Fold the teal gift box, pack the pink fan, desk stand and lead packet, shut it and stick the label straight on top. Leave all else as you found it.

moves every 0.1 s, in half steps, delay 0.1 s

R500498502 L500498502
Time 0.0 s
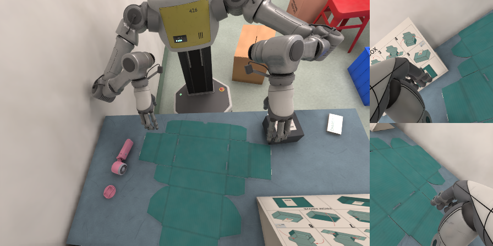C562 R439660338500600500502500400104t509490633i525612635m507613635r489613631e367659380 L548644311500600500498500600104t509510633i525388635m506387635r489387631e609635388

R500496502 L500496502
R500488502e500492500 L500488502e498492498
R500480502e500482502 L500478502e498482498
R500470502e500472502 L499470504e498472498
R499464504e500464502 L499464504e498466498
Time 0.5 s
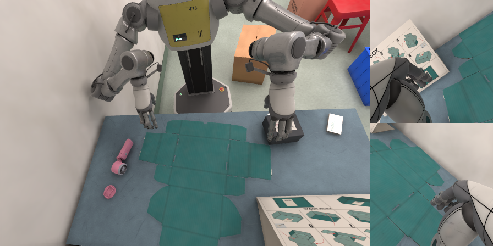C562 R439657338500600500502500400104t509490633i525612635m507613635r489613631e367657380 L549641311500600500498500600104t509510633i525388635m506387635r489387631e609633388

R500456502e500458500 L500456502e496460497
R500448502e501452496 L500446502e497454495
R500446502e503454494 L500446502e497454495
R500450502e503456496 L500450502e497456495
R500456502e500458500 L498456502e496458497
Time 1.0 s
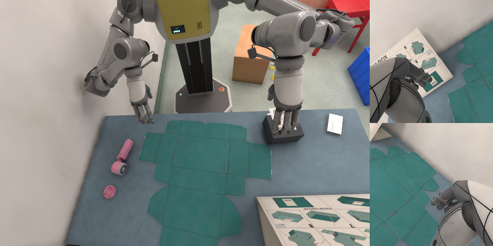C562 R439644338500600500502500400104t509490633i525612635m507613635r489613631e367645379 L549628311500600500498500600104t509510633i525388635m506387635r489387631e609621387

R498458502e500458502 L498458502e498460498
R497458504e500460502 L499456504e498460498
R499456504e500460500 L499454504e498460498
R500458502e500460500 L500458502e498460498
R500458502e500460500 L500458502e496462497
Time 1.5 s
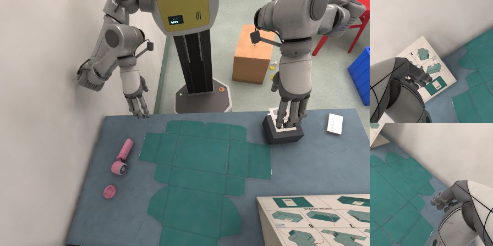C562 R439632338500600500502500400104t509490633i525612635m507613635r489613631e367633379 L548616311500600500498500600104t509510633i525388635m506387635r489387631e609609387

R500460502e500460500 L500458502e496462497
R500462502e500462502 L499460504e498462498
R500458502e500460500 L499458504e498460498
R499456504e500458498 L500456502e496460497
R499458504e500462500 L500458502e496462497
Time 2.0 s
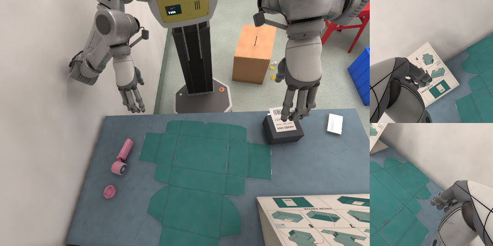C562 R439620338500600500502500400104t509490633i525612635m507613635r489613631e367619379 L549604311500600500498500600104t509510633i525388635m506387635r489387631e609596387

R500460502e500462502 L498460502e496462497
R500456502e500458500 L498456502e496460497
R500458502e500460500 L499456504e498460498
R500458502e500460500 L499456504e498460498
R500458502e500460500 L500458502e498462498
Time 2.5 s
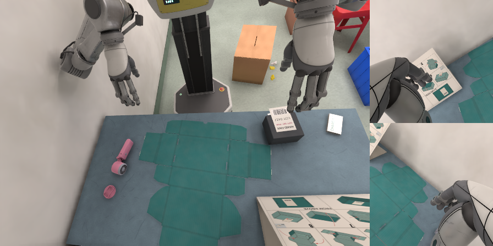C562 R439610338500600500502500400104t509490633i525612635m507613635r489613631e367610379 L548594311500600500498500600104t509510633i525388635m506387635r489387631e609587387

R497458504e500460500 L500458502e496462497
R497462504e500464502 L499462504e496464497
R500462502e500464502 L499462504e498464498
R500466502e499464504 L500466502e498466500
R500474502e499470506 L500474502e498470500
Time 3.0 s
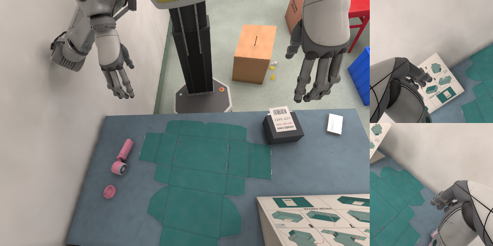C562 R439599338500600500502500400104t509490633i525612635m507613635r489613631e367600380 L549584311500600500498500600104t509510633i525388635m506387635r489387631e609576387

R499484504e499482504 L498482502
hold
R500496502
hold
hold
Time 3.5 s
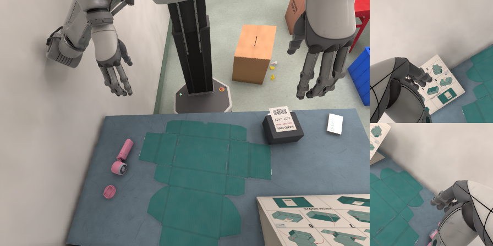C562 R439597338500600500502500400104t509490633i525612635m507613635r489613631e367596380 L548581311500600500498500600104t509510633i525388635m506387635r489387631e609572388

hold
B500501500
B503507496
L501498504 B510518488
B517530480
B522540474
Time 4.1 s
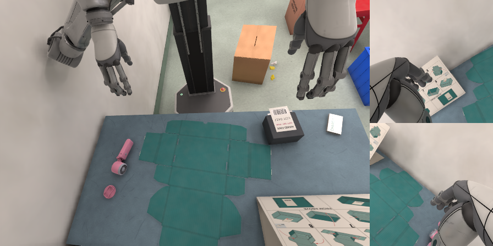C562 R439596338501600500501500400104t509490633i525612635m507613635r489613631e369595380 L548580310500600500499500600104t509510633i525388635m506387635r489387631e611572384

B525548469
B527551467
B528550467
B526547469
B522541473
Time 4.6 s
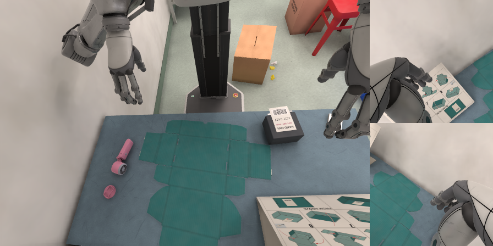C562 R452597328500600500489500401104t509490633i525612635m507613635r489613631e384595380 L557581287500600500511500599104t509510633i525388635m506387635r489387631e625572355

B517531479
B511520487
hold
hold
hold
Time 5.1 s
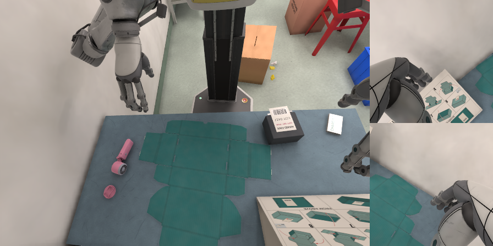C562 R457597322500600500483500402104t509490633i525612635m507613635r489613631e393595379 L559581275500600501517500598104t509510633i525388635m506387635r489387631e632572338

hold
hold
hold
hold
hold
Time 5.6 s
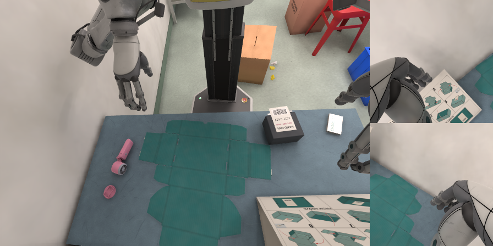C562 R456597322500600500483500402104t509490633i525612635m507613635r489613631e393595378 L558581275500600500517500599104t509510633i525388635m506387635r489387631e632572338

hold
hold
L498500502
L492520498500502500500
L476566499498508502500
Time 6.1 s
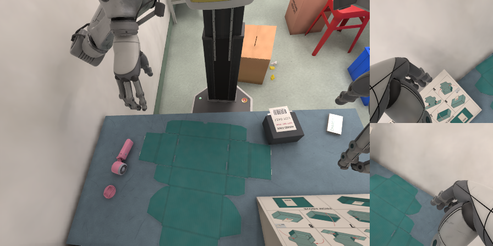C562 R456597323500600500483500402104t509490633i525612635m507613635r489613631e393595378 L558581275500600500517500598104t509510633i525388635m506387635r489387631e632572338

L452624505497514504500e491566515
L428676523497522506500e489590526
L410714556497532507500e487616544
L393730600495540513500e486630562
L385718643496546520500e487628579
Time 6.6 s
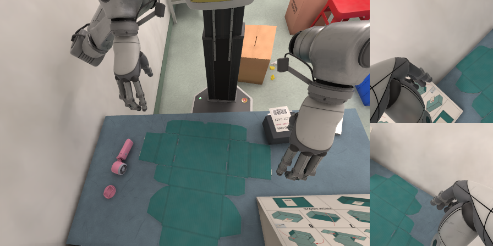C562 R456597322500600500483500402104t509490633i525612635m507613635r489613631e393595378 L540625282496600499537503593104t509510633i525388635m506387635r489387631e629599348

L384688677499548524500e485618587
L395644687501544527500e485598587
L415598667503536525500e488572573
L442556621502524519500e492544551
L472524562502512511500e495520524
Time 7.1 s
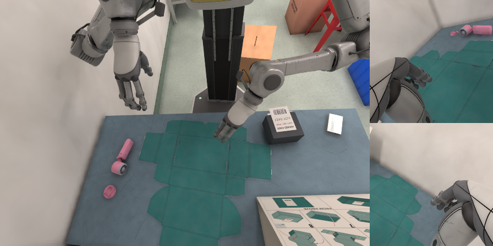C562 R456596323500600500483500402104t509490633i525612635m507613635r489613631e393595378 L513664323477597503566513574104t509510633i525388635m506387635r489387631e626620366

L492506521e499506506
Le500498498
hold
hold
hold
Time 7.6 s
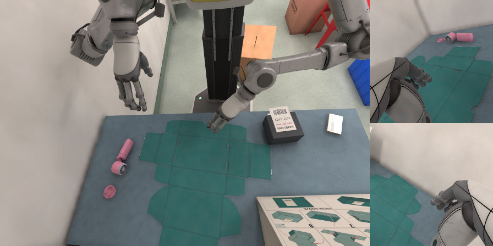C562 R456597322500600500483500402104t509490633i525612635m507613635r489613631e393595379 L510667331473596505569516570104t509510633i525388635m506387635r489387631e626623370

hold
L501498504
hold
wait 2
R502500500
R506512489501500496500
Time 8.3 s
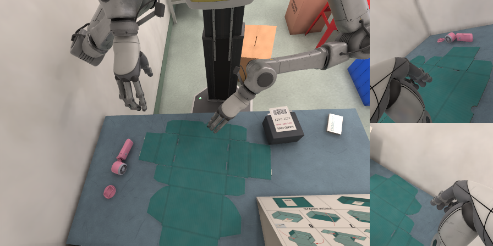C562 R456597323500600500483500402104t509490633i525612635m507613635r489613631e393595379 L510667331473596505569516570104t509510633i525388635m506387635r489387631e626623370

R514534468500502490500e503514507
R518560447501502484500e499518514
R519586430500504480500e500526520
R517612422496504477500e505536525
R509632420494504478500e505540529 L500498502
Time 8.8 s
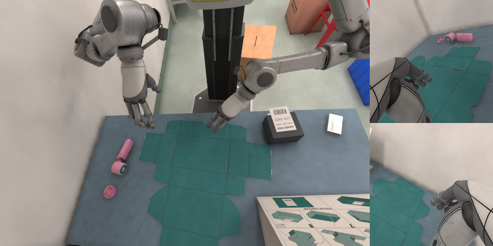C562 R460609311511599501481504402104t509490633i525612635m507613635r489613631e394599381 L510667331473596505569516570104t509510633i525388635m506387635r489387631e626623370

R499648429493504482500e504540533
R493652444491502484500e505540536
R487648463490500488500e505538536
R485632481489498492500e506534532
R487606493491496496500e505528525
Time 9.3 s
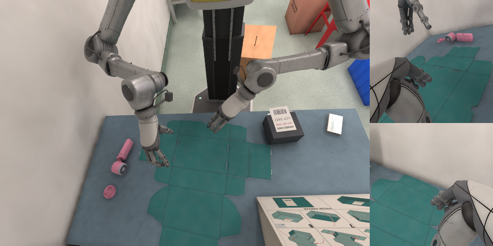C562 R460648293526596497480502402104t509490633i525612635m507613635r489613631e395609388 L510667331473596505569516570104t509510633i525388635m506387635r489387631e626623370

R490574500494496497500e505520517
R493538503e504510509
Re504504503
hold
hold
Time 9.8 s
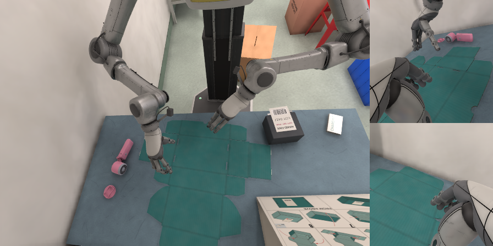C562 R458666292529596494483499401104t509490633i525612635m507613635r489613631e396613393 L510667331473596505569516570104t509510633i525388635m506387635r489387631e626623370

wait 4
R501496504
hold
hold
hold
Li499500500m500504500
Li497500500m499525496r499517501
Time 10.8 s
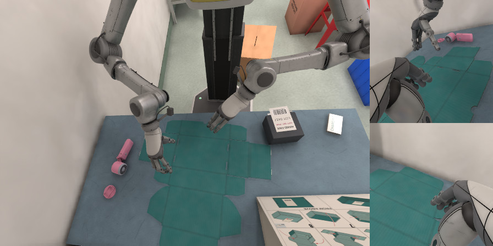C562 R458665292529596494483499402104t509490633i525612635m507613635r489613631e396613393 L510667331473596505569516570104t509510633i525388635m506387635r489387631e626623370

Li494500500m499554477r499546491
Li493500500m500557458r500566460
Lm501535454r501549443
Lm501513471r502522452
hold
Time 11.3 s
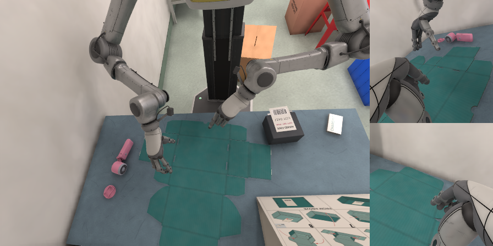C562 R458665292529596494483499402104t509490633i525612635m507613635r489613631e396613393 L510667331473596505569516570074t509510633i517389635m506451590r488456585e626623370

Lm500502494
Lr500500498
Ri499500500m500496500
Ri497500500m499475496r499483501
Ri494500500m499446477r499454491
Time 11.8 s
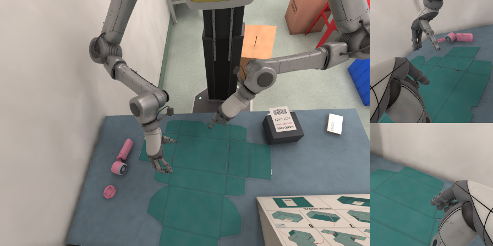C562 R458665292529596494483499402103t509490633i524612635m506605635r488610632e396613393 L510667331473596505569516570073t509510633i517389635m506453581r489457571e626623370

Ri493500500m500443458r500434460
Rm501464454r501450443
Rm501487471r502479452
Rm501497489
Rm500499494r500500493
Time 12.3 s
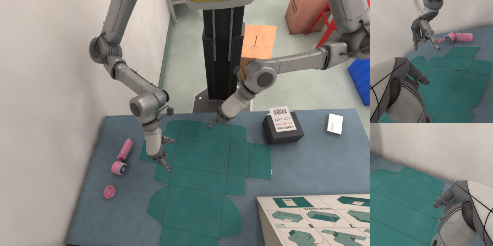C562 R458665292529596494483499402073t509490633i517611635m506548585r489543575e396613393 L510667331473596505569516570073t509510633i517389635m506453581r489457571e626623370

Rt500503500i499499500r500500498 Lt500497501i499501501
R508504500t501506501i499495501 L495502505t501494501i499505501
R516512499t501509500i499493500 L488508510498498498500t501491501i499508501
R520518500t502510500i500493499 L485512513t502490500i500509500
R520518500t502510500i500494499 L485512513498498498500t501491500i500510500
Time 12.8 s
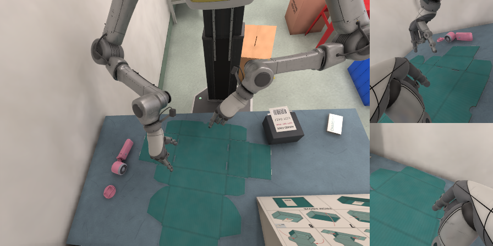C562 R460667292529596494483499402061t510498634i516602637m506547581r489544571e397614392 L508668332474596505569515571062t510502634i516396636m506453581r489457571e625624370

R520516500t502510497i500494499 L485512513t501491499i500510498
R520516500t502511494i500492496 L483512513498498500500t502491495i500510494
R520518500t502511491i500490493 L486514511t502490492i500510491
R520518500t502510491i500490490 L485514513t502490490i500510490
R520518500498500502500t502509494i500491492 L485512513t502490492i500509493
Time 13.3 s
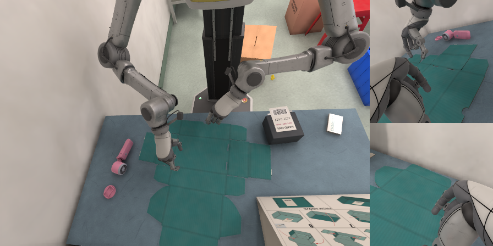C562 R466673291529596494483499401037t513515626i516589630m506547581r489544571e403618391 L504672335475597503568515572037t513487628i516414628m506453581r489457571e620630374

R518516499t500502497i500496495 L486512511t501497496i500504497
R520516500i501496498 L486512511t500499498i500503499
R518518499t500498500i501496500 L486512511
R520518500t500501500 L486514511500502500500t500499500
R518518499t501503500e518508493 L488516512502504500500t500497500
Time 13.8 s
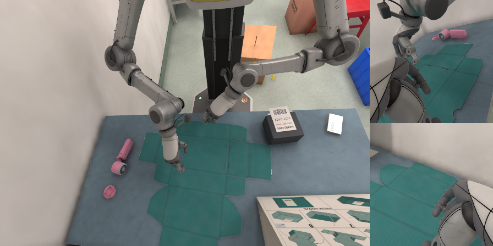C562 R472678290528596493483498401028t514519622i517579624m506547581r489544571e409623390 L499677338475597503569515571028t514481622i517421623m506453581r489457571e615634376

R516520501t500500501e516508493 L490518508502504502500t500499501i500501500
R514522501t500503500i500496499m500500499r500500499e517510497 L493520507t500496500i501505499m500500498r500500499
R508524502t500501500i499500500r500499500e516510499 L495520505502502502500t500499500i500500501m500500499r500499500
R506524501t500500499i500500499r500499500 L497520506i500501500
R504524503t500501500i500502500r500500501 L499522504t500499500i499497501m500500501
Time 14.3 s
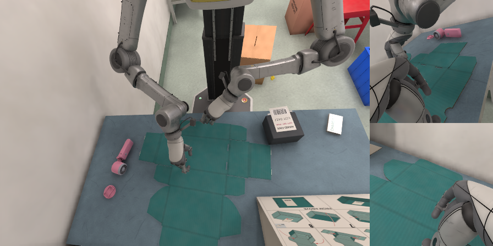C562 R475685290528596493483498402025t515521622i517577624m506547580r489543571e412625390 L497682340474596505570515570024t515478622i517423623m506453579r489456571e614635377

R502524502m500500501 L500522502
R500526502t500502500 L502522500r500501500
R500528502 L502522500
R502528502 L500524500
R500528502 L500522502
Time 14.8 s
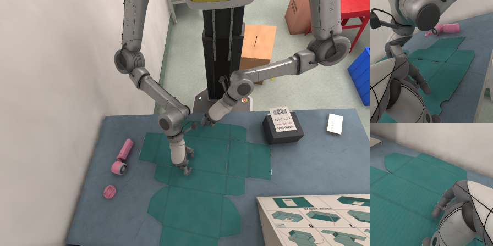C562 R475692290528596493483498401024t515522622i517578623m506547581r489543572e416628391 L497688340474596506570515570024t515477622i517421624m506453580r489457571e612637380

R500518502 L500514502
hold
Rt500500502
L500500498
Rt500501503
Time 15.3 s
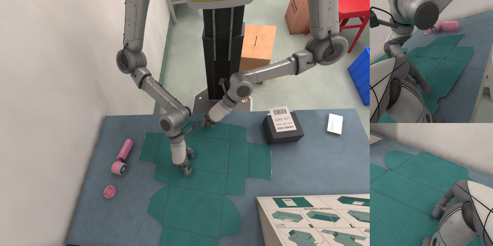C562 R475694290528596493483498401024t515522620i517579623m506547581r489543572e418629391 L497691340473596505570515570024t515477622i517421624m506453580r489457571e611637381

R498512500t500501503 L500506498
R498514500 L499516496
Rt500501504i499501501 L498514491
L498506487
L497500485
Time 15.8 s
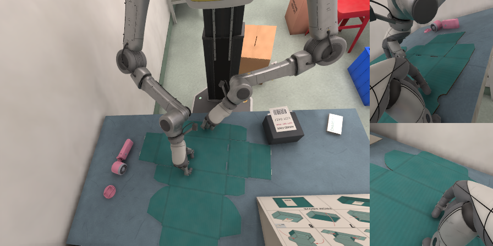C562 R475694290528596494483498401025t515522621i517578624m506547581r489543572e418629391 L497694338473596505570515570024t515477622i517421624m506453580r489457571e611638381

Ri500501500 L497500485
R500516500 L500500490
Rt500502503 L501502494
hold
hold
L501494496t500497500
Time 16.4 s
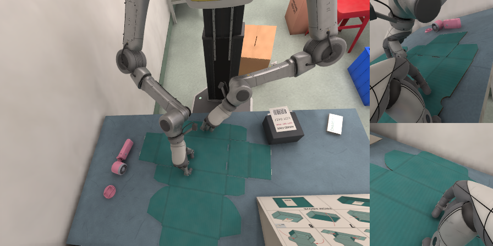C562 R475694290528596494483499401025t515522622i517579624m506547581r489543572e418628390 L496693337473596506570515570026t515479622i517421624m506453580r489457571e610638379

L502488498
Rt500502504 L503490507
L505494515t501496499e509498504
L504504513t500499499
Rt500503503 L501514504t500501500
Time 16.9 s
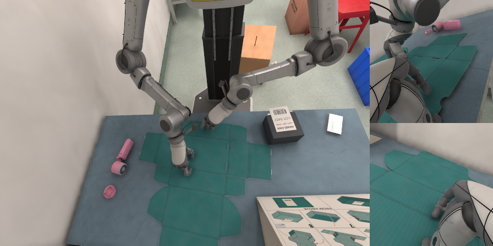C562 R475693289528596494483499401025t515522622i517579624m506547581r489543572e417628390 L497692338473596505570515570023t515476622i517421624m506453580r489457571e611637380

L498512498
L498504491
L498500487
Rt500503502 L498498487
L500490492
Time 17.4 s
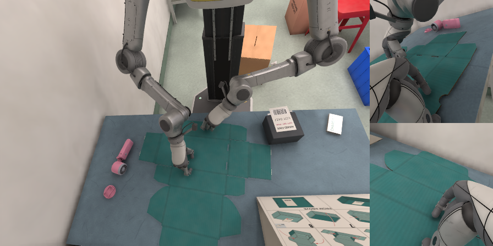C562 R475693290528596494483499401025t515522623i517579624m506547581r489543572e417628390 L497694337474596506570515570024t515477622i517421624m506453580r489457571e610637379

L501482496
L501474494
L499470494
L500468492498500502500
L500466490495500505500
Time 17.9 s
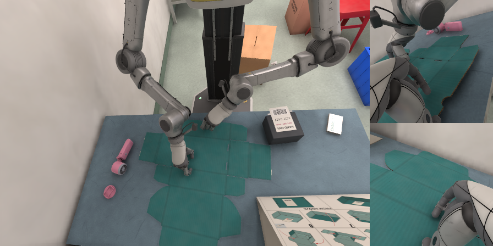C562 R475693290528596494483499401025t515523622i517579624m506547581r489543572e418628390 L496689336474596505570515570025t515479623i517421624m506453580r489457571e611636377

L500464488492500509500t500498499
Rt500503502 L499464484490502512500t501497498
L498466477487502514500t501496498
L498468469485500513500
L497476461488498510500t501494498
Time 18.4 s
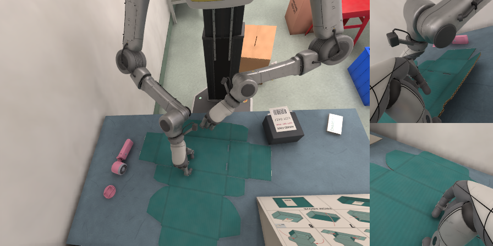C562 R475694290528596494483499401024t515523622i517579624m506547581r489543572e418628390 L496679331464593496568530567027t515481622i517421624m506453580r489457571e614636380

L501486451493494505500t501493499e494498487
L505498442501490496500e490490468
Ri500499500 L509508434508488489500t501495501e484484454
Rt500500502 L507508434513484486500e478478443
L504508438518482483500e474474436
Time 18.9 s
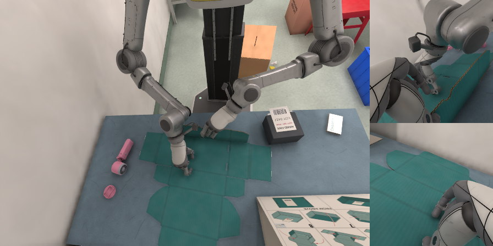C562 R475694290528596494483499401023t515524622i517579624m506547581r489543572e418629390 L496676319464593492564530571023t515476621i517421624m506453580r489457571e611634374

L502516439522482482500e463476438
L497524440521482484500t500498500e455480447
L494532444517484485500
Rt500501502 L495534452514486489500t500499500
Ri500501500 L499522473507490493500
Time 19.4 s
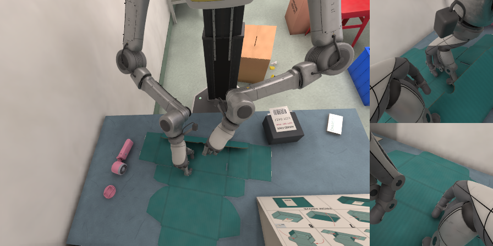C562 R475694289528596494483499401023t515523622i517578624m506547581r489543572e418629390 L497682303478597505554508584023t515476622i517421624m506453580r489457571e601629359

L504512489
hold
Rt500500502 Lt501493501
hold
Rt500499502i500499499 L505510493t501492501
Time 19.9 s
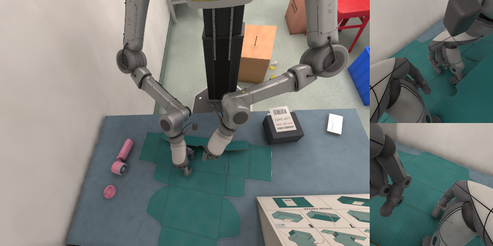C562 R475694290528596493483498401023t515524622i517579624m506547581r489543572e418629390 L496683301480598508550503587027t515480621i517421624m506453580r489457571e598628357

hold
Lt501491501
Lt501490501
Ri500500501
Lt502490500
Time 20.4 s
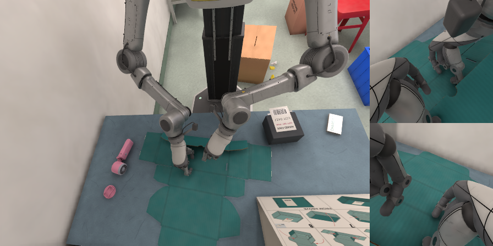C562 R475694290528596494483498401023t515524621i517578623m506547581r489543572e418629390 L496683301481598508550503587026t515480622i517421624m506453580r489457571e597628357

Rt500499502 Lt502489500
hold
Ri500501500
Rt500499502 Lt502488499
hold
Ri500501501 L507506495t502490499i500498499
L521478508498494502500t501494501i500495501
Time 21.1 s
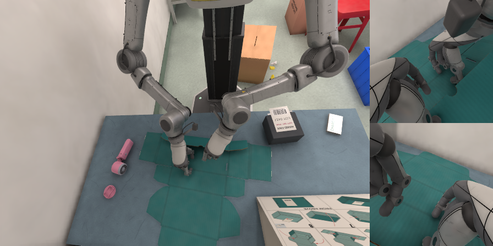C562 R475694290528596493483498401023t515523621i517578623m506547581r489543572e418629390 L496683301481598508550503587025t515479623i517421624m506453580r489457571e598628357

L534446523497486504500t500499505i500492504
Rt500499503 L540430538497484506500t498507507i499491507
Ri499502501 L543428541495482505500t498510505e546502527
Ri499503501 L554448535497482504500t498510501e549500532
L568472529498484502500t498509499e555502541
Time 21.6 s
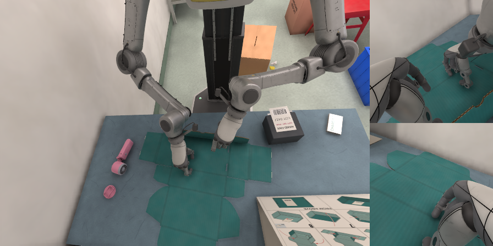C562 R475694289528596493483498401023t515523621i517578623m506547581r489543572e418629390 L506668308477597502537507593034t514482629i516410630m506453580r489457571e607630363

L583490526498484502500t499505500e564500551
L589500523498484502500t500501500
L591504524498484502500
L584504520500484502500
L550502514500490502500
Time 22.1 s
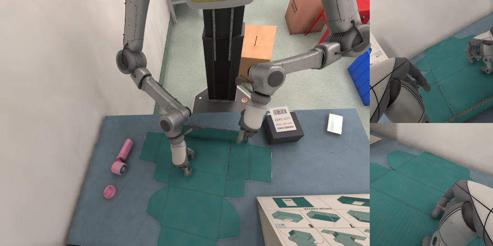C562 R475694289528596494483498401024t515524621i517579624m506547581r489543572e418629390 L529666314475597496522510597040t513487629i516410631m506453580r489457571e624629378

Ri500500501
Rt499497502i500500501 L500500500
Ri500499500
hold
Ri500501500
L498500500
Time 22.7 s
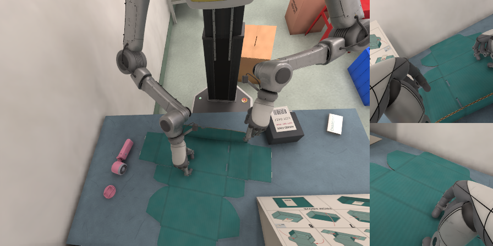C562 R475694289528596493483498401024t515523621i517579624m506547581r489543572e418629390 L533666315474596495519510598039t513487629i516410631m506453580r489457571e629629384

L498502500
L498502500
hold
hold
L500542492e493506503
L497586483500502500500e484516509
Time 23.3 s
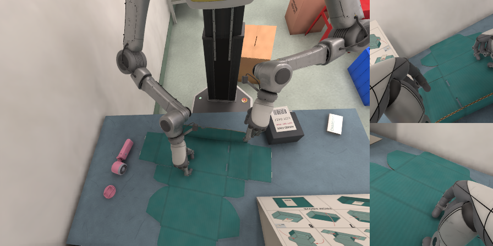C562 R475694289528596493483498401024t515523621i517579624m506547581r489543572e418629390 L533667314474596495519510598039t513487629i516410631m506453580r489457571e629629383

L498600479e475522514
L498590477e472522509
Ri499500500 L497550465
Ri499500500 L491508449
Ri500499500 L485488442
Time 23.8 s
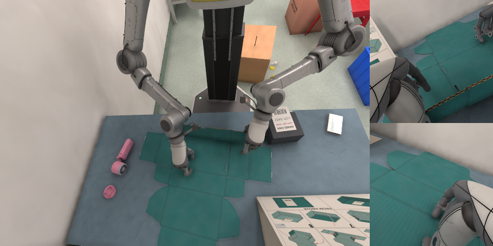C562 R475694289528596493483498401024t515523621i517579623m506547581r489543572e418629390 L532687306474596495520510597040t513487629i516410631m506453580r489457571e623633384

L476486444t500500501
L462484454
L454480465
L447474482501500496500e459494458
L445468498503500493500t500499499
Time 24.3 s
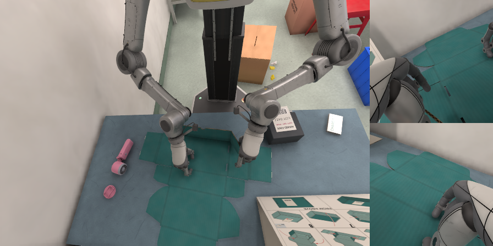C562 R475694289528596493483498401024t515523621i517579623m506547581r489543572e418629390 L523683294474597496520510597041t513489630i516410631m506453580r489457571e614632373

L446468514508500491500
L450474529510500490500t500499499
L450480537512500488500
L455490542512500488500
Rt500499503 L463502546508500491500
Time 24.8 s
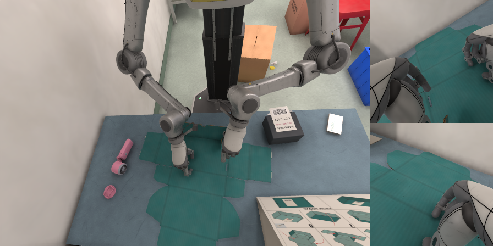C562 R475694289528596493483498401024t515523621i517579623m506547581r489543572e418629390 L509677300483599504521500598040t513488629i516410631m506453580r489457571e603632364

L471508543503500494500
L485508528e487506502
hold
Lt500501501
hold
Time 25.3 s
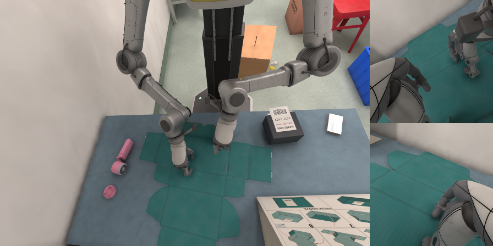C562 R475694289528596494483498401024t515523621i517579624m506547581r489543572e418629390 L504678308487599506521497598039t513487629i516410631m506453580r489457571e598634365

hold
Lt500501500
hold
hold
Rt499498503 Lt500501500
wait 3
Lt500501500
hold
hold
L508476491497500504500
L516452483494500509500t500499498i500502498
L513440484496500511500t501495495i500505495
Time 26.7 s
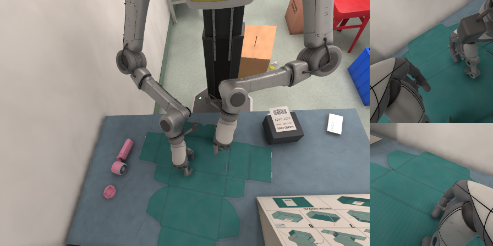C562 R475694289528596494483498401024t515523621i517579624m506547581r489543572e418629390 L505676307486599505521498598040t513488629i516410631m506453580r489457571e599633364

R495508505t499496503i500501500 L503444484498500512500t502491493i501508493
R482478509498502500500t498492503i499505501e478490506 L485480462500500512500t501495496i500505495
R469444512498504500500t497486505i499509504e455478510 L471520437502500511500t501498498i501504498
R462422519498504500500t498489505i500509507e444472514 L466542432502500511500i500503500
R459424533498504502500t499496503i500506505e443472522 L471550441500500508500t500499499
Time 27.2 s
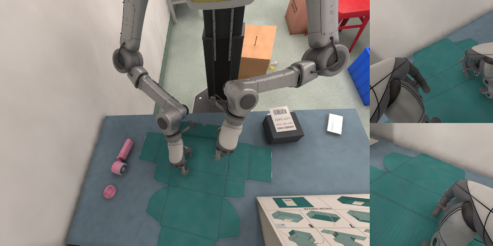C562 R471686291528596492481498402037t513514626i516586627m506547581r489543572e409625393 L502670294474597505521501598029t514481623i517419624m506453580r489457571e597630360

R456436549497502504500t500499502 L482566466499500506500t500498500i500502500
R454446560495500503500t500499501 L494580487t501496500e473514513
R451452566495500505500t500501500 L500580500t500498500i501504499e477516516
R450456568495500505500t500501500 L502570502t500501500i500501500e479516516
R450458568495500505500 L502554502t500501500e481514515
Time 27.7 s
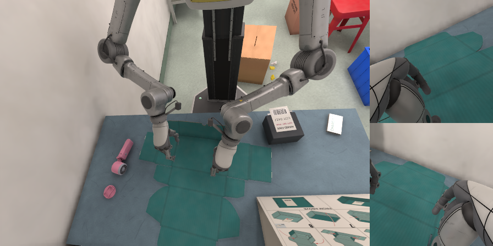C562 R459672303525596488479494402041t513511629i516590630m506547581r489543572e396620404 L499687288471596505521501598025t515478622i517422624m506453580r489457571e591632361

R454462571497500504500 L502538502t500499500i499498500e484508509
R465476575497498504500 L502518502i500499500
R477496579 Lt501497501i500499500
R490514582 Lt500499501
R499522579500500500500 Lt500496501i500504500m500500499r500499499
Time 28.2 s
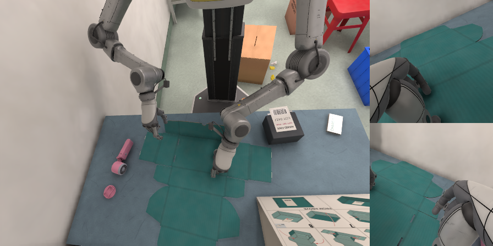C562 R448665325522596485480489403040t513512629i516590630m506547581r489543572e384615427 L499694288471596505521502598026t515479621i517421623m506453580r489457571e589634363

R503516549e496502540 Lt500493501i501507499m500500496r500500497
R503506517 Lt500492500r500500497
Lt500493500m500500496r500500497
Lt500500502i499494501m500500503r500500502
Lt499503503i498492502r500500503
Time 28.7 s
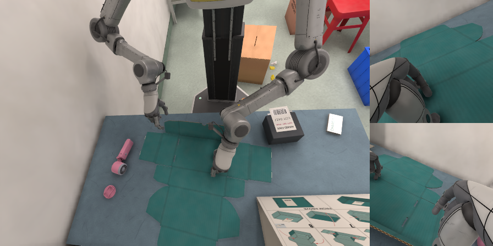C562 R448668334522596485480489403040t513512629i516590630m506547581r489543572e384615433 L498694288471596505521501598018t516475620i518428622m506453576r489457568e589634363

Li498490502
Lt499503503i499492502
Lt499504503i499493502
L502500500
Lt499505503i499495502
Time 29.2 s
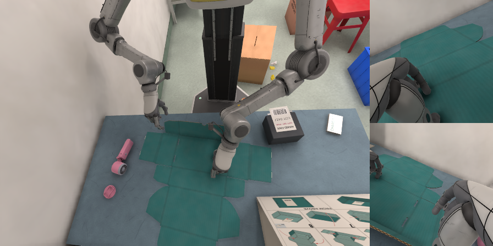C562 R448668334522596485480489403040t513512629i516590630m506547581r489543572e384615433 L498694288471596505521502598022t516475621i517421623m506453580r489457571e589634363

hold
Lt499504502i499499501
Li500501500
L503506505
L504514509i500502500
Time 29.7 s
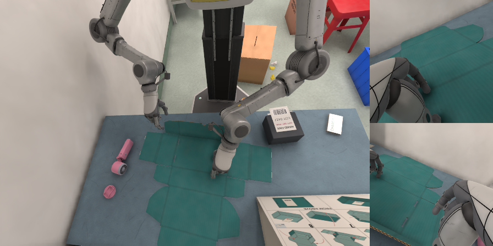C562 R448668334522596485480489403040t513512629i516590630m506547581r489543572e384615433 L498693287471596505521502598025t515477623i516418625m506453580r489457571e589634362

R504498503 L504520511500498500500i500503499
L504520509
Lt499506502i501504499
hold
Lt498508503i500503500
hold
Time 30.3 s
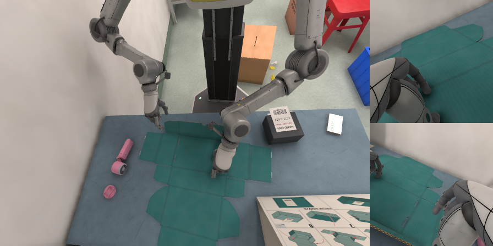C562 R448668334522596485480489403040t513512629i516590630m506547581r489543572e384615433 L498694288471596504520502598021t516475621i517422623m506453580r489457571e589634363

Lt498509504i500502501
hold
L502500500500500500500t498509504
Lt498510504
Lt498509502i500499500
hold
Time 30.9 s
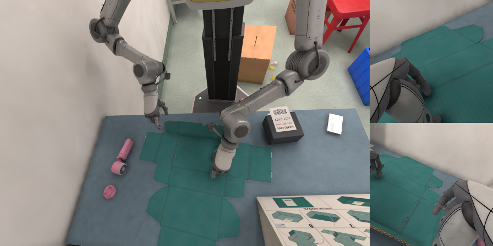C562 R448668334522596485480489403040t513512629i516590630m506547581r489543572e384615433 L498693287471596505521501598024t515478623i517423624m506453580r489457571e589634362

hold
L504514509t499507501
L506522511498498500500
R502500500 L506522511t499506501
hold
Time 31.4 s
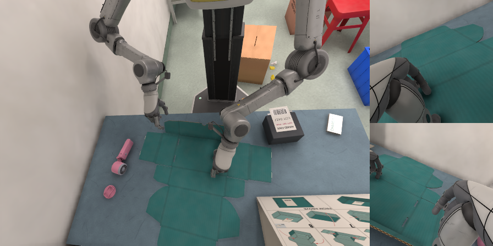C562 R448668334522596485480489403040t513512629i516590630m506547581r489543572e384615433 L498694288471596504520502598023t515476621i517421624m506453580r489457571e589635363

Lt498508503
Lt498509503
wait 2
R500542492 Lt498509504
R498586481 Li499500500
R496602479e540544495 Lt498510504
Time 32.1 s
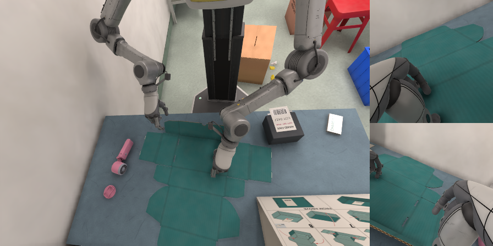C562 R448674333522596485480489403040t513512629i516590630m506547581r489543572e387619433 L498694288471596504520502598023t515476621i517421623m506453580r489457571e589635364

R496592477e536536491
R492548466500500500500
R488500455
R493474450
R502468445 Lt498511505
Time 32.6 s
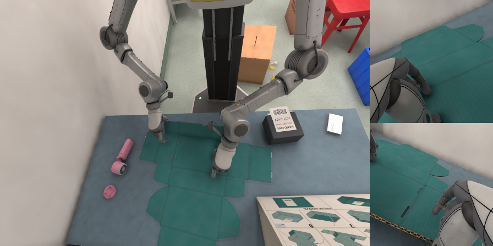C562 R446688325522596485480490402040t513512629i516590630m506547581r489543572e391623428 L498694288471596504520502598023t515476621i517421623m506453580r489457571e589635364

R516468448 Li500500501
R531468453
R545466468504500503500
R552466485505502505500e514498450 Lt498512504
R557470501509502506500t500501500e517500452
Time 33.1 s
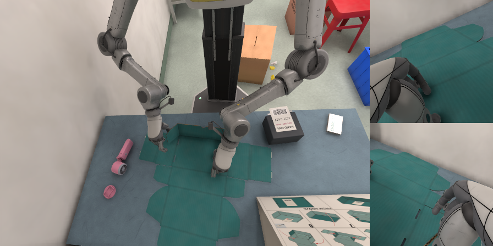C562 R452679312521597487480491402041t513512629i516590630m506547581r489543572e394622412 L499694288471596504520502598023t515476622i517421624m506453580r489457571e589635364

R561478512515500505500e521504455
R563488520517500507500e529508457
R560500526515500507500e531512463 Lt498513504
R554512527511500504500
R544518527507500503500
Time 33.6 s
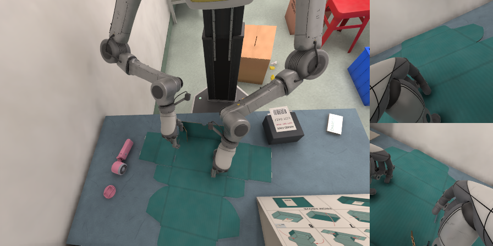C562 R467676316516599497480501402040t513513629i516590630m506547581r489543572e400623404 L499694288471596504520502598023t515476622i517422624m506453580r489457571e589635363

R525514517t500499500 Li500500499
R509506506
Lt498514504
hold
Li500500501
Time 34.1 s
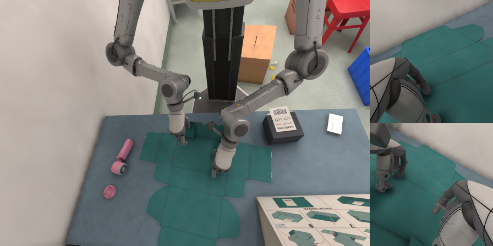C562 R472679319514599501480504402040t513512629i516590630m506547581r489543572e404627403 L499694288471596504520502598023t515476622i517422623m506453580r489457571e589635363

hold
Rt500499500 Lt497514503
hold
Lt497515504
L505520507
Li500499500
Rt500499501
hold
R500502500
Rt500499500
R502500500
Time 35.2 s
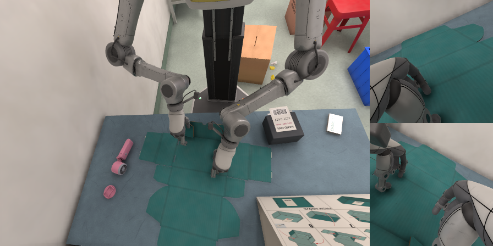C562 R472679319514599501480504402041t513512630i516590630m506547581r489543572e404627403 L498694288471596504520502598023t515477622i517421624m506453580r489457571e589635363

hold
Lt497515504
R496484501498500500500
R485460501493500497500
R483446513491500492500
R494444531491500492500t500500499
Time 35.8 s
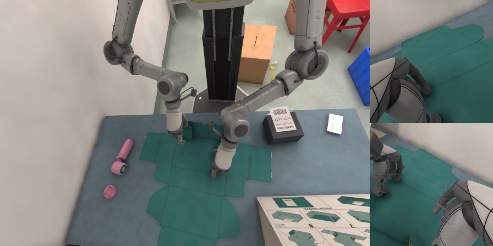C562 R470673319516599497480501402041t513512629i516590630m506547581r489543572e402625404 L498694288471596504520502598024t515477622i517421624m506453580r489457571e589635363

R502472551491500494500e481500543 Lt497516504
R511520567492500498500e494516562
R512556555494500501500e511526561
R506568522496500501500e517524538 Lt497516503
R499556485e515514507
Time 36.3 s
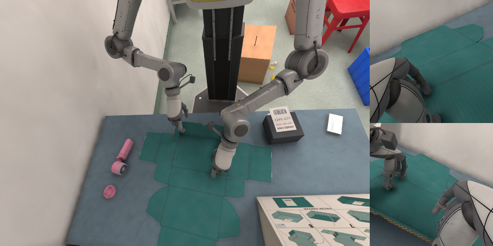C562 R471675332519598490480494402041t513512629i516590630m506547581r489543572e398627418 L498694288471596504520502598023t515477622i517421624m506453580r489457571e589635363

R493528462498500500500e508502481
R492510456e502494468
R492496458r500500499
R491486460
R493482460
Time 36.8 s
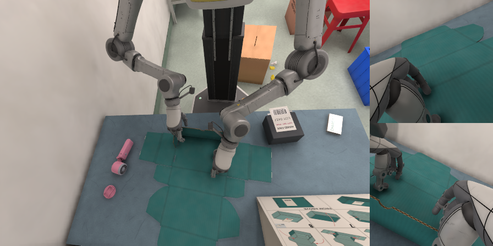C562 R469679322519598489480493402041t513512629i516590630m506547581r489543571e400628414 L498694288471596504520502598024t515477622i517421623m506453580r489457571e589635363

R499482484
R506480522
R509468538 L505502507t496519503i499497500
R506448530e484488501 L506470501i499496500
R497452507502508498500t501505496i500496496e490486488 L512456492502492502500t500501501i500499500
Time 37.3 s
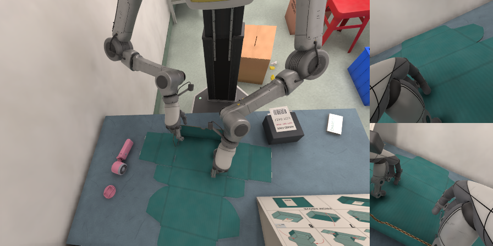C562 R470673323519598489480493402041t513511629i516590630m506547581r489543571e399627413 L499693288472596505520501598035t513488624i517420624m506453580r489457571e589635363

R483480484505522497500t502508493i500493493e507498485 L519466483504478503500t502481497i501509498m500500499r500500499
R473502470507532493500t502510494i501490494 L526484483508466502500t503469493i503520494m500500497r500500497
R470508466507534493500t502509497i501495497 L526488483508464502500t501496498i500501500m500500501r500500501
R468506465505534495500i501496500 L528488483508464502500t499504500i499495502r500500501
R468506465505534495500t499500503i500498500m500500499 L528490483508464500500r500500502e480502498
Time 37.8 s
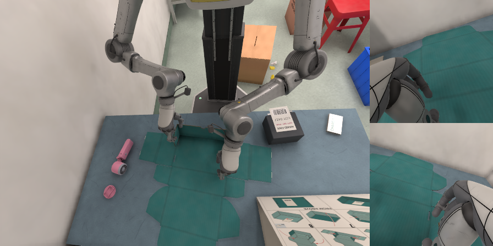C562 R463669317522597489457500410025t515523622i517580623m506547581r489543571e401627410 L504686283469595502495496600016t516473621i518428622m507453579r489457570e588635364

R470508466505534493500t499504502i501489497m500500497r500500498 L526490483510464500500e479498494
R470508466507534493500t499495500i500498500m500500499r500500501 L528490481508464500500t500498500e475498493
R470506464507534495500t500499498m500500501r500500501 L526490481508464502500t500494499i501506498m500500499r500500499
R468506465505536495500t500499498r500500501 L526490483508464502500t501486497i502514495m500500497r500500497
R468506465505536495500t501503499 L528488483510466500500t500499500i500500501m500499500r500500501
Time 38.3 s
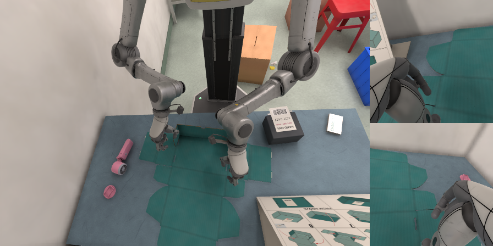C562 R455672307524596488431509429024t515521623i517576624m506547580r489543572e408630405 L512683277467594500461487591019t516475622i518426622m506453580r489457571e583636364

R470508466505534495500e527502466 L526488481510464500500i499494502m500500501r500500501
R470508466505534495500e525498464 L526488481508464500500e480486476
R470506466505534493500e528498463 L526490483508466500500e492478468
R470506466507534493500 L528490481508464502500e487478471
R470506466507534495500 L526490481508464502500e476484477
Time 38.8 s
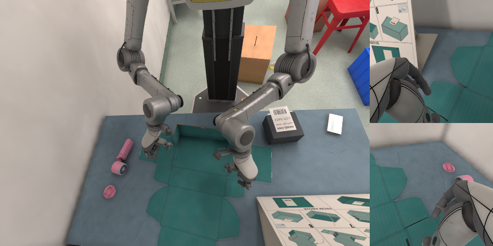C562 R445674296527595485411519459022t515524622i517577624m506547580r489543571e417630395 L520681271466594496431478569021t515475622i517423623m507453580r489457571e577632359

R470506466505534495500 L526490483510466500500
R468506467505534495500 L526496483510466500500
R470510468505534493500 L524504482508464500500
R473516470505534493500 L521516488508464500500
R478526477505532495500 L516524493508472502500
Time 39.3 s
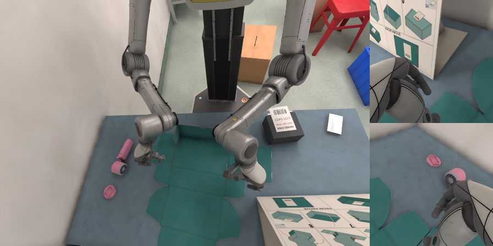C562 R437677287528594482404526488022t515524622i517577624m506547580r489543571e423629386 L526681266467594493414473543021t515475622i517423623m507453580r489457571e571629355

R487536485505528497500 L507528497504484501500
R493544495504518499500 L504530501500492500500
R498546500502508500500 L502532502
R502534502 L502524502
R502514502 L502510502
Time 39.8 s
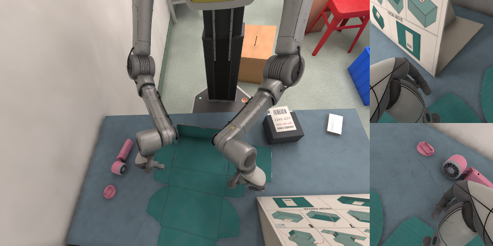C562 R434689283528594481405529506022t515524622i517577624m506547580r489543571e431628380 L527690265467594492410471532021t515475622i517423623m507453580r489457571e566628354

hold
hold
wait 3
R502496502 L502496502
hold
hold
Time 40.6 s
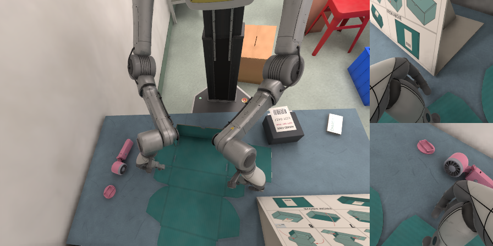C562 R434689283527594481404529506022t515524622i517577624m506547580r489543571e431628380 L527690265467594492410471532021t515475622i517423623m507453580r489457571e566628354

hold
R504506503e499494494 L496510501502500500500
R506512501 L488520500
R506514499 L484514501
R508514502 L485504505
R512508500 L486500508
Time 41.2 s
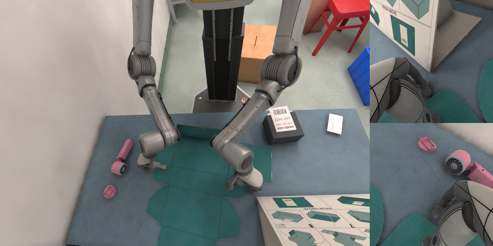C562 R435692283527594481404529506022t515524622i517577624m506547580r489543571e432628379 L525693265467594493410471532021t515475622i517423623m507453580r489457571e563627353

R516500499 L486498508
R518500499 L491490504
R516500499 L495480503i500502500
R515492499 L495472503
R512482500i500495500 L491466502i501505499e502492490
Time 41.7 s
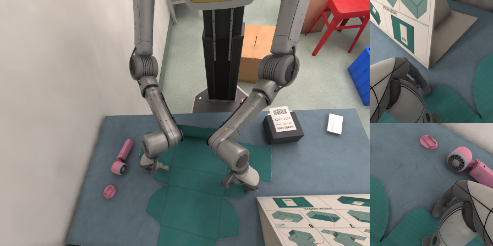C562 R438692283527594481404528506024t515524622i517581624m506547580r489543571e434628378 L522690266467594493410471532023t515476622i516419624m507453580r489457571e561627354

R510472500498500498500 L487462504502500502500i501507499
R512466500i501491498 L480460506503502507500i501508499
R518462499499498496500i501490498 L472458509502502511500i501509499
R523460496499498494500i502489497 L464462509502502513500i501510498
R534460494500498490500i502487497 L453470511505504515500i502511498
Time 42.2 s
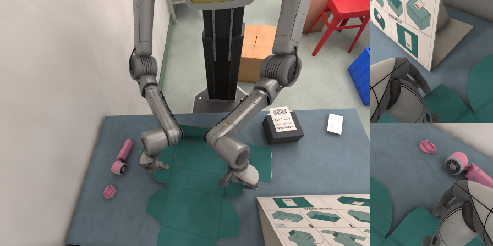C562 R440684282528594480405530506024t515525622i516583625m506547580r489543571e433627378 L518680266463593494411467532023t515476622i516419624m507453580r489457571e562626353

R542464492498498487500i502487497 L447482512507506518500i501510499
R549474491499496484500i502487498 L442500513508506524500
R555484490499496482500e512494488 L440514513511506529500
R561498487499494475500i500498502 L442526513510506532500i498493504
R563512488496494469500i499503503 L445528512508506532500i499493503
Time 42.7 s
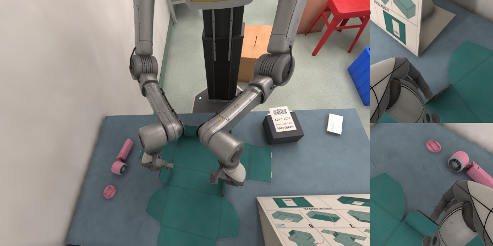C562 R449676280538590480408540504016t515525622i519567619m507547580r489543571e435626377 L504677269448585501419451533017t515476622i518432621m507453580r489457571e557625353

R561520491496494467500i498508505 L453534513508504530500i499494502
R556522493496494467500i498507503e509498496 L461538513507504526500i499495501
R552534494496496469500i498506502e499494494 L478524508505502517500i499496500
R540540495497496473500i499505501e503498494 L495506503
R523526498497496483500i499504500e507500495
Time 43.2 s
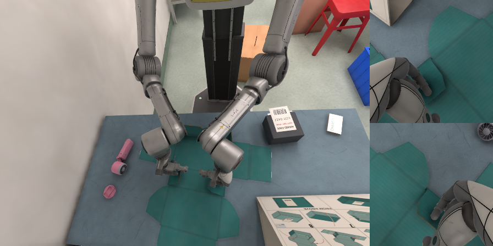C562 R467683277566573480425566497021t515524622i517575624m507547580r489543571e439628376 L491685272429570509436430531022t515476622i517423624m507453580r489457571e553626355

hold
L502498502
hold
hold
hold
Li500501500
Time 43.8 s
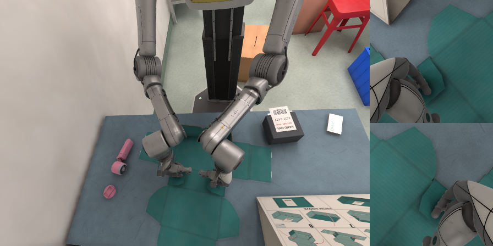C562 R469685276569569480429570496022t515525622i517578624m507547580r489543571e439628377 L491685272429570509436430531022t515476622i517422624m507453580r489457571e553626355

Ri500500499
hold
hold
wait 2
Li500500499
hold
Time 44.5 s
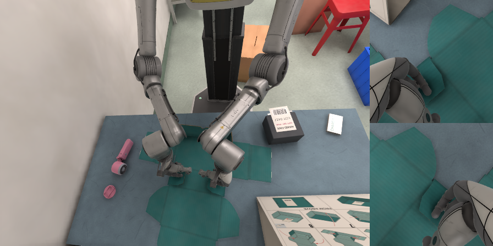C562 R469685276569569480429570496021t515525622i517577623m507547580r489543571e439628377 L491685272429570509436430531021t515476622i517423624m507453580r489457571e553626355

Ri499500501
L510478502499500496500
L526442503496498487500e531496486
R495478505501502504500 L546426507493496482500e562496475
R481442513502502513500 L565436512494496478500e581492471
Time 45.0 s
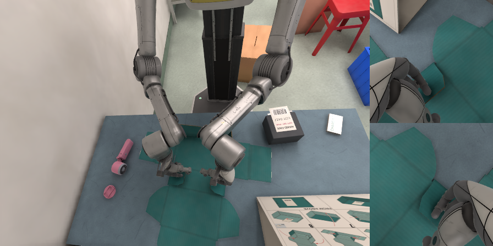C562 R469685277569570480428570496021t515525622i517577624m507547580r489543571e439628377 L495678272433574506431435532021t515476622i517423623m507453580r489457571e556626354

R463426523502504519500 L578454517494498477500i500500501e591486471
R447436535502504523500i500500499 L585468524494498477500e587488480
R438454545503504525500 L588484529496498479500e575500500
R433470554503504525500 L590500531497498483500e566510517
R429486560504502521500 L588510531498498487500e564514527
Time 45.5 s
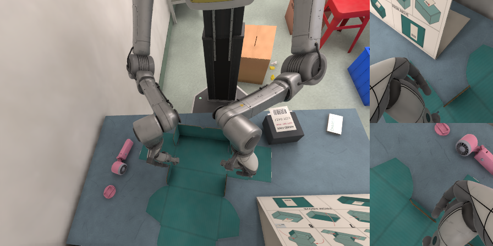C562 R455670285553582479416554500021t515525622i517577623m507547580r489543571e430628381 L518669277450587499418453533021t515476622i517423624m507453580r489457571e580626351

R429498562503502517500 L587520533498498489500e563516532
R433510564501502515500 L587526535498498489500e564516537
R434520567502502513500 L589526537498498489500e564514539
R434524567502502511500 L587528537496498487500e560510538
R434526567502502511500 L581532536496498487500
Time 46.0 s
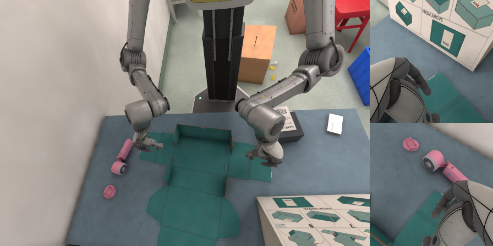C562 R434673304539590479409540503021t515525622i517577623m507547580r489543571e415632399 L545677287461592495412464532021t515476622i517423624m507453580r489457571e602631363

R437528565502502511500 L569544532498498489500
R439532564502502511500 L550564528498498491500
R446546557502502511500e474502552 L531558520497500493500
R463564546502502511500e486504542 L514528511499500496500
R478558530500500508500 L504506503
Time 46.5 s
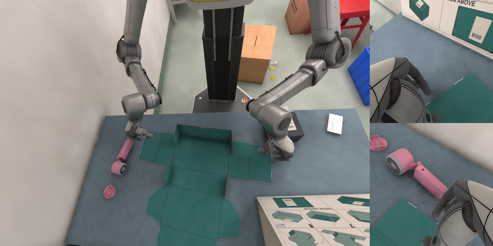C562 R419683319530593480405532506021t515525622i517577623m507547580r489543571e409633413 L557689293467594493410471532021t515476622i517423624m507453580r489457571e609634371

R491528513
hold
hold
hold
R506512503 L498512502
R508526502500502500500 L491526502
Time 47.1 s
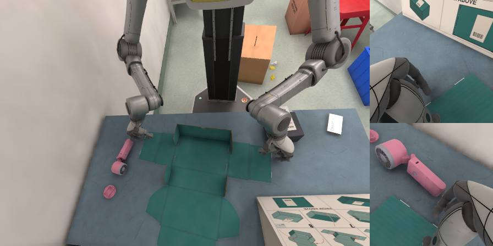C562 R417689321528594480405529505021t515525622i517577623m507547580r489543571e408634417 L557689293467594493410471532021t515476622i517423624m507453580r489457571e609634372

R510520500 L489518504
R513504498 L489504504
R515500499i500500501 L487500504e494498491
R515498499 L487498504
R513490498 L489492502
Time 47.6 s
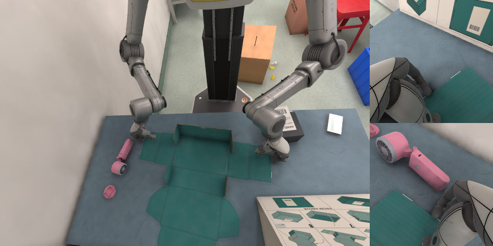C562 R420693321527594480405529506022t515525622i517578623m507547580r489543571e411636416 L554693293468594493410472532021t515476622i517423624m507453580r489457571e606635371

R510484500 L493482503
R508474500i501495499 L493474503i500504499
R510466500i501493499 L491466504i501506498
R516462499i501492499e496494487 L487462504i501507498
R521462498i501491498 L481460504i501509498
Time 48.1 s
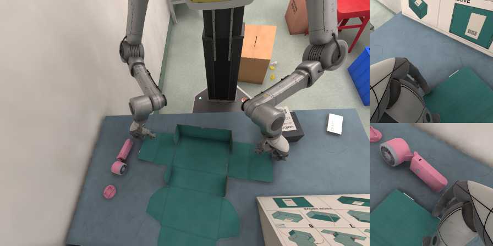C562 R421687321527594480405529507024t515525622i516582625m507547580r489543571e410635415 L553687294468594493409472532024t515476622i516418624m507453580r489457571e606634370

R525462497i502489497 L475460505i501510498
R527466495i502488497 L474466507i502512497
R523478496i502487497 L481480504i502512497
Li502512497
R508502500500498498500i501489498 Li501510498
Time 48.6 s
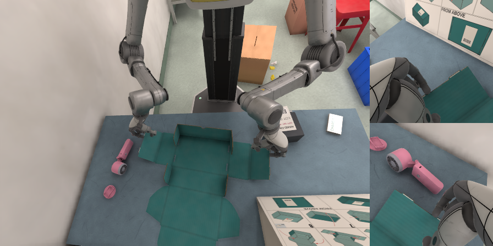C562 R425679320527594480404528507022t515525622i517579623m507547580r489543571e411635412 L549679294468595492409472532022t515476622i517421623m507453580r489457571e604634368

R506508501i501491499 L495506503i501509499
R495524503 L506522499i501507500
R483540505i501494500 L519540498i500506501e515498505
R478544506 L525544497
R477540506i501494500 L525540497501502504500i501507501
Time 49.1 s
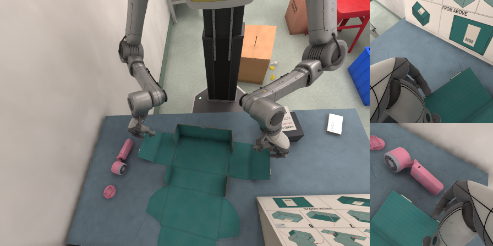C562 R422682320527594480404528506021t515524622i517575623m507547580r489543571e410635414 L552682294468595492409472532021t515476622i517424622m507453580r489457571e606634369

R478536506498498489500e487496516 L523536496504502511500
R482534507497498483500 L519534498505504517500i500504500
R489520504498498487500i500499500 L510520500502502513500i500501499
Ri499503501 Li499498500
Ri499506501 L502498500i499495500
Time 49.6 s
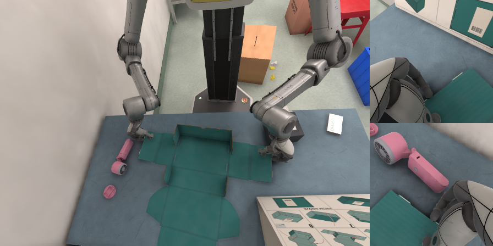C562 R417692321535591480407537505018t515524622i518570623m507547580r489543571e408635418 L557692293460591496413463532018t515476622i518430623m507453580r489457571e610634373

Li499495500
Li499496500
Li500498500
R508498502498498498500 L493498503502502502500
R521498498498498491500 L480498506502502509500
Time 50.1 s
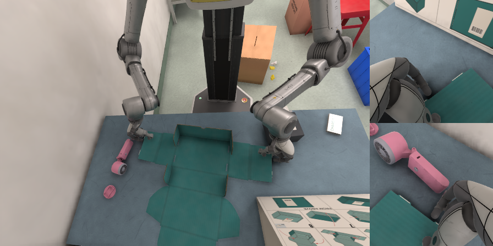C562 R417692321535591480407537505021t515524622i517576624m507547580r489543571e408634418 L557692292460591496413463532021t515476622i517424623m507453580r489457571e610634373

R527492495498498487500 L474490507504502513500
R525480497500498488500 L477478506504502513500
R519468498498498489500 L483466505502502511500
R519458498496498491500i500499499 L484458507498502510500e507494495
R518450499493498493500 L484450507496502509500
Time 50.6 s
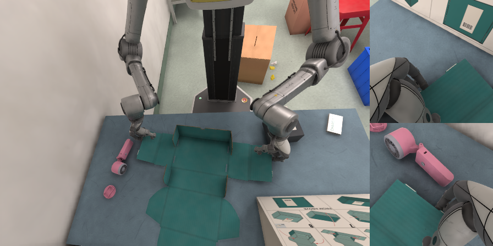C562 R424687320545587479411546502022t515524622i517578624m507547580r489543571e408635418 L550686294450587499418454533022t515476622i517422624m507453580r489457571e610634373

R522446500489498494500i500497498e493496503 L480446508494502509500
R529444499489498494500i501495498e495498503 L474444509492502511500i500504499
R535440497487498493500i501493498e502500498 L468442510490502510500m500499501
R544440492487498495500i501491497e509504494 L459442512490502508500i501506498
R554440492486498497500i501492498e516508489 L448442515488502508500
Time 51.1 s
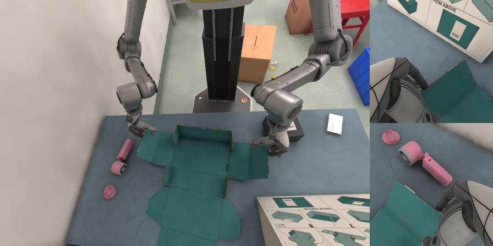C562 R430673319550582472414551496023t515525622i516581624m507547579r489543571e408634419 L544672295444582494422449537022t515476622i517420624m507453580r489457571e611634373

R565446492484498499500i501492498e523512484 L438446517486502508500i501506498
R571452491484498501500e528514481 L431452517487502506500
R576460488484500501500m500500502e535514478 L427462519487500506500
R578470486485500501500e539514477 L425470520485500505500i500503500
R580480489486498499500i500499500e543516480 L424480522485502505500i500502500
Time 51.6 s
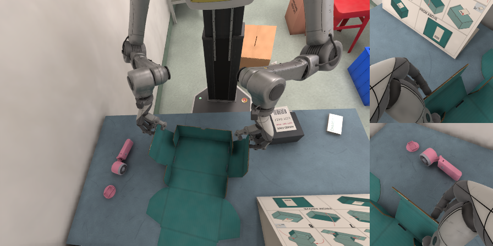C562 R447659316550578461414550488019t515525622i518573622m507547580r489543571e414638416 L527659299439578485425450544021t515476622i517425623m507453580r489457571e602636372

R580488489484498499500i500501501m500500499e541516486 L425490520487502506500
R575496490484498497500e538514491 L429498519488502508500i500501500
R571506491487496495500i499502501 L433506520488504510500i500500501
R537506497492498500500 L465506512491502504500i500499500
R482498507498504508500i499502500 L519498498497496495500i500499500
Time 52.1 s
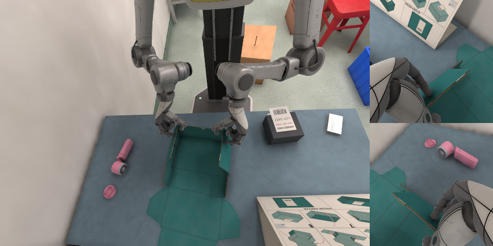C562 R469657312552571452415548480020t515524622i517574623m507547580r489543571e426642412 L506657304434571477430452552021t515476622i517425623m507453580r489457571e590640373

R443492511504508511500 L557492489500492490500e528490491
R432490513506508511500i499502500 L568490487501492486500e535488488
R434490514504508511500 L568488487499492485500i499499501e532488490
R436488514502506511500 L566486486498492487500e534488494
R434480516502506513500 L567480489498494489500e536488495
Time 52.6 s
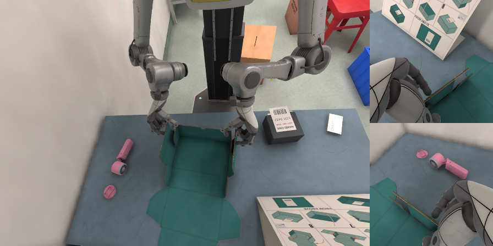C562 R455655314542576451410541486021t515524622i517577623m507547580r489543571e420640414 L519655301443577472422460548021t515476622i517424623m507453581r489457571e597638372

R434470514502506513500i500499500 L567472489496494489500e536486493
R451474511502506511500 L551474489498494491500e524488490
R477486506 L523486494
L506496499
hold
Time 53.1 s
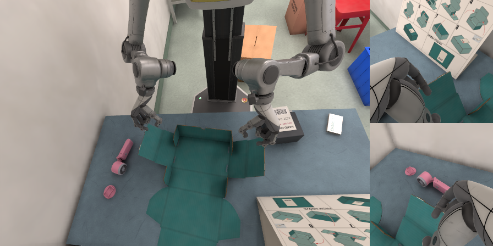C562 R441650317533581451406533491021t515525622i517576623m507547580r489543571e413637416 L534650297450581468417467545022t515476622i517423624m507453581r489457571e604635371

hold
R511504455511500498500e513488441 L490504512493514493500
R522508408521500496500t500504499i500496499m500500499r500500499e530476386 L478512520490526488500
R527510389525500495500t500501500i500499500m500500501r500500501e539466369 L476516520490530488500
R527512391525500495500t500502500i500498500m500501500r501500500 L476514518488530488500
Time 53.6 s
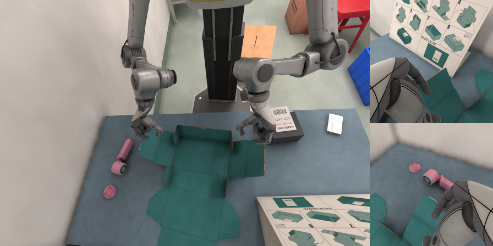C562 R443652304534585459407535495018t516526622i517575623m507547579r489543571e416634404 L530652300451582470422474557022t515476622i517423624m507453581r489457571e606634371

R524510397525500495500t500506499i501494498m500500498r500500498 L475512522488532488500
R523512403525500495500t500500501i500500501m500501500r500500499 L475512526488532488500
R517530422523500496500i500502501m500500501r500500501 L475512526490530488500
R513552443523500498500t500500501i500501502 L473512523490530488500e514486489
R506574469520500502500t500503499i500497499r500500501 L473512523488530488500e515486487
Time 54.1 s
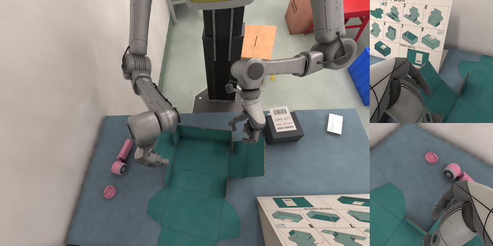C562 R449659279539590481408540504017t516527622i518574624m507547580r490543571e429622374 L524656306454585475439491579022t515476622i517423624m507453581r489457571e610633370

R502588490518500501500t501507498i501493498m500500498r500500498 L475514524488530488500e512488488
R500584502512500500500t500501500i500498500m500499500r499500500 L473512523490532488500
R497566504506500501500t500500501m500500501 L473512521490532488500
R499538504t500502501i500498501r500500501 L473512523490530488500
R499512504t501504500i501495500 L473512523490530488500
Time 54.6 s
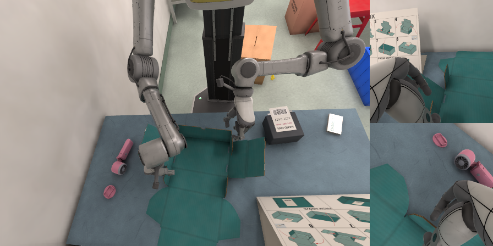C562 R450680276538592494408539509011t516531622i518570624m507547580r489543571e439618366 L516661312459589479468507594022t515476622i517423624m507453581r489457571e613629367

Rt501505500 L473512523488530488500e503486482
R499498504t501505500i500495500 L473514523488530488500
Rt501505500i500495500 L473512521490532488500
Rt501505500i500495500 L473512521490532488500
Rt501505500i501495500 L475514524490530488500
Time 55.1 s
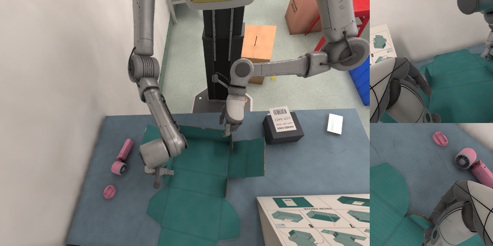C562 R450681276538592493408539509000t518539622i519563624m507547580r489543571e439618366 L509665318465591480498520598022t515476622i517423624m507453581r489457571e614626363

Rt501505500i501495500 L475512524490530488500e494484477
Rt501505500i501495500 L473512523488530488500e493482474
Rt500504498i500495497m500500499 L476516520490528488500t500498500i500503499
Rt501514493i502486491m500500497r500500497 L484530507495518493500t500499500i500502499
Rt503523488i505477484m500500496 L493546495t500494499i501507498m500500498r500500499
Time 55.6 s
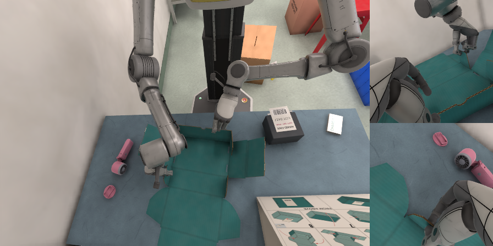C562 R450681276538592493408539509000t518542622i519560624m507547580r489543571e439618366 L503669323470593480524528593020t515475622i517425624m507453581r489457571e612623359

Rt503525487i506476483r500500497 L496552489t500498500i500501500m500501500r500500501e491512506
Rt502523488m500500497r500500497 L498550491500500500500t500496499i500504499m500500499r500500499e489510504
Rt502523488m500500497r500500497 L499530496t500500501i500498501m500500501r500500501
Rt502523488m500500497r500500497
Rt502523488m500500497r500500497
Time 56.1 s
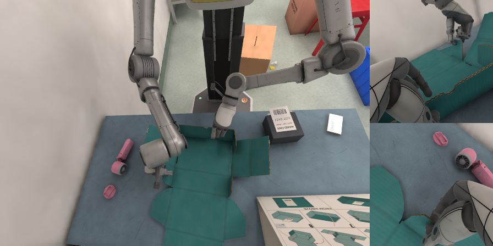C562 R450681276538592493408539509000t519545621i519558623m507547575r489544566e439618366 L502681320470593481525527593015t516471622i518427623m507453580r489457571e610626360

Rt502523488m500500497r500501497 Lt500499500i500502500
Rt502523488m500500497r500501497 Lt501495500i500505500
Rt502523488m500500497
Rt502523488m500500497r500501498 Lt501495500i501505500
Rt502523488m500501498 Lt501495500i501505500
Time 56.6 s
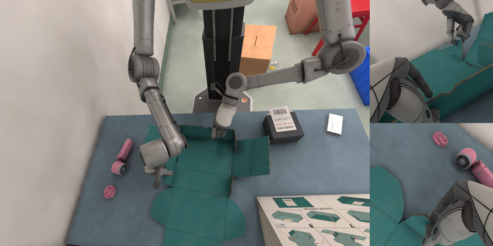C562 R450681276538592493408539509000t519545621i519558623m507547570r489545562e439618366 L502681320470593481525527593010t517468622i518430624m507453580r489457572e610626360

Rt502523488m500501498r500501499 Lt501495500i501505500
Rt502523489m500501499r500502499 Lt501495500i500505500
Rt502523489 Lt500500499i500505500
Rt502523488 Li500505500
Rt502523488 Li501505500
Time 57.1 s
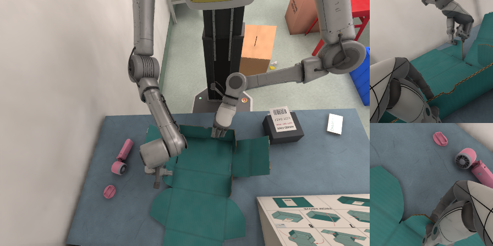C562 R450681276538592493408539509000t519545621i519559623m507548568r489547560e439618366 L502681320470593481525527593003t517465623i519437624m507453580r489457572e610626360

Rt502523488 Li501505500
Rt502523488 Lt500501500i501505499
Rt502523488 Lt501494499i501505497m500500499r500500499
Rt502523488 Lt501484495i502513491m500500497r500500497
Rt502523488 Lt503475490i504520486m500500496
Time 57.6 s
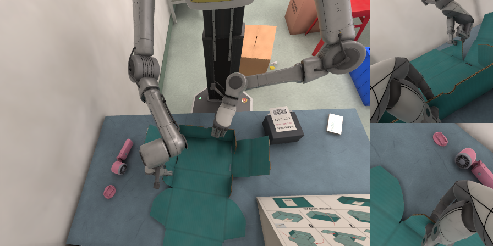C562 R450681276538592493408539509000t519545621i519559623m507548568r489547560e439618366 L502681320470593481525527593000t517464622i521445622m507453580r489457571e610626360

Rt502523488 Lt503475489i503518487r500500497
Rt502523488 Lt503474488i503519487m500500497r500500497
Rt502523488 Lt503475488m500500497r500500497
Rt502523488 Lt503475488i504519487m500500497r500500497
Rt502523488 Lt503475488m500500497r500500497
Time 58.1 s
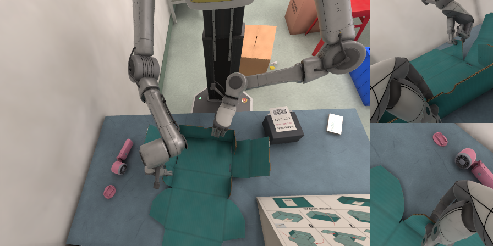C562 R450681276538592493408539509000t519545621i519559623m507548568r489547560e439618366 L502681320470593481525527593000t518462622i520448621m507453574r489456566e610626360

Rt502523488 Lt503475488m500500497r500499497
Rt502523488 Lt502475488m500500497r500499497
Rt502523488 Lt502475487m500500497r500499497
Rt502523488 Lt502475487m500499497
Rt502523488 Lt502475487r500499498
Rt501523488 Lt502475487
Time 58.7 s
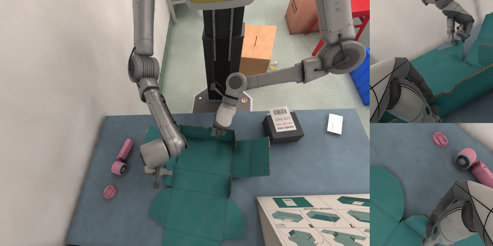C562 R450681276538592493408539509000t519545621i519559623m507548568r489547560e439618366 L502681320470593481525527593000t518462622i521448621m507452568r489455561e610626360

Rt501523488 Lt502475487r500499499
Rt501523488 Lt502475487
Rt501523488 Lt502475488
Rt501523488 Lt502475487
Rt501523488 Lt502475487
Rt501523488 Lt502475487
Rt501523488 L498498502t502475487
Rt501523488 Lt502475487
Rt501523488 Lt502475487
Rt501523488 Lt502475487
Rt501523488 Lt502475487
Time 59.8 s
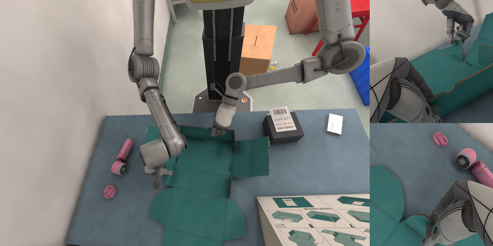C562 R450681276538592493408538509000t519545621i519559623m507548568r489547560e439618366 L502681320470593481525527593000t518461622i520448621m507452568r489454560e610626360

Rt501523488 L498498498506500499500t502475487
Rt501523488 L498496491517498495500t502475487
Rt501523488 L499496485526496493500t502475487
Rt501523488 L497496483530498492500t502475487
Rt501523488 L497502485526500493500t502475487
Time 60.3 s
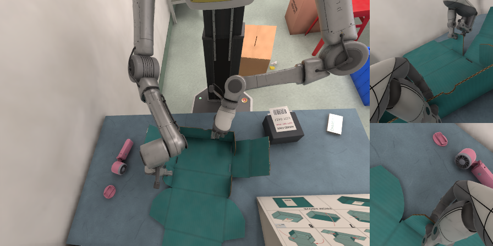C562 R450681276538592493408538509000t519545621i519559623m507548568r489547560e439618366 L502681318474596494524513596000t518461622i521448621m507452568r489454560e609624357

Rt501523488 L498508491517500495500t502475487e487478471
R506492513498500500500t501523488 L498512498511500496500t502475488
R514486531494498501500t501523488e479520526 L500512500t502475488
R520484545492496500500t501523488e472532541 Lt502474488
R520488553492498500500t501523488i506476483 Lt502474488
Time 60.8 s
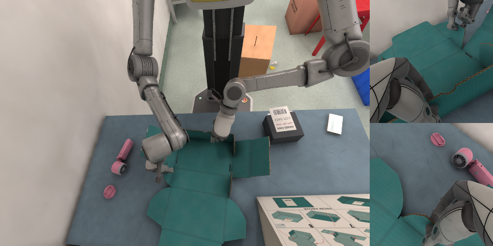C562 R452678280537592490408538507000t519545621i519559623m507548568r489547560e437620369 L501681317477597506524500597000t518462622i521448621m507452568r489454560e606618350

R522496555489500502500t501523488 Lt502474488
R526504556485500505500t501524487 Lt502474488
R526514556480500506500t501524487 Lt502474488
R524522556477500506500t501524486 Lt502474488
R520530553472500507500t501525486i505476484 Lt502474488
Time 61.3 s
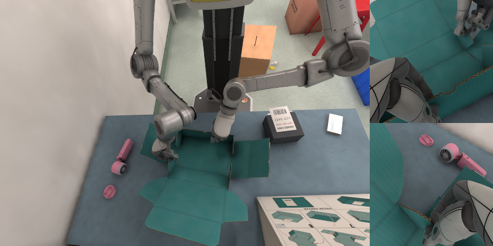C562 R456679294530592473405531501000t518543623i519558622m507548568r489547560e432634389 L501681316477597506524500597000t518462622i521448621m507452568r489454560e606618350

R518536546470500508500t502526485i505477485e489534569 Lt502474488
R514538535474498507500t502527485i505478486 Lt502474488
R510538522479498504500t502526485 Lt502474488
R508534512482498501500t502527485i504479488 Lt502474488
R507530505482498501500t502527485i504480489 Lt502474488
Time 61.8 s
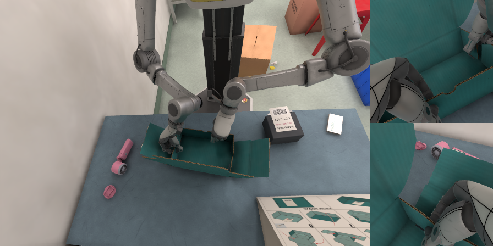C562 R458685301523585453403524496000t518541623i520557620m507548568r489547560e430640402 L501681317477597506524500597000t518462622i521448621m507452568r489454560e606618350

R506524501477496504500t502528485i504481490 Lt502474488
R502518498471496505500t502528485i504481491 Lt502474488i504518488
R502516498469498504500t503528486i504479489 Lt502474488
R505516497469498504500t503527486e511514537 Lt502474488
R505516497475496503500t503527486e516514532 Lt501474488
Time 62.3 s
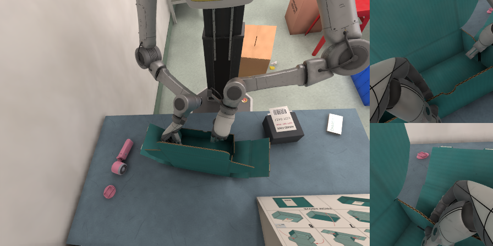C562 R458687302519569430402517490000t518541622i520557621m507549568r489547560e431644413 L501681317477597506524500597000t518462622i521448621m507452568r489454560e606618350

Rt503527486 Lt501474488
Rt503527486 Lt501474488
Rt503527486 Lt501474488
Rt503527486 Lt501474488
Rt503527486 Lt500486495i502510494
Rt503527486 L500508502498502500500t500501500i500501500
Rt503527486 L499506504i500499500
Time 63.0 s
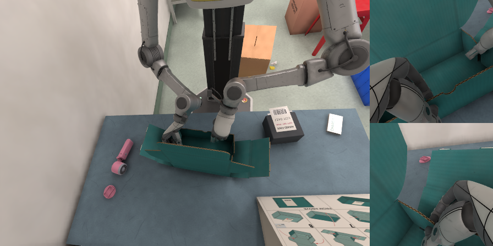C562 R458687301518567428402516490000t518541622i520557621m507549567r489547560e432645415 L501681317477597506524500597000t518462622i521448621m507452568r489454560e606619350

Rt503527486 L501504504498502500500t500501500
Rt503527486 L501500504t500501500i500499500
Rt503527486 L501498504498500502500i500499500
Rt503527486 L499496504498500502500t499505500i499495500m500500501r500500501
Rt503527486 L499496504498502502500t499508500i498485501m500499504r500502505
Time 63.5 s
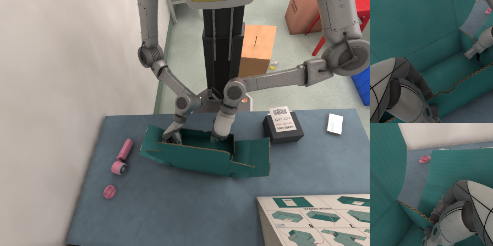C562 R458687301518567428402516489000t518541622i520557621m507549567r489547560e432645415 L501681317477597505525501597000t517464622i520445621m507452568r489454560e607619350

Rt503527486 L500496502t498511501i497479501m500500505r500501506
Rt503527486 L502496502498502500500t498510501m500501508r500501506
Rt503527486 L500474500t499502500i499497501m500502508r500501506
Rt503527486 L498434500t500503500i500500501m500502505r500501505
Rt503527486 L494412487497498504500t499505500i499498501m500500503e504464468
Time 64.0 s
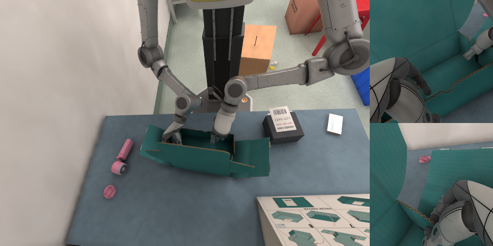C562 R458687301518567428402516489000t518541622i520557621m507549567r489547560e432645415 L501678318476597503526503596021t515476622i517424623m507453577r489456568e608618350

Rt503527486 L486414469497496507500i499495500e498464467
Rt503527486 L476420455496496511500t500503500e492468470
Rt503527486 L473424450495496513500t500499500
Rt503527486 L474424446493496513500t500498500
Rt503527486 L474424446493496513500t500497500
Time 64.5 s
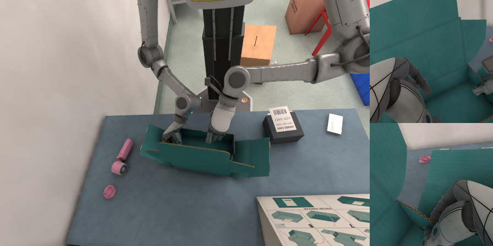C562 R458687301518567428402516489000t518541622i520557621m507549567r489547560e432645415 L496653307467595498522509597026t515479622i517421623m507453580r489456571e606608341

Rt503527486 L475438440496496511500e483472472
Rt503527486 L478464433e481472474
Rt503527486 L481486427497498504500e478478477
Rt503527486 L484500426
Rt503527486 L487510428
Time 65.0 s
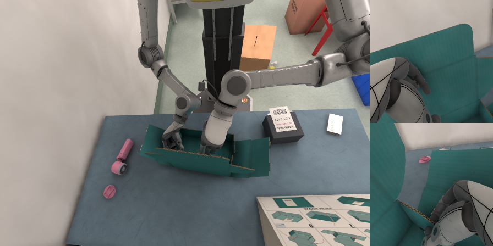C562 R458687301518567428402516489000t518541622i520557621m507549567r489547560e432645415 L490642291461592495519513597024t515477622i517422623m507453580r489456571e602603336

Rt503527487 L489514433
Rt503527487 L491512451
Rt503527487 L496504479
Rt503527486 L509498508i500497501
Rt503527486 L526492534e531498508
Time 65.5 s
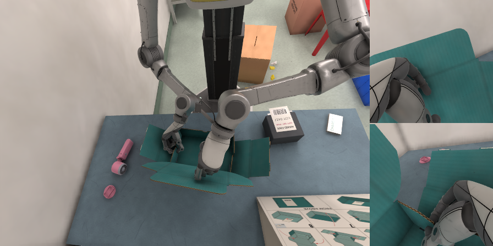C562 R458687301518567428402516489000t518541622i520557621m507549567r489547560e432645415 L487645277461592495519514597023t515477622i517423623m507453580r489456571e596601333

Rt503527486 L534488543t499503500i499494501
Rt503527487 L531490539t499507502i499490502
Rt503527487 L529492530502494500500t499507503i499489504
Rt503527486 L532492523505482505500i499491504
Rt503527486 L528494515505480505500
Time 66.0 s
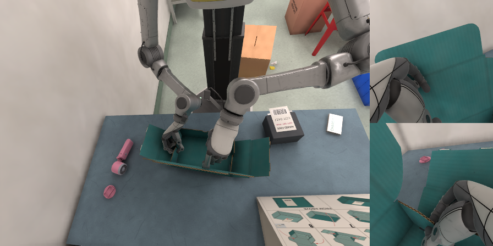C562 R458687301518567428402516489000t518541622i520557621m507549567r489547560e432645415 L495642286461592493517514597034t514483624i516413626m507453580r489456571e605602336

Rt503527486 Li500501500
Rt503527486 Li501504499
Rt503527486 L498500500i501505498
Rt503527487i504479487 Li500503499
Rt503527487
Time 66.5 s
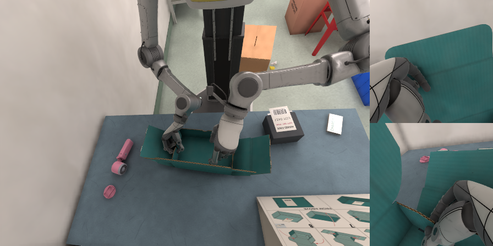C562 R458687301519567428402516489000t518542622i520557621m507549567r489547560e432645415 L498641288459591492508512599035t514484625i516413627m507453580r489456571e607604339

Rt503527486
Rt503526486 L500502500
Rt503526486
Rt503526487
Rt503526487
Rt503526487
Rt503526487 L502500500502498502500
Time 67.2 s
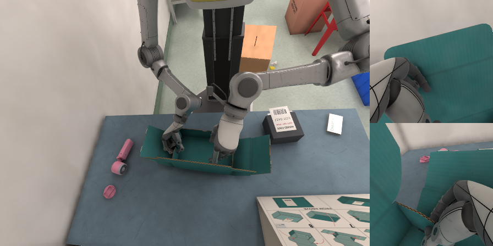C562 R458687301519567428402516489000t518542622i520557621m507549567r489547560e432645415 L498641288459591492508512599035t514485625i516414627m507453580r489456571e607604339

Rt503526487 L516498499505486505500e507504505
Rt503526487 L533494498506474509500e512510512
Rt503526487 L539492497508470512500
Rt503526487 L542496496508468512500
Rt503526487 L540496493510468512500
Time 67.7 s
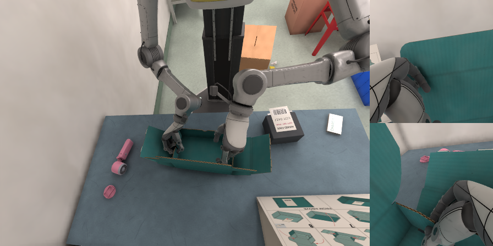C562 R458687301519567428402516489000t518542622i520557621m507549567r489547560e432645415 L504640287455589489491508599035t514485625i516414627m507453580r489456571e610606341

Rt503526487 L538496493510470512500
Rt503526487 L540500495510470512500e513512517
Rt503526487 L540502495512470512500
Rt503526487 L540502493511472514500
Rt503526487 L538504493511472514500
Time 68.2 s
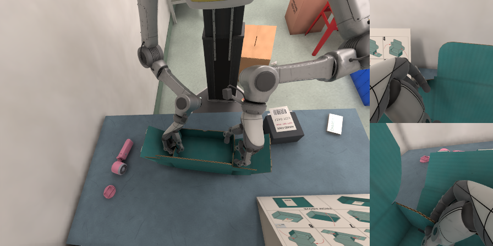C562 R458687301519567428402516489000t518542622i520557621m507549567r489547560e432645415 L515640285448584484463495593035t514485625i516414627m507453580r489456571e614611347

Rt503526487 L538508495513472515500
Rt503526487 L538510495513472515500
Rt503526487 L538512493514474513500e513508517
Rt503526487 L538514495516474513500e511506514
Rt503526487 L536516493515474515500e509510516
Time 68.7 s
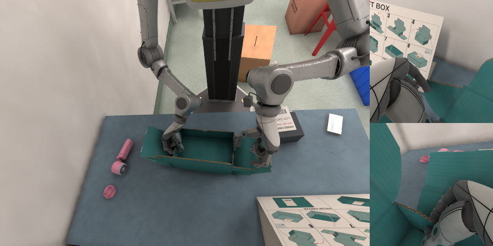C562 R458687301519567428402516489000t518542622i520557621m507549567r489547560e432644415 L526642283441578479442477578035t514485625i516414627m507453580r489456571e618615353

Rt503526487 L536518495517474516500
Rt503526487 L536518495517476516500
Rt503526487 L534522494518476514500
Rt503526487 L534522494520476514500
Rt503526487 L534520494520478514500
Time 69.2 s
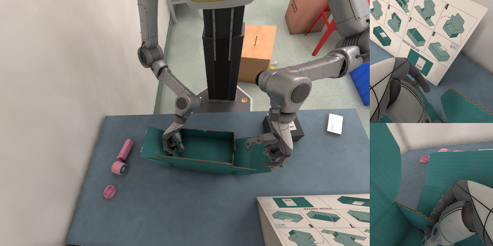C562 R458687301519567428402516489000t518542622i520557621m507549567r489547560e432645415 L536647281435572477431456557035t514485625i516414627m507453580r489456571e620618358

Rt503526487 L532520494513484509500
Rt503526487 L532520494506492503500
Rt503526487 L532520494e520494510
Rt503526487 L534520494
Rt503526487 L534520494
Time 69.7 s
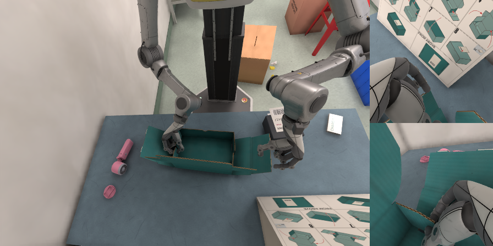C562 R458687301519567428402516489000t518542622i520557621m507549567r489547560e432645415 L545653279432570476428445543035t514485625i516414627m507453580r489456571e624619362

Rt503526487 L532518494
Rt503526487 L534520494
Rt503526487 L534520494
Rt503526487 L532520494
Rt503526487 L532520494
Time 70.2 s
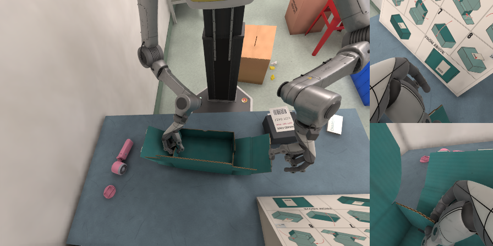C562 R458687301519567428402516489000t518542622i520557621m507549567r489547560e432645415 L554658278432570476428445543035t514485625i516414627m507453580r489456571e629619367

Rt503526487 L534520494
Rt503526487 L529518495
Rt503526487 L517510497
Rt503526487
Rt503526487
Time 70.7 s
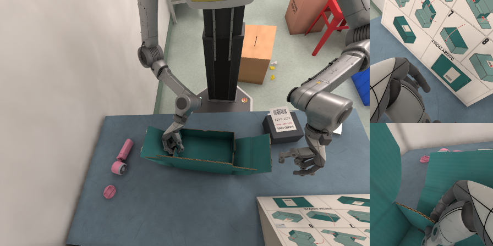C562 R458687301519567428402516489000t518542622i520557621m507549567r489547560e432645415 L562663276432570476428445543035t514485625i516414627m507453580r489456571e632618370

Rt503526487
Rt503526487
Rt503526487
Rt503526487 Lt500501501i500498501m500500501
Rt503526487 Lt499505505i501492506m499499513r500502506
Rt503526487 Lt497514508i504483509m498488535r499498529
Rt503526487 Lt496520507i505482507m499457550r498477552
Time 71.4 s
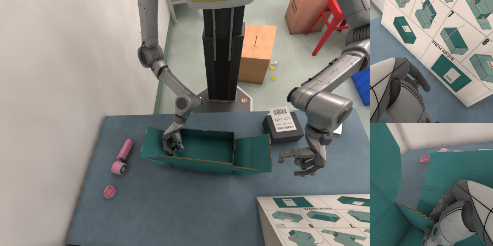C562 R458687301519567428402516489000t518542622i520557621m507549567r489547560e432645415 L562663276433570476428446543041t513488629i516408631m506453588r489458575e632618370

Rt503526487 Lt497518503i506487503m500444541r497438552
Rt503526487 Li505494500m501454519r500438531
Rt503526487 Lt499506499i504495499m501475502r502456508
Rt503526487 Lm501487499r502481498
Rt503526487
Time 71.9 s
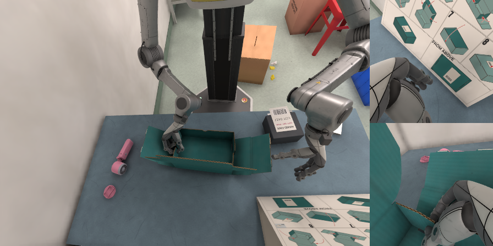C562 R458687301519567428402516489000t518542622i520557621m507549567r489547560e432645415 L562663276433570476428446543101t509510633i524391636m506394635r489393633e632618370

Rt503526487 Lr500496499
Rt503526487 L503504505t500497501m500501501r500501500e508494502
Rt503526487 L514514513502498502500i500501500
Rt503526487 L519520518501496504500t501495501i500502500m500504500r500504500
Rt503526487 L519522518t500497501i500499500m500501500r500503500
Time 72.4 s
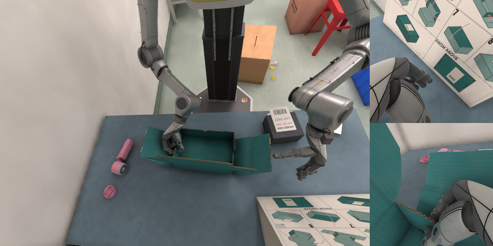C562 R458687301519567428402516489000t518542622i520557621m507549567r489547560e432645415 L565665278432569476428444542101t509508634i525391636m507390636r489389631e634618371

Rt503526487 L513522515500498502500t500488502i500502500m500503500r500505500
Rt503526487 L504524511501498504500t500499500i500497499r500502500
Rt503526487 L498526508501500504500t500499499i500501499m500505500r500505500
Rt503526487 L495526505501502504500t500502498i501501498m500505500
Rt503526487 L489524504t500499499i501503498r500506500
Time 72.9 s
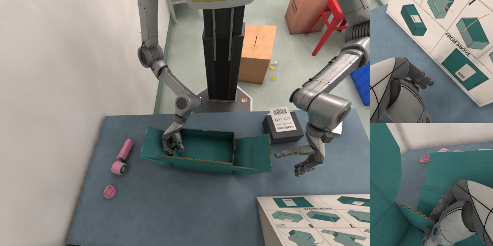C562 R458687301519567428402516489000t518542622i520557621m507549567r489547560e432645415 L567672281430567475430442541090t510502634i524397637m507395635r489395631e635620376

Rt503526487 L479524504500502502500t501497500m500505500
Rt503526487 L470522506t501495500i500500499m500505500r500505500
Rt503526487 L462520509500500502500t501495500i500503500m500505500
Rt503526487 L455512510t501496500i500505500m500505500r500504500e477514494
Rt503526487 L453498511t501496500e480510490
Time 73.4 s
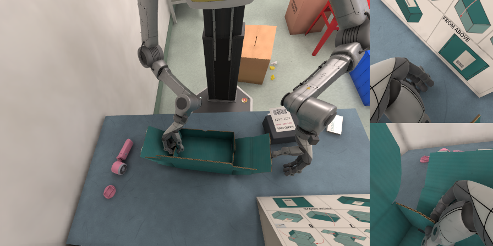C562 R458687301519567428402516489000t518542622i520557621m507549567r489547560e432645415 L559678282428565476432440542079t511497634i525401636m506402635r489402631e630625377

Rt503526487 L451484509t501495500i500505500m500504500r500504500e478510490
Rt503526487 L449476511t500491500i499504500
Rt503526487 L447472512501498496500t501481499i499510500m500506499r500504500
Rt503526487 L442474513499498494500t502470496i499517499m500510499
Rt503526487 L441480511500496492500t501477497i500515499m500510499r500504500
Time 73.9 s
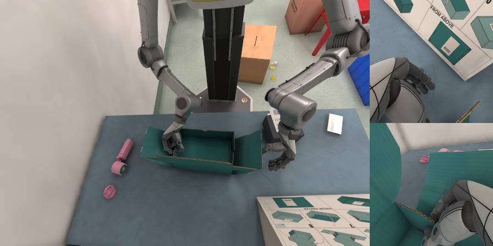C562 R458687301519567428402516489000t518542622i520557621m507549568r489547560e432644415 L546673285429566475430441541055t513481634i524411635m506409635r489407631e624628375

Rt503526487 L439484513500496492500t498512501i501497500m500501501r500503500
Rt503526487 L439486513498496491500i501493501m500499501r500505500e452512476
Rt503526487 L438490515498496491500t496524502e450510476
Rt503526487 L451494511499496494500t498514500i500499500
Rt503526487 L477498506
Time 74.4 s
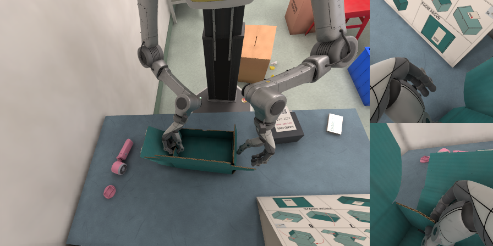C562 R458687301519567428402516489000t518542622i520557621m507549568r489547560e432645415 L530670289436571472424448539057t512486634i525414636m506413636r489413631e611632369

Rt503526487
Rt503526487 Lt499504500
Rt503526487
Rt503526487 L502506500t500502500
Rt503526487 L508518502t500501500
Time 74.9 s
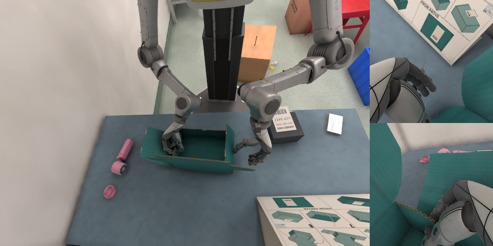C562 R458687301519567428402516489000t518542622i520557621m507549568r489547560e431645415 L529670289436572471424448539059t512489634i525414635m506414636r489413631e608632369

Rt503526487 L506522503t500500499
Rt503526487 L493514503t500499500
Rt503526487 L485508503t500498500
Rt503526487 L479506502
Rt503526487 L477510502t500500501
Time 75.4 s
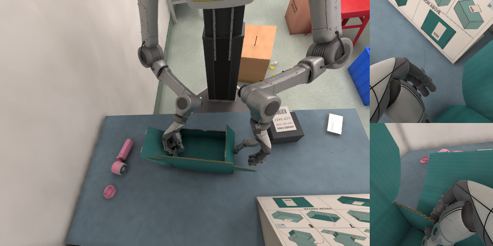C562 R459687301518567428402515489000t518542622i520557621m507549568r489548560e432644414 L529673290436571472425447539055t513485634i525414635m506414636r489413631e608633370

Rt503526487 L475514501
Rt503526487i504478486 L477520502
Rt503526487 L482524501
Rt503526487 L486526499e489504496
Rt503526487 L489528502
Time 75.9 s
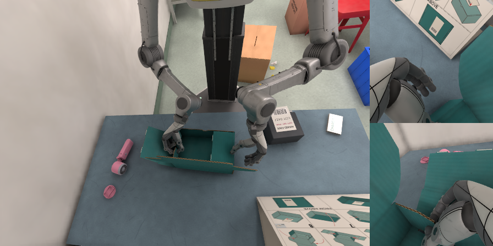C562 R458687301518566428402515489000t518542622i520557621m507549568r489548560e432645415 L525675289435570472425446539059t512489634i525414635m506414636r489413631e605634370

Rt503526487 L493524503
Rt503526487 Lt501494500
Rt503526487 Lt501492500
Rt503526487 Lt502490500
Rt503526487 Lt502489500
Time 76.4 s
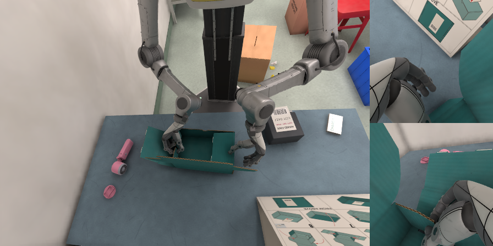C562 R458687301518566428402515489000t518542622i520557621m507549568r489548560e432645414 L525676289435570472425446539062t512492634i525414635m506414636r489413631e605634370

Rt503526487 Lt502487500
Rt503526487 L493518505500498492500t500496500i500501500m500501500r500503500
Rt503526487 L488520508498496487500t501491500i500504500m500503500r500506500
Rt503526487 L482522509497494483500t500491500
Rt503526487 L480520508498494481500t501490500m500502499
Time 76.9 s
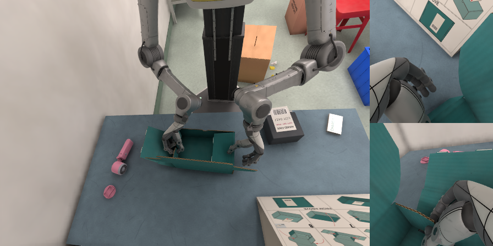C562 R458687301518566427402515489000t518542622i520557621m507549568r489548560e432645415 L523678290438573470422450537059t512492633i525417635m506416636r489418631e602635370

Rt503526487 L482518509498494481500t501491500
Rt503526487 L484516509496492481500t500491500i500501499
Rt503526487 L484516509496490479500t500491500i500502499e445512502
Rt503526487 L482518507497488475500t500490500e434514506
Rt503526487 L482522507499488475500t501487499i500505500m500504500r500503500e433510501
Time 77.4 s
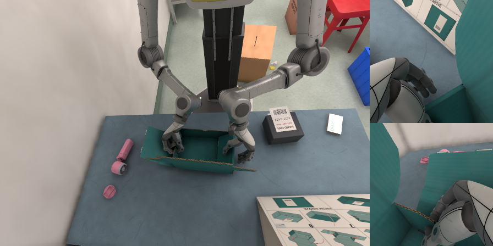C562 R458687301518566427402515489000t518542622i520557621m507549568r489548560e432645415 L519681292452580465413463532052t513486634i525419635m506417635r489419631e593638369

Rt503526487 L487524506502488478500t501487499i499506500m500505500r500504500
Rt503526487 L493522503504492480500t501487499i499507500m500506500r500505500
Rt503526487 L498520502505494485500t500488498i499507499m500506499r500505500
Rt503526487 L502516502504496491500t500488498i500507499m500506499r500505500
Rt503526487 L504508501503498494500t500488498i500507499m500506500r500505500
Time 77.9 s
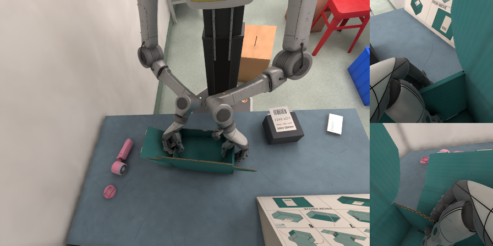C562 R458687301518566427402515489000t518542622i520557621m507549568r489548560e432645415 L518687293470588464405478524028t515471632i524428634m506425634r489426631e579638368

Rt503526487 L506504501t500490498i500508499m500505500r500505500
Rt503526487 L504504501t500490498i499508499m500506500r500505500
Rt503526487 L504504501500498498500t499489497i499509498m500506499r500505500
Rt503526487 L504504501t499489497i499510497m500505499r500504500
Rt503526487 L504502501500500500500t499490497i499510497m500505499r500504500
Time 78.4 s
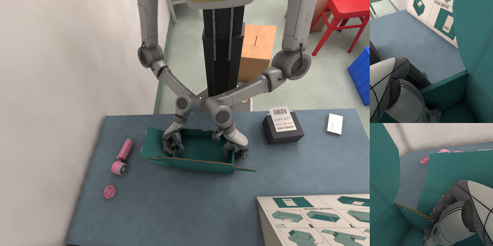C562 R458687301518566427402515489000t518542622i520557621m507549568r489548560e432645415 L519688293473589464405480523011t517461631i524435634m506433634r489433631e578638368

Rt503526487 Lt498491498i499511497m500505499r500503500
Rt503526487 L504500503t498490497i499511497m500505499r500503500
Rt503526487 L506500503t499487496i499512496m500505499r500503500
Rt503526487 L508500502t499485495i499513496m500505499r500503500
Rt503526487 L512500500t499482494i498513496m500505499r500503500
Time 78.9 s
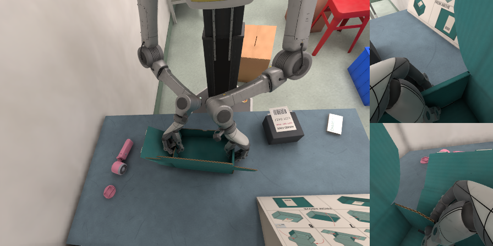C562 R458687301518566427402515489000t518542622i520557621m507549568r489548560e432645415 L520688294472589464405480523006t517460632i524439634m506438633r489438631e579639369

Rt503526487 L512500500t499480492i498513495m500505498r500503500
Rt503526487 Lt500476491i498513495m500505499r500503500
Rt503526487 L508502500t500473489i499513495r500503500
Rt503526487 Lt501472488
Rt503526487 L508504500t501470487i498514494m499504498r500505498
Rt503526487 L508508500t501469487m499505498
Rt503526487 L506512499t501468486r500505498
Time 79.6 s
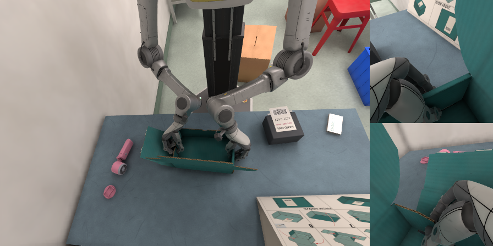C562 R458687301518566428402515489000t518542622i520557621m507549568r489548560e432645415 L521688294472589464405479523005t516463633i525442634m507441633r489442632e580639369

Rt503526487 L506514499t501467484i496514493r500504498
Rt503526487 L506518499t501466484i496515493
Rt503526487 L506522499t501465483
Rt503526487 L508524502t504466484i498516492m500507497
Rt503526487 L508526502t504465483
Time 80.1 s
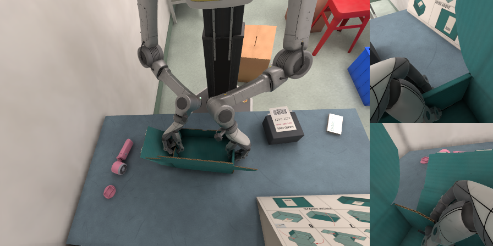C562 R458687301518566427402515489000t518542622i520557621m507549568r489548560e432644414 L521689293472589464405479523004t516463633i523443633m506443633r489443630e580639369

Rt503526487 L506528501t504465483
Rt503526487 L506524501t504465484
Rt503526487 Lt504464483
Rt503526487 Lt504464483i503514494
Rt503526487 Lt504464483m500505498
Rt503526487 L506524501t504464483
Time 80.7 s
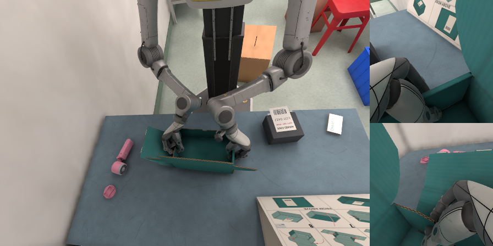C562 R458687301518566427402515489000t518542622i520557621m507549568r489548560e432645414 L521689293472589464405480523004t516464633i520445632m506444632r489444630e580639369

Rt503526487 L506528501t504464483
Rt503526487 L506530501t504464483
Rt503526487 L506532499t504464483e506500499
Rt503526487 L506534499t504464483
Rt503526487 Lt504464483
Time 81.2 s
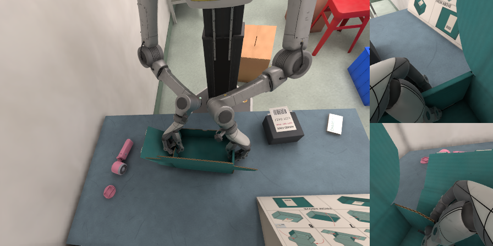C562 R458687301518566427402515489000t518542622i520557621m507549568r489548560e432645414 L521690293472589464405480523004t516464633i523445632m506444632r489444630e580639369

Rt503526487 Lt504464483
Rt503526487 Lt504464483
Rt503526487 Lt504464483
Rt503526487 L506534499t504464483
Rt503526487 L506536499t504464483
Rt503526487 L506540499t504464483
Rt503526487 L506542499t504464483
Rt503526487 Lt504464483
Rt503526487 L506542499t504464483
Rt503526487 Lt504464483
Rt503526487 Lt504464483
Rt503526487 Lt504464483
Rt503526487 L506542499504500501500t504464483
Rt503526487 L506540499509500498500t504464483
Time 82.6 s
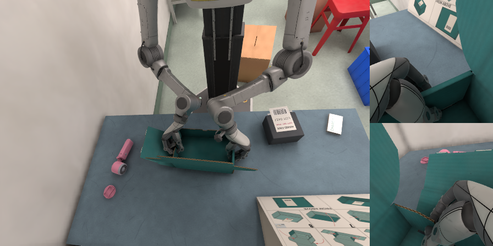C562 R458687301518566427402515489000t518542622i520557622m507549568r489548560e432645414 L521690293473589464405480523004t516464633i523445632m506444632r489445629e580639368

Rt503526487 L506540499511500496500t504464483
Rt503526487 L506538499513498496500t504464483
Rt503526487 L508536500513498494500t504464483
Rt503526487 L509534498513498494500t504464483
Rt503526487 L509532498513498494500t504464483
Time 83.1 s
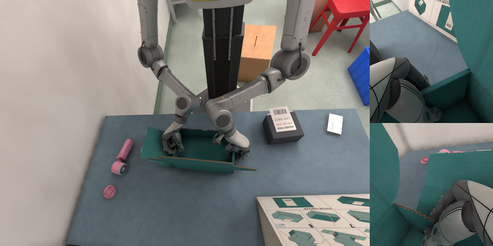C562 R458687301518566427402515489000t518542622i520557622m507549568r489548560e432645414 L521691293477593470404482521003t516464633i523445632m506444632r489445629e577638366

Rt503526487 L508530500514498492500t504464484
Rt503526487 L508530500514498492500t504464484
Rt503526486 L508530500512498492500t504464483
Rt503526486 L508528500512498492500t504464483
Rt503526487 L508526500512498490500t504464483
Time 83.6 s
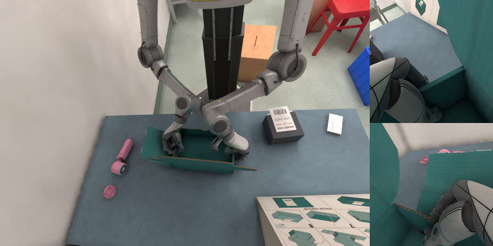C562 R458687301518566427402515489000t518542622i520557622m507549568r489548560e432645414 L521691293483596479403486518003t516465633i523446632m506445632r489445629e572636363

Rt503526487 L508526500510498492500t504463483
Rt503526487 Lt504464483
Rt503526487 Lt504464483
Rt503526487 Lt504464483
Rt503526487 Lt504464483
Rt503526487 L510522502502500498500t503470488i499510496m500502500
Rt503526487 L508516502500500502500t503475490i499507497m500501500r500501500
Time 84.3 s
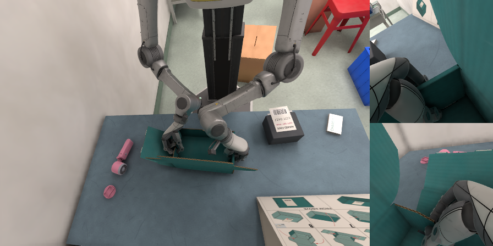C562 R458687301518566427402515489000t518542622i520557622m507549568r489548560e432645414 L521691293486598484402489517003t516464633i523445632m506445632r489445630e569634362

Rt503526487 L506510501497500504500t501487496i500504499r500501500
Rt503526487 L504502501495500503500t500499500i500501500m500501500r500501500
Rt503526487 L502496500495500503500t500501500i500500499m500500499r500499500
Rt503526487 L500492500495500503500i499500499
Rt503526487 L498488502493502505500t500498499e516500501
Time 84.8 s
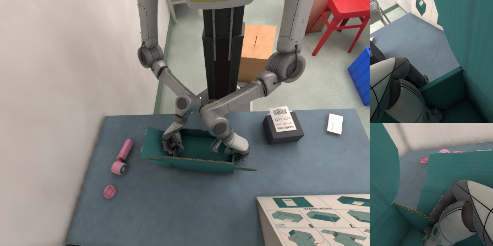C562 R458687301518566428402515489000t518542622i520557621m507549568r489548560e432645415 L521691293483597481402486517007t516467634i524444633m506444632r489445630e571636363

Rt503526487 L500488502486502508500t500498500
Rt503526487 L500488502484502509500t500503499i500495500m500494500r500495500
Rt503526487 L500490502484502511500t499505500i501488502m500487502r500486501
Rt503526487 L500490502482502511500t500502500r500488500
Rt503526487 L502486500482502509500t499504501i501490502m500490503r500488501
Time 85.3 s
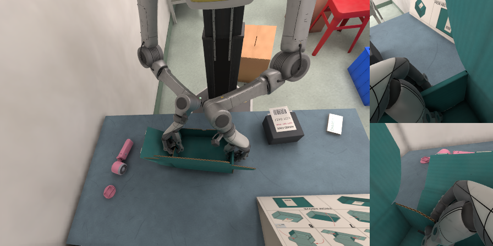C562 R458687301519566427402515489000t518542622i520557621m507549568r489548560e431645415 L520687293475592469404481521021t515472634i524435634m507434633r489435631e578638367

Rt503526487 L504470501485502505500t499506500i501491501m500492501r500491500
Rt503526487 L502448500487502504500t499508500i501491501m500492501r500491501e505508517
Rt503526487 L502426498491500502500
Rt503526487 L502410500497500504500i500497500
Rt503526487 L502424500498508502500
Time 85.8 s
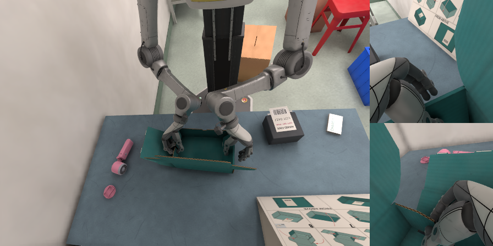C562 R458687301519566427402515489000t518542622i520557621m507549568r489548560e431645415 L521673293471586459405480525043t513481634i525422636m507422635r489421632e580639369

Rt503526487 L502462500495522495500t501497500m500499500
Rt503526487 L502488500494530489500t501496500e540488485
Rt503526487 L500494502494532489500e542486484
Rt503526487 L502494502494532491500
Rt503526487 L502494502494532491500
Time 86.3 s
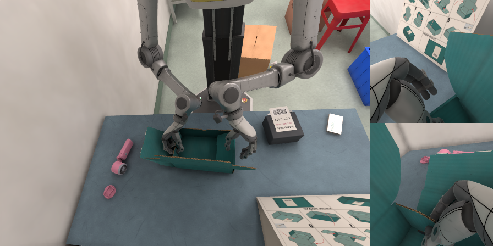C562 R458687301519566427402515489000t518542622i520557621m507549568r489548560e431645415 L521664293467586462412487547040t514478634i525422635m507421635r489421632e590636366

Rt503526487 L499496504494532491500
Rt503526487 L499494504494534491500
Rt503526487 L502494502494532491500e543480486
Rt503526487 L500494502492532490500
Rt503526487 L500494502494532489500
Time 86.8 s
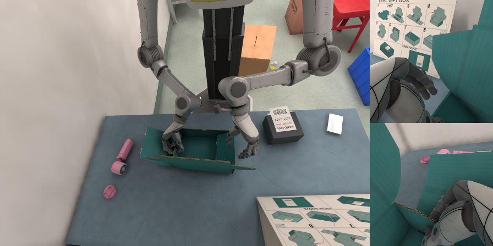C562 R458687301519566427402515489000t518542622i520557621m507549568r489548560e431645415 L521663294465588467430499572040t514478634i525422635m507421635r489421632e601632363

Rt503526487 L502494502494532489500
Rt503526487 L500494502494532491500e541474486
Rt503526487 L500494502494532491500
Rt503526487 L500494502494532491500
Rt503526487 L499494504494532491500
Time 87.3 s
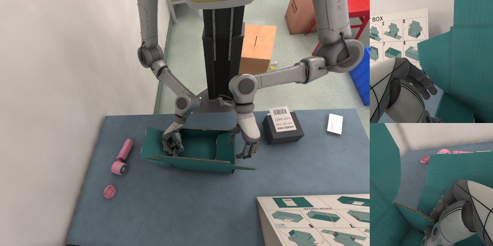C562 R458687301519566427402515489000t518542622i520557621m507549568r489548560e431645415 L521662294465589472453509588040t514478634i525422635m507421635r489421632e609626360

Rt503526487 L500492502494532491500
Rt503526487 L500492502494532491500e536466484
Rt503526487 L500492502494534491500e534462482
Rt503526487 L499494504494534491500e531464486
Rt503526487 L500494502494532491500
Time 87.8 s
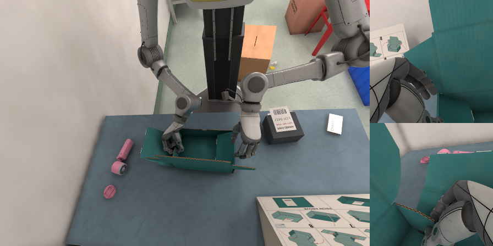C562 R458687301519566427402515489000t518542622i520557621m507549568r489548560e431645415 L521660295466591477483519597040t514477634i525422635m507421635r489421632e619618357

Rt503526487 L500494502494532491500
Rt503526487 L500494502494532491500
Rt503526487 L499492504494532491500
Rt503526487 L497492504494532491500e520460479
Rt503526487 L500494502494532489500
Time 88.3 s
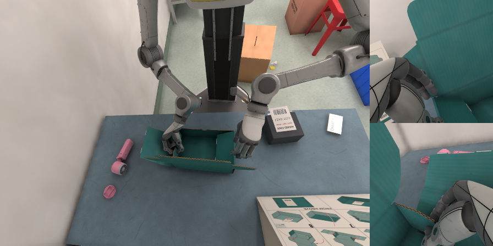C562 R458687301519566427402515489000t518542622i520557621m507549568r489548560e431645415 L521658296469593481519526595040t514477634i525422635m507421635r489421632e627607352

Rt503526487 L500494502494532489500
Rt503526487 L497492504494532491500
Rt503526487 L498494502495524493500
Rt503526487 L500496500498512498500
Rt503526487
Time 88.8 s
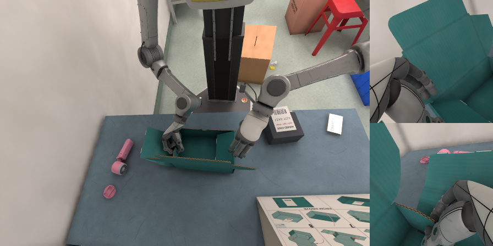C562 R458687301519566427402515489000t518542622i520557621m507549568r489548560e431645415 L520657297472595484544528585040t514477634i525422635m507421635r489421632e630600349

Rt503526487
Rt503526487
Rt503526487 L498500502t500497500i501495500m500499500
Rt503526487 Lt504478500i502476499m500486503r499494501
Rt503526487 Lt509449490i503451491m500462502r498474501
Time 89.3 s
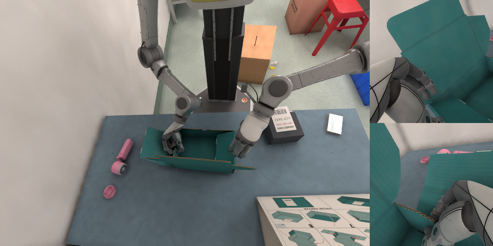C562 R458687301519566428402515489000t518542622i520557621m507549568r489548560e431645415 L521657297472595484546528585040t514476634i525419636m507420635r489421632e630599349

Rt503526487 Lt514431475i503441479m499437491r496453495
Rt503526487 Lt513439466i502454476m498433475r494441481
Rt503526487 Lt508466477i501474481m498454475r494455479
Rt503526487 Lt503489491m498475481
Rt503526487 Li498500501m499494495
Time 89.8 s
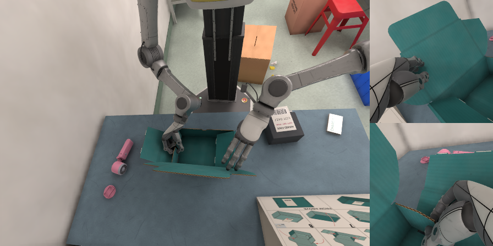C562 R458687301519566427402515489000t518542622i520557621m507549568r489548560e431645415 L521657297472595484546528585039t529399605i529350610m506339615r482352613e630599349

Rt503526487 Lt499508502i493524519m498517512r500507505
Rt503526487 Lt497522497i489560529m498577518r502547518
R502514502t503526487 Lt494542487i492584522m500608484r506593498
Rt503526487 Lt495544482i497572506m503588452r506592458
Rt503526487 Lt497529484i501544497m502539450r505556447
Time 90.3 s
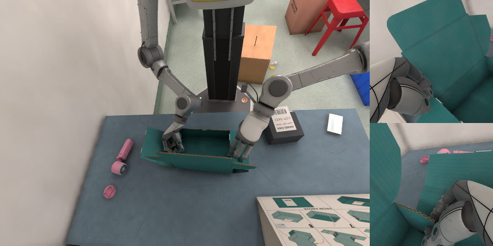C562 R458687301519567428402515489000t518542622i520557621m507549568r489548560e431645415 L521657297472595484545528585000t524431603i517415639m505434620r486424624e630599349

Rt503526487 Lt499511489
Rt503526487 Lt500502494i500507498m500501493
Rt503526487 Lt500502496i500503499r501500493
Rt503526487 L518508501
Rt503526487 L551522500500498500500m500500499e534494527
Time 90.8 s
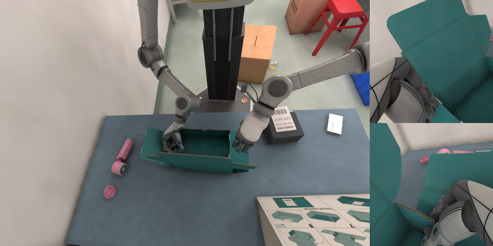C562 R458687301519567428402515489000t518542622i520557621m507549568r489548560e431645415 L521657297472595484546528585000t523452588i518448635m506453581r489457574e630599349

Rt503526487 L571532501500496500500e544494537
Rt503526487 L569536501e539504540
Rt503526487 L549540501e524514535
Rt503526487 L522542500
Rt503526487 L506538499
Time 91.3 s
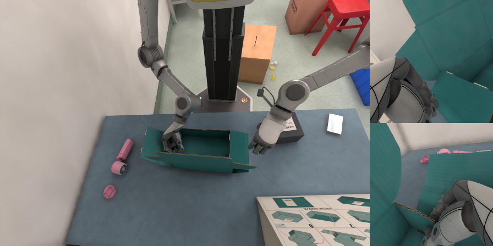C562 R458687301519567428402515489000t518542622i520557622m507549568r489548560e431645415 L537667297472595484544528585000t522452587i519448635m506453580r490457572e639600358

Rt503526487 L500532500
Rt503526487 L498526502
Rt503526487 L498522502
Rt503526487 L493512503
Rt503526486 L485498503
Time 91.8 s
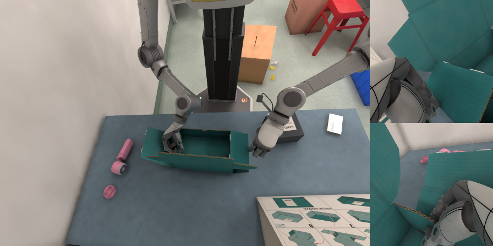C562 R459687301519567428402515489000t518542622i520557622m507549568r489548560e432645415 L537674297472595484544528585000t522452587i519449634m506453580r490457572e637606362

Rt503526487 L477492504
Rt503526487 L473490505i500499500
Rt503526487 L473492505
Rt503526487 L473494505e485500483
Rt503526487 L473496505i500497501e483500482
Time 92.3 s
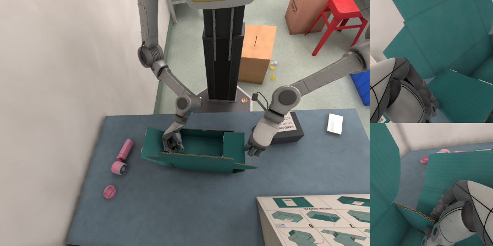C562 R459687301518567428402515489000t518542622i520557621m507549568r489548560e432645415 L532672297472595483544528585000t522452587i519449634m506453580r490457572e635606359

Rt503526487 L472496507i499496502
Rt503526487 L472498507
Rt503526487 L471500505i499498501
Rt503526487 L473500503i500501500
Rt503526487 L473498505i500501500
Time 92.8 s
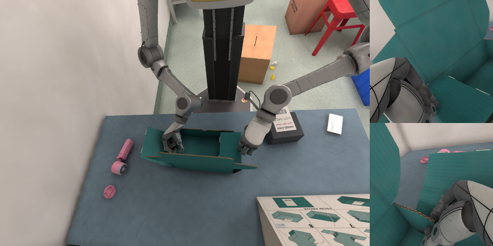C562 R459687301518567428402515489000t518542622i520557621m507549568r489548560e432645415 L525671298472595484544528585000t522452587i518447635m506453580r490457572e631607356

Rt503526487 L479498504i500502499
Rt503526487
Rt503526487 Li500501500
Rt503526487 Li500501500
Rt503526487
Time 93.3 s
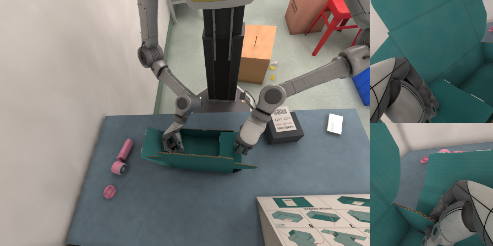C562 R458687301519567428402515488000t518542622i520557621m507549568r489548560e432645415 L522670299472595484544528585000t522452587i519448634m506453580r490457572e628608355

Rt503526487 L498492500
Rt503526487 L500480500
Rt503526487 L502472500500498500500
Rt503526487 L502470500502496500500i500499500e504482489
Rt503526487 L500470500503488505500e502488492
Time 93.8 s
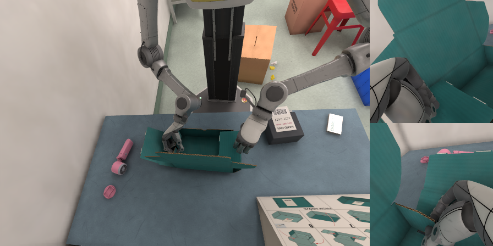C562 R458687301519567428402515488000t518542622i520557621m507549568r489548560e431645415 L522665299472595484543527586000t522452587i519449634m506453580r490457572e630605354

Rt503526487 L498470500508476510500
Rt503526487 L498470498510470514500
Rt503526487 L496472497511470514500i500498501
Rt503526487 L494472499511470514500
Rt503526487 L492472498511468514500
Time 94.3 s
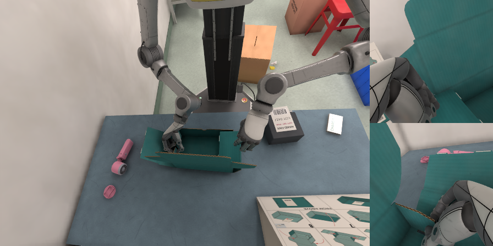C562 R458687301519567428402515488000t518542622i520557621m507549568r489548560e431644415 L522658298465593485519523596000t522453587i519450634m506453580r490457572e629607355

Rt503526487 L491472496511468514500e480518498
Rt503526487 L491472496511470514500e478516496
Rt503526487 L493474495511470514500e480516498
Rt503526487 L498476491513470517500e480516500
Rt503526487 L504488491513470517500e485518505
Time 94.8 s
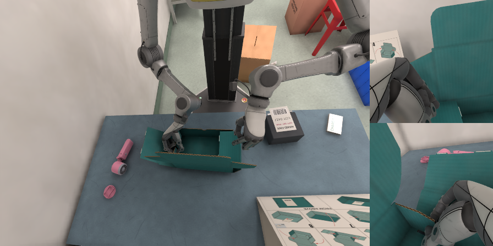C562 R458687301519566428402515488000t518542622i520557621m507549568r489548560e431644415 L520650296455588484484510598000t522452587i519449634m506453580r490457572e623613355

Rt503526487 L514504490513472515500
Rt503526487 L520516492513472515500
Rt503526487 L520520494513470517500
Rt503526487 L519524496513470517500
Rt503526487 L519524496513472517500
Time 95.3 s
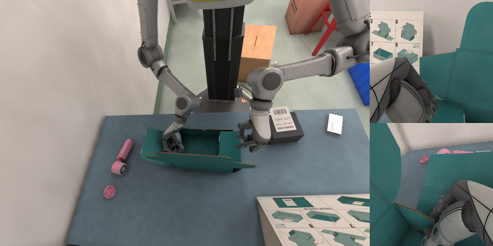C562 R458687301519566428402515488000t518542622i520557621m507549568r489548560e431645415 L524653294447583482460494591000t522452587i519449634m506453580r490457572e622618359

Rt503526487 L519522496515472515500e495518517
Rt503526487 L519524498515472515500e493518515
Rt503526487 L517524497515472517500e492520519
Rt503526487 L517524495515472517500
Rt503526487 L517522495515474515500
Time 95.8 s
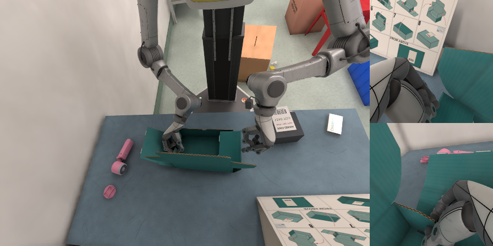C562 R458687301519566428402515488000t518542622i520557621m507549568r489548560e431645415 L529659293439576478440473575000t522452587i519449634m506453580r490457572e620624366

Rt503526487 L519522498517474516500
Rt503526487 L519522496517472516500
Rt503526487 L517524495517474516500
Rt503526487 L517522497519474516500
Rt503526487 L519522498519474516500e492510509
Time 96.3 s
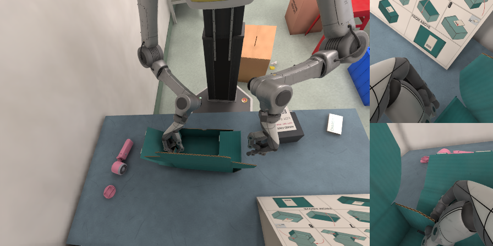C562 R458687301519566428402515488000t518542622i520557621m507549568r489548560e431645415 L534666291433570475430452552000t522452587i519449634m506453580r490457572e618629371

Rt503526487 L513516498514480511500e493506505
Rt503526487 L504508499507490503500e494502501
Rt503526487
Rt503526487
Rt503526487
Rt503526487 Lt500500502i499496501m500500501
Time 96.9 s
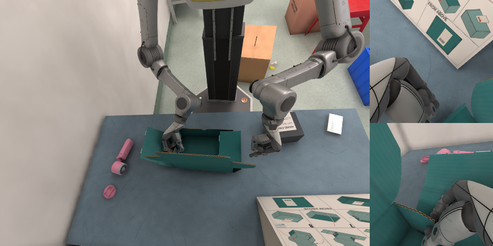C562 R458687301519566428402515488000t518542622i520557621m507549568r489548560e431644415 L536669291432568473427443539000t522452587i519449634m506453580r490457572e616631373

Rt503526487 Lt498501518i499482504m500499512r499501505
Rt503526487 Lt493519541i501463505m499485537r499499525
Rt503526487 Lt489543544i502453502m499461550r498471553
Rt503526487 Lt489554527i504460498m500439540r498441553
Rt503526487 Lt493538507i506472495m501456519r499440532
Rt503526487 Lt497518498m501475502r502461507
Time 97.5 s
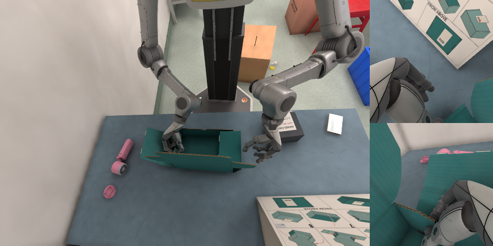C562 R458687301519566428402515488000t518542622i520557621m507549568r489548560e431644415 L536669291432568473427443539063t512490635i520404639m505417632r487432625e616631373

Rt503526487 Lt499507498m501489499r502480499
Rt503526487
Rt503526487 Lm500495500r500494499
Rt503526487 Lt500499501i500497499m500501500r500501499
Rt503526487 L498500502500500502500
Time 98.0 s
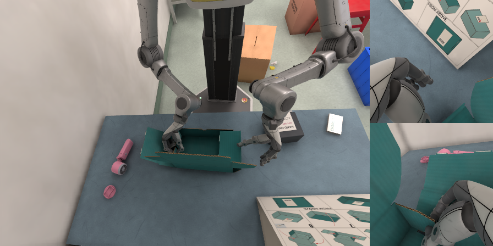C562 R458687301519566428402515488000t518542622i520557621m507549568r489548560e431644415 L536669291432568473427443539103t509510633i525393636m507388635r489388632e616631373

Rt503526487 L495502503t501496501i500496499r500501500
Rt503526487 L495504503i500499499m500503500r500503500
Rt503526487 L495504503t500495501r500505500
Rt503526487 L493504505t500502499i500498499m500501500r500501500
Rt503526487 L493504505500502502500t500500499i500500499m500504501r500502500
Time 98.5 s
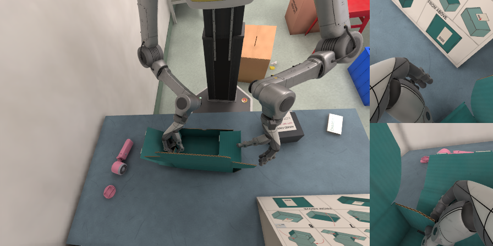C562 R458687301519566428402515488000t518542622i520557621m507549568r489548560e431644415 L535669291432568473428443539098t509506634i525392636m506392635r489392631e616632373

Rt503526487 L495504503t500497500i500504500m500506500r500504500
Rt503526487 L495502503t501493500i500506500m500505500
Rt503526487 L493502505t501497500i500506501m500504500r500505500
Rt503526487 L493504505t501497500i500505500m500505500r500505500
Rt503526487 L495504503502500502500t501497500i500505500m500505500r500505500
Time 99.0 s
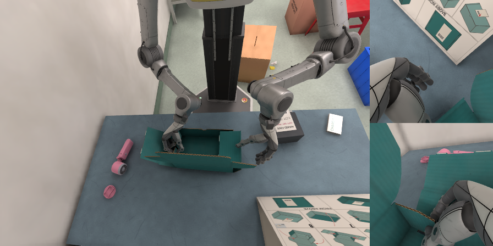C562 R458687301519566428402515488000t518542622i520557621m507549568r489548560e431644415 L534670292431567473429442540087t510501634i525397635m506397635r489397631e615632374

Rt503526487 L495504503m500505500r500505500
Rt503526487 L493504503500502502500t501497500i500504500m500504500r500504500
Rt503526487 L491504504t501497500i500505500m500504500r500504500
Rt503526487 L489502506500500500500t501497500i500505500m500504500r500504500
Rt503526487 L485500505500498498500t501496500i500505500m500504500r500504500
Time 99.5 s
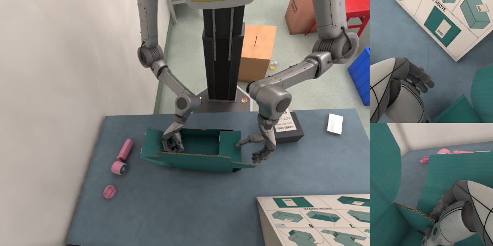C562 R458687301519566428402515488000t518542622i520557621m507549568r489548560e431644415 L532672293429566474430441540074t511496634i525405635m506405635r489405631e614633375

Rt503526487 L481498504i500505500m500504500r500504500
Rt503526487 L478500506498500498500t501495500i500505500m500504500r500504500
Rt503526487 L478500506499498496500i500504500m500504500r500504500e483504491
Rt503526487 L480498506t501495500i500504500m500505500r500504500
Rt503526487 L480500506t501496500i500504500m500505500r499504500
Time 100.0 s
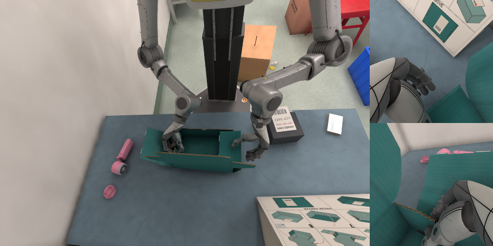C562 R458687301519566428402515488000t518542622i520557621m507549568r489548560e431645415 L527672294431567473428443539063t512490634i525412635m506411635r489411631e610635374

Rt503526487 L483500505500500498500t501496500i500504500m500505500r499505500
Rt503526487 L485500505499498496500t501496500i500504500m500504500r500504500
Rt503526487 L485500505t501496500i500504500m500504500r500504500
Rt503526487 L485500505500498498500t501496500i500504500m500504500r500504500
Rt503526487 L487498506500498498500t501496500i500501500m500504500r500505500
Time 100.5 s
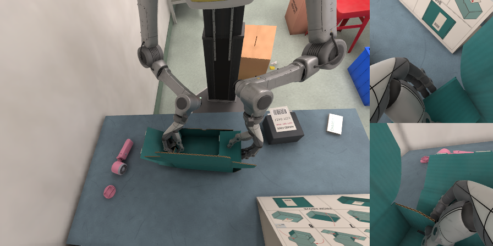C562 R458687301519566428402515488000t518542622i520557621m507549568r489548560e431645415 L523672296434569471426445538050t513484634i525417636m506419635r489418631e605636373

Rt503526487 L489500506500500498500t501496500m501500500r500504500
Rt503526487 L491500506t501496500i500501500r500504500
Rt503526487 Lt501496500i500501500m500501500r500504500
Rt503526487 L493500505t501495500i500501500m499501500r500501500
Rt503526487 L495502505500500500500r500499500
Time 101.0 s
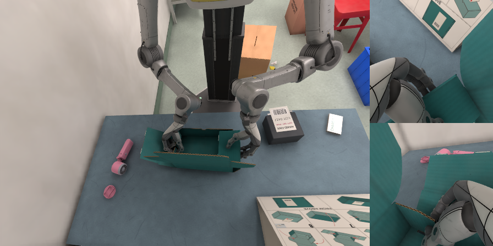C562 R458687301519566428402515488000t518542622i520557621m507549568r489548560e431645415 L521672296435570471425446538046t514479634i525416636m507418636r489423631e604636373

Rt503526487 L497504506500500498500t500498500i500503500r500501500
Rt503526487 L499508506501498496500t501485497i499512498m500507498r500503499
Rt503526487 L499512506499496496500t501485497
Rt503526487 L499516504499496494500t500491498i499509499
Rt503526487 L499518504499498494500t500496499i499505499m500504499r500501500e493500495
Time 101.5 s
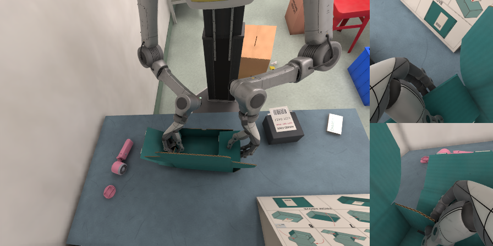C562 R458687301519566428402515488000t518542622i520557621m507549568r489548560e431645415 L522673297437572470423448537041t514475634i525417635m506419635r489423631e603637373

Rt503526487 L497512504t499496499
Rt503526487 L495508503500500498500m500502500
Rt503526487
Rt503526487
Rt503526487
Rt503526487 L495506503
Rt503526487 L496504501500502500500
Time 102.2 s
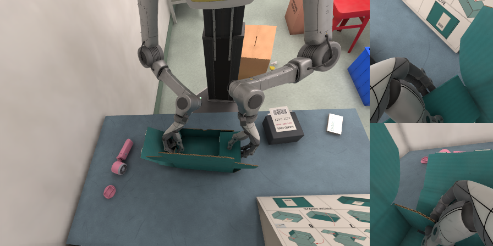C562 R459687301518567428402514488000t518542622i520557621m507549568r489548560e432645415 L522675297439573468421450536040t514475633i524418635m506420635r489423631e602637373

Rt503526487 L496502499
Rt503526487 L496500499500502500500
Rt503526487 L496498499500502502500t500495499i500504500
Rt503526487 L496496497t500495499
Rt503526487 L496496497500502502500t500495499
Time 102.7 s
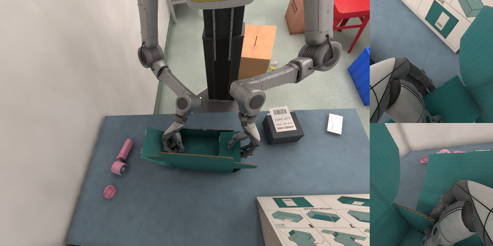C562 R458687301518567428402514488000t518542622i520557621m507549568r489548560e432645415 L522674297438572469423448537039t514475633i524418635m506420635r489423631e603637373

Rt503526487 L496496497502502502500t500496500i500503500
Rt503526487 L494496497501502504500t500499500i500501500m500501500
Rt503526487 L490496498499502504500t500501500i500499500m500499500
Rt503526487 L484498499499504504500t500502500i500499500r500499500
Rt503526487 L478498500501504506500
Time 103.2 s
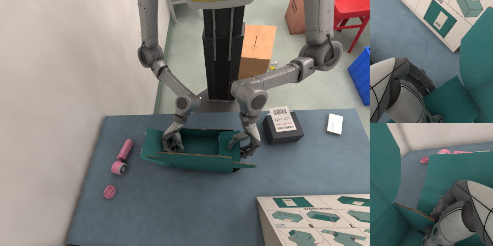C562 R458687301519566428402515488000t518542622i520557621m507549568r489548560e431645415 L521673296435570471425446538042t514475633i524416635m506418635r489423631e603637372

Rt503526487 L482500501
Rt503526487 L487500502
Rt503526487
Rt503526487
Rt503526487 Li500502500m500503500
R502512502t503526487e509504506
R502510502t503526487e514506511 Li500503500m500504500r500502500
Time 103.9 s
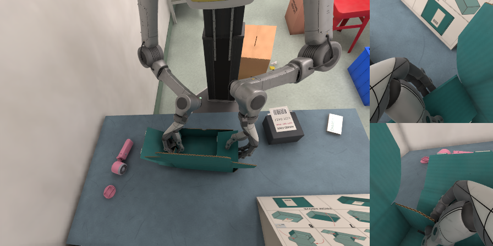C562 R458687301519566427402515488000t518542622i520557622m507549568r489548560e431645415 L520673296434570472425445538043t514476634i524416635m506417635r489421631e602637372

R502508502t503526487e516506511
R502506502t503526487e514506511
R502504502t503526487e509504506 Lm500503500
Rt503526487 Lt500501501m500502500
Rt503526487 L498498502499502504500t500496500i500503500
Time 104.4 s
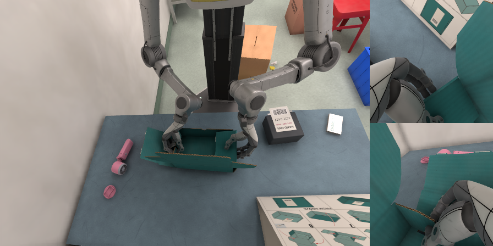C562 R458687301519566427402515488000t518543622i520557622m507549568r489548560e435646417 L519673296434570472426445538042t514476634i524418635m506419635r489423631e602637372

Rt503526486 L500496502501504506500t500494499i500504499m500502499
Rt503525486 L504494503501504506500t500493499i500504500m500503500
Rt503525487 L506496503501502506500t500495499m500504499r500501500
Rt503525487 L506496503501502506500t500496500i500504500
Rt503525487 L506496503t500496499i500504499m500504499
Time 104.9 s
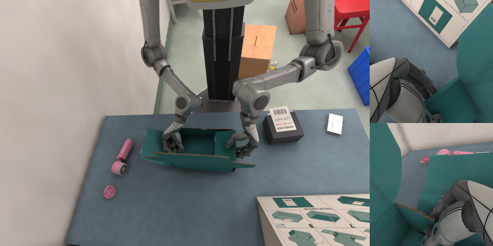C562 R458687301519566427402515488000t518543622i520557622m507549568r489548560e435646417 L519672296430567474429442539036t515472634i524420635m506420635r489423631e605637373

Rt503525487 L506496501499504504500t499496499i500504499
Rt503525487 L506498501499504506500t499496499m500503500
Rt503525487 L506498503501502506500t499497500
Rt503525487 L506500503t499497500i500502500
Rt503525487 L506506503500500500500t499497500m500502500e507496497
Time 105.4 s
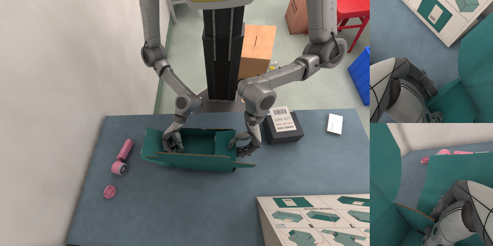C562 R458687301519566427402515488000t518543622i520557622m507549568r489548560e435646417 L521671297427563476433438541029t515469633i524424635m506424635r489424631e608636375

Rt503525487 L506510501499498496500t500497499i500502500
Rt503525487 L506512501499498494500t500496499i500502500m500502500
Rt503525487 L504512501500496492500t500496499i500502500
Rt503526487 L504512499500496492500t500497500
Rt503526487 L504512499499496494500t500497500
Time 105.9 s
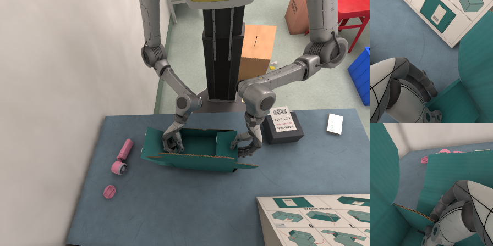C562 R459687301518566427402514488000t518543622i520557622m507549568r489548560e435646417 L523674297430566474429441540025t516468633i524427635m506427635r489424631e607636375

Rt503526487 L504512499499496494500t500498500
Rt503526487 L504516499500496492500t499501500i500498501m500498501
Rt503525487 Lt499503500i500497501
Rt503525487 Lt500501500
Rt503526487 Lm500499500
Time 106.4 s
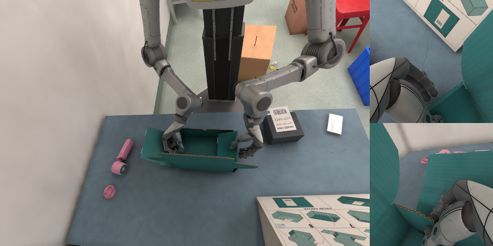C562 R459687301518566427402514488000t518543622i520557622m507549568r489548560e435646417 L524676296434569471426445538035t514476634i524425635m506425636r489424631e606637375

Rt503526487
Rt503526487 Lt501495500
Rt503526487 Lt501494500
Rt503526487
Rt503526487 Lt501493499
Rt503526487 Lt501492499
Rt503526487 Lt501492499
Rt503526487 L497508504499500496500t501495499i500502500m500502500
Rt503526487 L492510509500496490500t501493499i500503500r500504500
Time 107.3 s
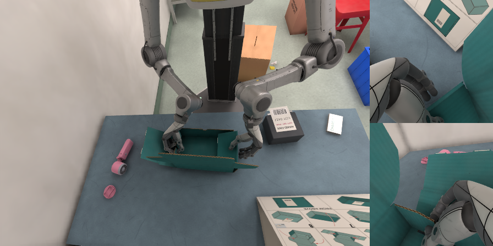C562 R459687301518566427402514488000t518543622i520557622m507549568r489548560e435646417 L524676296434569471426445538037t514477634i524424636m506425635r489424631e606637375

Rt503526487 L485514513503490482500t501486497i500507498m500504498r500506500
Rt503525487 L483518515505488476500t502478495i499510497m500505498e444514493
Rt503525486 L482524517505490474500t502475494i499510497m500505498e434518504
Rt503526486 L484532517507490473500t501481496i500505499m500502500e435516502
Rt503526487 L486540518507490473500t501484497
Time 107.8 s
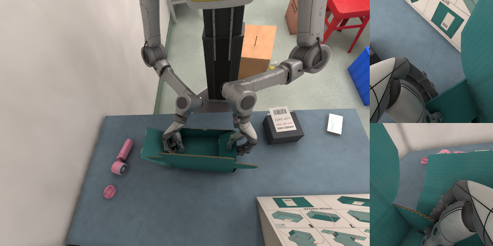C562 R459687301518566427402514488000t518543622i520557622m507549568r489548560e435646417 L521678299448580469415456530020t516468632i524433633m506431633r489430631e596639374

Rt503526487 L490526510505490476500t499495499m500501500r500502500
Rt503526487 L490522510506492481500t498502501i500501500m500501500r500504500
Rt503525487r500499500 L492522511507494485500t498505502i500501501m500501501r500505500
Rt503525487 L494520509507496487500t498503501i500501500r500502500
Rt503525487 L497514507t500498500i500501500m500501500r500499500
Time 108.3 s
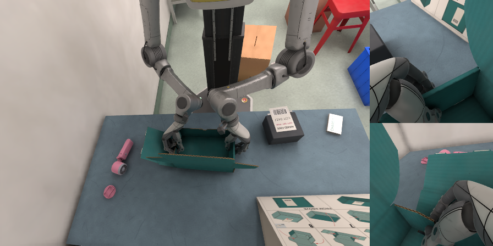C562 R459687301518566427402514488000t518543622i520557622m507549568r489548560e435646417 L520686301467589470406472520017t516465633i525432635m506431635r489433631e583641372

Rt503526487 L499506506503500496500t499502501i500498501m500499501r500501500
Rt503526487 L503504507t500498500i500501500m500501500r500501500
Rt503525487 L503504505502500500500t500492498i499505499m500502499
Rt503525487 L506502503t501487497i499507498m500503499r500502499
Rt503525487 L506500503t500490497r500502499
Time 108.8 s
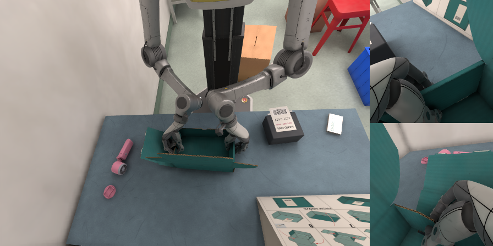C562 R458687301519566427402514488000t518543622i520557622m507549568r489548560e435646417 L520688302469591472405474519015t516463633i525433635m507432634r489433631e582641372

Rt503525487 L506498503t500491497i499506498m500502499
Rt503525487 Lt499494497m500502499
Rt503525487 L506498501t499489497i499508498m500504499
Rt503525487 L510498502t500485495i499509497m500504499r500501500
Rt503525487 L514498501t500481493i499510497m500505499r500502500
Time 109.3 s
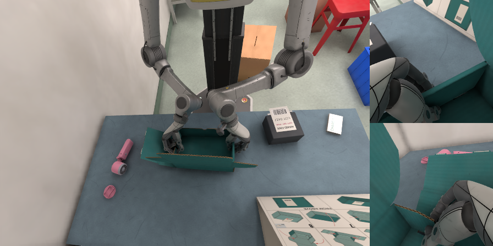C562 R458687301519566427402515488000t518543622i520557622m507549568r489548560e435646417 L521688303469591472405474519007t517460632i524437634m507436633r489435630e582641373

Rt503526487 L518496499t501477490i499511496
Rt503526487i504478485 Lt501473487i499513495m499505498r500503499
Rt503526487 Lt502469485i498514494r500503499
R496504501t503526486 Lt502470485m500505497r500503499
R496502501t503526486 Lt502470485
Rt503526487 L512502500t501470485
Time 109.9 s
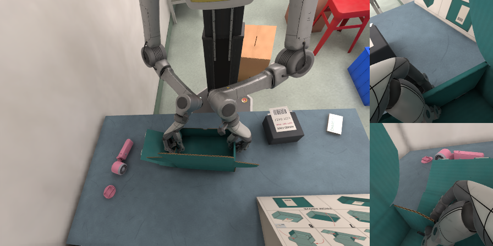C562 R459687301519566427402515488000t518542622i520556622m507549568r489547560e435646417 L522688303470591472405474519005t517459632i523439634m506438633r489438630e583641373

Rt503526487 L510508500t501470485i499514494
Rt503526487 L510510500t501470485e509496496
Rt503527486 L510508500t501470485
Rt503527486 L508510500t501470485i499513494
Rt503527486 L508514500t501470485
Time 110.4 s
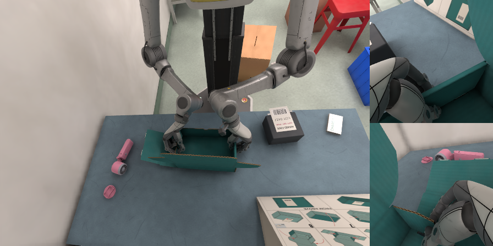C562 R459687301519566427402515488000t518542622i520556622m507549568r489547560e436646417 L523689303469591472405474520005t517460632i524439633m507438632r489439630e584641373

Rt503527487 L508516500t501470485m499504499
Rt503527487 L508520500t503469485i498513494
Rt503527487 L508524500t503469485r500501500
Rt503527486 L508526502t503469485
Rt503527486 L508526502t503469485i498512495
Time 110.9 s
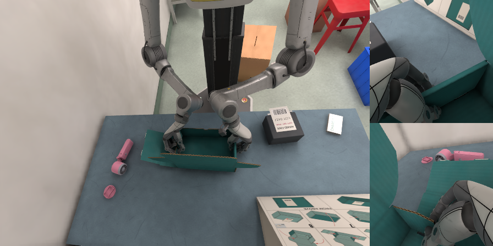C562 R459687301519566427402515488000t518542623i520556622m507549568r489547560e436646417 L523690303469591471405474519004t517460632i524441632m506439632r489440629e584641373

Rt503527486 Lt503469485r500501500
Rt503527486 Lt503469485
Rt503527486 Lt503469485
R500500500500500500500t503527486 Lt503469485r500501500
Rt503527486 Lt503469485
Rt503526486 Lt503469485
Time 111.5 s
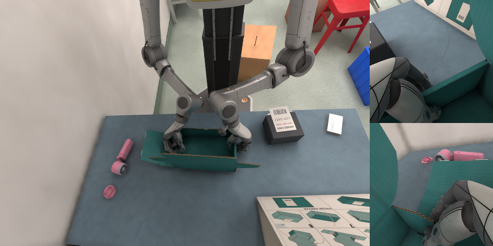C562 R459687301517566427402514489000t518542622i520556622m507549568r489547560e436646416 L523690303470591471405475519004t517461632i524441632m506440632r489440630e584641373

R500500500t503526486 Lt503469485r500502500
R502500500500500500500t503526486 Lt503469485
Rt503526486 Lt503469485
Rt503526486 Lt503469485
Rt503526486 Lt503469485
Rt503526486 Lt503469485
R502500498500500500500t503526486 Lt503469485
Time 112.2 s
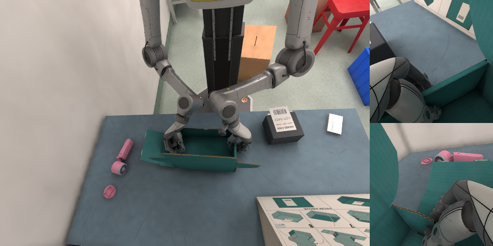C562 R459687301517566427401513489000t518542622i520556622m507549568r489547560e437646416 L523690303470591471405475519004t517461632i524441632m506440632r489440630e584641373

Rt503526486 Lt503469485
Rt503526486 Lt503469485
Rt503526486 Lt503469485
R500500500t502516493i503486491 Lt503469485
R498500502499498494500t500503499i500497499 Lt503469485
R495502503500496492500t500499500i500501500 Lt503469485
Lt503469485
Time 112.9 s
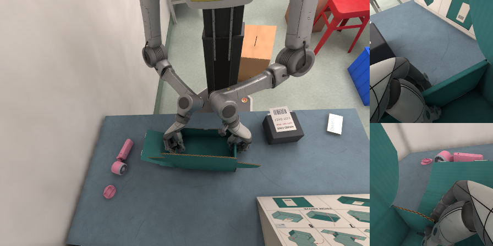C562 R459686301518566427402514488000t518540623i520556622m507549568r489547560e436646417 L523690303470591471405475519004t517461632i524441632m506440632r489441630e584641373

Rt500500499i500502500 Lt503469485
Ri500502500 Lt503469485
R500500502498500500500t500498499i500504500 Lt503469485
Rt499494499i499509501m500500504r500498504 Lt503469485
Rt499492499i499511501m500498509r500497507 Lt503469485
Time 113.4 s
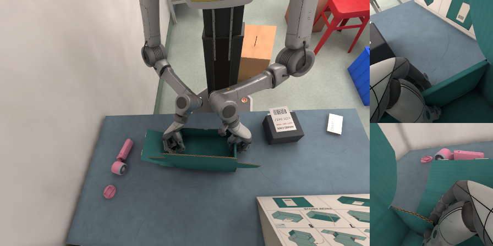C562 R459686301519566427402516488001t517537623i520559622m507549568r489547560e435646417 L523690303470591471405475519004t517461632i524441632m506440632r489441630e584641373

Rt499493499i498508501m500499507r500498508 Lt503469485
R502500498t499495500m499499510r500499503 Lt503469485r500501500
Rt500499500m500500505r500500503 Lt503469485
Rt500502501i500501500m500500503r500500504 Lt503469485
R504500499 Lt503469485
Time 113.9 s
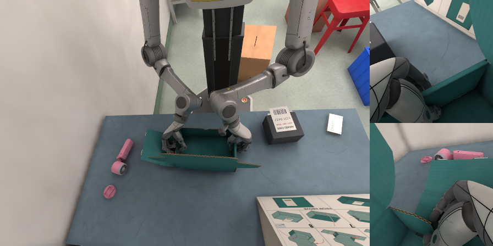C562 R459687301520565427402516488014t516528622i518569624m507547580r489544568e435646418 L523690303470591471405475520004t517461632i524441632m506440632r489441630e584641373

Rr500500504 Lt503469485
R504498499r500500503 Lt503469485
Lt503469485
R504498499 Lt503469485
R506488503504498499500t500499500i500501500 Lt503469485
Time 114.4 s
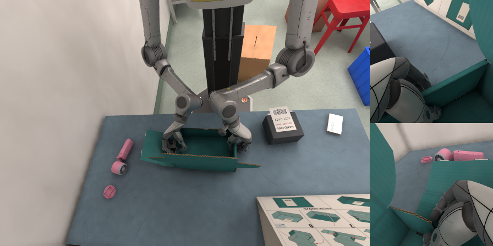C562 R459686301520565427402516488012t516531622i518570624m507547580r489543573e436646417 L523690303470591471405474520004t517461632i524441632m506440632r489441630e584641373

R506462509513490496500t500500499r500500499 Lt503469485
R506440513521484496500r500500498e469490494 Lt503469485
R505430515523482496500e466486485 Lt503469485
R506440511517480497500e466486485 Lt503469485
R508462500502474500500t500500501 Lt503469485
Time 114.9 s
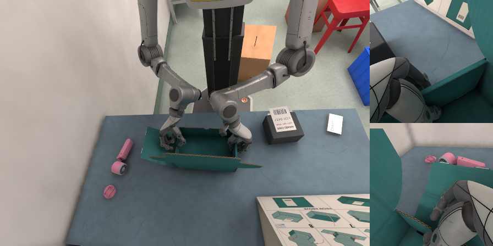C562 R460675304528573438404521480012t516531622i518571624m507547580r489544572e430645417 L523690303469591472405474520004t517461632i524441632m506440632r489441629e584641373

R512482492489470502500 Lt503468485
R518492493483468503500 Lt503468485
R521496496481468502500 Lt503468485
R525498495481468502500e462486515 Lt503468485
R525500495481468502500e464484509 Lt503468485
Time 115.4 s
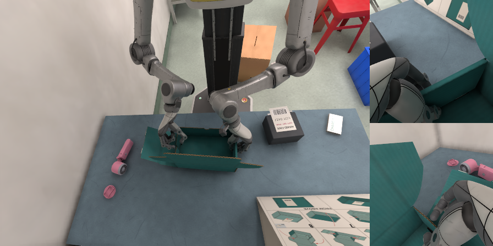C562 R464669304543569442413516454012t516530622i518571624m507547580r489544572e421642419 L523690303469591472405474520004t517461632i524441632m506440632r489441629e584641373

R526500493481468504500 Lt503468485
R526498493481468504500 Lt503468485
R525498495481468504500 Lt503469485
R525498495480468506500 Lt503468485
R526500493482468507500 Lt503468485
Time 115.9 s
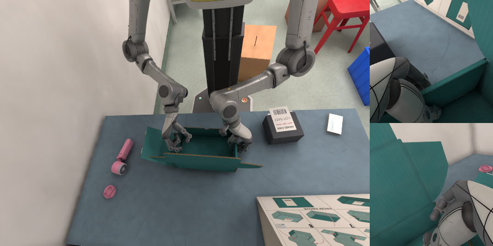C562 R472669302557562446430502428012t516531622i518571624m507547580r489544572e413638421 L523690303469591472405474520004t517461632i524441632m506440632r489441629e584641373

R526498493482468507500 Lt503468485
R526498493482468507500e489492492 Lt503469485
R526498493482468507500e494494489 Lt503469485
R528498493482468507500e500498490 Lt503468485
R528498493482468509500 Lt503468485
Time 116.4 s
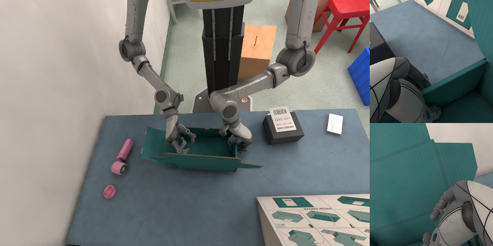C562 R479668301568558455455485412012t516531622i518571624m507547580r489544572e411636419 L523690303469591472405474520004t517461632i524441632m506440632r489441629e584641373

R528498493484468509500 Lt503468485
R526498493484470509500 Lt503469485
R526498493484470509500 Lt503468485
R528498493484468509500 Lt503468485
R528496493486468510500 Lt503468485
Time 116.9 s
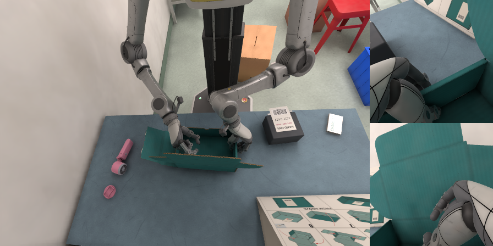C562 R487668300575558468487466407012t516531622i518571624m507547580r489544572e414637414 L523690303469591472405474520004t517461632i524441632m506440632r489441629e585641373

R528496493486470511500 Lt503468485
R528496493486470511500 Lt503468485
R528496491486468511500 Lt503469485
R528496491486468511500 Lt503469485
R528496493488470512500 Lt503468485
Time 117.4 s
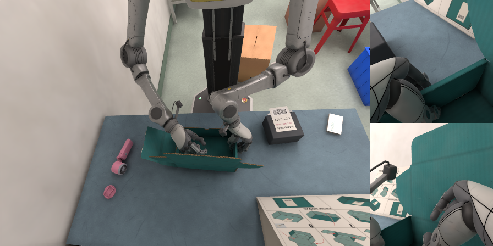C562 R493667299576562481516454413012t516531622i518571624m507547580r489544572e415635405 L523690303469591472405474520004t517461632i524441632m506440632r489441629e585641373

R528494493488470512500 Lt503468485
R528494491488468512500 Lt503468485
R528496491490468512500 Lt503469485
R530496492490468512500 Lt503469485
R530494492489468514500e523476443 Lt503468485
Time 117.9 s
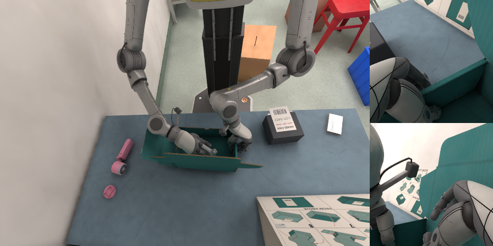C562 R500666297572569495545447428012t516531622i518571624m507547580r489544572e417629392 L523690303469591472405474520004t517461632i524441632m506440632r489441629e585641373

R530496494489468514500e525474444 Lt503468485
R530496494490468512500 Lt503468485
R526494493492472511500 Lt503469485
R513496496497486507500 Lt503469485
Lt503468485
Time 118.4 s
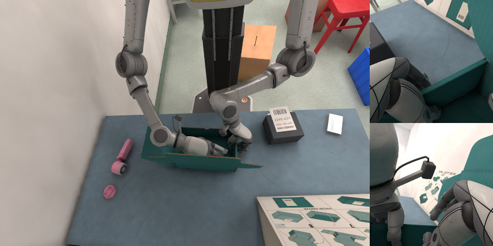C562 R507665296563577508569448451012t516531622i518571624m507547580r489544572e424622377 L523690303469591472405474520004t517461632i524441632m506440632r489441629e585641373

R502500500 Lt503468485
Lt503468485
Rt500501500i499502501m500500501 Lt503469485
Rt502515502i499519505m499500513r500499504 Lt503468485
Rt506538500i501549503m497522544r499502525 Lt503468485
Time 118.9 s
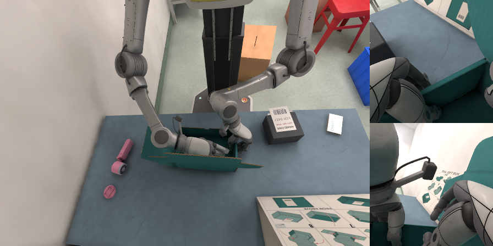C562 R508665296562578508571448452012t517534623i517576626m507547583r489543573e424621376 L523690303469591472405474520004t517461632i524441632m506440632r489442629e585641373

Rt511561487i505567489m496575552r496539555 Lt503468485
Rt511558478i510560478m499610520r493597541 Lt503468485
Ri510535479m501591490r493602511 Lt503468485
Ri507513490r496570482 Lt503468485
Ri502502498r499523485 Lt503468485
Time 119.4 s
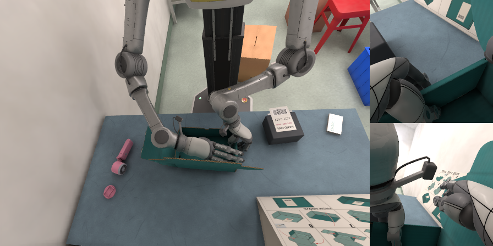C562 R508665296562578508571448452037t529600606i527652608m505656620r482639620e424621376 L523690303469591472405474520004t517461632i524441632m506440632r489442629e585641373

Rt499497500i495482516m499485510r500499500 Lt503468485
Rt497482500i490449530m499437519r501465516 Lt503468485
Rt495462492i491416527m500398490r505413505 Lt503468485
Rt494452485i495424512m502410453r507403462 Lt503468485
Ri501447499m505452448r506435444 Lt503468485
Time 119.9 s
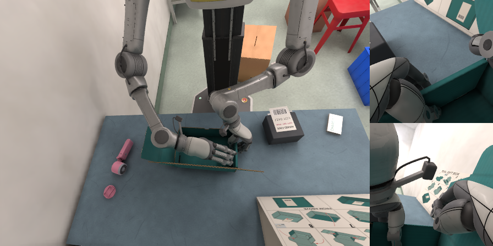C562 R508665296562578508571448452000t525575605i517592639m502573625r485585627e424621376 L523690303469591472405474520004t517461632i524441632m506440632r489442629e585641373

Rt499485486i502474496m502489474r503479460 Lt503468485
Rt500496495m500498492r501498488 Lt503468485
Rt500498498i500496499m500500496r500500495 Lt503468485
R508502500t500499498 Lt503468485
R523508496t500499497 Lt503468485
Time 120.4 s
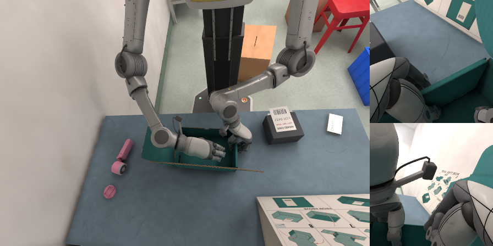C562 R508665296562578508571448451000t522549590i519553635m507547581r489543574e424621376 L523690303469591472405474520004t517461632i524441632m506440632r489441629e585641373

R536512495t500499498 Lt503469485
R540512493t500500498 Lt503469485
R540512495t500500499 Lt503468485
R533510496 Lt503468485
R525512497 Lt503468485
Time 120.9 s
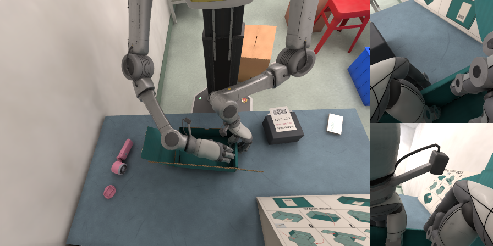C562 R517668295563578508571448452000t522548587i519552635m507547580r489543572e431622374 L523690303469591472405474520004t517461632i524441632m506440632r489442629e585641373

R515514499 Lt503468485
R506514499 Lt503468485
R502512500 Lt503468485
R500514500 Lt503469485
R500516500 Lt503469485
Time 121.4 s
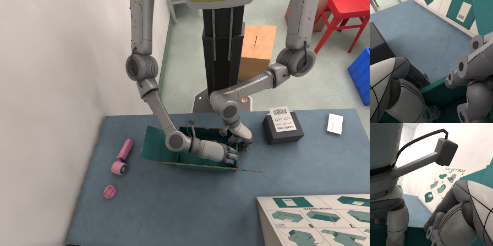C562 R519671294563577508570448452000t523548587i519552635m507547580r489543572e435623373 L523690303469591472405474520004t517461632i524441632m506440632r489442629e585641373

R500516500 Lt503469485
R500514500 Lt503469485
R500512502i499502501 Lt503468485
Ri499503501 Lt503468485
Ri499504501 Lt503468485
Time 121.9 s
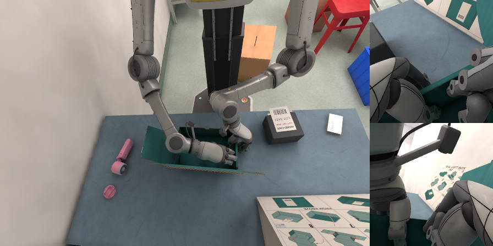C562 R519675294563578508571448452000t522548587i519549634m507547580r489543572e437624373 L523691303469591472405474520004t517461632i524441632m506440632r489442629e585641373

Lt503468485
Ri499505501 Lt503468485
R502494500i499504501 Lt503468485
R498480500i499505502 Lt503468485
R498470500 Lt503469485
R506472499i499503501 Lt503468485
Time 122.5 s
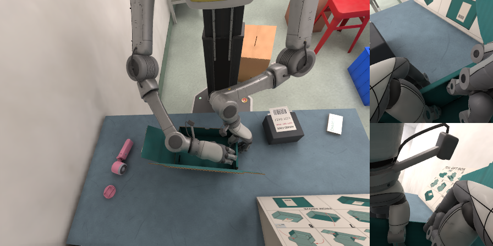C562 R518671294562578508571448452000t522548587i519552635m507547580r489543572e434623373 L523691303469591472405474520004t517461632i524441632m506440632r489442629e585641373

R513480498i500501500 Lt503468485
R515494499i500499500 Lt503468485
R513506498 Lt503469485
R509512498 Lt503468485
R502516498 Lt503468485
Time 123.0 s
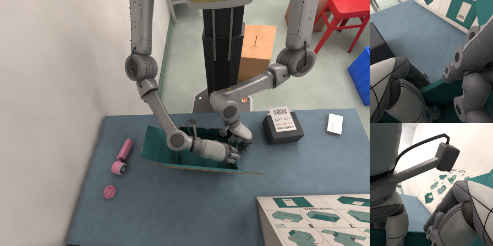C562 R521670294562578508571448451000t523548587i519551634m507547580r489543572e434623373 L523691303469591472405474520004t517461632i524441632m506440632r489442629e585641373

R500516500 Lt503468485
R500518502 Lt503469485
R500522502 Lt503469485
R498524500 Lt503469485
Lt503469485
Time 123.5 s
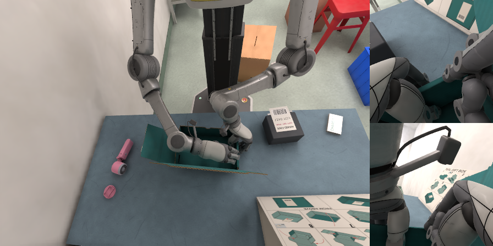C562 R521672294563577508570447452000t523548587i518555636m507547580r489543572e437624373 L524691303469591471405474520004t517461632i524441632m506440632r489442629e585641373

R500524498 Lt503469485
Lt503469485
R502522498501500504500i500495498 Lt503469485
R502524498 Lt503469485
R500524500 Lt503469485
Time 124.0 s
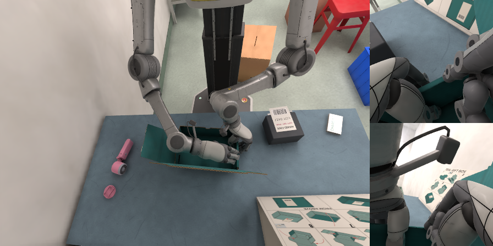C562 R521672294564577509570447452000t523548587i518556636m507547580r489543572e437624372 L524691303469591471405474520004t517461632i524441632m506440632r489442629e585641373

R496526499i500495499 Lt503469485
R494528499i500494498 Lt503469485
R494528499i501492498 Lt503469485
R494528499 Lt503469485
R494528497i501490497 Lt503468485r500500501
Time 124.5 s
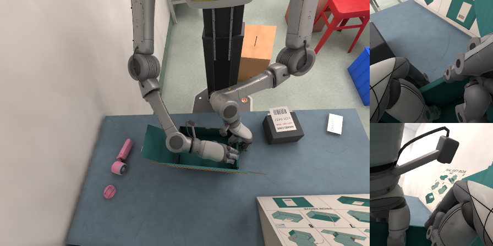C562 R520672295564576509570447453000t523548587i518558636m507547580r489543572e437624373 L524691303469591471405474520004t517461632i524441632m506440632r489442629e584641373

R498528498 Lt503468485
Ri501488496 Lt503468485
Ri501486495 Lt504468485
Ri501485495 Lt504468485
Ri502482494 Lt503469485
R496528497i503482493 L504518501t503470485i498511496
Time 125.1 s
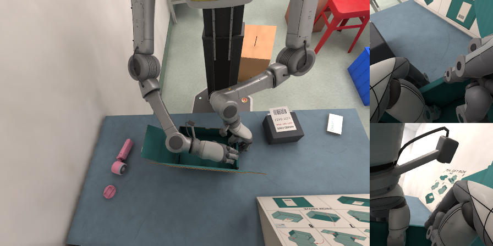C562 R520672295564576509570446453000t523548587i518557636m507547580r489543572e437624373 L524691303469591472405474520004t517461632i524441632m506440632r489442629e584641373

L506514501t503474489i499508498m500501500r500499501
Ri503483493 L506512501t502478491i499505498m500499500r500498501
Ri502483494 L506510499t501486495i500503498r500499501
Ri501482493 L506508499t500498499i500501499m500501500r500500501
Ri499479492 L508506500t500501500i500501500m500501500r500499500
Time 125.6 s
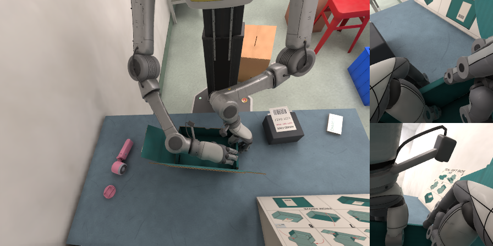C562 R519672294564576508570447452000t523548587i522558637m507547580r489543572e437624373 L524691303469591472405474520006t517462633i524440632m506439632r489442629e585641373

Ri500480492 L506502499i500499500m500499500
Ri500479491 L506500499500498500500
Ri501480491 Lt500498499i500498500m500498500r500497501
Li500499500r500498500
Ri505482492 Li500501500
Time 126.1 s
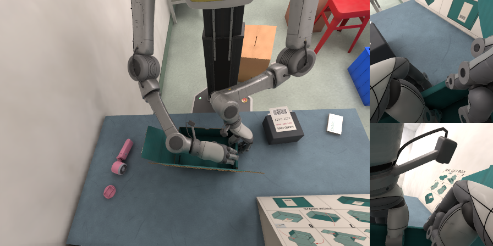C562 R520671294564576509570447453000t523548587i518553635m507547580r489543572e437624373 L524690303470591472405475519011t516466633i524439632m506438632r489440629e584641373

Ri505481492 Lt501496499i500502500
Lt501495499
hold
Ri504483493 Lt501494498
hold
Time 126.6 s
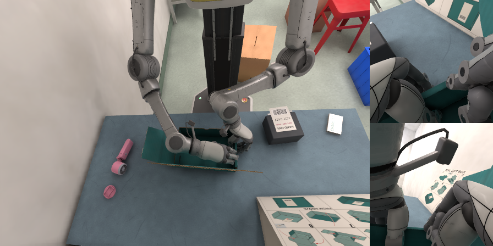C562 R520672294564576509570447453000t522548587i519551634m507547580r489543572e437624373 L524690303470591472405475519011t516466633i524441632m506438632r489440629e584641373

Lt501496498i500499500m500498500r500498500
Ri504484493 L505500497t501495498
L504500499t500498499i500495501m500496501r500495501
L502498498t500500501i501492502m500494502r500492502
R499528504i504484493 L502498498t500502501i501490502m500493502r500492502
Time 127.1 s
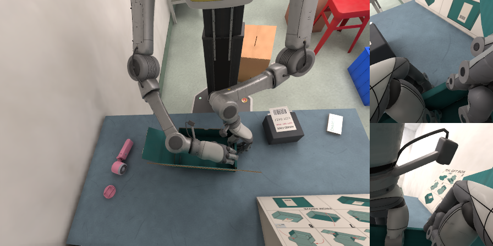C562 R520671294564576508570447453000t522548587i519551634m507547580r489543572e436624373 L524690303470591472405475519012t516466632i524439632m506436632r489438629e584641373

R499518504 L502498498t499503502i501491502m500493502r500490502
R501504504 Lt499504501r500488502
R501492504 Lt499503501i500497501m501497501r500488502
R495482505i504486493 L502500500t500502501r499488503
R478476506i501494497 Lm501498501r499488503
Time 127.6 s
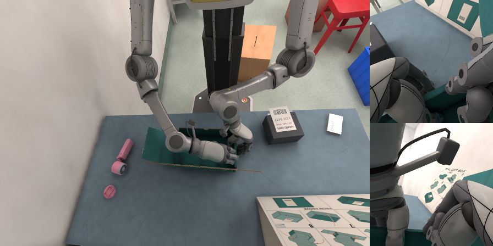C562 R520671294563578509571448452000t522547587i520544632m507547580r489543572e434623373 L524690302470591472405475518027t515471634i525428635m506428635r489430629e584641373

R460474509i499503501 Li500499500
R443478509i498508504 Lr500489503
R439482511500506498500i498507503 L502494502t500501499i500498500m500498500r500487503
R449488513498520498500i499506503 L500470500496500499500t499504499i500496500m500496500r500484502e495502505
R458494516498530498500i499504502 L500446500492500498500t500501500i500498501m499499500r499490501e488506510
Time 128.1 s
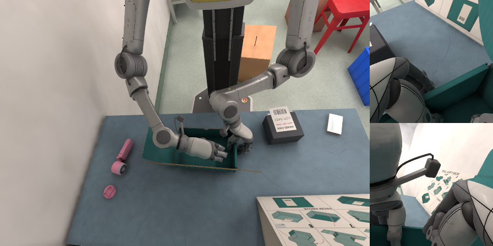C562 R508665295562578507570448450000t522548587i519547633m507547580r489543572e422621377 L524689302470591472405474518031t515473635i525426635m507426636r489423632e584641373

R460494519499534496500 L500434500490500498500t499504500i500497500m499497500r500501499
R460494519499536494500 L500428500488498498500i500498500m500498500r500507499
R460494515500536492500 L498422498488498498500r500507499
R469498512500528492500 L498432498492500498500t500501500
R484500507499514496500 L500462500496500499500r500502500
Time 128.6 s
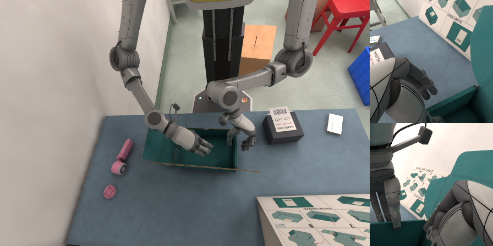C562 R496663299565575486549446432000t523548587i519551634m507547580r489543572e410627395 L524671301472589464405477520039t514477634i525422635m507422636r488419632e582641373

Le500494492
hold
L502500500
hold
hold
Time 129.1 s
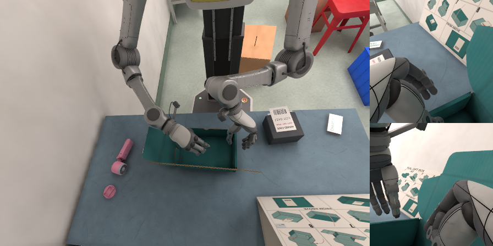C562 R494663299565574482543444429000t523548587i519551634m507547580r489543572e410628399 L524666301472588463405478520040t514477634i525422635m507421636r488421632e582640372

R499498504
R501500504 L502498502
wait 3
Rt500500501i500502501
Rt499500514i499514504m500500509r500499503
Rt494486537i500535505m499509530r500497519
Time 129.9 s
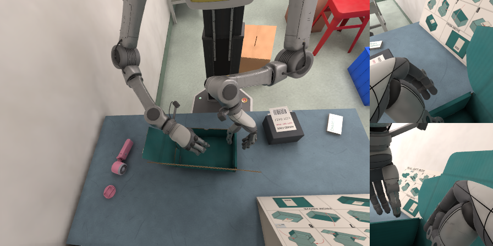C562 R494663299565574482543444429000t522548588i518553635m507547580r489543572e410628399 L524666301472588463405478520040t514477634i525422635m507421636r488421632e582640372

Rt489458545i502544502m499538549r498521549
Rt488445531i506546497m500555543r498557555
Rt492459511i503525497m501549523r499571536
Rt497479499i504517496m501528505r502545511
Rt499492498m501516500r502518499
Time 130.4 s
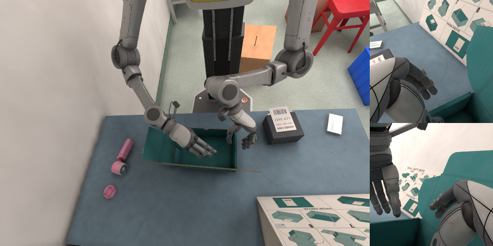C562 R494663299565574482543444429088t510498635i522606637m506597635r487591632e410628399 L524666301472588463405478520040t514477634i525422635m507421636r488421632e582640372

Rm500509500r501507499
hold
R495496505500506500500t500502500i501495500m500494500r500497500 L500498502498506500500t500497500i500503500m500503500r500503500
R480494510498520498500t501506501i501492501m500490500r500491500 L494500501499520496500t500498500i500501500m500501500r500505500e506502503
R468494516497532495500t501509500i500490500m500488500r500488500 L490500500499530494500t501487498i499507499m500504499e507502503
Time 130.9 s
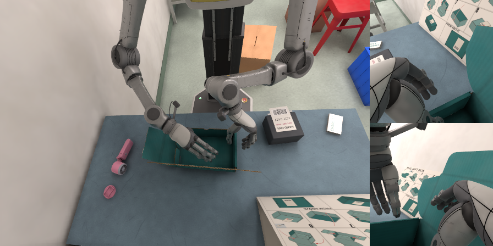C562 R493663299565574481542444428104t509490633i524611635m506611635r489611631e409628400 L523666301471588463405478522039t514477634i525422635m507422636r488421632e583640372

R466494518497536493500t502510500i500490500m500489500r500489500 L488498500497534493500t500498500i500502500m500502500r500502500
R466492518497536493500t502510500i500489500m500489500r500489500 L488496500497536493500t500497500i500502500m500502500
R466494516498534491500t502510500i500490500m500489500r500489500 L486498497497536493500t501488497i500507499m500505499
R467494514498532491500t502510500i500489500m500494500r500495500 L486500497497536493500t500501500i501500500m500501500
R467494514498532489500t502510500i500495500m500495500r500495500 L488498500499534494500i500499500
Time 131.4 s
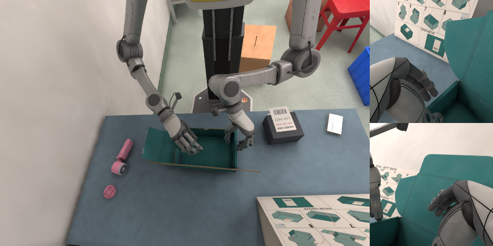C562 R483661303559569458511441420069t511507634i525592635m506591635r489591631e411637422 L519666301467590472417486554020t516465633i525430635m507427635r488426632e589638370

R466494516498530487500t501505500i500496500m500496500r500496500 L488498500499534494500i500496501e529482477
R468494516498528487500t500500501i500499500m500500501 L488498500497536493500
R466494516500528488500t500505500i500495500m500499500 L486498497497536493500
R465494514501528486500t500501500i500499500 L486498497499536494500
R467494514501526484500i500499500 L486498497500534492500
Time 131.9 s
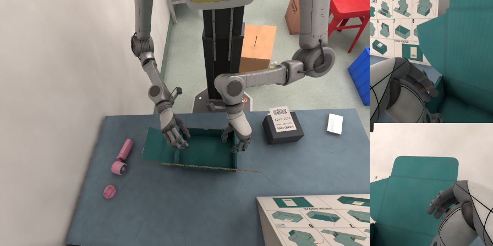C562 R472659306553562442482442421056t513515634i525585635m506588635r489587631e423645438 L515666300466592482439493579030t515472634i525426636m507426635r488426632e597633364

R467494514503526484500t500499500i500501500m500499500e542514537 L486498499499534494500e521476474
R464494516503524484500e535510531 L486498499499536494500e525474474
R467492514503522484500t500501500e531508528 L486496499499536494500e521474476
R465494514503522482500e526506523 L486496499497534493500e519476475
R465492514505522483500e517504519 L486498499497536493500
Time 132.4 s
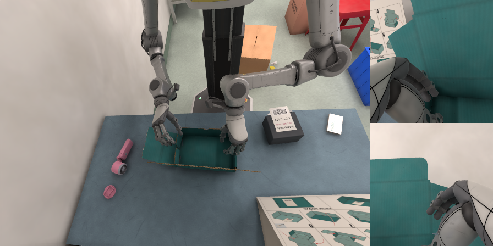C562 R463658309548557433458448426055t513515634i525586635m506587635r489587631e431647446 L511666300468595492465496594030t515472634i525426636m507426635r488426632e601628359

R465492514505522483500e507502516 L486498499499536494500
R467494512506520481500e500498512 L484498499499534494500
R463496511508518481500e492496509 L484498499499534494500
R464494509510516481500e487496506 L486498499497534493500
R464496507510516481500e482494501 L486498499498536491500
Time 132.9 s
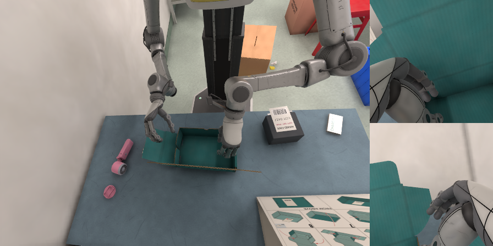C562 R453656312544553427436462433055t513515634i525586635m506587635r489587631e432647451 L507666300474597500498499600030t515472634i525426636m507426635r488426632e605621352

R462498505512516482500e478492498 L484498499500536492500
R461500503512516480500e475492493 L486512497499530496500
R461500501512516480500 L494550501500516498500
R462500499514514482500 L500578502
R464502497516512481500 L501588504
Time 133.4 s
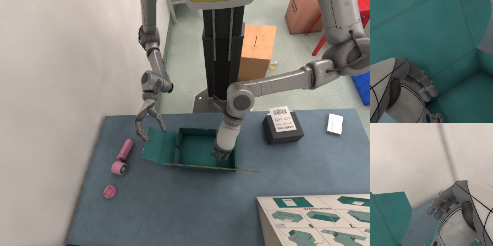C562 R441657313544552427420485442055t513515634i525586635m506587635r489587631e424644450 L503674299481598506526499597030t515472634i525426636m507426635r488426632e604619349

R464506495518512481500 L501580504e483532525
R463506493518512481500 L502556502e487520516
R463508491520512481500 L502534500e490514510
R465508489522510482500 L502526502e492512509
R466508487522510482500 L502520502e493508507
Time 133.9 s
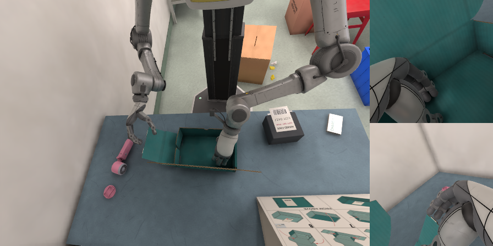C562 R431659311546555430414508450055t513515634i525586635m506587635r489587631e416641445 L504690299481598506525499597030t515472634i525426636m507426635r488426632e602624353

R466508485523510484500 L503516505
R464510485525510485500
R465510483528508483500
R465510483530508483500 Lm499498502
R467508483529506485500e460468445 Lr500498501
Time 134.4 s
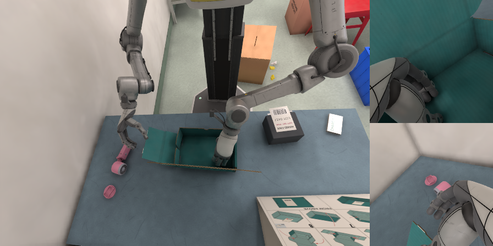C562 R422662307550562439414533462055t513515634i525586635m506587635r489587631e406635434 L503691299481598504525501597029t515472634i525426636m507428634r489427630e601624354

R467508483531506486500e462464444 Lm499497503r500497502
R465508483533506486500e469464439
R470506486529504489500e478470447 Lm500496503r501497502
R485500493515502495500
Lm500495503r500496501
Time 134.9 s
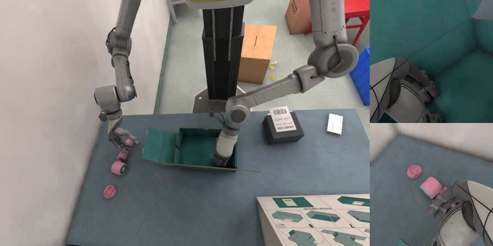C562 R412666303557569455418554479055t513515634i525586635m506587635r489587631e397627420 L503690299481598504525502597029t515472634i525426636m506428634r489427631e601624354

hold
R502498500 Lm500494503
hold
hold
R503500496 Lm500494503r500496502
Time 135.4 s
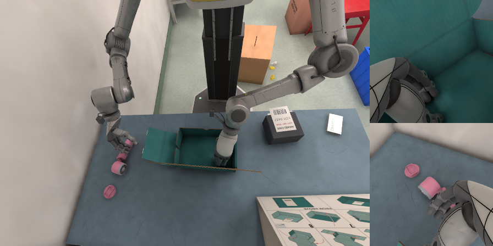C562 R412666303557569456419555481055t513515634i525586635m506587635r489587631e397626419 L503690299481598504525502597029t515472634i525426636m506427635r489426631e601624354

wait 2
Lm500493504r499496501
hold
R502500500
R505524507501498496500
R507556516500494492500 Lm500492504
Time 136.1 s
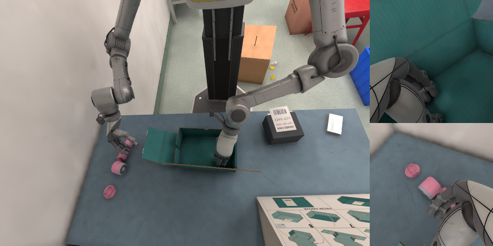C562 R412666303557569456419555480055t513515634i525586635m506587635r489587631e397626419 L503690299481598503525502597029t515472634i525426636m506427635r489426631e601624354

R518560512498494491500
R530544502500496492500t500499500i500502500m500501500r500501500
R538514495
R540486493i500501500
R542470496t500499500i500501500m500501500r500501500 Lm500491504
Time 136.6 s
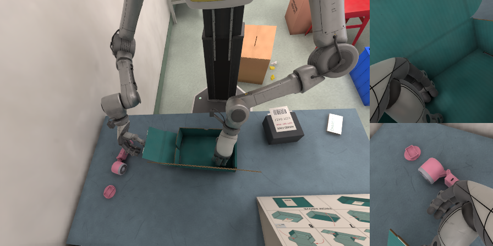C562 R419677304564565458423560477056t513515634i525587635m506587635r489587631e402631421 L503690299481598504525502597029t515472634i525426636m506427635r488425631e601624354

R546468495e507502487
R552474496500502502500e511506484
R554480494499502504500i500499500m500499500
R556484494501502506500i500499500 Lm500490504
R558488495501502506500t500501500r500499500 Lr500498501
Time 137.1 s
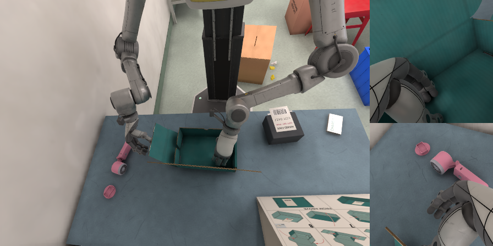C562 R432670303561566457422558478057t513515634i525587635m506588635r489588631e405633418 L503690299481598504525502597029t515472634i525426636m506427635r488425631e601625354

R560494495501502506500 Lm501490504
R560500495501504506500i500499500m500499500
R558504495501504506500
R556506494501504506500e533510478 Lr500498501
R539504497 Lm500489504
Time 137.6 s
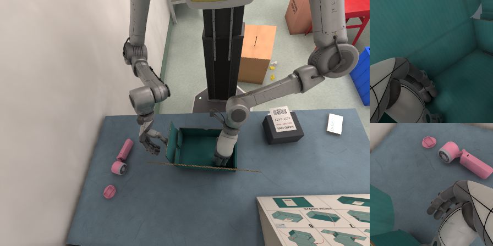C562 R449670301555571456417553482054t513516634i525586635m506586635r489587631e417637411 L503690299481598504525502597029t515472634i525426636m507427635r489425631e601624354

R516502499500500502500
hold
Rt500499500 Lr500499501
hold
hold
Lm500488504
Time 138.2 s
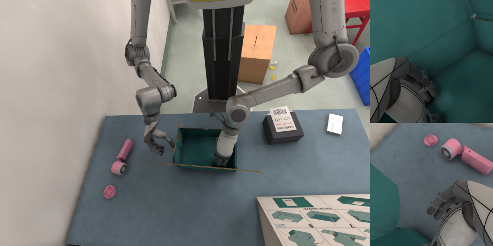C562 R451670301554571456417552482054t513516634i525586635m506586635r489587631e418638411 L503690299481598503525502597029t515472634i525426636m507427635r489425632e601624354

R500502500
hold
Rt500499500
Lr499500500
Rt500498501
R500504502
R497514504 Lm500487504
R499520504500502500500t500499500
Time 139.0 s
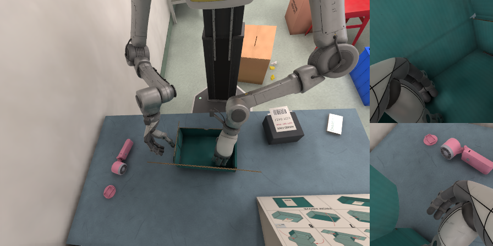C562 R450672301554571456417552482055t513515635i525586635m506586635r489587631e418638411 L503690299481598504525502597029t515472634i525426636m506427635r488425631e601624354

R506514501
R515506499
R519504498 Lm500487505
R521508496 Lr500501500
R521514496t499495500 Lm501487505
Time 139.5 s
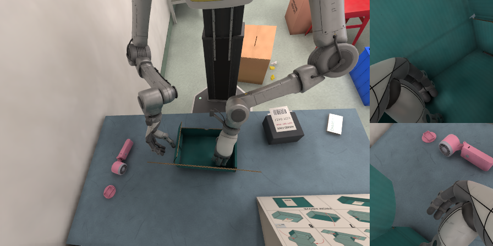C562 R451673302554571455417553482051t513519634i525586635m506586635r489587631e419639412 L503690299481598503525502597030t515472634i525426636m506426635r488425631e601624354

R521518496t499493500
R519524496t499492500 Lr501501500
R515530495t498491501
R513532498 Lr500501500
R512532500t499495501
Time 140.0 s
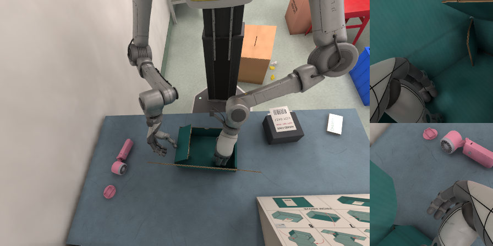C562 R452675301556570455418554482056t513514633i525586635m506586635r489587631e420639412 L503690299481598503525502597030t515472634i525426636m507426635r489426631e601624354

Rt499497501
Rt500499501 Lr500499500
hold
Rt500500501
Rt500501501
Lm500486505
Rt500502501
Rt500502501
Rt500503501
R510518500502500511500 Lm501486505
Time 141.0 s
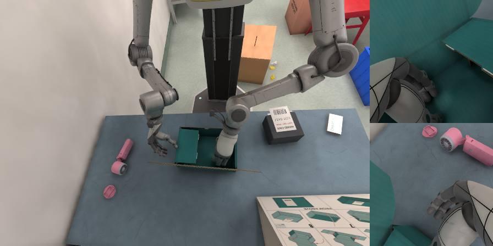C562 R453676301556569455418554483057t512513634i525586635m506586635r489587631e421640412 L503690299481598504525502597030t515472634i525426636m506426635r489425631e601624354

R508518500502502513500t501504501
R508518500502502513500
R508518500502502513500t501506500 L500506502504502501500t500499501i500503500m500497503r500502500
R508520500t501507500 L494474501505508505500t501496501i500505500m500503501r500505500
Rt501508500 L484442499506512509500t501496500i500506500m500506500
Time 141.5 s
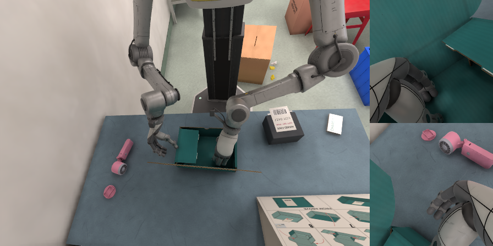C562 R452676301552572454416551484059t512511635i525586635m506586635r489587631e421640411 L504690300481598504526501597030t515472634i525427636m507426636r489426631e601624354

Rt502510500 L478424500506512511500t501494500i500506500m500510498r500505500e514462468
Rt502511500 L470422506504508511500t501494500i500506500m500508499r500505500e506466469
Rt502512500 L464430509504502511500i500506500m500507499r500505500e494478477
Rt502513500 L455444512504500511500t501495500i500506500m500506500r500505500
L441466511504500511500t501495500i500506500m500505500r500505500
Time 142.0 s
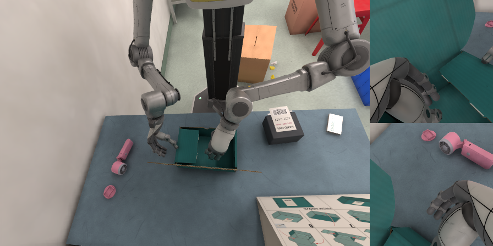C562 R452676301552572455416551484059t512511634i525586635m506586635r489587631e421640411 L496672301472596510533500594012t516464635i525436636m507436636r489434631e603617347

Rt502514499 L439492513504500509500t501495500i500506500m500505500r500505500
Rt502514499 L447514510504500509500t501495500i500506500m500506500r500505500
Rt503515499 L462530505502500509500t501495500r500505500
Rt503516499 L475542503501500506500t500497500i500503499m500501500r500505500e475522514
Rt503517499 L483554505501500504500t501488496i498508497m500501500e479520516
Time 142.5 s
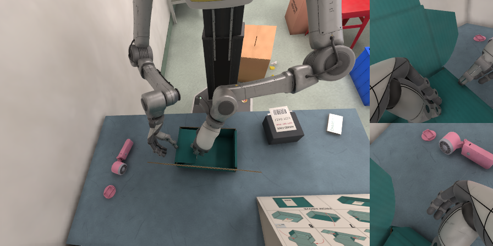C562 R452676301552572455416551484058t512512634i525586635m506586635r489587631e421640411 L480671303463592512533500594000t517457635i525445636m506448633r489442632e592621348

L480568506t501486495i498508497m500500501
Rt502515499 L472582507t503472487i496515493m500504499
R491508492502500498500t502512500 L492506490500500500500t505462479i495520489m499507497 B500500500
R491508492t502511500 L492506490t505463480
Rt502511500 Lt505464480i498522488
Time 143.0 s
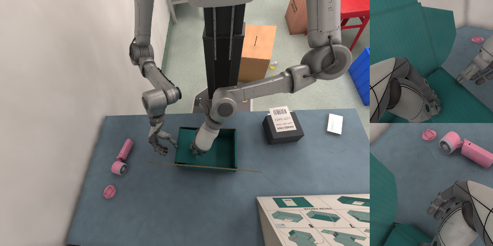C562 R453675301554571455417553484053t513518634i525586635m506586635r489587631e421639411 L480672303462592513534501594000t518454634i522445636m506451632r489445631e591621347

Rt502512499 Lt504467482i495522489
L503504507500500500500t504468482
Lt504470482
Rt502509499 Lt503474485i494522489m501501500
Lt504483490i495517492m501499501
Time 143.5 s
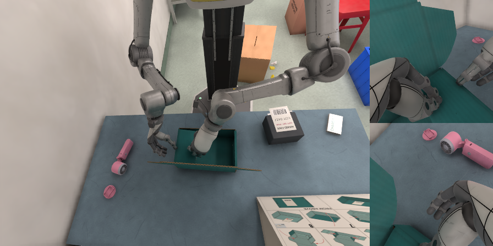C562 R453675301554571455416552483052t513518634i525586635m506586635r489587631e421639411 L479672302462592513533501594000t519448632i526442636m505454630r489445631e591622348

Rt501508499 Lt502491494i497512495m501497502
Lt500499498i499507498m500494503
Rt501507499 L502508502t499505500i499503499m500493504
L504512503i499502500
L503518505
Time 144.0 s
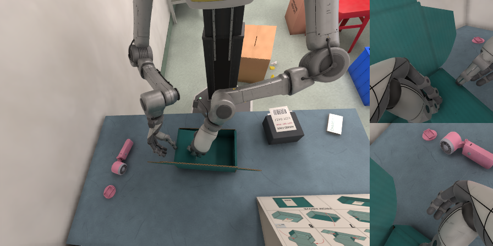C562 R452675301554572455416552483052t513518634i525586635m506586635r489587631e421639411 L479672302462592513533501594000t518452632i527443636m506453631r489445631e591622348

R500500500500500500500t501506499 L500500500500500500500t500502501
L500498500m500493504
Rt501505499 Lt500502500m500493504
Rt501504499
Rt501504500
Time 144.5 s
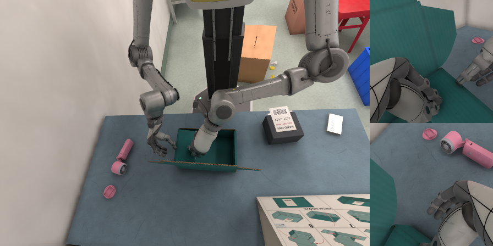C562 R452675301554571455417553483052t513518634i525586635m506586635r489587631e421639411 L478673302461591513534501594000t518453631i526443637m506452631r489445631e591622348

Rt500502500
Lt500502501
Rt500501500 L502500500i499502499
R500502500t500501500 L504500501502498498500
R500504502t500500501
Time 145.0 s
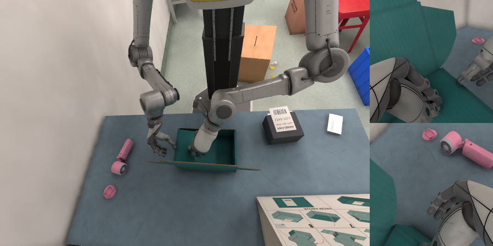C562 R452675301554571455417553483052t513519634i525586635m506586635r489587631e421639411 L479672302462591513534501594000t518455632i526444636m506448634r489445631e591622348

R498506502
R498508502t500501500 L500498502i500502500
R499508504t500502500 L507490503t500499500
L517478505502498500500
Rt501503499 L534478504i499502499
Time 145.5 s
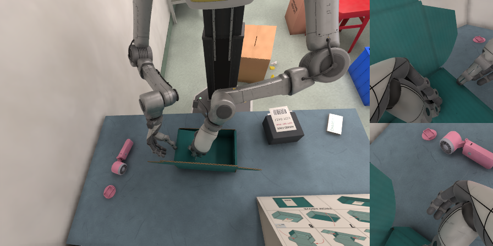C562 R452675300554571455417553484056t513514634i525586635m506586635r489587631e421639412 L480672302462592513533500595000t518456632i526445636m506446635r489445631e592621348

Rt501504499 L549488501
L558502497i499502499
Rt501505500 L558516495500500498500e546490507
L556534496499500496500m501500500e537494511
L552548496497500495500t500498500e529504518
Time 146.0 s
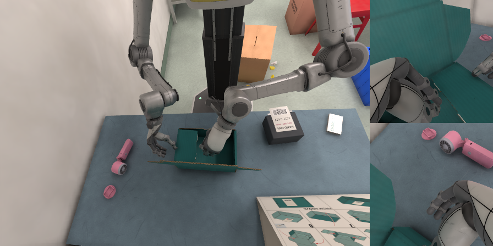C562 R452676300554571455417553484056t513514633i525586635m506586635r489587631e421640412 L492671302462592514532499595000t518455632i525445636m506446635r489445631e603619350

Rt501505500 L535538499499500496500
L514516501
hold
Rt501506500 Li499503499
hold
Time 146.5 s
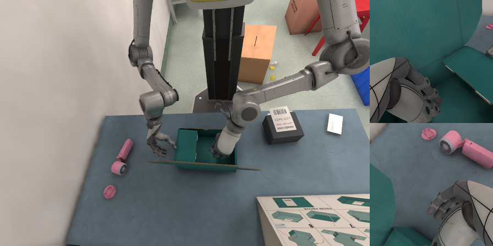C562 R452676300554571455417553484056t513514634i525586635m506586635r489587631e421639412 L500678301465593513532499595000t518455633i526444636m507446635r489445631e608620352

hold
Rt501506501 L483474503500500502500
L467452504499500506500
Rt501506500 L456452504
L450462505501500504500
L444478506
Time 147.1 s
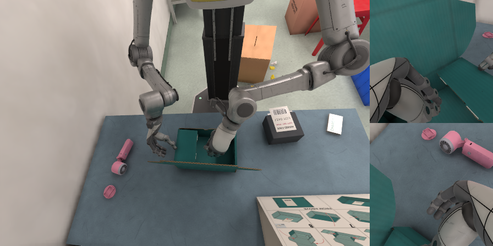C562 R452675300554571455417553484055t513515635i525586635m506586635r489587631e421639412 L494671301462592512532500595000t518455633i525445636m507446635r489445631e604619350

L444494507e448504486
Rt501507500 L452504507
L462508505
L481506504
hold
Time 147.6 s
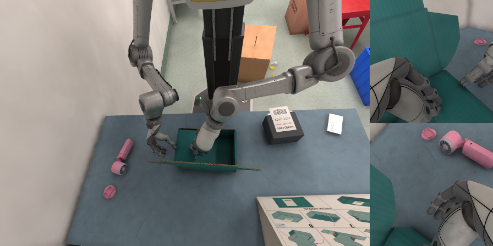C562 R452675300554571455417553484055t513515634i525586635m506586635r489587631e421639412 L480669303461591513532500595000t518455633i525445636m507446635r489445631e592621348

Rt501507499
Rt501507499
Rt501507499 L500500502
L500504502
L500508502
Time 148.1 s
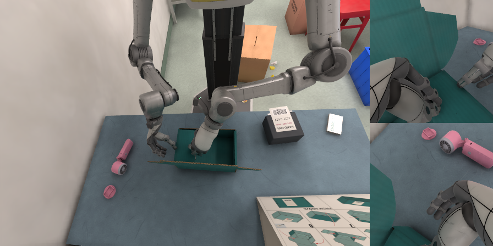C562 R452675300554571455417553484055t513515634i525586635m506586635r489587631e421639412 L479670303461591513532500595000t518455633i525445636m507446635r489445631e592621348

Rt501507500 L500510502
L500510502
L500510502
L500510502
L500510500
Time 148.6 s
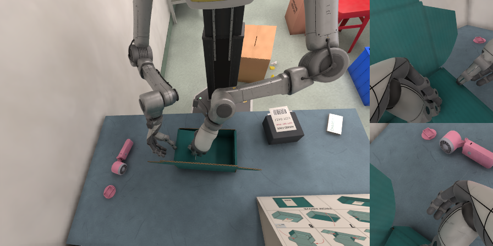C562 R452675300554571455417553484055t513516634i525586635m506586635r489587631e421639412 L479672303461591513532500595000t518455633i525445636m507446635r489445631e591622349

L500510500
L500512502
L500512502
Rt501507499 L498510502
L498508502
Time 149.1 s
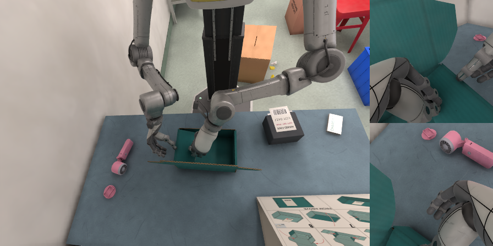C562 R452676300554571455417553484054t513516634i525586635m506586635r489587631e421639412 L479676303461591513532500595000t518455633i525445636m507446635r489445631e590624350

L497510504
Rt501505500 L498510502
L496510501
L496510501
Rt501504500 L498510502
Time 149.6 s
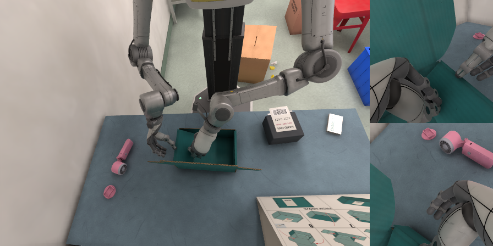C562 R452676300554571455417553484053t513517634i525586635m506586635r489587631e421639412 L478679303461591513532500595000t518455633i525445636m507446635r489445631e588625352

L498510502
L498510502
Rt501503500
hold
Rt500503501
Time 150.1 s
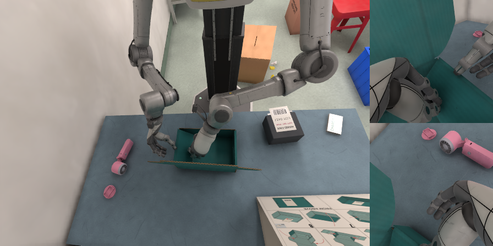C562 R452676300554571455417553484053t513517634i525586635m506586635r489587631e421639412 L477681303461591513532500595000t518455633i525445636m507446635r489445631e588626352

hold
L498502502
L491510502e489498496
Rt500502500 L485518503
L483518503
R502506502 L483518505
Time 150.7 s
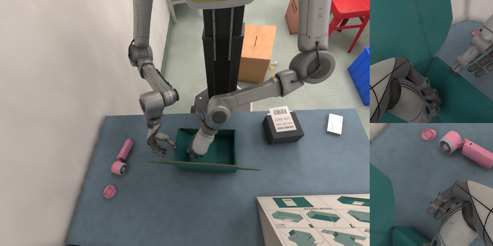C562 R452676301554571455417553484054t513516634i525586635m506586635r489587631e421639412 L475683303461591513532500595000t518455633i525445636m507446635r489445631e586626352

R502508502 L483514505
L483514503t500499499
R504510503 L483510503i500502500
R504512503t501504499 L483508503
R504512503 L480506506
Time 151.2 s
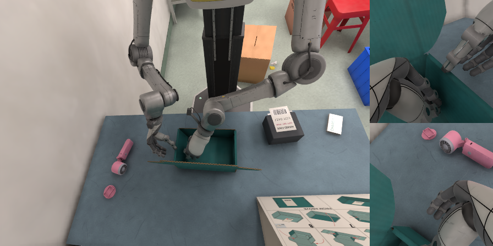C562 R452676300554571455417553483055t513515634i525586635m506586635r489587631e421639412 L471687303461591513531500595000t517457633i525448635m507446635r489445631e581628354

R504516501 L476508508500502500500i501498501
R502518500 L476508510t501496499
R502520502 L475508512i502495502
R504522503t500503501 L473508511t501495499
R504524503 L473508511t501495498
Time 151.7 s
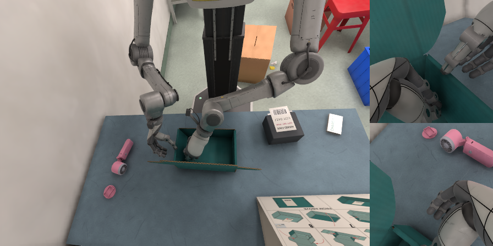C562 R452676300555570455417554483056t513514633i525586635m506586635r489587631e421639412 L470687303462592512531500595000t517461634i524452634m507446635r489445631e579628354

R500522502t501506501 L478508510t501495498i502493502
Rt500501500 L491500502t501495497i500500499m500501499
R504496503t500498500 Lt504482492i498508496m499505497
Lt503483493i498506496
R504498503 Lt501493497i500500499m500501499
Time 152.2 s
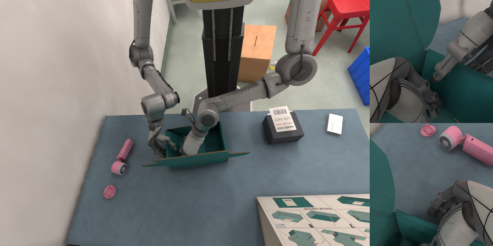C562 R452680301554571455416552484054t513517634i525586635m506586635r489587631e422640412 L466688304462591513532500595000t518455631i526448635m506448633r489445631e576629354

Rt500499500 Lt500501500i500497500m500498501
Lt499503501i500498501
Li500499501m500499501
hold
L502498502t502490496i499505498m500503499
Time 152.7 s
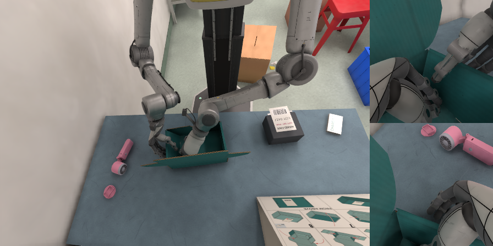C562 R452680300554572455416552484054t513516634i525586635m506586635r489587631e422640412 L466688304462591513532500595000t518457632i526445636m506446635r489445631e576629354

R502496502 Lt505476489i497513494m500507497
R502496502 Lt507469483i496517491m499509495
Lt504480490i496512494m500506497
R502498502 Lt502491495i498508496m500502499
Lt500500499i503506498m501497501
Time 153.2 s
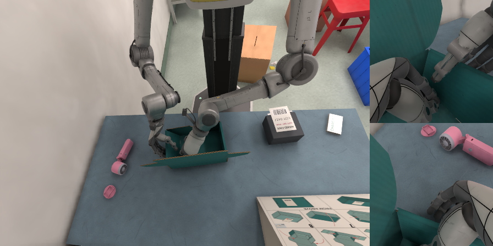C562 R452680301554572455416552484054t513516634i525586635m506586635r489587631e422640412 L466688304462591513532500595000t519450629i524443636m506451632r489445631e576629354

L502498500t498508502i501500501m500495502
Rt500501500i500499500m500499500r500499500 L504498501t499508502i500499501
R502500502499492506500t500502500r500497500 L517492505
R502506502499480514500t500507500i500496500m500498500r500494500 L535484511
R504508503501480518500t500502500i500498500m500498500r500498500 L545472511t501495498i500502499m500501500e549490491
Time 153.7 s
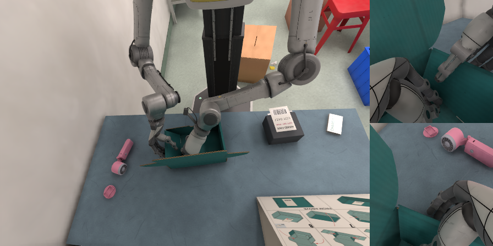C562 R452680301553573457416549480052t513517634i525585635m506585635r489585631e422640412 L469687305461591513532500595000t518458631i526446636m506446634r489445631e578629354

R505510505500486522500t501504500i500495500m500495500r500496500 L543458510t503486494i499505497m500504498
R504514511501496527500t500499500i500495500m500495500r500496500 L537444509t503484494i499506497m500505498
R505518515501508527500t500501500i500499500m500501500r500495500e520506490 L529438508t498510502i501493502m500498501
R507516516501512525500t500506500i500499500m500501500 L510448502493510505500t498513502
R506516513502510523500t501512498i500497499m500500499 L491468496486522511500t498510501i501493502
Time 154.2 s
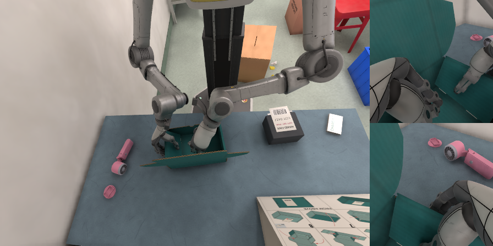C562 R452685304535585461407528477046t513519634i525581635m506582635r489578631e423640410 L478673307460591512535503594000t517462631i526446636m506447635r489445631e592624351

R502512511501508515500t501515498i499494499m500497499 L479478494483528515500t499505501i501495501
R497508507500504508500t500511498 L477480492483528515500t499503501i500498501
R497504506499502504500t500509498i500496499m500498500 L477480494482528517500t500502501
R497504506t499506498i500496499 L476480495482528517500t500500501i500499500
R497502506t500510498i500492499m500494500r500499500 L479480494481528517500t500498501
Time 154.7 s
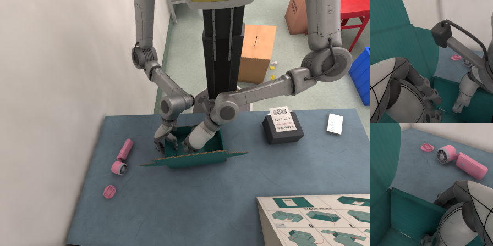C562 R452687305526588460404520481030t516531632i524575634m506579634r489578631e426641410 L472668304451587509554522581008t516468633i526443637m506445635r489445631e593622349

R497502504500500502500t499508498r500495500 L479482492481528517500
R497500504t499508498i499493499m500495499r500494500 L479482494483528515500t500497501
R497500504t499509498i499492498m500496499r500494500 L479480494483528515500t501497500i500501499
R495502503t499509498r500496500 L477480492482528517500t501496500
R495502503t499510498m500497500 L477482494482528517500t501496500
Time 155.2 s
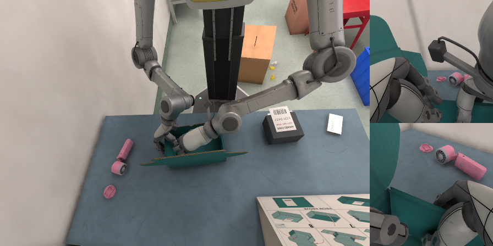C562 R451688305526588459404519481023t516533632i524572634m506573634r489572632e425641411 L465663302442581509569543558003t516464634i526445635m506445635r489445631e592618345

Rt499511497i500493499r500497499 L485486495488518510500t501496500i499500500
Rt499512497 L496494501495506503500t501496500
Rt499513497 Lt501496500
Rt499513497 Lt500497501
Rt499513497r500499500 Lt500497501
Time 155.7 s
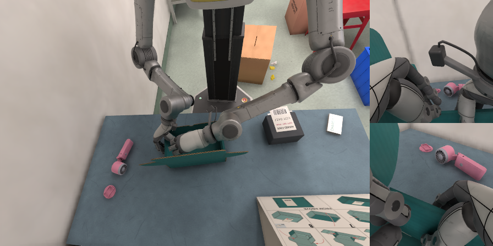C562 R451688305526588459404520481023t516532633i525571635m506572634r489570631e425641411 L463660301438578509571552547000t517458634i525445635m506445635r489445631e589616342

R498502502t499513496 Lt501496500
Rt499512496 Lt501494498i500503499m500501499
Rt499512496r500498499 Lt501488495i499508497m500503498
Rt499513496 Lt501485494i498510496m500504498
Rt499513497 Lt500495498i499504499m500501500
Rt498513497r500499500 Lt500498499i499502499
Rt498513497 Lt500499499i499502499
Rt498513496
Rt498513496
Rt498513496
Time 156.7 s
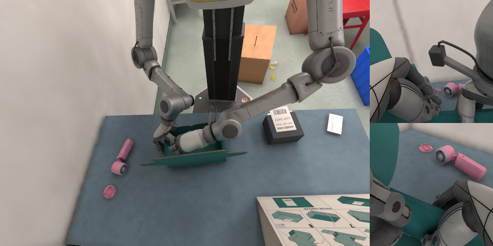C562 R451688305526588459404520481023t516532633i525571635m506572634r489570631e425641411 L463660301438578509571552547000t518456633i525445635m506447635r489445631e589616342

Rt498513496
Rt498513496 Li499503499
Rt498512496 L498498502
Rt498512496
Rt498512496
Rt498513497 L500500502
Rt497513497
Rt497513497 Lt500498500i500499500
Rt497513496 Lt502485496i503481504m501491504r500496501
Rt497513496 Lt506466489i508443499m502456509r499476506
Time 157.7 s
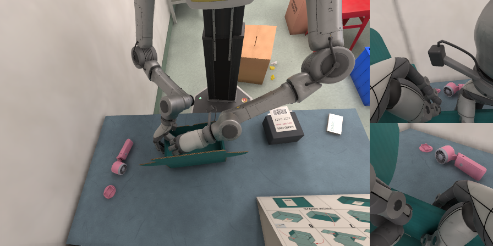C562 R451688305526588459404520481023t516532633i525571635m506572634r489570631e425641411 L462661301438578509571552547000t518454633i525441636m506445636r489444632e589616342

Rt497513496m500498499 Lt510450476i506416480m502414495r496440501
Rt497512496 Lt510453471i503424468m498410479r494419484
Rt497512496 Lt507472479i498457473m496434468r494427470
Rt497513497 Lt502490491i497485486m497471478
Rt497513497 Lt500500499i497499499r498484487
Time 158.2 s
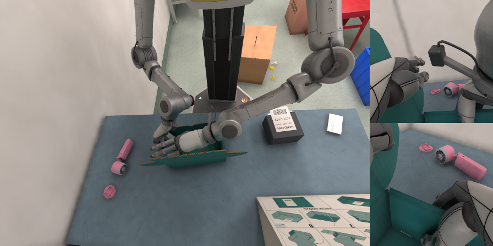C562 R451688305526588459404520481023t516532633i525571635m506571634r489570631e425641411 L462661301438578509571552547037t530399605i531350610m505342618r483354616e589616342

Rt497513497m500499500 Lt499506503i493518516m499515511r499501501
Rt497513497 Lt497519500i490554529m499564523r501540521
Rt496513496 Lt495537490i490583525m500604495r505591508
Rt496513496 Lt494547481i496577510m502592456r507601464
Rt496513496 Li500546499m504550449r506566443
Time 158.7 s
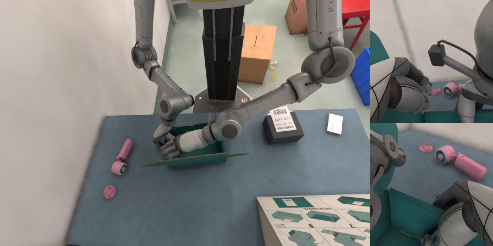C562 R451688305526588459404520481023t516532633i525571635m506572634r489570631e425641411 L462661301438578509571552547000t525426604i517411639m503426627r485415628e589616342

Rt496512496 Lt499515487i501521497m502512471r503521459
Rt496512496m500498499 Lt500504497i500504499r501502488
Rt496512496 Lt500502499i500506498m500501495r500499495
Rt497520494i499490497m500496499r500498499 L494502501t500502499m500500496
Rt499532487i498483494m500493497r500496499 L478510500
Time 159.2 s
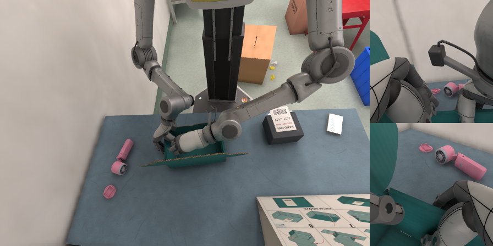C562 R451688305526588459404520481023t516532633i525571635m506571634r489570631e425641411 L462661301438578509571552547000t523451587i518447635m507453582r489457574e589616342

Rt500533486i498482494m500492497 L465516499i500499500
Rt500534486i497481494m500491497 L462518499
Rt499533486r500496499 L468520498i500498501
Rt499533486i498481493 L476520499
Rt499534485r500496499 L484518501
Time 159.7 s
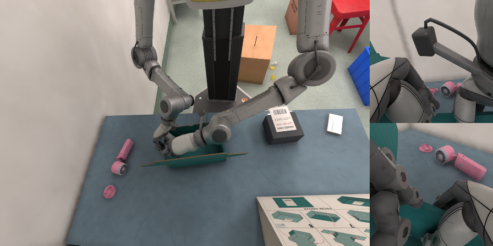C562 R451687305526588459404519481020t516533633i524570635m507570634r489569631e425641411 L453666300438578510571552547000t522452587i519449634m507453581r489456572e578618343

Rt499534485 L491510502500500500500
Rt499534485
Rt499534485
Rt499533485
Rt499533486
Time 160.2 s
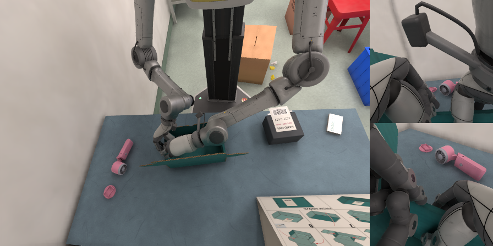C562 R451688305526588459404520481020t516534633i525569635m507570634r489569631e425641411 L452668300438578510571552547000t523452587i519449634m507453581r489456572e576619344

Rt499533486r500496499
Rt498531487r500496499
Rt498531487
Rt498530487r500495499
Rt498530487
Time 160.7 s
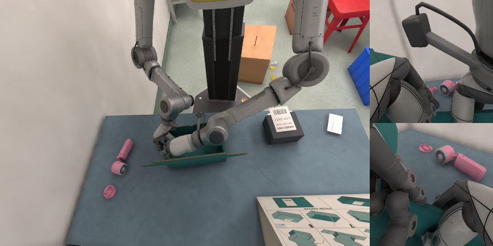C562 R450688305526588459404519481018t516536632i525569634m507569634r489569631e425641411 L452668300438578510572552547000t523452587i519449634m507453581r489456572e576619344

Rt498530487m499492497
Rt498527489i497483494m499493497 L504498501
R500500502t498513496i499492498m500497499r500498499 L531498506
Rt500499500i501500500m501500500r500501500 L569500513
R500500502i501501500m501501500 L576506517498498491500
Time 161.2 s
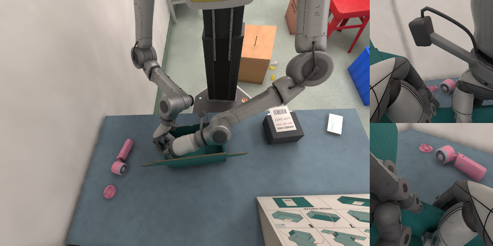C562 R450688305526588459404520481018t516535633i525569635m507569634r489568631e425641411 L456668301438578510572551547000t523452587i519449634m507453581r489456572e579619344

R500500502i500501500m500501500r500501500 L560514516496492479500
Rt500501500i500501500m500501500r500502500 L542520512495488473500
R496498501t500500499i500501500m500502500 L535522511495488471500
R496498501500502500500i500501500 L535524511496488469500e514474480
Rm500501500 L537524509496486469500e508472477
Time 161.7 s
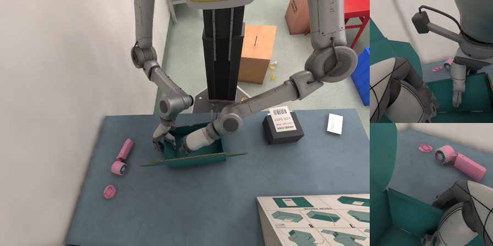C562 R450688306526588460404520481023t516532632i526571635m507572634r489571631e425641411 L472674304455589501577537552000t523452587i519449634m507453581r489456572e593618345

R502498500504502503500i500499500m500499500 L533528508495488471500
R504500501511502506500t499497501i499503500m499502501r500504500 L531536510495490475500
R504502501517502509500t499495502r500503500 L521546508497494483500
R506504501516502511500t499493503i499502501 L511558506
R504504499516504511500t500501500i500498500m500499500r500497500 L505550505
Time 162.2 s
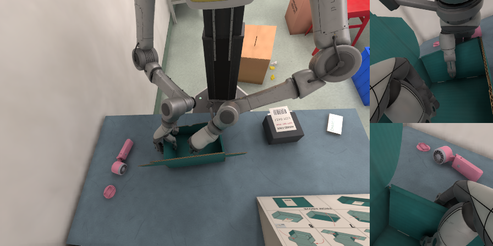C562 R450688306520592467402516485031t515527634i525574635m506574635r489574631e427641407 L480685305475597495578523559000t523452587i519449634m507453581r489456572e594616343

R504504499517504509500t501509498i500495499m500498499r500495500e515492462 L503536505
R502500500511502506500t501517496i499491498m500496499 L502526502
R500500502504500501500t501520495i499489497m500494498r500496499 L500526502
R497500504501498496500t502525492i498484495m500492498r500493498 L501524504
Rt502528489i498481493m500491497r500492497 Li499497501
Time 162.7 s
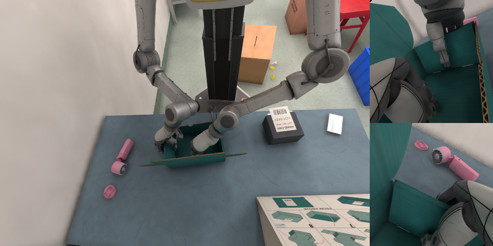C562 R450689306515596475402512488022t516533633i525571635m506572634r489571632e430639401 L480692305475597495578524558000t523452587i519451634m507453581r489456572e592621348

R496500501501500496500t502529488i498480493m500491497r500492497
R496500501t502529487i498478492m499488496r500492497 Li499497501
R495498503t501526489i498479493 Li499496501
R497498504501498496500t500522490i497480493m499490497 Li499495502
R497496504t499520491i497480493m500490497
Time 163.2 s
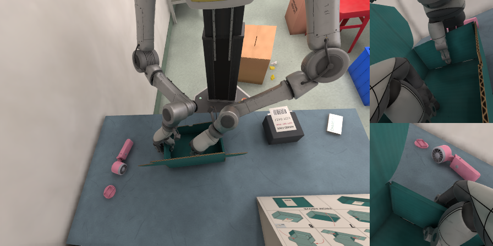C562 R449690306517596476402514487005t518544630i526565634m506566633r489565630e429639401 L480692305475597495578524558000t522452587i519451633m507453581r489456572e592622348

R497498504t499522490i496480492m500490497r500496499
R495498503501500496500t499523489i496479491m500489496 Li499494502
R493498505t499524489 Li499495502
R493498505501500496500t499525489i499479492r500497499
Rt499526488m500490496r500497500 Li499494502
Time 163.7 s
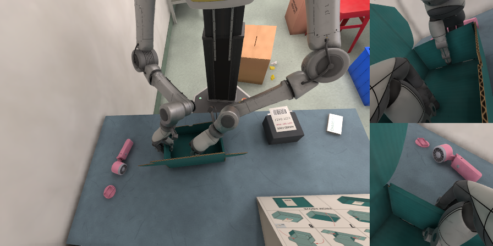C562 R448690306520595476402517486004t517542632i521562634m506563634r489563629e428639402 L480692305474597495578524558000t523452587i519450634m507453581r489456572e592622348

Rt499528488
Rt499529487i496482492
Rt499529487r500497500 Li499493502
Rt498529486
Rt498529486i499481491 Li498492502
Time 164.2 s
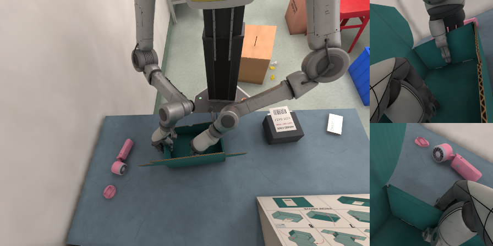C562 R448689306520595476402518487004t517541633i522561634m507562634r489561630e428639402 L480692305474597495578524558000t523452587i519450634m507453581r489456572e592622348

Rt498529486r500496499
Rt497528487i501482492
Rt495521491i501486494m499493496r500497499
Rt494515494i501490496m499495497 Li498491503
R497500504494500499500t493511496i499494498m499496498r500498500
R499498506488498498500t494509497i500495498m500497499r500499500
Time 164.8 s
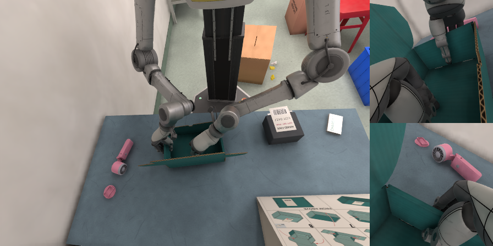C562 R448689306521595475402518486005t517540633i525561634m506561634r489561630e427639403 L480692305474597495578524558000t522452587i519450634m507453581r489456572e592622348

R499496506485498495500t494508497m500498499 Li498490503
R499496506483500495500t495507497i499496498
R501496506483500495500t495508498i499495499m500497499
R501494506483498495500t496507498 Li498489503
R501494504487498495500t496507498e488500520
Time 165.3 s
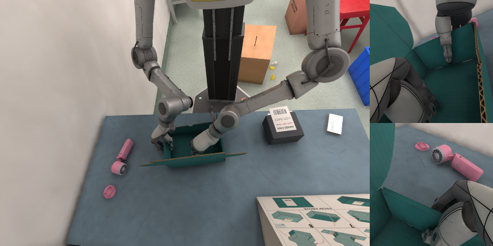C562 R448689306524590463403519483007t517539633i525562635m506562634r489561631e425641409 L480692305474597495578524558000t523452587i519450634m507453581r489456572e592621348

Rt496506498r500499500
Rt496506498 Li498489503
Rt496506498
Rt496506498 Li498488503
Rt496506498 L496494501
Rt496506498 L492454500
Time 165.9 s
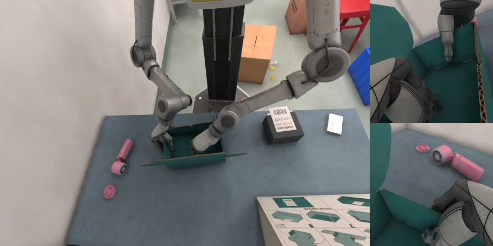C562 R448688307525588460404519482007t517539633i525562635m507562634r489562631e424641412 L480692305475597495578524558000t523452587i519450634m507453581r489456572e592621348

Rt496507498 L482424497501502504500i499497501e507458463
Rt496507498 L482424499502504513500i501504499e510462469
Rt496507498 L478440498502510521500i501506498e504484489
Rt496508498 L473458493505514529500e499504504
Rt496508498 L471470492506514534500i500503499
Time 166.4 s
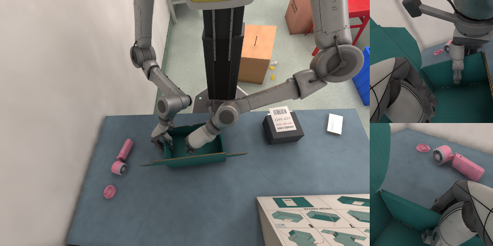C562 R448688307526588460404520482007t517538634i525561635m507561634r489561631e424641412 L475676304467594497578529556000t523452587i518445635m507453581r489456572e594614342

Rt496508497 L471472492506514534500i500502500
Rt496508497 L467474492506514534500
Rt496508497 L461476492506514532500i500501500
Rt496508498 L446484494504508521500
Rt496508498 L426494494
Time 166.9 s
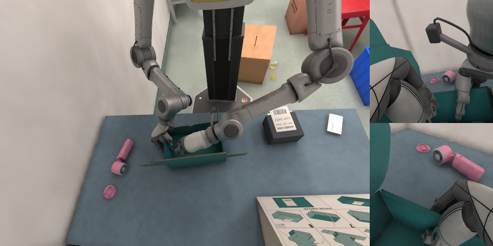C562 R448688307525588460404520482007t517538634i525561635m507561634r489561631e424641412 L465668302441580509573549547000t523452587i519450634m507453581r489456572e589618344

Rt496508498 L431504497
Rt496508497 L453510499
Rt496508497 L478514500
Rt496508497 L494518501
Rt496508497 L500514502
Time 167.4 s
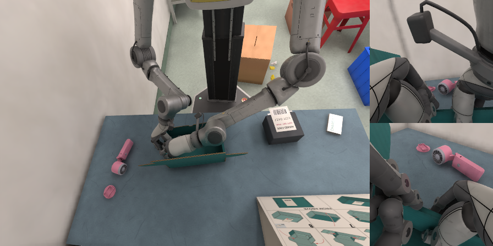C562 R448688307526588460404520482007t517538634i525561635m507561634r489561631e424641412 L450670301438578510572551547000t523452587i519449634m507453581r489456572e574620345

Rt496508497
Rt496508498
Rt496508498
Rt496508498
Rt496508497 L502504502
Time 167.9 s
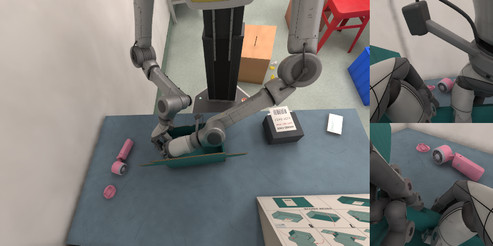C562 R448688307526588460404520482007t517538634i525561635m507561634r489561631e424641412 L450671301438577510572552547000t523452587i519449634m507453581r489456572e573621346

Rt496508497 L502510502
Rt496508497 L502514500
Rt496508497 L502516500
Rt496508497 L500520500
Rt496508497m500497499 L500524500
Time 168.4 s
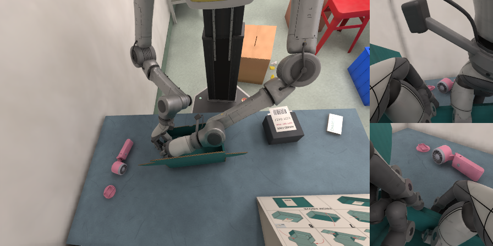C562 R448688307525588460404520482007t517539634i525561635m507561634r489561631e424641412 L450672301437577510571552547000t523452587i518448635m507453581r489456572e572621346

Rt496507498 L502526500
Rt496507498i499494498
Rt496507498 Li500503499
Rt496507498
Rt496507498
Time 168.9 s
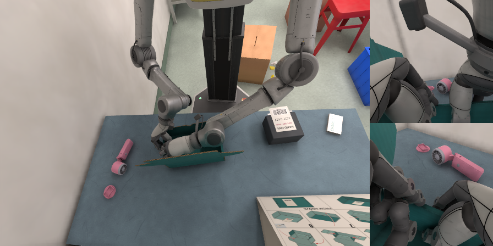C562 R448688307526588459404520482007t517539634i525561635m507561634r489561631e424641412 L449673301437577510571552547000t523452587i518441636m507453581r489456572e570622347

Rt496509497 L506506501i501507498
Rt496509497 L513502505i501508498
Rt496510497i500497499 L518502503i501509497
Rt496510497m500499500 L518504501i502511497
Rt496510497 Li502512496
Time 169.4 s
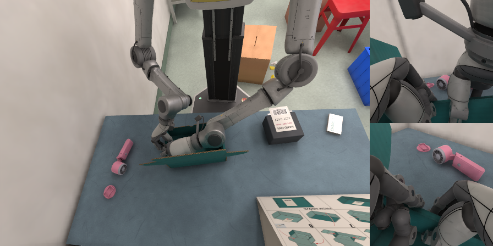C562 R448688306526588460404520481007t516537634i524559635m507560634r489560631e424641412 L450675301437577510572552547000t523452587i517440637m507453581r489456572e571622347

Rt496511497i500499500 Li502513496
Rt496511497 Li502514495
Rt496511496 Li502516495
Rt496513496 Li503518494
Rt498524491i499494497m500497499r500498499 L504500501
Rt500536484i497487494m499493497r500497499 L496496499
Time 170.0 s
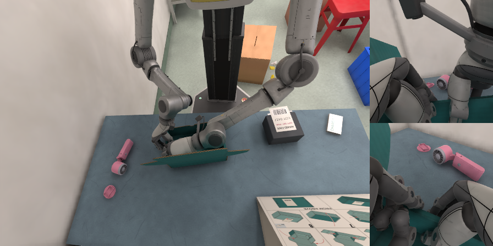C562 R448688306526588460404520481007t516536634i525559635m507559634r489560631e424641412 L450675301437577510572552547000t523452587i517441637m507453581r489456572e572622347

R498498502t499531487i498490496m499495498 L494484501i503518493
R500498502t498525490i499493497m500496498r500499500 L500468502i503519492
R502498502500498500500t499511497i500496499m500498499 L510462502i503515493
R504498501t500499500i500499500m500499500r500499500 L522470502500498500500i502512494
R506498501i500499499m500500499r500500499 L518480503i500502499
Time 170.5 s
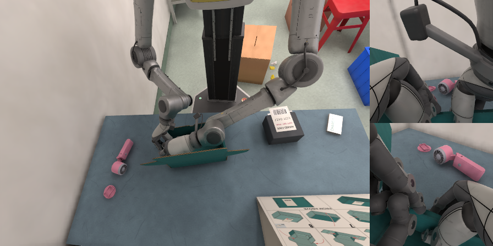C562 R449688306526588460404519481006t516537634i525559635m506559634r489559631e424641412 L450669301438578510572551547000t522453587i521460629m507453581r489456572e573620345

R506498501t500499500i500500499r500501500 Li499495503
Rm500501500r500502500 Li499494503
Li499496502
Rt500497499i500503500m500503500r500504500 L502498502i499496502
R502496500i500504500 Li499496502
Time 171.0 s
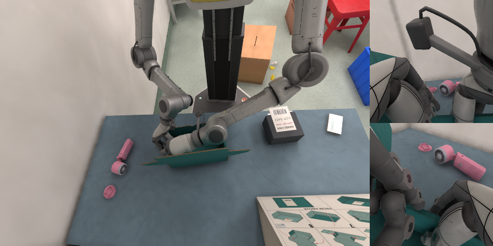C562 R449688306526588460404520481009t516535635i525560634m506560634r489560630e424641412 L451668301438578510571551548000t522453587i519453633m507453581r489456572e576620345

Rt500497499i500503500
Ri500503501m500503501r500503500 Li500497501
Rt500499500i500505501m500506501r500506501
R502498500t500500501i500505501m500506501
Ri500504501m500504501r500504501
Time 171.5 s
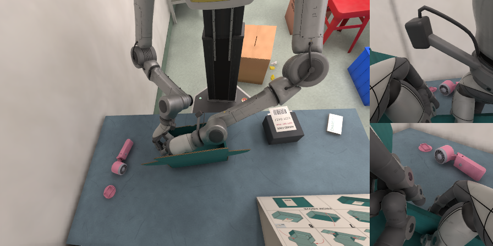C562 R449688306526588460404520481019t515531633i525566635m506566634r489567631e424641412 L451668301438578510571551548000t523452587i519448635m507453581r489456572e576620345

Rm500502501
R502498502i500502500
Ri500501500
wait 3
L504498503
hold
hold
L539490508
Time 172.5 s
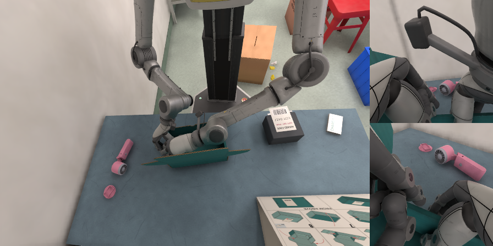C562 R450688306526588460404520481022t515532634i525570636m506569635r489570631e425641412 L452668301438578510571551548000t523452587i519448635m507453581r489456572e576620345

Rt500499500i500501500m500502500r500502500 L575484514500498500500
R506494501t500498500i500502500r500503500 L590484519500484498500
R506490501t500499500i500501500m500501500r500501500 L592490522501472496500
R504490501t499497500i500503500m500503500r500503500 L590494521499466494500
R502486498t500499500i500501500m500501500r500501500 L588500519501464494500
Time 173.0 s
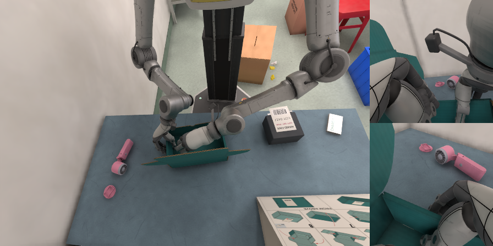C562 R450687306526588460404520481025t515530634i525571636m507571635r489572631e425641412 L470665304438579503566550556000t523452587i519448635m507453581r489456572e595625353

R498464498498500500500t499496500i500504500m500504500r500504500 L588502517501462496500e549548597
R496438499496500499500t499494500i500506500m500506500r500506500 L588504517503464496500e540542597
R496416499496500497500e480488488 L588504517503464496500e532538598
R493410497496496497500t500500499i500499500m500499500r500499500e477484481 L586504519503464496500e526534597
R465436481501486504500t500499500i500501500m500501500r500501500e462474474 L586504517505464497500e521528594
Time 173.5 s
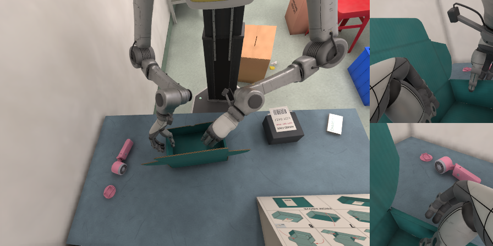C562 R450674305527587458404520480037t514524634i525578636m507578635r489578631e422640410 L494665308444582484546546576000t523452587i519448635m507453581r489456572e609637379

R436470461506478513500t499496500i500504500m500504500r500504500e446460465 L586504517505462497500e515522590
R424486453509474516500t499491500i500509500m500509500r500509500 L586504517505462497500e512518586
R420486450509472516500t498489500i500511500m500511500r500511500 L587504515507464497500e508514583
R422486452509472516500t498489500i500511500m500511500r500511500 L587504515507464497500e506510576
R423484455507474518500t498489500i500511500m500511500r500511500 L586502517506464499500
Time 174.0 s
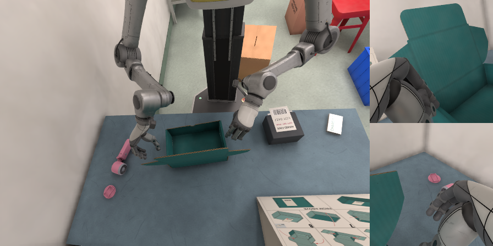C562 R434665295525591468408512462051t513517634i525585636m507585635r489585631e409629402 L518666311454584471519541589000t523452587i519448635m507453581r489456572e614643403

R423484455507474518500t499492500i500508500m500508500r500508500 L586502517508464500500
R424486453507472516500 L588502517509464498500
R424488453509472516500 L589504515509464498500e502500551
R423488455509474518500m500501500 L587504515511466498500e502498543
R426486453507474518500 L587504513513466498500e499498538
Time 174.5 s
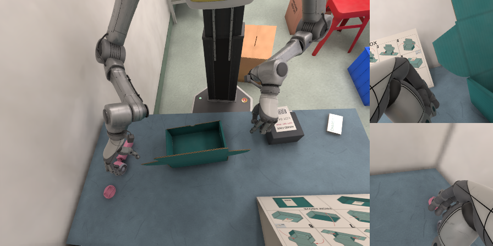C562 R412662282517597482420503440074t511506634i525596636m507596635r489597632e398615393 L543667315466587464489534593000t523452587i519448635m507453581r489456572e616643421

R426486453507472518500 L589504515513464498500e498498532
R423488455507472518500 L589502515513464498500e499498528
R423486455507474516500 L587502513513466498500e498498522
R426486453507474516500 L587504513513466496500e497500516
R431488456507474518500 L587504513515466497500e496500509
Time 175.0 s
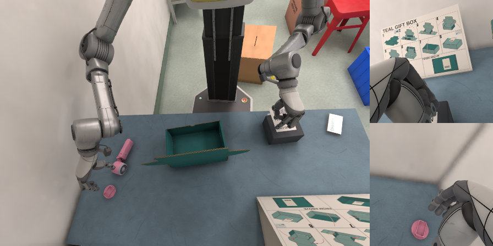C562 R390659270505600493438498421075t511506634i525596636m507597635r489597632e395602382 L567668318478591466460523589000t523452587i519448635m507453581r489456572e617642431

R458492476504484511500 L587502513515466497500e497500504
L589502513515466497500e498502498
L589502513517466495500e500502490
L589502513517466495500e501502484
L588502511517466495500e502502478
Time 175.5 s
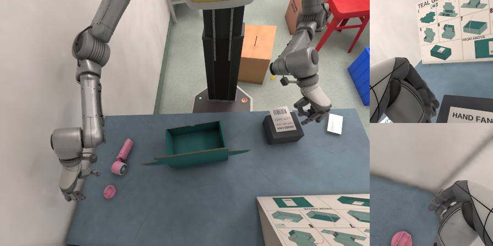C562 R380657264498600497449496414075t511506634i525596636m507597635r489597632e396596376 L594669322491596475432512573000t523452587i519448635m507453581r489456572e618641432

R502500500500500502500 L588504511519468496500
L590504511522468494500
L590504511522468494500
L588502511520468494500e510500461
L581502512520470492500e514496460
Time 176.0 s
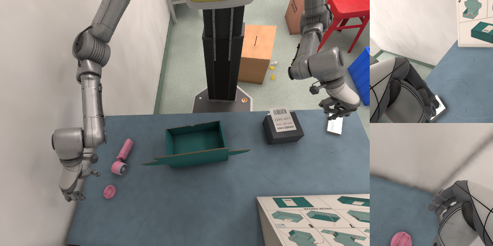C562 R380658263498600497449496414075t511506634i525596636m507597635r489597632e396596376 L616670325499599489416505554000t523452587i519448635m507453581r489456572e619641427

L549500507513482494500
L518500503
hold
hold
hold
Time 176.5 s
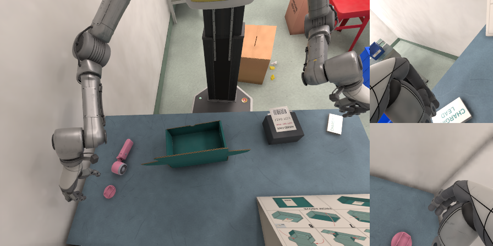C562 R380658263498600497449496414075t511506634i525596636m507597635r489597632e396596376 L628670326503600499409503542000t523452587i519448635m507453581r489456572e621641423

hold
L500500500
hold
L500500502
hold
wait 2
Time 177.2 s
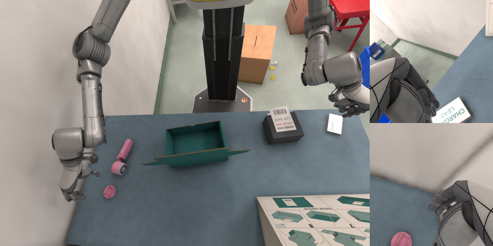C562 R380658263498600497449496414075t511506634i525596636m507597635r489597632e396596376 L627671326503600499409504542000t523452587i519448635m507453581r489456572e621641422

Lt500500502i499497501
Lt498501517i499482504m499499510r500502505
Lt493518540i501464504m498489533r499500525
Lt488547544i504453501m499459550r498471553
Lt489552529i506458498m500439542r498441553
Lt493538508i505474496m502447520r500432531
Lt497518498i503486497m502476505r501462507
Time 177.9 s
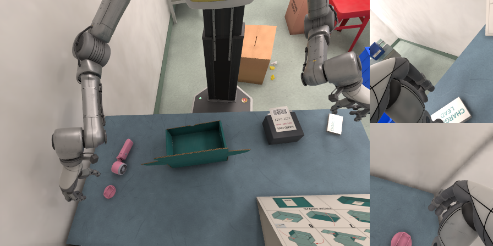C562 R380658263498600497449496414075t511506634i525596636m507597635r489597632e396596376 L627671326503600499409504542081t510499635i523397637m505405635r487418631e621641422

Lt499508498m501490500r501484498
Lr501494499
L502504500t501496500i501500499m500503499r500501499
L502512500t501491501i500504500m500509500r500507500
L504518503t502488501i500507500m500511500r500511500
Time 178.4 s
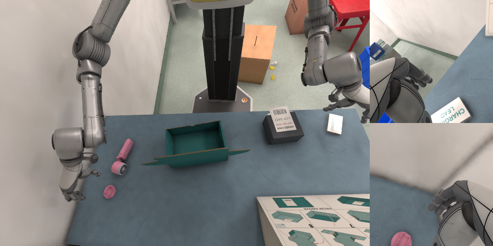C562 R380658263498600497449496414075t511506634i525596636m507597635r489597632e396596376 L628671326503600499409504542099t509507634i525392636m507391635r489391631e620641423

L504520503500498500500t502489500i500505499m500510500r500511500
L504520501t502490500m500510500r500510500
L504520501t500497500i501504499m500505500r500505500
L504520503t501497500i500507500m500504500r500503500
L504520503i500499500m500500499
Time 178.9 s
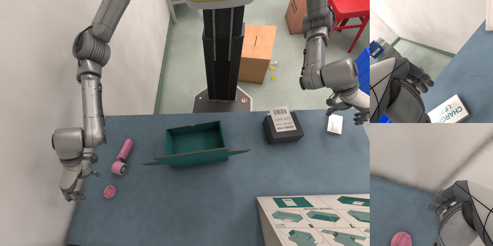C562 R380658263498600497449496414075t511506634i525596636m507597635r489597632e396596376 L628677326503600499409503541074t511493634i525400636m507405636r489405631e619641423

L504520503t500493500i500499500m500502500
L504520501t500500499i500500499
L504520501t500500499
L504520503t500502500i500503500
L504520503i500504500e502500498
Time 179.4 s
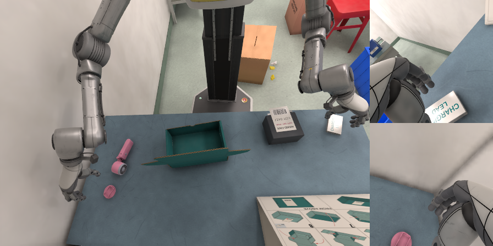C562 R380658263498600497449496414075t511506634i525596636m507597635r489597632e396596376 L629683326503600499409503541069t512491633i525404635m507407636r489406631e618642425

L504524503i500503500e502500498
L502528502e498502500
L500532502e494502499
L500526502
hold
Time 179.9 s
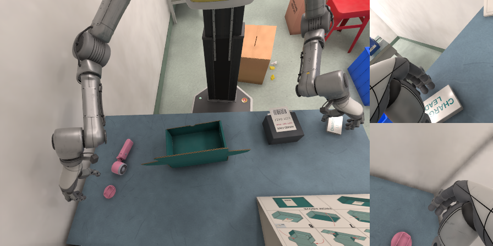C562 R380658263498600497449496414075t511506634i525596636m507597635r489597632e396596376 L630691326503600499409503541068t512491634i525407635m507407636r489406631e618642425

hold
R502498502
L502502500t501497500i500504500m500504500r500504500
Lt501493500i500507500m500507500r500507500
Lt502490500i500510500m500510500r500510500
Lt502488500i500511500m500511499r500511500
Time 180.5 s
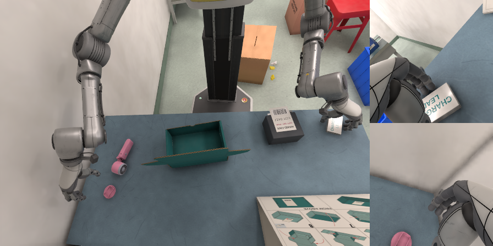C562 R380658264498600497449496414075t511506634i525596636m507597635r489597632e396596376 L630691326503600499409503541064t512491634i525411635m507411636r489410631e618642425

Lt502488500i500511500m500511499r500511500
Lt502489500i500505500m500505500r500505500
Lt500501500i501500500m500499500r500505500
Lt500495500i500501500m500499500r500501500
Lt501490499i499505499m500502499
Lt501486498i499507499m500504499r500502499
L502492502t501486498
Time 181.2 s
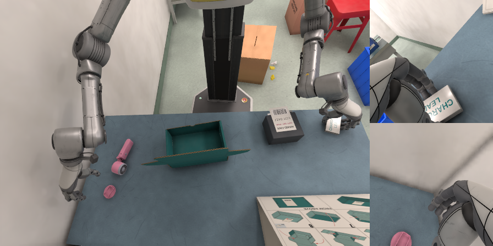C562 R380658264498600497449496414075t511506634i525596636m507597635r489597632e396596376 L629691326503600499409503541047t513485634i525422635m507421635r489422632e618642425

L502474502t501485498i500508499m500505499
L502448500t501486498
L502424502t501486498
L500410502t501486498e518492481
L500406502t501486498e519492475
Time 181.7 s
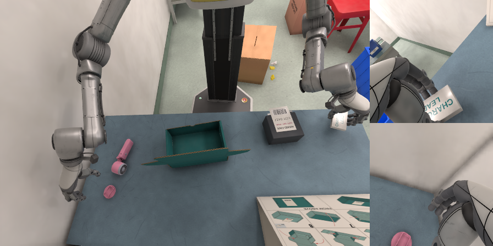C562 R380658263498600497449496414075t511506634i525596636m507597635r489597632e396596376 L630678326503600498409504541045t513483634i525423636m507422635r489422631e619641425

L500428502t500486498e513494476
L502466500t500486498
Lt500486498
Lt500486498
Lt500486498i499508498
L476498499502506502500t500486498
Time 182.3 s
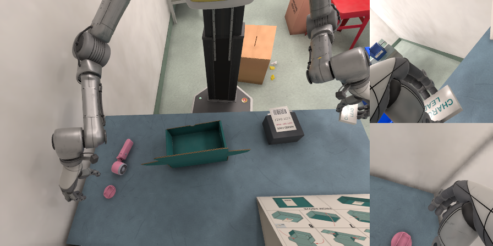C562 R380658263498600497449496414075t511506634i525596636m507597635r489597632e396596376 L630667326503600499409504541045t513483634i525423636m507422635r489422631e622640421

L434494493508516510500t500486498
L406490490511524514500t500486498e481510464
L398490491510528514500t500486498e479510461
L400490491510526514500t500486498e473512462
L400490491508526514500t500486498e467512459
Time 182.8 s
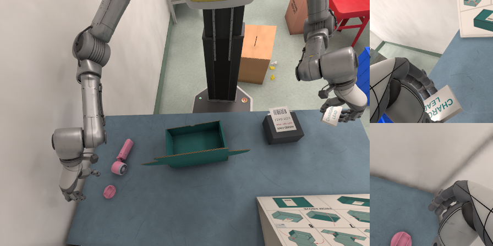C562 R380658263498600497449496414075t511506634i525596636m507597635r489597632e396596376 L612665324496600505417493555045t513483634i525423635m507422635r489423631e618642416

L398490491506524513500t500486498e465512461
L398492491506524511500t500486498
L400490491504524511500t500486498
L400490491502522511500t500486498
L398490491500520510500t500486498
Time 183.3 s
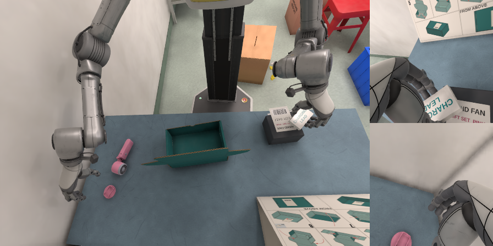C562 R380658263498600497449496414075t511506634i525596636m507597635r489597632e396596376 L580663321487598514435481573045t513484634i525423635m507422635r489423631e605646404

L398492493498520510500t500486498e458506465
L400492493497520507500t500486498e460504466
L400492491497520507500t500486498e453504467
L400492491495518507500t500486498e451502468
L400492493495518505500t500486498e451500470
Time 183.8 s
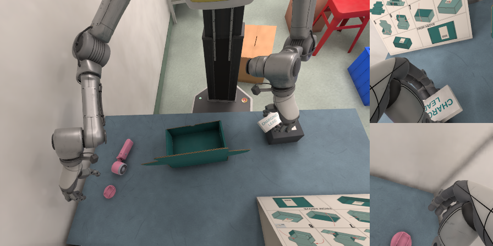C562 R380658264498600497449496414075t511506634i525596636m507597635r489597632e396596376 L554661319483597515450479584045t513484634i525423635m507422635r489423631e595647397

L398492493493518505500t500486498r500501500e454498465
L398492493491516502500t500486498e473490452
L400492493489516502500t500486498e476486444
L401492493490514500500t500486498e477480439
L400492493488514500500t499486498r500502500e464480442
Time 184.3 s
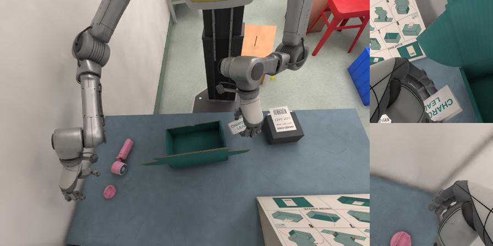C562 R380658264498600497449496414075t511506634i525596636m507597635r489597632e396596376 L522659316484598510466485593045t513483634i525423635m507422635r489422631e584644382

L400492493488514498500t499486498e449484456
L399492495487514495500t499486498e438486464
L399492495485514495500t499486498e433482467
L399492495485512493500t499486498e429478468
L400492493485512493500t499486498e424474469
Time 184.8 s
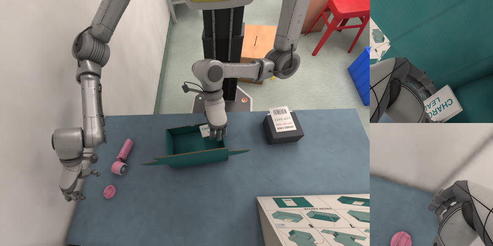C562 R380658264498600497449496414075t511506634i525596636m507597635r489597632e396596376 L497658314489599500477497597045t513484634i525423635m507422635r489423631e570641373

L398492493483512491500t499486498e422470471
L397494494482510488500t499486498e422458459
L413514498484510489500t499486498e445450447
L441552499487508491500t499486498e472454446
L472582497497504495500t499486498e488472467
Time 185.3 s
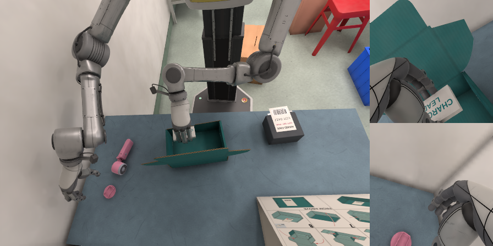C562 R380658264498600497449496414075t511506634i525596636m507597635r489597632e396596376 L469658311500599486488514598045t513484634i525423635m507422635r489423631e551631363

L495594495510502500500t499486498e498486481
L504594499520500504500t499486498e502492488
L506588499519498506500t499486498e499496496
L504572499513500505500t499486498e497492493
L504554501t499486498e495492493
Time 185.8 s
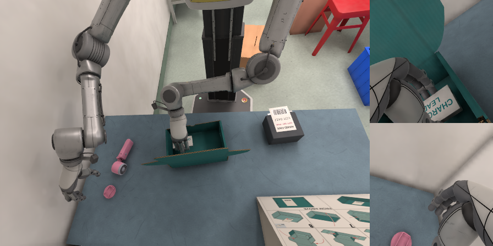C562 R380658263498600497449496414075t511506634i525596636m507597635r489597632e396596376 L465685311501600495490505599045t513484634i525423635m507422635r489423631e549626358

L506534501t499493499i500504499m500502499r500501500e494498499
Lt500499500i500501500m500501500r500501500e494500501
Lt500501500i500499500m500499500r500499500
Lm500499500
Lt500501500i500499500m500498500r500498500
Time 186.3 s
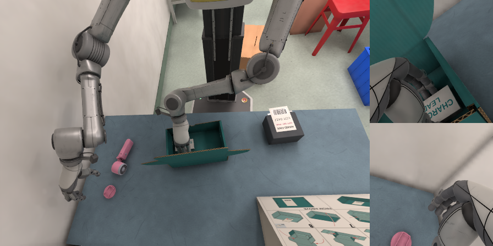C562 R380658264498600497449496414075t511506634i525596636m507597635r489597632e396596376 L465691311500600496490504599048t513485634i525422635m507421635r489422631e549626357

Lt500501500i500499500r500498500
Lt499505500i500494500m500495500r500495500
Lt499506500i500490500m500492500r500491500
Li500492500r500492500
hold
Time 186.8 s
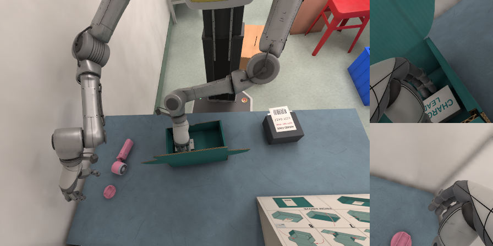C562 R380658263498600497449496414075t511506634i525596636m507597635r489597632e396596376 L465691310500600497490503599058t512488634i525414635m507414635r489414631e549626357

hold
hold
hold
hold
L508456502
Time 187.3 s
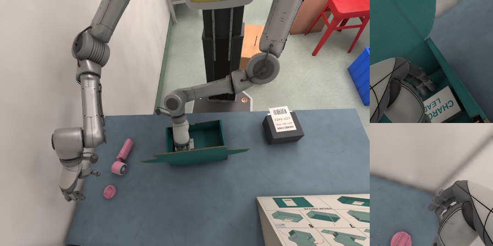C562 R380658264498600497449496414075t511506634i525596636m507597635r489597632e396596376 L465691311500600497490503599063t512491634i525412635m507412635r488412631e549626357

L514412503t500498500i500502500m500502500r500502500
L524396503500502500500t501493500i500505500m500505500r500505500e531482467
L536400503502506502500t502490500e544482464
L555412500506514509500t502488500i500505500m500505500r500505500e576488466
L575426502510522514500t501495500i500505500m500505500r500505500e605494471
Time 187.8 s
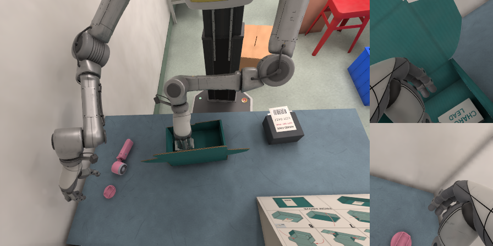C562 R380658263498600497449496414075t511506634i525596636m507597635r489597632e396596376 L471668311498600497494502600051t513484634i525416635m507417635r489416631e557624351

L591444503510524514500t501497500i500505500e624494481
L603458506506524513500t500501500i500501500m499500500e632492493
L605466506504524513500t500495500i499503500m500501500e634488503
L604470508500522510500t500500501i500501500e632480511
L604470508497520507500t500500501i500501500m500501500
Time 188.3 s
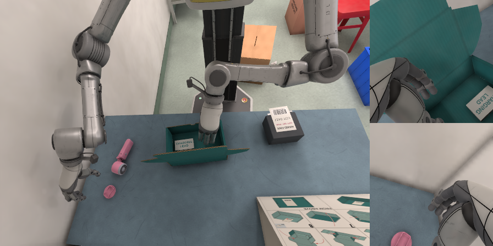C562 R380658263498600497449496414075t511506634i525596636m507597635r489597632e396596376 L495656312485599505516498599041t514478634i525421635m506420635r489420631e591622348

L604470508495520505500t500499500
L604470510491518502500t500498500
L602472509490516500500e612454532
L600472511486514497500e605446535
L600472511485512495500e600444542
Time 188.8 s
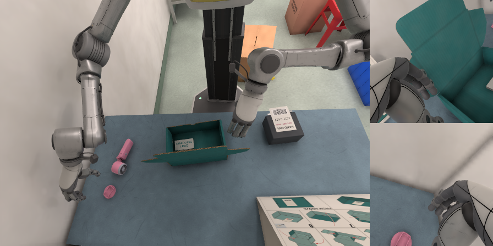C562 R380658264498600497449496414075t511506634i525596636m507597635r489597632e396596376 L523648314483598499533507594039t514477635i525422635m506421635r489420631e624613356

L600472511481512492500e595442549
L591474511481512492500e582444550
L555484509487506493500e547464529
L518494503e513486505
Le499498496
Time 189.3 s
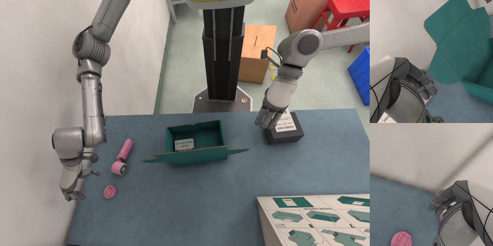C562 R380657264498600497449496414075t511506634i525596636m507597635r489597632e396596376 L545642316488598486542518589039t514477635i525422635m506421635r489420631e647599368

L498500500
L500500502
R501506504e503510494 L501508504e498512498
R501522504e503526494 L501526504e498528498
R502538502e505540493 L500540502e498540498
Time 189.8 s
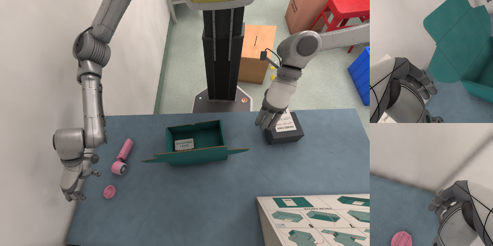C562 R380659264498600497449496414075t511506634i525596636m507597635r489597632e396597376 L544644316488598486542518589039t514477635i525422635m506421635r489420631e647599368

R500544500e507544493 L500544500e498544498
R500542502e505542493 L500542500e498542498
R502530502e503536494 L502532502e499536496
R501512504e503520494 L501514504e499518496
Le498504498
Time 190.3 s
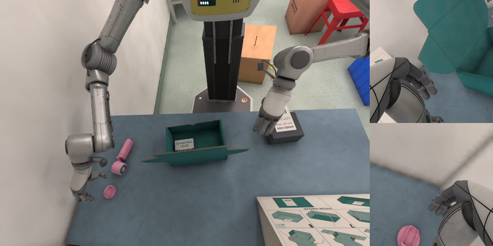C562 R380670263498600497449496414075t511506634i525596636m507597635r489597632e396608376 L544655315488598486542518589039t514477635i525422635m506421635r489420631e647611368

L500498502
hold
hold
R498542491500502498500m500499500
R495580485t501503500i500497500m500496500r500496500
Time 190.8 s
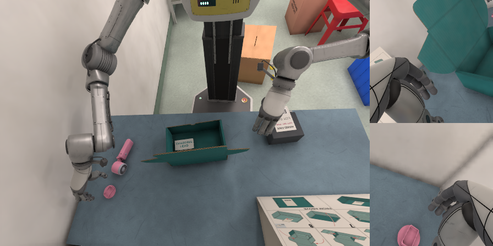C562 R380671263498600496449496414075t511506634i525596636m507597635r489597632e396609376 L544655315488598486542518589039t514477635i525422635m506421635r489420631e647611368

R496580487500502500500i500496500m500495500
R497564493t501503500i500496500r500496500
R500548500i500499500m500499500
R502532502t500507500i500497500m500498500
R501516504t500501500i500499500m500499500
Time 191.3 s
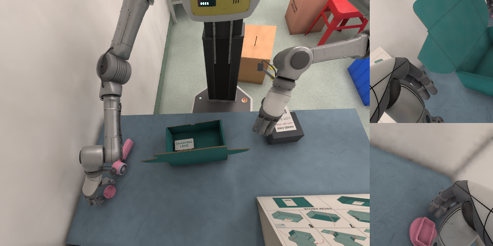C562 R379690260499600497448497415067t512509634i525592636m507592635r489593632e410614367 L544655315488598486542518589039t514477635i525422635m506421635r489420631e647611368

Rt500503500i500498500
Rt500499500i500501500m500501500
Rt500501500i500499500m500498500r500498500
Rt501504500i500495500m500494500r500495500
Rt501508500i500492500m500491500r500492500
Rt502511500i500490500m500490500r500490500
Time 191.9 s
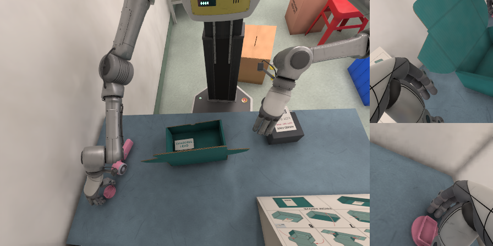C562 R379691260499600497447497415062t512511634i525590636m507589636r489590632e413615366 L544655315488598486541518589039t514477635i525422635m506421635r489420631e647611368

Rt502511500i500489500m500489500r500489500
Rt502511500i500494500m500495500r500493500
Rt500499500i500499500m500499500r500495500
Rt500505499i500498499m500499499r500496500
Rt500507499i499496499m500498499 L500498502
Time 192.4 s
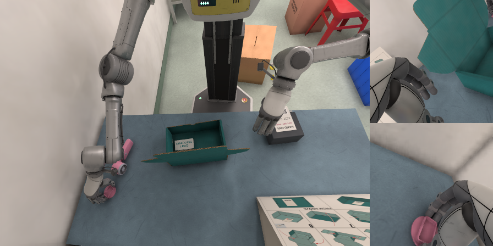C562 R379691260499600497447497415046t513517635i525579636m507579636r489577632e413615366 L544655315488598486542518589039t514477635i525422635m506421635r489420631e647611368

Rt500507499
R501498504t501509499i500495499m500497499r500498500
R502482502t501509499
R502460502t500509499m500496499
R501432504t501510499i499494499r500499500
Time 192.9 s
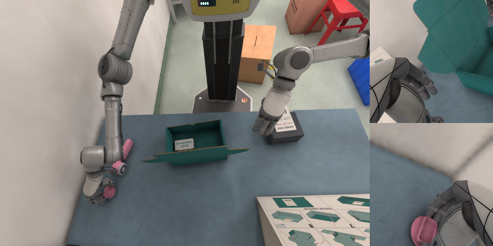C562 R379689260498600497447497415045t513518634i525578635m507579635r489573632e411615367 L544655315488598486542518589039t514477635i525422635m506421635r489420631e647611368

R501414506t501511498m500495499e452470517
R501406506t501513498i499493499e453462511
R501412504t501514498
R500444502t501514498i499492499m500494499
Rt501514498
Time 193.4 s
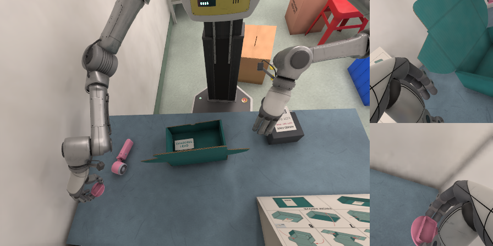C562 R379667261498600497447496415044t513519634i525578635m507579636r489572632e397606373 L544655315488598486542518589039t514477635i525422635m506421635r489420631e647611368

Rt501513498
Rt501514498
R509496506t501514498
R541492528498498500500t501514498
R574490551498494500500t501514498
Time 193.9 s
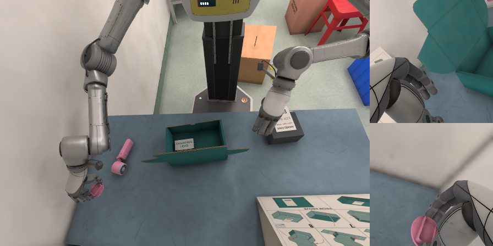C562 R381666261498600497448496415044t513519634i525578636m507579636r489572632e397606373 L544655315488598486542518589039t514477635i525422635m506421635r489420631e647611368

R588490564498490500500t501514498
R591490564498490500500t501514498
R592490562498490500500t500514498e482516539
R592490561498490500500t500514498e488514532
R592490562500490500500t500514498e493516527
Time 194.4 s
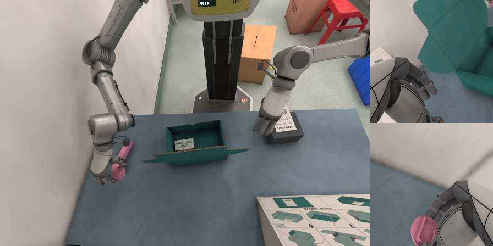C562 R405664277498600493455493411044t513519634i525578636m507579636r489572632e389613388 L544655315488598486541518589039t514477635i525422635m506421635r489420631e647611368

R592492562500490498500t500514498m499494498e498520522
R592492562500490498500t500514498e502520519
R592490562498490500500t500514498e507520516
R592490562498490500500t500514498
R592492562500490500500t500514498
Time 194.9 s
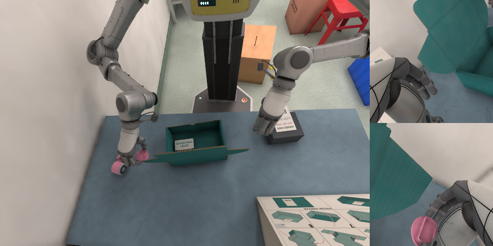C562 R432661295498600491464491407044t513518634i525578636m506579636r489572632e389619396 L544655315488598486542518589039t514477635i525422635m506421635r489420631e647611368

R592490561500490500500t500514498
R592490561498490500500t500514498
R595490555498490498500t500514498e529526489
R600490550498490500500t500514498e537526479
R603488538498490500500t500514498e549528467
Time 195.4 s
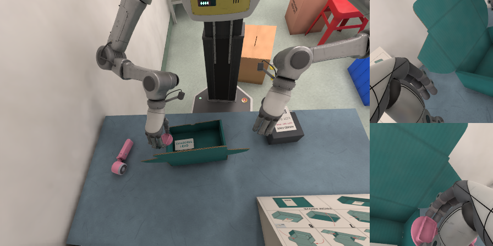C562 R458658310499599488472488405044t513518634i524578636m506579636r489572632e396627395 L544655315488598486542518589039t514477635i525422635m506421635r489420631e647611368

R607488527500490500500t500514498e559528458
R607490516500490500500t500514498e568526452
R604496510498490500500t500513498e569522456
R580530507498492500500t500513498e553524478
R550566506500494500500t499514498
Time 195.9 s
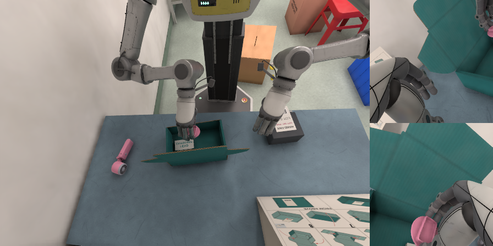C562 R485659314500599486481487403044t513518634i524578636m506578636r489572632e413634385 L545655315488598486541518589039t514477635i525422635m506421635r489420631e647611368

R520590502508496500500t499514498
R502596498516498499500t499513498e514516511
R498592500518500499500t499514498e511510506
R498582500514500501500t499514498e513510507
R496564501508500500500t499514498e511510508
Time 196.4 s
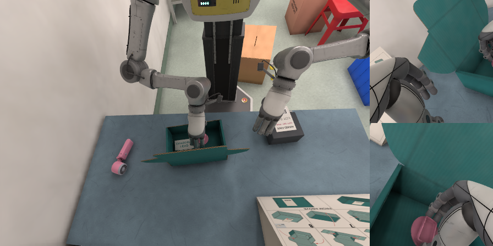C562 R488682314499600498482498402044t513518634i524578636m506578636r489572632e417639387 L544655315488598486541518589039t514477635i525422635m506421635r489420631e647611368

R497544504t499510499i500494499m500496499
R497522504t500503500i500498500m500499500
Rt500499500i500501500m500501500
Rr500501500
Ri500501500m500501500r500502500
Rt500499500i500501500m500501500
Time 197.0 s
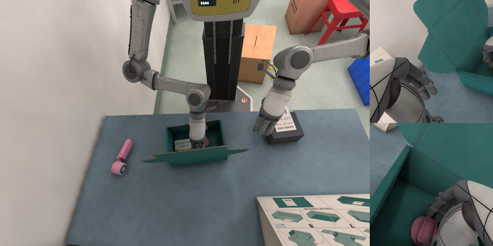C562 R488690314500600500482500402047t513516634i525579636m506579636r489572632e419641389 L545655315488598486541518589039t514477635i525422635m506421635r489420631e647611368

Rt500498500i500504500m500504500r500504500
R500500502t499494500i500510500m500509500r500508500
Rt499496500i500508500m500507500r500511500
Rt500499500r500511500
Rt500502500m500502500
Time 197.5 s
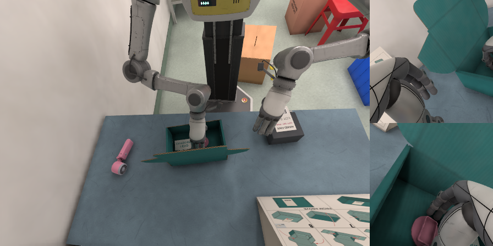C562 R488691314500600500482500402059t512512634i525587636m506586636r489581632e419641390 L545655315488598486541518589039t514477635i525422635m506421635r489420631e647611368

hold
Rt500502500
Ri500500499
Rm501501500
Ri500499500
Rm501500500
R498498502
R496498501
Rm499500500
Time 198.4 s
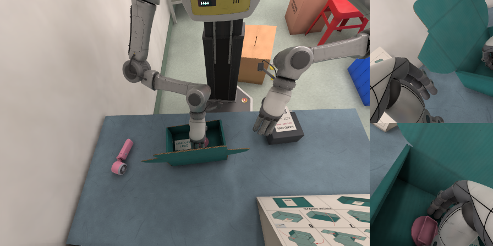C562 R488691314500600500482500402057t513514634i525587635m507588635r489588632e419641390 L545655315488598486541518589039t514477635i525422635m506421635r489420631e647611368

Rm499499500
hold
hold
R498462500
R496426497r500499500
R491420496500492500500e479470473
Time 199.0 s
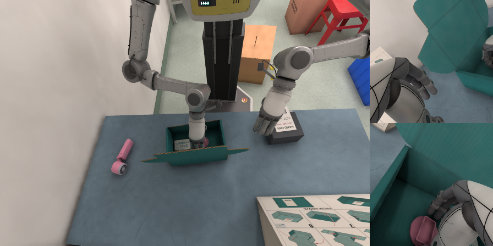C562 R487688314500600500482500402056t513514634i525587635m506587635r489588632e418640389 L545655315488598486541518589039t514477635i525422635m506421635r489420631e647611368

R483432495500484502500e464462475
R473444491498476500500e452456485
R467456490498468498500
R461460490498464498500
R454464493498466500500
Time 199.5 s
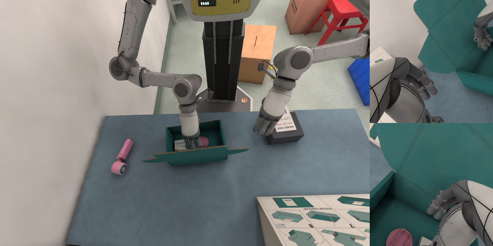C562 R482670311500600499500499400056t513514634i525587635m506587635r489587632e407630385 L545655315488598486542518589039t514477635i525422635m506421635r489420631e647611368

R436476494500478500500
R416490494500490498500
R401498493
R401502493e446458538
R427508496
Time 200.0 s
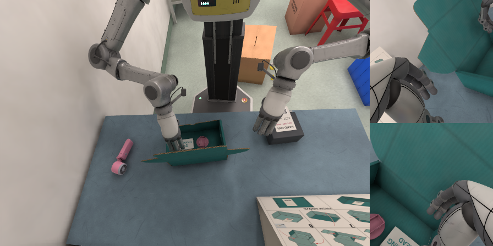C562 R463665309501600498518498402056t513514634i525587635m506587635r489587632e390618393 L544655315488598486542518589039t514477635i525422635m506421635r489420631e647611368

R460516498
R485522501
R498522502
R502514502
Rt500501500
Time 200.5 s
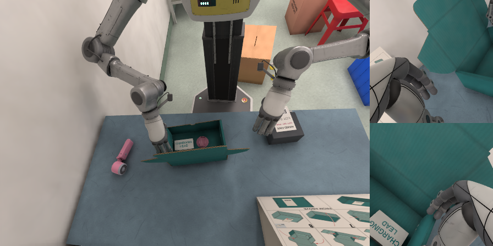C562 R452670308501600498518498402057t513514634i525587635m506587635r489587632e385615398 L544655315488598486541518589039t514477635i525422635m506421635r489420631e647611368

Rt500501500
R500508502t500501500
hold
R502512502502500500500
R502516502504500501500t500502500
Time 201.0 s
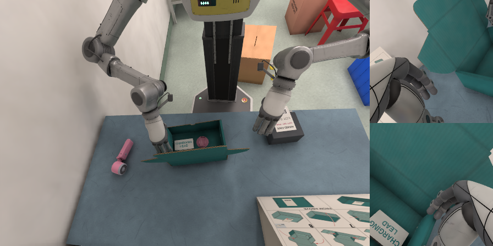C562 R452670308501600499518499402057t513514634i525587635m506587635r489587632e385615397 L544655315488598486542518589039t514477635i525422635m506421635r489420631e647611368

R502518502504500501500
R500520502504500501500
R499520504504500501500t501504501m501501502
Rt500504501i500499500
Rt500507500i500497500m500500502
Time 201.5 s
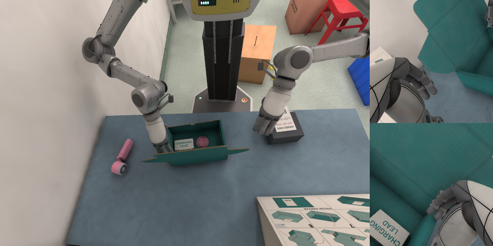C562 R453670308499600501518502402057t512513634i525587635m506586634r489587632e386614395 L545655316488598486541518589039t514477635i525422635m506421635r489420631e647611368

Rt501511499i500495500m500499501
Rt501511499
Rt501510499
R499516506t500507500i500501500
R497504506498502498500t500505500i500502500m500500502
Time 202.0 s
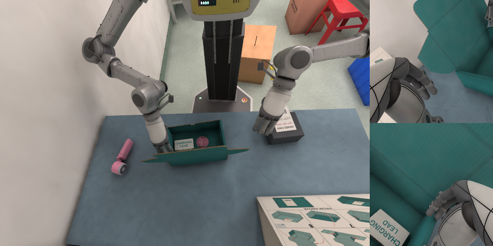C562 R453670308499600502518502402054t513514634i525582635m506586634r489587632e386614395 L545655316488598486541518589039t514477635i525422635m506421635r489420631e647611368

R495488507494502497500t500506500i500499500m500497502r500497500
R487480504494500497500t501510498i500495499m500496500
R481474502496500499500t500499500i501500500m500498500
R475476501496506501500i500502500
R480484500496508501500
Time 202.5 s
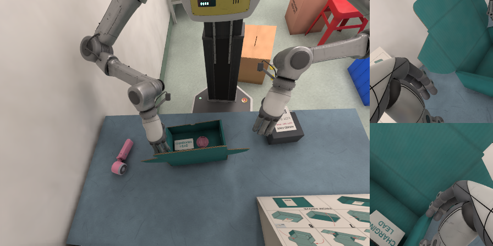C562 R450667308501600498518498402042t514524633i525580635m506583635r489585632e383613398 L544655315488598486542518589039t514477635i525422635m506421635r489420631e647611368

R492494500
R498498502
hold
R500498502498502500500
R493496503496510501500
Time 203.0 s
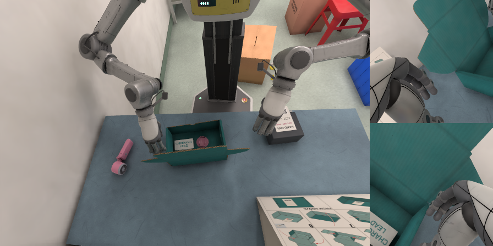C562 R447665307500600496514496401049t513518634i525583635m506583635r489584632e382613400 L544655315488598486542518589039t514477635i525422635m506421635r489420631e647611368

R485492503491516502500
R483492503491518502500
R481494502489520502500
R477496502487524504500
R471500501485530503500
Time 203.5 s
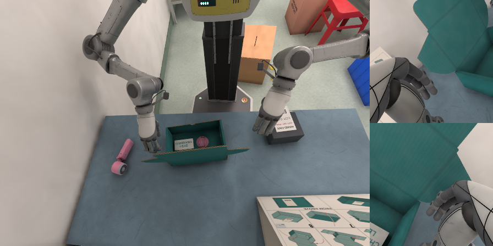C562 R443663307497599488498488401049t513518634i525583635m506583635r489584632e384618404 L544655315488598486542518589039t514477635i525422635m506421635r489420631e647611368

R469502500483534503500
R469502500484534501500
R469502500486532499500
R469504500486532499500e519528510
R469502500486534499500e519526508
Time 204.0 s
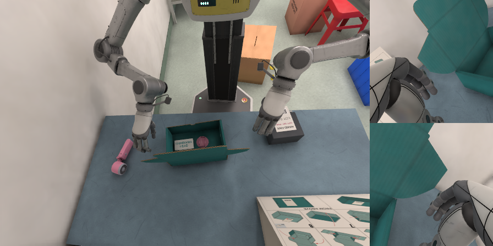C562 R434664306491597476468475409049t513518634i525583635m506583635r489584632e389627410 L544655315488598486542518589039t514477635i525422635m506421635r489420631e647611368

R471502501486534497500
R469502500486532497500
R469502500489532496500
R470502498489534496500
R470502498489534496500
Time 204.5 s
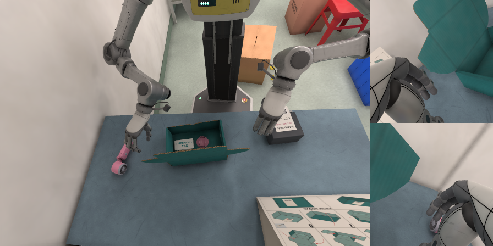C562 R425665306486594468440466427049t513518634i525583635m506583635r489584632e396635412 L544655315488598486542518589039t514477635i525422635m506421635r489420631e647611368

R470502498491532494500e524518490
R470500498491532494500e523514488
R470502498493534495500e525516485
R470502498493534493500
R470500498493534493500
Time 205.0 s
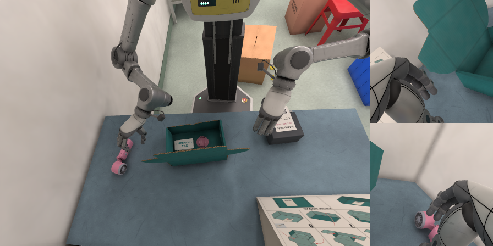C562 R417665305482592466421465450049t513518634i525583635m506583635r489584632e401639410 L544655315488598486542518589039t514477635i525422635m506421635r489420631e647611368

R470500498495534493500
R470500498495534493500
R470500498495534493500
R468500496498534491500e523502468
R468500496498534491500e521498463
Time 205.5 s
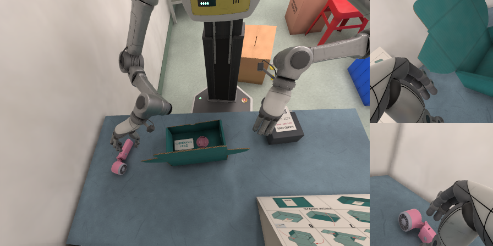C562 R408666304478592468406472484049t513518634i525583635m506583635r489584632e410643403 L544655315488598486542518589039t514477635i525422635m506421635r489420631e647611368

R468500496500534492500
R470498496502534492500
R470500498502536492500
R470500496503536493500
R468500496503536493500
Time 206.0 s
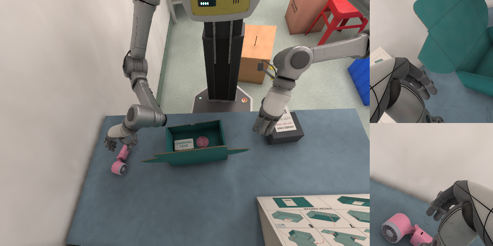C562 R400667303476594475403479513049t513518634i525583635m506583635r489584632e415643396 L544655315488598486541518589039t514477635i525422635m506421635r489420631e647611368

R472498497503532494500
R484498499
R495498503502504500500
hold
hold
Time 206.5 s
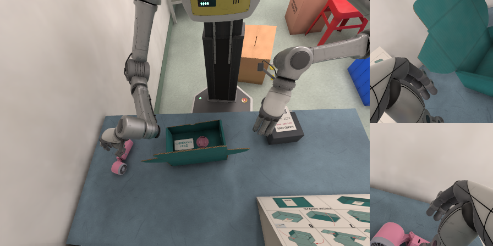C562 R394667302476596483407482533049t513518634i525583635m506583635r489584632e420641388 L544655315488598486542518589039t514477635i525422635m506421635r489420631e647611368

R493538505t500503500i500498500m500498500r500497500e498504510
R486576510500498500500t501505500i500495500m500495500r500495500e500512520
R486576510r500495500e504514519
R492556509498498500500t500506499m500499500e506510511
R499540506t500501500m500499500
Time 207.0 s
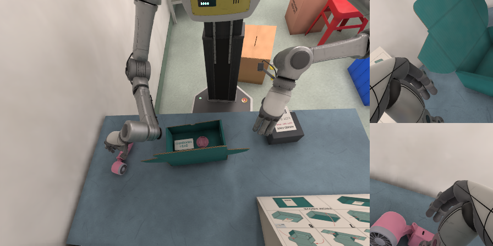C562 R392679303476596483407482532041t514522634i525579635m506579635r489580632e420643391 L544655315488598486542518589039t514477635i525422635m506421635r489420631e647611368

R502530502t500503500i500498500m500499500
R500518502t500508499i500495499m500496499
Rt500499500i500501500m500499500
Ri500502500
Rt500498501i500500501m501499501r499497500
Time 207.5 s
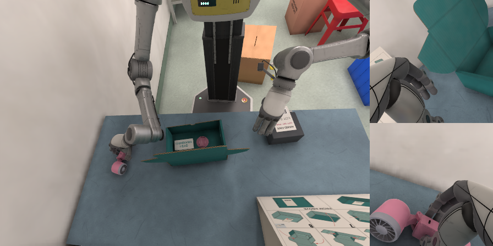C562 R392686303476595482407482531033t515527634i525576635m506577635r489579632e421644392 L544655315488598486541518589039t514477635i525422635m506421635r489420631e647611368

Rt500503500i500496500m500495500r499494500
Rm500495500
Rt501505500i500495500m500494500r500494500
Ri500496500m500495500r500494500
Ri500496500m500495500r500494500
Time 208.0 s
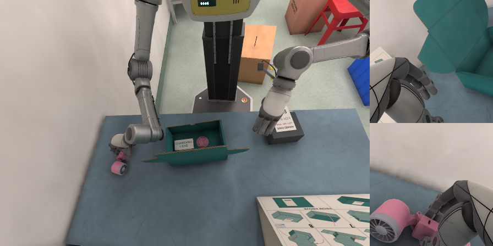C562 R392686303476595482407482531028t515529634i525573635m506572635r488573632e421644392 L544655315488598486542518589039t514477635i525422635m506421635r489420631e647611368

Rt501503500i500495500m500495500r500494500
Rt501504500m500495500r500494500
Ri500495500m500495500r500494500
Rt500499500i500495500m500500499r500499499
Rt500503499i500499499m500499499r500498499
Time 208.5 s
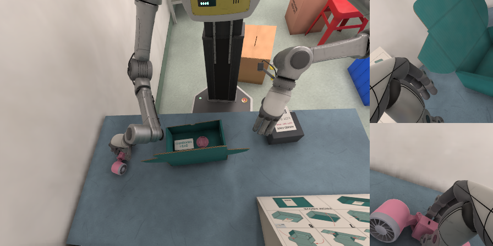C562 R392686303476595482407482531019t515531635i525567636m506565636r488564632e421644392 L544655315488598486542518589039t514477635i525422635m506421635r489420631e647611368

Rt501512497i499496498m500497498r500497499
Rt502521494i499492497m500494498r500498499
Rt503525492i498488496m500492497r501497499
R502494502t502524492r501496499
R502478502t502523492r500497499
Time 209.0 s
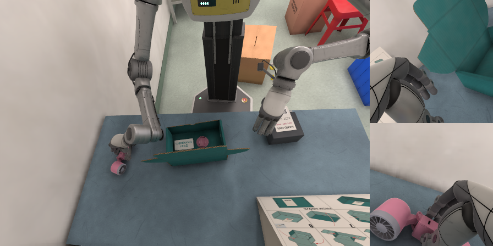C562 R392686303476596482407483531016t516533634i524566635m507565635r489564631e421644392 L544655315488598486542518589039t514477635i525422635m506421635r489420631e647611368

R500458502t502523492i499488496r500497499
R500434502t502523492r500497499
R500416502t502523492
R500406502t502523492e479476482
R500412502t502523492
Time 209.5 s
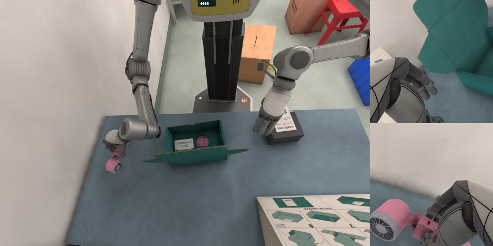C562 R392673304476595482407483531016t516533634i525566635m507564635r489563631e419642391 L544655315488598486542518589039t514477635i525422635m506421635r489420631e647611368

R500444500t502523492
Rt502523492
Rt502523492
Rt502523492
R501496504500498498500t502523492
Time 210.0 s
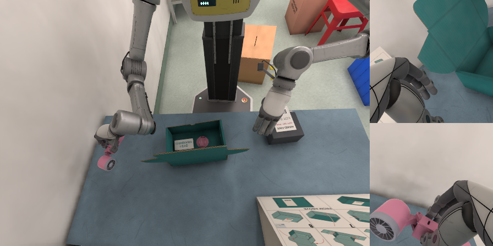C562 R392661303476596482407482531016t516533634i525566635m507564635r489563632e416639389 L544655315488598486541518589039t514477635i525422635m506421635r489420631e647611368

R517492509503486493500t502523492
R534490513505474487500t502523492
R542488516503470484500t502523492
R542488516503470482500t502523492
R542488516503470482500t502523492
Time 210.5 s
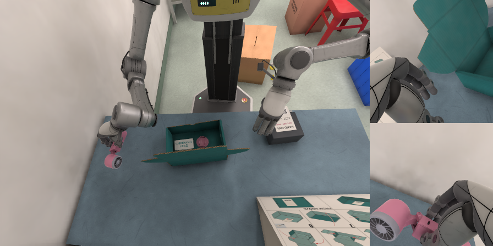C562 R398660305487598482402490515016t516533634i525566635m507564635r489563631e415641393 L544655315488598486542518589039t514477635i525422635m506421635r489420631e647611368

R542490516501470484500t502523492e488506522
R542490516499470485500t502523492 L500498502
R542490516497470485500t502523492
R542488516496472487500t502523492
R543488519496472489500t502523492
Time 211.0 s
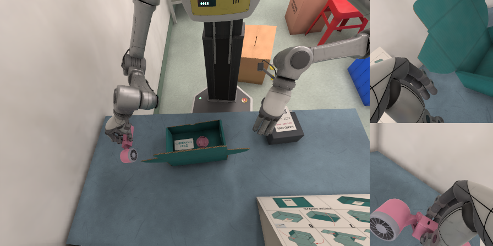C562 R411658309507598482401504486016t516533634i525566635m507564635r489563631e413643400 L544655315488598486542518589039t514477635i525422635m506421635r489420631e647611368

R544488517494472489500t502523492
R542490516492472488500t502523492
R542490514492474490500t502523492
R544492515492474490500t502523492e494504523
R545492511491472492500t502523492
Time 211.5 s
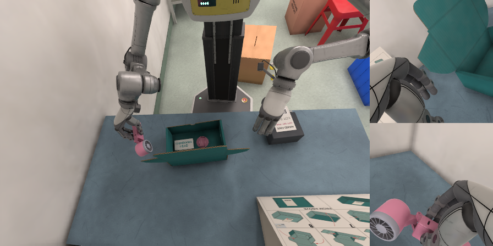C562 R425655313522595480410512458016t516533634i525566635m507564635r489563631e412646409 L544655315488598486542518589039t514477635i525422635m506421635r489420631e647611368

R545492509489472494500t502523492
R546492507489474494500t502523492
R546492507489474494500t502523492
R546492503487474495500t502523492i499489496
R545494500486476497500t502523492
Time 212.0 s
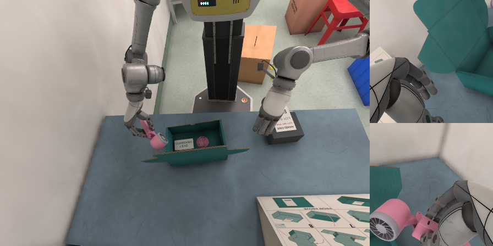C562 R437653315532592478423512437016t516533634i525566635m507564635r489563631e411648414 L544655315488598486542518589039t514477635i525422635m506421635r489420631e647611368

R547496499486476499500t502523492
R547496497485474501500t502523492e494500511
R545494497485474501500t502523492
R544494494485474501500t502523492
R546496493483474503500t502523492
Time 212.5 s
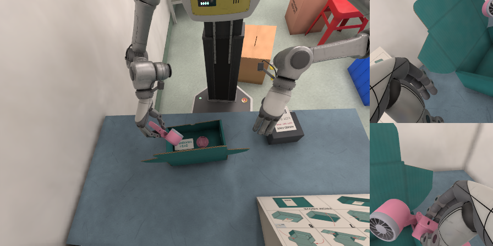C562 R450652313537589475440502420016t516533634i525566635m507564635r489563632e411648417 L544655315488598486542518589039t514477635i525422635m506421635r489420631e647611368

R546496495483476505500t502523492
R548496495484476507500t502523492
R548496495484474509500t502523492
R548496493484474509500t502523492
R546494493484474511500t502523492e494492487
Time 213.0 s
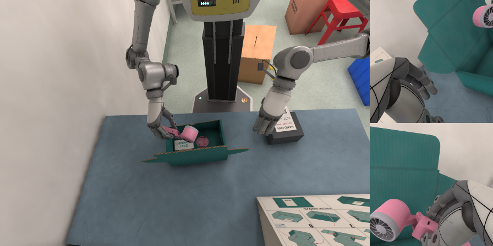C562 R465651311537588471464484408016t516533634i525565635m507564635r489563632e412649417 L544655315488598486542518589039t514477635i525422635m506421635r489420631e647611368

R548494493485474513500t502523492m499492497e493490482
R548496495485474513500t502523492e496492481
R548498495485474515500t502523492e498494479
R544500494484476517500t502523492e498492477
R538512495486476520500t502523492e495492483
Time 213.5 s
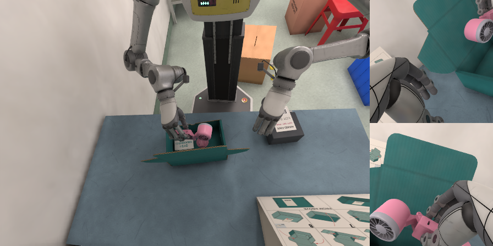C562 R478651308532589467491468406016t516533634i525565635m506564635r489563631e411647412 L544655315488598486542518589039t514477635i525422635m506421635r489420631e647611368

R529528497488476518500t502523492r500498499
R516538499492486511500t502523492
R504546501498496502500t502524492
R499568494508500500500t502523492
R501588484518500501500t502523492
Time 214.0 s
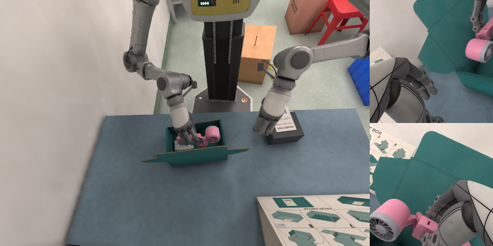C562 R483660307527589464508461408016t516533634i525565635m506564635r489564631e412647412 L544655315488598486542518589039t514477635i525422635m506421635r489420631e647611368

R501588482518500501500t502523492e512500480
R499578485514500501500t502524492e511502484
R499560494508500500500t502524492e513506494
R500544502t502518495i499492498m500494498r500499500e513508505
R499522506t500506498i500497499m500498499
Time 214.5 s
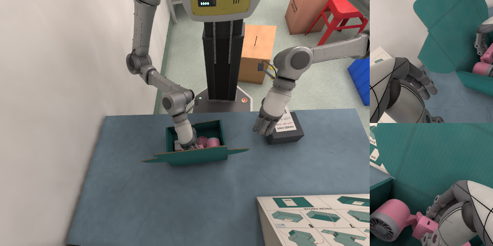C562 R484682303526594477508474404016t516533634i525565635m506564635r489564631e416649410 L544655315488598486542518589039t514477635i525422635m506421635r489420631e647611368

Rt500499500i500501500m500501500r500501500
hold
Rt500499500
Ri500501500m500501500r500501500
Rt500497500i500503500m500503500r500503500
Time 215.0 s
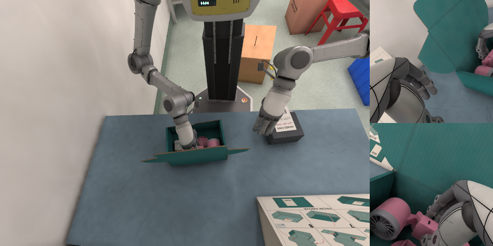C562 R484685303526594477508474404020t515531634i525568635m506566635r489565632e417650411 L545655315488598486541518589039t514477635i525422635m506421635r489420631e647611368

R500498502t499495500i500506500m500508500r500508500
Ri500506500r500508500
Rt500499500i500503500r500506500
hold
hold
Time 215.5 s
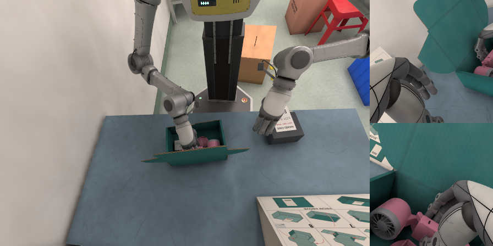C562 R484685303526594477508474404031t515526634i525574635m506573635r489573632e417650411 L544655315488598486542518589039t514477635i525422635m506421635r489420631e647611368

R499460504t500501500
R498422510t500499500i500501500m501502500r500501500
R497410516500500502500t499496500i500504500m500505500r500505500
R498412522499502504500t499494500i500507500m500507500r500507500e476480479
R498412522493504513500e486484475
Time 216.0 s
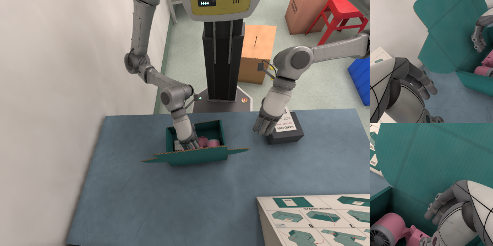C562 R483670306525594476508473404035t514525634i525576635m507577635r489577632e412646408 L544655315488598486542518589039t514477635i525422635m506421635r489420631e647611368

R498414522490506522500e500488469
R496414522488508528500e505488464
R492418519489508526500e506486460
R493450513493506517500e503490472
hold
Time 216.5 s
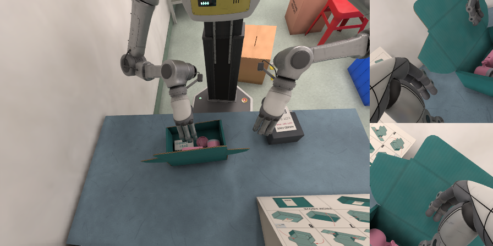C562 R481649310506594467508466406043t514521634i525581635m506581635r489581632e412643401 L545655315488598486541518589039t514477635i525422635m506421635r489420631e647611368

R500498502
hold
R500498502 B499500500
B493497500
B483491500
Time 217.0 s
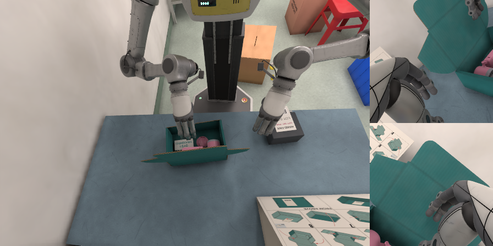C562 R481647311503594466508466406043t514521634i525581635m506581635r489581632e412643400 L544655315488598486542518589039t514477635i525422635m506421635r489420631e647611368

B471485500
B460480500
B452476500
B448473500
B447473499
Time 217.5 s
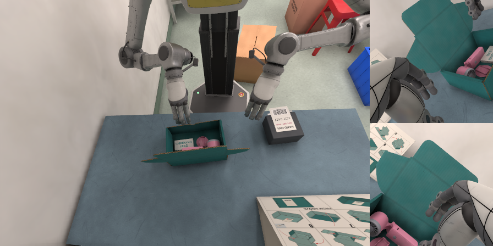C562 R475647330503594466508466406043t514521634i525581635m506581635r489581632e406643419 L539654334488598486542518589039t514477635i525422635m506421635r489420631e642611387

B449474499
B454477500
B462481500
B473486500
B485492500
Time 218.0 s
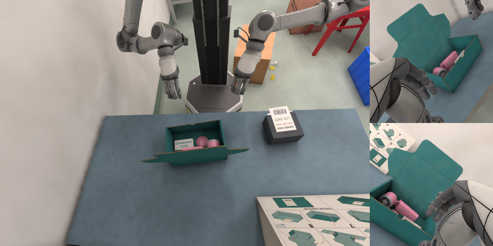C562 R466647358503594466508465406043t514521634i525581635m506581635r489581632e398643447 L530654363488598486542518589039t514477635i525422635m506421635r489420631e633611414

hold
hold
hold
hold
hold
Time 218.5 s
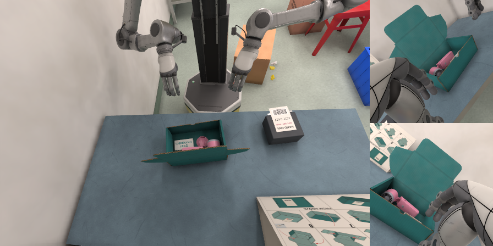C562 R465647361503594466508466406043t514521634i525581635m506581635r489581632e396643451 L529655365488598486542517589039t514477635i525422635m506421635r489420631e631611418

hold
hold
hold
hold
hold
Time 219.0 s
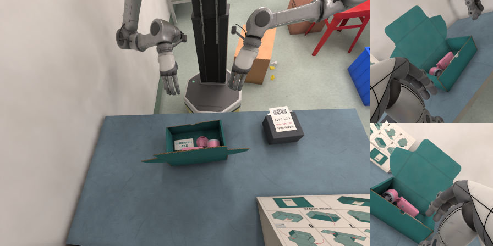C562 R465647362503594466508466406043t514521634i525581635m506581635r489581632e396643451 L529655366488598486542518589039t514477635i525422635m506421635r489420631e631611418

R506478467
R512458429
R516450416
R516450416e524458419
R516448418
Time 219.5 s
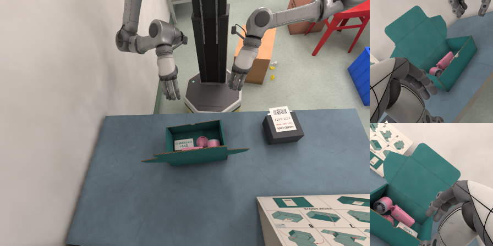C562 R468639346503594466508466406044t514521634i525581635m506581635r489581632e402636434 L529655366488598486542518589039t514477635i525422635m506421635r489420631e631611418

R514446417
R514448417
R514448417
R514450417e529446436
R514448415
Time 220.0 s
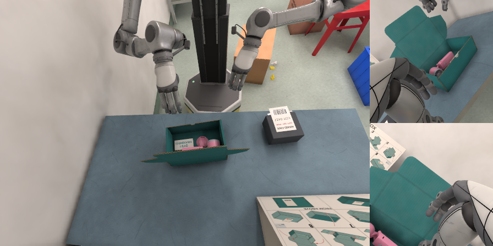C562 R472627325503594467508467406044t514521634i525581635m506581635r489581632e408626419 L529655366488598486542518589039t514477635i525422635m506421635r489420631e631611418

R514448417
R514450417
R512454417
R513458413
R510472408
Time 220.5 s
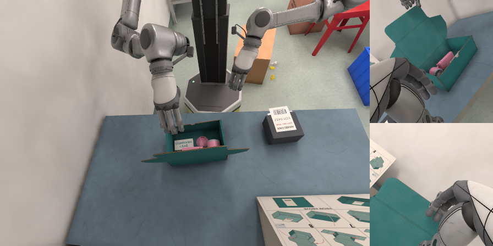C562 R476614301503594467508467406044t514521634i525581635m506581635r489581632e419610403 L529655366488598486542518589039t514477635i525422635m506421635r489420631e632611418

R507488412t501504500i499498500m500498500r500498500
R503512443t501506500i499495500m500495500r500494500
R498530477i500495500m500495500
R495538493i500495500m500495500r500495500e507510503
R496536497t500504499i500498499m500499499
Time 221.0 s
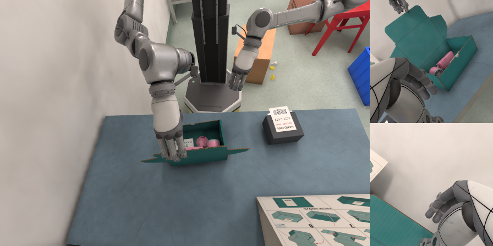C562 R479615282503594467508467406033t515527634i525576635m506576635r489576632e430601396 L529655366488598486542518589039t514477635i525422635m506421635r489420631e631611418

R498522500t501510498i500495499m500498499
Rt500501500i500499500m500499500
Rt500503499i500497500m500498500
Rt499497501i500501501m500500501r500498500
Rt500502501i500498501m500497501r500495500
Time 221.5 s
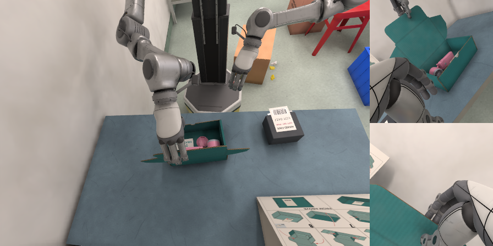C562 R479620282503594466508466406026t515531634i525573635m506574635r489574632e431602397 L529655366488598486542518589039t514477635i525422635m506421635r489420631e632611419

Ri500496500m500496500r500494500
Rt501504500i500494500m500495500r500494500
Rt501505500i500494500m500494500r500494500
Rt501505500i500495500m500495500r500494500
Ri500494500m500495500r500494500
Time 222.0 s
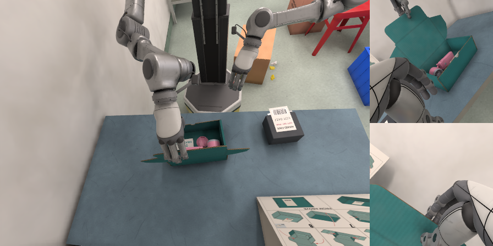C562 R479620282503594466508466406017t516535634i525567636m506569636r489566632e431602397 L529655366488598486542518589039t514477635i525422635m506421635r489420631e631611418

Rt501504500i500494500m500494500r500494500
Rt501504500i500494500m500495500r500494500
Rt501504500i500494500m500494500r500494500
Rt500499500i500495500m500494500r500499499
Ri500498500m500495500
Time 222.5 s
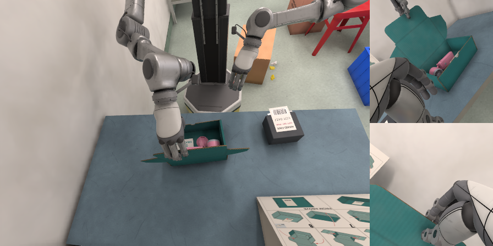C562 R479620282503594466508466406004t517539635i525559636m506560636r489559633e431602397 L529655366488598486542518589039t514477635i525422635m506421635r489420631e631611418

Rt501510497i499494498m500499499r500497499
Rt502520494i498491496m500499498r500497499
Rt503525491i497489495m500497497
Rt503523491m500496497r500495498
Rt502522491i498488495m500494497
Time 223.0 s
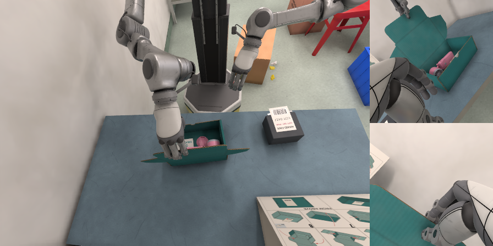C562 R479620282503594466508466406000t517541634i525557636m506557635r489559632e431602397 L529655366488598486542518589039t514477635i525422635m506421635r489420631e631611418

Rt502522492i498488495
Rt502522491
Rt502522491
Rt502522491
Rt502522491
R497496504t502522491
Rt502522492m499495498
Rt502522492r500494497
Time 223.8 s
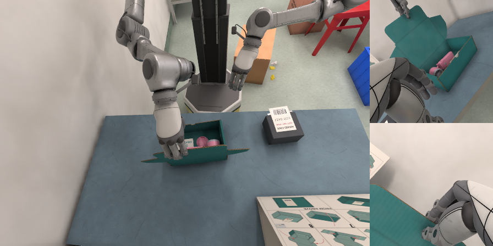C562 R478620282503594466508466406000t517541634i524556635m507557635r488558632e431602397 L529655366488598486542518589039t514477635i525422635m506421635r489420631e631611418

Rt502522492
Rt502522491
R498498510490500498500t502522491
R497498524476500497500t502522491r501495498
R494500533468500498500t502522491
R493502535466500498500t502522491
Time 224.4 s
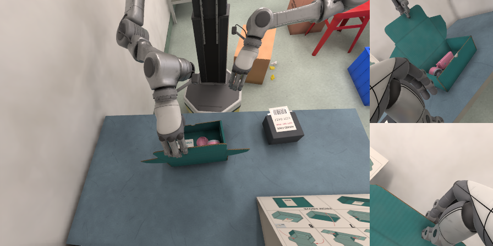C562 R479619283503591459508459409000t517541634i524556636m506557635r488558632e428607400 L529655366488598486542518589039t514477635i525422635m506421635r489420631e631611418

R495504536464500495500t501522491
R498508534464500495500t501522491
R497514538464500497500t501522491r500494497
R496520542464500497500t501522492m500496498e507574560
R496528544464502495500t501521492e510572565
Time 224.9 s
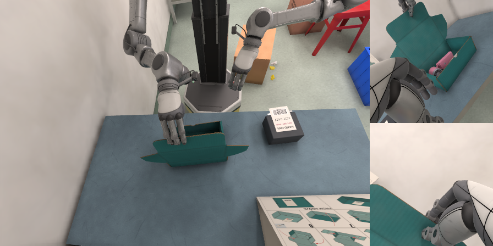C562 R477620292506573432507432427000t517541634i524557636m506557635r489558632e423626413 L529655366488598486542518589039t514477635i525422635m506421635r489420631e632611418

R494536542464502495500t501521492m500495497e512566563
R493542535464500497500t501520492e509556559
R496550532464500497500t501519493m499494497e498538544
R497554528466500498500t500518493e479514524
R496556522468498496500t500518493e469494504
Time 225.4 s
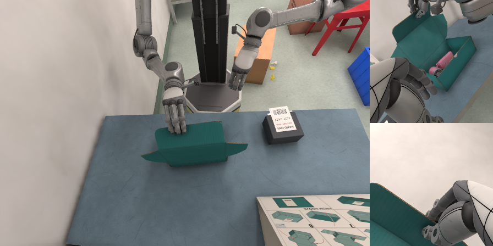C562 R477627303506543410503410457000t517544634i524557636m506558635r489558631e422641429 L529655366488598486542518589039t514477635i525422635m506421635r489420631e631611418

R497552516466498496500t500518493i498487495r500495498
R498550512466498498500t500519493
R497550506466498498500t500519492
R498552500466498498500t500520492
R500542500476498499500t500521492i497488495m500496498r500497499
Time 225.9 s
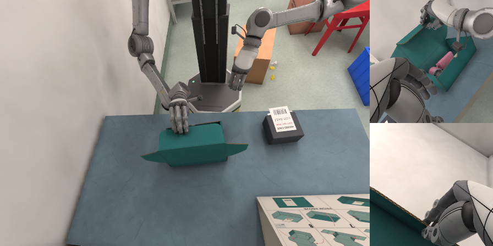C562 R476639305508511401501401489000t517542634i525557636m506557635r489556630e423636423 L529655366488598486542518589039t514477635i525422635m506421635r489420631e632611418

R500524502490500500500t500521491r500498499
R500512502500500500500t500521492m500494498
Rt500521492
R498502500508500500500t500511497i499493498m500497499r500498499
R498490502516500501500t500500499i500499500m500500499r500499500
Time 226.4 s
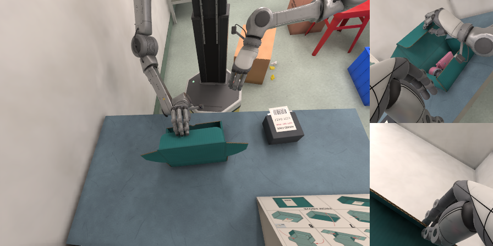C562 R476641305508502400500400498000t517542634i525558636m506559635r489557631e426636422 L529654367488598486542518589039t514477635i525422635m506421635r489420631e631611418

R497482504520500502500t500499500i500501500m500501500r500501500
R499476504520500502500
R499472504520500502500t500499500i500501499m500501500r500501500
R499472504518500501500m500501500r500501500
R498472500518500501500t499496500i499505500m500505500r500505500
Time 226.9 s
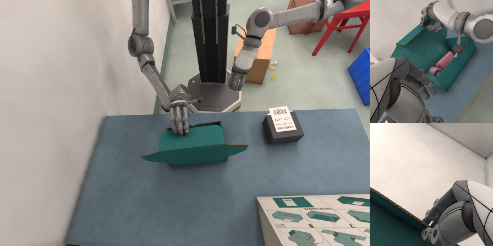C562 R477637305508518402501402482004t517540635i525560636m506560635r489559631e420638426 L529655366488598486542518589039t514477635i525422635m506421635r489420631e632611418

R499474496520500502500t499493500i500510499m500508500r500507500
R499472494520500502500t498490500i500515499m500511500r500513500
R499472494520500502500t499491500i500511499m500510500r500510499
R496472509518500501500i500505500m500506500r501512499
R493470535514500501500m500502500r500505500
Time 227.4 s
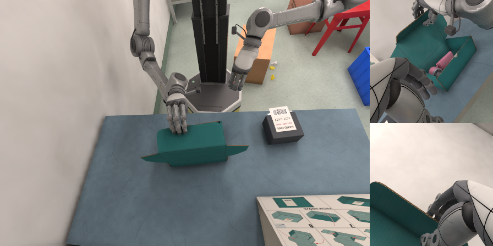C562 R477630304508538408504408462029t515529635i525575635m506573635r489573631e422643431 L529655366488598486542518589039t514477635i525422635m506421635r489420631e632611418

R489470559510500500500i500498500r500501501e507534546
R486468571508502500500i500499500r500497501e489526545
R489478557508502502500e486514532
R495490527r500499500
hold
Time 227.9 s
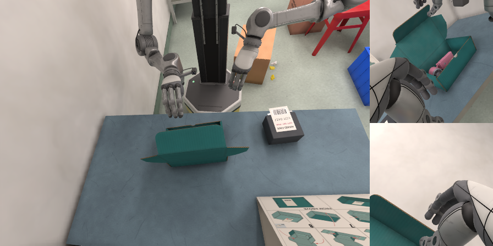C562 R474624318508547412504412453030t515528635i525574635m506574635r489574632e421649441 L529654367488598486542518589039t514477635i525422635m506421635r489420631e631611418

hold
hold
R479510502509500487500t500497500i500503500m500503500r500503500 L503492476500492510500t500498500i500501500r500502500
R459522502517498475500 L508488449502482523500t501494499i500503500m500501500
R452526497518498471500 L509486441503478527500t500499500i500502500
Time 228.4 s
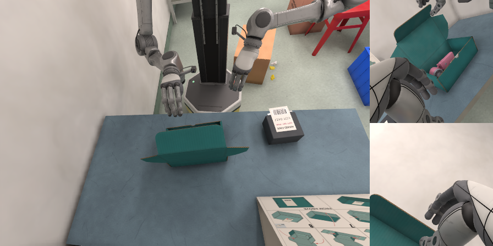C562 R473625317509549413501413451031t515527635i525574635m506574635r489575631e421649442 L529654364485598486539519590039t514477635i525422635m506421635r489421631e632611419

R452524493518498471500 L508486438503478527500m500502500r500501500
R454522487519498473500 L510486439501480527500
R454518483519498473500 L509486441501480527500t500501500e493514505
R454512477520498471500 L509486441501478527500e489518502
R452508473520498471500 L509486441501478527500
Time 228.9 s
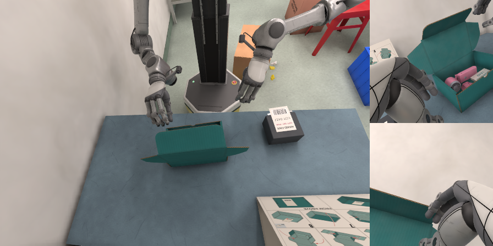C562 R460633314528560425478428434036t514525635i525577635m506577635r489577632e411646442 L531650345461591484512522597036t514475634i525424635m506423635r489423631e631615421

R453508471520500471500 L507488440501478527500
R455508469519500473500 L507488440501478527500
R457508469519498473500 L509488441501478527500
R457506469519498473500e457454469 L509488441501478527500
R455506469520498471500 L507488442503478527500
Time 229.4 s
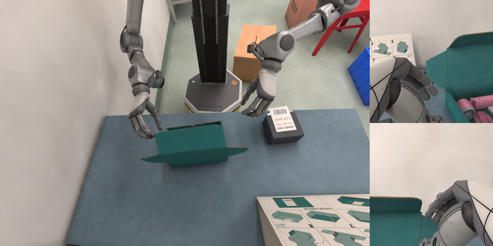C562 R450636306545563436464447423036t514525635i525577635m506577635r489577632e404639437 L533647329445580477489520597036t514475634i525424635m506423635r489423631e626621422

R453508471522498472500 L507488442503478527500e464528487
R455508471521498474500 L507488440501478527500
R457508469519500473500 L507488442501478525500
R457508469520500471500 L507488442501478525500
R457508469519498473500 L507486442501478527500
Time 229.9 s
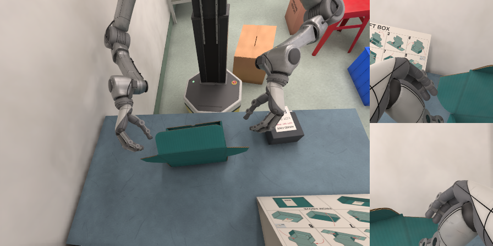C562 R439639297563559449455475415036t514525635i525577635m506577635r489577632e393625429 L535644311432565467466511593036t514475634i525424635m506423635r489423631e617629419

R457508469519498473500 L507488442501478527500
R458508474519498473500 L506490446501480525500
R470502484511500484500 L502492468501486515500e467510483
Le488502490
hold
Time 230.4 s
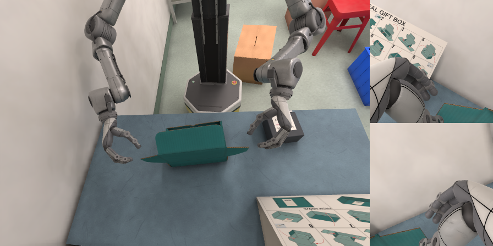C562 R428641289577549459453499412036t514525635i525577635m506577635r489577632e386607420 L536641296426550456449499586036t514475634i525424635m506423635r489423631e605635415

L501496504
hold
hold
R504500503
R505500505 L500496502
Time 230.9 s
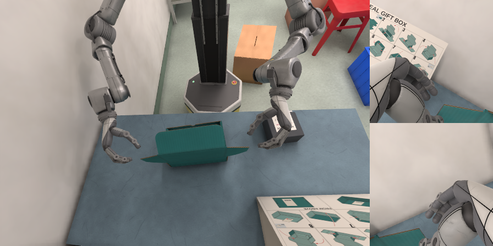C562 R429641289577550459453500412036t514525635i525577635m506577635r489577632e386607420 L536641296426550455448500586036t514475634i525424635m506423635r489423631e605636415

hold
hold
R502498502
hold
R508504500t501504500i500498500m500497500r500496500 L490504498t501496500i500503500m500503500r500503500
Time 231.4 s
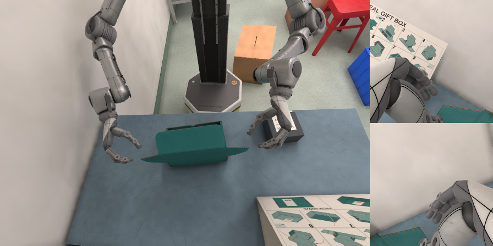C562 R429641289577550459453500412036t514525635i525577635m506577635r489577632e387608420 L536641296426550455448500586036t514475634i525424635m506423635r489423631e605636415

R526514493i500499500m500499500 L474514489t501495500i500504500m500505500r500505500
R540524485t501510498i500496499m500498499 L461522478500502500500t500499500i500501500m500501500
R544526482500502500500t500501500i500498500m500498500 L456526475t500494499i500503499m500501500
R535520486t500503499i500499500m500499500 L467522481t500499500i500501500m500501500
R519508498t500507499i499497500m500498500 L483508495t500496499i500502500m500501500
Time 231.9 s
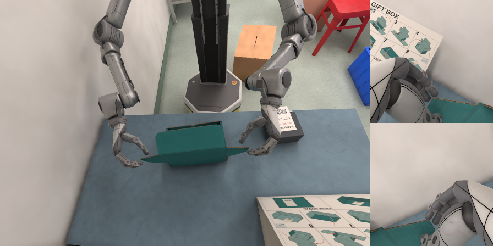C562 R438647285576550459453500412027t515531634i525574635m506574635r489573631e396613416 L527647291425550456449499586026t515469634i525428635m506427635r489428631e595638411

Rt500498500i500499500m500499500 Lt500492498i499505499m500503499
R501496506500500500500 Lt500501500i500501500m500501500
Rt500498501i501499500m500498500r500496500 L502498502t500500501i500502500m500502500r500503500
Rt500502500i500497500m500496500r500495500 Lt500500502i501502501m500504501r500505500
Rm500496500r500495500 Li500504500r500505500
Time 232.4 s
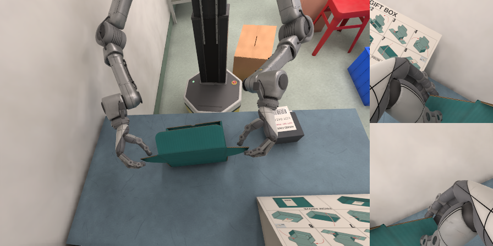C562 R438647285576550459452500412025t515531634i525572635m506572635r489571632e397613416 L527647291426550456449500586022t516468634i525431635m506429635r489429631e594638411

Rt501504500i500497500m500496500r500494500 Lt501495500i500504500m500505500r500505500
Ri500497500m500496500r500495500 Lt501494500i500505500m500506500r500505500
Ri500497500m500496500r500494500 Lt501494500i500504500r500505500
Rt500503500i500497500m500495500r500500499 Lt501495500i500505500m500505500r500505500
Rt500503500i500496500m500495500 Lt501495500i500505500m500506500r500501500
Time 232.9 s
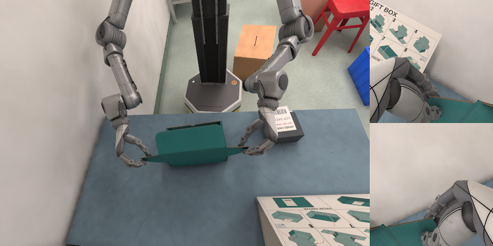C562 R438647285576550459452500412014t516536634i525567635m506565635r489564632e397613416 L527647291426550456449500586007t517461635i525437635m506437636r489437632e594638411

Rt500503500m500495500r500501500 Lt500499500i500505500
Rt500503500i500496500m500495500r500501500 Lt500500499i500505500m500501499
Rt500503500i500496500m501500500 Lt501493498i499502499m500502499r500502499
Rt501503500i500496500 Lt502484495i499505497m500504498
Rt500499500i500496500m500501499 Lt503477492i498508496m500506497r500503499
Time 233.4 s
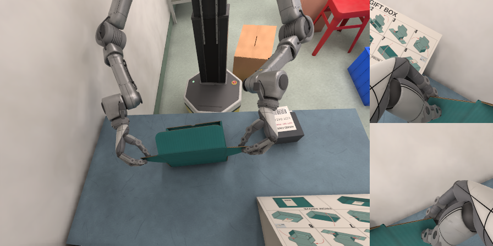C562 R438647285576550459452500412005t517540634i525561635m507562636r489566631e397613416 L527647291425550456449500586001t517458635i525443635m506440636r489437631e594638411

Ri500496500 Lt502477491i498510495m500507496r500504499
Ri500496500 Lt502479491
Rt500503500i499499500m500499500 Lt502479492m499507497
Rt501511497i499496498m500497499r500499500 Lt502479492
Rt501513496i499495497 Lt502479492i498510496r500504498
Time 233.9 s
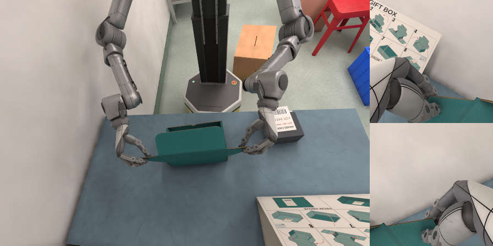C562 R438647285576550459452500412004t517539634i525558636m507561635r489566631e397613416 L527647291425550456449500586000t517457634i524443635m506440635r488438631e594638411

Rt501510496 Lt502479492
Rt501511496i499494497m500497498r500499500 Lt502479492
Rt500512496i498493497m500496498 Lt501479492r500503499
Rt500512496r500499500 Lt501479492
Rt500512496r500499500 Lt501479492
R502496511500504500500t500513495i499492497 L498496510500494500500t501480492
R504496523500510500500t500513495r500498500 L496496522500484500500t501480492
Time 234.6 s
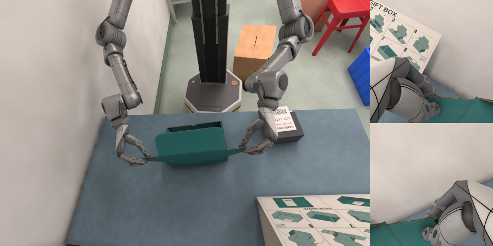C562 R439647286576550458452500413000t517542633i524558634m507561634r489564631e397614417 L527647291426551455448500585000t517456634i524442635m506440636r488438631e594639412

R506498534500514500500t500514495m499496498r500498499 L492496533500476500500t501480492
R507498538500518500500t500515494i498491496m499495498r500497499 L487496538498472500500t501480492
R513496539498520500500t501517494i498490496m499494498 L481496537498472502500t501480491m500508496e438536527
R521498541498522500500t500517493 L474498538500472502500t500480492
R531500541498524498500t500516493e554562535 L466498538500472502500t500480492
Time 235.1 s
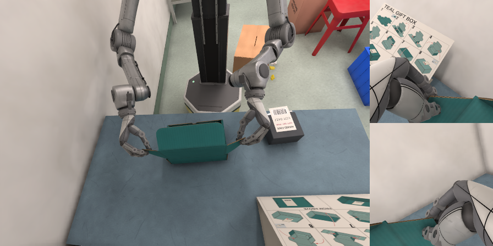C562 R439647294568551447439500421000t517544633i525557635m506560635r489564631e401628426 L525647299438550440430500572000t517456634i524442635m506441635r488438631e583648419

R537500540498528498500t500515494 L461500535500470502500t500481492
R542500537500530500500t500515494i497488495 L456502530500470500500t500481492m500506497e421512507
R545502531500530500500t499514495e582544516 L454504526500470500500t500481492m500505498e436500492
R548506526500532500500t499515494e571530510 L451506523500468500500t500481492i498512495e443494481
R550508524500532500500t499515494m500498499e560520503 L452508519502468500500t500481492e444488473
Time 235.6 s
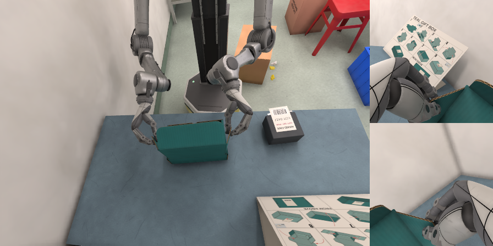C562 R447647303551550430419500441000t517544633i524558635m506558634r489561630e418644435 L516647307458550424413500549000t517456634i524441635m507443634r488441630e565653423

R544512525498526500500t499516494e544512502 L455512520500474500500t499481492i499511496e451488480
R532518526498518500500t499516493i499490496e515508507 L466518526500482500500t500480492m499504499e462496497
R521526530500510500500t499517493e490504510 L476524532502492500500t500479492
R510532531t499518493e479506516 L484530532t499480492
R505536529t499517493e484510521 L490536531502502498500t499480492
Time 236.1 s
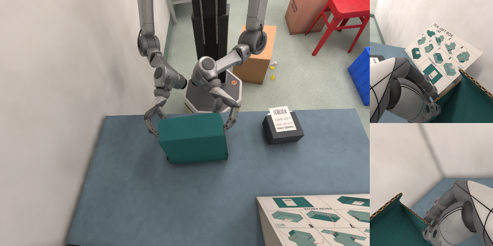C562 R453651311536549421409499458000t517543633i525560635m506557634r489561630e424648439 L509651314474549417405500530000t517457634i526439636m506442635r488441630e555653423

R503540525t499517494i498488496m500499500e491512525 L493538525t499480492m500505497
R504544521t499516494 L494542521t499481492
R502546519t498516493 L494544519t499481492
R503538515t498515494i497487495m500498499 L495538515t499481492m500504498
R505522507t498515494i497485494 Lt499481492
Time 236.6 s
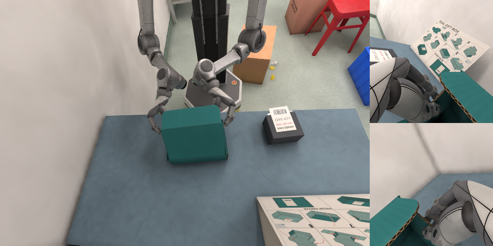C562 R452660317536549421409500458000t517544633i526560636m506558634r489561630e423651445 L509660320474549417405501530000t517456634i526438636m506442635r488441630e556656429

Rt498515494 Lt499481493
Rt498516494 Lt499481493
Rt498516494i497487495 Lt499481492
R508506500t498516494 L496502499t499481492
R512508500t498516493i497486494 L498504500t499481492
R514510503t498516494 L498508502t499481492
R511516504t498516494i497487495m500499499 L497514504t499481492i497514494
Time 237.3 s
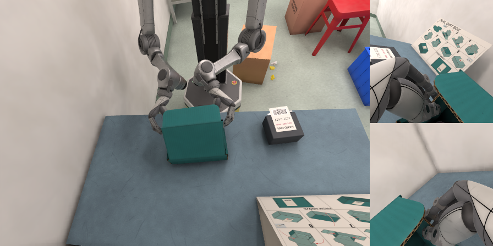C562 R453662318536549421409500458000t517543633i526560636m506558634r489561630e424652447 L509662321474550417405500530000t517456634i526438636m506442635r488441630e556656431

R509518504t498516493 L495516503t499481492
Rt498516493 Lt499481493
Rt498516494 Lt499481493i497514495
Rt497515494 Lt499481493
Rt497515494 Lt499481492i497515494
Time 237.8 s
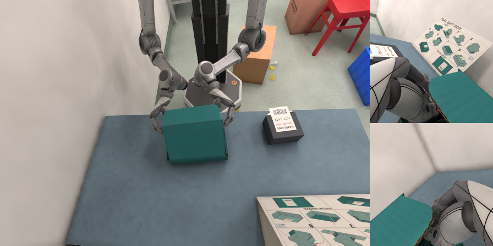C562 R453664318536549421409500458000t517543633i525561636m506558634r489561630e424653448 L509664322474550417405500530000t517456634i526438636m506442635r488441630e556657432

Rt498509497i498492497 Lt499481493i497516494
Rt500501500i500499500m500499500 Lt499482492
Rt500499500i500501500m500501500r500501500 Lt499481493i497515495m500503499
Lt499481493
Rt500500499i500500499m500502500r500502500 Lt499481493
Rt500499499i500500499m500502500r500502500 L496500499t499481492
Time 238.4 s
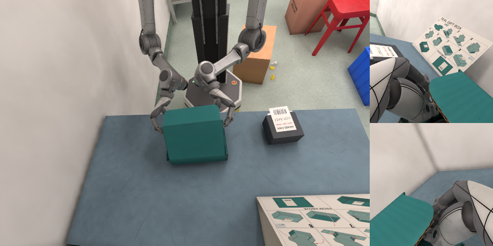C562 R454664318537550421409500458003t517541634i525563636m506558634r489562630e424653448 L509664322474550417405500530000t517456634i526439636m507442635r488441630e556657432

Rt499496499i500503499m500505500r500505500 Lt499481492
Rt498490501i500508500m500509501r500509501 Lt499482492
Rt498488501i500512499m500512501r500511501 Lt498482493
Ri499511499 Lt498482493i496515494
Rm500506501r500503500 Lt499482493i496517493
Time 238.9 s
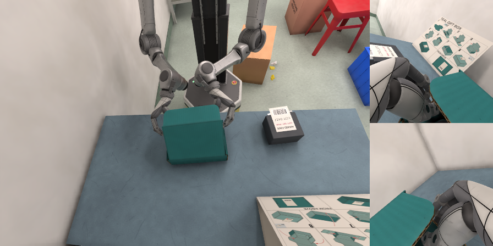C562 R454665318537550422410500457021t516533634i526572635m506568634r489571631e424653448 L509664322474550417405500530000t517456634i526439636m507442635r488441630e556657432

Ri499501501 Lt499482493
Rt500499501i500497501 Lt498482493i497517493
Ri500496501 Lt498482493
Lt498482493
Lt498482493
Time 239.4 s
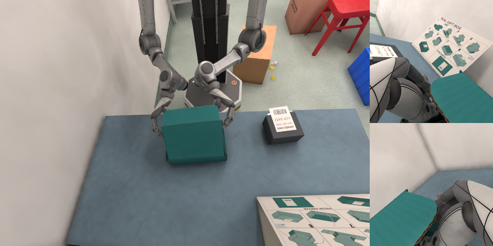C562 R454665318537550422410500457031t515528634i525575635m506574635r489575631e424653448 L509664322474550417405500530000t517456634i524440636m507442635r488441630e556657431

Ri500499500 Lt498482493
Ri500498500 Lt498482493
Lt498482493
Lt498482493
R496492520 Lt498482493
R489478555i500498499e474510540 Lt497482493
R476464573503494505500t500498499i500501499m500502500r500502500e450506547 Lt497482493
R455450556508484512500t499494500i500506500m500505500r500505500e421486530 Lt497482493
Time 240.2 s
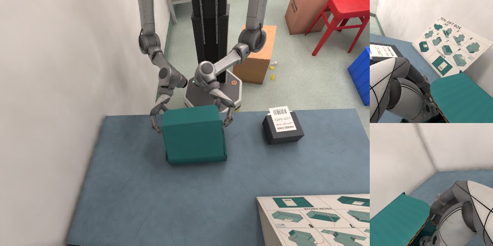C562 R453663323537550422410500457029t515528635i525573636m506574635r489574631e422654452 L509664322474550417405500531000t517456634i524440636m507442635r488441630e556657432

R445446530513478519500t499491499i500510500m500508500r500509500e404466504 Lt497482493
R453446513514474523500t498489500i500511500m500510500r500510500e405452484 Lt497482493
R473450503514474523500t499491500i500509500m500509500r500509500e420448470 Lt497482493
R499456494514474523500e441448456 Lt497482493m500502499
R519462487514474523500e460448445 Lt497482493
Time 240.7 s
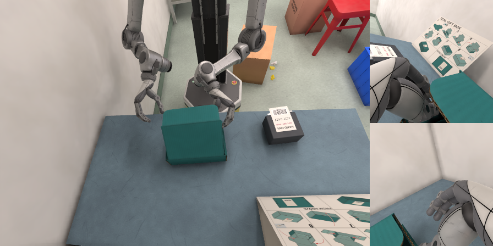C562 R442650332541564435421491440052t513516634i525585635m506585635r489586631e399645453 L509664322474550417405500530000t517456634i524440636m507442635r488441630e557657432

R527466485514476521500i500501500e471448441 Lt496482493
R527466485514476521500 Lt496482493
R527464485514474523500 Lt496482493
R527464485514474523500 Lt496482493
R529464485514474521500 Lt496482493
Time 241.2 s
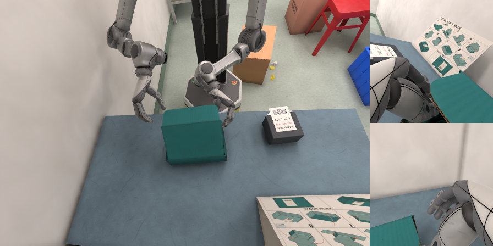C562 R449640328538582457443484420057t513514634i525587635m506588635r489588631e390628435 L509664322474550417405500530000t517456634i524440636m507442635r488441630e556657432

R529466485514474521500 Lt496482493
R529470485514476523500 Lt496482492
R529476485514476523500 Lt496482492
R529482485514474521500 Lt495482493
R529490485514474521500 Lt495482493
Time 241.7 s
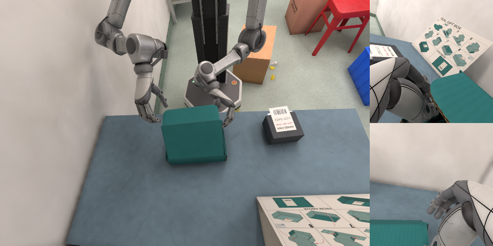C562 R456634325529592475464486408058t513514634i525587635m506588635r489588631e390616423 L509664322474550417405500530000t517456634i524440636m507442635r488441630e556657432

R530498483514476523500e519450453 Lt495482493
R530508483512476523500 Lt495482493
R529514485512474521500 Lt495482493
R525522486513476519500 Lt495482493
R520530490511480518500 Lt495482493
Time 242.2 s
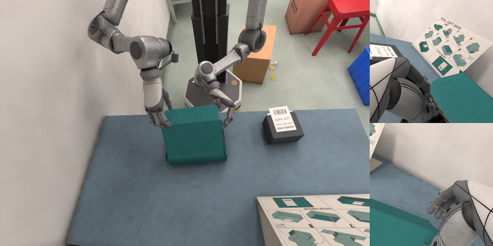C562 R463636321512599493490494401058t513514634i525587635m506588635r489588631e396604411 L509664322474550417405500530000t517456634i524440636m507442635r488441630e556657432

R514538492508484514500 Lt495482493
R507544497506488509500 Lt494482493
R504538501505492507500 Lt494482493
Lt494482493
R500504502 Lt494482493
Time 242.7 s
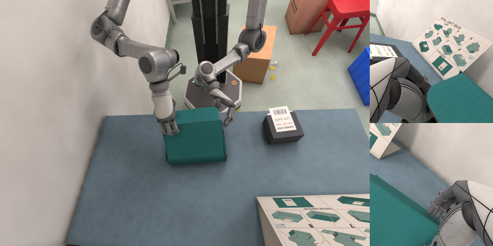C562 R466646319500600502505502400057t513514634i525587635m506588635r489588631e402603407 L509664322474550418405500531000t517457634i524440636m507442635r488441630e557657432

Lt494482493
Lt494482493
Lt494482493
Lt496490497i499509497m500501500
Lt500499500i500501500m500501500
Lt500501500i500499500m500499500r500499500
hold
Rt500500499 Li500499500m500498500r500498500
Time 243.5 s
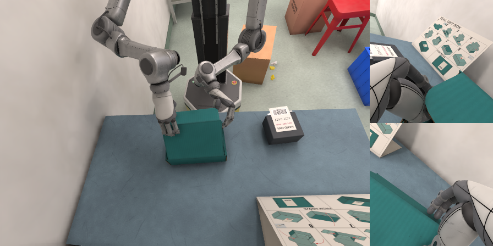C562 R466647319500600502505502400057t513514634i525587635m506588635r489588631e402603407 L509664322473550418405500531002t517458635i524438636m507442635r488441630e557657432

Lt500501500m500498500r500498500
Lt499504500i499496500m500495500r500495500
Lt499509500i500492499m500492500r500491501
Lt498511499i500488498m500489500r500488501
Rt500500501 Lt498510500i501487498m500490500r500489501
Li501494500r500494500
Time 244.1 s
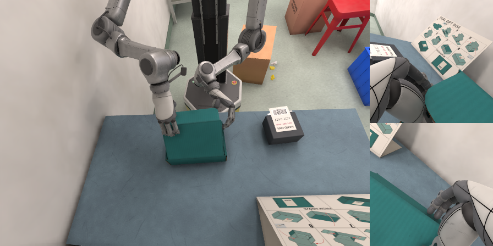C562 R466647319500600502505502400057t513514633i525587635m506588635r489588631e402603407 L508664321473550418405500531018t516466634i524430635m507433635r488431631e557657432

Li501500501r500499500
hold
Li500503500
hold
Li500501500
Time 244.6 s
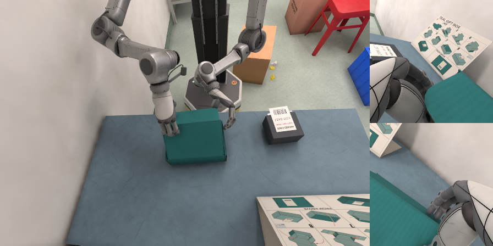C562 R466647319500600502505502400057t513514634i525587635m506588635r489588631e402603407 L508664321473550418405500531030t515472634i525426635m507426635r488426631e557657431

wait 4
L501494516
L501484549e509510526
R499502504492500500500t500502500i500499500m500499500r500499500 L508474567e517514538
R497510507478500500500t500506500i500497500m500498500 L527464560e524512535
R495520507468500498500t501512499i500494500m500497500r500497500 L544458547e533508529
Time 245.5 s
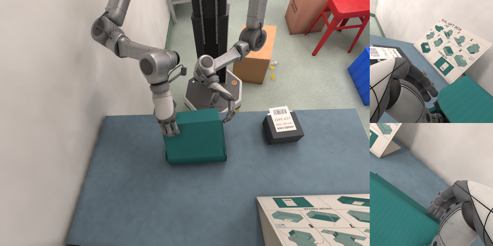C562 R466647319500600500505500400057t513514634i525587635m506587635r489588631e401604408 L509661330473550418405500532030t515472634i525426635m507426635r488426631e559659437

R494526509466500498500t501517497i499490499m500495499 L556454535
R496530509465500499500t500508499i500495500m500497500r500494500 L558460525503502494500t500503499i500497500m500497500r500497500e549500509
R498532510464500499500t500504500i500495500m500496500r500493500 L551476520507508483500e560494493
R500532510464500497500t499501500r500493500e497560548 L544488517511514476500t500503500e561492489
R500532510464500497500t499502500 L542492514511516474500e556490493
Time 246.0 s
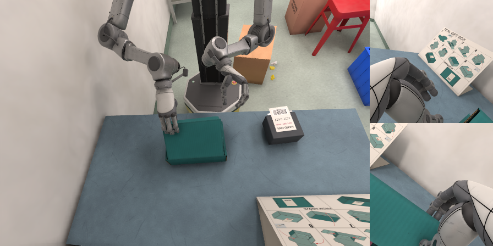C562 R465653320501594466504466406043t514523634i525581635m506582635r489581631e397621422 L524651340473556421407507536035t514475634i525424635m507424635r488424631e575659441

R498532510464500499500t499503500i500499500 L542492514511516474500e556488496
R498532510464500499500t499503500 L542492516511516474500e556486496
R500532512466500498500t499502500 L542492516511516474500
R499534514470500498500t499502500 L542494516511518474500
R499532514484498499500t499501500 L542494516511518474500
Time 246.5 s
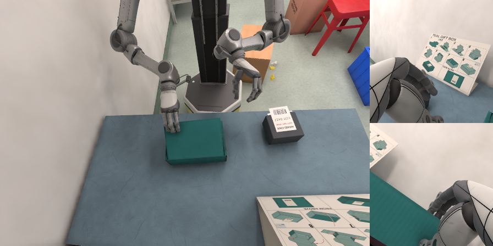C562 R465660322503579438503438421040t514524634i525580635m506581635r489578631e401637436 L535650344478570432418524552036t514476634i525424635m507424635r488423631e591655441

R500520510506496499500t499500500 L542494516511518476500
R497508506525496499500i500501500m500501500r500501500 L540492516511520476500e566470496
R497502506533496498500t500501500 L540492516511520476500e570464495
R497504507535494497500t500502500m500501500 L542494516511520476500
R497506507535492497500 L541494518508520477500
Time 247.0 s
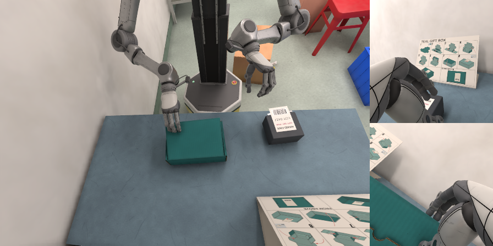C562 R464664325506586450505450414044t514522634i525582635m506582635r489579631e396631433 L547649349484581444437535569036t514476634i525423635m507424635r488423631e609647442

R497506507533492496500i500499500 L539492518508522477500
R497508507533492496500m500499500e479442459 L539492518508522477500
R497510506534492494500m500498500 L541492518506522477500
R497514506532492494500 L541492518506522477500
R497518506525492495500m500496500 L539494518506524477500e566434507
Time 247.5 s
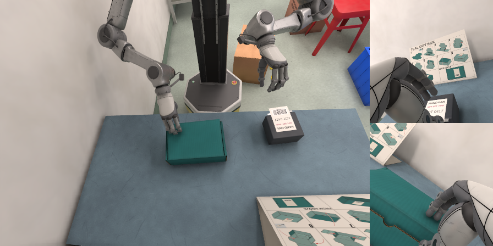C562 R464667327512597477510476404044t514522634i525581635m506585635r489579631e391619425 L558648353491587452459541581036t514476634i525423635m507424635r488423631e624637445

R495520503518492493500 L539494520506524477500e566428509
R495516503511496494500 L539494520505524476500e561428514
R495508503m500497500 L539494518505524476500
Rm500497500 L530494516503520482500
R498504502500500500500 L515496509
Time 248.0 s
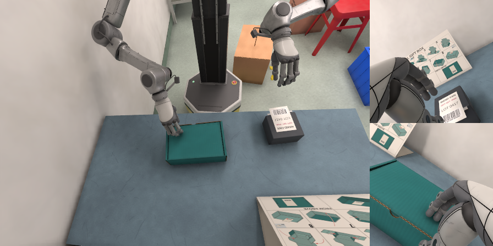C562 R464671328517598492514489402043t514522634i525581635m506583635r489579631e390614421 L569647358501591458488542590036t514476634i525423635m507424635r488423631e641617449

R496490497502498500500t500502500i500497500m500496500r500497500 L502498502500502498500
R490462490510498500500t501506500i500493500m500493500r500494500
R477444471515496499500t501509500i500491500m500492500r500491500
R465450450516492499500t502510500i500489500m500490500r500489500
R453462438517490497500t501509500m500489500r500495500
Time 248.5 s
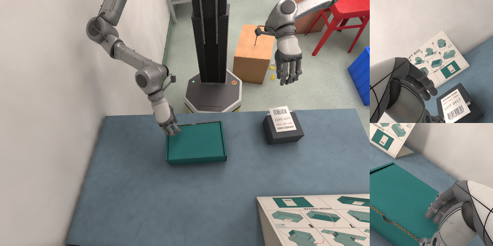C562 R461665325517598498516495401032t515528634i525575635m506576635r489573631e389606417 L571647359503591458494542591036t514476634i525423635m507424635r488423631e644613450

R450464431517490497500t500503500i500495500m500495500r500495500
R450466433517490497500t500502500i500496500m500496500r500498500
R450464433517490497500m500499500
R463470448515492497500t501508498i499495499m500497499
R484484479t500501500i500499500m500499500
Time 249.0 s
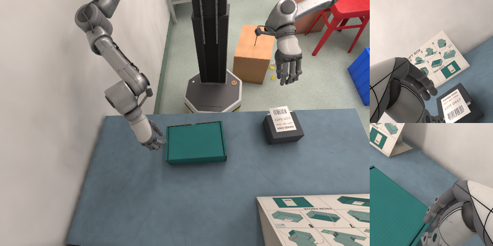C562 R448656306519597516526511404014t516535634i525565636m506566635r489566631e398588404 L571647359503591458494542591036t514476634i525423635m507424635r488423631e644614450

Rt500503499i500498499m500498499
Rt499497501i500502500m500500501
hold
hold
hold
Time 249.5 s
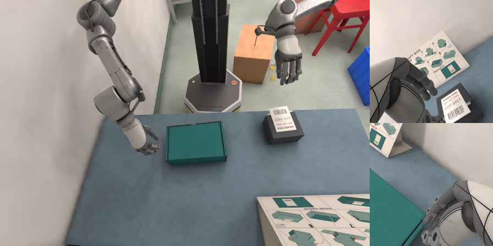C562 R446654304520596520528514405011t516537634i525564635m506565636r489565631e402586401 L571647359503591458494542591036t514476634i525423635m507424635r488423631e644613450

R498498502m500500499
R495498503
hold
hold
hold
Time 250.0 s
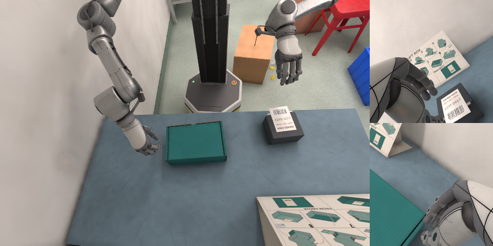C562 R445654303520596520528514405012t516536634i524565635m506565635r489565631e402586401 L571647359503591458494542591036t514476634i525423635m507424635r488423631e644613450

L500528492484498499500t500499500i500501500m500501500r500501500
L499558484468498498500e468564541
L499572482462500497500e461570545
L497572483464500497500e456568540
L497574483464500497500e451566531
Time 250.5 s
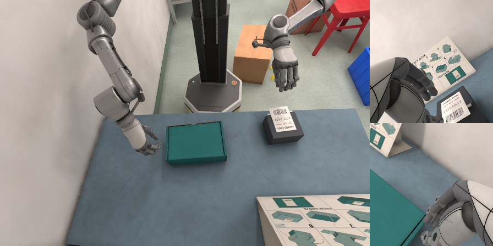C562 R445654303520596520528514405012t516536634i524565635m506565635r489565631e402586401 L572659354505579439494561579034t514475634i525424635m507424635r488424631e636628459

L498570479466500498500t500498500i500501500m500501500r500501500e455554514
L499554475478500498500t501495500i500505500m500504500r500504500
L500534469490502500500r500504500
L501524465496502499500t501496500i500504500m500504500r500504500
L502516466t500497499m500501500
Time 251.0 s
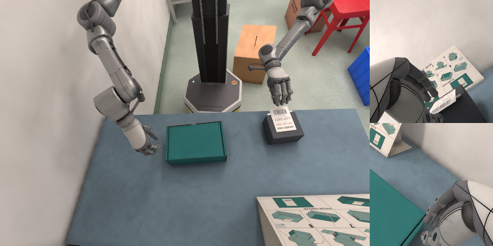C562 R445654303520596520528514405012t516536634i524565635m506565635r489565631e402586401 L571672347506565424495576565027t515471634i525428635m507428635r488427631e628636460

L502508480500500500500t501492498i500504499m500501500
Lt500501500i501500500m500499500
Lt500498500i500502500m500501500
Lt499503501i500499500r500501500
Lt500498500i500504500m500504500r500504500
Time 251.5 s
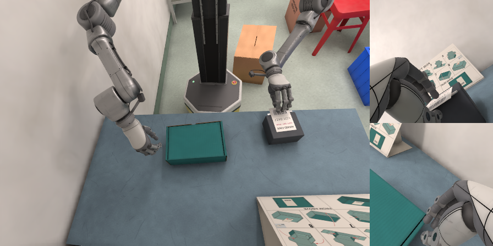C562 R445654303520596520528514405012t516536634i524565635m506565635r489565631e402586401 L572675342506564424495577564021t516467634i525431635m507429635r488429631e627637456

Lt500498500i500504500m500504500
Lt500497500m500504500r500504500
Li500504500m500504500r500504500
Lt500498500i500504500m500504500r500504500
Lt500497500i500504500m500504500r500504500
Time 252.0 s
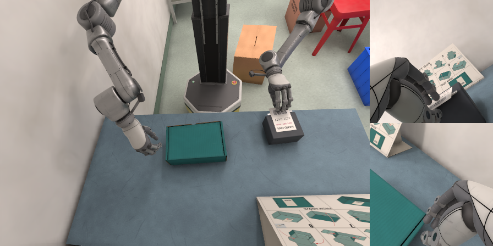C562 R445654303520596520528514405012t516536634i524565635m506565635r489565631e402586401 L572675342506564424495576564013t516465634i525436635m507434635r488434631e627637456

Li500505500m500505500r500504500
Lt500497500i500505500m500505500r500504500
Lt500497500i500505500m500505500r500505500
Lt501496500i499500500m499500500r500505500
Lt501495500
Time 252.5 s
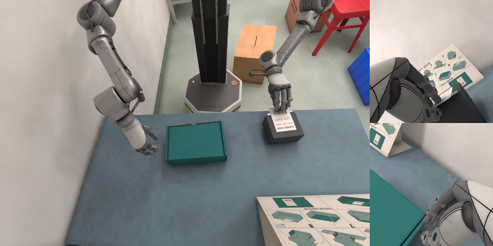C562 R445654303520596520528514405012t516536634i524565635m506565635r489565631e402586401 L572675342506564424495577564006t516463634i525441636m507440636r488441631e627637456

Lt500497499i499504499m500502499r500504500
Lt500493498i499508498m500504499r500504500
L498496500t500492497i499509497r500502499
L497488504t501491497i499506498
L499476506t501492497r500502499
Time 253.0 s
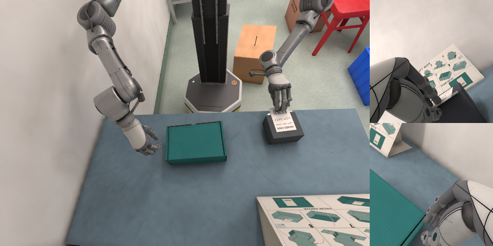C562 R445654303520596520528514405012t516536634i524565635m506565635r489565631e402586401 L572675342506564424495577564004t516462635i525443636m506442635r488446632e627637456

L498466510t500493498r500501500
L497456514t500494498i499506498m500502499
L497446514t499494498i499505498m500503499e515484499
L498438512t499493498i499505498r500501500e517482495
L498436512t499492498i499506498e517482495
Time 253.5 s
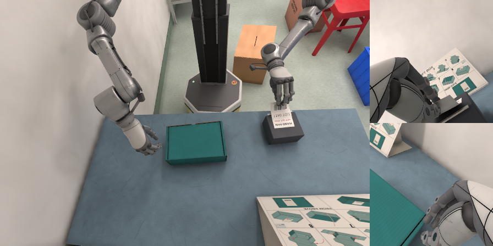C562 R445654304520596520528514405012t516536634i524565635m506565635r489565631e402586401 L572663344506565424495576564000t517458633i524445635m506443635r488446631e631633458

L498434512t499491497m500503498e515482495
L498434512t499490497i499507497m500504498r500501499e513482494
L498438512t499490497m500505498e511484494
L498462508t499490496e505492493
L499486504t499490497
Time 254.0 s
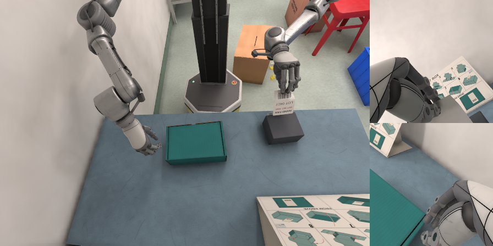C562 R445654303520596520528514405012t516536634i524565635m506565635r489565631e402586401 L572648347506565424495576564000t517457633i525446635m506443635r488448630e635629457

Lt499490497
L498498502t499490497
Lt499490497
Lt498490496
L497498504t498490496
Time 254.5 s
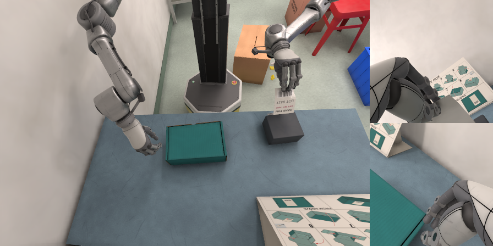C562 R445654303520596520528514405012t516536634i524565635m506565635r489565631e402586401 L572646347506564424495576564000t517457634i525445635m507444635r488448630e635628457

Lt498490496
Lt498490497
Lt498490497i498506498
Lt498490497
L499496504t498490496
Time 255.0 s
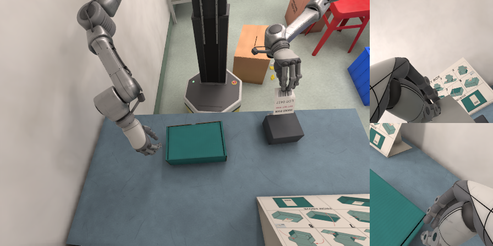C562 R445654303520596520528514405012t516536634i524565635m506565635r489565631e402586401 L571646347506564424495576564000t517457634i525445635m507444635r488448630e635629457

L474496495t498490496i499507497
L435494479t498489496i499508497m500505497
L406492468500500500500t498489496e427556433
L397492464500500502500t498489496e421552426
L397492464t497489497i498507498e414548428
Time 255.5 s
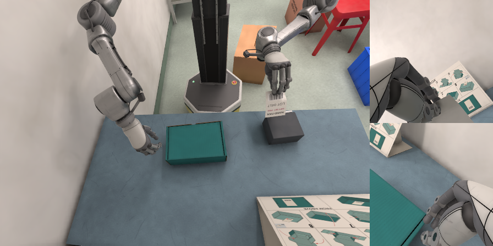C562 R445654303520596520528514405012t516536634i524565635m506565635r489565631e402586401 L557645342506564424495577564000t517457633i525446635m507444635r488448630e622639446

L399492466t497489497e411542432
L398490468t497489496m499505498e409534434
L399492466500502502500t497489496e408526438
L399492464t497489496e408518439
L401492467t497488496e407512443
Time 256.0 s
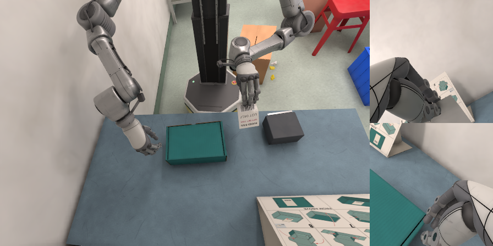C562 R445654303520596520528514405012t516536634i524565635m506565635r489565631e402586401 L531644332505564424494577564000t517458634i524446636m507445635r488448630e602647432

L401492467500500502500t497488496e405506445
L401492467t497488496e406500447
L401492467500502502500t497488496e405494451
L402492467t497488496i499506498e407488456
R514502501 L403492465t497488496e405482455
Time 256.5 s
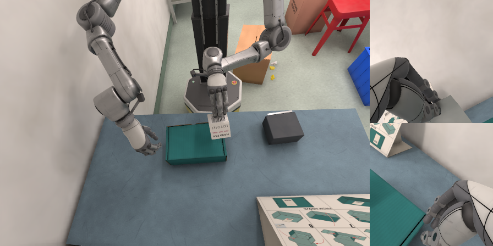C562 R445654303520596520528514405012t516536634i524565635m506565635r489565631e402586401 L503643322505564423493577564000t517458634i524446636m506445635r488448630e575649418

R537512497 L403492465502500502500t497488496e406478458
R554518494 L411504467t497488496e413474465
R560520493 L425522467500502502500t496488496
R547514497 L450526474t496488496
R522504502 L481514490t496488496
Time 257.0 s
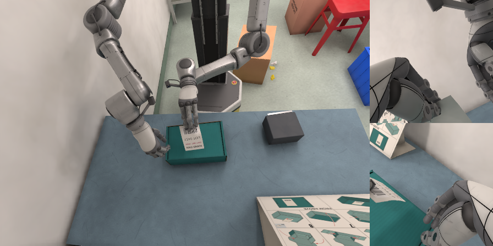C562 R455658301520596520528514405012t516536634i524565635m506565635r489565631e409589398 L478644312504564423493577564000t517458634i525446636m506445635r488448630e551643408

Lt496488496
R503496505 Lt496488496
L504498501t496488496
Lt496488495
Lt496488495
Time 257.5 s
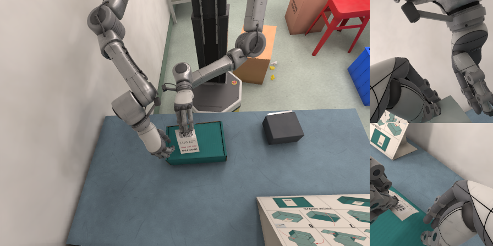C562 R458659301520596520528514405012t516536634i524565635m506565635r489565631e411589398 L475646311503564423493577564000t517458634i525446636m506445635r488448630e548642407

Lt496488496
R503496505 L506498501t496488496i499505498
Lt496488496
Lt495488496
R501496504 Lt495488495
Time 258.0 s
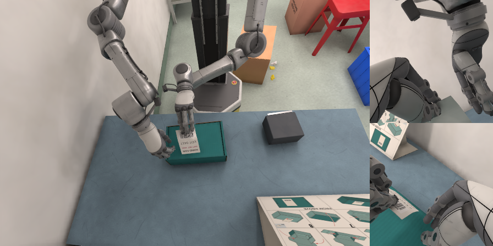C562 R458659301520596520528514405012t516536634i524565635m506565635r489565631e411589398 L475646310503564423493577564000t517458634i525447635m506445635r488448630e549642407

Lt495488495
Lt495487495
L501498504499500504500t495487496i499503499
L503500507499500506500t495487496
L503500507500500508500t495487496
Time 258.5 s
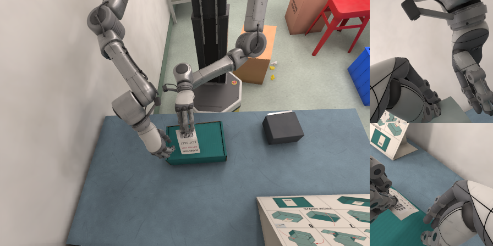C562 R458659301520596520528514405012t516536634i524565635m506565635r489565631e411589398 L475646310503564423492576564000t517459634i525448635m506445635r488448630e549642408

L503502505500498508500t495488495i499504498
L502510509t495488495
L502520513t495488495
L500526512t495487496
L500526512t495487495
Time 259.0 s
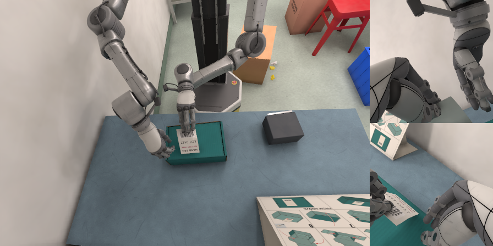C562 R458659301520596520528514405012t516536634i524565635m506565635r489565631e411589398 L476649312500564423487576564000t517459634i524448635m506445635r488448630e549644410

L501526515t495487495i500502499
L501526516t495487495
L501524516t495487495
L501524516t495487495
L501526516t495487495
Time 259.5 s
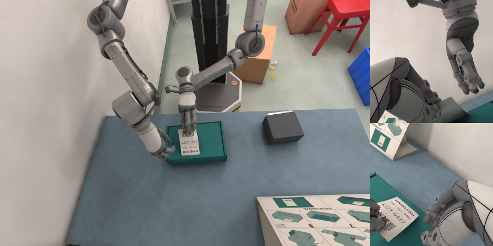C562 R458659301520596520528514405012t516536634i524565635m506565635r489565631e411589398 L475657316500564423488576564000t517459634i525448635m506445635r488448630e550647414

L501526516t495487495
L501524516t495487495
L499522514t495487495
L500522512t495487495
L502522513t495487495e502500498
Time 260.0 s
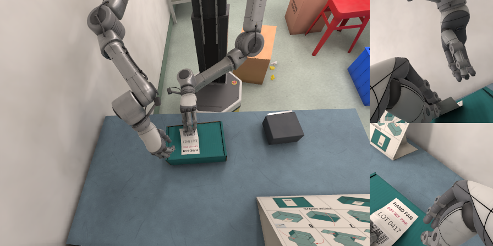C562 R458659301520596520528514405012t516536634i524565635m506565635r489565631e411589398 L475664319500564423488576564000t517459634i525448635m506445635r488448630e549648416

L502512509t495487495e503498496
L501502504t495486495
Lt495486495
Lt495486495
Lt495486495
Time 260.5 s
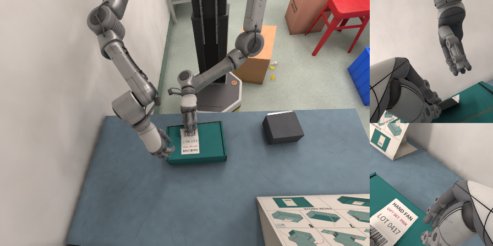C562 R458659301520596520528514405012t516536634i524565635m506565635r489565631e411589398 L475667321500564423488576564000t517459634i525448635m506445635r488447630e550648416

Lt495486495
Lt495486495
Lt495486495
Lt495486495
Lt495487495
Lt495487495
Lt495487495i499501499
R518504503 Lt495486496r501501499
R550516506 Lt495486496
R576524508e551514489 Lt495486495i500502499
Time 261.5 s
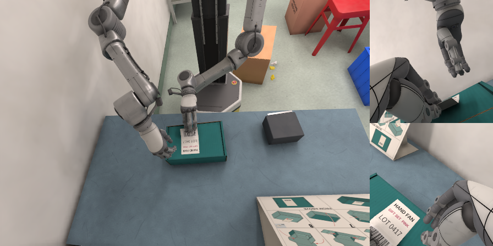C562 R461660301520596520528514405012t516536634i524565635m506565635r489565631e412590397 L475667321500564423488576564000t517459634i524448635m506445635r489447630e550648416

R580526507e560514487 L502498502t495487495
R564526504e557516491 Lt495487495
R536524505 Lt495487495
R513522505 Lt495487495
R505522505 Lt495487495
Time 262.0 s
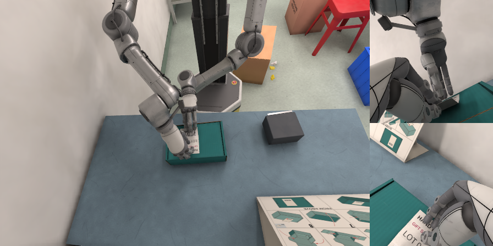C562 R476668302520596520528514405012t516536634i524565635m506565635r489565631e423594395 L475667321500564423488576564000t517459634i525448635m506445635r489447630e550649416

R501518504 Lt495486495
R501512506 Lt495486495
Rm500502501 Lt495486495
Rm500502502r500504502 Lt495486495
Rm500503502 Lt495486495
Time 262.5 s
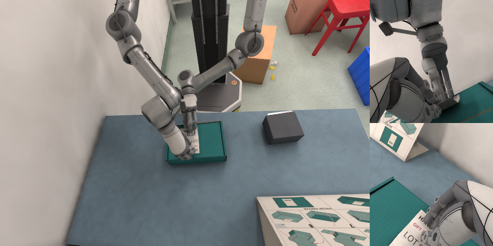C562 R477670301519596519528513405011t516536634i524565635m506563634r489562630e426595395 L475667321500564423488576564000t517459634i525448635m506445635r489447630e550649416

Rr499505503 Lt497492498i500501500m500503499
Rm501504503 Lt500499500i500500501m500501500r500501500
Rr499506504 Lt500501500i500499500m500499500r500499500
Rm501505503r500507504
R498512508 Lt500501499m500498499r500498500
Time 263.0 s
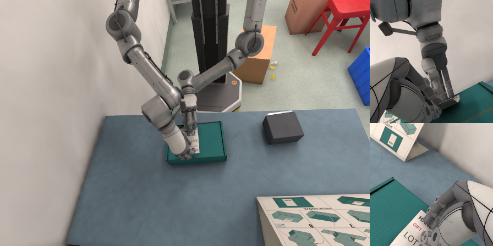C562 R477669302519596519528513405011t516536634i524565635m507563635r489563631e426595395 L475667321500564423488576564000t517461634i525447635m506444635r489447630e550649416

Rm500506502r500508503 Lt500501500i500499501m500498500r500498500
Lt499505500i500495501m500495500r500495500
Rr499509503 Lt499508500i499489501m500492501r500490501
Rm500506503 Lt499509500i500486501r500490501
Rr499510504 Lt499508500i500492499m500495500
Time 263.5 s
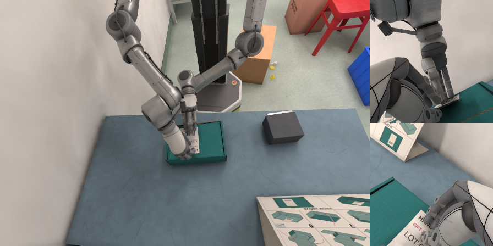C562 R477669302519596519528513405012t516536634i524565635m507563635r489563630e426595395 L475667321500564423487576564014t516467634i525437636m506436635r489437631e550648416

Rm500507503 Lt499506500i500497499m500498500
Rr500511504 Lr500499501
L500498508
Rm500508503r500512504 L499496516
L499496524t500502501
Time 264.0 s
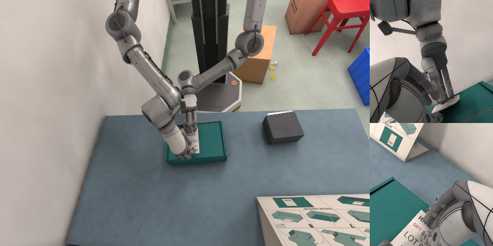C562 R477669302519596519528513405012t516536634i524565635m506563635r489562630e426595395 L475667321500564423487576564020t515470634i525434635m506434635r489434632e550649416

Rm500508504r499513504 L498496530
Rm500507504r499513504 L499496526t500498500
L500498520t501495500
L500500520t501494500
L500500520t501495500
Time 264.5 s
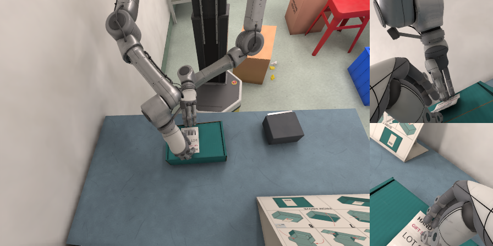C562 R477669302519596518527513405013t516536634i524565635m506566636r489566631e426595395 L475667329500564423487576564018t515468634i525434635m506434635r489434632e551651421

L499498516
Lt500498500
L500500502
Rm501505502r500510504
hold
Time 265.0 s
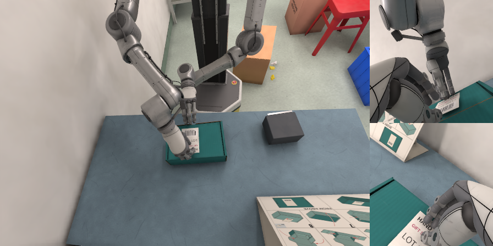C562 R477669302519596518527513405013t516536634i524565635m506566636r489566631e426595395 L475667331500564423488576564014t516465634i525434635m506434635r489434632e551652422

hold
Rm500505502
Rm500504502 L500502498
hold
L500500498
Rr499511503
hold
R500512508502500498500t500499500i500502500m500506502r499513503 L504498501
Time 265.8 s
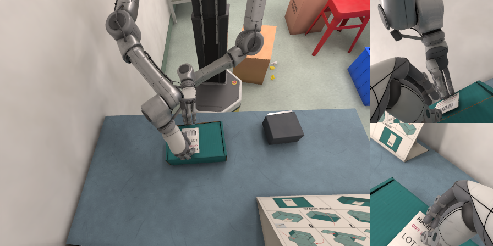C562 R477669301519596518528513405013t516536634i524565635m507565636r489565631e426595395 L475667330500564423488576564014t516465634i525434635m506434635r489434632e551652422

R499500514500502500500 L526480513
R500486522495504503500t500498500m500506502r499513503 L552460524t500501500i500499500m500498500r499498500
R501486527489504504500t499497500i500503500m500506501r499513502 L569450523506500501500t499505500i500495500m500495500r499495500e567508513
R503492527487506506500t500498500i500501500m500499499r500501499 L576452517512500502500t499508500i500492500m500492500r500491500e566502509
R501498529487508506500t499496500i500504500m500500498r501496498 L579456511514500501500t498510500i500490500m500490500r500489500e561500510
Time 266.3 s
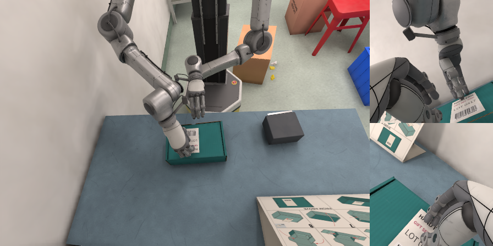C562 R476667305516598512524508403020t516534634i524568635m507573637r488580634e418595397 L486659334500567426487573567020t516467634i525431635m507431635r488431632e561654424

R501500527487506506500t500498500i500501500m500497498r501491498 L580458507516500501500t499508500i500492500m500492500e557498509
R501506525487506506500t499495500i500505500m500502499r501497498 L580460505516500499500m500495500e554496506
R502508523489506504500m500503500r500500499e488518512 L580460505516498499500e551492502
R501516516493504503500m500503500 L580460505516498501500e551490500
R500524510498500502500 L577460505516498501500e547488497
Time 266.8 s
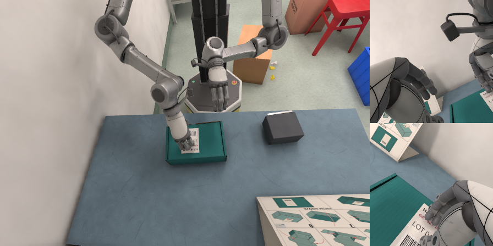C562 R477668310511599500518498402028t515528634i524573635m507573636r489574631e410600402 L508648336499578438487562578039t514476634i525422635m507422635r489421632e578653427

R501520506 L550474504510500500500
R498508508
R497498524 L500500500500498498500
R496488540
R498496534m500500501
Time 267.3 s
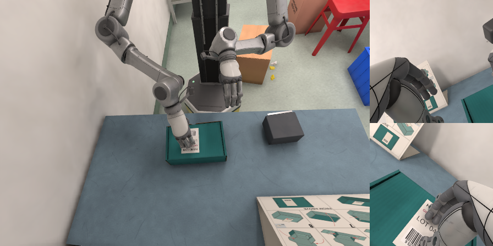C562 R477670314510599499518497402030t515528634i525573635m507574635r489574631e408602403 L517644336499582443487557581039t514477634i525422635m507422635r489421632e585652427

R499512518
R500514508
R499506506
R486476508m500499500
R469438510
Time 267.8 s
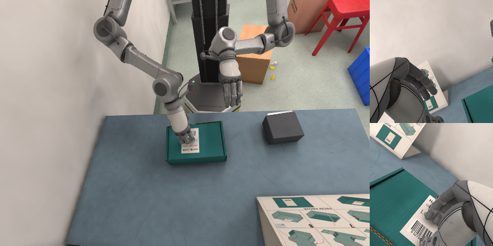C562 R476670317511599499518497402030t515528634i525573635m506575636r489574631e405603406 L517644337499582443487557581039t514477634i525422635m507422635r489421632e585652427

R445420512e444444507
R426430514e436442516
R416442514e434448526
R412448514e437450529
R410450513
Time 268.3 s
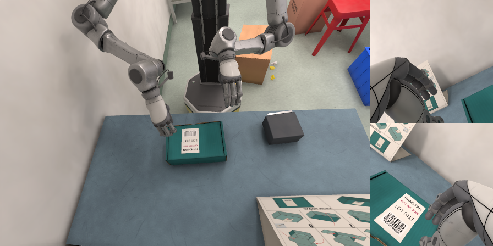C562 R458653320511599499518497402030t515528634i525573635m506573635r489574631e389591410 L517644337499582443487557581039t514477634i525422635m507422635r489421632e585652427

R414450514
R445466510
hold
hold
R504500501
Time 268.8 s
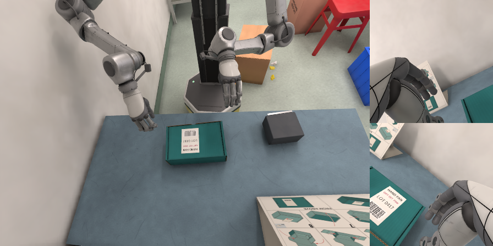C562 R443645322511599499518497402030t515528634i524573635m506573635r489574631e378582417 L517644337499582443487557581039t514477634i525422635m507422635r489421632e585652427

hold
hold
R499498504 L501498504
L501496506
hold
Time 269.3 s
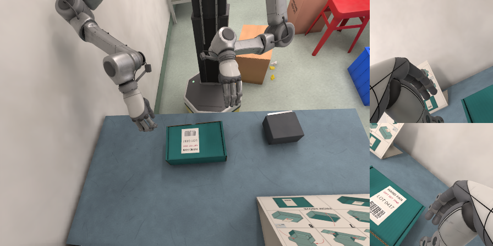C562 R443645322511599499518497402030t515528634i524573635m506573635r489574631e378582417 L517644337499582443487557581039t514477634i525422635m507422635r489421632e585652427

hold
hold
R535514497496500499500
R571532489494500499500
R586538486492500498500
R586536488492502498500e559550471
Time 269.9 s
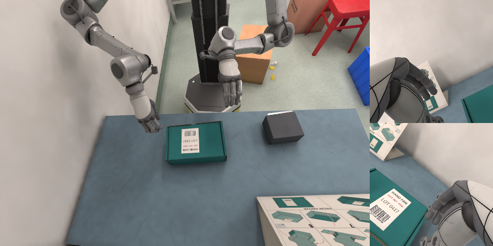C562 R451649321511599497518495402030t515528634i524573635m506573635r489574631e382587414 L517644337499582443487557581039t514477634i525422635m507422635r489421632e585652427

R583538490492502498500e560548475
R582538489492500498500e563550478
R573544492492500498500e562552483
R558550493492500500500
R533552496
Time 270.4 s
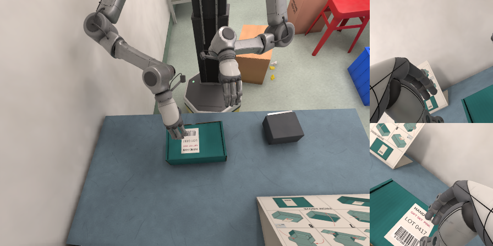C562 R474661316513599490517488402030t515528634i524573635m506573635r489574631e401603407 L517644337499582443487557581039t514477634i525422635m507422635r489421632e585652427

R510550502
R499540504
R497528504
R499518504
hold
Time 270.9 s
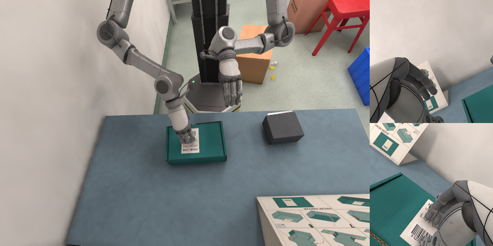C562 R477670316512599489518487402029t515529634i524573635m506573635r489574631e404608409 L517644337499582443487557581039t514477634i525422635m507422635r489421632e585651427

Rt499497501 L501502496
hold
R500516500
Rt499496501
R500514500
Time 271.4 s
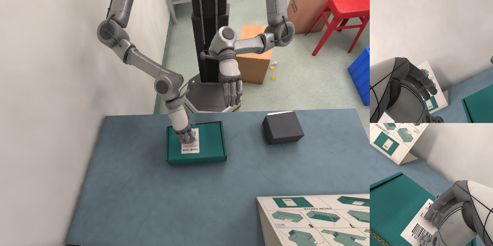C562 R477670316512599489518487402028t515529633i524573635m506573635r489574631e405608408 L517644337499582443487557581039t514477634i525422635m507422635r489421632e585651427

R500502490
R502490480t499496502
R501492476
R500498480t500501500
R498508489t500503499
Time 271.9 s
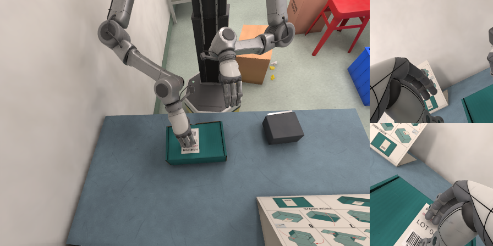C562 R478670311512599490518487402033t514524635i524573635m506573635r489574631e407607406 L517644337499582443487557581039t514477634i525422635m507422635r489421632e585652427

R498518498
R498520500t501505499
R496514499500500500500t501505499e502500498
R487482504504500501500t501505499
R474448509510502502500t501505500
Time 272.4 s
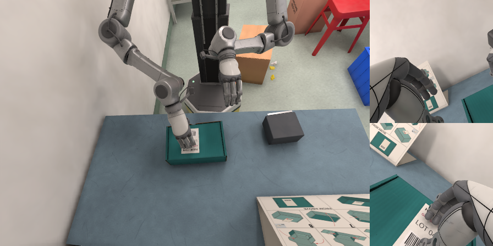C562 R476669311512599491518489402029t515528634i524573635m506573635r489574631e407604405 L517644337499582443487557581039t514477634i525422635m507422635r489421632e585652427

R458428518512500500500t500501500
R442428526510500502500t500499500
R429438529508500502500t500498500e440442513
R423448528e437450522
R420454525e435456532
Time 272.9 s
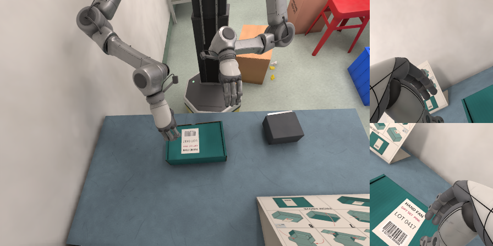C562 R462654316511599499517497402029t515528634i524573635m506573635r489574631e395592407 L517644337499582443487557581039t514477634i525422635m507422635r489421632e585652427

R420456525e438458535
R420454525e442458538
R426458524e450462535
R454472516
hold
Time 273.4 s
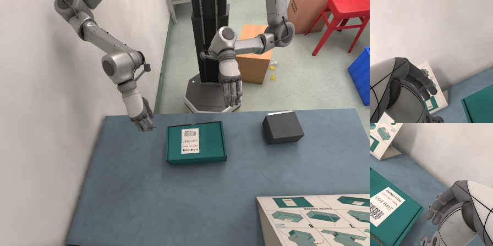C562 R441642322511599499517497402029t515528634i524573635m506573635r489574631e377580418 L517644337499582443487557581039t514477634i525422635m507422635r489421632e585652427

hold
hold
hold
hold
hold
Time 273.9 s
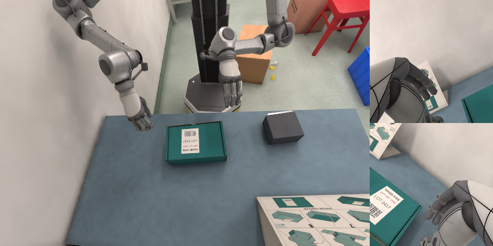C562 R441642322511599500517498402029t515528634i524573635m506573635r489574631e377580418 L517644337499582443487557581039t514477634i525422635m507422635r489421632e585652427

hold
hold
R502498502
hold
hold
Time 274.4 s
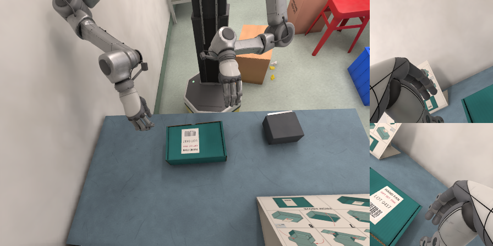C562 R441642322511599500517498402029t515528634i524573635m506573635r489574631e377580418 L517644337499582443487557581039t514477634i525422635m507422635r489421632e585652427

hold
hold
hold
hold
hold
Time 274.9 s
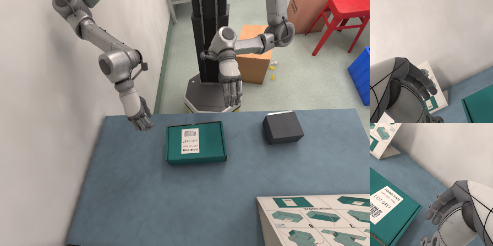C562 R441642322511599499517498402029t515528634i524573635m506573635r489574631e377580418 L517644337499582443487557581039t514477634i525422635m507422635r489421632e585652427

done
